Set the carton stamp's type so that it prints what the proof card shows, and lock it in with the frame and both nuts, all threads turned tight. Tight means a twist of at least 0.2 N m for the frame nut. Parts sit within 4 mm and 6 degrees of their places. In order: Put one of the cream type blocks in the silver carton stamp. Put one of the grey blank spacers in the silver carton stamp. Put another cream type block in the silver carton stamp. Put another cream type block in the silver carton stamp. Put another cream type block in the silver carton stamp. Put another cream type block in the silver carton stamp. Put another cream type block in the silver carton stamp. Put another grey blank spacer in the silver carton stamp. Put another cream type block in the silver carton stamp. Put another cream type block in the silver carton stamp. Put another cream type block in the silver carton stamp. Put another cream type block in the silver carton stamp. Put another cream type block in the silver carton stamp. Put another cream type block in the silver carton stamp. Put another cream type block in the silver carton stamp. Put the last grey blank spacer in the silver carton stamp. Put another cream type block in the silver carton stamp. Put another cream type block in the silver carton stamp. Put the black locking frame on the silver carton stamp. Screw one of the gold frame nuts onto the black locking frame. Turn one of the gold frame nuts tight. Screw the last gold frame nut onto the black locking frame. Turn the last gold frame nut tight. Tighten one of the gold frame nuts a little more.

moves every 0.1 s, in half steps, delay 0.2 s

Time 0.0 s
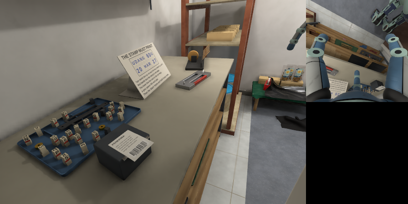C528 R635534392500600499444500417142t500418647i571541647m429541647e642444310

hold
R500496500
R500484500e500484500
R500470500e502468501
R497456501e503458499
R497448501e503458497
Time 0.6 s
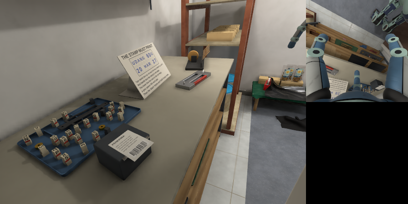C528 R635529392500600499444499417142t500418647i571541647m429541647e642441310

R500448500e503458497
R500454500e503456499
R499462502e501456503
R499460502e501454503
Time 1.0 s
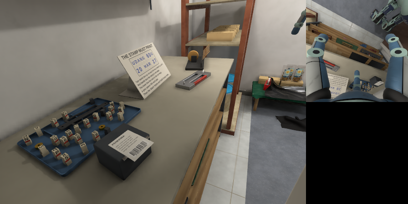C528 R634519392500600499444500417142t500418647i571541647m429541647e643432309

R499458502e502452501
R498458499e502452501
R498462499500500500500e502452501
R500468500e503452503
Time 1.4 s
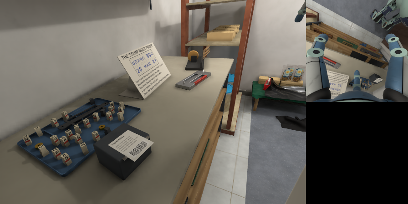C528 R634509392500600499444499417142t500418647i571541647m429541647e643421310

R503480499e502458507
R503496499
hold
hold
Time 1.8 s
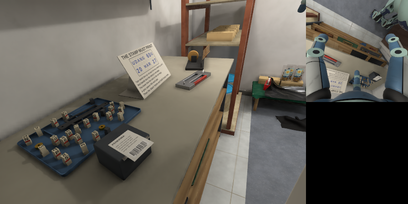C528 R634506393500600500444500417142t500418647i571541647m429541647e643413311

hold
hold
R497512509t500507500i494497500m506497500
R498528518502498501500t500512500i490494500m510494500
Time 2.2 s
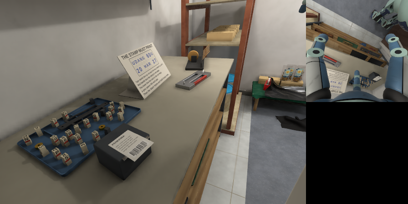C528 R635506392500600500444500417142t500418647i571541647m429541647e643414311

R499552534506496500500t500511500i490494500m510494500
R496574547508494501500t500509499i491495499m509495499
R494590559508492501500t500506500i491495500m509495500
R494600566510492501500t500505500i490495500m510495500
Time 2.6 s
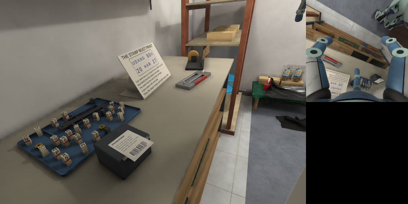C528 R634517399500600503447502415122t500431647i559534647m441534647e642416319

R494606568512492502500t500506500i490494500m510494500
R494604566513492500500t500507500i490494500m510494500
R494598561511494499500t500508500i490494500m510494500
R494584553510494501500t500508500i490494500m510494500
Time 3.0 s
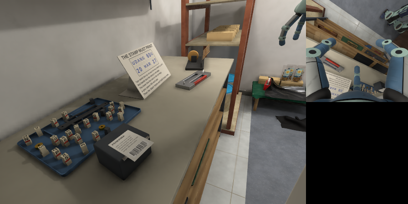C528 R633539413499600509452507413099t500439647i548528647m452528647e640425338

R497560539508496501500t500508500i490494500m510494500
R500538525506498500500t500508500i490494500m510494500
R500518513t500508500i489494500m511494500
Rt500511500i489494500m511494500
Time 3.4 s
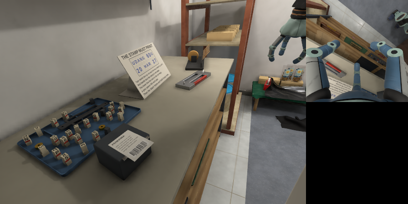C528 R632553422499599514455511412075t500448647i536521647m464521647e639433349

R500498500502500501500t500512500i489494500m511494500
Rt500512500i489494500m511494500
Rt500512500i495497500m505497500
Rt500513500i495497500m505497500 B502500500
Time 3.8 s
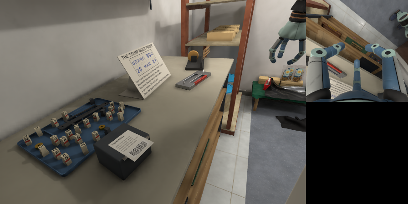C528 R632554423498599515455512412047t500462647i524514647m476514647e639433349

Rt500512500 B511503501
Rt500504498i492495497m508495497 B524506503
Rt500503500i499499500m501499500 B538509505
Rt500505498i494496497m506496497 B549511506
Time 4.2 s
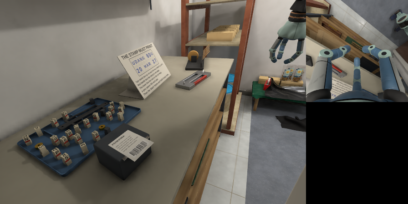C528 R628554424498599515455512412030t500475647i519511647m481511647e634433350

Rt500512496i489493494m511493494 B555513506
Rt500499500i501501500m499501500 B558514507
Rt500498502i506503503m494503503 B556514507
B550512506
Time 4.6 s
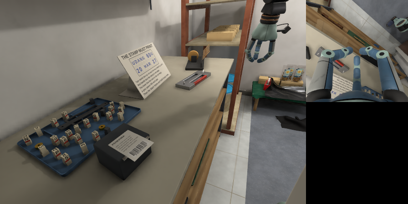C528 R602554432498599515457512411012t500482644i510506643m490506642e610433359

B541510505
B530507504
B516503502
hold
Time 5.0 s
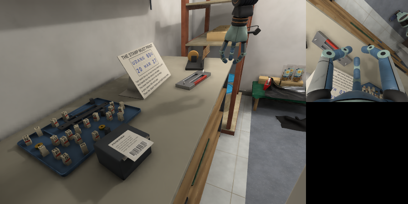C528 R581554438498599514458512410028t500478647i519510647m481510647e591433365

hold
B500500500
B503501500
B504502500
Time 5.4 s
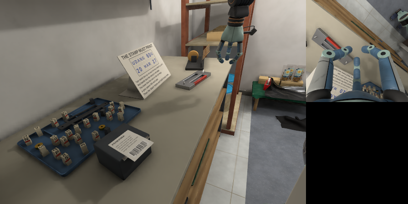C528 R581554438497599515458512410028t500478647i519510647m481510647e590433365

B505501501
B506501501
B507501501
B507502501
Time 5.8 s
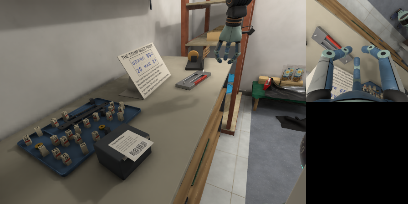C528 R578554439498599515459512410028t500478647i519510647m481510647e588433366

B507502501
B508502501
B509502501
B509502501
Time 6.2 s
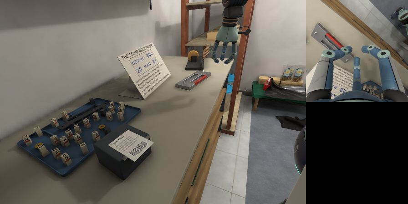C528 R575554440498599515459512410028t500478647i519510647m481510647e585433367

B509502501
B510502501
B510503501
B510503501
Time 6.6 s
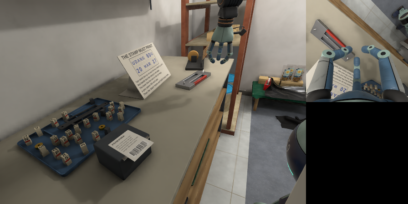C528 R570554441497599515459512410028t500478647i519510647m481510647e581433368

B510502501
B511502501
B511502501
B510503502
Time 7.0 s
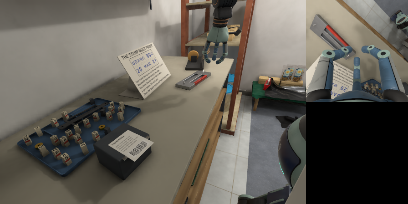C528 R566554442497599515459512409028t500478647i519510647m481510647e576433369

B510503502
B510502501
B509502501
B509502501
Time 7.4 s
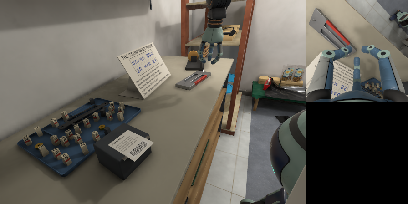C528 R561554444497599515460512409028t500478647i519510647m481510647e571433371

B508502501
B508502501
B507502501
B507501501
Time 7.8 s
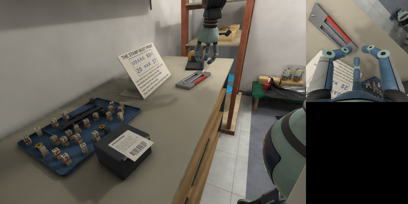C528 R557554445497599515460512409028t500478647i519510647m481510647e568433372

B506501500
B505501500
B504501501
B503501501
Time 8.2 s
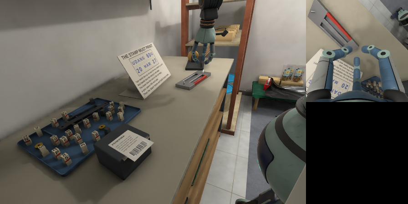C528 R554554446497599515460512409028t500478647i519510647m481510647e565433372

B503501500
hold
hold
hold
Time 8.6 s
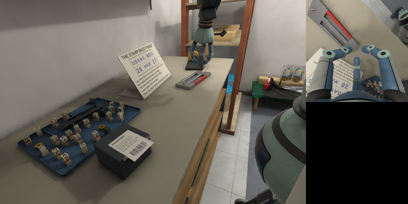C528 R552554446497599515460512409028t500478647i519510647m481510647e564433373

hold
hold
hold
hold
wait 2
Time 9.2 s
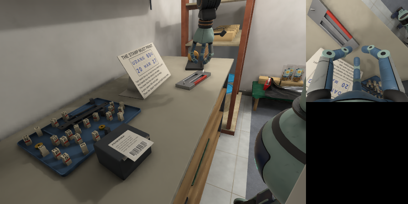C528 R552554446497599515460512409028t500478647i519510647m481510647e564433373

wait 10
R497506508502500501500
R496514518504500501500
R492526535508498503500
R489534551512498502500
R486540559514498503500
R486544561514498503500
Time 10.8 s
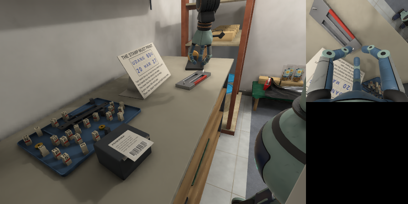C528 R551558452496598518461515409028t500478647i519510647m481510647e563437378

R489540549511498504500
R493534533509498503500
R496530518
R497526508
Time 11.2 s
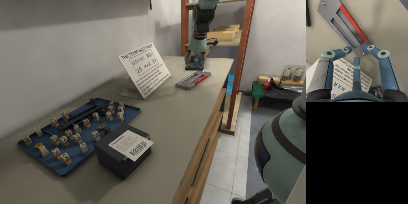C528 R549567463494596526462522410028t500478647i519510647m481510647e562446385

R497516501
hold
hold
hold
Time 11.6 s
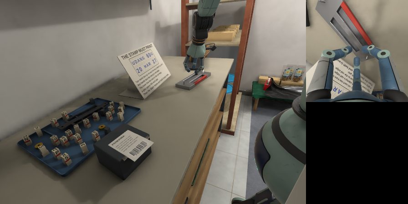C528 R548572465493596528462523411028t500478647i519510647m481510647e561448387

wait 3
Rt500503500i499501500
Rt500514500i497500503m502499503
Rt500534496i500504507m498501507
Rt500548486i499503508m499500508
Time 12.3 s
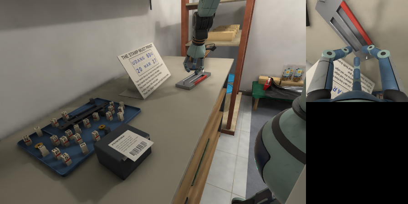C528 R548571465493596528462524411026t500482647i519511648m481510648e561448387

Rt500542483i494500504m504497505
Rt500525486i494498501m506497501
Ri495498500m505498500
Rt500501499i498499499m503499499
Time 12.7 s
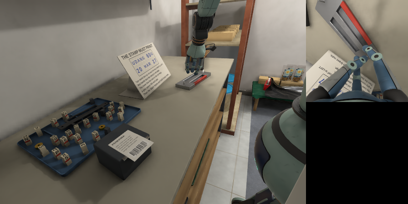C528 R548571465493596528462524411032t500530633i516513655m482510656e561448387

Rt500491506i491494490m510494490
Rt500480512i496495477m505498475
Rt500471515i502497461m501500460
Rt500479510i510503463m492505463
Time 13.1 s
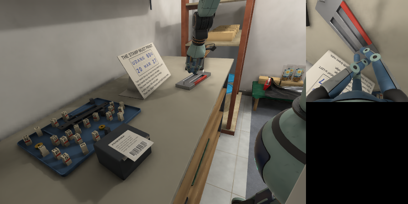C528 R548571465493596528462524411012t500525636i506507646m493504646e561448387

Rt500483508i506504476m493506474
Rt500490505i501503486m498504489
Rt500493502i502501496m497502497
Rt500495502m499501499
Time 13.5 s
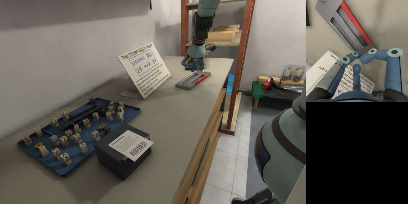C528 R548571465493596528462524411011t500505645i515509611m485509610e561448387

R500506500i501501499
R500518500
R499534497
R499550497
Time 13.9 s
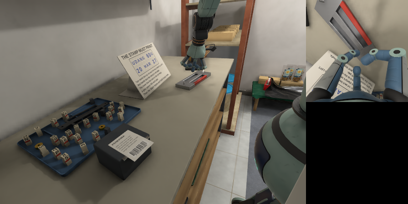C528 R548573465493596528462524411010t500500647i516509608m484509609e561449388

R499552497
R499540497
R499530497
R500526500
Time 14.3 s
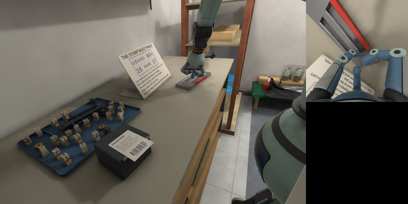C528 R548583464493596528462523411010t500500647i516510608m484509609e560455392

R500522500
R501520498
R500516500
hold
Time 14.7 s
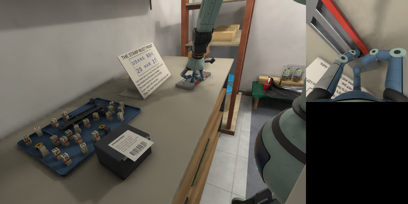C528 R548588464493596528462523411010t500500647i516510608m484509609e559458394

Rt500499500
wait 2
R498502495498500499500
R494502487t500499501
R486502478496496499500
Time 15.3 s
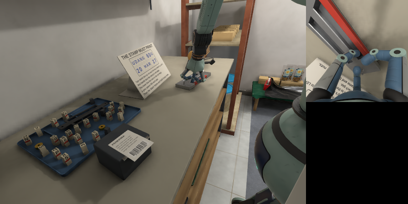C528 R548589464494596528462524411009t500500646i516510608m484509609e559459394

R481502468
R476502460494494500500
R470504452492494499500
R466504446492492499500t500512495
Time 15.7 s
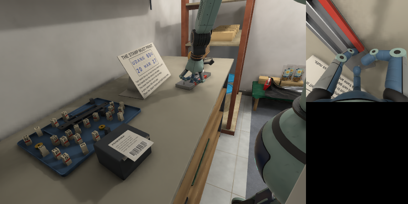C528 R545588459493596526464522409017t500489651i516510608m484509609e557456392

R468506445492492499500t500513494
R468506445492492497500t500514493
R468506445492492497500t500511494
R468506445492492499500t500512494
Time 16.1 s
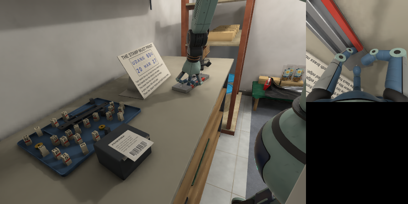C528 R538588448493597522470519407015t500491651i516510608m484509609e553453388

R468504445492492499500t500512494
R468504445492492497500t500512493
R468506445492490497500t500513493
R469504447494490500500t500513493
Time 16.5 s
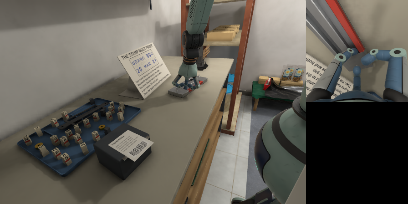C528 R532588437493598518475516404012t500496648i516510608m484509609e549451384

R469502447494490500500t500512494
R474502453494490498500t500511494
R476502460494492498500
R483500471496494499500t500506496
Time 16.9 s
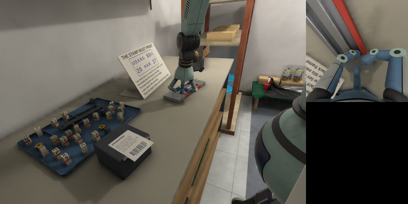C528 R525589426493599514483512402012t500504645i516510608m484509609e545449381

R490500480t500505497
R495500490t500503498
Rt500503499
Rt500502499
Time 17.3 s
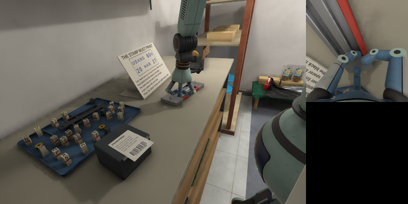C528 R523589423493599513485512402012t500504645i516510608m484509609e543448379

Rt500502499
Rt500501499
R502500505
R507498511500502500500t500500499
R507482511t500499500
R504464506500502500500t500497502
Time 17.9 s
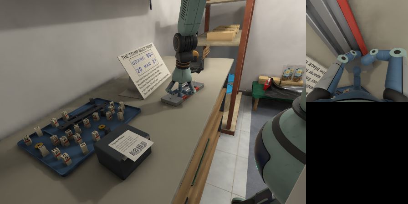C528 R524589424494599512485511402012t500504644i516510608m484509609e543448380

R501452503496502499500t500497502
R500446500492500497500t500497502
R499434502487500494500
R499430502484500490500
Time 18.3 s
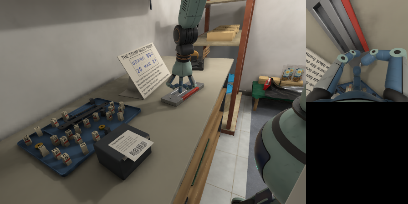C528 R525577425495599509484508402010t500501646i516510608m484510609e546442376

R500444500486500491500
R500464500491500495500
R499482502494500498500
hold
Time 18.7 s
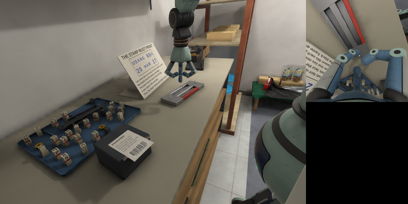C528 R525567425500600501484501401010t500500647i516510608m484510609e548438372

hold
hold
Rt500499500
Rt500488505i503502511m497502511
Rt500461509i518510531m482510531
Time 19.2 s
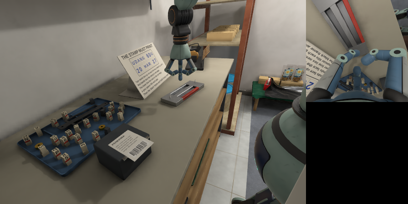C528 R525566425500600500484500401010t500500647i516510608m484510609e548438372

Rt500439505i540523538m460523538
Rt500434496i549528526m451528526
Ri536521510m464521510
Rt500475493i520511500m480512500
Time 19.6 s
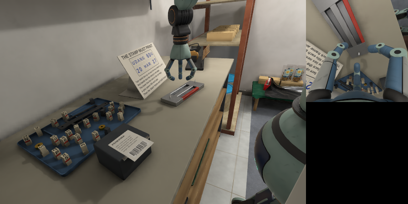C528 R525566425500600500484500401100t500443654i550529647m450529648e548438372

Ri508505498m492505498
Rt500496498i504502499
R500498500t500504499i496497499m504498499
R500488500t500513500i490494500m510494500
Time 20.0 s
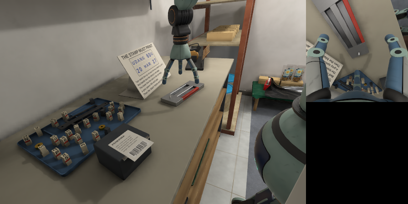C528 R525566425500600500484500401142t500419647i570541647m430541647e548438372

R497478497t500513500i490494500m510494500
R487478489500498500500t500510500i490495500m510494500
R474484476t500506500i490495500m509494500
R453492458500496500500t500504500i490494500m510494500
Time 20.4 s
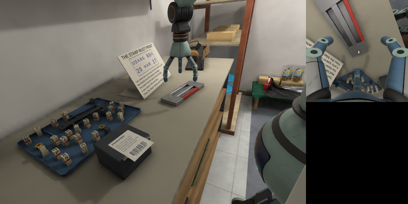C528 R523563424500600500485500401121t500432647i559534647m441534647e549436370

R432498441500494500500t500505500i490494500m510494500
R415502427500492500500t500506500i490494500m510494500
R406500417500492500500t500507500i490494500m510494500
R401500411498492499500t500508500i490494500m510494500
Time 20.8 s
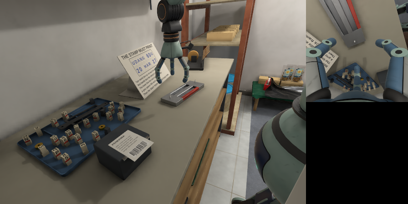C528 R507562410500600501489501401096t500439647i546527647m454527647e543434363

R400500411497492501500t500509500i490494500m510494500
R401500413499492502500t500509500i490494500m510494500
R401500413499492502500t500509500i489494500m511494500
R401500413497492501500t500511500i489494500m511494500
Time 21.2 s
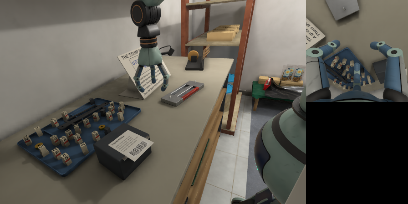C528 R485562391501600501496501400071t500450647i535520647m465520647e533434354

R401500413497492501500t500512500i489494500m511494500
R399500412499490502500t500513500i489494500m511494500
R401500413499490502500t500513500i495497500m505497500
R401502413497492501500t500513499i495497499m505497499
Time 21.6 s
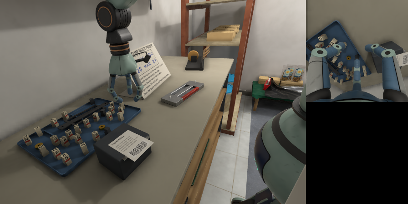C528 R463562372500600501502501400042t500464647i522513647m478513647e523438345

R403500414497492501500t500504499i496497499m504497499
R409500420499492502500t500510496i485491493m515491493
R417500427499494502500t500503499i497498499m503498499
R435506442499494502500t500511497i490494495m510494495
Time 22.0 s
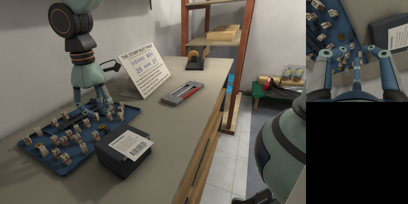C528 R445562355500600500508500400027t500473646i517509645m483509645e512445337

R456514462t500500502i507504503m493504503
R475524481t500498501i503502502m497502502
R490528492t500497503i508505504m492505504
R497518497t500500501
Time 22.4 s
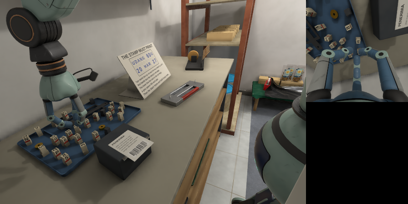C528 R434565346500600500510500401021t500478646i515508645m485508645e505452333

R500506500500498500500i503502501m497502501
hold
hold
hold
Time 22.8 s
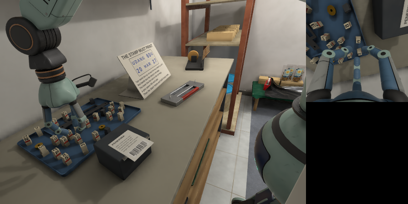C528 R434567346500600500511500401028t500478647i519511647m481511647e504454333

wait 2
R501508498
R503520499
R505538498
R505546498
R505540498
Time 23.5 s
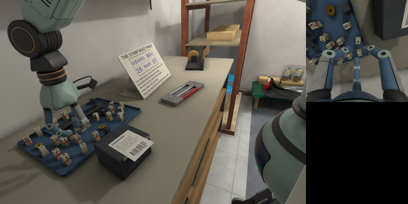C528 R435570346500600500511500401028t500478647i519511647m481511647e503456333

R503528499
hold
R500504500
hold
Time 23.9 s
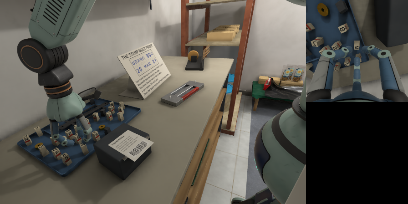C528 R435578345500600500511500401028t500478647i519511647m481511647e502459333

hold
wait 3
R500512500500502500500
R499524502
R499528502
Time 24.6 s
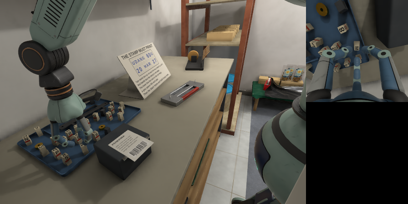C528 R435579345500600500510500401028t500478647i519511647m481511647e501459333

R500524500
R502516501
hold
R500500500
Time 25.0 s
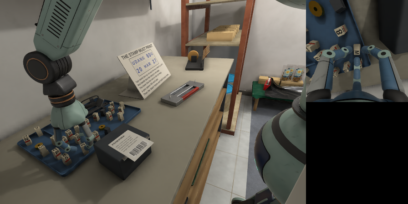C528 R436584345500600500510500401028t500478647i519511647m481511647e500463334

hold
Rt500505500i496497500m505497500
hold
Rt500505500i496497500
hold
Rt500505498i493497497m506496497
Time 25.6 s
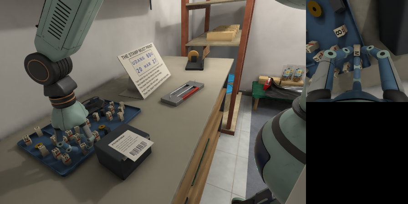C528 R436584345500600500510500401020t500482647i516509647m484509647e500463334

Rt500510495i487493493m513493493
R500498500t500515493i482489489m518490489
R500484500t500513493m514492491
R500468500t500508496i490492494m507496496
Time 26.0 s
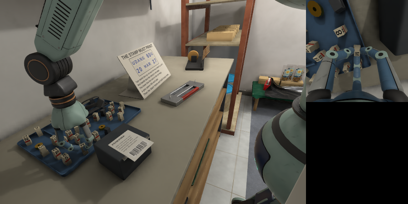C528 R436584345500600500510500401012t500485646i512508646m490506644e500462334

R502444501500502500500
R507424504498504499500i491492494
R518426515498514499500i491491494
R533444528500526500500t500509496i490490494m508496496
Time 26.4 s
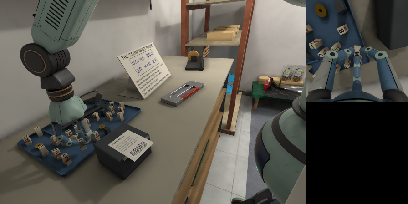C528 R436572346500600500509500400011t500485646i512508646m490505644e504455333

R545466541500536500500i490491494m507496496
R555488550498544499500
R563498557498552499500i490491494
R571500564498560499500i491491494
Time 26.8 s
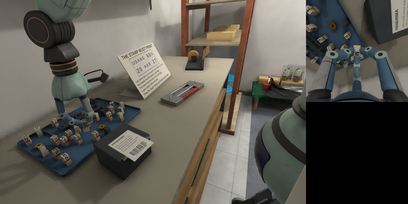C528 R444564352499600500488500401011t500485646i513508646m491505644e511446337

R574500568500562500500t500510495i489490493m508496496
R576500568501562498500t500511494i488489491m510495494
R574500568499562497500t500510495i489490493m508496496
R572500567498560499500t500511495i488489492m509495495
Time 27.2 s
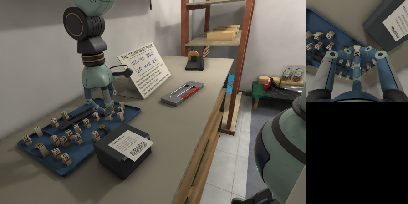C528 R459564367499600499446499416011t500485646i513508646m491505644e519440344

R574500568498560499500t500509496i491490494m506496497
R576500568498562499500
R574500568500560500500
R574500568501560498500
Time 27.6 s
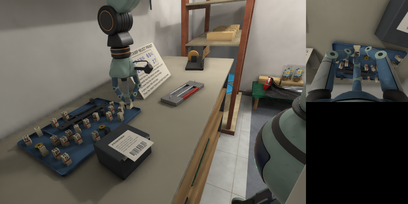C528 R477564383498600498411498455011t500485646i513507646m491505644e527437351

R575500566499562497500
R576500568498562499500i492491494m505497497
R574500568498560499500
R573500565499560497500
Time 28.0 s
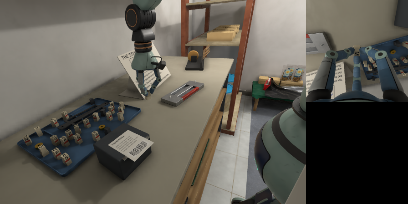C528 R494564398498600498400498500011t500485646i513507646m491505644e535435358

R575500566499560497500
R574500568499562497500t500510495i490489493m506496496
R574500568499562497500i491490494m505497497
R574500568498560499500i490490494m505496497
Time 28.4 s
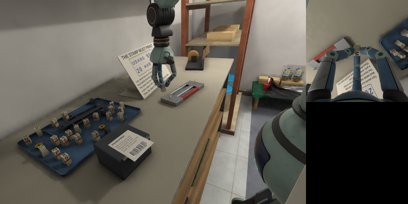C528 R510564413498600497411499545011t500485646i513507646m491505644e543436365

R574500568500560500500i491490494
R575500566501560498500
R572500563499558497500
R565500558499554497500
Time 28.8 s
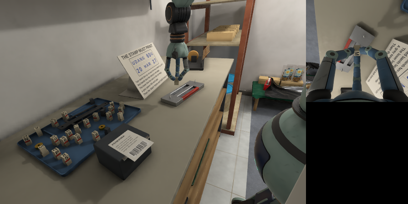C528 R524564426497600497436500577011t500485646i514507646m491505644e550438373

R550502547498542499500m504497498
R535508533500528500500
R519516519501516498500
R508524507
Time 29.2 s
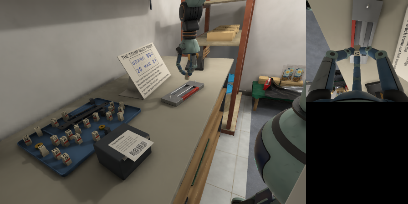C528 R537564437497600497467502594011t500485646i514507646m491505644e556441379

R501516503
R500506500502500501500
hold
hold
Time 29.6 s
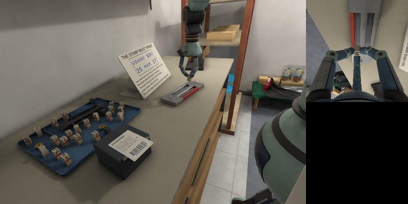C528 R539568439497600497471502596011t500485646i514507646m491505644e556443381

Rt501510495m503497498
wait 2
R498510499
R498522499
R500528500500502500500
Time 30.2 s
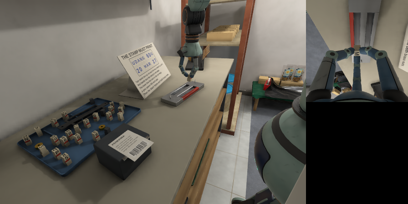C528 R539568438497600498472501596011t500485646i514507646m491505644e556443381

R499524502
R500514500
R500506500
hold
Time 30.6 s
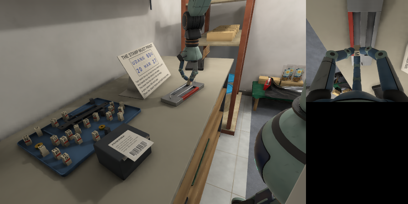C528 R538574438497600497472502596011t500485646i514507646m491505644e555446383

hold
Rt501511495m502496499
hold
hold
R500512500499500497500
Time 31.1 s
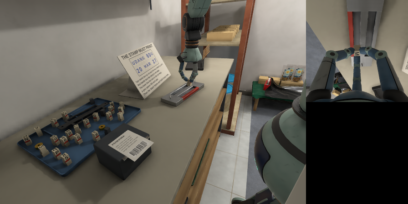C528 R538574438497600498472501596012t500485646i514507646m490505645e555446383

R499526502t501510495i491491494m502497498
R499534502501500498500t501510495
R500536500501500498500t501510495i492491495
R499530497t501510495
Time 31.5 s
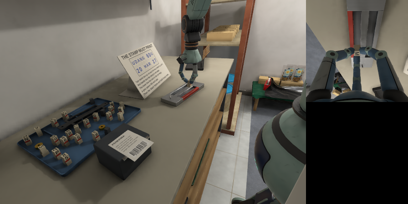C528 R538578439498600497472502596012t500485646i513507646m490505645e554449385

R497524497
R499512497
Rt501510495i491490494
R500500500
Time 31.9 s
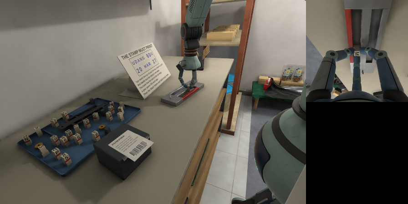C528 R538584438499600497472502596012t500485646i513507646m490505645e553452387

hold
Rt501508496i493492496m502498499
Rt500503499i498497499m501499500
Rt500499500i501501500m499501500
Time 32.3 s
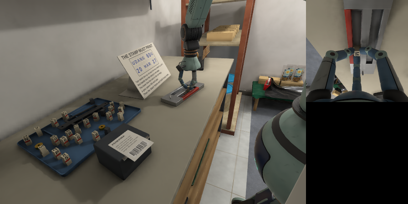C528 R538584438499600497472502596012t500485646i514507646m490505645e553452387

Rt500497500i503502500m497502500
Rt500495500i504502500m495502500
Rm496502500
Rm496502500
Ri501501500m496503501
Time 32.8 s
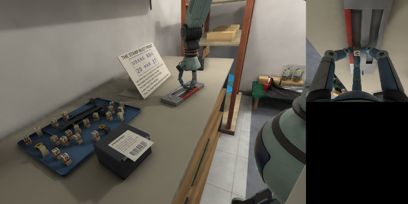C528 R538584438499600497472502596019t500481646i517509646m487507645e553452387

R500498500t500499500i501501500
R500484500m497503501
R500466500m498502501
R499440497500498500500t500499500
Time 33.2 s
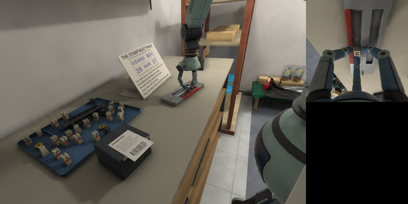C528 R538583438499600497472502596025t500479646i518510646m483509646e553451387

R493422496500494500500
R479426487500482500500
R464446475500470500500
R448470465500456500500
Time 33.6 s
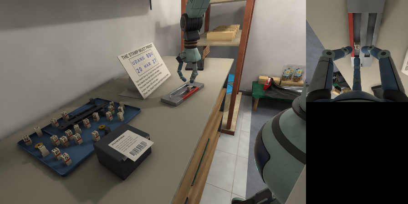C528 R537570437499600498469502595027t500478646i519510646m481511646e554442380

R436490459500446500500
R426498456500440500500
R422500450502434501500
R421502447501432503500
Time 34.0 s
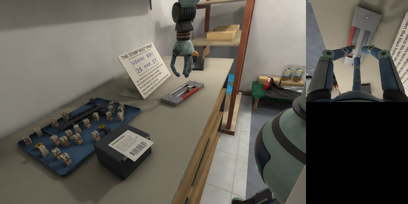C528 R525564430500600498438501578028t500478646i519510646m481511646e548439373

R419500447499432502500
R418500449500432500500
R418500449502432501500
R419500447502432501500
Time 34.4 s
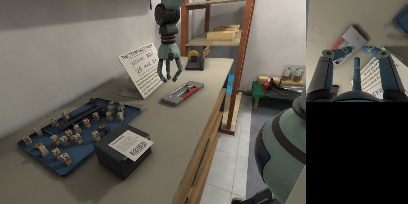C528 R507564418500600499407500537028t500478646i519510646m481511646e540439367

R419500447499432502500
R422500450499434502500
R427500454500438500500
R443502462502452501500
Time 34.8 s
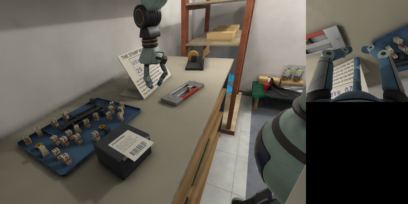C528 R488564406500600499402500480028t500478646i519510646m481511646e532440361

R460506474502468501500
R477516486499482502500
R491524495499492502500
R496518499
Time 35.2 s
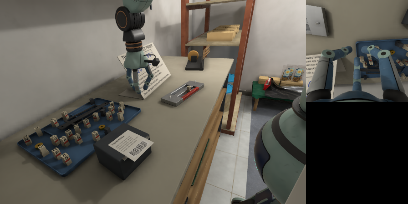C528 R479565400500600500410500456028t500478646i519510646m481511646e527442359

hold
R500500500500500500500
hold
hold
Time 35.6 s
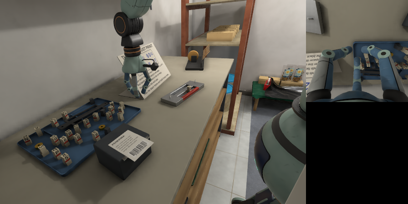C528 R478568399500600500411500454028t500478646i519510646m481511646e526444359

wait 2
R500514500
R498532499
R498550499
R498556499
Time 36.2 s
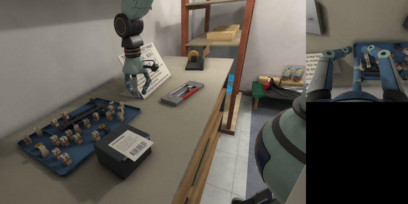C528 R478571399500600500411500454028t500478646i519510646m481511646e524445360

R498556499
R500548500
R500542500
R500536500
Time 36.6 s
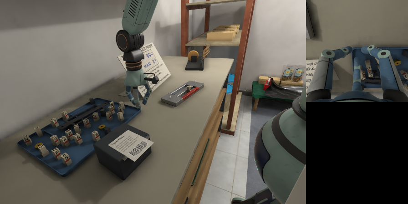C528 R477583399500600500411500454028t500478646i519510646m481511646e520453364

R500528500
R500518500
R500510500
hold
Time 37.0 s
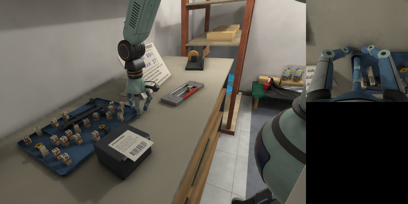C528 R477589399500600500411500454027t500478646i519510646m482511646e518457365

hold
R505502498m498501501
R508502496
R510502495m499500501
R515502494
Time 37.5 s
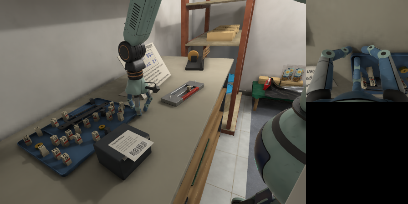C528 R478589399499600500411500454028t500478646i519510646m481511646e519456365

R523502493499502497500m501499501
R530504493499504497500m503497500
R539504492498506499500
R546506490m506492498
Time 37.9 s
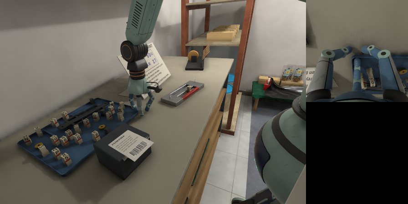C528 R481589398499600501411500454031t500478646i519510646m477515648e520454365

R552508490497506497500m511488497
R552508490498506495500m513482495
R546508490498506495500m514479494
R537508491m516477493
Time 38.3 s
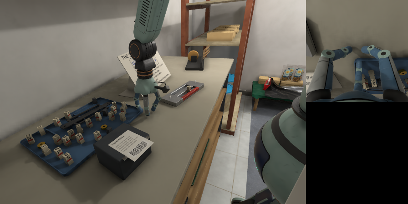C528 R489589397498600501409498458038t500478646i519510646m473525649e524450365

R527506495497504497500m515477493
R520506496m514481493
Rm510484494
hold
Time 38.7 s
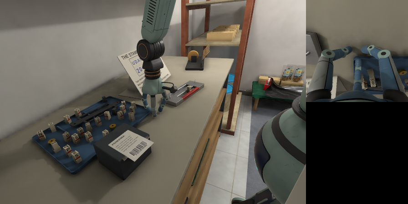C528 R494589396499600500408499460027t500478646i519510646m483511646e525450366

Rm505491496
R504500499501500498500m503494497
Rm502495498
Rm501496499
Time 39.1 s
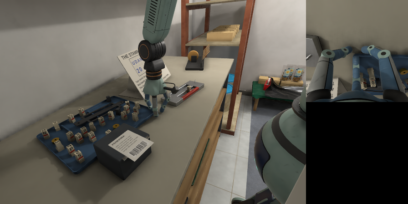C528 R495590395499600500408499460023t500478646i519510646m486505644e525450366

R503498499m500497499
R499492502m499498500
R497484503m498499500
R497462503m498500500
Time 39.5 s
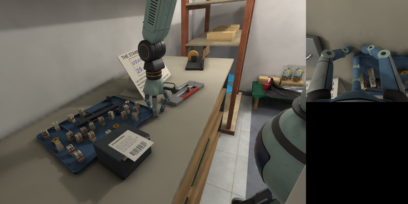C528 R495589395500600500408500460024t500478646i519510646m485506645e525449366

R496444505m497503501
R483440513m497505501
R469444523m497505501
R452448534m498504501
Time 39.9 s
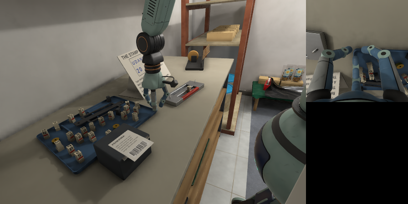C528 R494580397500600500408500460025t500478646i519510646m483506645e529443363

R443450542
R452464534
R469476523
R485488512
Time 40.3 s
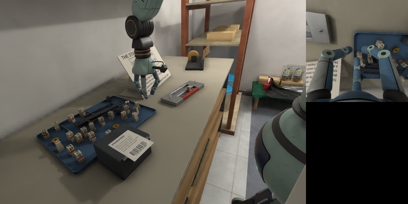C528 R484569404500600500408500460028t500478646i519510646m481511646e528444362

hold
hold
hold
hold
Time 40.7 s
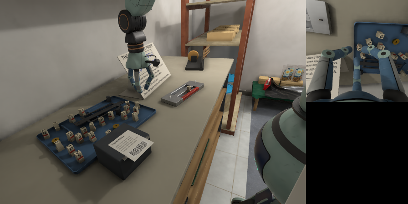C528 R481567406500600500408500460028t500478646i519510646m481511646e527444363

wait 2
R494502498500510500500
R484504497500522500500
R471506492500540500500
R461508491500558500500
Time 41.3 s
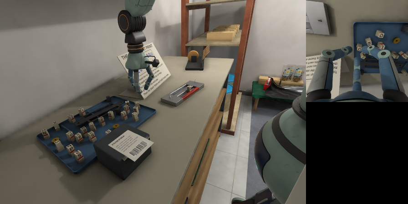C528 R478567406500600500404500472028t500478646i519510646m481511646e527445362

R451510489499572502500
R445514488499580502500
R443514487500582500500
R443514487500582500500
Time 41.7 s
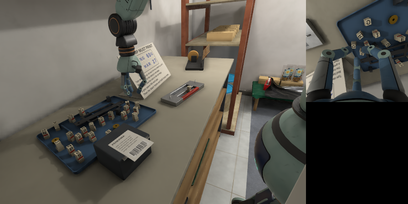C528 R469569404500600500402500519028t500478646i519510646m481511646e521450362

R447512488499578502500
R453510490499568502500
R465514490499552502500
R477522494502536501500
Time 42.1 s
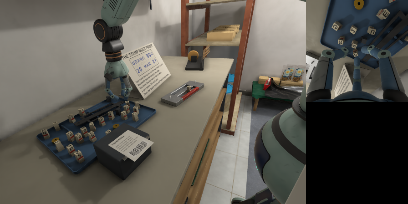C528 R458572401500600500428500569028t500478646i519510646m481511646e515457361

R486526497502520501500
R494528498499508502500
R498518499
R500506500500500500500
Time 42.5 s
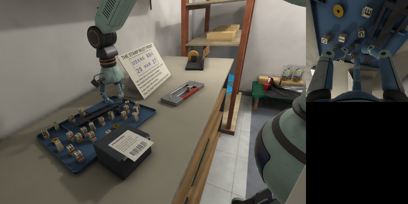C528 R454578400500600500441500581028t500478646i519510646m481511646e512462361

hold
hold
hold
hold
hold
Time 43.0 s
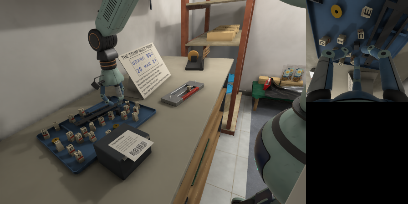C528 R454578400500600500441500581028t500478646i519510646m481511646e512462361

R502514501
R502530501500498500500
R500534500
R498528499
R500516500
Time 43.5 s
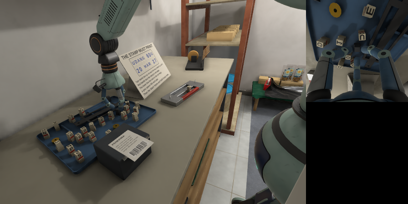C528 R454583400500600500441500580028t500478646i519510646m481511646e511465362

hold
hold
R500500500
Rt500504500i496498500m503498500
hold
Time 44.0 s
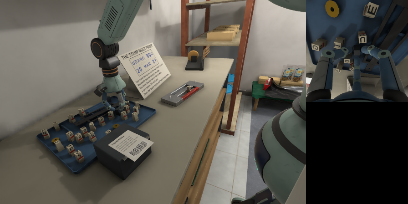C528 R454585400500600500441500580028t500478646i519510646m481511646e510466363

Rt500504500m503498500
Rt500504500i496498500m504498500
Rt500504500
Rt500502500i499500500m501499500
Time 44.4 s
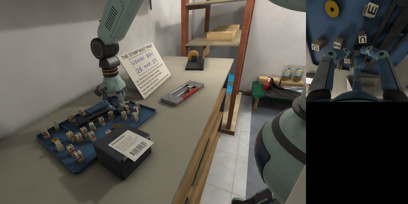C528 R454585400500600500441500580019t500483646i515509646m484509646e510466363

Rt500504498i494496496m505497497
Rt500509495i487491492m512493493
R500498500t500513493i483489489m516491490
R500486500i485489490
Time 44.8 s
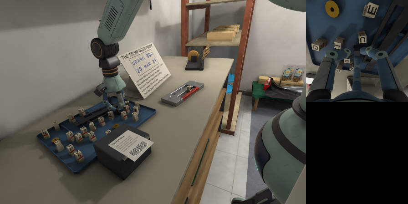C528 R454585400500600500441500580012t500485646i512509645m490506644e510466363

R502470501t500511495i487490492m509495495
R509450503t500509496i490491494m506497497
R520438509
R540448520500504500500
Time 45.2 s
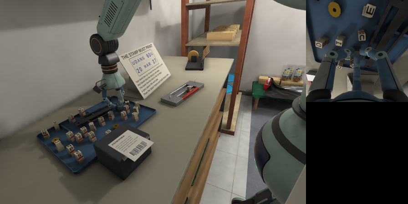C528 R455579401500600500441500580010t500485646i512508645m491505643e512462362

R560468529498508499500i490490494
R582486539498510499500
R596496546497512501500
R607500552497512501500
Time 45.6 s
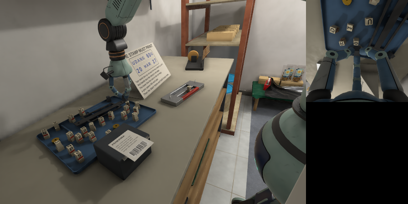C528 R467571407499600500445500583011t500485646i512508646m491505644e520453364

R614500556500512500500i490490494
R612500555500514500500
R615500554498514499500
R615500554498514499500
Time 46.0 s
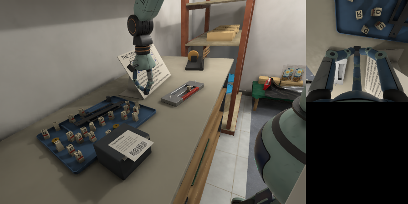C528 R491571418498600499453500588011t500485646i512508646m491505644e532447370

R615500554499514497500t500510495i490489493m507496496
R616500557499514497500t500512494i488487491m509495495
R613500553500512500500t500510495i490488493m507496496
R606500549500512500500
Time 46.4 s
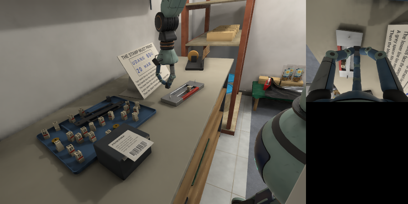C528 R517571430498600497463502593011t500485646i512507646m491505643e544445377

R598500546498512499500t500512494i488488491m508496495
R574504536498508499500t500513493i486487490m510495494
R551510524501506498500t500510495i491489493m505497497
R529518514
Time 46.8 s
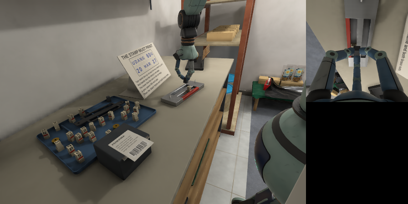C528 R537571440497600496470502595010t500485646i512507646m491505643e555446383

R513522506
R503516503
hold
R498500499
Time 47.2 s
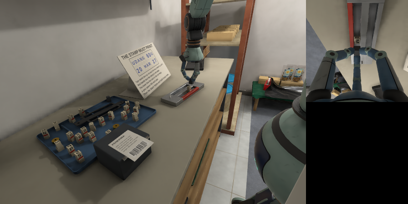C528 R541575442497600497472502596011t500485646i513507646m491505643e556448385

hold
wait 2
Rm504497498
hold
hold
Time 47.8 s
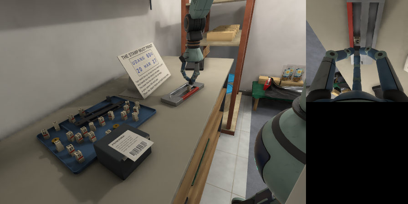C528 R541575442497600497472502596011t500485646i513507646m491505643e556448385

R500514500497500501500
R500528500497498501500
R500534500497498501500
R498534499497498501500
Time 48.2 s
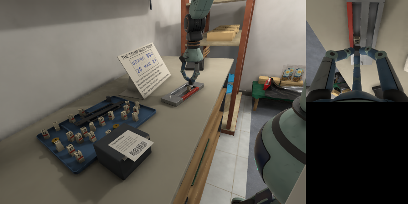C528 R541577441497600496471503596011t500485646i512507646m491505644e556450387

R498530499
R499524497
R499512497
hold
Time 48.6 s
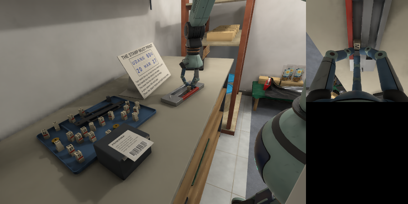C528 R541584441497600495470504595011t500485646i512507646m491505644e555454390

R500500500
hold
Rt500508496i492492495m503498499
Rt500503499i497497499m501499500
Rt500499500i501500500m499501500
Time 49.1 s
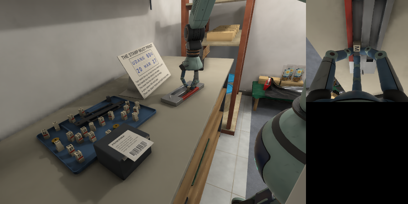C528 R541585441496600495470504595011t500485646i512507646m491505644e555455390

Rt500497500i503501500m497502500
Rt500496500i504502500m496502500
hold
Rt500498500m497502500
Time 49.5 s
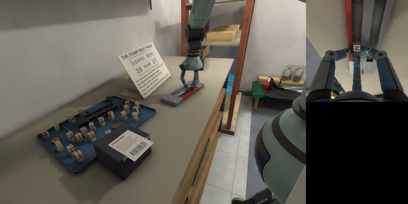C528 R541585441496600495470504595015t500482646i514508646m489506644e555455390

Rt500498500i502501500m496502501
R500498500i502501500m496503502
R500486500m496503502
R498468499
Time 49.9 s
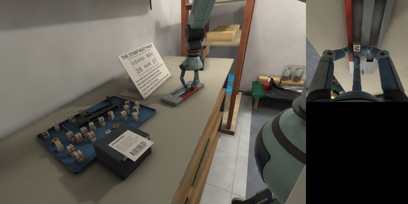C528 R541585441496600495470504595023t500479646i517510646m485508644e555455390

R489452494m498501501
R477444488
R457458479500498500500
R437480468500496500500
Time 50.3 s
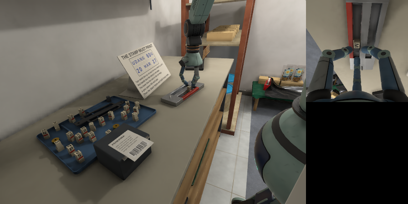C528 R539577440496600495470504595027t500479646i518511646m482511646e555448385

R413494458501494498500
R395498449503492499500
R384500443503492499500
R381500440502492501500
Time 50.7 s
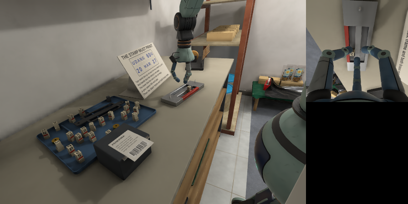C528 R524573433498600496467503594027t500479646i518511646m482511647e546446379

R383502441502492501500
R382502443502494501500
R382500443502494501500
R382498443502492501500
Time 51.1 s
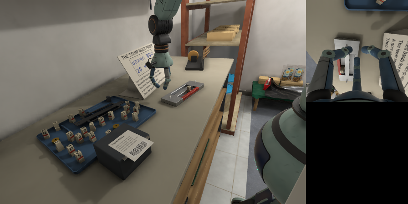C528 R498573420499600498461501592027t500479646i518511646m482511647e533447371

R390500445503492499500
R400502451501494498500
R423506461500496500500
R446514473
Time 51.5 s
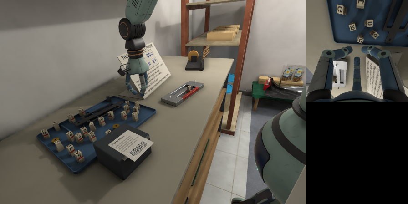C528 R473573408500600500457500590027t500479646i518511646m482511647e521453364

R473522486501498503500
R489526494
R498518499
hold
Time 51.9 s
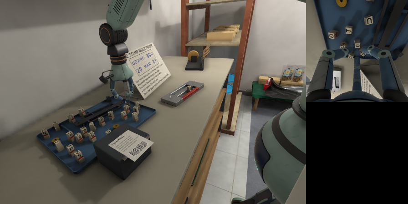C528 R463576403500600500455500589027t500479646i519511646m482511647e516457363

R500500500
hold
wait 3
R499512502500496500500
R499524502500494500500
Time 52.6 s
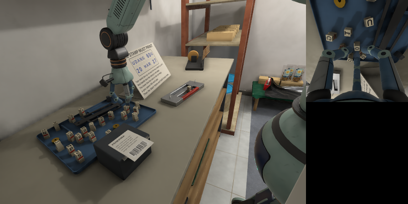C528 R463578403500600500455500589027t500479646i519511646m482511647e516458363

R499528502500496500500
R500524500500498500500
R500516500
hold
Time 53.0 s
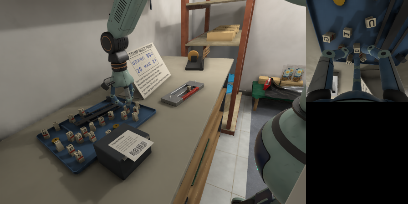C528 R463583403500600500452500588027t500479646i519511646m482511647e514461364

hold
hold
Rt500504500i496498500m504498500
hold
Ri496498500m504497500
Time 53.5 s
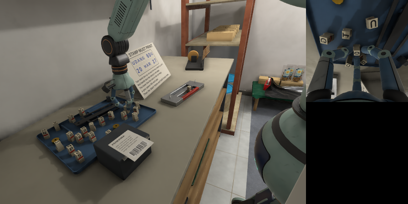C528 R463584403500600500452500588027t500479646i518511646m482511647e514462364

Rt500504500i496498500m504498500
Rt500501500i498499499m502499499
Rt500506497i491495495m509495495
Rt500511494i485491491m515491491
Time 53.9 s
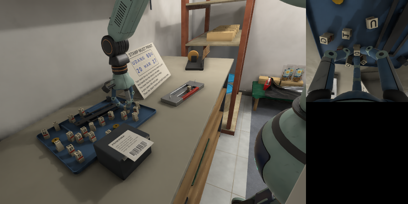C528 R463584403500600500452500588017t500483646i514509647m486508647e514462364

Rt500514493i483489490m516490490
R500492500t500511495i488491493m510494494
R500476500t500508497i492492495m506497497
R506456502t500509496
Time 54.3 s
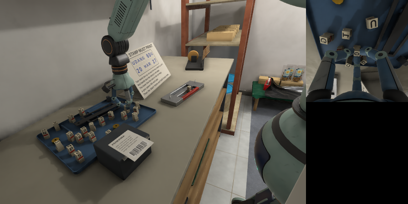C528 R463584403500600500452500588010t500485645i511508645m492505644e514461364

R516438508
R537442517500502500500i493491495
R558462528498506499500
R579484542498506499500
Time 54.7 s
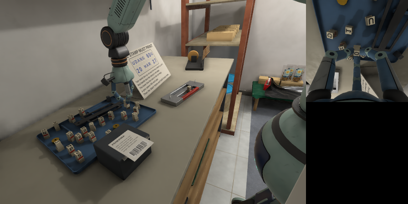C528 R465574404499600500452499588010t500485646i511508645m492505644e520453363

R599496551498508499500
R613498558497510501500
R619500560497510501500i494490495m506496496
R618500562500508500500
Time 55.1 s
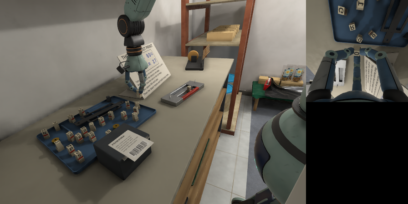C528 R484570414499600499457500590010t500484646i511508645m492505644e530447368

R618500562500508500500
R618500562498510499500t500511495i492489494m507495496
R619500560498510499500t500510495i493490495m505496497
R619500560498508499500i494490495
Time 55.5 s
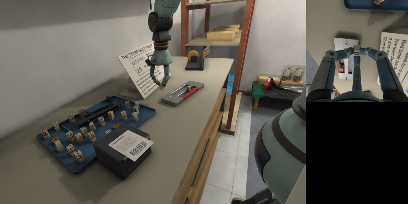C528 R510570427497600498463501593010t500484646i512507645m492505643e543444376

R611500557498508499500i493489495
R595502550500508500500t500512494i491488493m507495495
R574504538501506498500t500511495i493489494m505496497
R545512522501504498500t500510495i493490495m504496498
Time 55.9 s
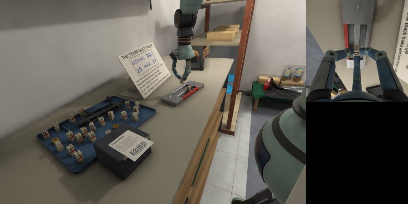C528 R535570440496600496470502595010t500484646i512507645m492505644e555446383

R521520512
R507520504
R501512503
hold
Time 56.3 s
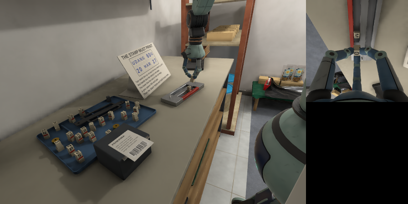C528 R544574444497600497472502596010t500484646i512507645m492505644e558448386

hold
hold
Ri494490495m503497498
hold
Rt500511495
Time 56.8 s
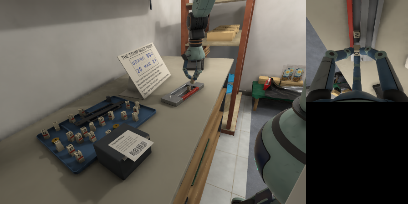C528 R544574444497600497472502596010t500484646i512507645m492505644e558449386

Rm502497498
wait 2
R500512500498500499500
R500526500497502497500
R499534502497502497500
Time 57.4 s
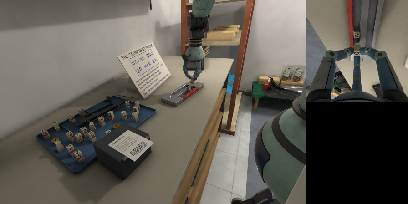C528 R544576444497600496472503596010t500484646i512507645m492505644e558449387

R497534501499502497500
R498530499
R497524497
hold
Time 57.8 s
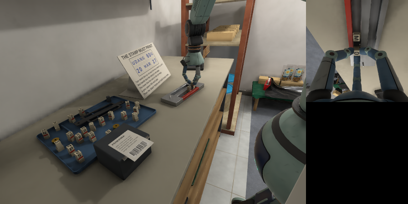C528 R544582444499600495473505596010t500484646i512507645m492505644e556454390

R499504497
Rt500512494m502496498
R500500500
hold
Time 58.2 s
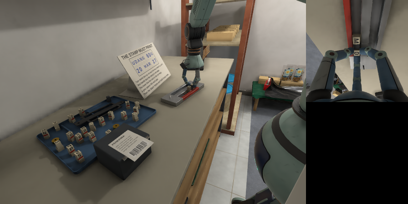C528 R543584444499600495473504596010t500484646i512507645m492505644e556455391

Rt500507497i496494497m501498499
Rt500501500i500499500m501500500
Rt500498500i502501500m498501500
Rt500496500i503502500m497502500
Rt500496500i504502500m496502500
Rt500497500i503501500m497502500
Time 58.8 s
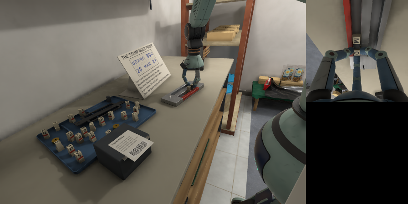C528 R543584444499600495473504596013t500483646i514508646m491505644e556455391

Ri503501500m495503501
Rm495504502
R500492500t500499500i502501501m495503502
R500478500m496503502
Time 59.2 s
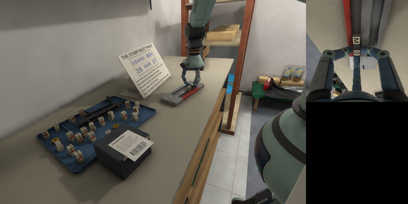C528 R543584444499600495473504596023t500479646i517510646m485508645e556455391

R494462498
R486448493500498500500
R467448486499496502500
R444462479501494503500m499500500
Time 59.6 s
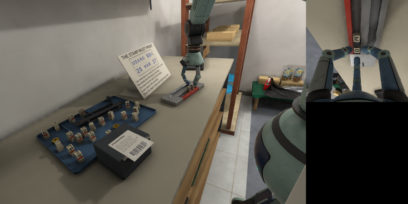C528 R543578444499600495473504596027t500478646i519511647m482511646e556450387

R419478470501494503500
R397482462502492505500
R384478456504490508500
R378478454504490508500
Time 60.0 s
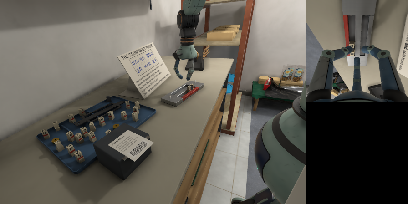C528 R528570438497600496469503595028t500478646i519511647m481511647e549446381

R376478453504490506500
R376478453504490506500
R376478453504490508500
R376480453504488508500
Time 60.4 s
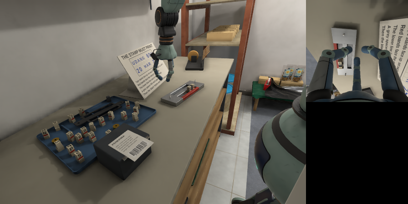C528 R502565429493600500462498592028t500478646i519511647m481511647e538444372

R376484453504488506500
R376492453504490506500
R375502453506490508500
R376514453506490508500
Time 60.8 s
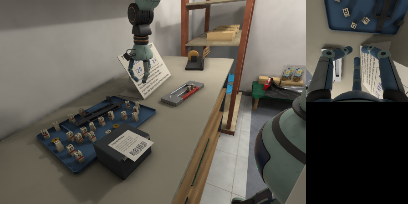C528 R471561417489599503454493588028t500478646i519511647m481511647e528447366

R378522456506490506500
R378524456506490506500
R378524454504490506500
R376524453506488506500
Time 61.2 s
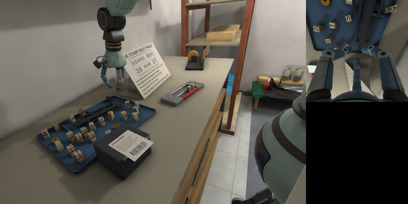C528 R444565407485599506447487584028t500478646i519511647m481511647e515457361

R378526456506488506500
R387524459506490508500
R402524464504492506500
R428522475504494506500
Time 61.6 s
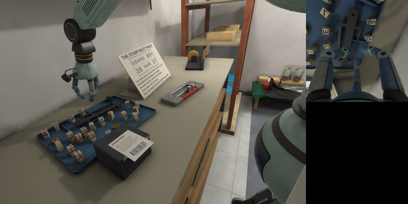C528 R421570398481598508442483579028t500478646i519511647m481511647e502476356

R453526484
R475530493
R490528499
R497514501
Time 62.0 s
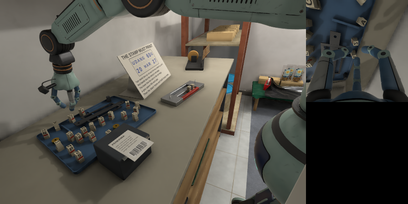C528 R407575393479597509439479577028t500478646i519511647m481511647e497492353

hold
hold
hold
hold
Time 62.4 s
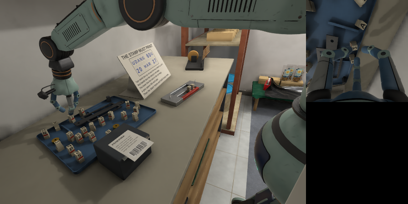C528 R406578393478597509440479577028t500478646i519511647m481511647e497493353

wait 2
R500516500
R501532498
R501536498
R500528500
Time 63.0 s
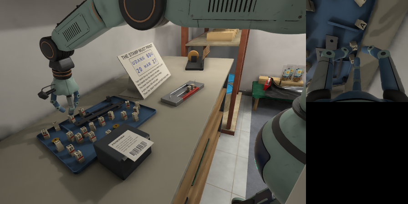C528 R406580393478597509440479577028t500478646i519511647m481511647e496495353

R500518500
hold
hold
hold
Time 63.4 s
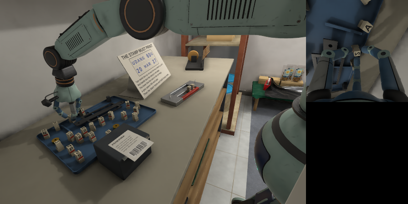C528 R406585393478597509440479577028t500478646i519511647m481511646e496498354

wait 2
Rt500504500i495498500m504498500
hold
Rt500504500i495497500m504498500
Rt500504500i496498500m504498500
Rt500501500i498499499m501499500
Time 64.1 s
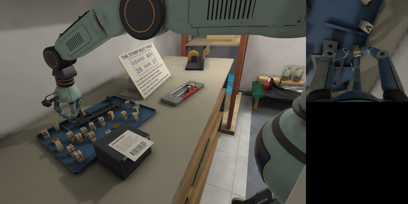C528 R406585393478597509440479577021t500482646i515509647m484509647e496498354

Rt500506497i491495495m508495496
Rt500511494i485490490m514492491
Rt500514493i483488489m516491489
Rt500512494i487489491m511494493
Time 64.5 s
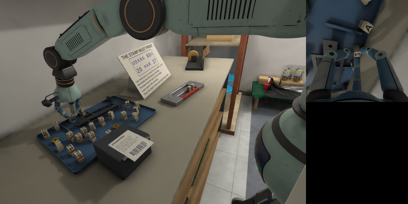C528 R406585393478597509440479577013t500484646i511508646m489506645e496498354

Rt500508496i493492495m505497497
Ri493491495m505497498
Rt500509496
hold
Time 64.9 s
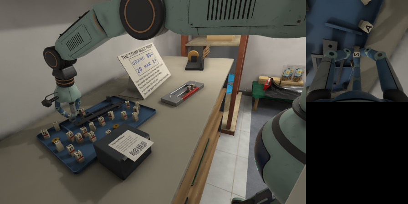C528 R406585393478597509440479577010t500484646i510508645m491505643e496498354

hold
R500484500
R502466501i493490495
R511442504500502500500
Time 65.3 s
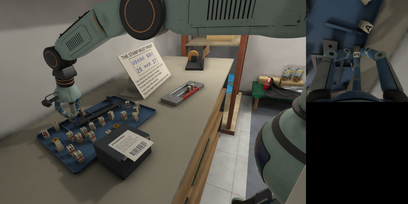C528 R406585393478597509440479577011t500484646i510508645m491505644e496497354

R524428510499502497500
R545434517497502497500t500511495m505496497
R567450525496504499500t500512494i490489493m507495496
R590462535496506499500t500511495i493489495m505496497
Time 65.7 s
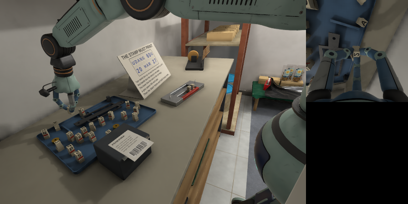C528 R410572395479597509440479577011t500484646i511507645m491505644e500481355

R608468543495506496500t500512494i491488493m507495496
R615472546495506496500t500514493i489487492m508494495
R617470547495506496500t500514492i488487491m509494494
R619470547495506496500m508494494
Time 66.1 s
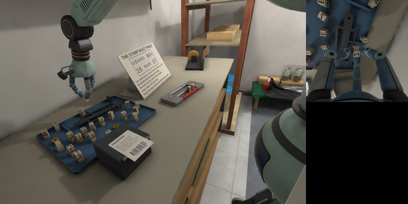C528 R430564403480598507443482580010t500484646i511507645m492505643e511460359

R617472547495508496500
R617472547495508496500
R610474544495506496500
R598486540496506494500
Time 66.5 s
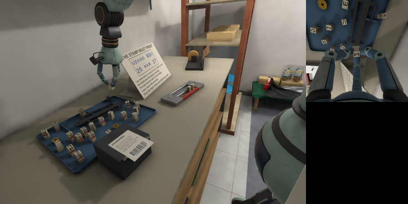C528 R456558413481598505448486584010t500484645i511506645m492504643e525446363

R593500536496504494500t500515492i489486491m507494495
R600512541495506496500t500513493i491488493m504496497
R612522545495506496500t500511495i494489495m501498499
R617526548495506496500
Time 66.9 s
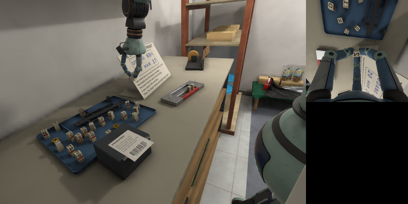C528 R479555421484599502451490586010t500484645i511506645m492504643e535441367

R617526548497506497500
R619526547497508497500t500513494i492488494m504496498
R619526547496508494500t500512494i494489495m502497499
R621526548496508494500
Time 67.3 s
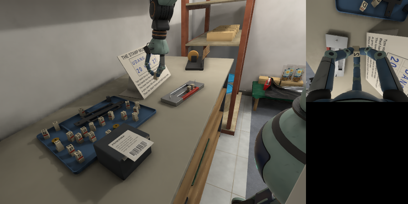C528 R504561431485599500455493589011t500483646i511506645m491505643e546441374

R617526547497506497500t500513493i492488493m503496497
R612524543497506497500t500512494i494489495m501497499
R605524540498506495500t500513493i492488493m503496498
R582522532498504495500t500512494i494489495m501498499
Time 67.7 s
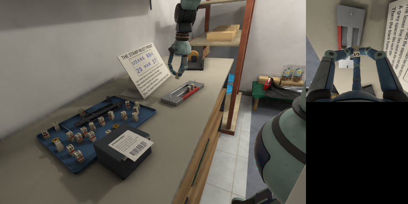C528 R530567441487599497460497591010t500484645i511506645m491504643e556445383

R557522524497504497500i493489494m503497498
R531526515i494489495m502498499
R511528506
R502520501
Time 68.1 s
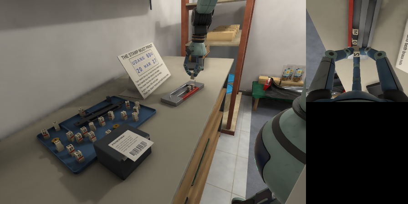C528 R546572448489599495463500593011t500484645i511506645m491504644e562449388

R500506500
hold
hold
hold
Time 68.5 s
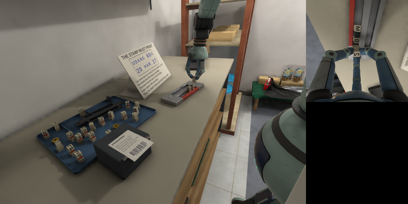C528 R547575448489599495463500593011t500484645i512507646m491504644e562451389

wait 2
R498504499504502499500
R499508497507506498500
R497512497507508498500
R497514497509508499500
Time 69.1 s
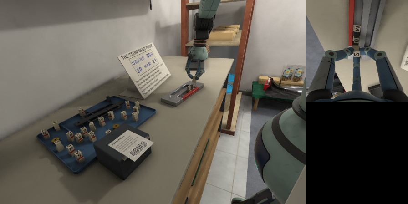C528 R547576448490599498465498594011t500484645i512507646m491504644e562450389

R496520494
R495522496
R497524497i493489494m501498499
R498524499
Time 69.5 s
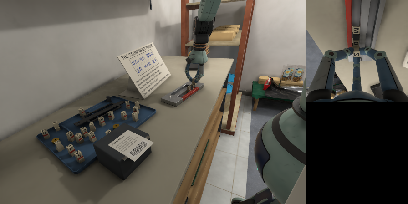C528 R546580447491600502468495595011t500484645i512507646m491504644e560451389

R500522500
R500518500
R500510500
hold
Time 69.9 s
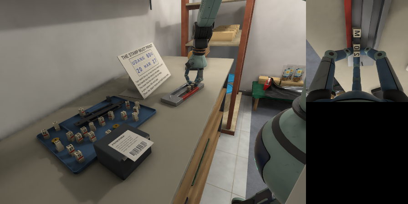C528 R546584447491600502468495595011t500484645i511507645m490504644e560454391

hold
Rt500509495i494493496m501499499
Rt500503499i498497499m501500500
Rt500499500i501500500m499501500
Rt500497500i503501500m497501500
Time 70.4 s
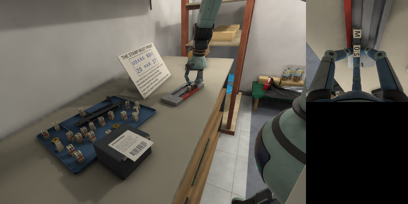C528 R546585447491600502468495595011t500484645i511507646m490504644e560454391

Rt500496500i504501500m496502500
hold
Ri503501500m497502500
Ri503502500m496503501
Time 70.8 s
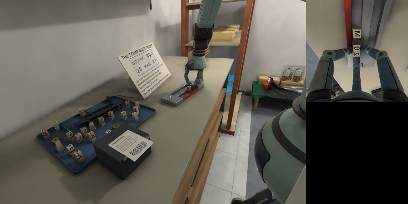C528 R546585447491600502468495595019t500479646i515508646m487506644e560454391

R500498500m496504502
R500484500i503502501m496503502
R498466499t500499501m497502502
R490450492
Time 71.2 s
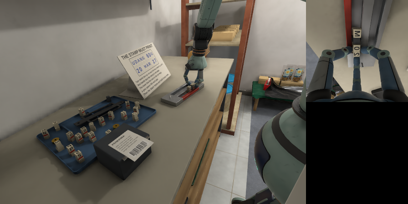C528 R546584447491600502468495595025t500479646i518510646m483509646e560453390

R476446483
R455460472501498498500m499501500
R435484456499496497500
R410496442499494497500
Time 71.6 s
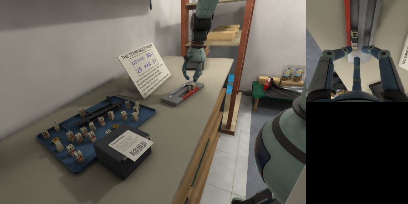C528 R541574443491600503468494594028t500478647i519511647m481510647e558446384

R392500431499494497500
R387500428499494497500
R384500424498494499500
R382500424500494500500
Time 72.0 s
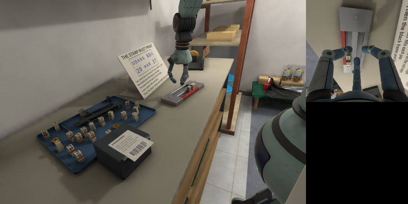C528 R516573427494600502463496593028t500478647i519511647m481511646e546443377

R386500427500494500500
R384500424498492499500
R384500424499492497500
R384500424499494497500
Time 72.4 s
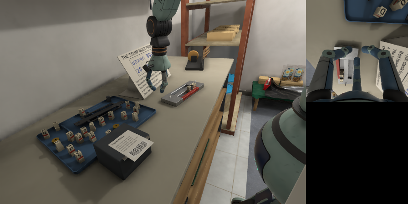C528 R494573413495600502458496591028t500478647i519511647m481511646e533444368

R382500424498494499500
R384498426498494499500
R384500426498494499500
R386500425500494500500
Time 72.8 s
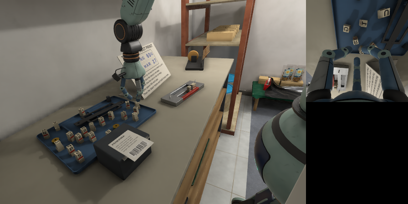C528 R468573397497600501454498589028t500478647i519511647m481511646e520449359

R384500424500492500500
R386500425498492499500
R386500425498494499500
R389500428498494499500
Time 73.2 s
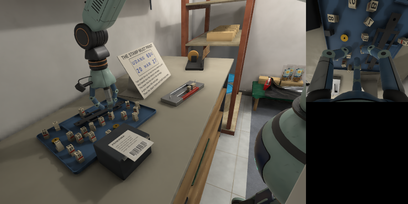C528 R443573380499600501450499586028t500478647i519511647m481511646e508458350

R399502436500494500500
R422506450500496500500
R445512464500496500500
R469522481
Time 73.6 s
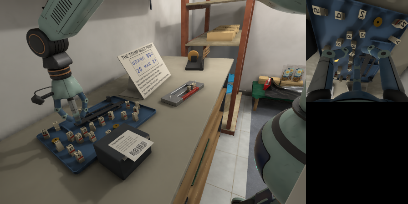C528 R421574365500600500446500584028t500478647i519511647m481511646e497473343

R486528493
R496520499
hold
hold
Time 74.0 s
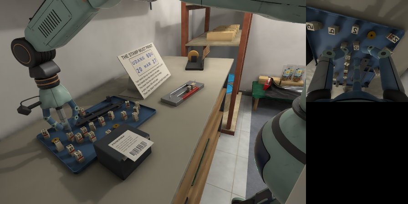C528 R417578364500600500445500584028t500478647i519511647m481511646e495481341

hold
hold
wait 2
R502512501
R504524501500498500500
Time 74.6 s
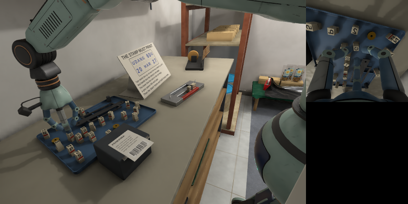C528 R418578364500600500445500584028t500478647i519511647m481511646e495480342

R502528501
R502526501
R500514500
hold
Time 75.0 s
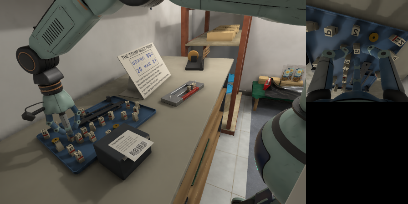C528 R418584364500600500445500583028t500478647i519511647m481511646e494483342

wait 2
Rt500506500i496498500m504498500
hold
Rt500506500i495498500m504498500
Rt500504500i495497500m504498500
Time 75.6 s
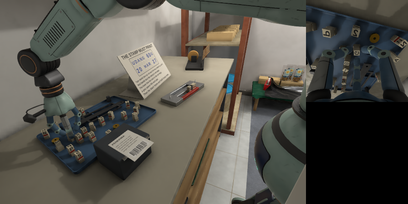C528 R418584364500600500445500583025t500480647i518510647m482510647e494484342

Rt500503499i497498499m503498499
Rt500508496i490494495m509495495
Rt500513493i485491490m514492491
Rt500511494i487491491m512493493
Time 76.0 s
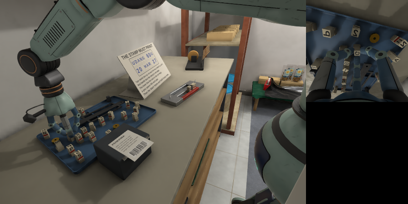C528 R418584364500600500445500583016t500484647i514509647m486508646e494484342

R500492500t500511495i488490492
R500476500t500509496i492491495m505497498
R506456502i491490495m506497498
R516438510i491490494
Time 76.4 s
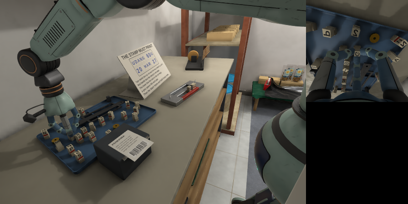C528 R418583364500600500445499583010t500486646i512509645m491505643e494482342

R535440522498502499500
R553462535498504499500t500509496i491491494m505497497
R572482550498506499500t500508496i492491495m504498498
R592494563500508500500i493492495m503498498
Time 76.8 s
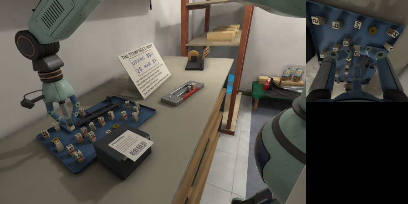C528 R423571367499600500446500584011t500486646i513508646m491505644e500469344

R604498572500510500500i493491495
R608500575498510499500t500509496i492491494m505497497
R611500576498510499500t500510496i490490494m506497497
R611500576498510499500t500510495i490490493m507496496
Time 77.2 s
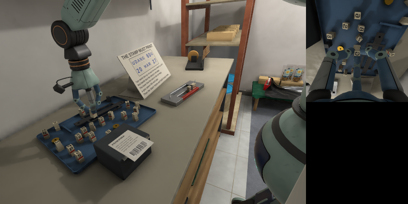C528 R443570381499600499451500587011t500486646i513508646m491505644e511455352

R609500576498510499500
R609500576500510500500t500506497i494492496m502499499
R609500576500510500500t500507497i493491496m503498499
R609500576499510497500i494492496m501499499
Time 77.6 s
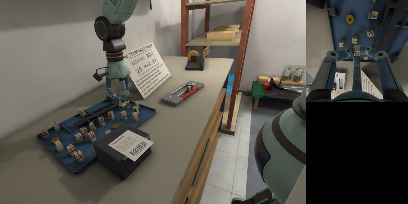C528 R468570398498600498458501591011t500486646i513508646m491505644e523448361

R609500576499510497500t500508496i493491495m503498498
R609500576500510500500t500509495i492490494m504497497
R608500573500508500500t500508496i493491495m503498498
R602500571500508500500m502499499
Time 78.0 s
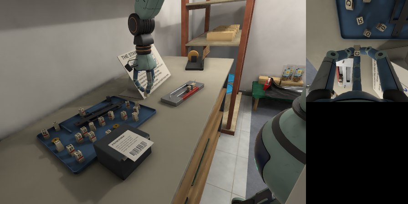C528 R492570414497600497465502594011t500485646i513508646m491505644e534445370

R589502562499508497500t500510496i491490494m504497498
R565504545499506497500t500511495i489489493m507496497
R539512528501504498500i490490493m505496497
R521522513t500509496i492491495m503498499
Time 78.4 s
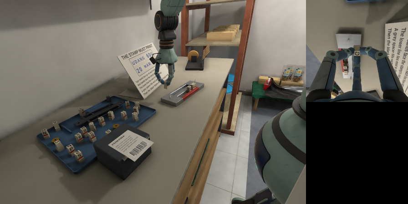C528 R513570429497600496470503596011t500486646i513507646m491505644e543445377

R509522505t500507496i494492495m501499499
Rt500507497i494492496
Rm500499499
Rt500508496m501499499
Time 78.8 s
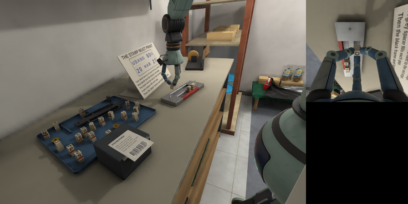C528 R517574431497600496472503596011t500485646i513508646m491505644e544447379

Rt500509496i493491495
hold
Ri492491495m502498499
hold
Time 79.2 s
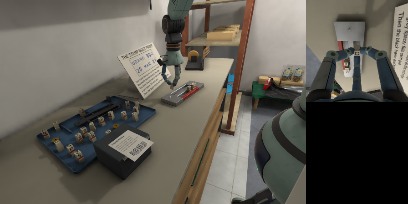C528 R517574431497600497472502596012t500486646i514508646m491506644e544447379

hold
R500514500502500501500
R501528498
R501536498503502499500
R498536499
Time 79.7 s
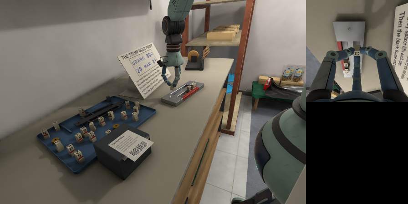C528 R517577431497600497472502596011t500486646i513508646m491505644e543449380

R497530497502500501500
R497522497
R499512497
hold
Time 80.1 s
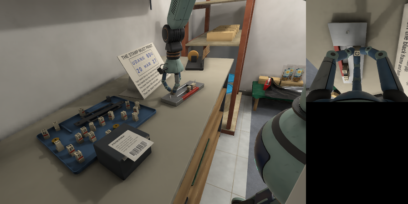C528 R517583431497600499472501596011t500486646i513508646m491505644e542452382

hold
Rt500507497i494493497m501499500
Rt500502499i498498499
Rt500499500i501500500m499501500
Rt500497500i503501500m497502500
Rt500495500i504502500m495503500
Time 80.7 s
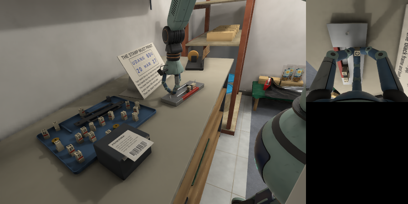C528 R517584431497600499472500596013t500485646i514509646m490506644e542452382

Rt500493500i505503500m494503501
Rt500495500i504502500m494503502
Ri502501500m495503502
R500498500
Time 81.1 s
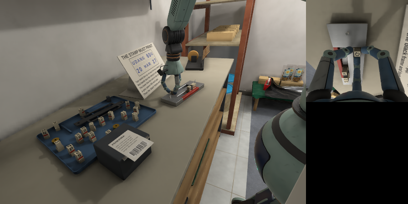C528 R517584431497600499472500596025t500478647i519511646m485509645e542452382

R500484500
R498468499
R489452496500502500500
R475444492501506498500
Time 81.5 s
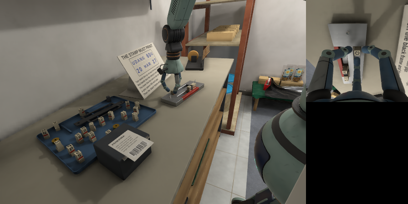C528 R516580431497600499472500596028t500478646i519511646m482511646e542450381

R455456484501512498500
R433470475498516499500
R410478467498522499500
R391478460501526498500
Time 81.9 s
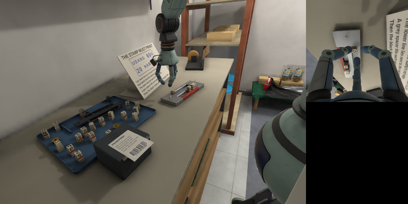C528 R507571427498600499480500598028t500478646i519511646m482511646e539446375

R381478457501528498500
R383480458500530500500
R391486460500528500500
R402494464500524500500
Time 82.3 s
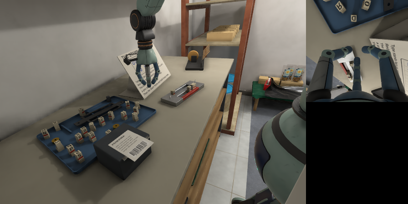C528 R482566418500600500501500600028t500478646i519511646m482511646e529448368

R427508473499520502500
R449520482499516502500
R470538490500512500500
R486552497500510500500
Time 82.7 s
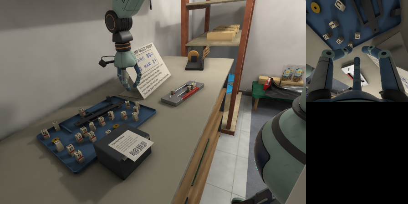C528 R465567412500600500517500599028t500478646i519511646m482511646e520455365

R494550500
R498536499
R501520498
hold
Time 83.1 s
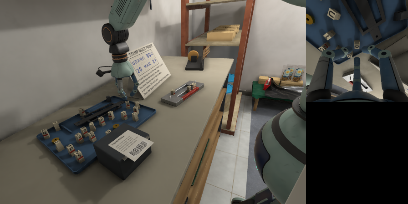C528 R463577412500600500521500598028t500478646i519511646m482511646e517461367

hold
hold
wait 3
R499512502500502500500
R499524502
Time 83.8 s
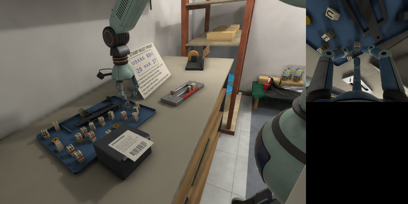C528 R464578412500600500521500598028t500478646i519511646m482511646e517461367

R499528502
R499524502
R500516500
hold
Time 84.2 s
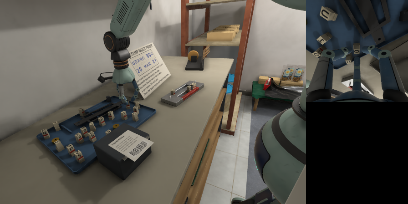C528 R463583412500600500522500598028t500478646i519511646m482511646e515465369

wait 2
Rt500505500i496498500m504498500
hold
Rt500505500i496498500
Rt500505500i496497500m504498500
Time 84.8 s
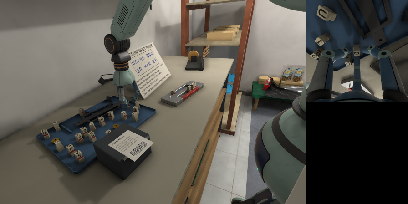C528 R463584412500600500522500598025t500480646i518510647m483510646e515465369

Rt500501500i499499500m501499500
Rt500505498i494496497m506496497
Rt500510495i487492493m512493493
Rt500514493i483490490m516490490
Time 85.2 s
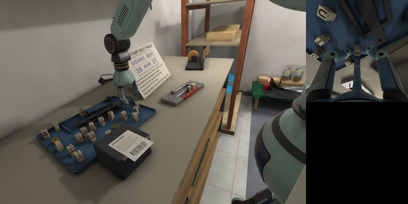C528 R463584412500600500522500598017t500484647i515509647m486508646e515465369

R500492500t500513493i484489490m513492492
R500476500t500509496i490492494m507496497
R502452501
R502428501500498500500
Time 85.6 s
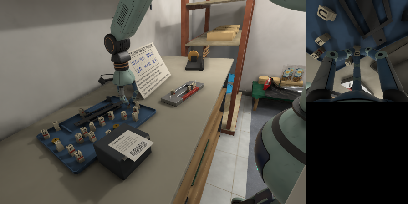C528 R463583412500600500522500598010t500486646i512508645m491505644e516464368

R508424503500496500500
R517438506500492500500i491492495
R535458514500488500500t500508496i492492495m506497496
R557474524497484501500m506497497
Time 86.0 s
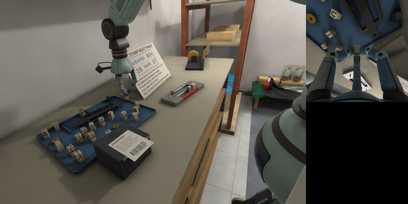C528 R465568412500600500520500598011t500486646i512508646m491505644e520455365

R582486532497480501500i492492495
R602498541499474502500i492491495m506497497
R617508547499472502500
R621516548498472499500t500509496i490491494m507496496
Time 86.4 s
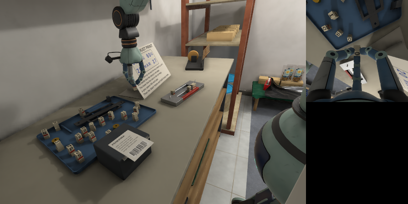C528 R482563419498600499503501600011t500485646i513508646m491505644e530447368

R621522548498470499500t500511495i488490493m508495495
R613524547499472502500i488490492m509495494
R598522540499476502500m509495495
R575518528500482500500m508495495
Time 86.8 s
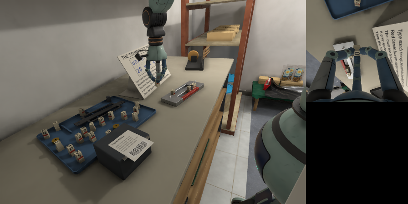C528 R505567428497600498484502599011t500485646i513508646m491505644e541445375

R549520519501488498500
R524526510501494498500t500509496i491491494m506497497
R509524503t500507496i494492495m504498498
R502512501
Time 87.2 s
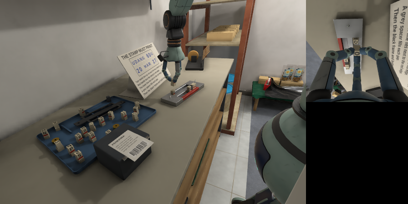C528 R519572434496600497473502596010t500485646i513508646m491505644e546447380

hold
Rt500509496i492491495m504497497
Ri490491494m506496496
Rt500510495
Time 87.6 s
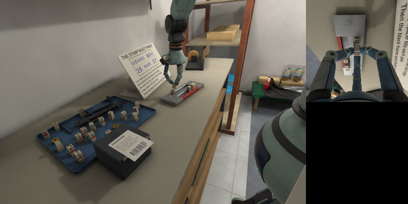C528 R520574434497600497472502596011t500485646i514507645m491505644e546448381

hold
hold
R500514500502502501500
R500528500
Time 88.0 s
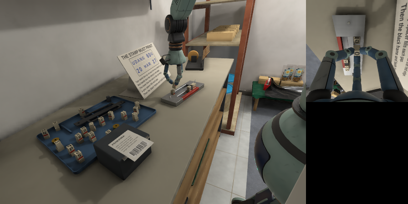C528 R520574434497600497472502596011t500485646i514507645m492505644e546448380

R502534501502502501500
R500532500
R499530497
R497522497
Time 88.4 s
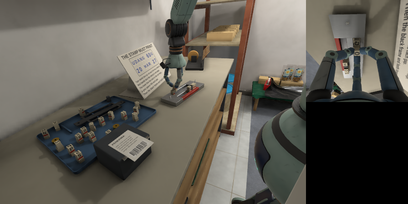C528 R520581434496600498474501597011t500485646i514507645m492505644e544451383

R498512499i490490494m505495497
R500504500
hold
hold
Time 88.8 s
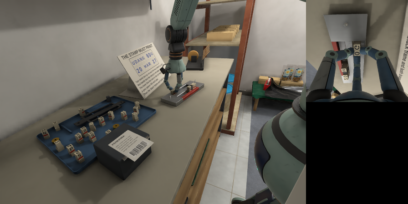C528 R520584434496600499474500596011t500485646i513507646m492505644e544453384

Rt500505498i495495497m503498499
Rt500501500i499500500m501500500
Rt500498500i502501500m498501500
Rt500496500i504502500m496502500
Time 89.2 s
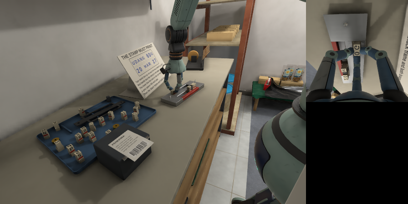C528 R520584434496600499474500596012t500484646i514507646m491505644e544453384

hold
Rt500497500
Rt500498500i502501500m496503501
Rt500498500m495503501
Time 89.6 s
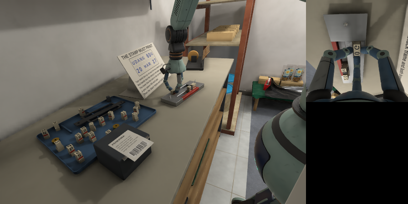C528 R520584434496600499474500596020t500481646i517509646m488507644e544453384

R500492500i501501501m495503502
R500476500m496502502
R496462494
R487450487i500501500
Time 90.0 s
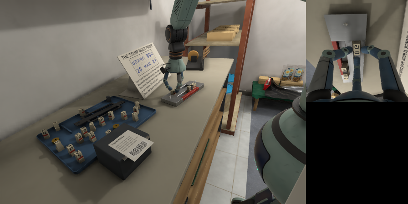C528 R520581434496600499474500596026t500479646i519510647m483510646e544452383

R470456477m499501500
R452476462
R432492447501498498500
R412498430
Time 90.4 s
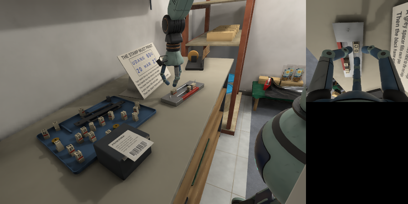C528 R513573429496600499474500597027t500479646i519511647m481511647e543446377

R400500421500498500500
R396500416500496500500
R397500418
R397500418498498499500
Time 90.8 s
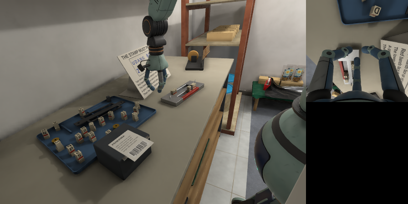C528 R493573412498600500472500596028t500479646i519511647m481511647e532445368

R396500416498498499500
R396500416500496500500
R396500416
R394500415500498500500
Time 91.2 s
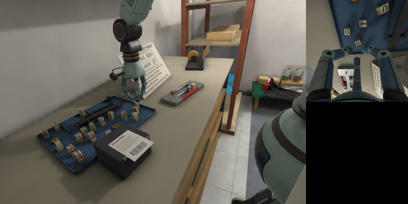C528 R470573394499600500470500595028t500479646i519511647m481511647e521448358

R393500417500498500500
R397500418499496502500
R399500419
R407500426500498500500
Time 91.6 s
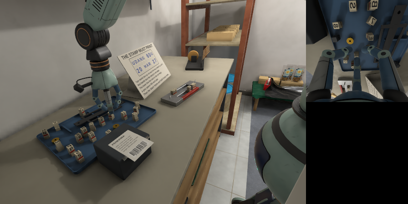C528 R447573376500600500468500595028t500479646i519511647m481511647e509455348

R419504434500498500500
R442510453
R465518473
R481526487
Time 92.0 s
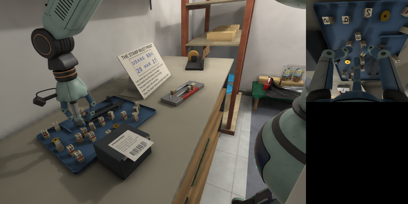C528 R430574362500600501467500594028t500479646i519511647m481511647e501464341

R493524496
R499514497500498500500
R500502500
hold
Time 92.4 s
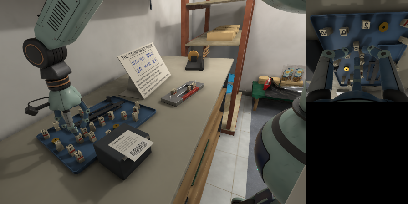C528 R427578360500600500466500594028t500479646i519511647m481511647e499469340

hold
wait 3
R500512500500498500500
R502524501500496500500
R502528501
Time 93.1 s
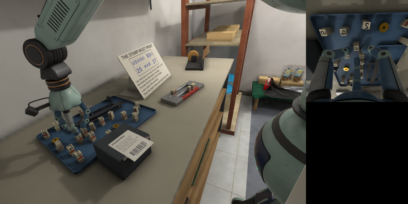C528 R427578360500600500466500594028t500479646i519511647m481511647e498469340

R500524500
R500514500
hold
hold
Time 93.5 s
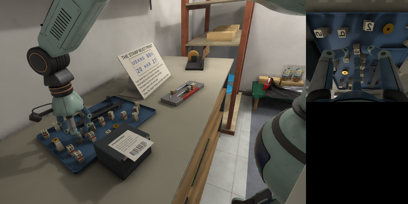C528 R427584360500600500464500593028t500479646i519511647m481511647e497472341

hold
Rt500504500i496497500m504498500
hold
Ri496497500m504497500
Rt500504501i496498500m504497500
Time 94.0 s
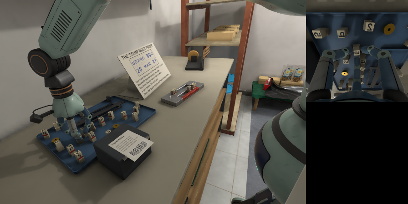C528 R428584360500600500464500593022t500481646i516509647m483510647e497472341

Rt500501500i498499499m502499499
Rt500506497i491495495m508495495
Rt500511494i485491491m514492492
Rt500513493i483489490m515491491
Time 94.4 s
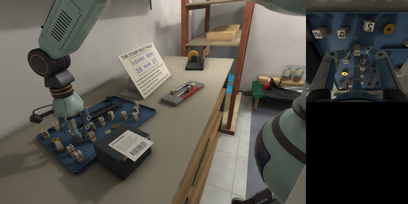C528 R428584360500600500464500593015t500484646i513508646m488507645e497472341

R500492500t500513493i485488490
R500476500t500509496i491491495m507497497
R505456504
R515438512
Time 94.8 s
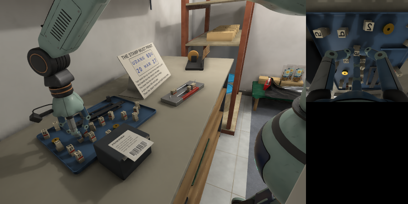C528 R427582360500600500464500593010t500485645i511508645m491505643e498470341

R531442526498502499500
R552462541498504499500
R571484558500504500500i491490494
R589494573499506502500
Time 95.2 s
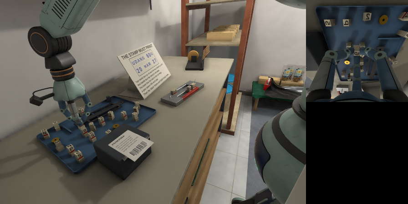C528 R434571365500600500465500594011t500485646i511508646m491505644e504460343

R599498581499506502500
R606500585500506500500
R606500587498506499500
R607500588498506499500t500511495i490489492m508496495
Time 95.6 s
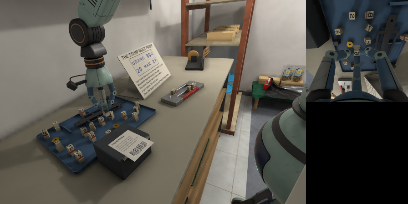C528 R455570382498600499469500595011t500484646i512507646m491505644e515450351

R608500586500508500500t500509496i492490494m506497497
R604500584501508498500t500510495i491489493m507496496
R604500586501506498500t500512494i489488492m508495495
R606502587500506500500t500513493i487487490m510494493
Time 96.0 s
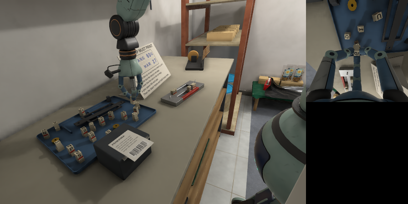C528 R478570401497600498475501597010t500484646i512507646m491505644e526445361

R606500585500506500500t500512494i489488492m508495495
R607500588500506500500t500510495i491489493m506496496
R604500584500506500500t500512494i489488492m508495495
R601500581498506499500t500513493i488487490m509494494
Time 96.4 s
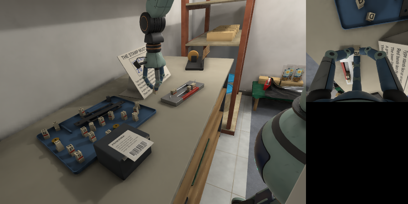C528 R501570420496600498479501598010t500484646i512507646m492504643e538444371

R584500569501506498500t500512494i489488492m508495495
R564504554501506498500t500511495i491489494m506497497
R540512533t500512494i490487492m508496495
R520522515t500511495i491488493m506497497
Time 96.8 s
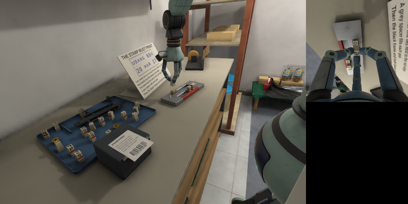C528 R520570435496600497483502599010t500484646i512507646m492504643e547446379

R506520506t500510495i492489493m504497497
Ri492489494m504497498
R500504500
hold
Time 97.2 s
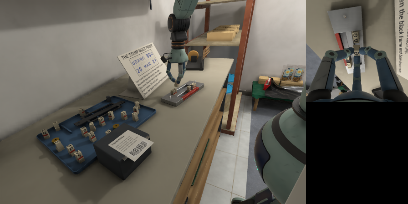C528 R523574437496600497484502599011t500484646i513506646m492505643e547448382

hold
hold
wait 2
R498512499500494500500
R498526499498490499500
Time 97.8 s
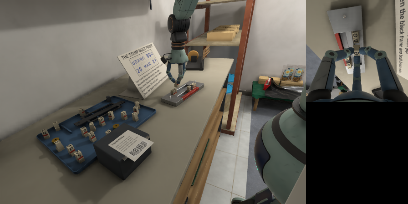C528 R523574437497600497484502599011t500484646i513506646m492505644e547448382

R499534502498488499500
R499534502498490499500
R498528499
R497524497t501511495m503497498
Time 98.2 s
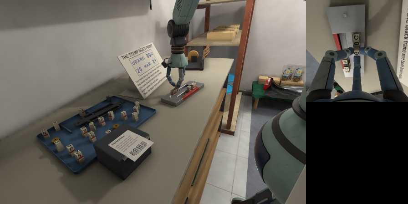C528 R523580437497600496476503597011t500484646i513506646m492505644e546453385

R497514497
hold
hold
hold
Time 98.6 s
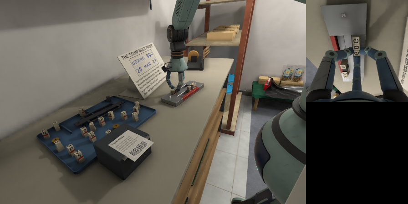C528 R522584437497600496476503597011t500484646i513506646m492505644e545455386

Rt501509495i492492495m502497498
Rt500504498i497497498m501499499
Rt500499500i501500500m499500500
Rt500497500i503501500m498502500
Rt500495500i504502500m496502500
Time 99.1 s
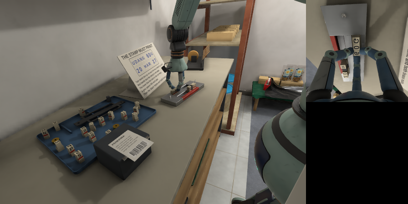C528 R522584437497600496476503597012t500483646i513507646m491505644e545455386

hold
Rt500498500i503501500m496502501
Ri503501501m495503502
R500498500i502501500m495503502
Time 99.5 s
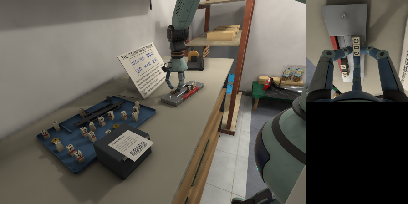C528 R522584437497600496476503597021t500479646i517509646m487507644e545455386

R500486500t500499501m496503502
R500472500i501501500m497502501
R493456496500496500500
R482450490502492501500
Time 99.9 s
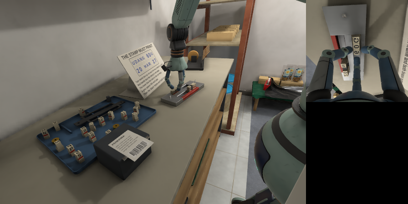C528 R522581437497600496476503597026t500478647i519510646m482510646e546453385

R465464479502484501500
R450482468502476501500
R430496457503468503500
R414500447505462504500
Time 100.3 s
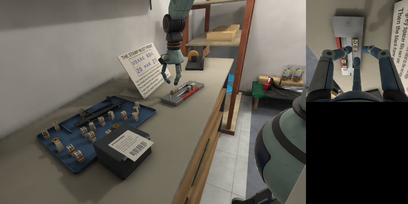C528 R515573432497600497464502593028t500478647i519510646m481511646e543448379

R404500442507456504500
R404498442507456504500
R404500446505458504500
R405500450506458502500
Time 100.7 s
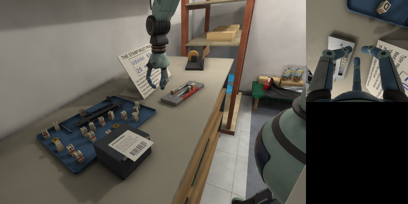C528 R495573421495600501437496578028t500478647i519510646m481511646e534447371

R407500470508458503500
R405498495508456503500
R404500520506456502500
R402500540508456503500
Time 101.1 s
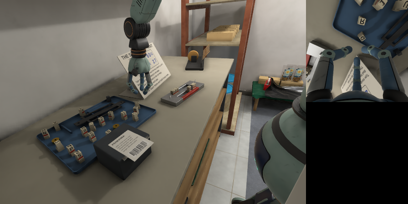C528 R474573414493600504416492553028t500478647i519510646m481511646e525451367

R401500548508458503500
R400500552510456501500
R405500550510458501500
R412502546508462501500
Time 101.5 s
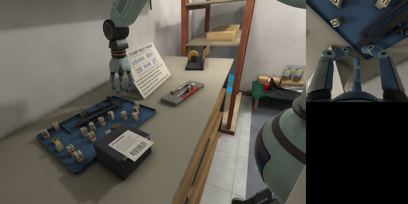C528 R452573424491599506403490522028t500478647i519510646m481511646e516467370

R431506535508470503500
R451514526506480502500
R474522514504488501500
R489530507
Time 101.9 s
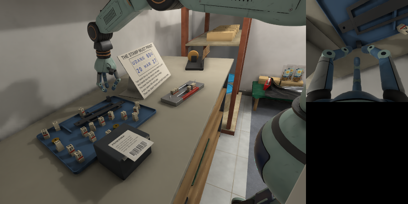C528 R437574432489599508401489499028t500478647i519510646m481511646e509490373

R496518505
R497508501
hold
R500500500
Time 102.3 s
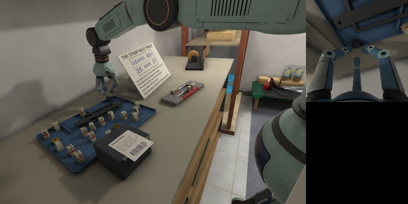C528 R435578433489599509401489496028t500478647i519510646m481511646e509497374

hold
hold
hold
R500516500500498500500
R498532499502498501500
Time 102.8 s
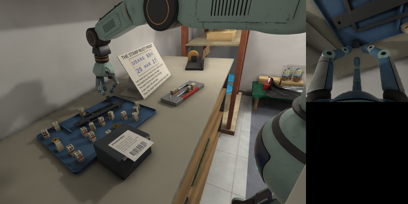C528 R435578433488599509401489496028t500478647i519510646m481511646e509496374

R498538499
R500532500
R500520500
hold
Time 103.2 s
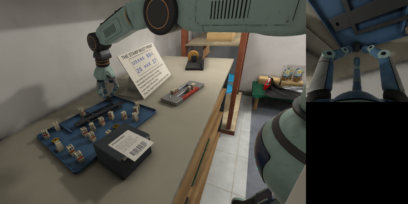C528 R435584432488599510401489495028t500478647i519510646m481511646e508501374

R500500500
hold
Rt500506500i496498501m504498501
hold
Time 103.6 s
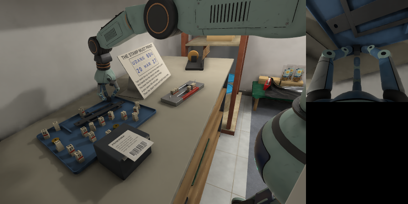C528 R435586432488599510401489495028t500478647i519510646m481511646e508501374

Rt500506500i496498500m504498500
Rt500501499m502499499
Rt500506497i492496496m507496496
Rt500511495i486492493m514492493
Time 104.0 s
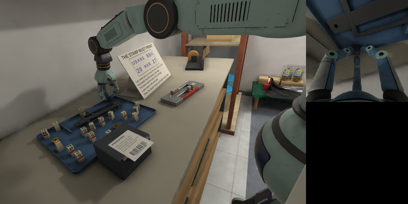C528 R435586433488599510401489495019t500484647i516509647m485509647e508501374

Rt500515493i481489489m518490490
Ri483488489
Rt500509496i490490493m506496497
Rt500507497i493489495m500499500
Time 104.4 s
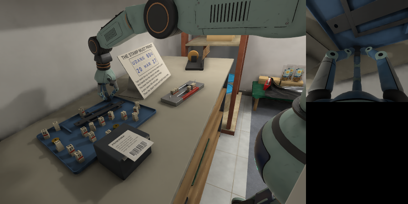C528 R435586433488599510401489495009t500486646i511509646m493505643e508501374

Ri495489495m499500501
Ri496489496m499501501
Rt500507497i497489496m499501501
R500498500t500506497i497489496m498501501
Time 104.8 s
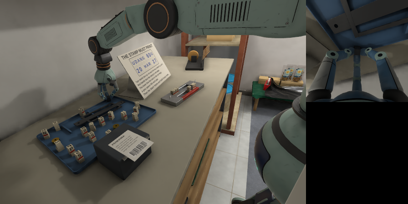C528 R435586433488599510401488495008t500486646i510509646m494503643e508501374

R500484500i497490496m501499499
R503466499
R510446495497502501500t500508496
R520436490497508501500
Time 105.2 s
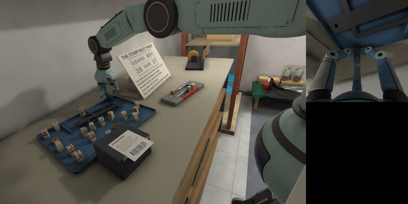C528 R435583433488599510401488495009t500485646i512508646m493504643e509497374

R541448480496516501500t500509495i494490495m503499498
R562472468494522500500t500510495i492488494m504498497
R579490460491530501500t500511495i491487493m505497497
R595496452489536502500t500512494i489486492m505497497
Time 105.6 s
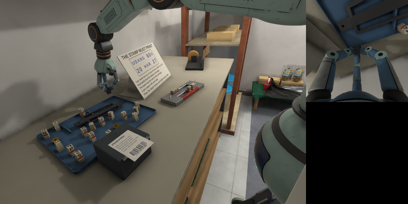C528 R442572429488599509401487504008t500486646i513508646m495503642e513475372

R607500448487538502500m505497497
R607500448487540500500
R604502455488540498500i490486492
R601502471488538498500t500511495m503498498
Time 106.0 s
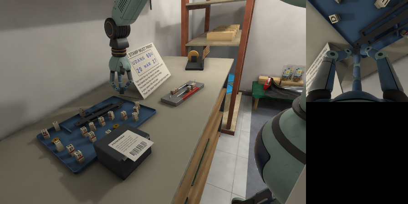C528 R462571419487599505406486531007t500486646i513508646m496502641e523454368

R597502500488536498500
R597502527488538498500
R598502548488538498500i491487493
R598500559488540498500
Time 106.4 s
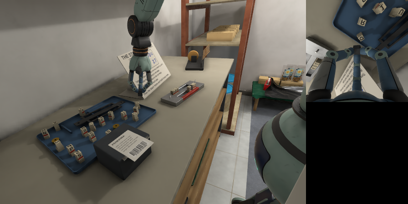C528 R484571415488599500419490558007t500485646i513507646m496502641e532446369

R599500563488540498500t500511495m502499499
R601500564489540496500
R598500561489538496500i492487494
R591502556491536497500t500510495m502499499
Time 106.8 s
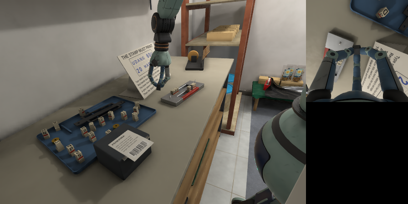C528 R506571428488599495440497580007t500485646i513507646m496502641e543447378

R571504546493528496500i492488494m501499499
R550508532495520496500
R528518518
R510524508501504498500i492489494
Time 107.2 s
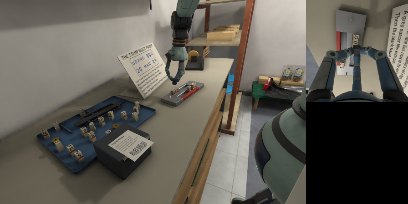C528 R524572439489599491461504592008t500485646i513507646m495503642e551450385

R501518503
R500506500
R500502500500500500500
R500500500
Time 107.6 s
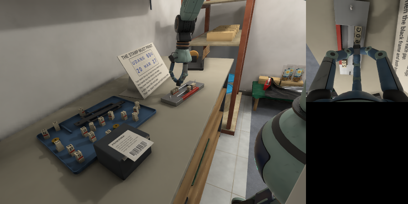C528 R526576441490599491464505593008t500485646i513507646m495503642e551452386

hold
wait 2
R502512501500508500500
R502526501498516499500
R502534501498516499500
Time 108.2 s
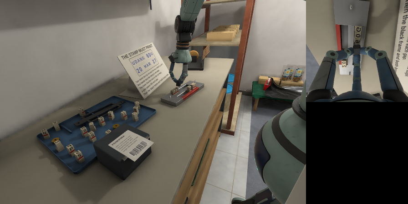C528 R526576441489599491465505594008t500485646i513507646m495503642e551453387

R501534503500512500500
R500532500
R497524497500502500500
R496514499
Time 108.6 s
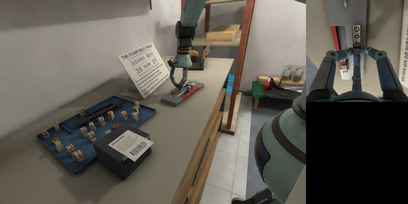C528 R526583441489599491475506597008t500485646i513507646m495503642e550457390

hold
R500500500
hold
Rt500507497i493492496
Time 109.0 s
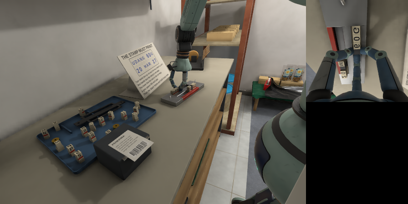C528 R526585440489599491475506597008t500485646i513507646m495503642e550458390

Rt500503499i498497499m500499500
Rt500499500i501500500m499501500
Rt500497500i503501500m497502500
Rt500495500i505502500m495503501
Rt500489500i509505500m488507503
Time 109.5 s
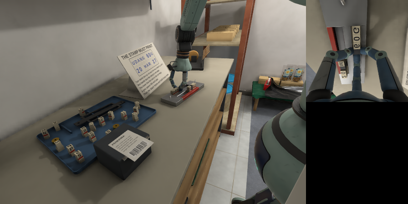C528 R526585440489599491475506597011t500484646i515509647m494503642e550458390

Rt500488500m487508504
Rt500492500i505503500m489507503
Rt500499500m493504502
Rm496502501
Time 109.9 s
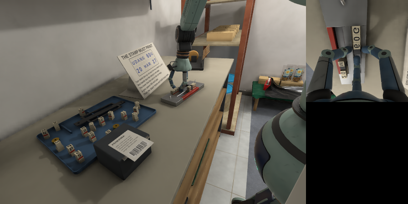C528 R526586440489599491475506597032t500473646i522513647m484510645e550458390

hold
Rm498501501
hold
hold
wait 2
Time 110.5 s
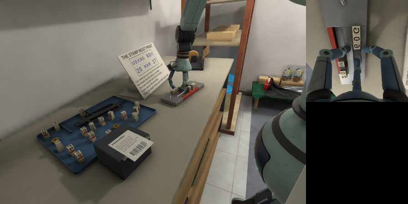C528 R526586440489599491475506597037t500474646i523513647m478513647e550458390

R500484500t500502500i497498499m503498499
R498466499t500510496i487492494m514492494
R494450492500496500500t500502500i496498499m504498499
R485442482502492501500t500510496i487493494m513492494
R469456468503484499500t500498502i504503503m495503503
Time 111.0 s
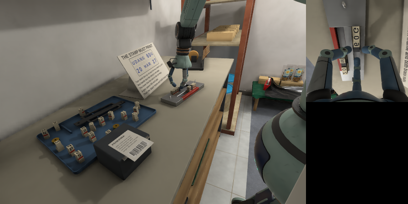C528 R525579440489599491474506596020t500480644i515508643m486508644e550454387

R455478453504474499500t500504499i496498499m505497499
R439494439505466498500t500494503i506504504m493504504
R428498427505460498500t500497502i504502502m495503502
R422498418507456498500
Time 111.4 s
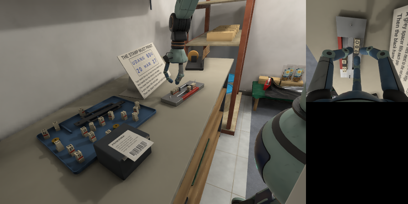C528 R514573428492599493454502589021t500480645i515509645m486508645e546447379

R419500415507456498500
R417500415505454498500
R419500415505454498500
R418500417505456498500
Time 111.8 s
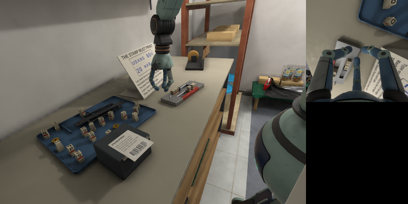C528 R499573412495600496430500571028t500478647i518510646m481511646e536443369

R420500418505456498500
R424500421503458497500
R431500430503462497500
R447506446503470499500
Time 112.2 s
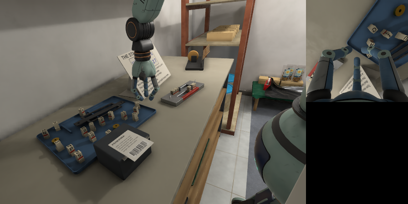C528 R481573394499600499410499544028t500478647i518510646m481511646e526443359

R460514461501478498500
R480522478500488500500
R492528491
R498518499
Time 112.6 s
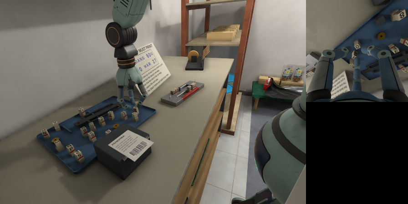C528 R473576385500600500404500527028t500478647i518510646m481511646e520446354

hold
R500500500500500500500
hold
hold
hold
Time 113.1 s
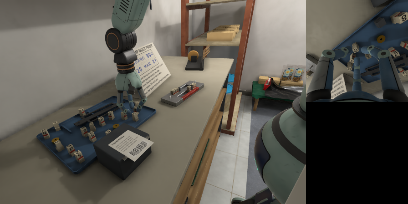C528 R472578385500600500404500527028t500478647i518510646m481511646e519447355

hold
R500512500500498500500
R501524503500496500500
R501528503
R500526500
R500516500
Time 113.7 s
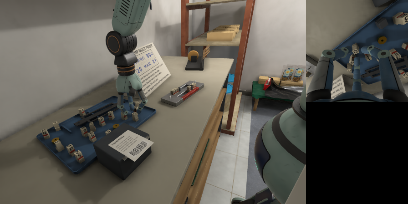C528 R472581385500600500403500525028t500478647i518510646m481511646e517450356

R500504500
hold
hold
Rt500506500i497498501m504498501
Rm504498501
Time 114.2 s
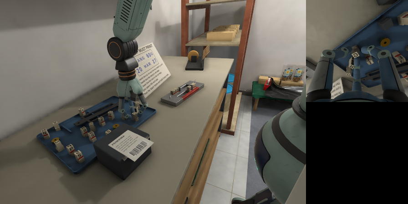C528 R472584385500600500403500525028t500478647i518510646m481511646e517451357

Rt500506500i496498500m504497500
Rt500501499i498499499m502499499
Rt500505498i493496497m507496497
Rt500510495i487493493m513492493
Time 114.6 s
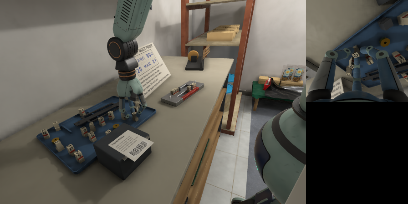C528 R473584385500600500403500525019t500484647i515509647m485509647e517451357

Rt500515493i482490490m519489489
Rt500514493m517488489
R500498500t500511495i491495495m514490492
R500484500t500509496i495497497m510491494
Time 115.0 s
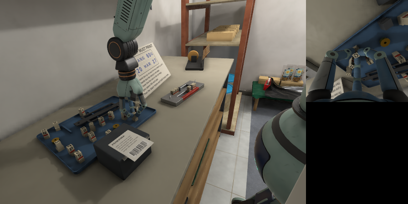C528 R472584385500600500403500525010t500486646i509505644m488508646e517451357

R502468501t500508496
R505448504500506500500i495497497m509491494
R509438510500516500500t500508496
R519452519498530499500i495497498m508491495
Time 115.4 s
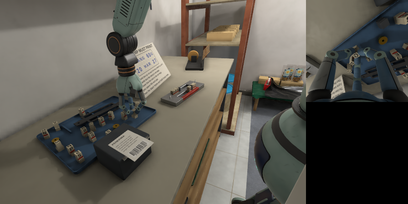C528 R473577385500600500404500527011t500486646i509505644m488508646e520447355

R528474529498544499500
R535490540500560500500
R545496547498572499500
R548500550497576501500
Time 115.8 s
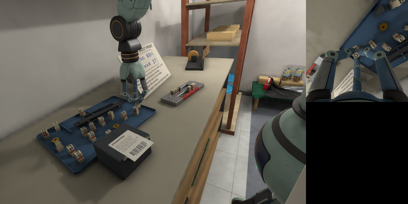C528 R479570392500600500418500557011t500486646i509505644m487508646e525442356

R550500551499580502500t500509496i494497496m510490493
R550500551500580500500t500510495i493496495m511489492
R550500553498582499500i492496495
R551500554498582499500i493496496
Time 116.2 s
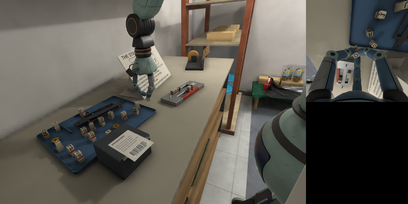C528 R489570403499600499464500593011t500486646i509505644m487508646e531441362

R552500552498580499500t500511495i492496496m512488492
R552500552498582499500i492495496
R550500553498582499500t500512494
R550500553498580499500
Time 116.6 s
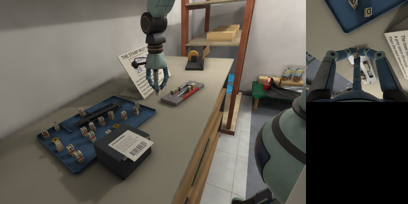C528 R501570414498600498525502597010t500485646i509505644m487507646e536442368

R550500551498580499500t500511495i493496496m511488492
R550500551498580499500
R551500554498582499500t500510495i494496496m510489493
R551500554497582497500
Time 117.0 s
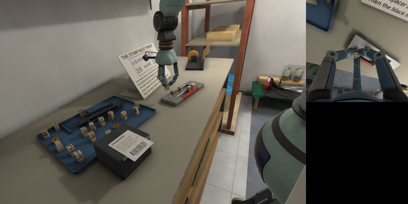C528 R511570425497600498576504565010t500485646i508505644m487507646e542443374

R550500553497580497500i495497497
R547500548498576499500
R544500545498570499500
R536502536498558499500
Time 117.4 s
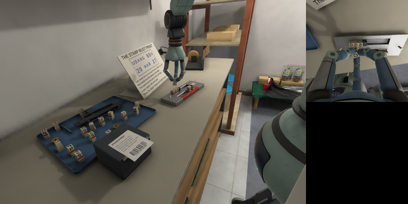C528 R522570437497600497599503510011t500485646i509505644m487507646e548446380

R523508525499540497500
R512516515501522498500
R504524506500508500500t500507497i500499500m506491496
R501516503500502500500
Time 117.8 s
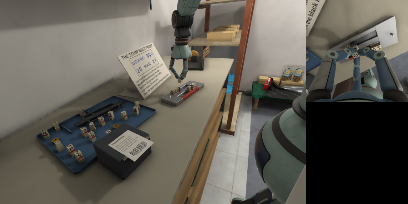C528 R528572443497600497597502477011t500485646i509505644m487507646e550449384

Rt500509496
R500500500m507492495
hold
hold
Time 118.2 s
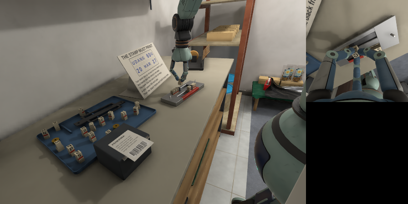C528 R528574443497600497597502476012t500485646i509505645m487507646e550451385

Rt499508496i500499499
hold
hold
R499514497503500499500
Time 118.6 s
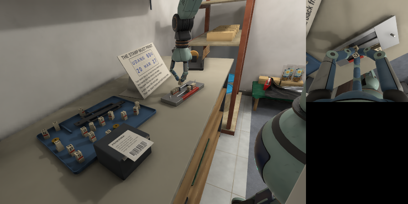C528 R528574443497600497597502476012t500485646i510505644m487507646e550451385

R499526497503500497500t499509496i497498499m508491495
R498534499503498497500t499510495i496498498m509490494
R498534499t499510495
R499530497t499510495
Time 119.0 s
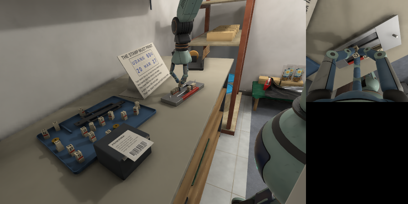C528 R528579443499600498597501477011t500485646i510505644m487508646e549453386

R499522497t499510495i497498499
R498512499t499510495
Rt499509495i498499499m508490494
R500500500
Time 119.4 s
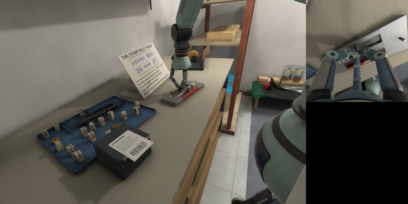C528 R528584442499600499597501477011t500486646i509505644m487508646e548456388

Rt499509496i499499499
Rt500507497m506493496
Rt500502499i500499500m502497499
Rt500499500i501501500m499501500
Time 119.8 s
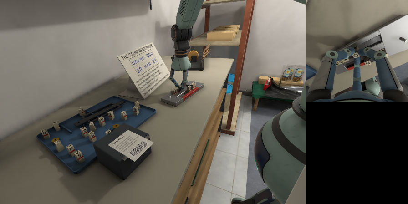C528 R528584442499600499597501477012t500485646i510505644m487508646e548456388

Rt500497500i503502500m497501500
Rt500495500i504503500m496502500
hold
Ri504502501
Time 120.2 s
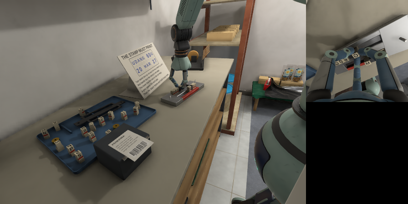C528 R528584442499600499597501477017t500482646i512507644m484509646e548456388

Ri504502501m498501500
R500498500t500499500i504502502
R500486500
R499470497i503502501
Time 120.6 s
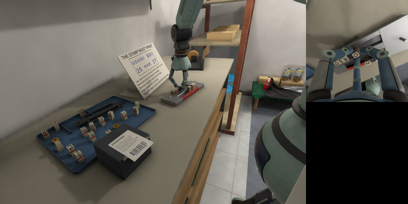C528 R528584442499600499597501477024t500479646i516509645m482510646e548456388

R491456495500498500500
R480450489500492500500t500499500
R465462479501486503500
R447478469501480503500
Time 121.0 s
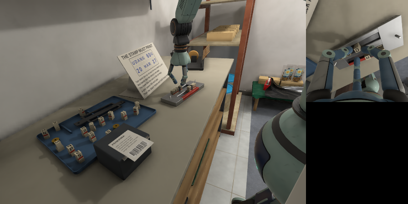C528 R526575441498600499598501480027t500479646i519511646m481511646e548450384

R425488460502472505500
R407492451502464505500
R400492447504462506500
R399490444504460508500
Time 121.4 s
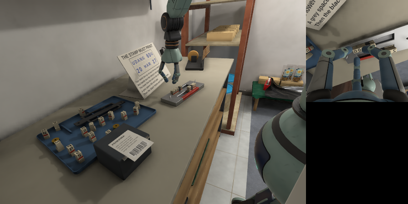C528 R510571433495600500600505500028t500478646i519511646m481511646e542447377

R401490445504460508500
R398492446506462508500
R398494446506462508500
R399498444506460506500
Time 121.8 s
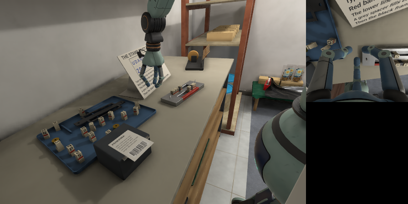C528 R488569421490599502595509530028t500478646i519511646m481511646e533446370

R401502445506462506500
R401504445508462507500
R399504444508462507500
R397504443508462507500
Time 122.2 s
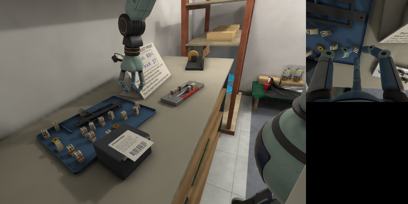C528 R465570409485599504582510557028t500478646i519511646m481511646e524449363

R398504446509462505500
R399504444511462506500
R401506445511462506500
R397506443511460506500
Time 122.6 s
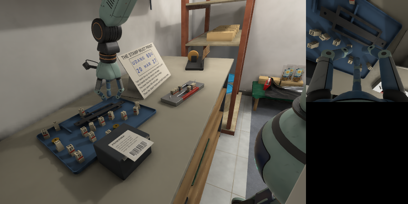C528 R443570397480598506562508578028t500478646i519511646m481511646e514455357

R397504443511462506500
R399504444511462506500
R398504446513462506500
R398506446513462506500
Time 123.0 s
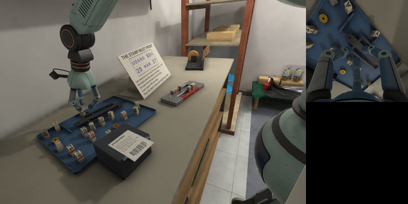C528 R420572384475597507536502593028t500478646i519511646m481511646e504465350

R407506449513466506500
R416506454511470504500
R434508465509476503500
R453516476507482504500
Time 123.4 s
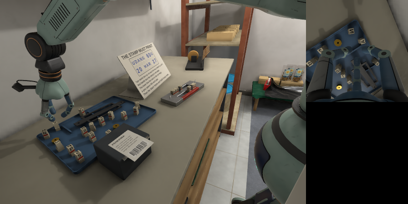C528 R400573373471595509510494599028t500478646i519511646m481511646e495480344

R473524486503490503500
R489528496
R496518499
hold
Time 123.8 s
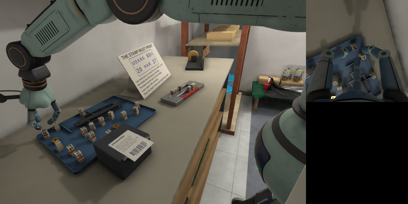C528 R393578370469595509502491600028t500478646i519511646m481511646e492491342

R500500500
hold
hold
hold
hold
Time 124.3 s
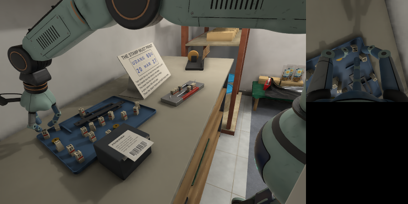C528 R393578370468594509502491600028t500478646i519511646m481511646e492492342

R500514500500498500500
R500530500
R500536500502498501500
R498530499
R499518497
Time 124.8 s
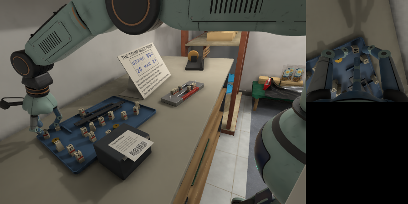C528 R393583370468594509501491600028t500478646i519511646m481511646e492495342

hold
hold
hold
Rt500504500i496498500m504498500
hold
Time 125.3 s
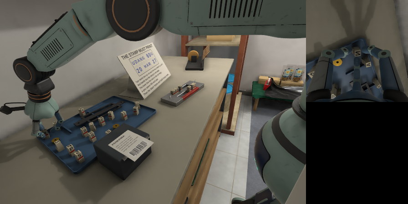C528 R393586369468594509500490600028t500478646i519511646m481511646e492497341

Ri496498500m504498500
Rt500504500i496498500m504498500
Ri496498500
Rt500502500i499499500m501500500
Rt500504498i494495496m506496496
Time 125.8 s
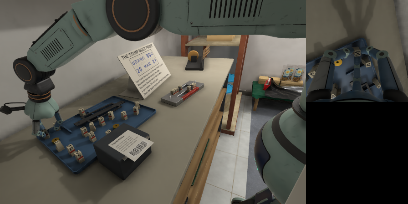C528 R393585369468594509500490600018t500483646i515509647m486508647e492497341

Rt500509495i487491492m513492492
Rt500513493i483489489m517490489
Rt500513493m513492492
Rt500509496i492492495m506497497
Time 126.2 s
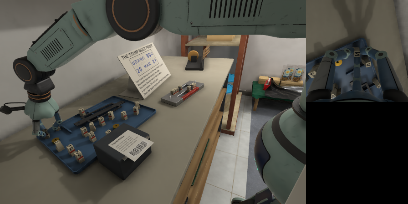C528 R393585369468594509500490600011t500484646i511508645m491505644e492497341

Rt500509496m503499499
Ri494491495
Ri494490495
hold
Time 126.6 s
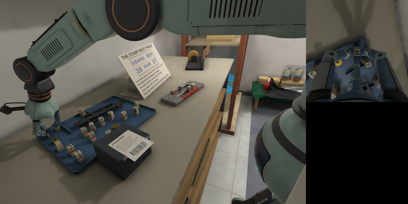C528 R393585369468594509500490600008t500485645i510508645m493504643e492497341

R500498500
R500484500
R502466501t500510495i494489495m503497498
R511442506
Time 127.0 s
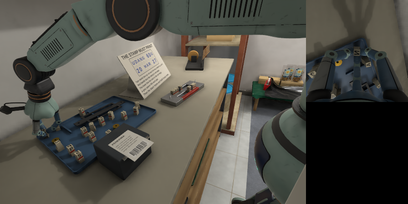C528 R393585369468594509500490600009t500484646i510508645m493504643e492495341

R523426512499498497500
R546436526499496497500t500511494i493488494
R567462538497494497500t500512494i492486493m505496497
R586478551497494497500t500511495i494488495m502498500
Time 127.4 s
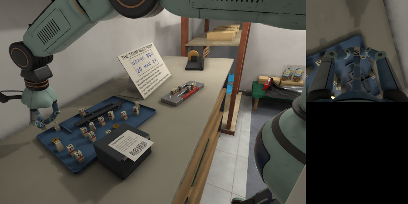C528 R396572371468594509499491600008t500484646i511508645m493503643e495480343

R601488558497492497500t500512494i492487493m503497498
R611490564495490496500t500514493i490486492m505496497
R615490565496490494500t500515492i489485490m506495495
R615490567496492494500m506496496
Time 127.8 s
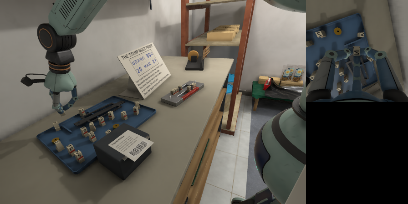C528 R416568382469595505494493600008t500484646i511507645m494503643e506462351

R613492564496492494500i489485491m505496497
R615492565496490494500
R615490567497490497500
R615490567497490497500
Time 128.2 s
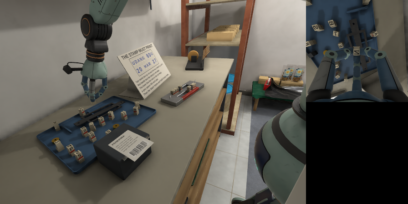C528 R441566396472596500487496599008t500484646i511507645m494503643e518451359

R615492565495490496500t500516491i489484490m504496497
R613494564495490496500
R613496564496490494500t500515492m503497498
R615500567498492495500
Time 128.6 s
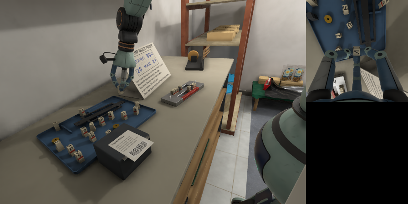C528 R467563411473596495479499598008t500485645i511507645m494503643e531445367

R616508567497492497500
R615514565495490496500
R615516567495490496500
R611516565497490497500
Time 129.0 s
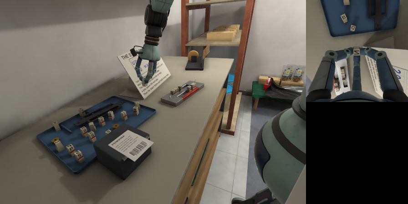C528 R492564425475596490473503596008t500484645i511507645m494503643e542445376

R611516564497492497500
R606514560497492497500
R596516554497492497500
R572520542497494497500t501513493i491486492m499498500
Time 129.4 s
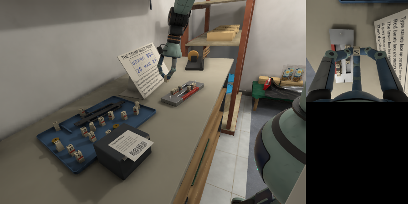C528 R517567439477596485466506594008t500484645i511507645m494503643e553450386

R551524530498496499500t501512494i492488493m497499501
R526528515t501512494i493489494
R511530506t501513493m498500501
R502520501501500498500t501513493
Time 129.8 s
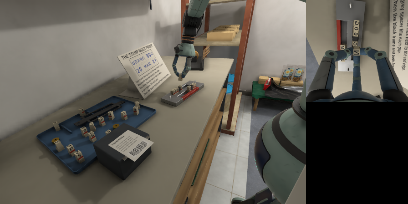C528 R532573447478596482462508592009t500484645i511507645m492502644e558456392

R500508500i492487494m501500500
hold
Ri491486493m502500499
hold
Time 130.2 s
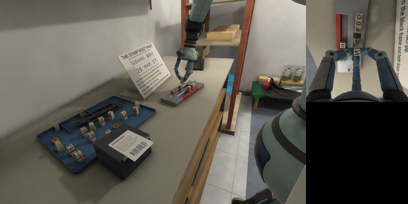C528 R532575447479596482462509592010t500485645i512508646m492503644e558458393

Rt501513493i490485491m503499498
Rt501513493
Rt501514493i489484491
Rt501514493
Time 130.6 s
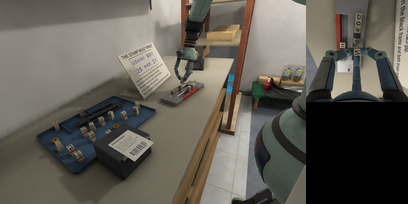C528 R532575447479596483462509592009t500485645i512508645m492503644e558458393

Rt501514492i489484490
Rt501514493i488483490m503499499
R500508500499504502500t501514492i488483489
R501516498499510502500t501514492m504499498
R501524498499514504500t501515492
R499526496499516504500
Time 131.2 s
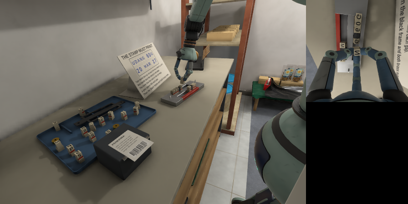C528 R532577447478596483464508593009t500485645i512507645m493503644e558459393

R501528496499512502500t501514492m504499498
R501526498499506502500
R498522499
R496518499
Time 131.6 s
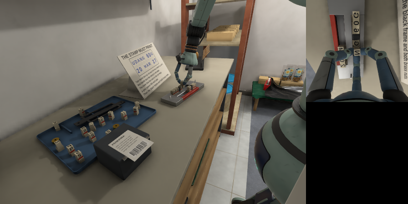C528 R532582446475595484473509596008t500486645i512507645m493503643e559461395

R497512497
Rt501514493
R500500500
hold
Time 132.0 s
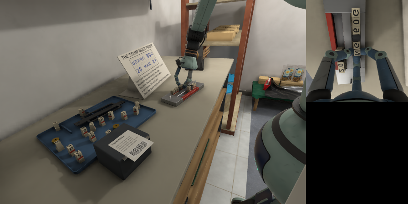C528 R531585446474595484473509596008t500486645i512508645m493503643e558463396

Rt501511495i489490493m503500499
Rt500504498i497495498m501500500
Rt500499500i501500500m499501500
Rt500497500i503501500m497502500
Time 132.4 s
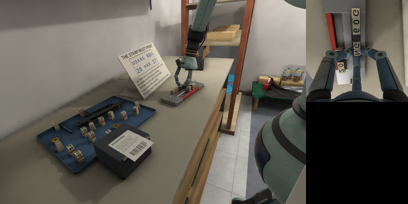C528 R531585446474595484473509596009t500485645i512508646m493503644e558463396

Rt500496500i504501500m496502500
hold
hold
Ri502501500m494504501
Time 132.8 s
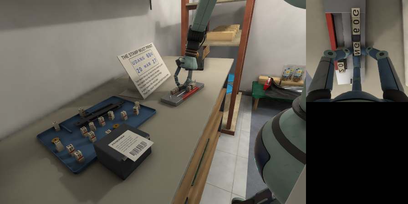C528 R531585446474595484473509596017t500481645i515509646m490505644e558463396

R500496500t500498501i502501500m494504502
R500484500m494505502
R500468500t500498501i502501501m496503502
R493450496502496501500
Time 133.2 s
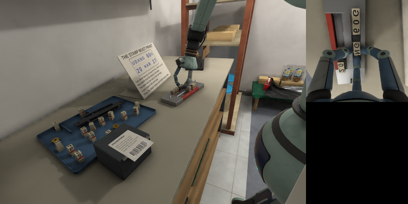C528 R531584446474595484473509596024t500480646i517510646m484509645e558462395

R480438489506488502500m498501501
R464452481508478503500
R446472473511468506500
R428484465514458507500
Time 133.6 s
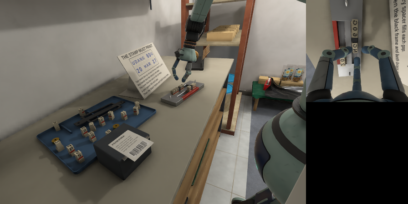C528 R527573444474596486465504594027t500479646i519511647m482511647e557454390

R415484458519450506500
R408484454521444507500
R406484453521444507500
R406482455519444506500
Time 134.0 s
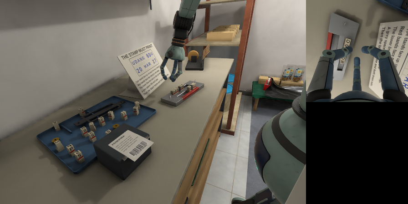C528 R509569435474596489434490574027t500479646i519511647m481511647e548449383

R408484454519444506500
R406484453521442507500
R404484452521442505500
R404490452521444505500
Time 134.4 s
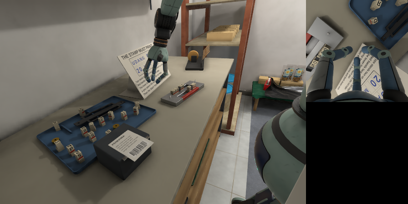C528 R489566425473596493410478537027t500479646i519511647m481511647e539446375

R406498453521444505500
R406504453520444505500
R406508453520444503500
R404510452522444503500
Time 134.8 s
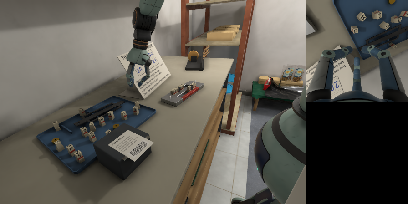C528 R468565415473596496404473492027t500479646i519511647m481511647e529447368

R406510453522444503500
R406510453523444501500
R406510455523444501500
R404510452523444501500
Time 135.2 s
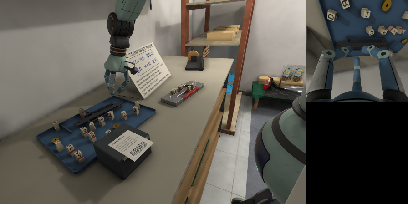C528 R447567405472596500417477449027t500479646i519511647m481511647e519453362

R406510453522444499500
R406510453522444499500
R404510452523444500500
R406510453523446500500
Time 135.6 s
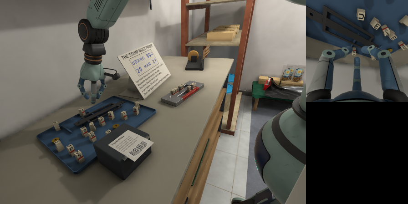C528 R426570395472596504447488416027t500479646i519511647m481511647e508462356

R408510454522446499500
R411510457522448499500
R418510461520452498500
R435514467515462499500
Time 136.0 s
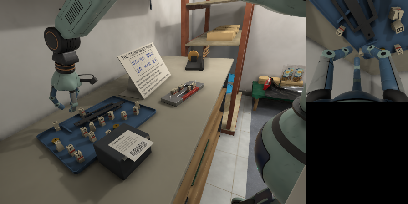C528 R404572384471595509491506401027t500479646i519511647m481511647e499477350

R457520479511476499500
R476524490506486500500
R489528496
R496520499
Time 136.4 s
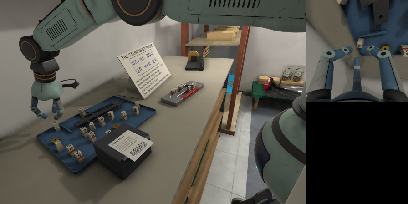C528 R396576380471595510508513401027t500479646i519511647m481511647e494493346

hold
hold
hold
hold
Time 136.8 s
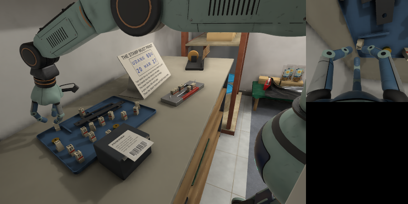C528 R395578380471595510508513401027t500479646i519511647m481511647e493495346

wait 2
R500514500501498498500
R500526500501496498500
R500532500
R500528500
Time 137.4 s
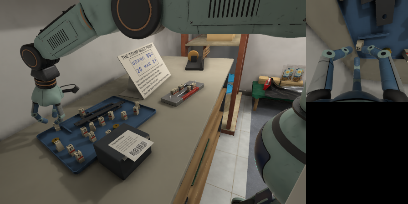C528 R396581380471595510509513401027t500479646i519511647m481511647e493498346

R500518500
hold
hold
Rt500504500i496497500m504498500
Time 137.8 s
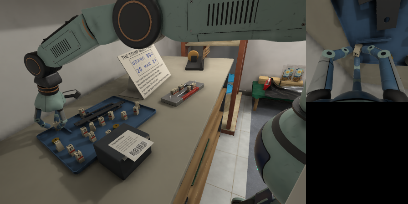C528 R396585380471595510510513401027t500479646i519511647m481511647e493501346

hold
Rt500504500i495497500m505497500
Rt500504501i496498500m505497500
Rt500502499i496498498m504498498
Rt500507496i489493493m510494494
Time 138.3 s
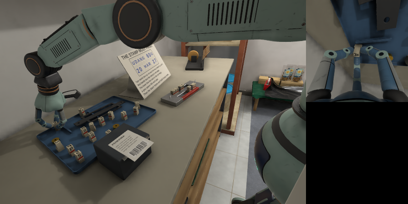C528 R396585380471595510510513401018t500483647i515509647m486508647e493501346

Rt500512493i483489489m514492490
Rt500512494m513492492
Rt500507496i490493494m507496496
Rt500507497
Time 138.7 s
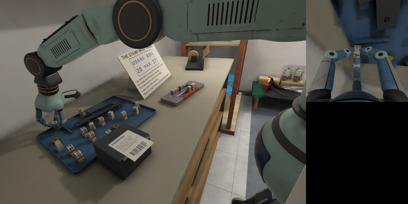C528 R396585380471595510510513401011t500485645i512508645m490505644e493501346

Rm507497497
Ri490492495
hold
R500496500
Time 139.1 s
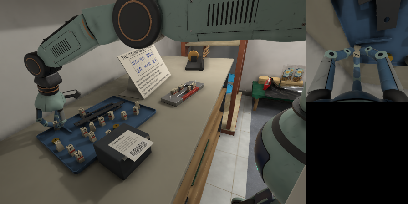C528 R396585380471595510510513401012t500485645i512508645m490505644e493501346

R500484500
R502468501
R508444503500504500500
R518430508498510499500t500508496i491491493
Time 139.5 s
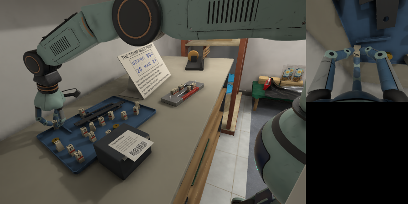C528 R396581380471595510509513401012t500484645i512508646m490505644e493498346

R535438516492518499500t500509496i490491493
R550458526488528498500i491491493
R566472535486540497500i490491493
R579480540484548497500t500511495i488490492m509495495
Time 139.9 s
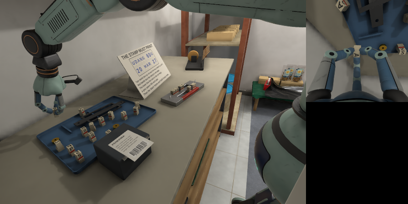C528 R403569383472596509496509400012t500485645i512507646m490505644e497480348

R588482545484552497500t500509495i490491493m507496496
R590482546484554497500t500510495i488489492m509495495
R590482546485554495500t500512494i486488491m511495494
R590482546485554495500i485488490m512494493
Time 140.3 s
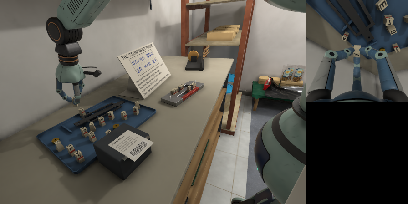C528 R424564394478597508454497411011t500485645i513507646m490505644e506464353

R590482546485554495500m511494493
R590482546487554494500
R590482546487556494500
R588482545487554494500
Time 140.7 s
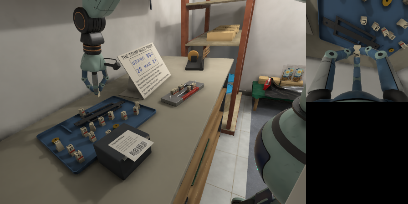C528 R444560404484599506422491438011t500485645i513507646m491505644e515454358

R589482548489554494500
R589482548489556494500t500510495i488489492m507496496
R588484545492556493500t500512494i487488491m509495495
R588486545492554493500t500513493i486487490m510495494
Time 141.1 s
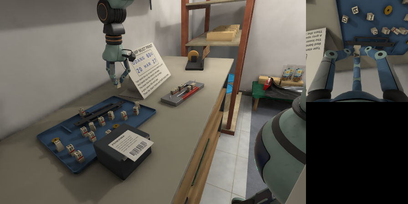C528 R461557413488599503405490472011t500485645i513507646m491505644e524447362

R586498544492552493500
R584510544494552494500t500508496i491490494m505497498
R585520542494554492500
R586522544494554492500
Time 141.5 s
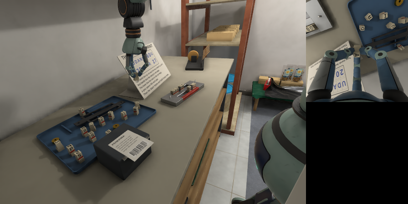C528 R480556422494600501401494512011t500485645i513507646m491505644e532444367

R588524545496554492500m505497497
R590524546499556491500
R590522546499556491500
R589522548499558491500t500510496i490490493m506497497
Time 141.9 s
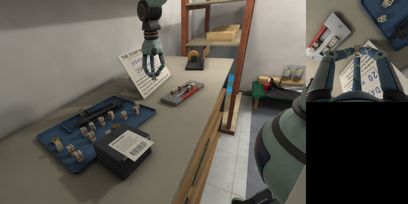C528 R502562433501600499417501556012t500485645i513507646m491505644e538446373

R588524547499556491500t500509496m505497497
R588524545499556489500
R583522541501552490500
R576520539503546492500
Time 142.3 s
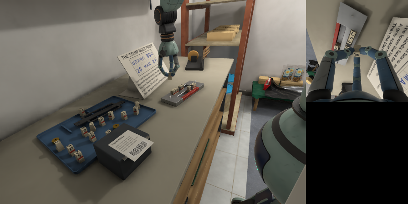C528 R519566442506600497444506583012t500485645i513507646m491505644e544449381

R557522530502536494500
R540526520502524494500
R521528512501514496500m504497497
R507528504i491490493
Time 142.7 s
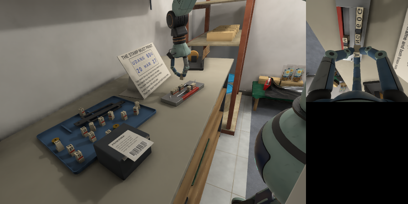C528 R533571448510599496470507595012t500485645i513507646m491505644e549454387

R502518501
hold
R500500500
hold
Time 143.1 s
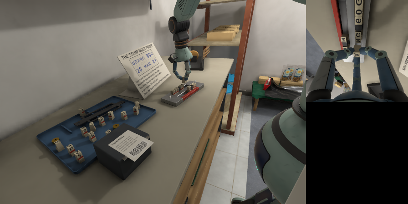C528 R534575449510599496472507596012t500485645i513507645m490505644e549456388

Rt500510495m504498499
hold
hold
R498514499503504499500
R497526497505506498500
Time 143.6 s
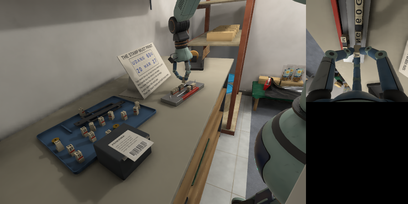C528 R534575449510599496472507596012t500485645i513507645m490506645e549456388

R497534497503506497500
R496534499503504499500
R498530499
R499522497
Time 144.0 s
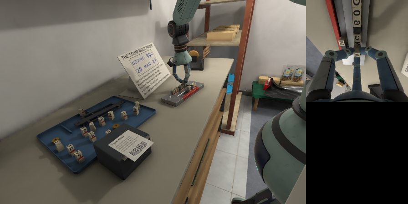C528 R533581448512599497476505597012t500485645i513507645m490506645e547460390

R499514497
R498504499500502500500
Rt500510495i490490494m505496497
R500502500500500500500i491490494m503497497
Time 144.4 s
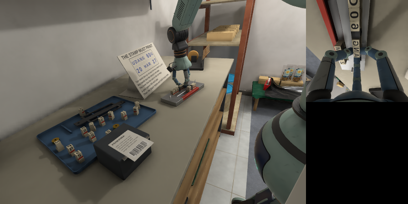C528 R533585448512599498476505597012t500485645i513507645m490506645e547461391

Rt500507496i493492495m503498498
Rt500503499i498497499m501499500
Rt500499500i501500500m499501500
Rt500497500i503501500m497502500
Rt500496500i503502500m497502500
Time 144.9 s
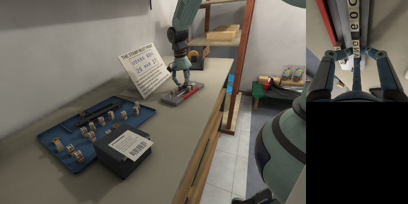C528 R533585448512599498476505597013t500484645i514507646m490506645e547461391

Ri503501500
hold
Rt500501500m497502500
R500496500t500501500i502501500
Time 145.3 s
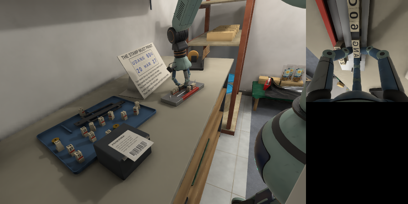C528 R533585448512599498476505597020t500480645i516509645m487507645e547461391

R500484500
R498468499t500499501i502501501m498501501
R491450495500496500500t500498501i501501501m497502502
R483442488499488502500t500498501i501501501
R468458476497478501500
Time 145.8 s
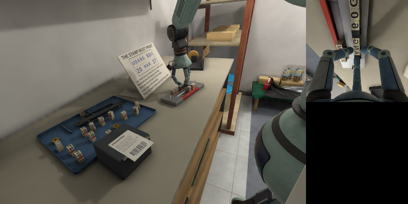C528 R532580448512599498476505597023t500480646i518510646m484509645e547457388

R452480469495468502500t500499500
R434494458494458504500t500499500
R421500447496450505500m499500500
R412500442496446505500i501501500
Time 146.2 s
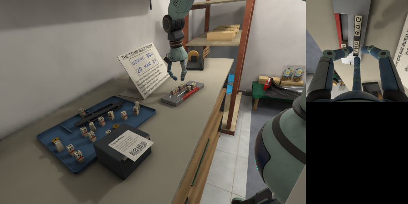C528 R524573442510599498458506590026t500479646i518510646m482511646e543452383

R411500440496444505500
R411500440496442507500
R410500442497442508500
R410500442498442506500
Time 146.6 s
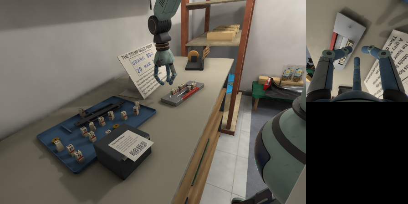C528 R505573430507600499425506565028t500478646i519511646m481511646e535450376

R412500442498444506500
R417500446498448506500
R425500449498452506500
R442506459499462504500
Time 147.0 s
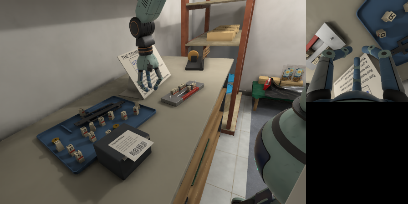C528 R486573417503600500404503528028t500478646i519511646m481511646e526451369

R458514473501472504500
R477522486501484503500
R491526495
R496520499
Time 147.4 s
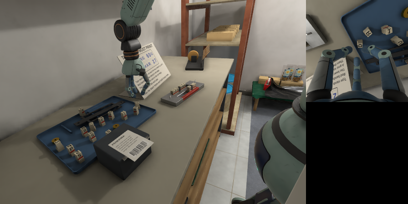C528 R474575409500600500400500502028t500478646i519511646m481511646e522453366

hold
hold
hold
hold
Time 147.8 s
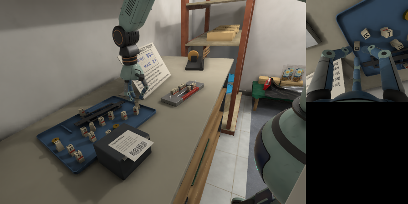C528 R473578409500600500400500501028t500478646i519511646m481511646e521455367

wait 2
R500512500
R500524500
R500528500
R500526500
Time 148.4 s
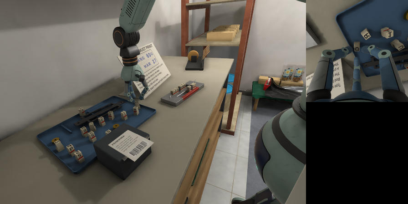C528 R473580409500600500400500501028t500478646i519511646m481511646e520457367

R500516500
hold
hold
Rt500504500i496498500m504498500
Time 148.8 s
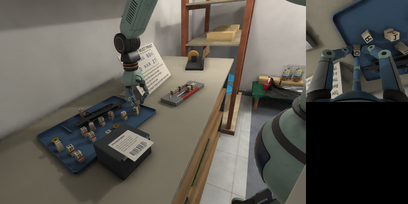C528 R473584409500600500400500501028t500478646i519511646m481511646e519459368

hold
Rt500504500m504498500
Rt500504500i496498500m504498500
Rt500504500i496498500
Rt500501499i498499499m502499499
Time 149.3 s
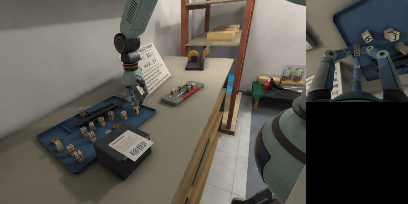C528 R473584409500600500400500501018t500484646i515509646m486508647e519459368

Rt500506497i492495496m508495496
Rt500511494i486491491m514492491
R500498500t500513493i484490490m516491490
R500484500t500511495i488491493m511494494
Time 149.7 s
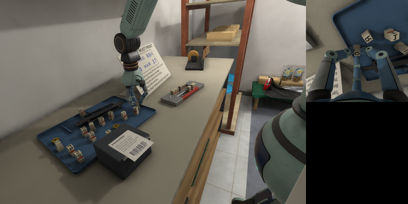C528 R473584409500600500400500501012t500485646i512508646m490505644e519459368

R502468501500502500500t500508496i491492494m507496496
R509446505500506500500
R520438511498510499500
R536450523497520501500
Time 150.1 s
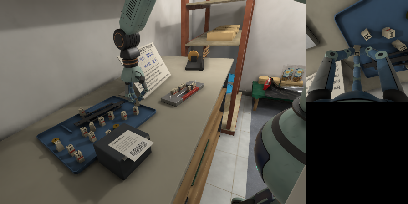C528 R474575410500600500400500504011t500485645i512508645m491505644e521454367

R553474535497530501500
R570490547498540499500
R584498558498550499500
R589500562498552499500
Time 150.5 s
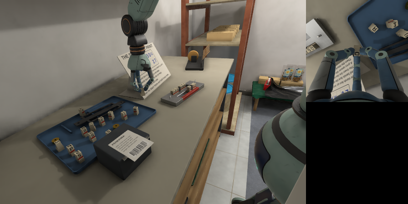C528 R487570418499600499404500529011t500485645i512508645m491505644e529449369

R592500563500554500500i491491494
R594500564500554500500
R593500562498554499500
R593500562498554499500
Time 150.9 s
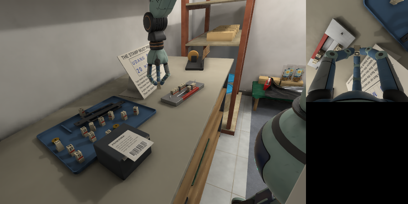C528 R505570431498600499421500561011t500485645i513508645m491505644e539448376

R592500563498554499500
R589500562498552499500
R582500556498548499500
R565502544498538499500t500509496i492491494
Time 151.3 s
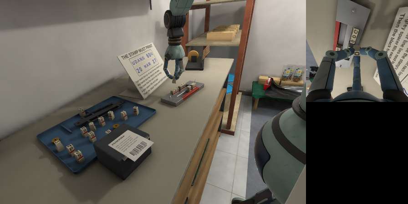C528 R525570444498600497451501587011t500485645i513508645m491505644e549450384

R545508530501526498500
R524518517501514498500
R510524508500506500500
R503518503500502500500
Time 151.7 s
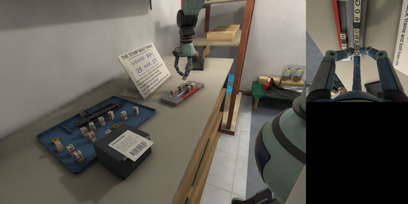C528 R535572451497600497471502596011t500485646i513507645m491505644e554453388

hold
hold
hold
Ri492491495m506496497
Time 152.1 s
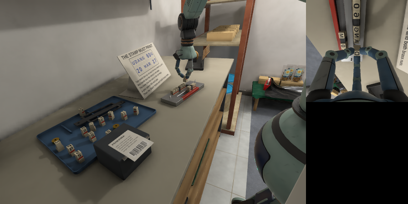C528 R536574451497600497472502596011t500485646i513507645m491505644e554454389

hold
hold
R500514500499500497500
R502526501497502497500
R502534501496502499500
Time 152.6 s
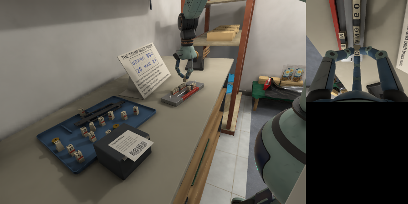C528 R536575451498600497472503596011t500485646i513507645m491505644e554455390

R499534502496500499500
R498532499
R497524497
R499512497i491491494m505495496
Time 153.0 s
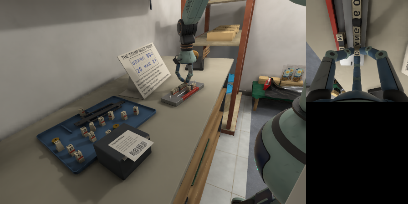C528 R536582451499600494473506596011t500485646i513507645m491505644e553461393

hold
Rt501511495i490490494
Rt501510495i491491494m504496497
Rt500508496i493493496m503497498
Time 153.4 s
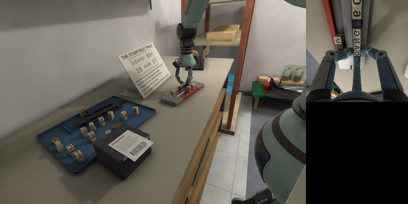C528 R536584451499600494473506596012t500484646i514507645m491505644e553461393

Rt500503499i498498499m501499499
Rt500499500i501501500m499500500
Rt500497500i503501500m497501500
Rt500496500i504502500m497502500
Ri503501500m497502500
Rm496503501
Rt500498500i501501500m495503501
R500498500i501501501m495503502
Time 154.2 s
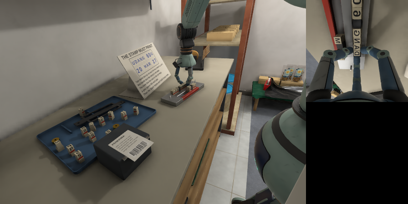C528 R536584451499600494473506596020t500480646i517509646m487507644e553461393

R500486500m496503502
R498470499t500499501i501501501
R492454493500504500500m498501501
R482448485500508500500
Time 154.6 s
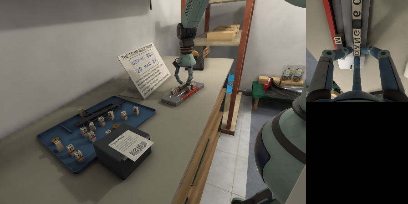C528 R536582451499600494473505596026t500479646i518510646m483510646e553459392

R464462475501512498500
R448484465501518498500
R428496452501526498500
R411498440500534500500
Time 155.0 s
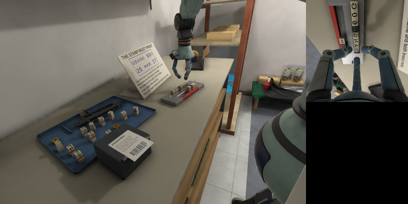C528 R530573447500600495480505598027t500478647i519510647m481510647e550453386

R403500433500536500500
R401500432501536498500
R401500432503536499500
R401500432502536501500
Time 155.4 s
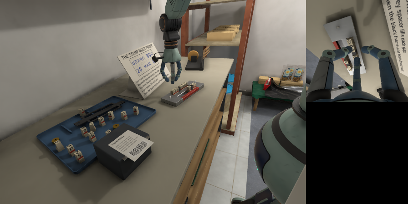C528 R508573432500600496508504600027t500478647i519510647m481510647e539450379

R399500431500538500500
R401500432500536500500
R401500432502536501500
R401500432502536501500
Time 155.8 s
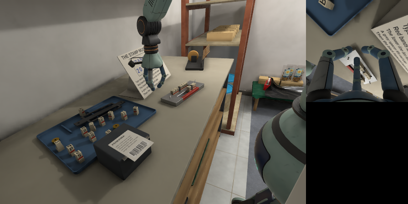C528 R489573419500600497532502595027t500478647i519510647m481510647e528451370

R403500433502536501500
R401500432502538501500
R407498438499534502500
R416500442499530502500
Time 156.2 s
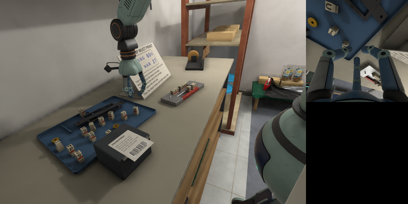C528 R467573404500600499556500583027t500478647i519510647m481510647e518454362

R436508457502524501500
R457516471502516501500
R475522485499510502500
R489526494
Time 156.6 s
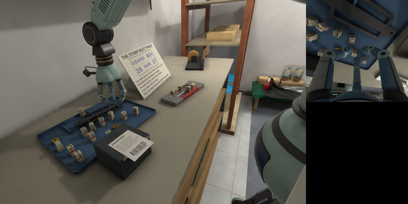C528 R451574393501600500572499569027t500478647i519510647m481510647e511460357

R498518499
R500506500
hold
hold
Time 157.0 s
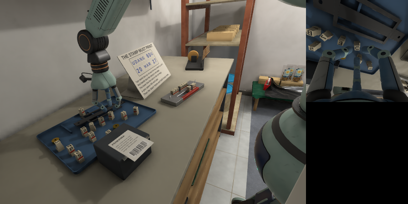C528 R448578392500600500574500567027t500478647i519510647m481510647e509462357

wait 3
R500512500
R500526500
R500530500
R500524500
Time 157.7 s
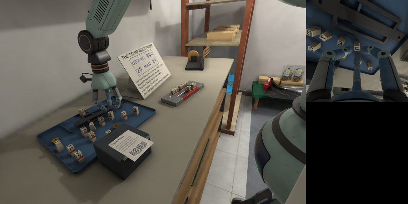C528 R449580392500600500574500567027t500478647i519510647m481510647e508464357

R500514500
hold
R500500500
hold
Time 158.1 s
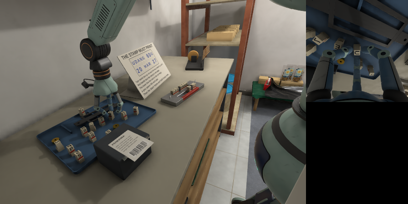C528 R449584392500600500574500567027t500478647i519510647m481510647e508466358

Rt500506500i496498500m504498500
hold
Rt500506500i496498500m505498500
Rt500502500m502499500
Rt500505497i494497497m506497497
Rt500510495i487492493m512493493
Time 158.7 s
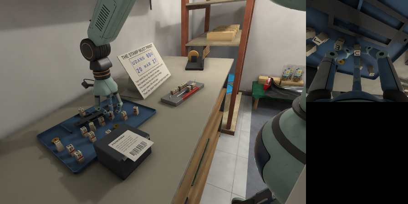C528 R449584392500600500574500567018t500484647i515509647m485509647e508466358

R500498500t500513493i484490490m516491490
R500484500t500513493i485489490
R502468501t500511495i488490492m508495495
R509448505500496500500t500508496i490491494m505497497
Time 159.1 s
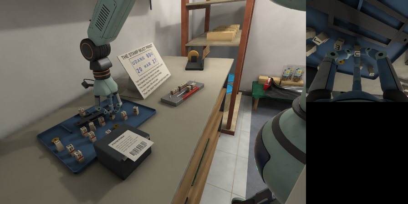C528 R449583392500600500574500567010t500486645i512509645m491505643e508465358

R521438513500492500500m506497497
R540450526500486500500t500509496
R558474541500482500500i491490494
R576490556498474499500
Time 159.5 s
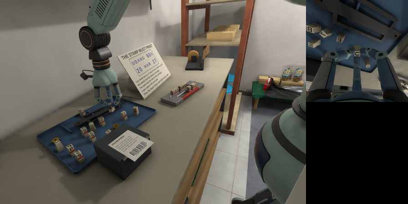C528 R452572394499600500571500570011t500486646i512509645m491505644e513456358

R592496565498468499500
R601500570500464500500
R601500570500464500500t500511494i488489492m508496495
R602500571500464500500t500512494i487488491m510495495
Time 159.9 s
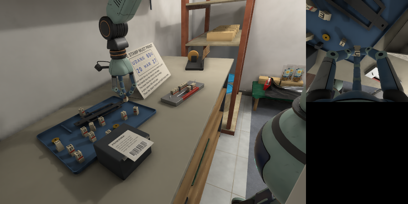C528 R469570406499600499555501583011t500486646i513508645m491505644e523450364

R604500572500464500500t500513493i486487490m510495494
R604500572500464500500m510494494
R602500571500464500500m510495494
R602500573500464500500i486487490
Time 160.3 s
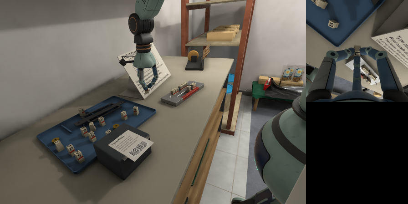C528 R492570422498600498531502595010t500486646i513508645m491505643e534448373

R604500572500464500500
R602500571500464500500
R602502571500464500500
R597500567502464501500i487486490
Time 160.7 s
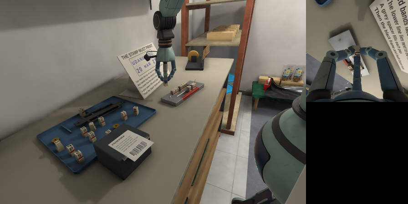C528 R514570437497600497504503600010t500486646i513508645m492505643e545449381

R591500563502468501500
R572504550500474500500
R549508536500482500500
R525518519503490499500t500511495i489488492m506496497
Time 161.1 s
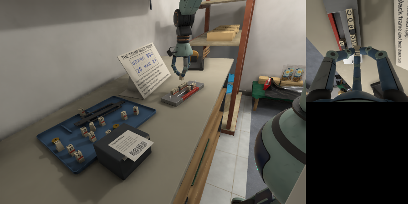C528 R535570452497600496479503598010t500486646i513507645m492505643e555453389

R510524508t500509496i491489494m503498499
R504518501
R500506500500500500500
R500500500i491490494m503498498
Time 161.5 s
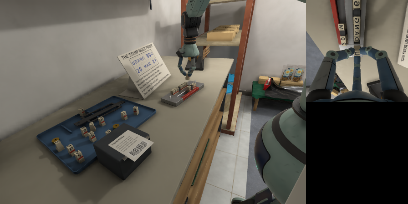C528 R540574455497600497472502596011t500486646i514507646m491505644e557456391

hold
Rt500509496i492490494m502499499
hold
Rm501499499
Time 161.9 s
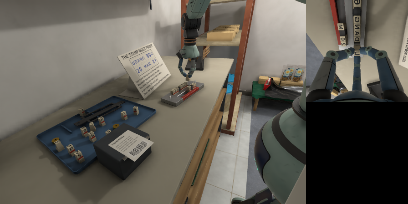C528 R540574455497600497472502596011t500486646i514507646m491505644e557456391

hold
hold
R497508497498502499500
R494516494496504501500
R493522496
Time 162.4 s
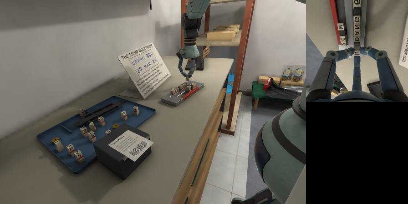C528 R540575455497600496473503596011t500486646i514507646m491506644e556456392

R495526496
R497526497
R499524497t501510495i491490494m503498499
R500522500
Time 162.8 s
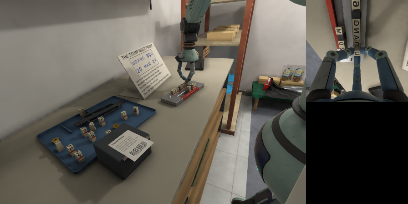C528 R539580454497600495474504596011t500486646i514507646m491506644e556460393

R500518500t501510495i490489493m503497498
R500510500t501510495
Rt501510495i491489493m502498498
Rt501510495
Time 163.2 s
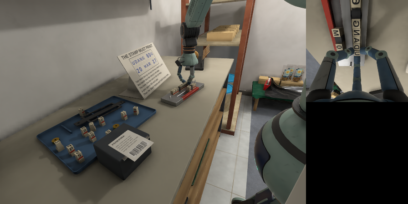C528 R539584454497600495474504596011t500486646i514507646m491505644e555462394

Rt501509495i492490494m501499499
Rt501507497i493493496
Rt500502499i498497499m500499500
Rt500499500i501500500m499500500
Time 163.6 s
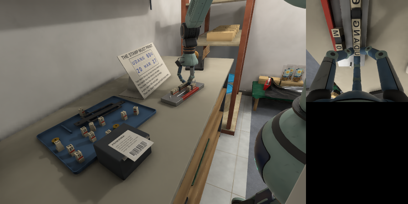C528 R539584454497600495474504596012t500485646i514507646m491505644e555462394

Rt500497500i503501500m497502500
Rt500496500i504502500m496503500
hold
Rt500497500m497502501
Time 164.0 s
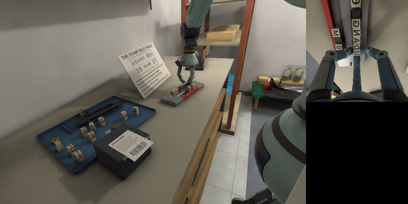C528 R539584454497600495474504596017t500482646i516509646m488507644e555462394

Rt500498500m496502502
R500498500t500498500i501501500m496502502
R500486500m496502501
R498470499500502500500m497502501
R490454492
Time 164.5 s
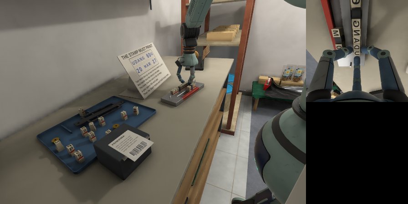C528 R539583454497600495474504596025t500479646i518510646m484509645e555461394

R480448485500502500500
R462460474502506501500
R445478462501508503500
R423486448501510503500
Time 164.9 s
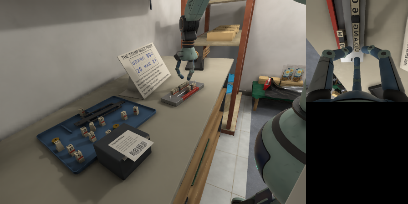C528 R536574452497600495476504597027t500479646i519510646m482511646e554454389

R406488436502514505500
R398488429502514505500
R394488426502514505500
R394486426502516505500
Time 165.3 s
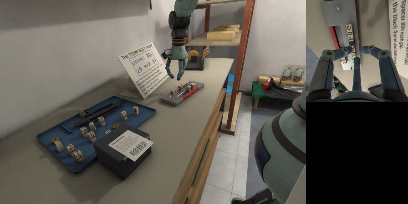C528 R518571440494600498484501599027t500479646i519510646m482511646e545448380

R396486428502516505500
R396488428502514505500
R392488431502514507500
R389488443500514506500
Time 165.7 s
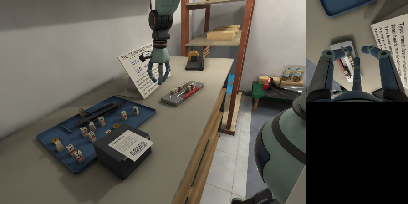C528 R495568424491600501496498600027t500479646i519510646m482511646e535444370

R385490459500514506500
R381498470502516507500
R375506476502516507500
R374514478502514507500
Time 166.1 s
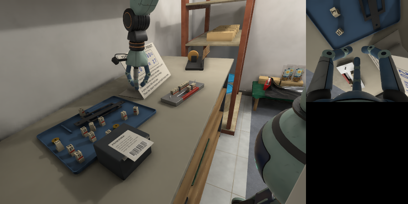C528 R470566413487599504507497600027t500479646i519510646m482511646e525448364

R374518480502514507500
R376518481502514507500
R378518479502514507500
R384518479502514507500
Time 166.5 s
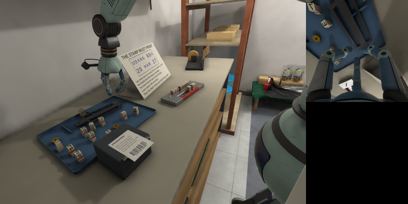C528 R439569407484598507520496598027t500479646i519511646m482511646e512463361

R396518483502512507500
R417520489502508507500
R443524493502506505500
R469528498
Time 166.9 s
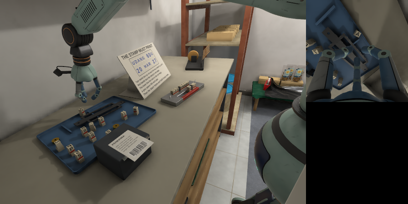C528 R417573403482598510529496596027t500479646i519510646m482511646e501483359

R487528500
R497518501499500502500
R499506502
hold
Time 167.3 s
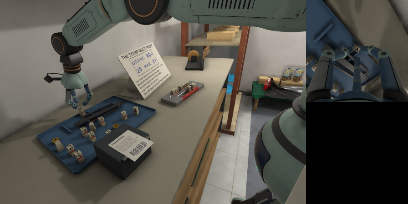C528 R412578403481598510530496595027t500479646i519510646m482511646e499492358

hold
hold
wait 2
R498514499500502500500
R498526499
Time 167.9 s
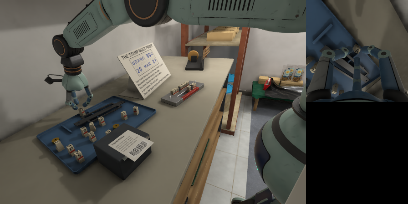C528 R412578403480597510530496595027t500479646i519511646m482511646e499492358

R498532499
R497526501501502503500
R500518500
R500504500500500500500
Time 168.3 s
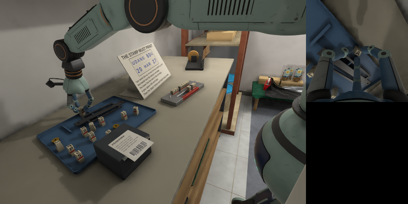C528 R412584403480597510532496595027t500479646i519510646m482511646e499497358

hold
hold
Rt500504500i497498500m503498500
hold
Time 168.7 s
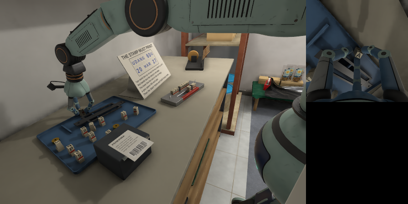C528 R412585403480597511532496595027t500479646i519511646m482511646e499497358

Rt500504500i497498500m504498500
Rt500504500i496498500m504498500
Rt500504500m504498500
Rt500499500i500501500m501500500
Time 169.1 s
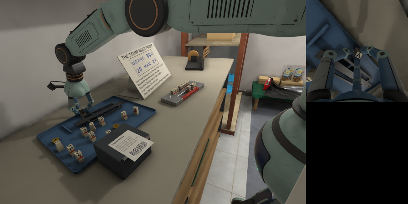C528 R412585403480597511532496595020t500483646i516509646m485509646e499497358

Rt500502498i496498497m505497497
Rt500507496i490494494m511494494
Rt500512494i484491491m516491490
Rt500511495i483492491m517492490
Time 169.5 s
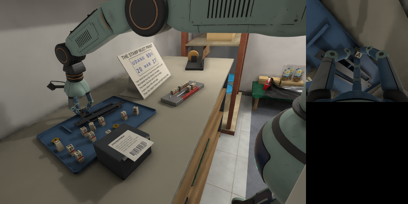C528 R412585403480597511532496595016t500485645i515508646m486507646e499497358

hold
hold
hold
hold
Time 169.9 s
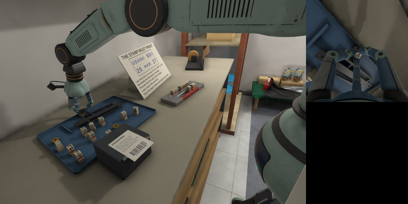C528 R412585403480597511532496595011t500489644i513506645m487506645e499497358

R500484500
R502464501
R512442502
R525428507500502500500t500506497i484495491m517494491
R547430512501506498500
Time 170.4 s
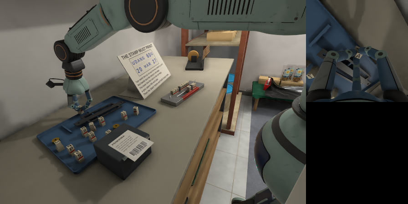C528 R412580403480597511532496595009t500491643i513505644m487505645e499490358

R571448516499508497500i483495491
R592460523499508497500m517495491
R610462529499512496500
R619464528498512495500
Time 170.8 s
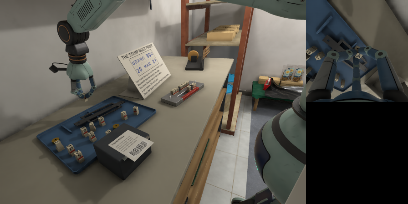C528 R424566406481597512536496593009t500491643i513505644m488505645e508467359

R623464530498512495500
R622466531499514496500
R624470532499514496500
R619482530500512494500i483496491
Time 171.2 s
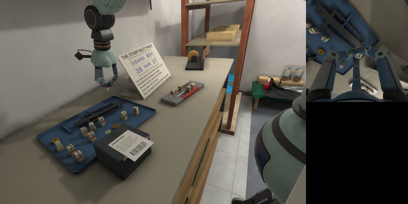C528 R450558413484598513544496590009t500491643i513505644m488505645e522448360

R614498531500512494500m518496491
R616516531499512496500i482496491
R620526533499514496500
R622530531501514496500m518496490
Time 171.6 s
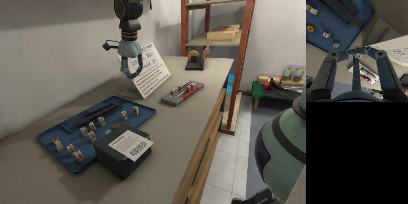C528 R476556419487598514552494585009t500491643i513505644m488505645e534439362

R621532531501512496500t500505497
R622532531501512496500
R624530532501514496500
R619528530501512496500
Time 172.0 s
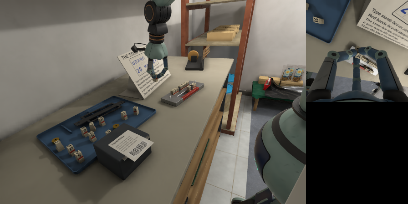C528 R503562426490598516560493580009t500491643i513506645m488505645e543436367

R609528529501512496500i482496490
R583526522501510496500
R559526514501506496500m519496490
R531528508i481496490
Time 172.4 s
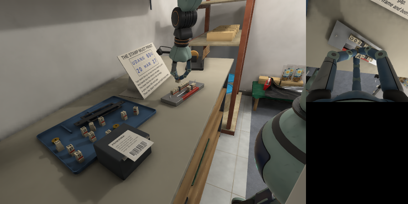C528 R528569432494598517567492574009t500491643i513506645m488505645e551437373

R511528504
R504518501
Rt500504498
R500500500
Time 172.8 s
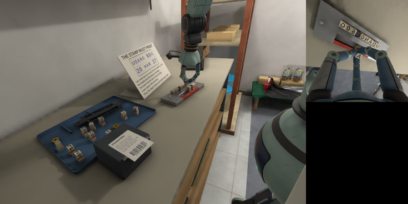C528 R534574434495598517568491572008t500491643i513506645m488505645e552440376

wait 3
Rm519497490
hold
Rt500503498
hold
R500502500
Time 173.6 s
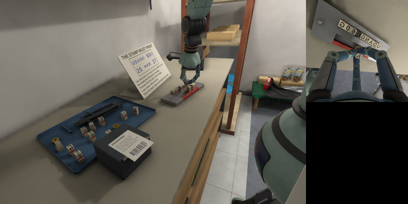C528 R534575434495598518568490572009t500491643i513506645m488505645e552440376

R500508500499500497500i480496489m520497489
R499516497498500495500
R497524497498498493500
R497528497499496491500i481497490m519497490
R498528499
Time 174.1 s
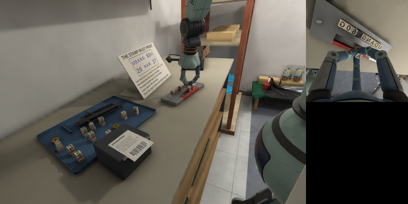C528 R534578433498599516568489573009t500491643i513506644m488505645e550442378

R500526500
R502522501t500503499i480496489m520497489
R501518503m519498490
R501510503
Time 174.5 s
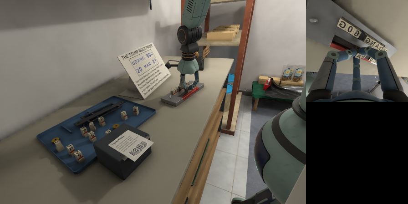C528 R534584433501599516566488574009t500491643i512506644m488505645e548446381

hold
hold
Rt500501499i490498495m510498495
Rt500500499i499500500m501500500
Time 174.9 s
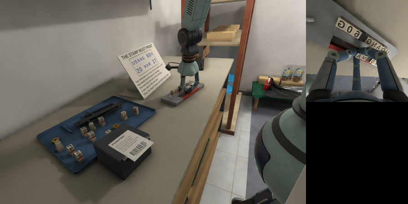C528 R534585433501599516566488574009t500491643i512506644m487506645e548447381

Rt500498500i502501500m498501500
R500502500t500496500i503502500m497502500
Rt500496501i503502500m497502500
Ri502502500
Rt500496501m498502500
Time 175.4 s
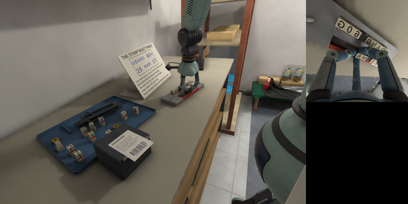C528 R534585433500599516566488574015t500488643i515507645m485507645e548447381

Rt500494502i501502501m498502501
R500492500t500494502i502502501m498503501
R500478500
R496462499499498497500t500497501m499502501
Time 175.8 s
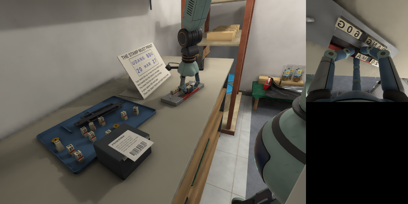C528 R534584433500599516566488574023t500481646i517509646m482509646e548447381

R489448494499496497500i501501501
R475450485498492499500
R460468476496484499500
R442486465495476496500
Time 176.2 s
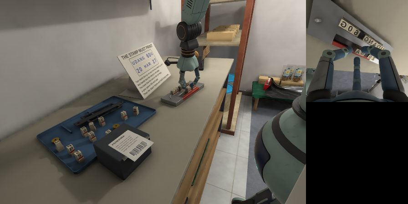C528 R531574432501599516564487576027t500479646i519511646m481511647e549441375

R426496458493470496500
R411500451493464496500
R406500447492460497500
R403500444492460497500
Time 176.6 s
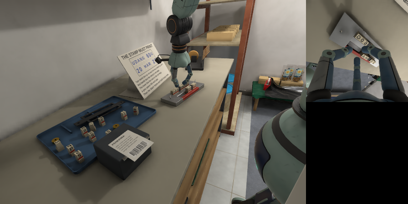C528 R519573424501599512548489587028t500479646i519511647m481511647e542440370

R405500444492462497500
R403500444492460499500
R402500445492460499500
R408500447492462499500
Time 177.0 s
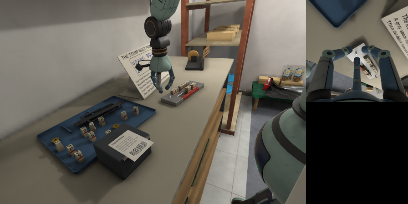C528 R497572412501600507520493598028t500479646i519511647m481511647e532442365

R415500452492464499500
R433504462494472500500
R450512472495480502500
R469520481497488503500
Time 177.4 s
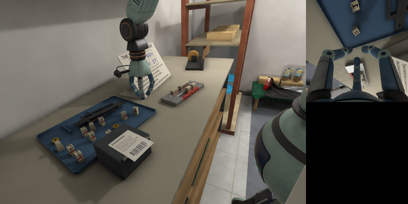C528 R478573401501600502492498600028t500479646i519511647m481511647e523447361

R484526492499494502500
R497522497
R500510500
R500502500500500500500
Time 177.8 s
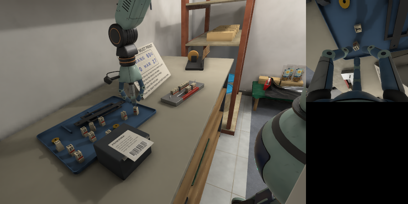C528 R472577397500600500484500599028t500479646i519511647m481511647e520451361

hold
hold
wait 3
R499512502
R499524504
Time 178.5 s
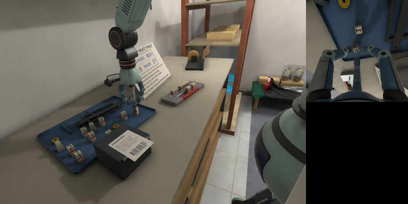C528 R472578397500600500484500599028t500479646i519511647m481511647e520451361

R499528504
R499524502
R501516498
R501506498
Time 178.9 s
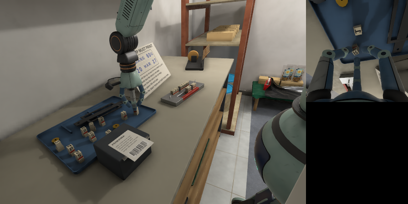C528 R472583398500600500484500599028t500479646i519511647m481511647e518455363

hold
hold
Rt500505500i495498500m504497500
hold
Rt500505500i495497500m504497500
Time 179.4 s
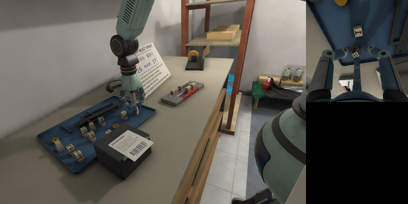C528 R472584398500600500484500599028t500479646i519511647m481511647e518455363

hold
Rt500504498i494496497m506497497
Rt500510495i488493493m513493493
R500498500t500514493i483490489m518489489
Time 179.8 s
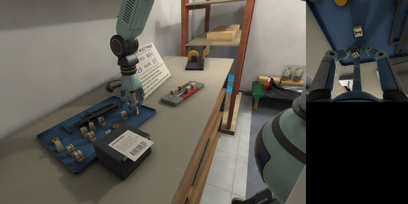C528 R472584398500600500484500599017t500484647i514508647m485508647e518455363

R500482500
R502464501t500508496i493496496m510492494
R511446506500494500500i494497497
R523436512500488500500m509491494
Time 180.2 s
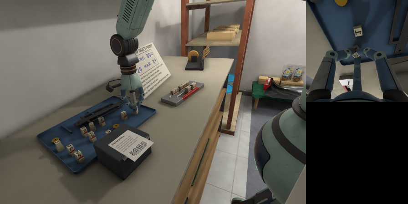C528 R472581398500600500484500599010t500486645i509505644m488508645e519452362

R543452523501476498500
R560478533501466498500
R578494544499456497500t500510495i492496495m511490493
R590498552501448496500t500512495i490495494m513489492
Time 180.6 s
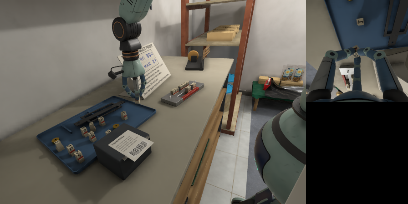C528 R479570402500600501470499596011t500485645i509505644m488508645e526444362

R599500557501444496500t500513493i488494492m514488490
R599500555501444496500i489494493
R599500555501442496500m514487490
R599500555501442496500
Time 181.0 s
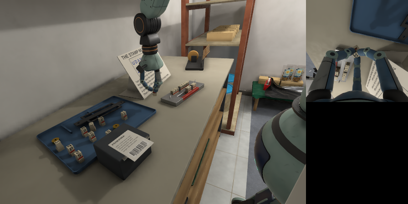C528 R499570413501600501436500577010t500486645i508505643m488508645e536441367

R598500555499444496500
R591500550499448496500
R573502540501458496500
R552506528501468496500
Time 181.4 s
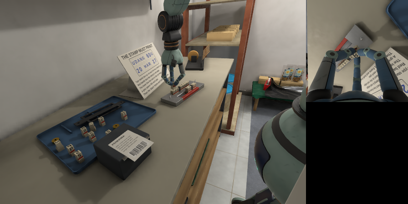C528 R523570426502600501408501539010t500486645i508505643m488508645e546441374

R528516516501482498500
R514524509501492498500t500511495i492495496m511488492
R503518503t500509496i495497498m508489494
hold
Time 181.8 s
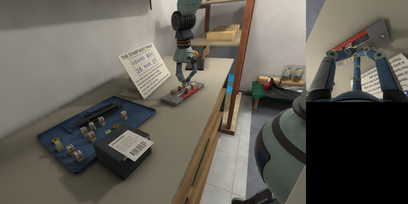C528 R531572430503600502403502525010t500486645i508505643m488508645e549443377

Ri495497497
hold
hold
hold
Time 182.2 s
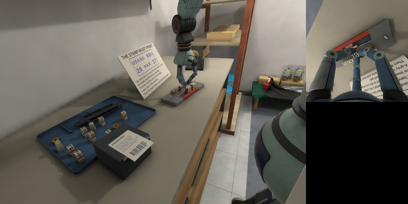C528 R531574430503600502403503524011t500485646i508505644m487507646e549443378

hold
R500514500i496497498
R502528501502500501500
R501536503
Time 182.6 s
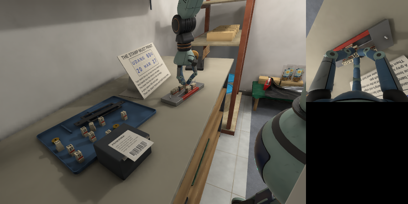C528 R531575430503600502403503524011t500485646i508505644m487507646e548444378

R499534502503500499500
R501530503
R501522503
R502512501
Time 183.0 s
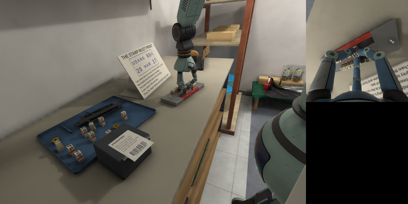C528 R531582431504600504403503524011t500485646i509505644m487507646e547448381

R502504501i497497498m508490494
hold
hold
Rt500507497i498498499m507493496
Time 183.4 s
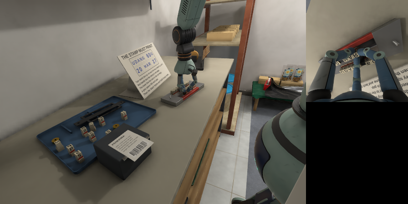C528 R531584431504600504403503524011t500485646i509505644m487507646e547449382

Rt500502499i499499500m502497499
Rt500499500i501501500m499500500
Rt500497500i503502500m497501500
Rt500495500i504502500m496502500
Rt500496500i504502500
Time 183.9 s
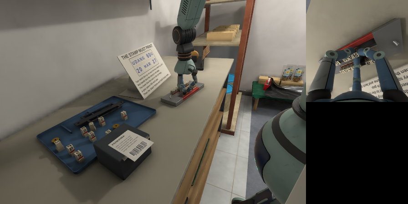C528 R531584431504600504403503524013t500484646i509505644m485508646e547449382

Rt500498500i504502501m498501500
Rt500499500i505503501m499501500
R500498500t500499500i505503501m499501500
R500484500i504502501
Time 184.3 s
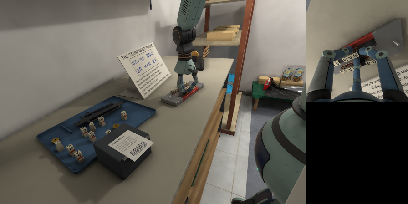C528 R531584431504600504403503524022t500480646i514508645m482509646e547449382

R498468499i503502501
R492454493
R481448481498498499500
R466462465
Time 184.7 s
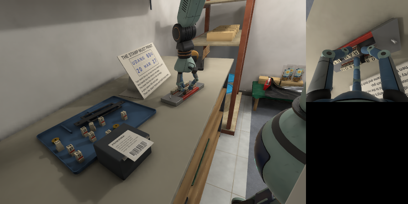C528 R531578431504600504403503524027t500479646i518511646m481510646e548445379

R449482451497498501500m500501501
R430492434499496502500
R416496418497494501500m500501500
R408496411497494501500
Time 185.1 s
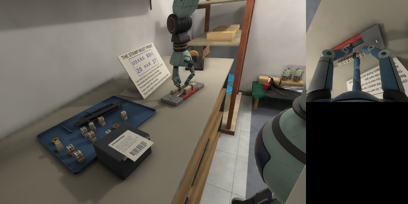C528 R522572422503600503403503523027t500479646i519511646m481511647e543440371

R407496409497496503500
R405494408497496503500
R407496409497496501500
R405496408497494501500
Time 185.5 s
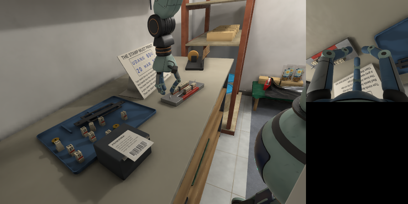C528 R502571403502600502402502519027t500479646i519511646m481511646e534438361

R406496411497494503500
R404496410497496503500
R408496411497496503500
R418498423497496503500
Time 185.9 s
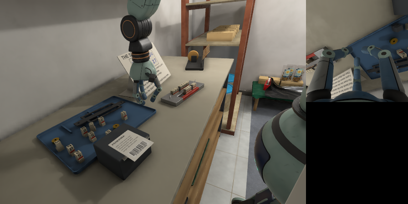C528 R481570383502600502401501515027t500479646i519511646m481511646e524439350

R433502437497496503500
R452518454
R469532468499498502500
R482536483
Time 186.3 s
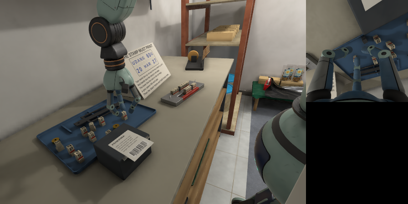C528 R464571366501600500401500512027t500479646i519511646m481511646e517443344

R493532496
R500520500
hold
hold
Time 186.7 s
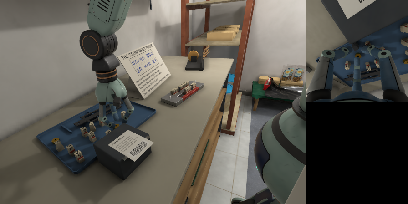C528 R462578364500600500401500511027t500479646i519511646m481511646e513447344

hold
hold
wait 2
R499514502500496500500
R499528502500494500500
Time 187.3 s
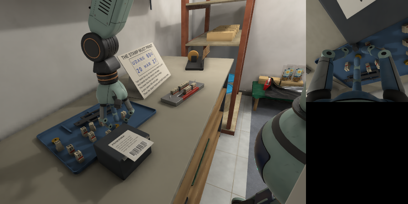C528 R462578364500600500401500511027t500479646i519511646m481511646e513447344

R499534502
R500530500500498500500
R500518500
hold
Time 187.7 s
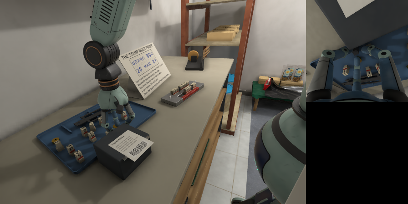C528 R462584364500600500400500508027t500479646i519511646m481511646e510451345

hold
Rt500504500i497498500m503498500
hold
Ri497498500m504498500
Rt500504500i496498500m504497500
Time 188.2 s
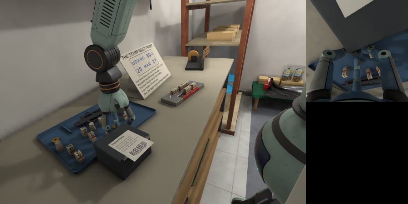C528 R462585364500600500400500508023t500481646i517510646m483510646e510452345

hold
Ri497498500m503498500
Rt500504498i495497497m506496497
Rt500509495i489493493m513492492
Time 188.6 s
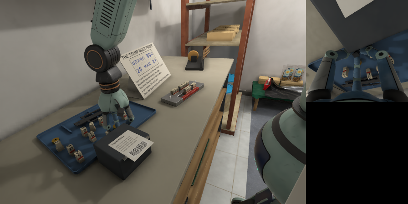C528 R462585364500600500400500508017t500484647i514508646m486509647e510452345

R500498500t500513493i485492490m516490489
R500486500i489493493m515489490
R502470501t500511495i491495495m512490492
R504446501t500509496i494497497m509491494
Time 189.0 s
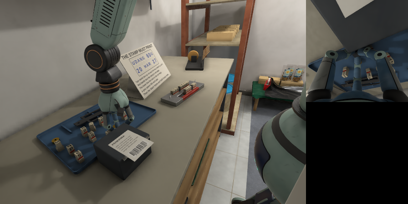C528 R462583364500600500400500508010t500486645i509505643m489509645e511451345

R506428506
R521430520m509490494
R538446536501502498500t500511495i492496496m511489493
R554472552501504498500t500512494i490495495m513488492
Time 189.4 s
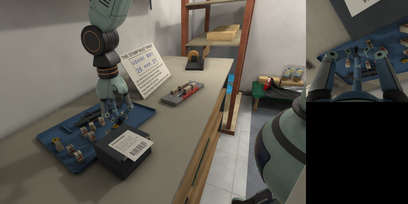C528 R464570366500600500400500508010t500485646i509505643m489508645e518442344

R567494563501506498500t500509495i494497497m509490494
R578504575501506498500
R587506585501506498500
R592508589501506498500t500511495i493496496m511489492
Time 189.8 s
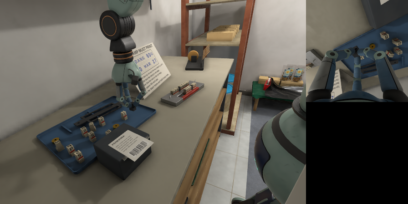C528 R478567380500600500401500512010t500485645i509505643m488508646e526437350

R592508589503506499500i494497497m510489493
R590506588503506497500t500512495i492496496m512488492
R592506589503508497500t500514493i490495494m514487490
R592508589503508499500i489494494m515486490
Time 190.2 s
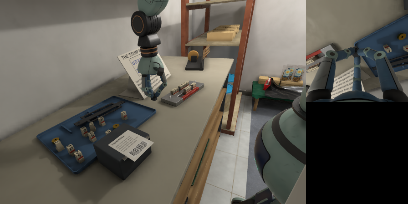C528 R498569399501600501401501517010t500485646i509505643m488508646e534437359

R593508587503506499500i490494494m514486490
R586508582503506497500
R578506575503506497500t500513493i491495495m513487490
R560508559
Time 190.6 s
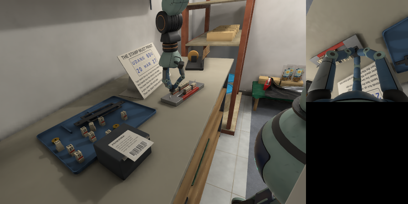C528 R518570418502600502402501522010t500485646i508505643m488507646e543439370

R541512540501502498500
R524518523t500511495i495497497m510488493
R509522510t500509496i497498499m507489495
R501516503
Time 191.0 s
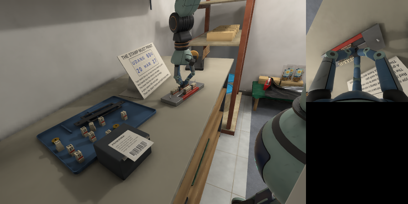C528 R528573427502600502403502524010t500485646i508505644m488507646e547442376

hold
Ri498498498m508490494
Rt500509496i498499499
Ri499499499m507491495
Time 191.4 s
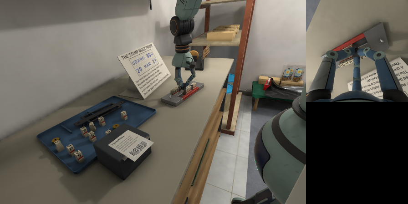C528 R528575428503600502403502524011t500485646i509505644m487507646e547443377

hold
hold
R502514501502502501500
R501528503
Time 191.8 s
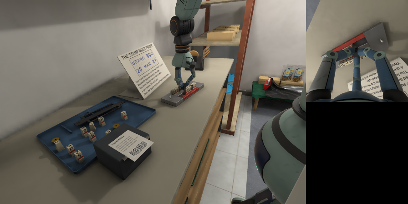C528 R528575428503600502403502524011t500485646i509505644m487507646e547443377

R499536502501500503500
R499534502
R504528501
R503522503
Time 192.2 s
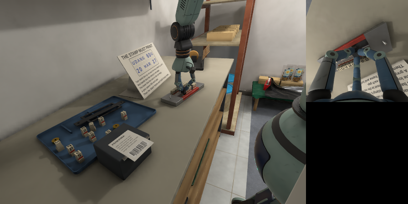C528 R528583428502600503403501524011t500485646i509505644m487507646e546447380

Ri500499500
R500504500
Rt500510495i499498499
hold
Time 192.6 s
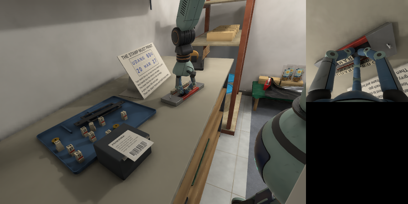C528 R529585428502600503403501524011t500485646i509505644m487507646e546449381

Rt500507496i499499499m506493496
Rt500502499i500499500m502497499
Rt500499500i501501500m499500500
Rt500497500i503502500m497501500
Rt500495500i505503500m495502500
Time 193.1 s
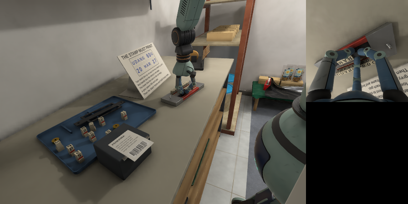C528 R529585428501600503403501524013t500484646i510505644m486508646e545449381

Rt500494500i507504501m495503500
Rt500496500i506504502
Ri505503502
R500498500
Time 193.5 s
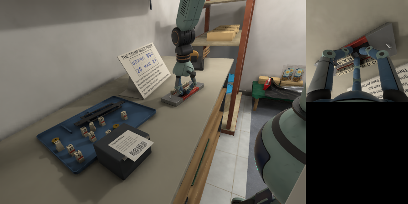C528 R529585428501600503403501524025t500478646i516509645m482510646e545449381

R500484500
R498466499
R488450492500502500500
R474444483500504500500
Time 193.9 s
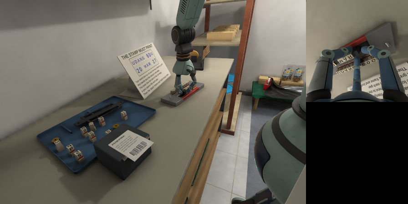C528 R528581428501600504403501524028t500478646i518510646m481511646e546446380

R454460467500506500500
R435484455498508499500
R414496443497510501500
R395498430499512502500
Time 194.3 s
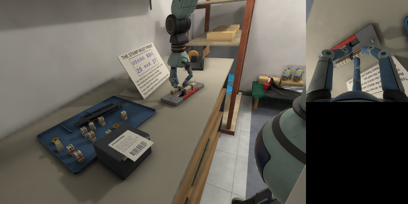C528 R519573422502600504404501529028t500478646i518510646m481511646e543441372

R387500423499514502500
R387500423497514501500
R385500422497514503500
R387500423497514503500
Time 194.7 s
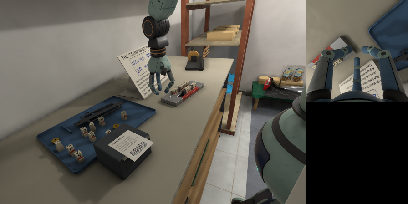C528 R495573406502600503408500538028t500478646i518510646m481511646e532442364

R386500425497514501500
R384500424499514502500
R385502422499514504500
R389500424497514503500
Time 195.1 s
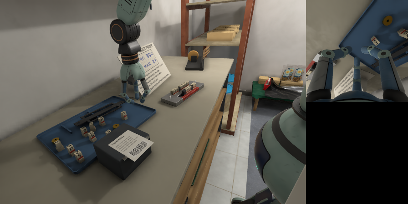C528 R470573389502600502412500548028t500478646i518510646m481511646e520446355

R387500423497514501500
R385500422499514502500
R386500425499512502500
R386500425497512503500
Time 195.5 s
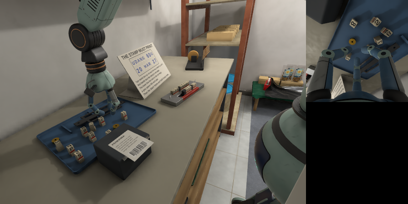C528 R445573372501600501418500557028t500478646i518510646m481511646e508455346

R394500428497514503500
R402502435499512502500
R421506447499510502500
R445512462
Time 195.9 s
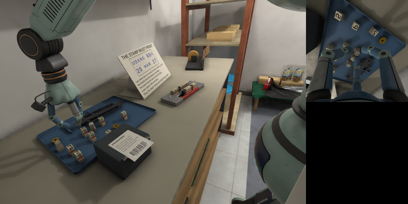C528 R422573356501600500424501565028t500478646i518510646m481511646e497470338

R469522481499504502500
R486530493499502502500
R496520499
R500506500
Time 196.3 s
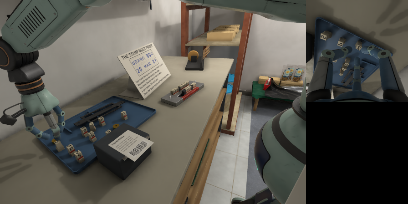C528 R414577351501600500426501568028t500478646i518510646m481511646e493482335

hold
hold
hold
hold
hold
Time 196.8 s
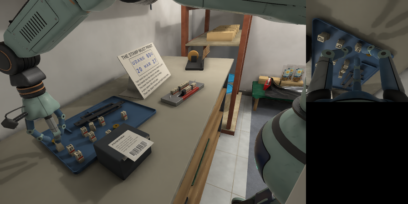C528 R414578351500600500426500567028t500478646i518510646m481511646e493482335

R498512499
R498524499
R498530499
R500526500
R500516500
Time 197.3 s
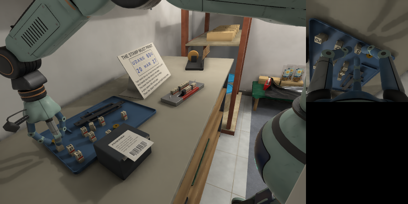C528 R413582351500600500426500567028t500478646i518510646m481511646e492485335

hold
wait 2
Rt500504500i497498500m504498500
hold
Ri496498500m504498500
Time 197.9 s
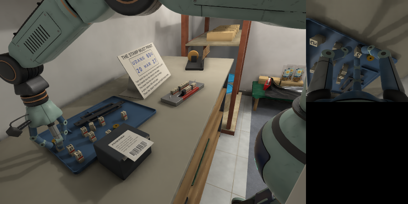C528 R413584351500600500426500567028t500478646i518510646m481511646e492486335

Rt500504500i496498500m504497500
Ri496498500m504498500
Rt500504500m503498500
Rt500501499i496498498m504498498
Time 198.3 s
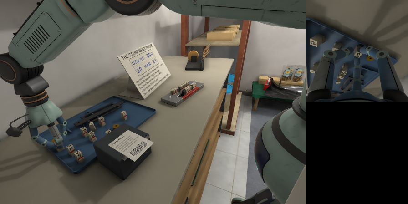C528 R413584351500600500426500567018t500483646i514508646m485508647e492486335

Rt500505497i490495494m511494494
R500492500t500509495i485492491m516491490
R500478500t500509495i485492491m517492490
R505456504500502500500t500509495i483493490m518492489
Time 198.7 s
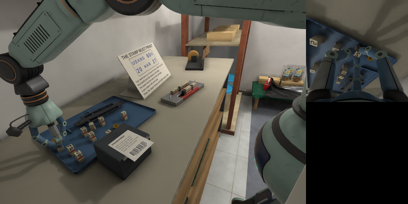C528 R413584351500600500426500567013t500486645i513506645m486506646e492486335

R514438509500506500500
R530442519500512500500m517493490
R548462531500518500500
R567482544501526498500
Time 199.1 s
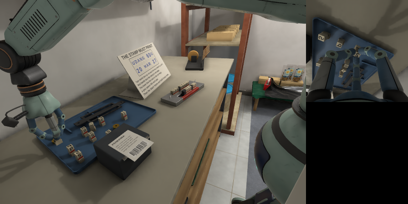C528 R415573352500600500428500570011t500488644i512505645m487505645e495474336

R582494556501534498500
R593498562501538498500
R600500566501540498500
R602500567501542498500
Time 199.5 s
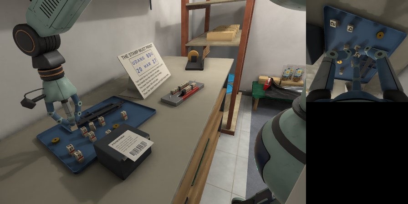C528 R434570364500600501448500586011t500488644i512505645m487505645e504459342

R600500566501542498500
R601500569501542498500
R599500568503542499500
R600500566503542499500
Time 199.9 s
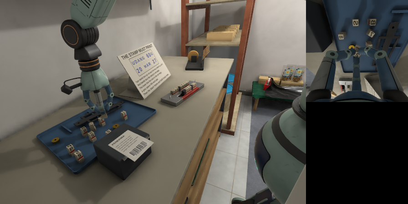C528 R453570377501600501474499597011t500488644i512505645m487505645e514449349

R600500566501540498500
R600500566501540498500
R602500567503542499500
R601500569503542499500t500508496i483494490m518494490
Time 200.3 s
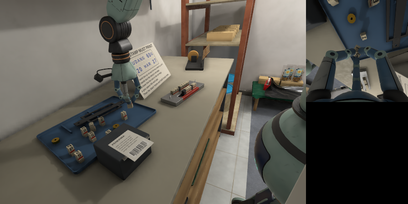C528 R475570392501600501505499600011t500488644i512505645m487505645e525443357

R601500569503542499500
R600500566503540499500
R602500567503540499500
R598500565503540499500
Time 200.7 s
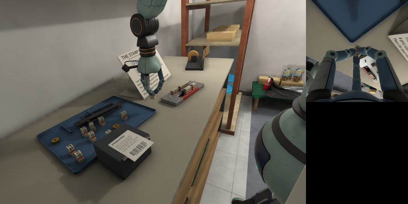C528 R497570407501600502536497593011t500488644i512505645m487505645e535440364

R595500562503538499500
R579502553503532499500
R560504540503526499500
R536512525501516498500
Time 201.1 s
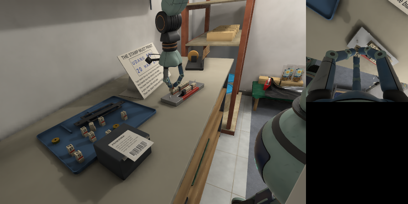C528 R518570420502600503561497579011t500488644i512505645m487506645e544439371

R517522512500508500500
R505522504
hold
Ri482495490
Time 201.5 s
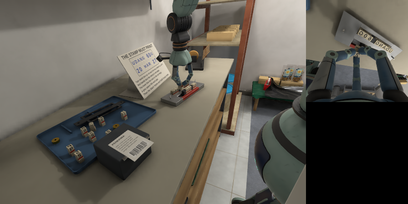C528 R525573425502600503570497572011t500488644i512505645m487505645e546441375

hold
R500500500
hold
hold
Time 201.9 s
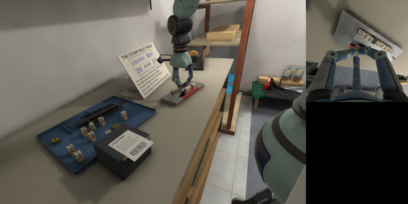C528 R525574425502600503569496572010t500488644i512505645m487506645e546442375

hold
R502514501501500498500
R503528503
R503534503499498497500
R503534503m519495489
R503530503
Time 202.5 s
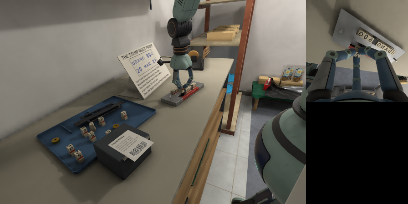C528 R526578425504600503569495572010t500488644i512505645m487506645e545445377

R503522503
hold
R500504500
hold
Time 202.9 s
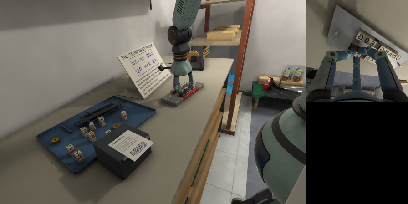C528 R527584426504600502569495572010t500488644i512505645m487506645e544448380

R500500500
Rt500505498i486496493m514495493
Rt500502499i495499498m505498498
Rt500499500i501500500m499501500
Rt500497500i503502500m498502500
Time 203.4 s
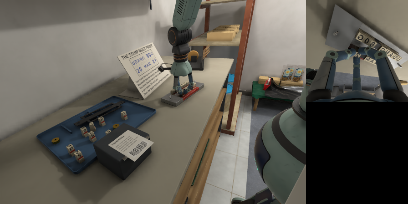C528 R526584426504600503569495572011t500488644i512506645m487506645e544448380

Rt500496500i503502500m497502500
hold
Rt500499500
Rt500498501i502502500m498502500
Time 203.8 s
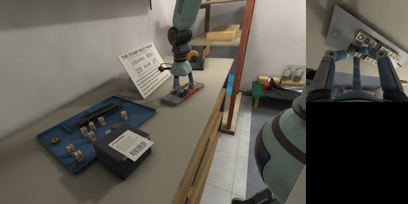C528 R526584426504600503569495572017t500485644i515507645m484508646e544448380

R500498500t500496502i502502501
R500486500t500495502i502503501m498502500
R498470499i502502501m499502501
R491454495500496500500m499501501
R481448487500492500500t500499501
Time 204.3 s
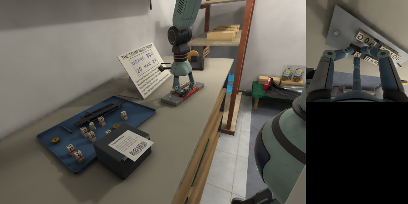C528 R526582426504600503569495572025t500480646i518510646m482510646e544446378

R463462479500488500500
R443484468498482499500
R422496456498474499500
R406500447497468501500
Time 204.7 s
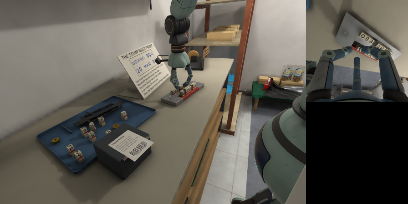C528 R521573422504600503563495577027t500479647i519511646m481511647e542441372

R399500442497464501500
R396500441497464501500
R392500438497464501500
R394500438497464501500
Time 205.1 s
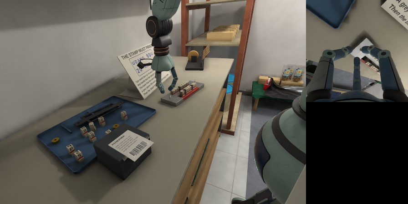C528 R500573411503600503542496591027t500479647i519511646m481511647e532443365

R394500440497462501500
R396500441497464503500
R394500438497464503500
R394500438497464501500
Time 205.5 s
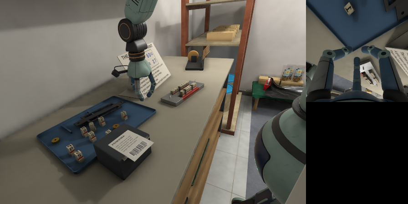C528 R477573398503600502516498599027t500479647i519511646m481511647e521447358

R396500441497464501500
R396500441499464504500
R401500443499466504500
R412500449499468502500
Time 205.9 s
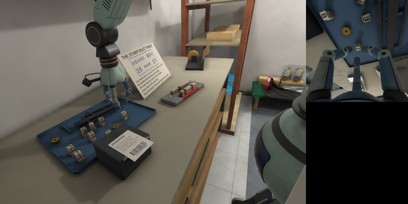C528 R454573384502600501488500599027t500479647i519511646m481511647e511455352

R431506461499476502500
R452514473499484502500
R474524485499490502500
R487528494
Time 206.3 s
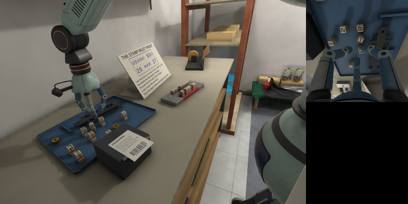C528 R436573374501600501468500595027t500479647i519511646m481511647e503463347

R496518499
hold
hold
hold
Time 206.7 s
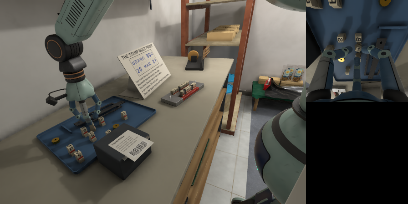C528 R434578373500600500465500594027t500479647i519511646m481511647e502466347

hold
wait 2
R500512500500498500500
R500526500500496500500
R500530500
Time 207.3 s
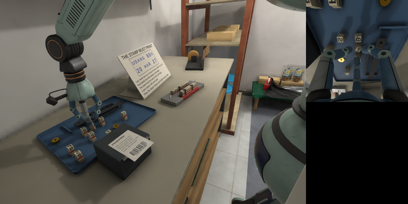C528 R434578373500600500465500594027t500479647i519511646m481511647e502467347

R499526502
R500516500
hold
hold
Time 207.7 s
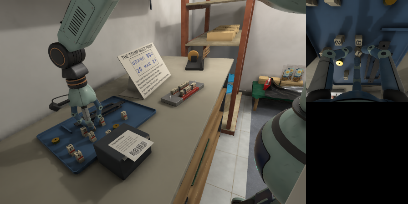C528 R434584373500600500464500593027t500479647i519511646m481511647e500470348

hold
Rt500506500i496498501m505497500
hold
Rt500506500i496498500m505497500
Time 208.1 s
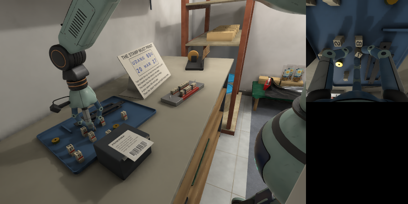C528 R434584373500600500464500593027t500479647i519511646m481511647e500470348

Rt500502499m502499499
Rt500505498i493496497m507496497
Rt500509496i488493494m511494494
R500490500t500511495i485491492m515492492
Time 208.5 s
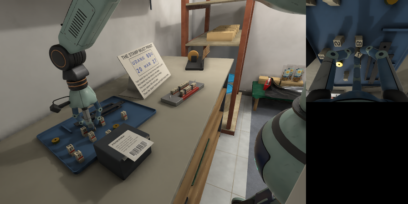C528 R434584373500600500464500593016t500486646i515508647m486507646e500470348

R500474500t500506497i488494494m512495494
R505454504500502500500i489495495m511496495
R516438510500506500500t500504498i490496495m509496495
R534440518500512500500i490497495
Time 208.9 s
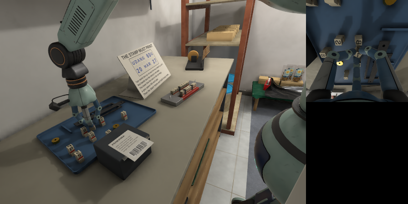C528 R434580373500600500464500593011t500489645i513506646m488506646e502467347

R555462530500520500500t500503498m509497496
R576484543501528498500
R594496553501534498500
R605500557501538498500t500505498m510497495
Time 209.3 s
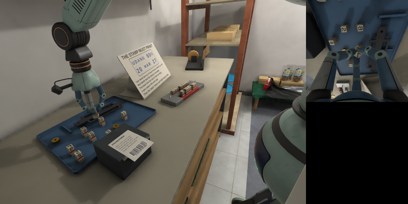C528 R443570378499600501475499597011t500489645i513506646m487505646e510455350

R609500558501540498500i489496494m512496494
R610500561501542498500t500506498i488496494
R610500561501542498500
R611500559503540499500t500505498i489496495
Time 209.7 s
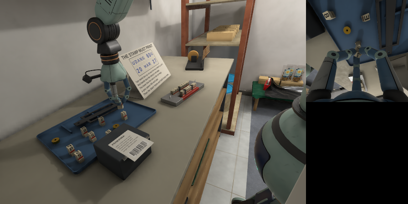C528 R466570391500600501504499600011t500489645i513506646m487506646e521446356

R609500558503540497500t500504498i490496495m510497495
R610500561503542497500t500503498i491497496
R610500561503540499500m509498496
R608500560503540499500i492498496
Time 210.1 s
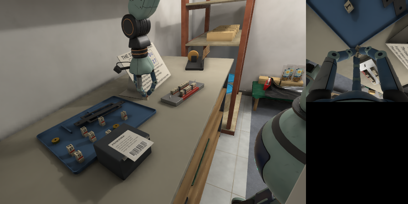C528 R491570404502600502535498594011t500489645i513507646m487506646e532441363

R603500557503538499500t500503499i491497496
R589502548503532499500t500503498i490497495m510497495
R568504536503526499500t500504498i489496495m511497495
R543512523501516498500
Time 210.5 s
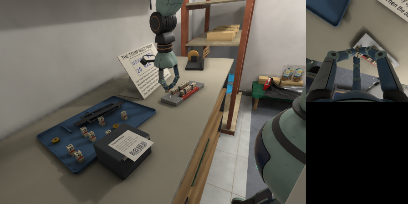C528 R514570417502600503561497579011t500489645i513507646m487506646e542439369

R521522513501508498500
R506522506i488496494m512496494
R502512501
hold
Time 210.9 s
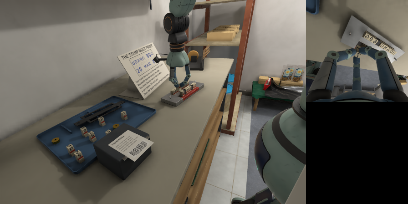C528 R522573421503600503569496572011t500489645i513507646m487506646e544441373

hold
Rt500505498
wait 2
Rt500504498
Ri489496495m511497495
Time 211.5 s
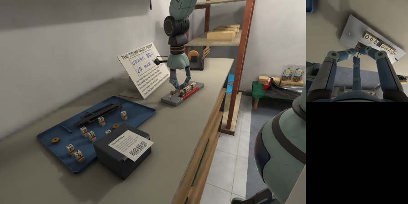C528 R522574421503600503569495572011t500489645i513507646m487506646e544441373

Rt500503498i489497495
hold
R501506503
R504514506499498502500
R508520507t500505498i488496494m513496494
R508524507i487496494
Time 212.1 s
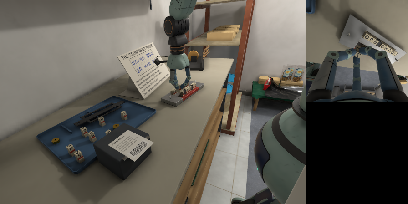C528 R522575421503600503569496573011t500489645i513507646m487506646e544442374

R505526504
R501524503500498500500
R499522502t500504498i488496494m512497494
R500520500
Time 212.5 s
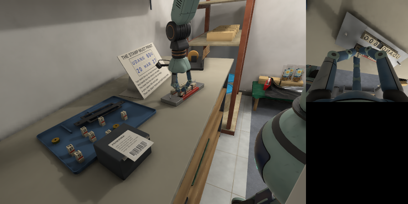C528 R524580422502600503568496573011t500489645i513507646m487506646e543445377

R500514500t500503499i489497495
R500506500m511498495
hold
hold
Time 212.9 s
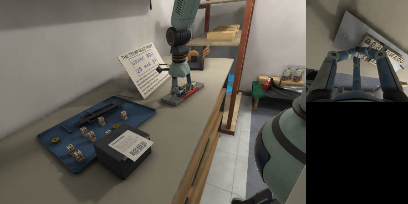C528 R523584423502600503568496574011t500489645i513507646m487506646e542447378

Rt500502499i492498497m508498497
Rt500501500i497499499m503499499
Rt500499500i501500500m499500500
Rt500497500i503502500m497502500
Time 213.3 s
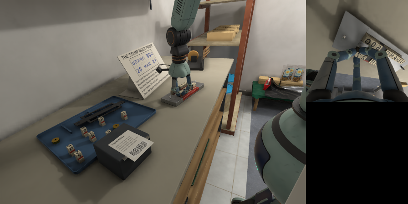C528 R524584423502600503568496574011t500489645i514507646m487506646e542447378

Rt500494500i504503500m496503500
Rt500491501i505504500m494504500
Ri503502500m496503500
Rt500495501
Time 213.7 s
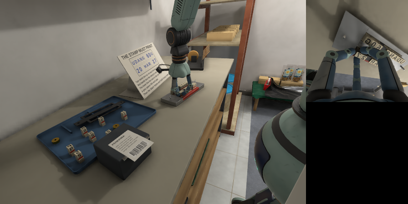C528 R524584423502600503568496574021t500483645i518510646m483509646e542447378

R500498500
R500486500
R500472500
R500464500
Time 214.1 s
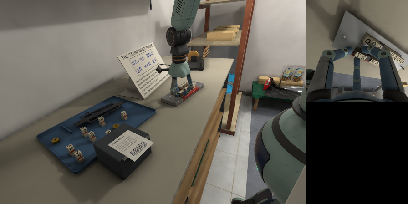C528 R523582423502600503568496574028t500479646i519511646m481511646e543446378

R500468500
R500480500
hold
hold
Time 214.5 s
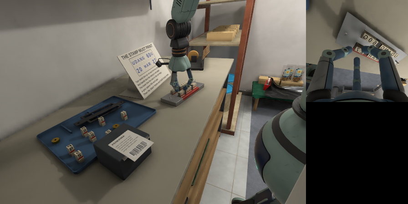C528 R524576423502600503568496574028t500479646i519511646m481511646e544442375

hold
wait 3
R500488500t500487500i511506500m490506500
R496478499t500475500i521512500m479512500
R485480495500494500500t500466500i530518500m470518500
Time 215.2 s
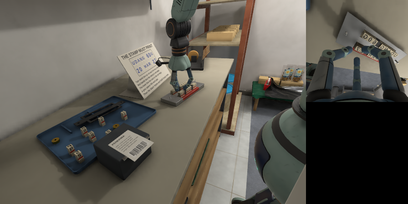C528 R524575423502600503568496574031t500476647i520511646m480511646e545442374

R470490490497484501500t500469500i528517500m471517500
R447496482497472501500
R427498473497462501500
R412500468497456501500
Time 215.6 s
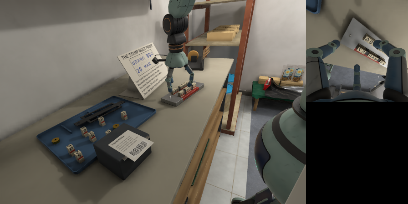C528 R517572420501600502559497581105t500439647i552530647m448530647e542441372

R402500464497452501500
R398500463497448501500
R400500464497448501500i501500500
R400500466497448503500
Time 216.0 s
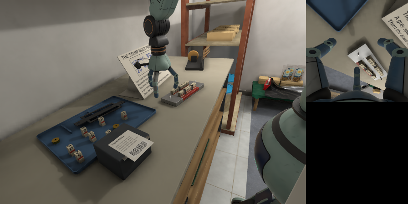C528 R496572413501600501526499597111t500437647i555532647m445532646e533444367

R399500468497450503500
R395500473497448503500
R395500481497448503500
R396500490498450506500
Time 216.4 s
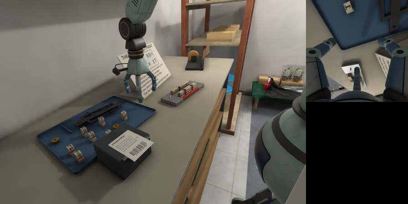C528 R474572406500600499487501599112t500436647i555532647m445532646e523450364

R394500495498448506500
R392500495498448506500
R396500494500450506500
R403500494501454504500
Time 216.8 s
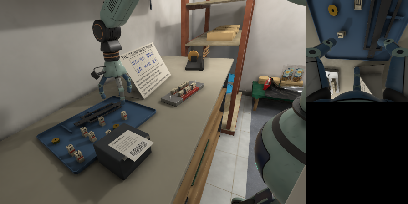C528 R451572404498600496450502586112t500436647i555532647m445532646e513463363

R414502498501460504500
R435510499501470504500
R454520499501478504500
R475526500
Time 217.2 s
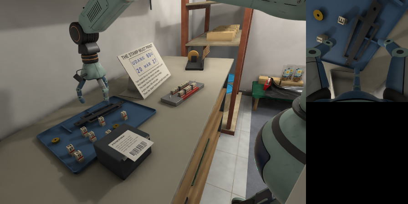C528 R432573403497600495426501567112t500436647i555532647m445532646e504481363

R489528501499496502500
R497518501
hold
hold
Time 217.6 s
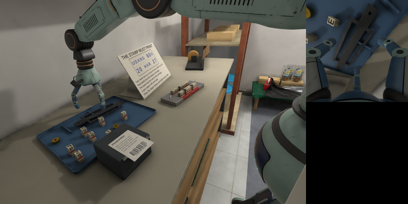C528 R429578403496600494422500563112t500436647i555532647m445532646e502489363

hold
hold
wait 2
R500512500
R498526499
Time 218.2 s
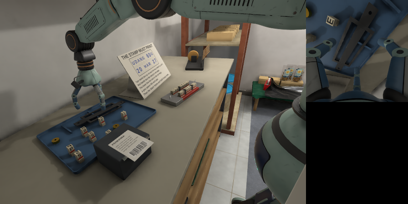C528 R429578403496600495422500563112t500436647i555532647m445532646e503489363

R498536499
R500536500
R500532500
R500528500
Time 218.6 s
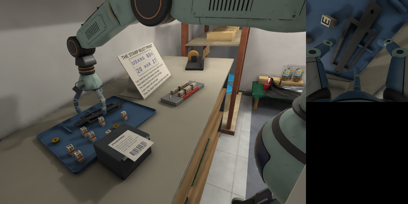C528 R429585403496600495422500563112t500436647i555532647m445532646e502494364

R500516500
hold
hold
Rt500512500i490494500m511494500
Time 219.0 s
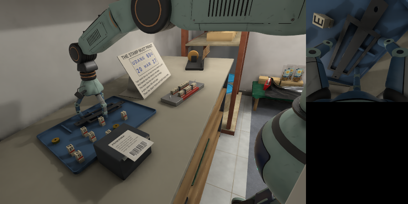C528 R429589403496600495422500563112t500436647i555532647m445532646e502496364

hold
Rt500507500i490494500m511494500
Rt500499500i499498500m501498500
Rt500504500i495495500m505494500
Rt500510500i491492500m509491500
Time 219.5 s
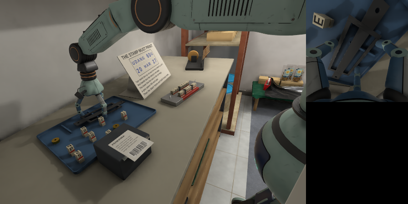C528 R429589403496600495423500563099t500440647i548529647m452529646e502496364

Rt500513500i489491500m511490500
Rt500517499i488489499m513489499
Rt500518499m512489499
Rt500516500i492489499m510488499
Ri494488499m506488499
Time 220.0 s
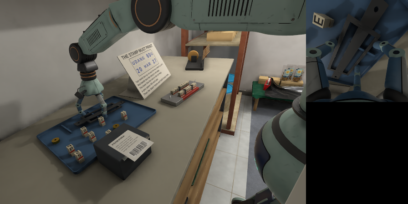C528 R429589403496600495422500563092t500440647i543527647m457527646e502496364

hold
Ri496487499m505487499
hold
Rm504487499
hold
Rt500517499i497488499m503487499
R500496500
R500488500
R500474500
R500460500
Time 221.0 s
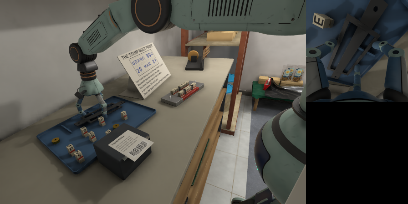C528 R429588403496600495422500563091t500439646i543525647m457526647e502495364

R502450501
R509448499501500498500
R522454499
R537468496
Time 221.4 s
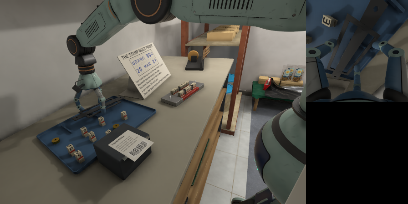C528 R429578403496600495423500563091t500439646i543525647m457525647e503487363

R556482496501500498500
R574494494501502498500
R590498491501502498500
R609498491501502498500
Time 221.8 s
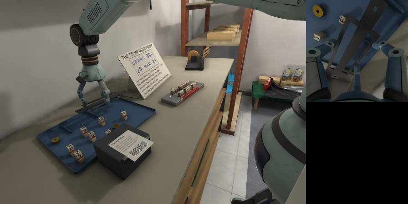C528 R439574402496600496423500563091t500439646i543525647m457525647e508470363

R616500495501504496500
R613500503
R604500519501502496500
R598500536501502496500
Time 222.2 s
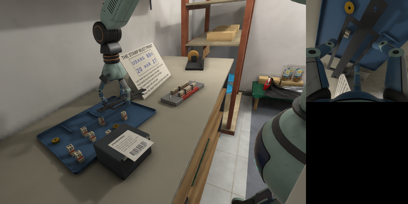C528 R462574401497600497424500565091t500439646i543525647m457525647e519453362

R598500553501504496500
R604500567
R610500574503502497500
R611500576503504497500
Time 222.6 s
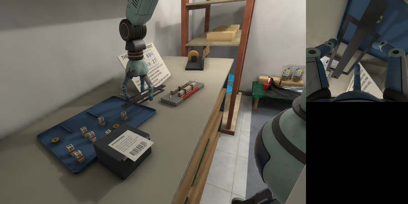C528 R484574410498600498425500567091t500439646i543525647m457525647e529448368

R609500576
R602500571501502496500
R589500562503504497500
R572498550
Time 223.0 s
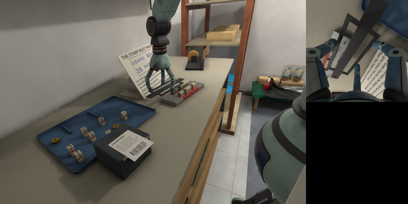C528 R508574426499600499427500568091t500439646i543525647m457525647e540447376

R551504536
R537516528
R524524517501502496500
R510524508
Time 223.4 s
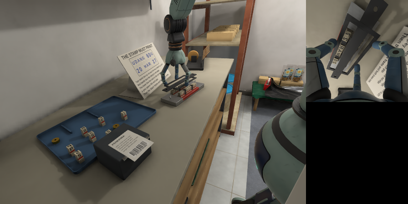C528 R522575436499600500428499569091t500439646i543525647m457525647e546448381

R503518503
hold
hold
hold
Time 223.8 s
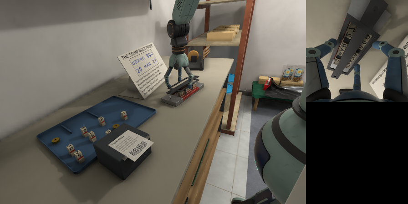C528 R525579438501600500428500570091t500439646i543525647m457525647e546451383

hold
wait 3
R498504499499498502500
R497508501
R499510502
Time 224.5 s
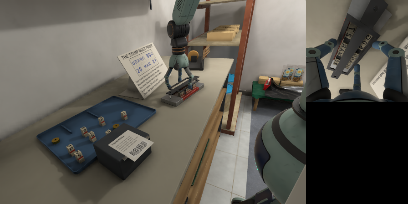C528 R525579438500600500428500569091t500439646i543525647m457525647e546451384

R499512502
R498512499
R498510499
hold
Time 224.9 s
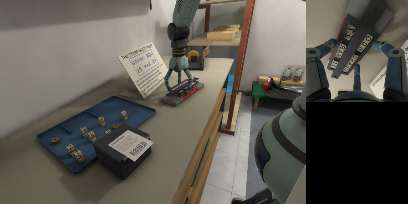C528 R524582438500600500428500569091t500439646i543525647m457525647e546453385

hold
hold
R500504500
R500508500
R500510500
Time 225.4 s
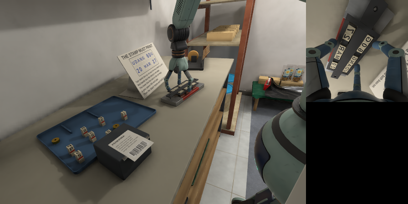C528 R524583438500600500428500569091t500439646i543525647m457525647e545454385

R500508500
hold
hold
hold
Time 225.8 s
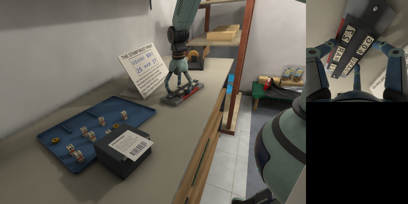C528 R524585438500600500428500569091t500439646i543525647m457525647e545455386

Rt500509501i498495500m502495500
Rt500499500i500500501m500500501
Rt500498500i502501500m498501500
Rt500496500i504502500m496502500
Rt500491499i513507499m487506499
Rt500494500i513507500m487507500
R500502500t500499500
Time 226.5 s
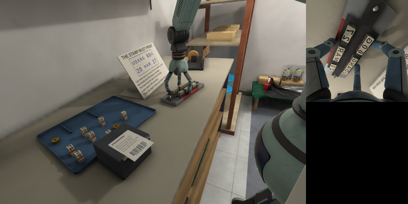C528 R524585438500600500428500569101t500434646i547528647m453528647e545455386

R500502500499500502500t500503501
hold
Rt500502500i501500499
R501492498
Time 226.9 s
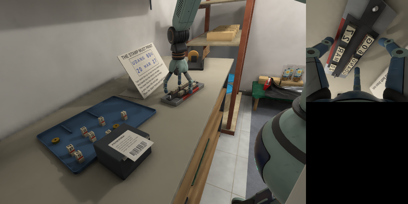C528 R524585438499600500428499569117t500432646i557533647m443533647e545455386

R501476498
R500466500
R500462500
R500472500
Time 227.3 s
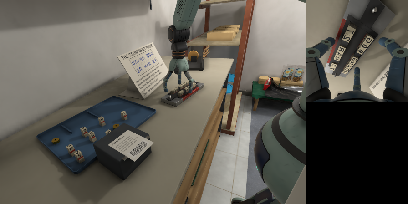C528 R524582438499600500428499569116t500434646i557533646m443533647e546452384

R500488500
hold
hold
hold
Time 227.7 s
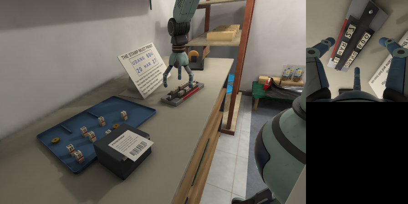C528 R524577438499600500428499569116t500434646i557533646m443533647e547450383

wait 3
R500486500t500512500i489494500m509494499
R498474499500498500500
R491478490500494500500i489494500m509494500
R476486477500490500500t500505500i489494500m511494500
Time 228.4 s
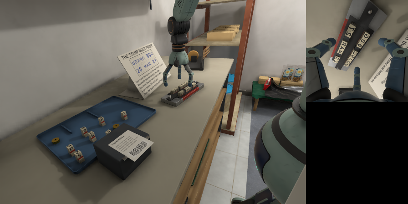C528 R524574438499600500427499569100t500442646i550529646m449529646e547448381

R455492459501480498500t500503500i489493500m511494500
R437496443501472498500t500504500i490494500m511494500
R423500429500466500500t500507500i490494500m510494500
R415498422498462499500t500509500i490494500m510494500
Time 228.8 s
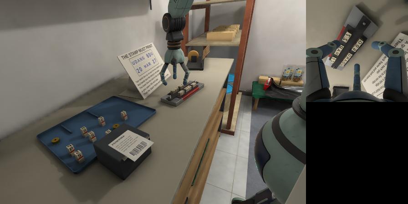C528 R515572429500600501418500558079t500448646i538522646m461523646e543445376

R410498416498460499500t500512500i490494500m510494500
R412498417500460500500t500512500i490494500m510494500
R410498416499460502500t500512500i491495500m510494500
R410498418497460501500t500512500i496498500m504498500
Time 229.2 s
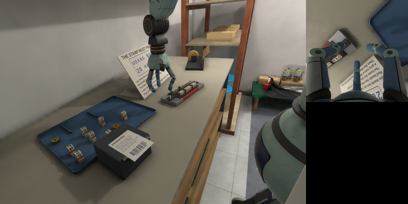C528 R496572412500600501405500531053t500460646i527516647m472516647e533443367

R410498418498460499500t500512500i497498500m504498500
R410498418500460500500t500506498i491495497m509495497
R412498419499460502500t500503500i499499500m502499500
R415498420499462502500t500506498i492495497m508495497
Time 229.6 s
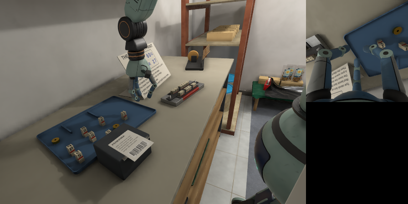C528 R476571394501600500400501501034t500474646i521512646m479512646e524444358

R425498430500466500500t500513496i486492493m514492493
R438502445498472499500t500500501i499500500m501500500
R455518459497480501500i507504503m493504503
R469534473499486502500
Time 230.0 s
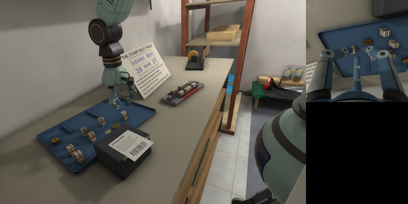C528 R460571379501600500403501476012t500483643i510506642m490506642e516448350

R484536486499492502500
R493532496
R498520499
R500506500
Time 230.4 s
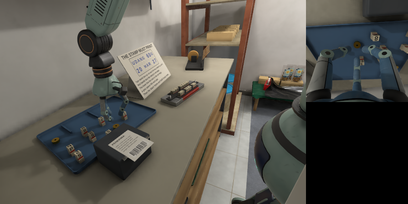C528 R456579375500600500405500469033t500475647i521512646m479512647e511453349

hold
hold
hold
hold
hold
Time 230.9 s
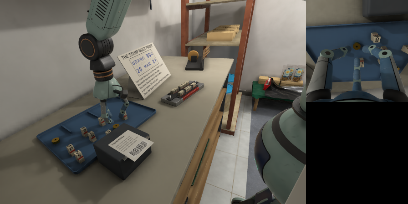C528 R456579375500600500405500469033t500475647i521512646m479512647e511453349

R500510500
R500522500
R500532500
R500536500
R500532500
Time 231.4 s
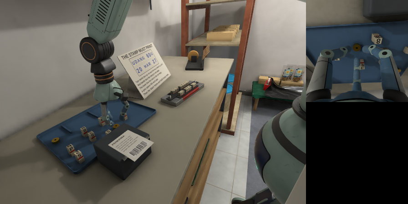C528 R456583375500600500405500469033t500475647i521512646m479512647e509456350

R502524501
R500512500
hold
hold
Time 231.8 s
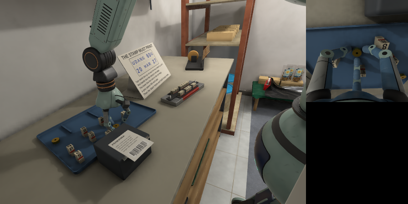C528 R456589375500600500405500469033t500475647i521512646m479512647e508459351

hold
Rt500511500i491495500m509495500
Rt500504498i496497498m505497498
Rt500504500i497498500m503498500
Rt500501499i499499499m501499499
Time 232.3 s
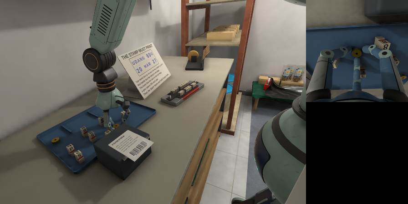C528 R456589375500600500405500469025t500480647i518510647m482510647e508459351

Rt500507498i492496497m508496497
Rt500512495i486492493m514492493
Rt500514494i483491491m516491491
hold
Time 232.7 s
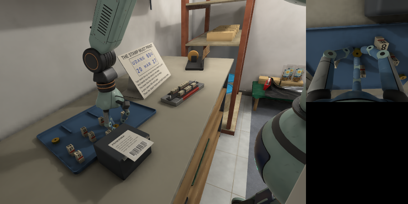C528 R456589375500600500405500469020t500482646i516509646m485509646e508459351

Rt500512495i484491491
Rt500511495i484490491m515492492
R500492500
R500476500
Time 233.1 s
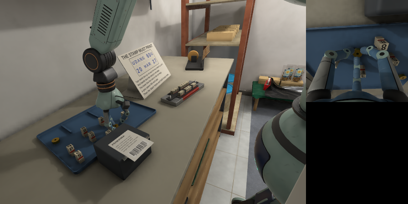C528 R456589375500600500405500469018t500484646i516509646m485508645e508459351

R504454501
R509430505500498500500
R523426519501492498500
R540442537501486498500
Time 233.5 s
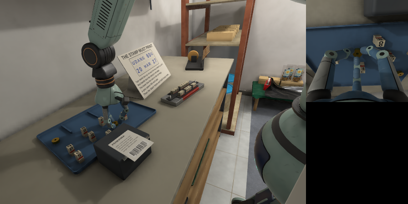C528 R456582375500600500405500469018t500484646i516509646m485508645e511453350

R558468552500480500500
R575488566500474500500
R584498575501470498500
R590500582501468498500
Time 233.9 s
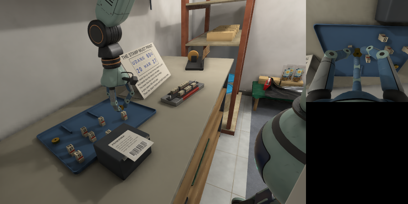C528 R466571384499600500410500457018t500484646i516509646m485508645e520445354

R595500586501466498500
R597500586501466498500
R595500586501466498500
R596500584501466498500
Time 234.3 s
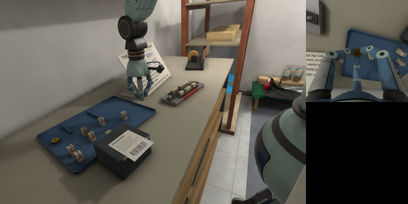C528 R486571402500600500423500436018t500484646i516509646m485508645e530443363

R596500584501466498500m515493493
R594500585503466499500
R595500586503466499500
R595498586501466498500
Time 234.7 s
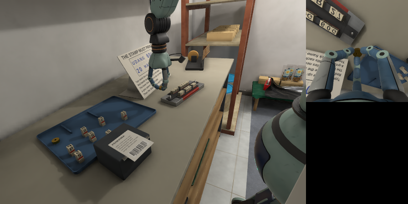C528 R508571421500600499442499419018t500484646i516509646m486509646e540443373

R595500586501466498500
R594500585502466501500
R594500583502466501500
R589500579501468498500
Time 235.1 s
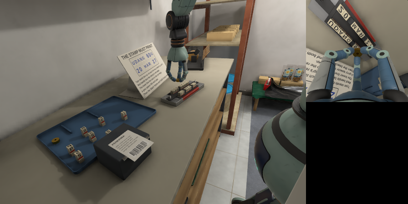C528 R528571439500600499464499407018t500484646i516509646m486509646e551447382

R578502569501472498500
R558502552503480499500
R536510531503488499500
R518522515501494498500
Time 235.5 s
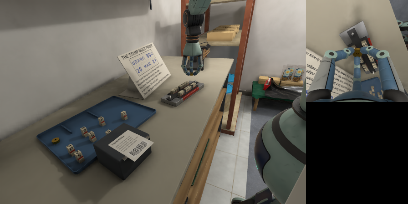C528 R547571455500600499486499401018t500484646i516509646m486509646e560453390

R506522506
hold
R500500500502500501500
hold
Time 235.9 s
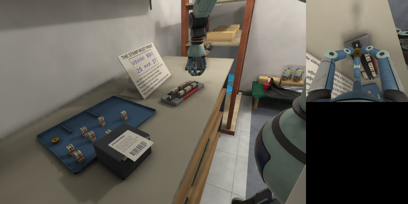C528 R550575459500600499490500400018t500484646i516509646m486509646e561456392

R500500500
hold
hold
Rm516493492
hold
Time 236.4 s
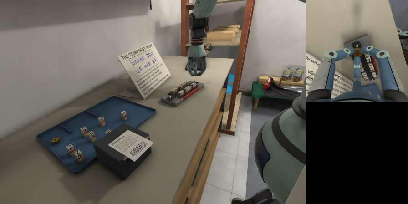C528 R550575459500600500490500400018t500484646i516509646m486509646e561456392

hold
R499510502
R497522501
R497526501
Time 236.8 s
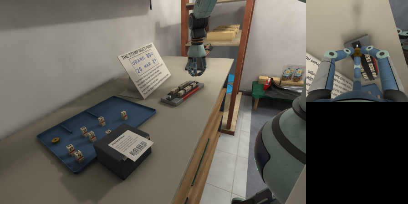C528 R550575459500600500490500400018t500484646i516509646m486509646e561456393

R499522502
R500518500
R500516500
hold
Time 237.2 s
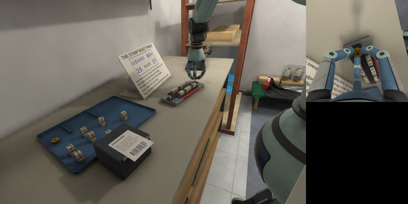C528 R550580459500600500490500400018t500484646i516509646m486509646e560459394

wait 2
R500500500
hold
R500506500
R500510500500502500500
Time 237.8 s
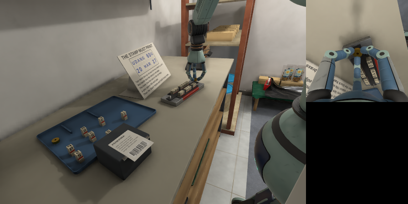C528 R550582459500600500490500400018t500484646i516509646m486509646e560460395

R500506500500522500500
R500500500500546500500
R502500501500574500500
R502500501500596500500t501511495i483492491m514492492
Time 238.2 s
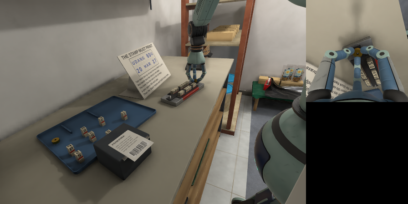C528 R550583459500600500478500402018t500484646i516508646m486509646e560461395

R502500501499608502500
R502500501499610502500
R502500501500610500500
R502500501500608500500
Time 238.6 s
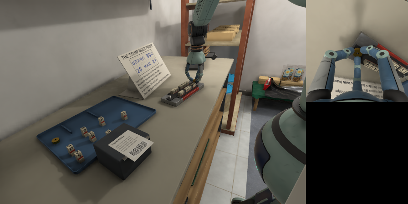C528 R550583459500600500419500441018t500484646i516509646m486509646e560461395

R503500499499610502500
R503500499499610502500
R501500498500610500500
R501500498500610500500
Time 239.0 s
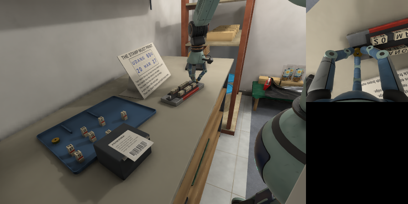C528 R551583459500600500402500519018t500484646i516509646m486509646e561461395

R501500498499608502500
R501500498499610502500
R500500500500610500500
R500500500500610500500t501511495i482492491m514491491
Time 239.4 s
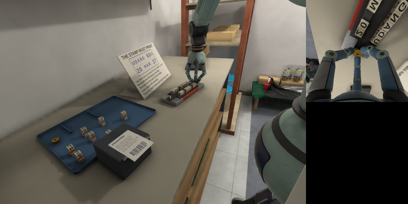C528 R551583458500600500447500585018t500484646i516509646m486509646e561460395

R500500500499608502500
R500500500499608502500
R498500499500610500500
R498500499500608500500
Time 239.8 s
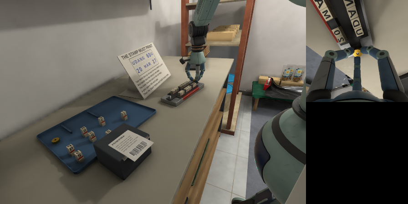C528 R551583458500600500528500596018t500484646i516509646m486509646e561461395

R500500500500610500500
R500500500500610500500
R498500499502608501500
R500500500502608501500
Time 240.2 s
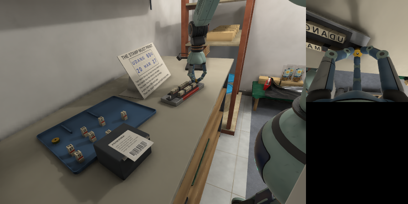C528 R550583458500600500589500545018t500484646i516509646m486508646e560461395

R499500502500608500500t501511494i482492490m514492492
R499502502500610500500t501511494
R499500502499610502500t501511495i482492490
R499500502499606502500
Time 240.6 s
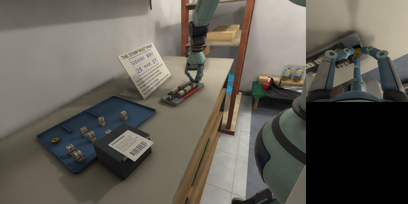C528 R550583458500600500594500465018t500484646i516509646m486508646e560461395

R499500502500592500500
R500500500500570500500
R500500500500540500500
hold
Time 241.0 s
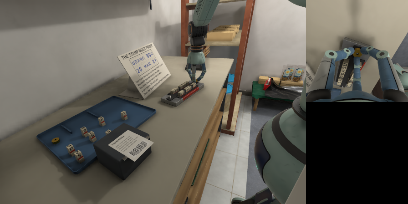C528 R550583459500600500547500412018t500484646i515509646m485508646e560461395

hold
hold
R500500500500498500500t501506498i491495496m508497497
R500500500500494500500t500499500i499500500m501500500
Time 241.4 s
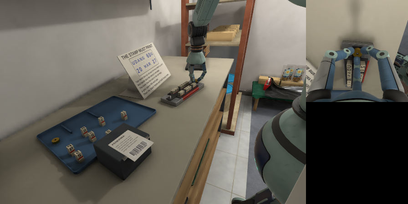C528 R550583459500600500537500407018t500484646i515509646m485508646e560461395

R500498500500480500500t500498500i502501500m498501500
R500498500500462500500t500496500i503502500m497502500
R500500500500432500500t500496499i504502499m497502499
R500500500500404500500t500496500
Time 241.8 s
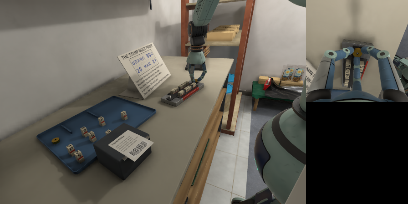C528 R550583459500600500550500414023t500481646i517511646m483509646e560461395

R500500500501394498500m498501500
R500500500501392498500t500498501i501500501m498501501
R500500500500390500500i501500501m498501501
R500500500500390500500t500498501
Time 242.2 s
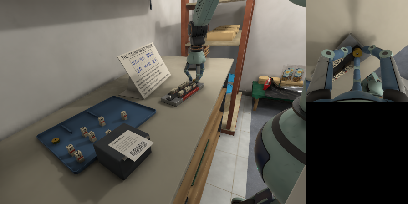C528 R550583459500600500596500472030t500477646i520512646m481511646e560461395

R502500501500390500500t500499500m499501500
R500498500501390498500t500499500
R500498500501390498500
R500500500500390500500
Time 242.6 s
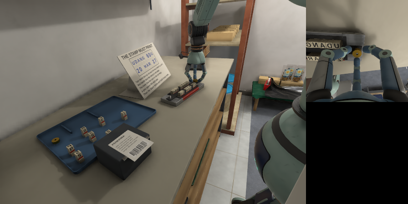C528 R550583459500600501579500561033t500476647i521512646m479512646e560460395

R500500500498390499500
R500500500500390500500
R500500500500390500500
R500500500501390498500
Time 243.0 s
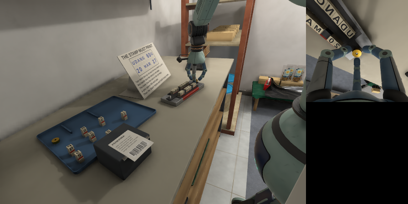C528 R550583459500600500519500598033t500476647i521512646m479512646e560460395

R500500500501390498500
R500500500500390500500
R500500500500392500500
R500500500501390498500
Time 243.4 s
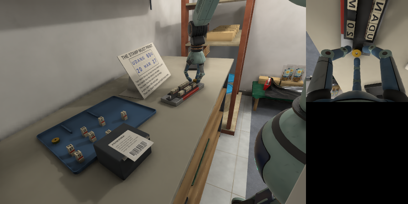C528 R550583459500600500440500580033t500476647i521512646m479512646e560460395

R500500500501388498500
R500500500501392498500
R500500500500392500500
R500500500500390500500
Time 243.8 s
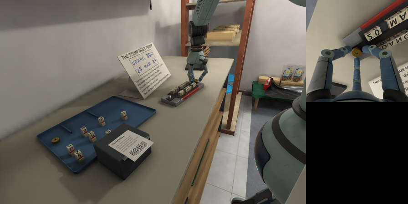C528 R550583459500600500401500510033t500476647i521512646m479512646e560460395

R503500499501388498500
R501500498501390498500
R500500500501390498500
R500500500501394498500
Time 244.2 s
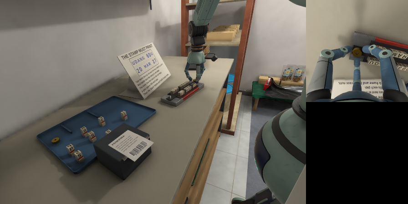C528 R550583458500600500426500433033t500476647i521512646m479512646e560460395

R500500500500408500500
R500502500500428500500
R500502500500460500500
hold
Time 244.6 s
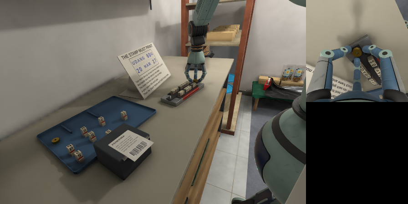C528 R550583458500600500485500401033t500476647i521512646m479512646e560460395

hold
R500500500500500500500
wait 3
R502502501500504500500t500505500i496498500m504498500
R502504501500510500500
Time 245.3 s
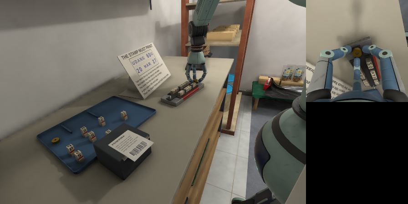C528 R550583458500600500491500400033t500476647i521512646m479512646e560461395

R502502501500526500500t500505500i496497500m504498500
R500500500500548500500t500504500i496497500m504498500
R500500500500574500500t500502499i497498499m503498499
R500500500500596500500t500506497i493496496m508495496
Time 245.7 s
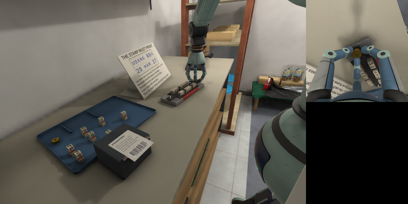C528 R550583459500600500470500405023t500481647i517510647m483511647e560461395

R501502498500606500500t500511495i487493493m513492493
R500500500499610502500t500512494i485493492m514491492
R500500500499610502500
R500500500500608500500i486495493m513490492
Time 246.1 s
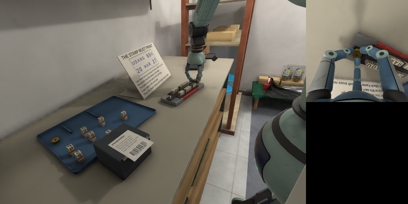C528 R550584458500600500412500452019t500484646i515507645m485510646e560461395

R500500500500610500500
R499500502499610502500i485495493
R499498502499610502500
R499498502500608500500
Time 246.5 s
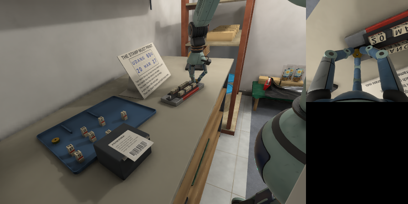C528 R550584458500600500405500532018t500484645i515507645m485510646e560461395

R499500502500610500500
R501500503500610500500
R501500503499610502500i485496492m513489492
R502500501501608503500
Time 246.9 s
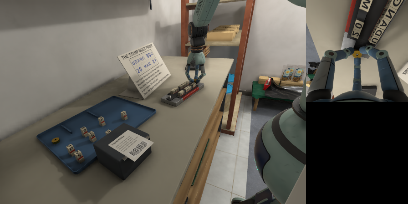C528 R550584458500600500468500595018t500484645i515507645m485510646e560461395

R502500501500608500500
R502500501500610500500i484497492
R502500501500610500500
R502498501500610500500
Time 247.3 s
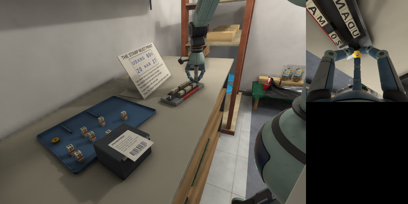C528 R550584458500600500547500588018t500484645i515507645m485509646e560461395

R504500499500610500500
R504500499500608500500
R503500499499608502500
R503500499502606501500
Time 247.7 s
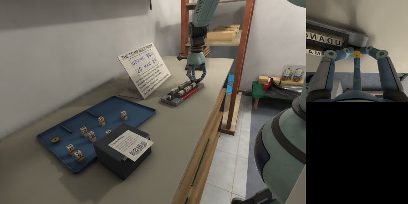C528 R550584459500600500594500534018t500483645i515507645m485509646e560461395

R503500499500608500500i485497493
R501500498500610500500
R501500498500610500500
R501500498500604500500
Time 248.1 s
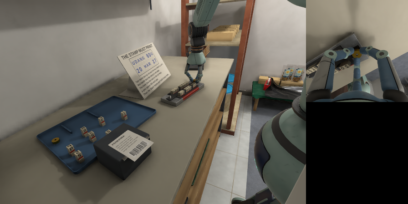C528 R550584459500600500589500455018t500483645i515508645m484509646e560461395

R501500498500590500500
R501500498500570500500
R501500498500540500500
R501500498500514500500
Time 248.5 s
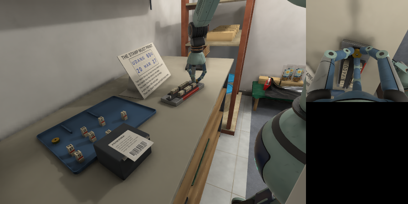C528 R550584459500600500542500409018t500483645i515508645m484509646e560461395

hold
hold
R499498497500498500500t500505498i493499497m507495496
R499498497500492500500t500501500i499500500m501500500
R501498498500478500500t500498500i502501500m498501500
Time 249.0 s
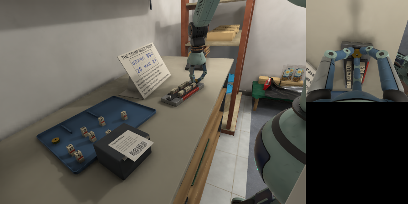C528 R550584459500600500536500407018t500483645i514508645m484509646e560461395

R500496500500462500500t500496500i503502500m497502500
R498498499500432500500
R498498499500404500500
R500500500500392500500t500498500i502501500m498501500
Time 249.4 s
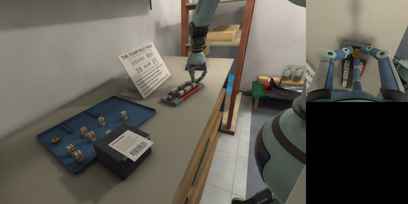C528 R550583459500600500555500417024t500480646i517509645m482510646e560461395

R502500501501390498500i502502500
R500500500501390498500i502502501
R500498500500390500500t500498501i502502501m499501501
R500500500500392500500
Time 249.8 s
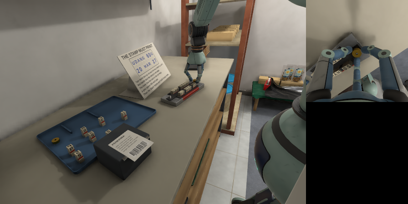C528 R550583458500600500599500483029t500477646i519511645m480511646e560461395

R500500500500392500500
R500500500500388500500
R500500500501390498500
R500500500501392498500
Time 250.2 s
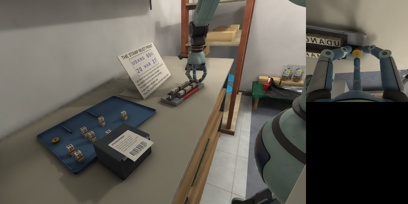C528 R550583458500600500579500561032t500476647i520512646m479512647e560461395

R500498500500390500500
R500498500500390500500
R500500500501390498500
R500500500501390498500
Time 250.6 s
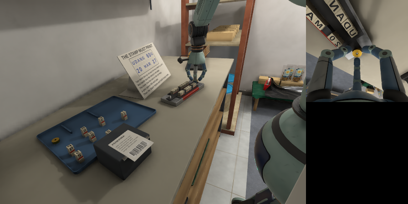C528 R550583458499600500498500600032t500476647i520512646m479512647e561460395

R500500500498390499500
R500500500498392499500
R500500500501390498500
R500498500501388498500
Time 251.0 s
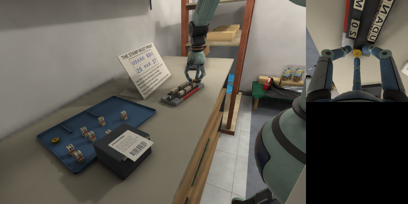C528 R550583458500600499425500567032t500476647i520512646m479512647e560461395

R500498500500390500500
R500500500500392500500
R500500500501392498500
R500500500501390498500
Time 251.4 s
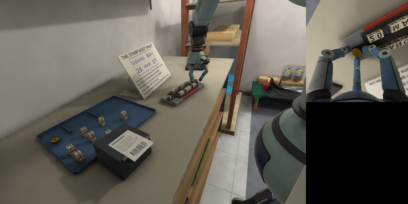C528 R550583458500600500400500500032t500476647i520512646m479512647e560461395

R500500500500390500500
R500500500500392500500
R500502500500394500500
R500502500501408498500
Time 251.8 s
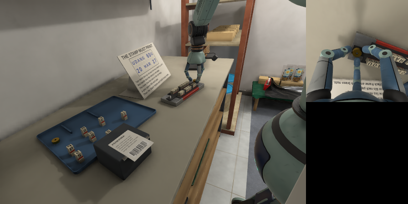C528 R550583458500600500433500426032t500476647i520512646m479512647e560460395

R500502500501430498500
R500500500500460500500
R500500500500486500500
hold
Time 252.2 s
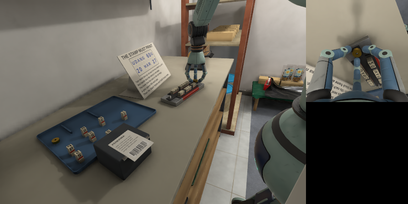C528 R550583458501600500488500401032t500476647i520512646m479512647e560461395

hold
hold
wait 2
R500502500500504500500t500506500i497498501m505497500
R500504500500510500500
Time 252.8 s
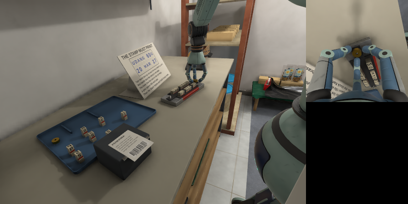C528 R550583458501600500490500400032t500476647i520512646m479512647e560461395

R500504500500526500500t500506500i496498500
R500500500499548502500t500501499i498499499m501499499
R500500500499574502500t500505498i494497497m506497497
R500500500500598500500t500508496i491495495m509494495
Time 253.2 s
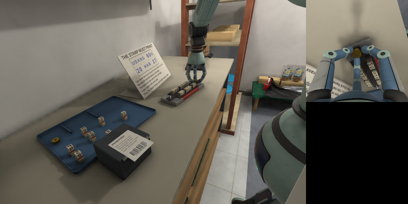C528 R550584458500600500476500403024t500481647i517510647m483510647e560461395

R500500500500606500500t500509496i489494494m511493494
R500500500500608500500t500509496i488494494m512491494
R500500500500610500500t500510495i487494493m513491493
R500500500500610500500t500511495i485493493m514490492
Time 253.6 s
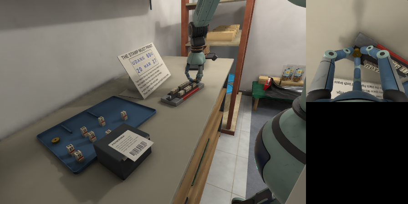C528 R550584458500600500412500452019t500483646i516508645m485510646e560461395

R500500500499608502500
R500500500499608502500
R500500500500610500500
R500500500500610500500
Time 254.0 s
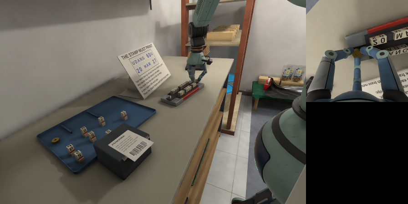C528 R550584458500600500402500521019t500483646i515508645m486510646e560461395

R500500500499608502500
R502500501499608502500
R502500501500608500500i485494492m513489492
R500500500500610500500
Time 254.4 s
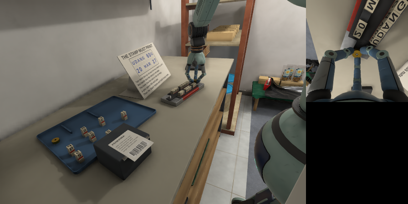C528 R550584458500600500450500586019t500483646i515508646m486510646e560461395

R500500500500608500500
R502500501500608500500
R503500499500610500500
R501500498502610501500
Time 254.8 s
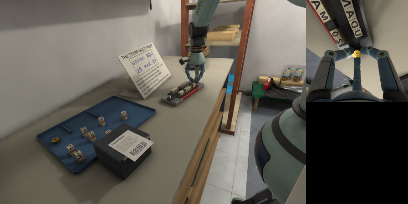C528 R550584458500600500528500596019t500483646i515509645m485509646e560461395

R501500498501608503500
R501500498499608502500
R501500498500608500500
R501500498500610500500
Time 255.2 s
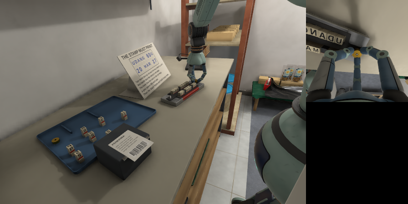C528 R550584459500600500590500544019t500483646i515509645m485509646e560461395

R501500498500608500500
R501500498499608502500
R501500498499608502500
R500500500500606500500
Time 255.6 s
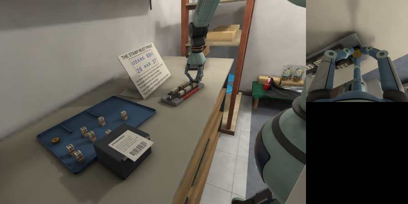C528 R550584459500600500594500465019t500483646i515509645m485509646e560461395

R500500500500592500500
R498500499500572500500
R498500499500540500500
R500500500500514500500
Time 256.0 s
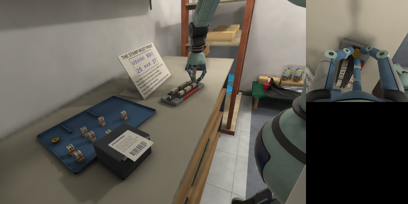C528 R550584458500600500541500409019t500483646i515509645m485509646e560461395

hold
hold
R500498500500498500500t500506498i492497497m507494497
R498498499500492500500t500499500i499500500m501500500
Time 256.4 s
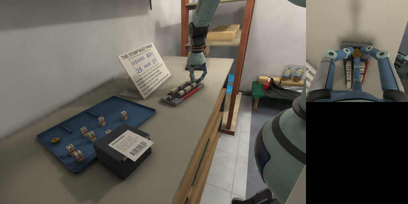C528 R550584458500600500536500407019t500483646i515509645m485509646e560461395

R498498499500480500500t500498500i502501500m498501500
R500498500500462500500t500496500i503502500m497502500
R500498500501432498500i503502499m497502499
R500498500501404498500
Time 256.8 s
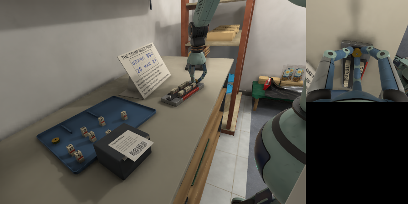C528 R550584458500600500550500413024t500480646i517510646m483510646e560461395

R500500500500392500500t500498500i502501500m498501500
R500500500500392500500t500498500i502501501m498501501
R500500500500390500500t500498500m498501501
R500500500500390500500
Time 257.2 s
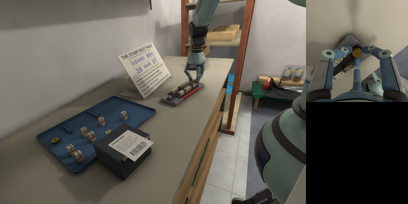C528 R550584458500600500596500472029t500477646i519511645m481511646e560461395

R500500500501390498500t500499500
R500500500501390498500
R500498500500392500500i501500500
R500498500500390500500
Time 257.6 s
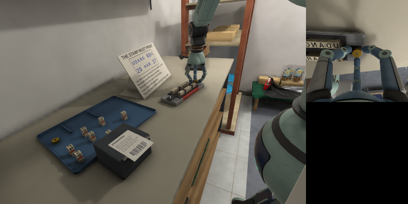C528 R550583458500600500585500552032t500476646i520512646m480512646e560461395

R500500500500388500500
R500500500501388498500m499500500
R500500500501390498500
R500500500498392499500
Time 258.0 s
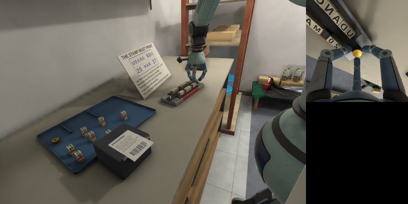C528 R550583458500600500519500598032t500476646i521512646m479512646e560461395

R500500500498392499500
R500500500501390498500
R500498500501390498500
R500498500500390500500
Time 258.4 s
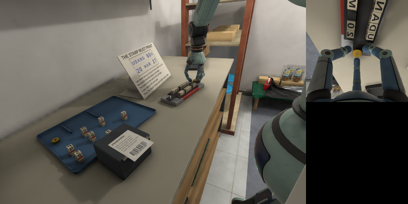C528 R550583458500600500440500580033t500476646i521512646m479512646e560461395

R500500500500390500500
R500500500500390500500
R500500500501392498500
R500500500501390498500
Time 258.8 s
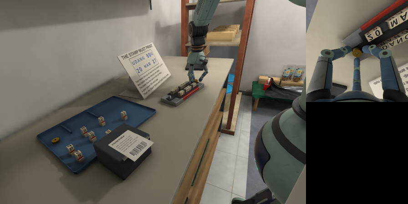C528 R550583458500600500401500510033t500476646i521512646m479512646e560461395

R500500500500390500500
R500500500500392500500
R500500500501390498500
R500500500501394498500
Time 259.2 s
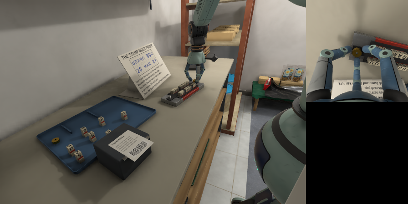C528 R550583458500600500425500433033t500476646i521512646m479512646e560461395

R500502500500408500500
R500502500500428500500
R500500500500460500500
hold
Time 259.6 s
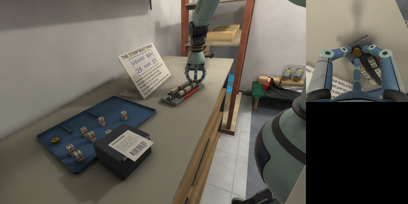C528 R550583458500600500484500401033t500476646i521512646m479512646e560461395

hold
hold
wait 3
R500504500500504500500t500504500i496498500m504498500
R502506501500510500500
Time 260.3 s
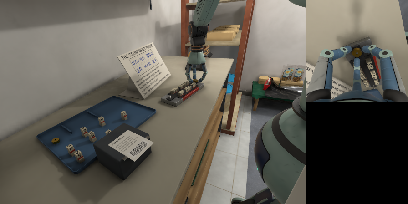C528 R550583458500600500490500400033t500476646i521512646m479512646e560461395

R502504501500526500500t500504500m504498500
R500502500500548500500t500504500i496498500m504498500
R500500500500574500500t500501500i499500500m501500500
R500500500500598500500t500504499i495497498m505497498
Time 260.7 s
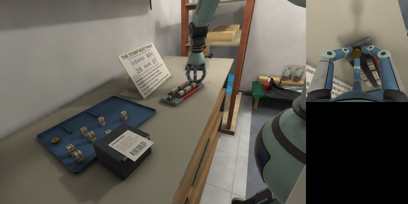C528 R551584458500600500476500403025t500480646i518510646m482510646e560461395

R500500500500606500500t500508496i490494494m511493494
R500500500500608500500t500512494i484491491m516490491
R500500500499608502500i486492492
R500500500499608502500i486493493
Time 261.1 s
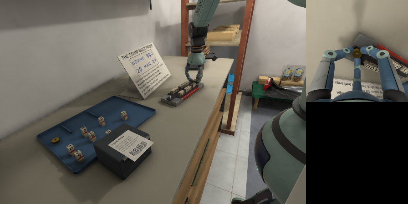C528 R550584458500600500417500444020t500482646i515508645m484510646e560461395

R501500498500610500500
R501500498500610500500
R500500500499608502500
R500500500499608502500
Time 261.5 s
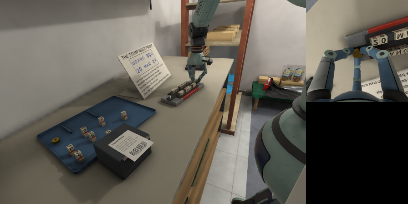C528 R550584458500600500405500532019t500483645i515508645m485509646e560461395

R500500500500608500500
R500500500500608500500
R500500500500608500500
R500500500499610502500
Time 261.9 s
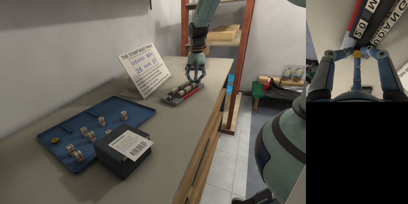C528 R550584458500600500450500586019t500483645i516508645m485509646e560461396

R500500500499608502500
R500500500500610500500
R500500500500608500500
R500500500502608501500
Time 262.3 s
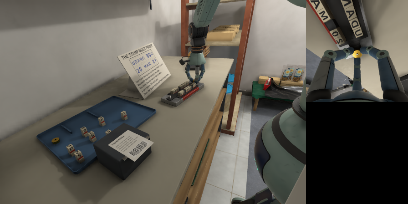C528 R550584458500600500529500596019t500483645i516508645m486509646e560462396

R502500501500608500500
R502500501499608502500i484494492
R502500501500608500500
R500500500500610500500
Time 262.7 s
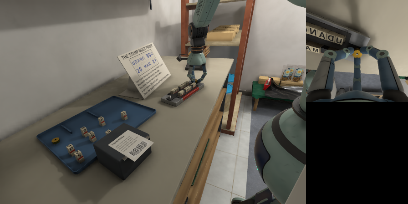C528 R550584458500600500590500544019t500483645i516508645m486509645e560461396

R500500500500608500500
R502500501500608500500
R502500501500608500500
R502500501500606500500
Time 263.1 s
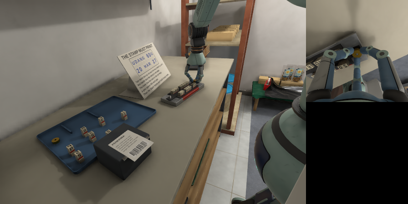C528 R550584458500600500593500464019t500482645i515508645m485509645e560462396

R502500501500592500500
R502500501500572500500
R502500501500540500500
R502500501500514500500
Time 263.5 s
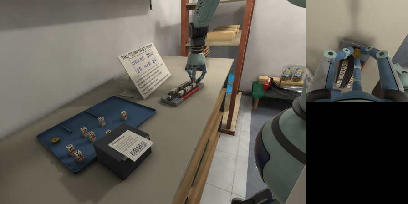C528 R550584458500600500546500411019t500483645i515508645m485509646e560462396

Ri486493493m514493493
hold
Rt500508497i489495495m511495495
R501498498500496500500t500503499i496498499m504498499
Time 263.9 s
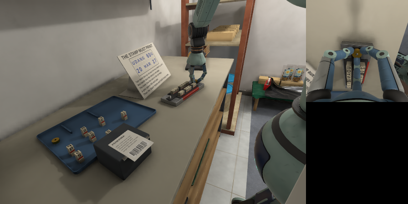C528 R550584458500600500535500406019t500483645i515508645m485509646e560462396

R501498498500492500500t500499500i501501500m499500500
R502498501500480500500t500497500i503502500m497501500
R502498501500464500500t500497499m497502499
R500498500500438500500
R500498500501416498500t500499500
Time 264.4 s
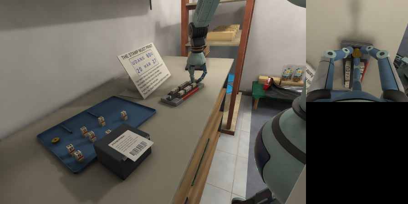C528 R551584458500600500545500411024t500480646i517509646m482509646e560461396

R500500500501408498500t500498501i502501501m498501501
R500500500500404500500t500498501i502502501m498501501
R500500500500404500500t500498501i503502501
R500498500500404500500
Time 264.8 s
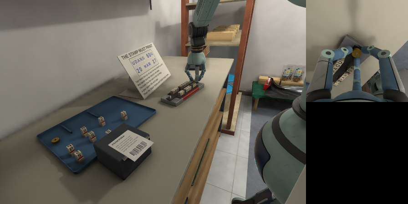C528 R551584458500600500593500463029t500477646i519511646m480511646e560461395

R498498499500404500500m499501500
R500498500500406500500t500499500
R500500500500406500500
R500502500500408500500
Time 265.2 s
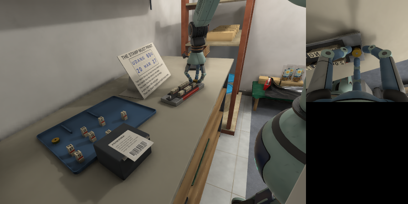C528 R550584458500600500597500526032t500476647i521512647m479512646e560461395

R500502500500418500500
R500500500500432500500
R500500500500460500500
hold
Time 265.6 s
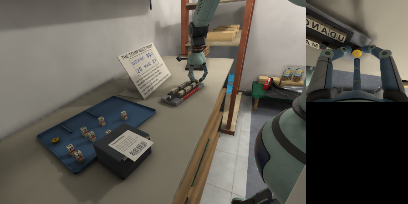C528 R550584458500600500562500579033t500476646i521512647m479512646e560461395

hold
R500500500500500500500
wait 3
R500502500500504500500t500505500i496497500m504498500
R499504502500510500500
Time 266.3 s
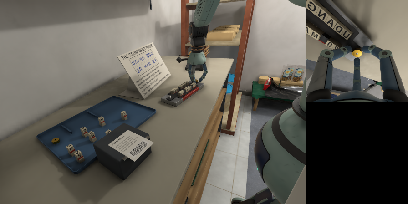C528 R550584458500600500552500585033t500476646i521512647m479512646e560461395

R499502502500526500500t500505500i496497500
R500500500500548500500t500505500i496498500m504498500
R500502500500578500500t500499500m504498500
R500502500500602500500t500503498i495498497m504498498
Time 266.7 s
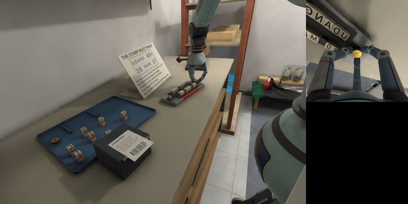C528 R550584459500600500564500577024t500480647i517509647m482510646e560461395

R500502500500612500500t500508496i489495494m509494495
R500500500499616502500t500513494i485492491m513490491
R500500500499616502500
R500500500500616500500
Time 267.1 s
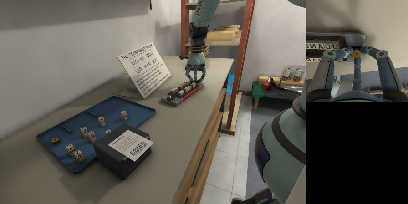C528 R550584458500600500599500511020t500482646i515508646m485510646e560461396

R500500500500616500500i487492493m512490493
R500498500500612500500
R500498500500594500500
R499500502500572500500
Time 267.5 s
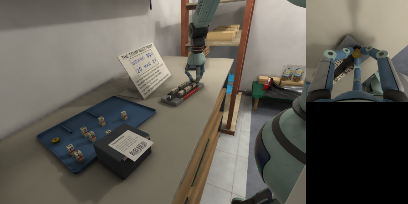C528 R550585458500600500572500431019t500482646i514508645m485510645e560461396

R499500502500540500500
hold
hold
hold
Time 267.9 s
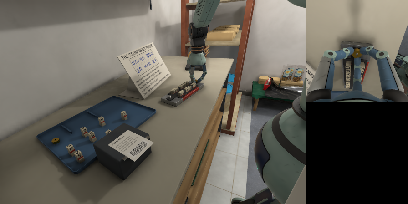C528 R550585458500600500535500406019t500482646i514508645m485510645e560462396

Rt500506498i493496497m506494497
Rt500499500i499500500m501500500
Rt500498500i502501500m498501500
R500500500t500496500i504502500m497502500
hold
Rm498501500
hold
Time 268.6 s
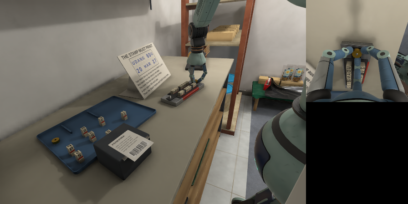C528 R550584458500600500535500406026t500479646i517510646m483512646e560461396

hold
R500492500
R500476500
R495458496500498500500t500499500i501501500m499500500
R486444491500492500500t500498500i502501500m498500500
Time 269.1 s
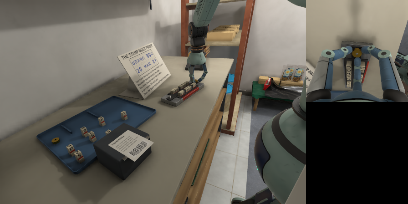C528 R550582459500600500536500407028t500478646i518511646m482512646e560460395

R474450483500482500500m498500501
R459468471500470500500i502501501
R440482458500458500500t500499501m499500501
R424488451500448500500
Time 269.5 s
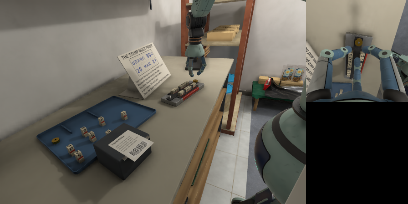C528 R545572455500600501548501412032t500476646i520512646m480513646e558452389

R416490444499442502500
R411490440499438502500
R411490440501438503500
R411490440501438503500
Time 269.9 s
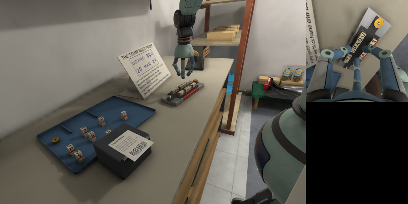C528 R524569441499600501583501445033t500475647i521512647m479512647e550447382

R412488442502438501500
R413490440500438500500
R410488442499438502500
R412488442501440503500
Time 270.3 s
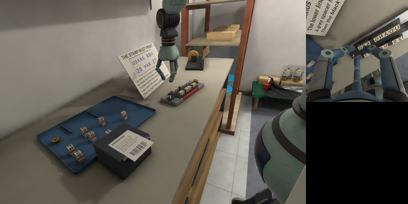C528 R507567430498600501599502483033t500475647i521512647m479512647e541444374

R413490440501440503500
R411492440502438501500
R410496442502438501500
R410502442501438503500
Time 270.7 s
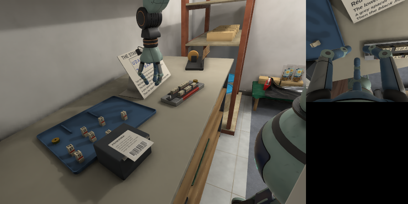C528 R488565417497600501595503530033t500475647i521512647m479512647e532444367

R413506440503438503500
R413508440504438501500
R410508442504438501500
R411510440502438501500
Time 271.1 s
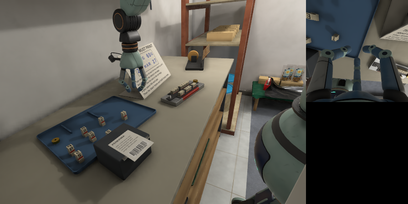C528 R469566404495600502571502570033t500475647i521512647m479512647e523447361

R413508440502440501500
R411508440504438501500
R410508442503438503500
R412510442503440503500
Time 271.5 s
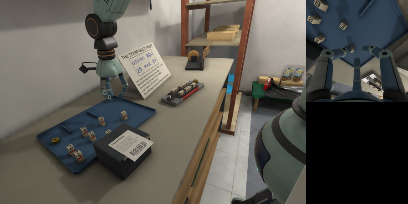C528 R449568391495600502531500595033t500475647i521512647m479512647e513453355

R410510442504440501500
R413508440506438502500
R411508440506438502500
R412508442504440501500
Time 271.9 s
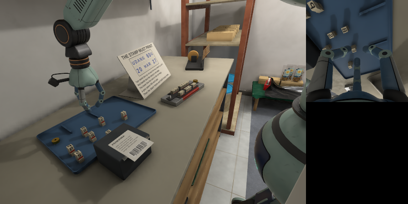C528 R429570378493600502485497599033t500475647i521512647m479512647e504463348

R416510444504442501500
R423508448506446502500
R438512460504456501500
R455522470502468501500
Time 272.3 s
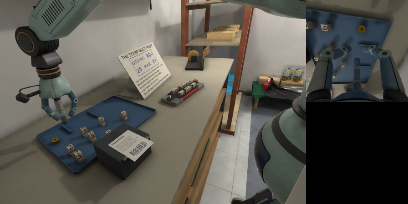C528 R411572366492600502444494583033t500475647i521512647m479512647e495479342

R470532481501480503500
R484534492501492503500
R494526498
R500514500500500500500
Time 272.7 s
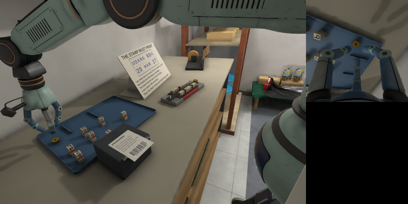C528 R404578361491600502431493572033t500475647i521512647m479512647e491493339

R500502500
hold
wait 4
R500512500
R500524500
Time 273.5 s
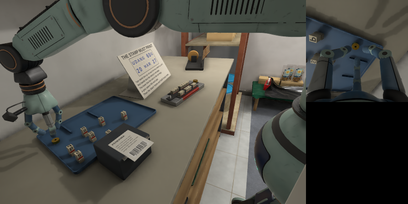C528 R404579361491600502431493572033t500475647i521512647m479512647e491495339

R500534500
R500534500
R500532500
R500526500
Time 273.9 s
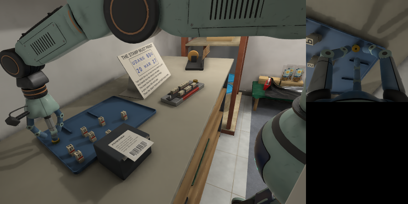C528 R404585361492600502431493572033t500475647i521512647m479512647e491499339

R500516500
hold
hold
R500502500t500505500i491494500m505497500
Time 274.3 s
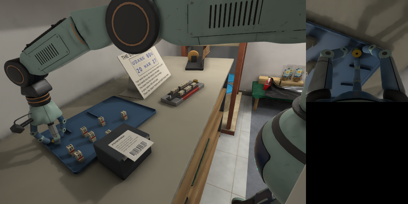C528 R404589361491600502431493572033t500476647i521512647m479512647e491502339

hold
Rt500506500i495497500m505497500
Rt500506500i496498500m505497500
Rt500506499i499500499m501499499
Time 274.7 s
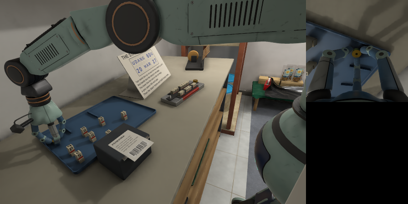C528 R404589361491600502431493572022t500479647i515508647m483510647e491502339

Rt500504498i494497497m505497497
Rt500508496i488493494m511493494
Rt500512493i483490490m517490490
Rt500513493i483490490m518490490
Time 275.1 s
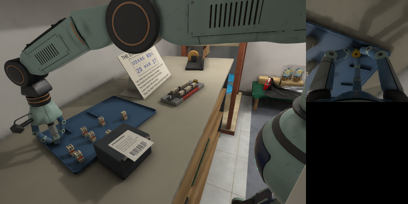C528 R404589361491600502431493572020t500481647i513508647m484510647e491502339

Rt500513494
Ri484492491
Rt500512495
hold
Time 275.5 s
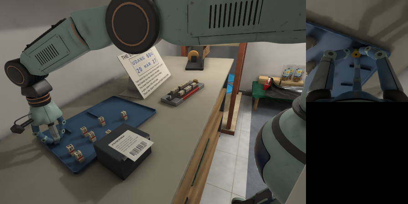C528 R404589361491600502431493572018t500482646i513507646m484510646e491502339

hold
R500484500
R500466500
R504440501500496500500
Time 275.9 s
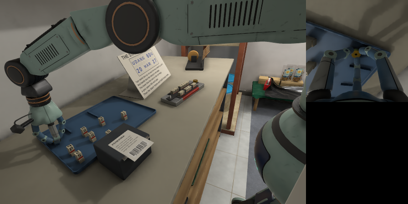C528 R404588361491600502431493572018t500482646i513507646m484510646e491501339

R511426506500492500500
R529432514503480499500
R547454524503468497500
R562474534503456497500
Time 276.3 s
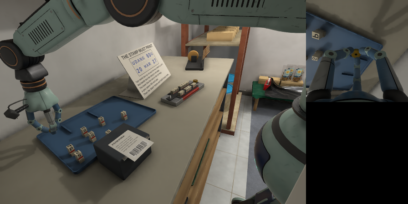C528 R407574363491600502426492567018t500482646i513507646m484510646e493485340

R574492538503450497500
R582498543504442495500
R588500547504438495500
R591500550504436495500
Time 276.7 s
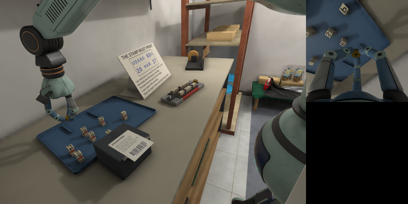C528 R422571371492600502406492535018t500482646i513507646m484510646e501467345

R591500548504436495500t500512494i483493490m517489490
R589500548504436495500
R588500547504436495500
R589500548504436495500
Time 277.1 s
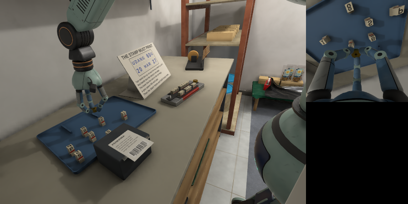C528 R442571381494600501401494487018t500482646i512507646m484509646e510456351

R589500548504436495500i484493492m517491491
R589500548503436497500
R588500547503436497500
R589500548504436495500
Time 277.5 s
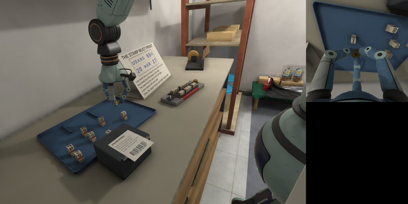C528 R465571393495600501422497437018t500482646i512508646m484509646e518449356

R589500548502436494500
R588500547501436496500
R589500548501436496500
R589500548501436496500
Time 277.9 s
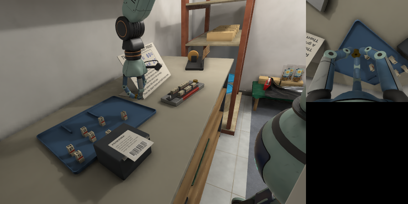C528 R482571402497600500455499410018t500482646i512508646m484509646e527444362

R587500549503436497500
R586500546503438497500
R581500542501442496500
R562502534501454496500
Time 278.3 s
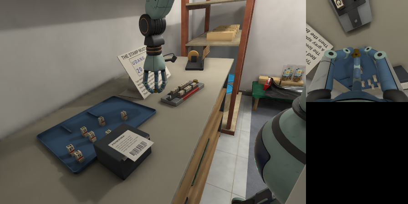C528 R501571412498600500501500400018t500482646i512508646m484509646e536441367

R543508523501468496500
R523516512501482498500
R511522506
R504518501i484492491m518491491
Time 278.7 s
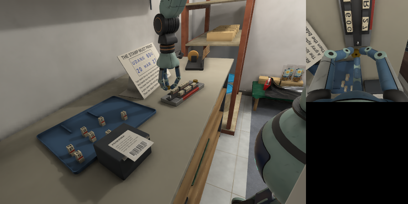C528 R511573418500600500527500404018t500482646i512508646m484509646e540442371

hold
hold
Rm518490490
hold
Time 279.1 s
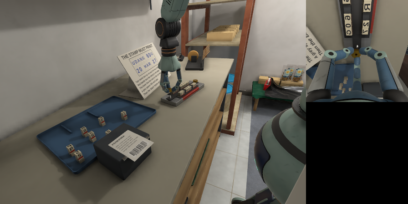C528 R512575418500600500527500404018t500483646i512508646m484510647e540443372

hold
hold
R500500500500498500500
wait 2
R503510499
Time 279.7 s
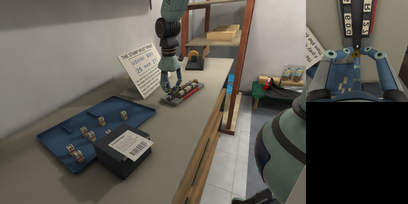C528 R512575418500600500528500404018t500483646i512508646m484510647e540443372

R504520499
R504524499
R503522499
R503516499
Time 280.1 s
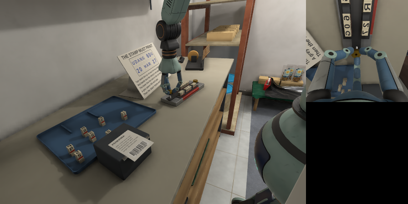C528 R512579418500600500528500404018t500483646i512508646m484510647e539445374

R500514500
hold
hold
hold
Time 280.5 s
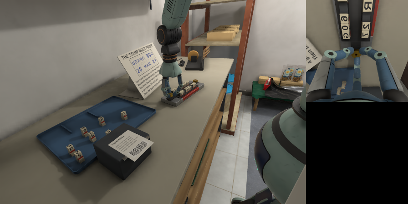C528 R513582418500600500528500404018t500483646i512508646m484510647e538447375

R500504500
R500510500500504500500
R500508500500522500500t499511495m519490489
R500502500500546500500
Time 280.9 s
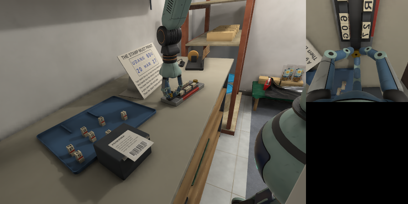C528 R513583418500600500527500404018t500483646i512508646m484510647e538447375

R499500497500576500500
R499500497500598500500
R498500499499606502500
R498502499499610502500
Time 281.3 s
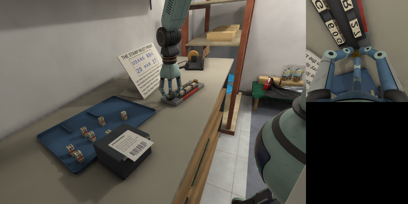C528 R512583417500600500475500403018t500482646i513507646m485510646e538448375

R498500499500610500500
R498500499500608500500
R498502499500610500500
R498500499499610502500
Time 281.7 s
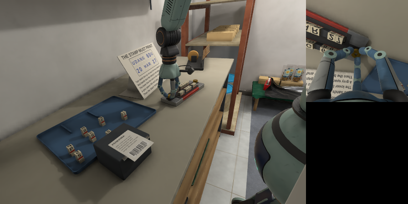C528 R512583417500600500412500453018t500482646i513507646m485510646e537448375

R497500501499610502500t499512495i483493491m517489490
R497502501500610500500
R499502502500608500500
R499500502499610502500
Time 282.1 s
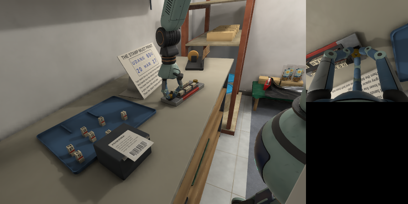C528 R511583417500600500406500533018t500482646i513507646m485510646e537448375

R499500502499610502500
R499502502500610500500
R499502502498610499500
R501502503499610502500
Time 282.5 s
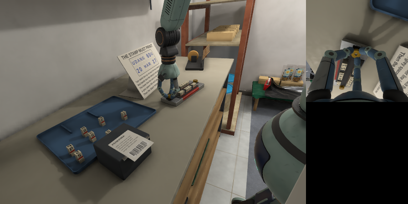C528 R511583418500600500470500595018t500482646i512507646m485510646e537448375

R501502503499610502500
R502500501500608500500
R502502501500610500500
R502502501499610502500
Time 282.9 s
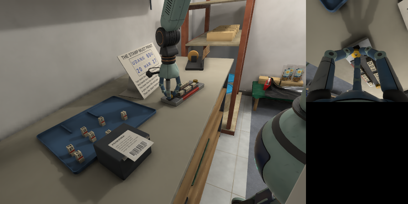C528 R511583419500600500540500592018t500482646i513507646m485510646e537448376

R502502501499612502500
R502502501500610500500
R503502499500610500500t499512494i483494491m516488490
R503502499499610502500
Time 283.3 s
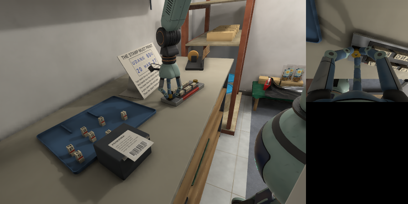C528 R512583419500600500595500533018t500482646i513507646m485510646e537448376

R503502499499610502500
R501502498500608500500
R501502498500592500500
R500502500499570502500
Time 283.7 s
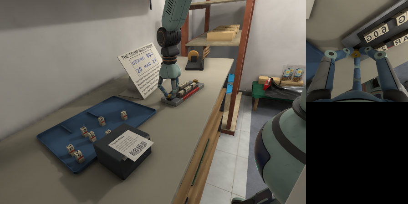C528 R512583418500600500588500453018t500482646i512508646m484509646e538448376

R500500500500540500500
R500500500500514500500
hold
hold
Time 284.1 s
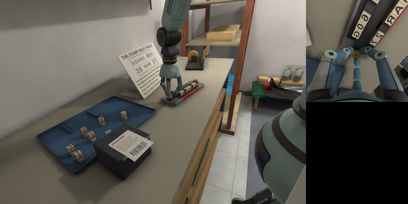C528 R513583418500600500568500426018t500482646i512508646m484509646e538448376

R499500502500498500500t499509496i488495494m513492493
R499500502500492500500t500503499i496498498m505497498
R500500500500480500500t500499500i501500500m499500500
R498498499500462500500t500497500i503502500m498501500
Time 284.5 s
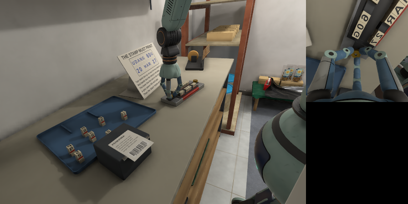C528 R513583418500600500570500428019t500482646i512508646m483510646e538448376

R498500499500432500500t500495500i504502500m496503500
R500500500500404500500t500494500i508504500m496504500
R500500500500394500500
R500500500500390500500t500499500m499501500
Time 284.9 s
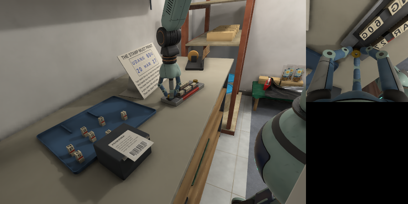C528 R512583418500600500595500469028t500477647i516510646m480512647e538448376

R500500500500390500500i502501500
R500500500500390500500
R500500500502390501500
R500500500502388501500
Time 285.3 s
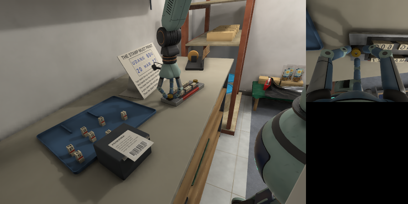C528 R512583418500600500587500549034t500476647i521512647m478513647e538448376

R500498500501390498500m500499500
R500498500501392498500
R498500499500390500500
R498500499500390500500
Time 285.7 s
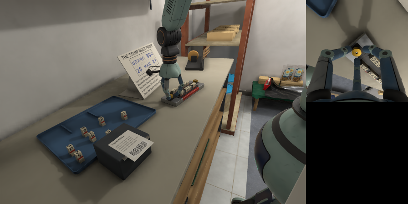C528 R512583418500600500512500599033t500476647i521512647m478512647e538448375

R500500500501390498500
R500500500501392498500
R500500500500390500500
R500500500500388500500
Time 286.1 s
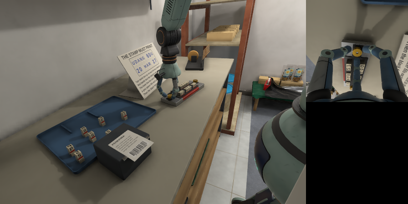C528 R512583418500600500444500583033t500476647i521512647m478512647e538448375

R500500500501390498500
R498500499501390498500
R498500499500392500500
R500500500500392500500
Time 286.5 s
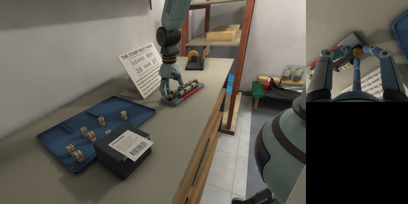C528 R512583418500600500401500513033t500476647i521512647m478512647e538448375

R500500500501390498500
R501500498501390498500
R499500497500392500500
R500500500500392500500
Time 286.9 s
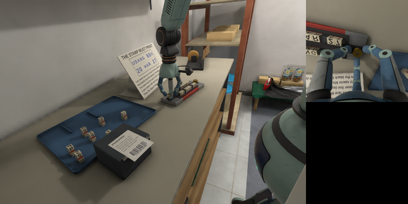C528 R512583418500600500430500428033t500476647i521512647m478512647e537448375

R500500500500390500500
R500500500500394500500
R500502500502408501500
R500502500502428501500
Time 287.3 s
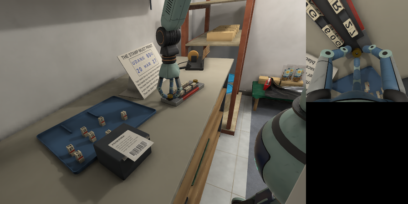C528 R512583418500600499494499400033t500476647i521512647m478512647e538448375

R500500500501460498500
hold
hold
hold
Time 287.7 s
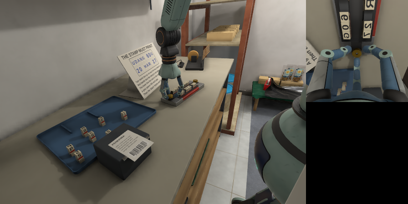C528 R512583418501600500528500404033t500476647i521512647m478512647e537448375

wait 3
R500504500500504500500t500505500i496497500m505498500
R500506500499510502500
R498504499499526502500t500505500m505498500
R500500500500548500500t500504500i496498500m504497500
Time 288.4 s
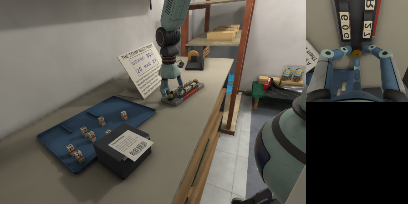C528 R512583418500600500525500403027t500479647i519511647m481511647e537448376

R500500500500578500500t500504498i496498498m504497498
R500500500500604500500t500508496i491495495m509494495
R500500500500616500500t500511494i485492491m514491491
R500500500500620500500t500511495m514491492
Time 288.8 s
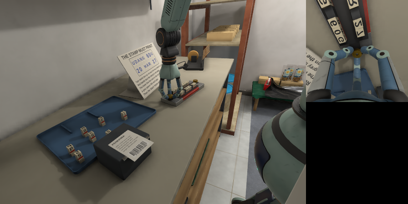C528 R512584418500600500481500402021t500482646i517509646m484510647e537448376

R500498500499618502500
R500498500499618502500t500511495m513490492
R500498500500618500500i486493493
R500498500500620500500
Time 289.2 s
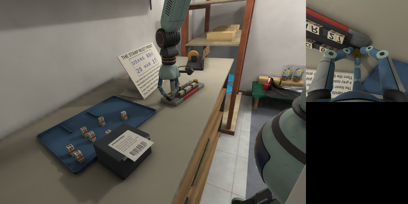C528 R512584418500600500412500453019t500483646i515508645m486510646e537448376

R500498500499618502500
R500498500499618502500
R500498500499618502500
R500500500499618502500
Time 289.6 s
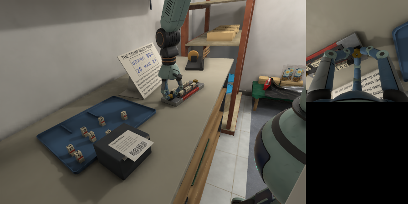C528 R512584418500600500408500540019t500483646i515509645m486510646e537448376

R500498500499618502500
R500498500500620500500
R500500500500616500500
R501498498499618502500
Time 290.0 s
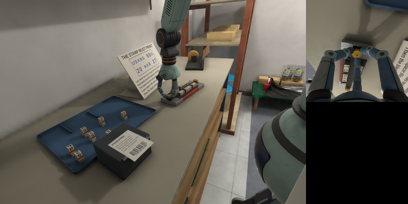C528 R512584418500600500473500596019t500483646i515509645m486510646e537449376

R501498498499618502500m512489492
R500500500500620500500
R500500500500616500500
R501498498499616502500
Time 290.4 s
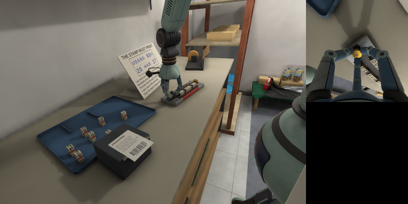C528 R512584418500600500558500581019t500483646i515509645m486509646e537449376

R501498498499618502500
R500500500500620500500
R500500500500620500500
R498498499500612500500
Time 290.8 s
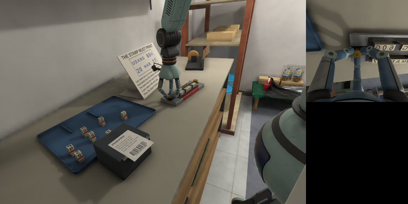C528 R512584418500600500600500506019t500483646i515509645m485509646e537449376

R500498500500596500500
R500500500500572500500
R500498500500540500500
Rt500509496i489493494m510491494
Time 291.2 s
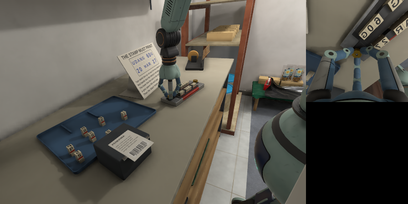C528 R512584418500600500576500435019t500483646i515509645m485509646e537449376

Rt500507497i492495496m508492495
hold
hold
R498500499
Rt500504499i496497498m504496498
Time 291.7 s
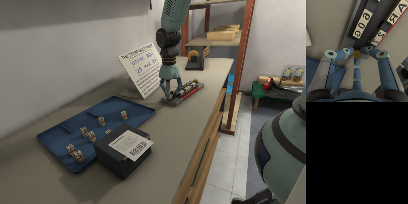C528 R512584418500600500568500427019t500482646i515509646m485509646e537449376

R500498500500498500500t500499500i499500500m500500501
R500498500500488500500t500498500i502501500m498501500
R500498500500472500500t500496500i503502500m496502500
R500498500500446500500
R500498500500418500500t500497500i502501500
R500500500500398500500t500498500i502501500m498501500
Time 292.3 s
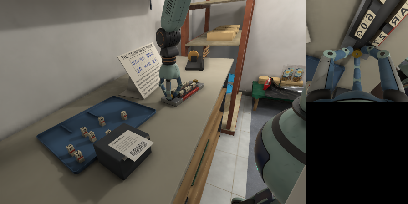C528 R512583418500600500579500439025t500479646i518510646m483510646e537448376

R500500500500390500500t500498500
R500500500500390500500i502501500m498501500
R500500500501392498500
R500500500501390498500
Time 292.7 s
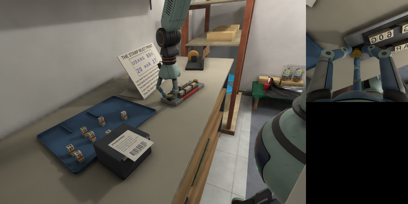C528 R512583418500600500600500510030t500476646i520511646m480512646e537448376

R500498500500390500500
R500498500500388500500
R500500500500390500500
R500500500500390500500
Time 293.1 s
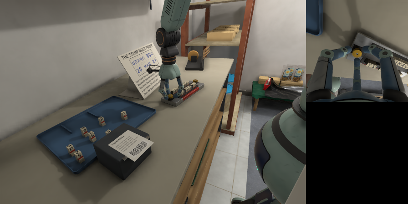C528 R512583418500600500560500580033t500476646i521512646m479512646e537448375

R500500500500390500500
R500500500501392498500
R500500500501390498500
R500500500500390500500
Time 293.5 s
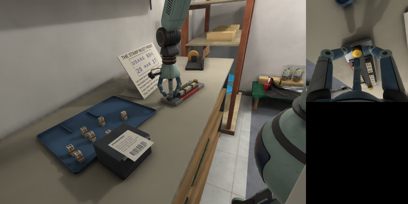C528 R512583418500600500482500598033t500476646i521512646m479512646e537448375

R500500500500390500500
R500498500501390498500
R500498500501390498500
R500500500500390500500
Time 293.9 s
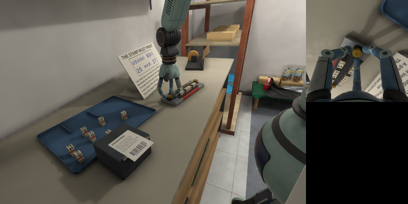C528 R512583418500600500415500552033t500476646i521512646m479512646e537448375

R500500500500390500500
R500500500501390498500
R500500500501390498500
R500500500500390500500
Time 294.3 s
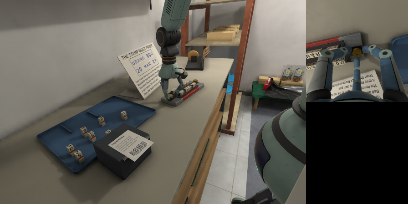C528 R512583418500600500407500463033t500476646i521512646m479512646e537448375

R500498500500390500500
R500500500500390500500
R500500500501390498500
R500502500503400499500
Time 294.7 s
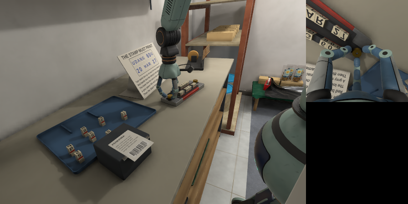C528 R512583418500600500456500410033t500476646i521512646m479512646e537448375

R500502500502418501500
R500502500500444500500
R500500500500476500500
R500500500500494500500
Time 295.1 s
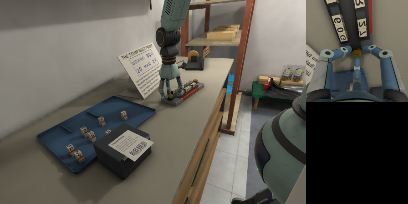C528 R512583418500600500522500402033t500476646i521512646m479512646e537448375

hold
R500500500
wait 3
R500502500500504500500t500505500i497498500m504498500
R500504500500510500500
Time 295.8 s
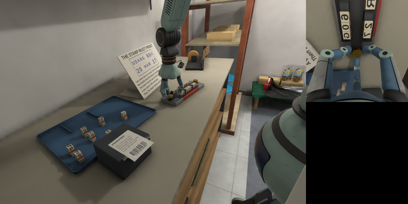C528 R512583418500600500528500404033t500476646i521512646m479512646e537448375

R500502500500526500500
R500500500500548500500t500504500i497498500m504498500
R500500500500578500500i497498500m504498500
R500500500499604502500i497498500
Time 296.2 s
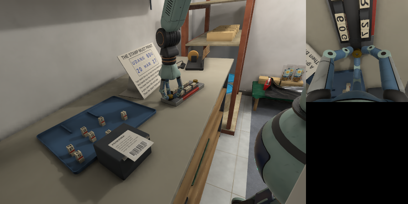C528 R512584418500600500508500400024t500481646i518510646m483510646e537448376

R500500500499616502500t500503498i497499498m503497498
R501500498500618500500t500508496i492496496m509493495
R501502498498618499500t500512494i486493493m513491492
R500500500499616502500i486494493m514491492
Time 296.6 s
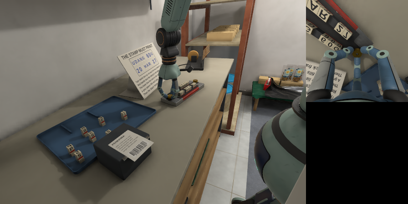C528 R512584418500600500431500427020t500482646i516508646m485510646e537448376

R500500500499618502500t500512494
R500500500500618500500m514490492
R500500500500618500500t500511495
R498500499499618502500i486495493
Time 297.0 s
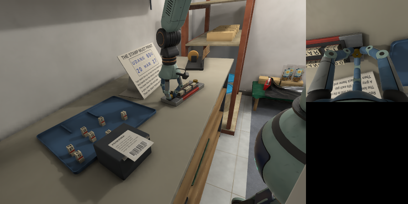C528 R512584418500600500400500508018t500484645i515508645m485510646e537448376

R500500500499618502500
R500500500499618502500
R500500500499620502500
R500500500499618502500
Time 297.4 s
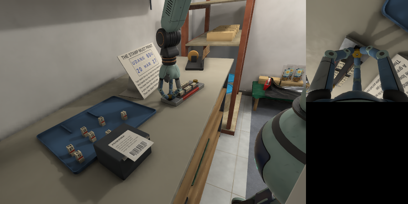C528 R512584418500600500443500582018t500484646i515508645m485510646e537448376

R500500500500618500500
R500500500498618499500m513489491
R502500501499618502500
R502500501499620502500
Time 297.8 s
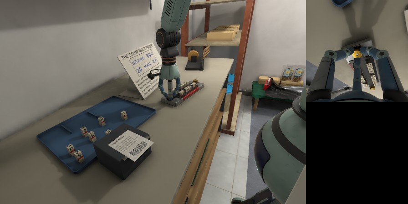C528 R512584418500600500538500592018t500484646i515508645m485509646e537449376

R500500500500618500500
R501500498500616500500
R501500498500618500500
R503500499499618502500
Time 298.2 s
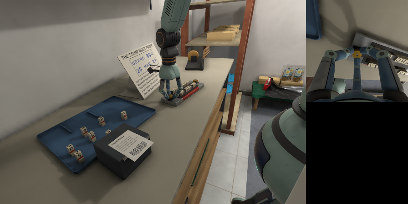C528 R512584418500600500592500539018t500483646i515508645m485509645e537449376

R501500498499618502500
R501500498500614500500i486496493m513489492
R501500498500596500500
R501500498500572500500
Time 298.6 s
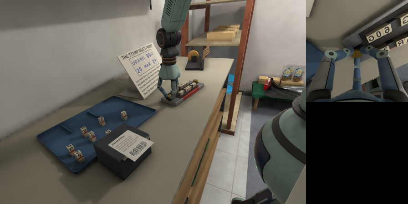C528 R512584418500600500589500454018t500483646i515508645m485509645e537449376

R501500498500540500500
hold
hold
R499498497t500509496i490497495m510492494
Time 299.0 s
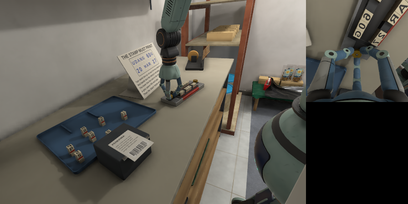C528 R512584418500600501568501426018t500483646i515508645m485508645e537448376

R499498497498494499500t500503499i496499499m504497499
R501498498498478499500t500499500i501500500m499501500
R501496498500460500500t500497500i502501500m497502500
R499498497500430500500t500496500i503502500m497502500
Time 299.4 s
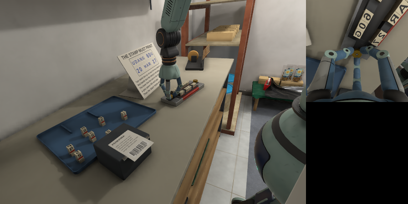C528 R512584418500600500572500431021t500482646i516508646m484509646e537449376

R498498499500404500500i503502500m497502500
R500500500500392500500m498501500
R502500501502392501500
R500500500503390499500t500499500i501501500
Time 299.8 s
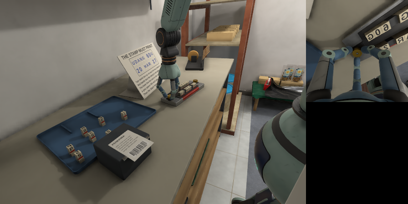C528 R512583418500600500599500489028t500478646i519510646m481511646e537448376

R500498500501390498500t500498500i501501501m499501501
R499500502500390500500
R499500502500390500500i501501501m498501501
R500500500500390500500
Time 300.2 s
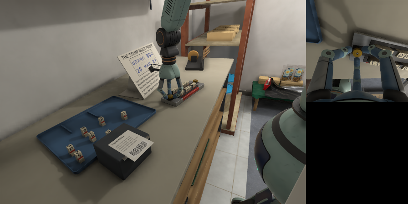C528 R512583418500600500575500566031t500476646i520511646m480512646e537448375

R500498500501390498500
R500500500501390498500
R500500500500390500500
R500500500500390500500
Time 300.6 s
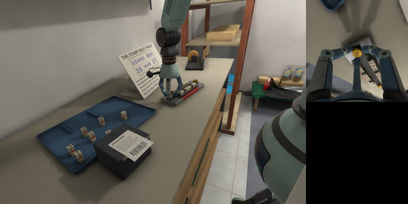C528 R512583418500600500502500600032t500476646i521512647m479512647e537448375

R500500500500390500500
R500500500501390498500
R500500500501392498500i501501500
R500498500501390498500
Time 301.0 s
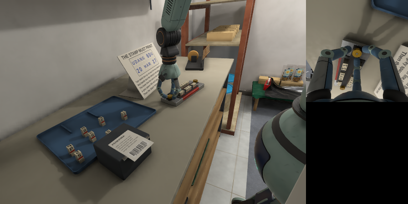C528 R512583418500600500428500569032t500476646i521512647m479512647e537448376

R500498500500390500500
R500500500500390500500
R500500500501390498500
R500500500501390498500
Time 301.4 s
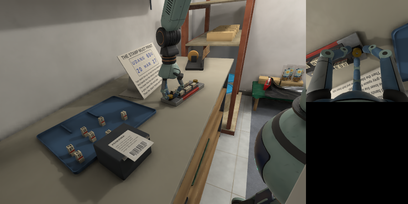C528 R512583418500600500400500493033t500476646i521512647m479512647e537448376

R500500500500390500500
R500500500500390500500
R500500500501388498500
R500500500501388498500
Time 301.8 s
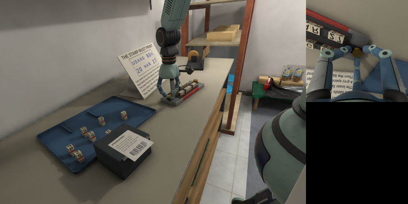C528 R512583418500600500437500422033t500476646i521512647m479512647e537448376

R500500500500394500500
R500502500500410500500
R500502500500430500500
R500500500500460500500
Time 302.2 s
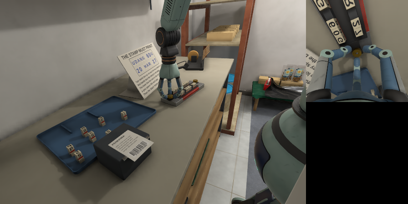C528 R512583418500600500517500401033t500476646i521512647m479512647e537448376

hold
R500500500500498500500
hold
hold
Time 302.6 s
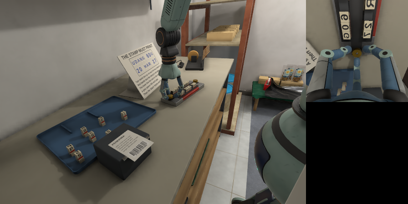C528 R512583418500600500528500404033t500476646i521512647m479512647e537448376

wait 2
R500502500500504500500t500505500i496497500m505497500
R500506500500510500500
R500504500500526500500i496497500
R500502500500548500500t500504500i495498500m504498500
R501500498500574500500t500502499i497499498m504498498
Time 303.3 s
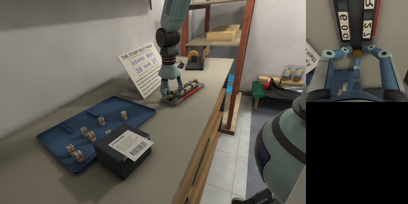C528 R512584418500600500522500402025t500480646i519510647m482510647e537449376

R501500498500598500500t500506497i492496496m509495495
R500500500500606500500t500511494i486493492m514491491
R500500500500610500500t500512494i487492493m514490491
R500500500499608502500m513489492
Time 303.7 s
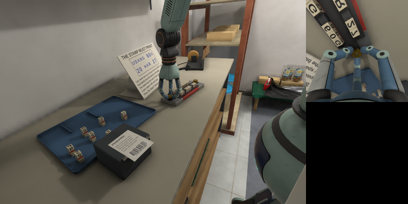C528 R512584418500600500462500407020t500482646i515509645m486510646e537449376

R502498501499610502500
R502498501500610500500
R500498500500608500500
R502498501500608500500
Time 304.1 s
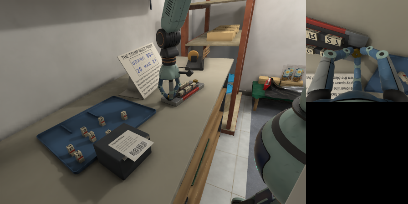C528 R512584418500600500406500465019t500482645i514509645m486510646e537449376

R502500501500610500500
R502500501499608502500m512488492
R503498499499608502500
R501498498500610500500
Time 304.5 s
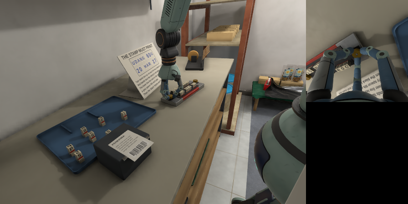C528 R512584418500600500410500544018t500482645i514509645m486510646e537449376

R501500498500608500500m511487492
R501500498499608502500
R501498498499608502500
R501500498500608500500
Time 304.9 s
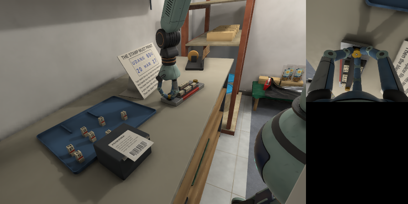C528 R512584418500600500472500596018t500482645i514509645m486509646e537449376

R501500498500608500500
R501500498499608502500
R501500498499610502500
R499500497500608500500
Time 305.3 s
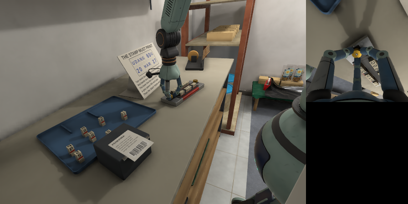C528 R512584418500600500551500586018t500482645i514509645m486509646e537449376

R499500497500608500500
R499500497499610502500i489492494m511486492
R498498499499610502500
R498500499500608500500
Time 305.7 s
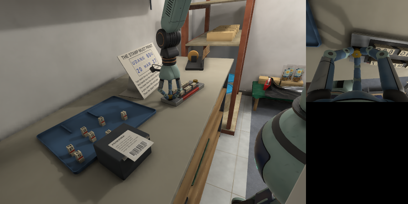C528 R512584418500600500598500522018t500482645i514509645m486509646e537449376

R498500499500604500500
R498500499500592500500
R497500501500572500500
R497500501500540500500
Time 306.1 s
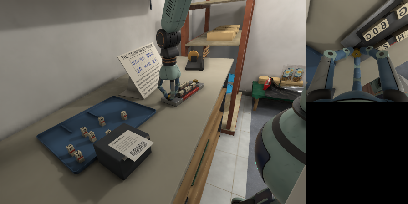C528 R512584418500600500584500446018t500482646i515508645m486508645e537449376

hold
hold
R497498501502496501500t500510496i492494496m509491495
R497498501502492501500t500503499i497498499m503496499
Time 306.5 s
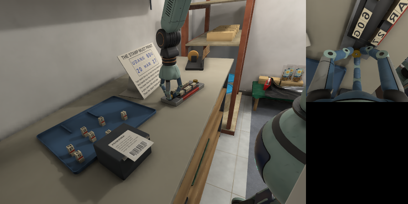C528 R512584418500600500567500426018t500482646i514508645m486508645e537449376

R497498501500480500500t500499500i501500500m499500500
R499498502500460500500t500497500i503501500m497501500
R499498502500428500500t500496499i503501499m497502499
R500498500500398500500
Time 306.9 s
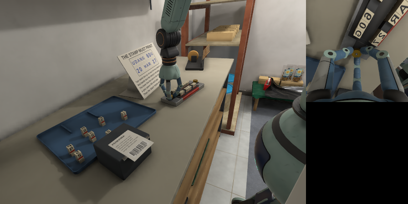C528 R512584418500600500575500434021t500481646i516510646m485509646e537449376

R500500500500384500500t500499500
R500500500500382500500t500499501i502501501m498501501
R500500500500382500500t500499501i502501501m497501501
R500500500500384500500i502502501m497501501
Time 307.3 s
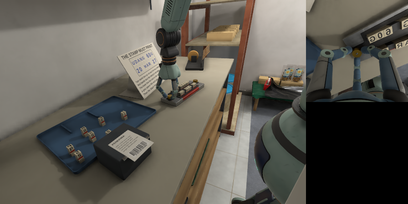C528 R512584418500600500600500503027t500477645i518510645m482511645e537448376

R500500500500384500500i502501501
R500500500501382498500t500499500
R500498500501382498500
R500498500500384500500
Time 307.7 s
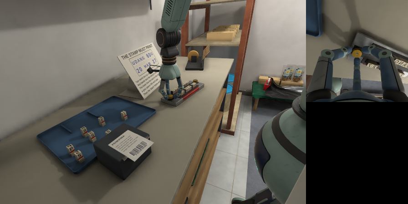C528 R512584418500600500561500579031t500477646i520512646m480512646e537448376

R500500500500384500500
R500500500500382500500
R500500500500384500500
R500500500500384500500
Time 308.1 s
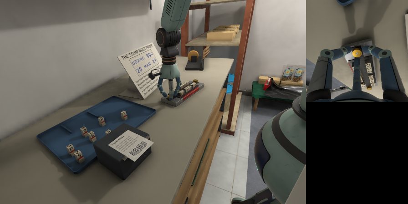C528 R512584418500600500477500597032t500476646i521512647m479512646e537448376

R500500500501384498500
R500500500501384498500
R500500500500384500500
R500500500500386500500
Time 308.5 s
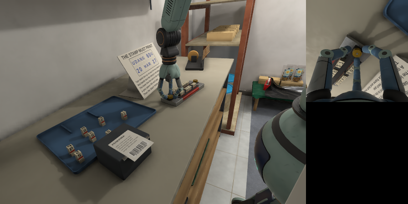C528 R512584418500600500411500545032t500476646i521512647m479512646e537448376

R500500500501404498500
R500502500501428498500
R500502500500460500500
R500500500
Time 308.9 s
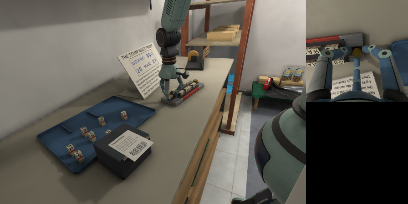C528 R512584418500600500405500470032t500476646i521512647m479512646e537449376

hold
R500500500500500500500
hold
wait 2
R498502499500504500500t500504500i496498500m504498500
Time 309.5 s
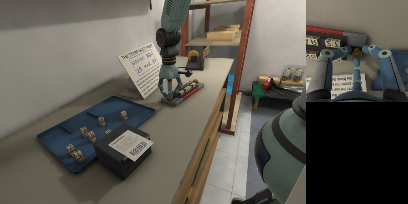C528 R512584418500600500409500459032t500476646i521512647m479512646e537449376

R498502499500510500500
R500502500500526500500t500504500i495498500
R500500500500548500500t500504500i496498500m504498500
R500500500500574500500t500502500i499500500m501499500
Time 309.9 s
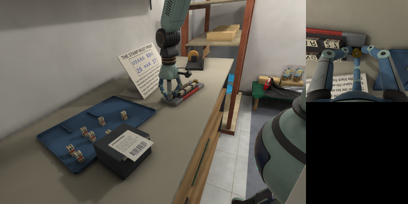C528 R512584418500600500405500468025t500479646i517510647m483510646e537449376

R500500500500596500500t500504499i494496497m506497498
R500500500499604502500t500508496i487493493m511493494
R500500500499608502500t500511494i484491490m516490490
R501500498500608500500i486493492m514488491
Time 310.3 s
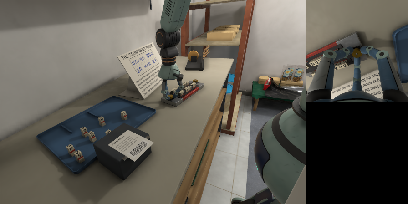C528 R512584418500600500406500533020t500481646i515508646m485511646e537449376

R501500498500608500500m512488492
R501498498499606502500
R501498498499606502500i488492493
R501498498500608500500
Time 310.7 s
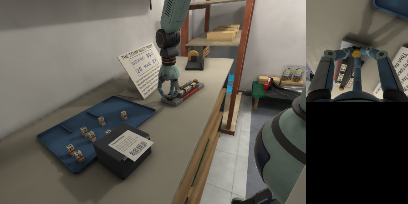C528 R512584418500600500458500591018t500482645i514509645m486510645e537449376

R501498498500606500500
R501498498499608502500m511487492
R501498498499608502500
R499498497499608502500
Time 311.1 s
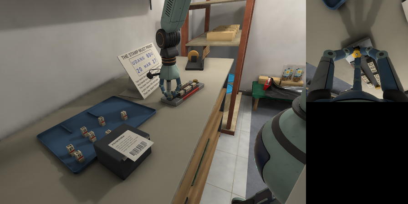C528 R512584418500600500537500593018t500482645i514508645m486510645e537449376

R499498497500608500500
R499498497500606500500
R499498497499606502500
R499498497499608502500
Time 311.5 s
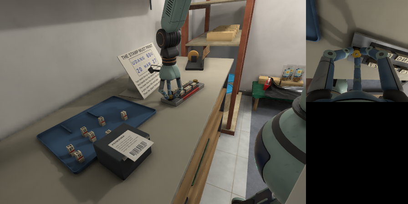C528 R512584418500600500593500537018t500482645i514508645m486510645e537449376

R497498497500604500500
R496498499500590500500t500511495m510487492
R498498499500570500500
R498498499500540500500
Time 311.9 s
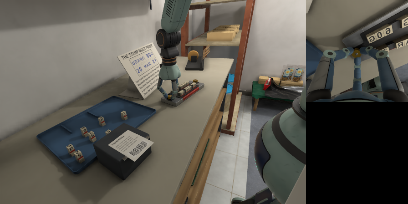C528 R512584418500600500593500463019t500482645i514508645m487510645e537449376

Rm509486493
hold
hold
R497498501502498501500t500506498i493497497m505493497
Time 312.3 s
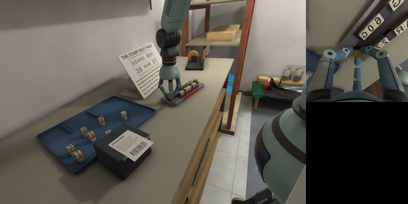C528 R512584418500600500585499447019t500481646i515507645m487510645e537449376

R497496501502492501500t500501500i499500500m501500500
R497496501500478500500t500498500i502501500m498501500
R498496499500462500500t500496500i503501500m497502500
R498496499500430500500
R498498499500400500500t500499500
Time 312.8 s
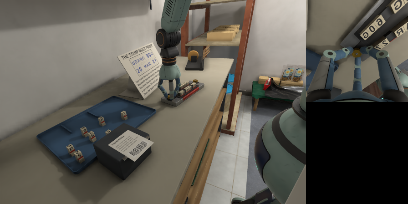C528 R512584418500600500590500457022t500480646i516509646m485511646e537448376

R500500500500388500500
R500500500500386500500
R500498500500386500500
R500500500500390500500
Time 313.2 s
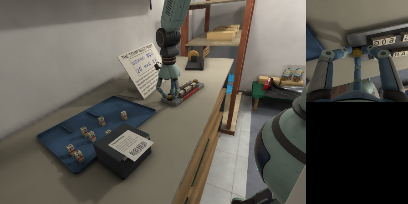C528 R512584418500600500596500529026t500478646i518509646m483512646e537448376

R500500500500406500500t500499500i501501500m499500500
R500500500501428498500t500498500i502502500m497500500
R500500500500460500500
Ri502502500
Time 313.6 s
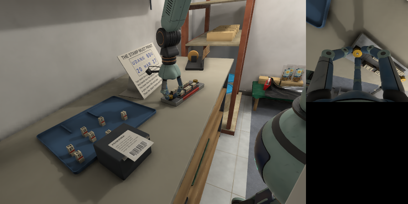C528 R512583418500600500545500589028t500478646i519510646m482512646e537448375

Rt500499501m498500501
hold
hold
hold
hold
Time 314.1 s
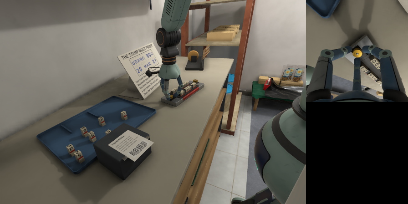C528 R512583418499600500540500592032t500476647i521512646m479512647e537448376

R499502502t500506500i497498501m505497500
R499504502
R499504502t500506500i496498501
R500502500500502500500t500505500i495497500m505497500
R500502500500512500500t500504499i495497498m505497498
R500502500500522500500t500511494i486492492m514491492
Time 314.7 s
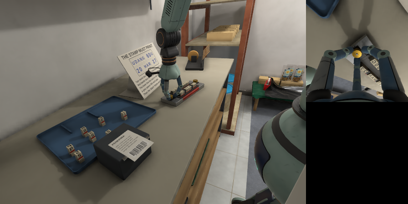C528 R512584418500600500540500592024t500481647i518510647m483510647e537449376

R500502500500526500500t500517490i479488486m521487486
R499502502500528500500t500515492i483491490m517488489
R497500501500526500500
R497500501502524501500t500516492i480492489m517485489
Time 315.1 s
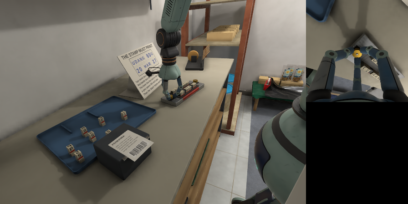C528 R512584418500600500554500584018t500483646i515507646m486510646e537449376

R497500501502522501500t500517491i479492488m517484488
R497500501500520500500
R499500502500518500500
R499500502500518500500m517483487
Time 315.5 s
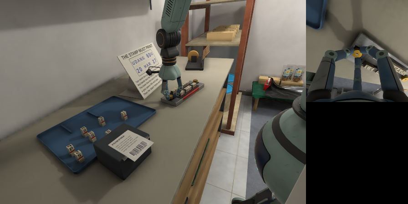C528 R512584418500600500568500574018t500483646i516507646m486511646e537449376

R497500501500516500500
R497500501500514500500
R499500502500512500500
R499500502500510500500
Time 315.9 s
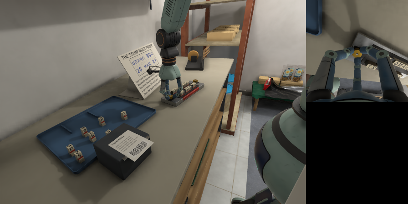C528 R512584418500600500576500565018t500484646i516507646m486510646e537449376

R499500502502508501500
hold
R497498501500502500500i478492488m518483487
hold
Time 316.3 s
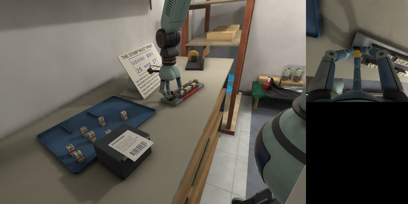C528 R512584418500600500580500560018t500483646i516507646m486509646e537449376

hold
R499500502m520490488
Rt500512494i483493491m515494492
Rt500504498i494497498m506498498
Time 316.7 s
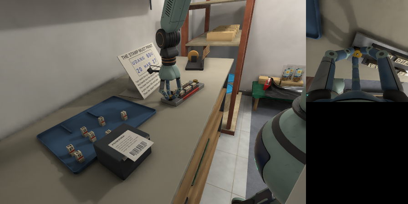C528 R512584418500600500580500560017t500484646i515508646m484503645e537449376

Rt500499500i501500500m499501500
Rt500497500i503501500m497502500
Rt500495500i504503500m496503500
Rt500494500i505504500m496506500
Rm498506501
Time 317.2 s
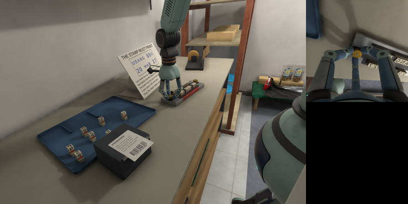C528 R512584418500600500580500560024t500481646i518509646m481505645e537449376

Rm499505501
R500498500500498500500i500500501
R500498500500482500500
R500498500500464500500m500501500
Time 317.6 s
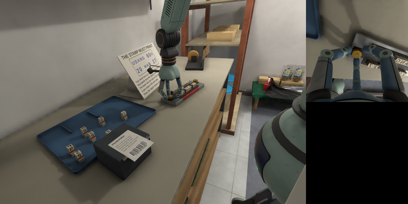C528 R512584418500600500579500561033t500476646i522512647m479511646e537449376

R500496500500458500500
R500496500500460500500
R500498500500474500500
hold
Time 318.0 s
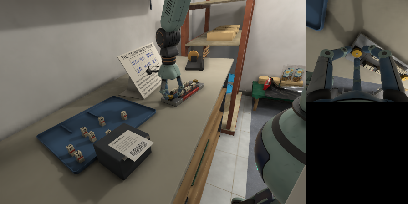C528 R512583418500600500558500582032t500476646i521512647m479512646e537448376

hold
hold
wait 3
R500504500t500504500i495497499m504498500
R501506498
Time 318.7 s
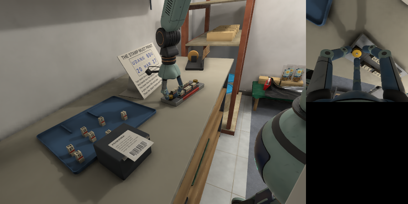C528 R512583418500600500557500582032t500476646i521512647m479512646e537448376

Ri495497499m504498500
R500502500500502500500t500504500i496498500m504498500
R500502500500512500500i501500500m504498500
R500502500500522500500t500504500i501500500m504498500
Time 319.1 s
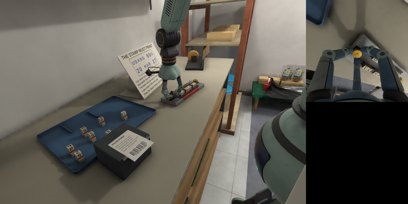C528 R512584418500600500557500582023t500480646i517510647m483510646e537449376

R500502500500526500500t500503499i493497497m505497498
R500502500499526502500t500511494i482490490m514490491
R500502500499526502500t500518490i474486484m522485484
R500502500500524500500t500516492i478488487m519486487
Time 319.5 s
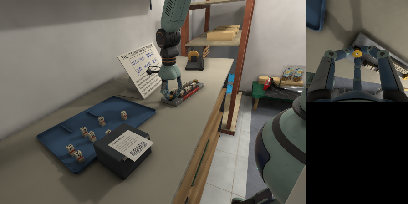C528 R512584418500600500571500571020t500483646i516509646m486510646e537449376

R498500499500522500500t500513493i482491490m515487490
R498500499500520500500t500516491i479490487m516484488
R500500500500518500500t500518490i476489485m518482486
R498500499500516500500t500519489i474488483m520480484
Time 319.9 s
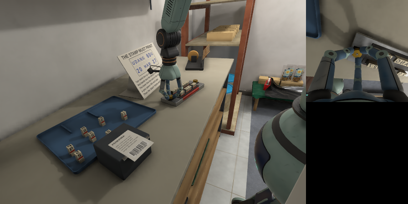C528 R512584418500600500582500558018t500483645i516507646m488511645e537449376

R498500499500516500500t500520489i473488483
R500500500500514500500m520479483
R500500500500512500500m520478483
R497500501500510500500m519478484
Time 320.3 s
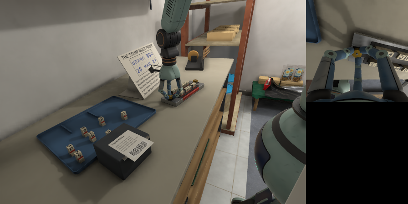C528 R512584418500600500587500548018t500483645i516507646m488511645e537449376

R497500501500508500500
hold
Ri473489483m519477483
R498500499500502500500
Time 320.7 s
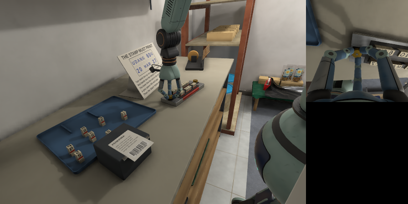C528 R512584418500600500590500544018t500483645i515507646m487511645e537449376

hold
Rm518477483
Rt500515492i479491488m517484488
Rt500505498i493497497m505493497
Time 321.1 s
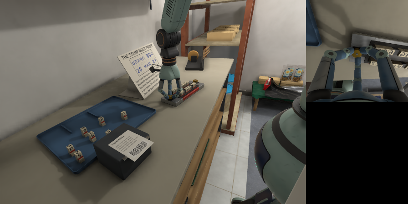C528 R512584418500600500590500543018t500483645i515507646m487510645e537449376

Rt500499500i501500500m499501500
Rt500497500i503501500m497501500
Rt500496500i503502500m497502500
R500500500
Ri502501500m498500500
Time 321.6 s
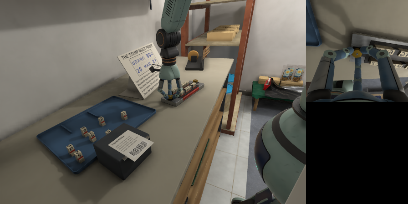C528 R512584418500600500590500543023t500481646i517509646m485512646e537449376

Ri502501500
R500500500500494500500t500499500i502502500m497500500
R500498500500460500500t500498501m497500501
R500498500500424500500i501502501m497500501
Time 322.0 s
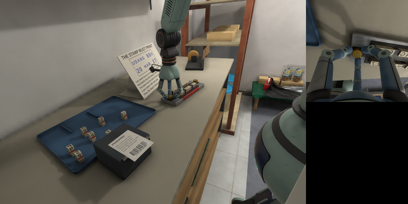C528 R512584418500600500589500545028t500478646i520510646m482513646e537449376

R500496500500410500500t500498501
R500496500500412500500
R500498500500444500500m499500500
hold
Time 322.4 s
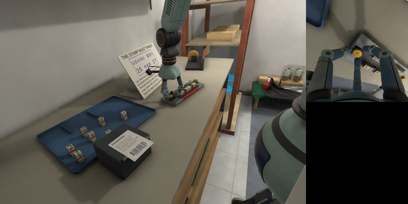C528 R512583418499600500547500588032t500476647i521512647m480513647e537448376

R500500500501498498500
hold
R500500500500500500500
hold
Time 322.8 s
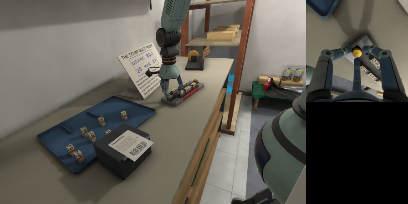C528 R512583418500600500540500592033t500476647i521512647m479513647e537448375

hold
R500504500t500505500i495497500m504497500
R500508500
Rt500505500m504497500
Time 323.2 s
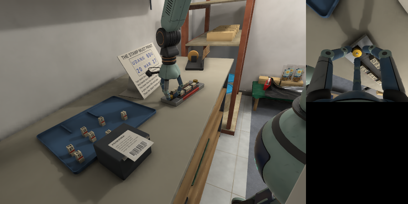C528 R512584418500600500540500592031t500477647i520512647m480512647e537448376

R500502500500502500500t500505500i495497500m504498500
R499502502500512500500m504498500
R497502501500522500500t500505498i494496497m505497498
R500504500499528502500t500513493i484491490m514491492
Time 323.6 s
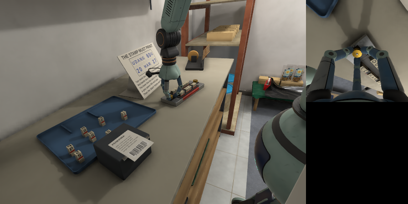C528 R512584418500600500543500590022t500481647i516509648m484510647e537449376

R500504500499528502500t500518490i478488485m520487487
R500502500500526500500t500515492i481490488m516489490
R499500502500524500500i480491489
R500500500500522500500t500515492i479492488m515487490
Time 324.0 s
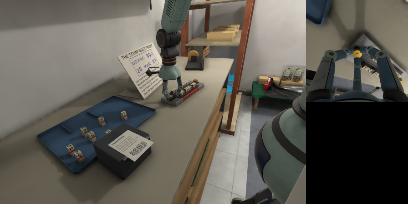C528 R512584418500600500560500580019t500483646i516507646m486510645e537449376

R500500500500520500500t500513494i481494490m513488492
R500500500500518500500t500511495i484497492m510489494
R500500500500516500500t500512494i481497490m512487492
R500500500500516500500t500514493i478496489m513485491
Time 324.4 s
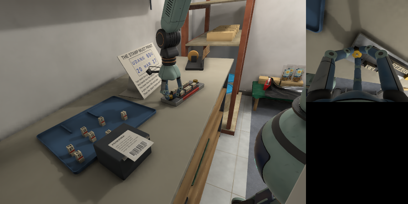C528 R512584418500600500572500570018t500483646i516505646m487511645e537449376

R500502500500514500500t500515492i476496487m515483489
R500500500500512500500
R501500498500510500500t500515492i475498487m514482489
R501500498500508500500m514481488
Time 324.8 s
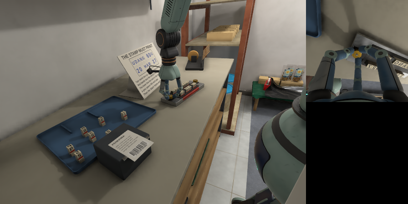C528 R512584418500600500578500562018t500484646i516504646m487512645e537449376

Rt500515492i473499486m514480488
hold
Ri472500486m514478488
hold
Rt501516492i471501485
Rt500512494i478498489m513485491
Rt500504498i493500497m504494497
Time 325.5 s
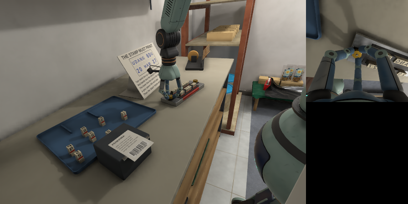C528 R512584418500600500580500560019t500483646i517504646m487512645e537449376

Rt500499500i501501500m499500500
Rt500497500i503502500m497501500
Rt500495500i504503500m495502500
hold
Rm498501500
Rt500498500i502503500m498499501
R499500502500498500500i501504500m498498501
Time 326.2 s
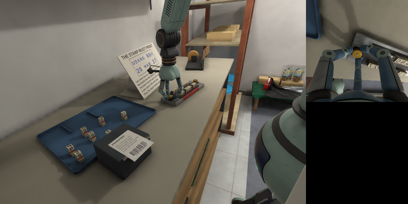C528 R512584418500600500580500560028t500478646i520507646m483514645e537449376

R499500502500482500500t500498501i500504500m497498501
R500498500500466500500
R500496500500458500500i500502500
R500496500500458500500
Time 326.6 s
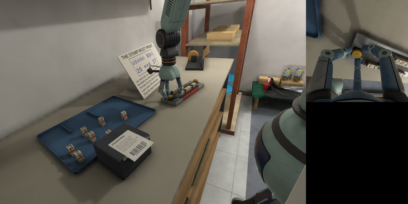C528 R512584418500600500574500567031t500476646i521511646m480512646e537449376

R500498500500474500500
hold
hold
hold
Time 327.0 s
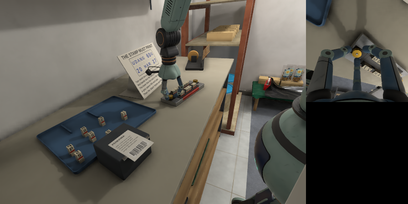C528 R512584418500600500557500582033t500476647i521512646m480512646e537448376

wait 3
R502502501t500505500i496498500m504498500
R502504501
R500504500t500505500m504498500
R500502500500502500500t500505500i496498500m504497500
R500502500500512500500t500500499i496498500
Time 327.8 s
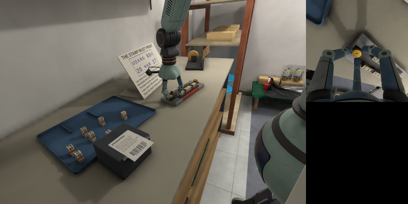C528 R512584418500600500557500582026t500480647i518510646m482511646e537449376

R500502500500522500500t500500499m503498500
R500502500500526500500t500507497i495497497m505496497
R500502500500528500500t500516493i485492491m515490491
R500502500500526500500t500523488i475487483m523485483
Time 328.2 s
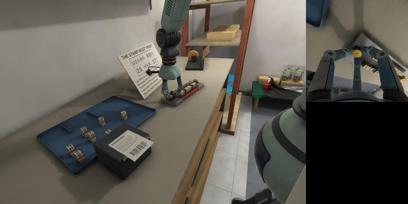C528 R512584418500600500565500576022t500480646i516509647m485510646e537449376

R500502500500524500500t500520490i477489485m521485485
R500500500500522500500t500515493i482493490m515487490
R500500500499520502500t500516492i479493488m517485488
R500500500499516502500t500518491i476493486m518483486
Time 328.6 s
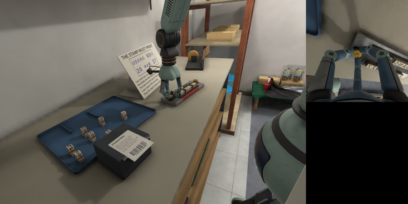C528 R512584418500600500579500562018t500484646i516506645m487511645e537449376

R500500500500516500500t500520489i473492484m520481484
R500500500500516500500i473493484m520480484
R500500500500514500500m519479484
R502500501500512500500t500519490i473494485
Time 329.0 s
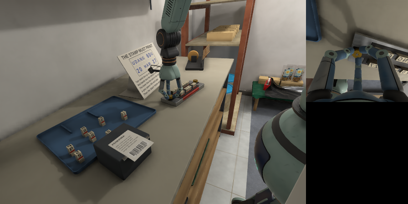C528 R512584418500600500586500552018t500484646i516505645m488512645e537449376

R500500500500510500500
R500500500500508500500i472495485m518478485
hold
Ri472496485m517477485
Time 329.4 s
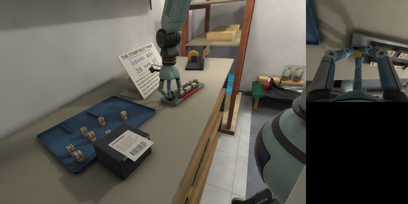C528 R512584418500600500589500545018t500484646i516505645m488512645e537449376

R501500498500502500500
hold
Ri473495485m516476485
R500500500t500514493i482493490m515484489
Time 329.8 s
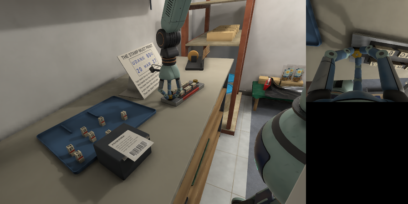C528 R512584418500600500590500544018t500484646i515507645m488511645e537449376

Rt500505498i497494498m504494498
Rt500499500i505496501m499501500
Rt500498499i507497500m497502500
Rt500496499i508498500m496503500
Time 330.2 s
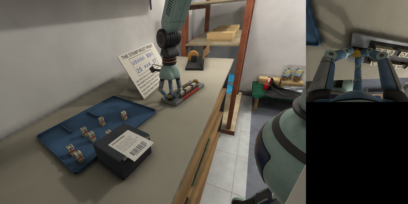C528 R512584418500600500590500544019t500482646i512512645m488511645e537449376

Ri505499500
Rt500498500i503499500
Rt500498501i502500501m498500501
R500500500500494500500
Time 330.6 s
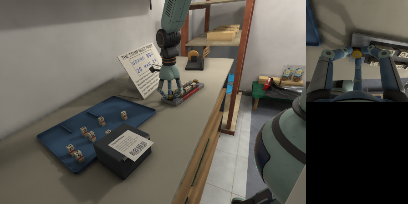C528 R512584418500600500590500543027t500478645i519510645m484514645e537449376

R500498500500460500500m499499500
R500496500502426501500
R500496500503410499500i501501500m499499500
R500498500501412498500m497499500
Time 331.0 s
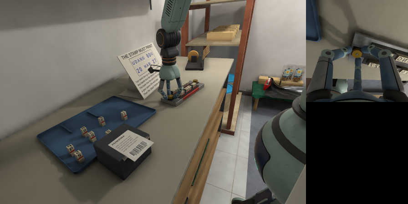C528 R512584418499600500574500567029t500477646i520510646m483513646e537449376

R500498500498446499500t500499500i501502501m497499501
R500500500500480500500
R500500500
R501500498500500500500m499500500
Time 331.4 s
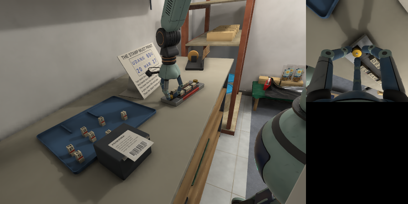C528 R512584418500600500540500592032t500476646i521512647m480512646e537448376

hold
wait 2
R500504500t500505500i495497500m504498500
R500506500
R500506500i495497499m504497500
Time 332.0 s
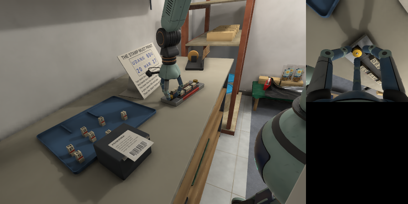C528 R512584418500600500540500592033t500476646i521512647m479512646e537448376

R500502500500502500500t500505500i495497499m504498500
R500502500500512500500m503498500
R498502499500522500500t500501500i499500500m501499500
R498502499500526500500t500508496i488494494m510493495
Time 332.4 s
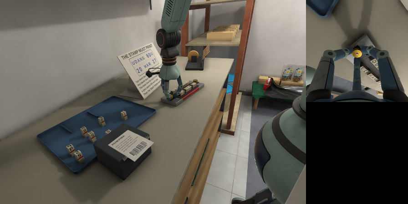C528 R512584418500600500542500591022t500481647i517509647m484510646e537449376

R500504500499528502500t500516491i478488487m519487488
R500502500499526502500t500519490i476487484m522486485
R499502502500524500500t500515492i479490487m517488489
R499500502500522500500t500516491i476490485m518487488
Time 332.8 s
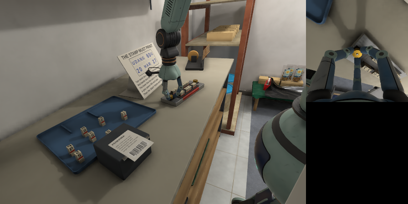C528 R512584418500600500558500581019t500483646i516507646m486509645e537449376

R499500502500520500500
R499500502500518500500t500517491i475491485
R500500500500518500500t500518491i474492485m518485488
R500500500500516500500i473492484m519484487
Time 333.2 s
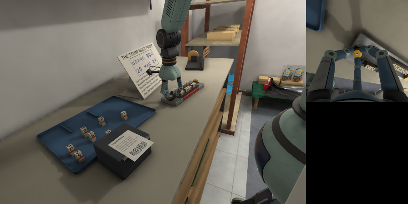C528 R512584418500600500570500571019t500483646i517506646m487510645e537449376

R500500500500514500500
R500500500500512500500i472494484m518482487
R500500500500510500500
R500500500498506499500t500517491i472496485m517481487
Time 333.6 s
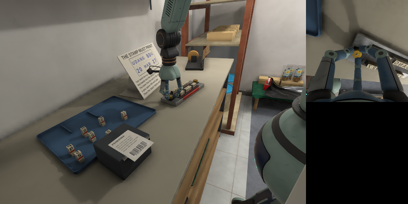C528 R512584418500600501578500563018t500484646i517504646m487511645e537449376

R501500498498504499500
R503500499500504500500t500516491i472498485m515480487
hold
Rt501516492i472500486
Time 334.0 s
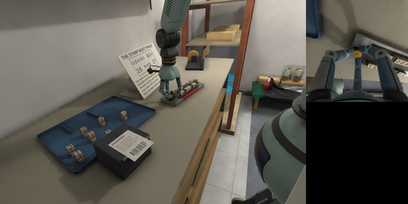C528 R512584418500600500580500560018t500484646i517504646m487511645e537449376

hold
Rt500512494i478497489m514487491
Rt500504498i492499497m504494498
Rt500499500i501501500m499501500
Rt500497500i503502500m497502500
Rt500496500i504503500m495502500
R500502500
Rm498501500
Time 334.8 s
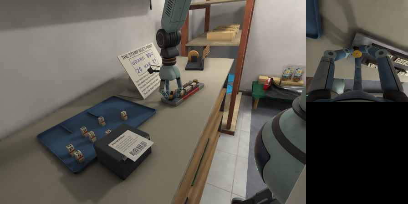C528 R512584418500600500581500559023t500481646i519505646m485513645e537449376

Rt500498500i502504500m498500501
R500498500500496500500t500498500i501505500m498499501
R500498500500480500500i500505500m497499501
R500496500500466500500t500498500
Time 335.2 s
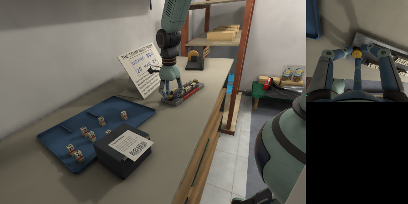C528 R512584418500600500580500560030t500478646i522509646m481513646e537449376

R500496500500458500500
R500496500500458500500
R500498500500474500500
hold
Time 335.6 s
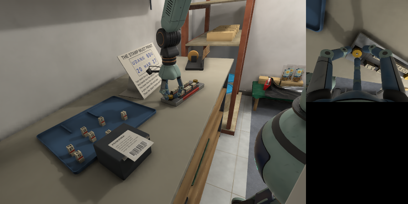C528 R512584418500600500562500578033t500476646i521512646m480513646e537448376

Rt500500501
hold
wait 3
R500484500
R500470500
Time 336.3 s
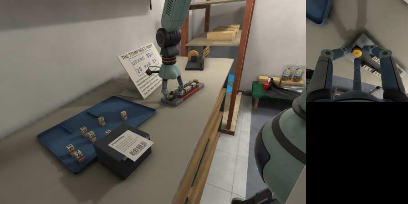C528 R512584418500600500556500583033t500476647i521512646m480513646e537448376

R503464503500492500500
R506468506500482500500
R513482513500466500500
R520496522501448498500
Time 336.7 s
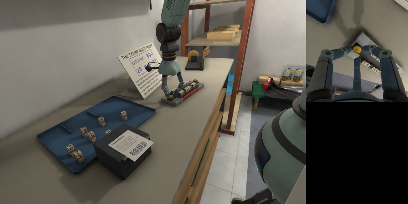C528 R512577418500600500553500585033t500476647i521512646m480513646e540444373

R528500531501428498500
R533500534500412500500
R534500535500408500500m499500500
R534500535501406498500
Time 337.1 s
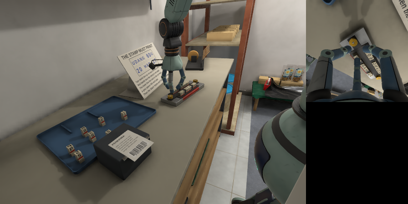C528 R517576424500600500511500599033t500476647i521512646m480513646e543445376

R534500537501406498500
R536500538501406498500
R536500536500404500500
R534500535500404500500
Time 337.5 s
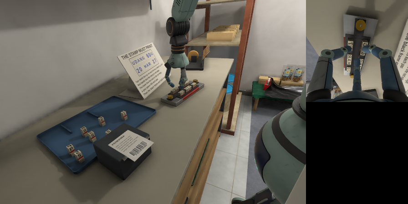C528 R525576431500600500444500583033t500476647i521512646m479513646e547446380

R534500537501406498500
R534500537501406498500
R534500535501406498500
R534500535502406501500
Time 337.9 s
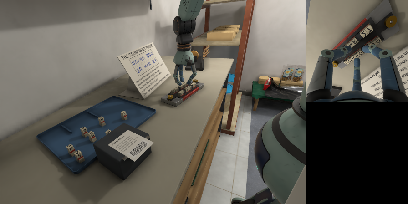C528 R533576440500600499401500516033t500476647i521512646m479513646e551449384

R534500535502406501500
R534500535501408498500
R534500537501406498500
R534500537501406498500
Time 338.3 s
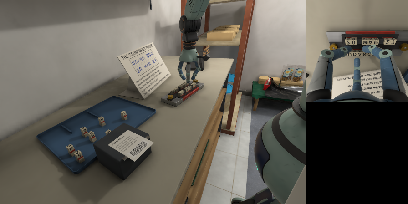C528 R540576447500600500410500456033t500476647i521512646m479513646e555452388

R533500534500410500500
R531500532500416500500
R525502526503434499500
R518506517503452499500
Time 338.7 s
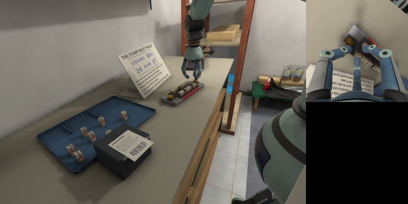C528 R547576455500600499459499409033t500476647i521512646m479513646e559455392

R509516510500472500500
R504524506500488500500
R501518503
hold
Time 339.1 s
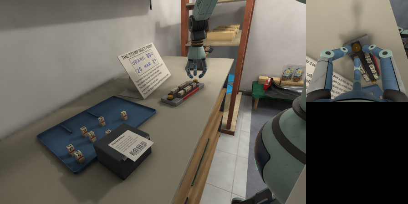C528 R551579458500600500489500401033t500476647i521512646m479513646e561458394

hold
hold
hold
hold
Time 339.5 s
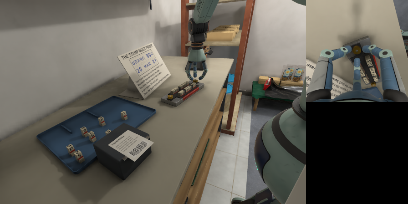C528 R551580458500600500489500401033t500476647i521512646m479513646e561459394

hold
R500508500
R498516499
R498518499
R500516500
R500510500
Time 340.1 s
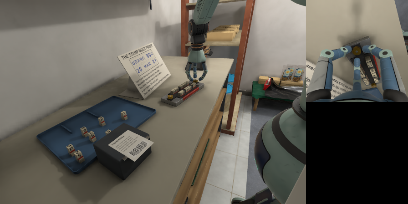C528 R550582458500600500489500401033t500476647i521512646m479513646e560460395

R500504500
hold
hold
R500500500500502500500t500506500i496498500m504498500
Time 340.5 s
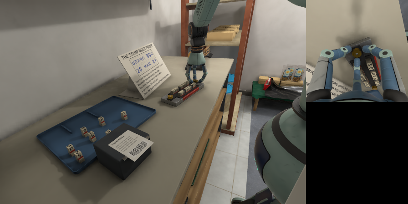C528 R550584458500600500489500401033t500476647i521512646m479513646e560461395

R500502500500510500500
R500502500500526500500t500506500m504497500
R500500500500546500500t500504500i496498500m504497500
R500500500500574500500t500501499i499500500m500499500
R500500500499596502500t500505498i495497498m504497498
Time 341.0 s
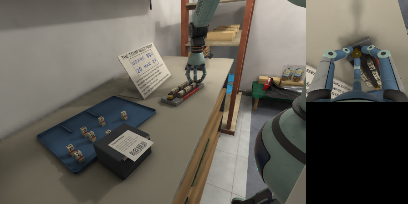C528 R550584458500600500475500403024t500481647i518510646m483510646e560461395

R500502500499608502500t500510495i490494494m510493494
R501502498500610500500t500514494i486492492m515492492
R500500500500606500500t500512494i486494492m514491492
R500500500500608500500t500507496i490500496m508491495
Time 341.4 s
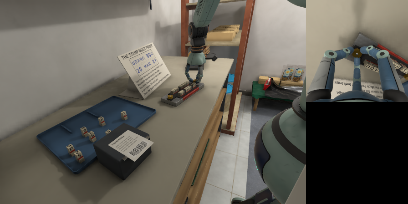C528 R551584458500600500417500444019t500483646i516507645m485510646e560461395

R500500500499610502500t500508496i488501496m507489495
R498500499499608502500t500507497i488502496m506489495
R500500500500608500500m505489496
R500500500500606500500i486502495m506488495
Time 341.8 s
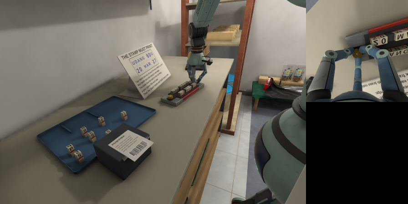C528 R550584458500600500402500521019t500484646i517506645m486512645e560461396

R500500500499592502500t500509496i489498495m505487495
R500500500499572502500t500510495i487497494m509491494
R502500501500540500500t500511495i485497493m512490493
Ri484498493m512488492
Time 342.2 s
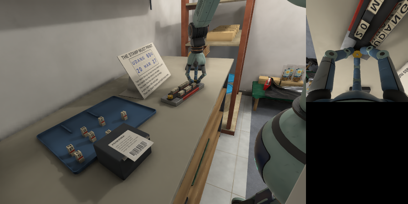C528 R550584458500600500440500580019t500484646i516508645m484509645e560461396

Ri483499493
Ri482499493m511486492
Rt500508497i486499495m509491495
R499498502t500503499i495500499m503496499
R499498502500494500500t500499500i501500500m499501500
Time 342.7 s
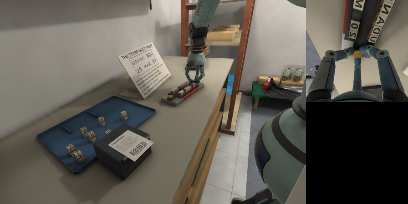C528 R550584458500600500450500587019t500484646i516507645m485511645e560461396

R500498500500480500500t500497500i503502500m497501500
R500498500500464500500t500496500i503503500m496502500
R500498500500438500500
R500498500500418500500t500496500i501501500m499501500
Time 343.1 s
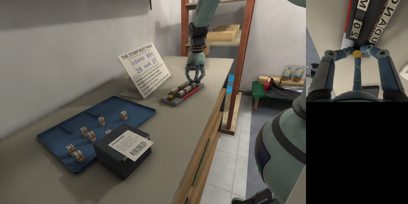C528 R550584458500600500438500578025t500481646i519508646m483512646e560461395

R500500500500408500500t500497500i501502500m498500500
R500500500501404498500t500497500
R500500500501406498500i501503501m498499501
R500498500500404500500
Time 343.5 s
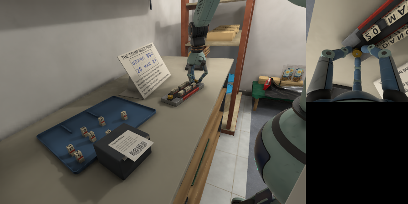C528 R550584458500600500403500523030t500477646i520510646m481513646e560461395

R500498500500404500500m499500501
R500498500501406498500
R500500500501406498500
R500502500500408500500
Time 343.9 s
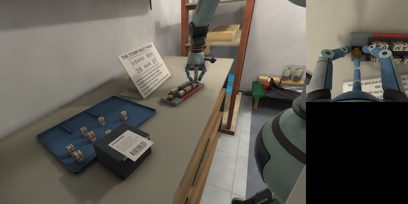C528 R550584458500600500412500453033t500476646i521512647m479512647e560461395

R500502500500418500500
R500500500500432500500
R500500500500462500500
R500500500500486500500
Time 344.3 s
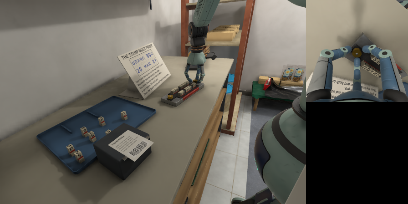C528 R550584458500600500455500411033t500476646i521512647m479513647e560461395

hold
hold
hold
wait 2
R500504500t500504500i496498500m505497500
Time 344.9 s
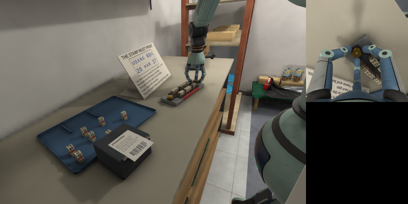C528 R550584458500600500460500408033t500476646i521512647m479513647e560461395

R500506500
R500506500t500504500i496498500m505497500
R500504500500502500500t500504500i496497500m505497500
R500504500500512500500t500504500i496497500
R502504501500522500500t500504498i495497497m505496497
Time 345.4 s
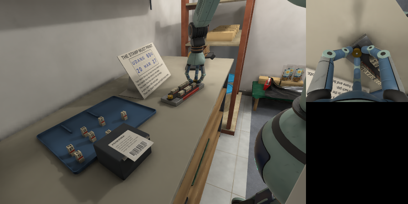C528 R550584458500600500460500408024t500480646i517510647m483510647e560461395

R502504501501528498500t500512494i484491490m516489490
R502504501501528498500t500520489i475486483m524484483
R500504500500526500500t500518490i475488484m523484484
R500504500500526500500t500519489i473488482m523484483
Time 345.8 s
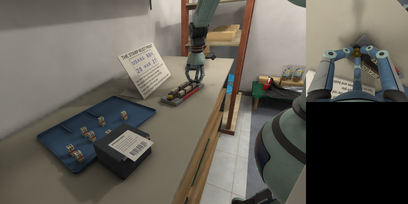C528 R550584458500600500446500416020t500482646i517508646m486510646e560461395

R502504501500524500500i472489482
R500504500500520500500i471489481
R500502500502518501500t500519489i470490481m524482482
R501502498502518501500t500520489m524481482
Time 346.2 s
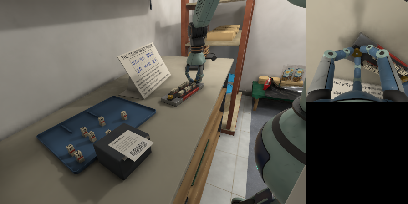C528 R550584458501600500432500426018t500483645i516506645m487510646e560462396

R500502500500516500500t500518491i473493485m521482484
R500502500500514500500t500515492i477496488m518483487
R500502500500512500500t500517491i474495486m520481485
R500502500500510500500t500520489i471494483m522479482
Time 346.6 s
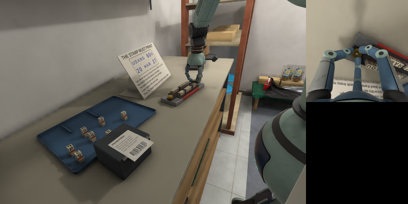C528 R550585458500600500424500435017t500483645i516504645m487511645e560461395

R500502500500506500500i470494482m524478480
R500502500500504500500i470495482m523477480
Ri470496483m523477481
Ri470497483m522477481
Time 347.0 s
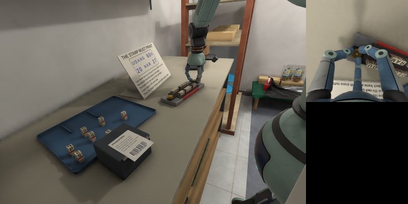C528 R550585458500600500420500440017t500483645i515504645m487511645e560461395

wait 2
Rt500510495i484496493m513489492
Rt500499500i500499500m501500500
Rt500498500i502501500m498501500
Rt500496500i503503500m496501500
Rm497501500
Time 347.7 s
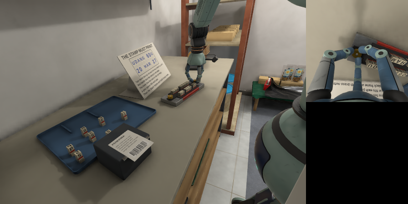C528 R550584458500600500420500440019t500482645i517503645m487512646e560461395

hold
Rm498501500
Ri501501500
R499500502500490500500
R499498502500472500500i502502500
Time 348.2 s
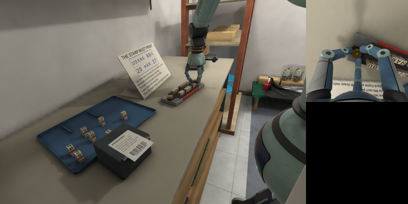C528 R550585458500600500420500440025t500479645i518506645m484513645e560461396

R500496500500460500500
R500496500500458500500i501502501m498500501
R500496500500466500500t500498501i501503501m497499501
R500498500500484500500t500497501i501504502m496499501
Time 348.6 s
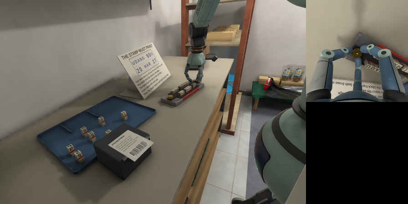C528 R550584458500600500435500424027t500479645i520507645m483514645e560461395

hold
hold
Ri501501500
hold
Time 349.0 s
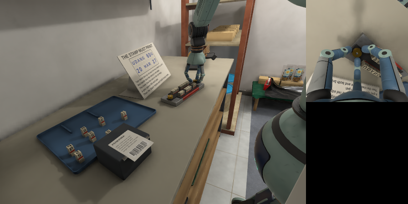C528 R550584458500600500443500418033t500476646i521512646m479513646e560461395

Ri500501500
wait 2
R500504500t500504500i496498500m503497500
R500506500
Ri496498500m503497500
R500502500500502500500t500504500i496498500m504498500
R501500498500512500500i496498500m500501500
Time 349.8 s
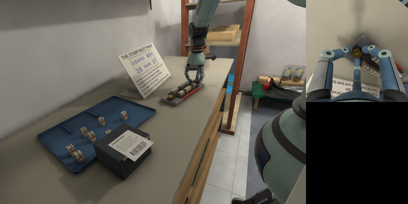C528 R550585458500600500443500418027t500479646i518511647m481511646e560461396

R501500498500522500500t500501501i499499500
R500500500500526500500t500508496i488494494m512494494
R498500499500526500500t500517491i478488486m523487487
R498500499500526500500t500522487i471485479m529483480
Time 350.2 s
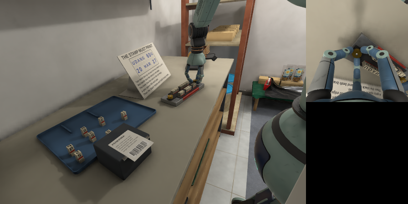C528 R551585458500600500435500424024t500481647i517509647m482511647e560461396

R497500501500524500500t500520488m528485481
R498500499500522500500
R498500499500518500500m527485481
R498498499500516500500t500520489i469490480
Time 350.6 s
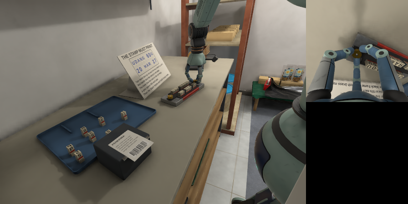C528 R551585458500600500421500438020t500484645i519503646m484509646e560462396

R498498499500516500500i468490479m527483480
R498498499500516500500
R498498499500514500500
R496498499502512501500t500518489i469495481
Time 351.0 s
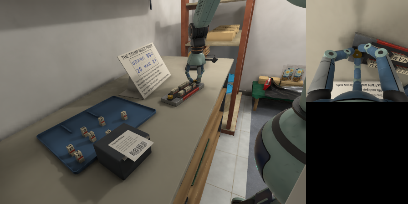C528 R551585458500600499414500449019t500485644i519499645m486511646e560462396

R497498497502508501500t500518490i470497482m524481481
R497498497500506500500t500516491i471499485m522482484
hold
R496498499500502500500m521480484
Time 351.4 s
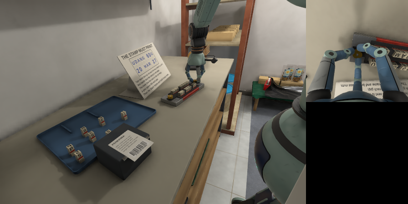C528 R551585458500600500410500456019t500485644i518498645m487512645e560462396

hold
Ri470501485
hold
Rt500513493i477497488m516484488
Rt500504498i492500497m506494497
Rt500499500i501501500m499500500
R499498497t500497500i503502500m497502500
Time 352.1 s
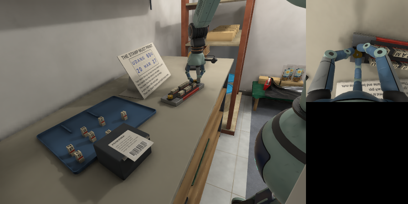C528 R550585459500600500410500457020t500484645i519497645m487512645e560462396

Rt500496500i504503500m496502500
Rm497502500
hold
Ri502505501m498500500
R500500500500494500500t500498501i500509502m497499501
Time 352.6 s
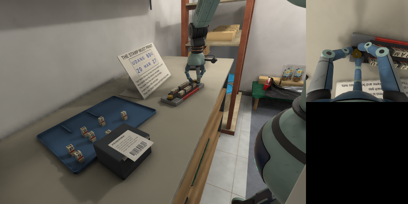C528 R550585458500600500410500457027t500480645i522499645m483514646e560462396

R500498500500460500500t500497502i499510502
R500496500500424500500i499508501m497499501
R500496500501408498500t500498501
R500496500501412498500i499502500
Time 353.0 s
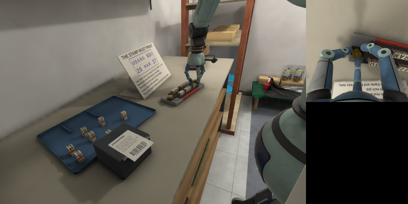C528 R550584458500600500421500439031t500477646i522508647m481513646e560461395

R500498500500446500500i499501500
hold
R500500500i500501500
R500500500500500500500
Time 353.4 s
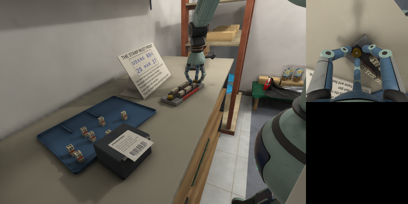C528 R550584458500600500460500408032t500476647i521511647m479513647e560461395

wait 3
R500484500t500503499i497498499m503498499
R498464499t500507498i492495497m508495497
R491440490500504500500t500503499i497498499m503498499
R482430477500508500500t500506498i493496497m507496497
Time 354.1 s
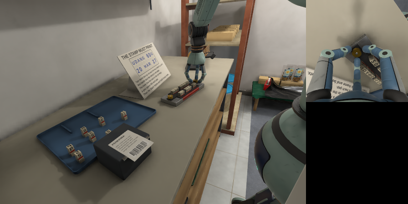C528 R550581458500600500460500408030t500477646i520512646m480512646e560458394

R466446459500514500500t500497501i503502502m497501502
R450472443500520500500i503502502
R432488426498526499500
R420496411497530501500
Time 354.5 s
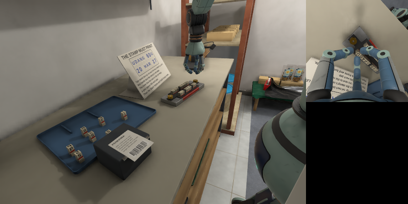C528 R543569450500600501451501413024t500480646i517510646m483510646e557448386

R416500406499532502500m499501500
R413500402500534500500
R412500400498534499500
R415502403497534501500
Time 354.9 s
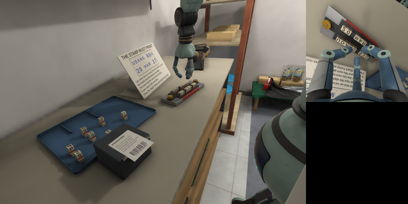C528 R528568433500600501434501425028t500478646i519511647m482511647e548441375

R413500402499534502500
R415500403497534501500
R415500403497532501500
R422502412497530501500
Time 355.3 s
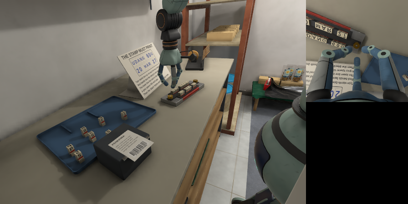C528 R509568411501600501417501444028t500478646i519511647m481511647e539437364

R439502432499524502500
R456506451499518502500
R476516473497510501500
R489524488497504501500
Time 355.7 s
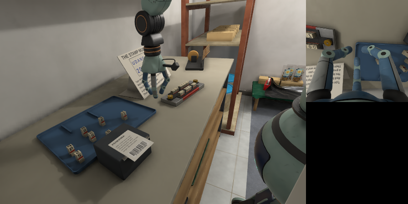C528 R494569394501600501407501462028t500478646i519511647m481511647e532437357

R497518497
hold
hold
hold
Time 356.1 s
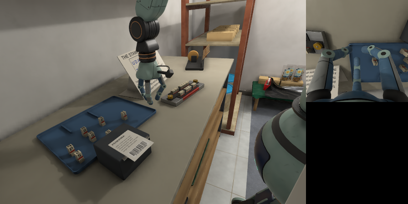C528 R491572391500600500406500465028t500478646i519511647m481511647e530439357

hold
hold
hold
R495512496
R491524490
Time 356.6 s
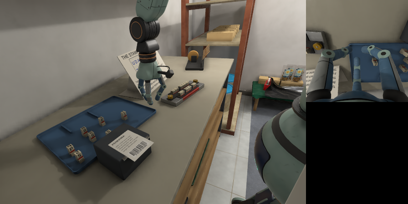C528 R491572391500600500406500465028t500478646i519511647m481511647e530439357

R489536490500498500500
R489544490
R494546494
R499542497
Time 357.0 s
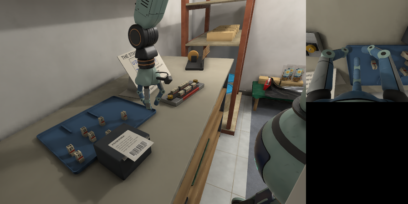C528 R489580389500600499407500464028t500478646i519511647m481511647e526443359

R500536500
R500530500
R500524500
R500518500
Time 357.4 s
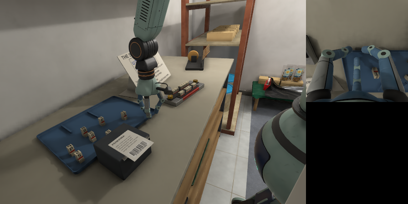C528 R489588389500600499407500464028t500478646i519511647m481511647e522449361

hold
hold
R499506502m498501502
R495504502
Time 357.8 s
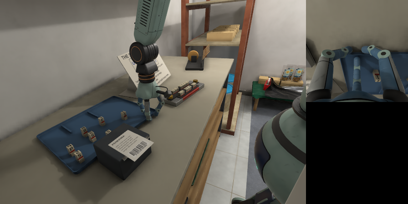C528 R489589389500600500407500464027t500478646i519511647m482511645e521450362

R490502505
R485500507501498498500m496502503
R476500509500496500500m494504503
R467500510500494500500
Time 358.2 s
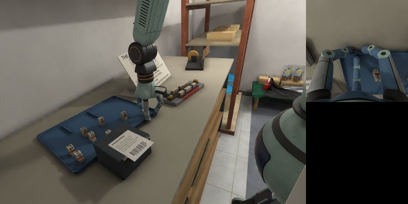C528 R487589390500600500407500464026t500477647i520510647m484508645e521451362

R458502511500494500500m494505503
R451502513500494500500t500502500m494505503
R456502510500494500500i499502500m494506503
R463502510500494500500t500503500m493506503
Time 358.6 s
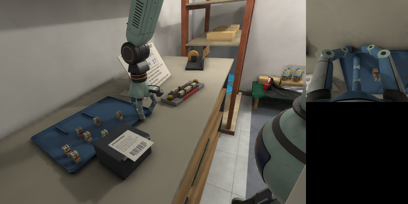C528 R479589392500600500408500460028t500476647i520510647m483509646e518454362

R472502507t500503499i498502500m493507503
R482502504t500503499m493507503
R490502503499498502500m493507503
Ri498502499m493507503
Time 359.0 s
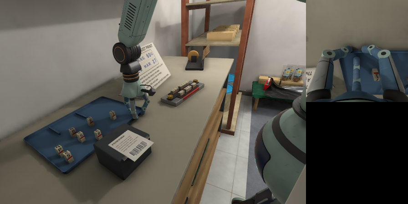C528 R474589394501600500409501458028t500477647i520511647m482509646e516457362

R496502501t500503499m493507503
Rm493507503
Rm493507503
R496500499t500502499
R499494497m493508503
R501480496
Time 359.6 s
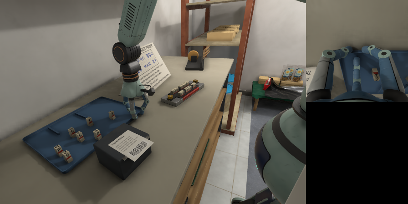C528 R474589394500600500410500457028t500478647i519511646m481510646e516457362

R501454498t500501499i499500500m499502501
R503430499t500499500i500499500m504496498
R503416499m506494498
R500418500i501499501m505495498
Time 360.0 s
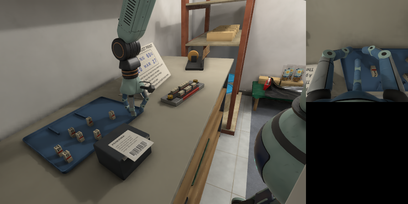C528 R474582393500600500410500457032t500480646i518512646m475517649e520450360

R500438500501500498500
R500462500i501499500
R500484500
hold
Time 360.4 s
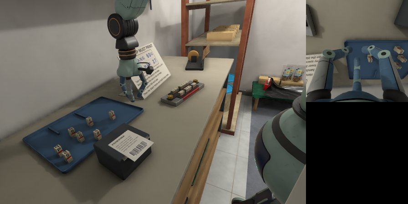C528 R474566393500600500410500457028t500479646i519511647m481512647e525442356

hold
hold
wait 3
R501488498t500491500i507505500m493504499
R506474496
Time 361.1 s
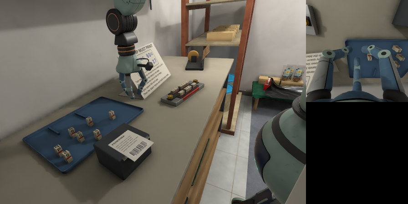C528 R474566393500600500410500457028t500479646i519511646m481512647e525442356

R517460487i506504500
R533456478m497501500
R550460464
R564470454
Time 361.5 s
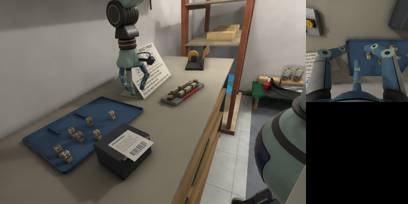C528 R478558390500600500410500457044t500470646i526515646m474515646e530436352

R568476449
R566478451
R551484462
R531490477
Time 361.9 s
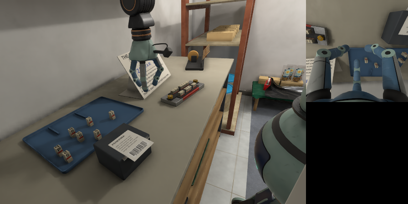C528 R492552380500600501410500457045t500470646i526515646m474515646e540425344

R514496490
hold
hold
hold
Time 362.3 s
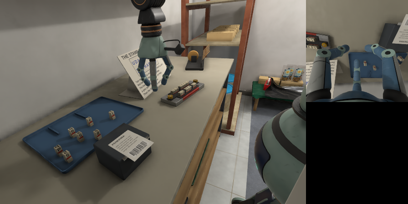C528 R496551377500600500410500457045t500470646i526515646m474515646e544423342

hold
hold
hold
hold
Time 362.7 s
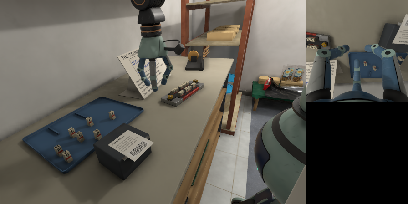C528 R496551377500600500410500457045t500470646i526515646m474515646e543423342

hold
hold
hold
hold
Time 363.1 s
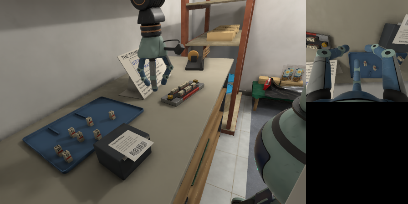C528 R496551377500600500410500457045t500470646i526515646m474515646e543423342

done
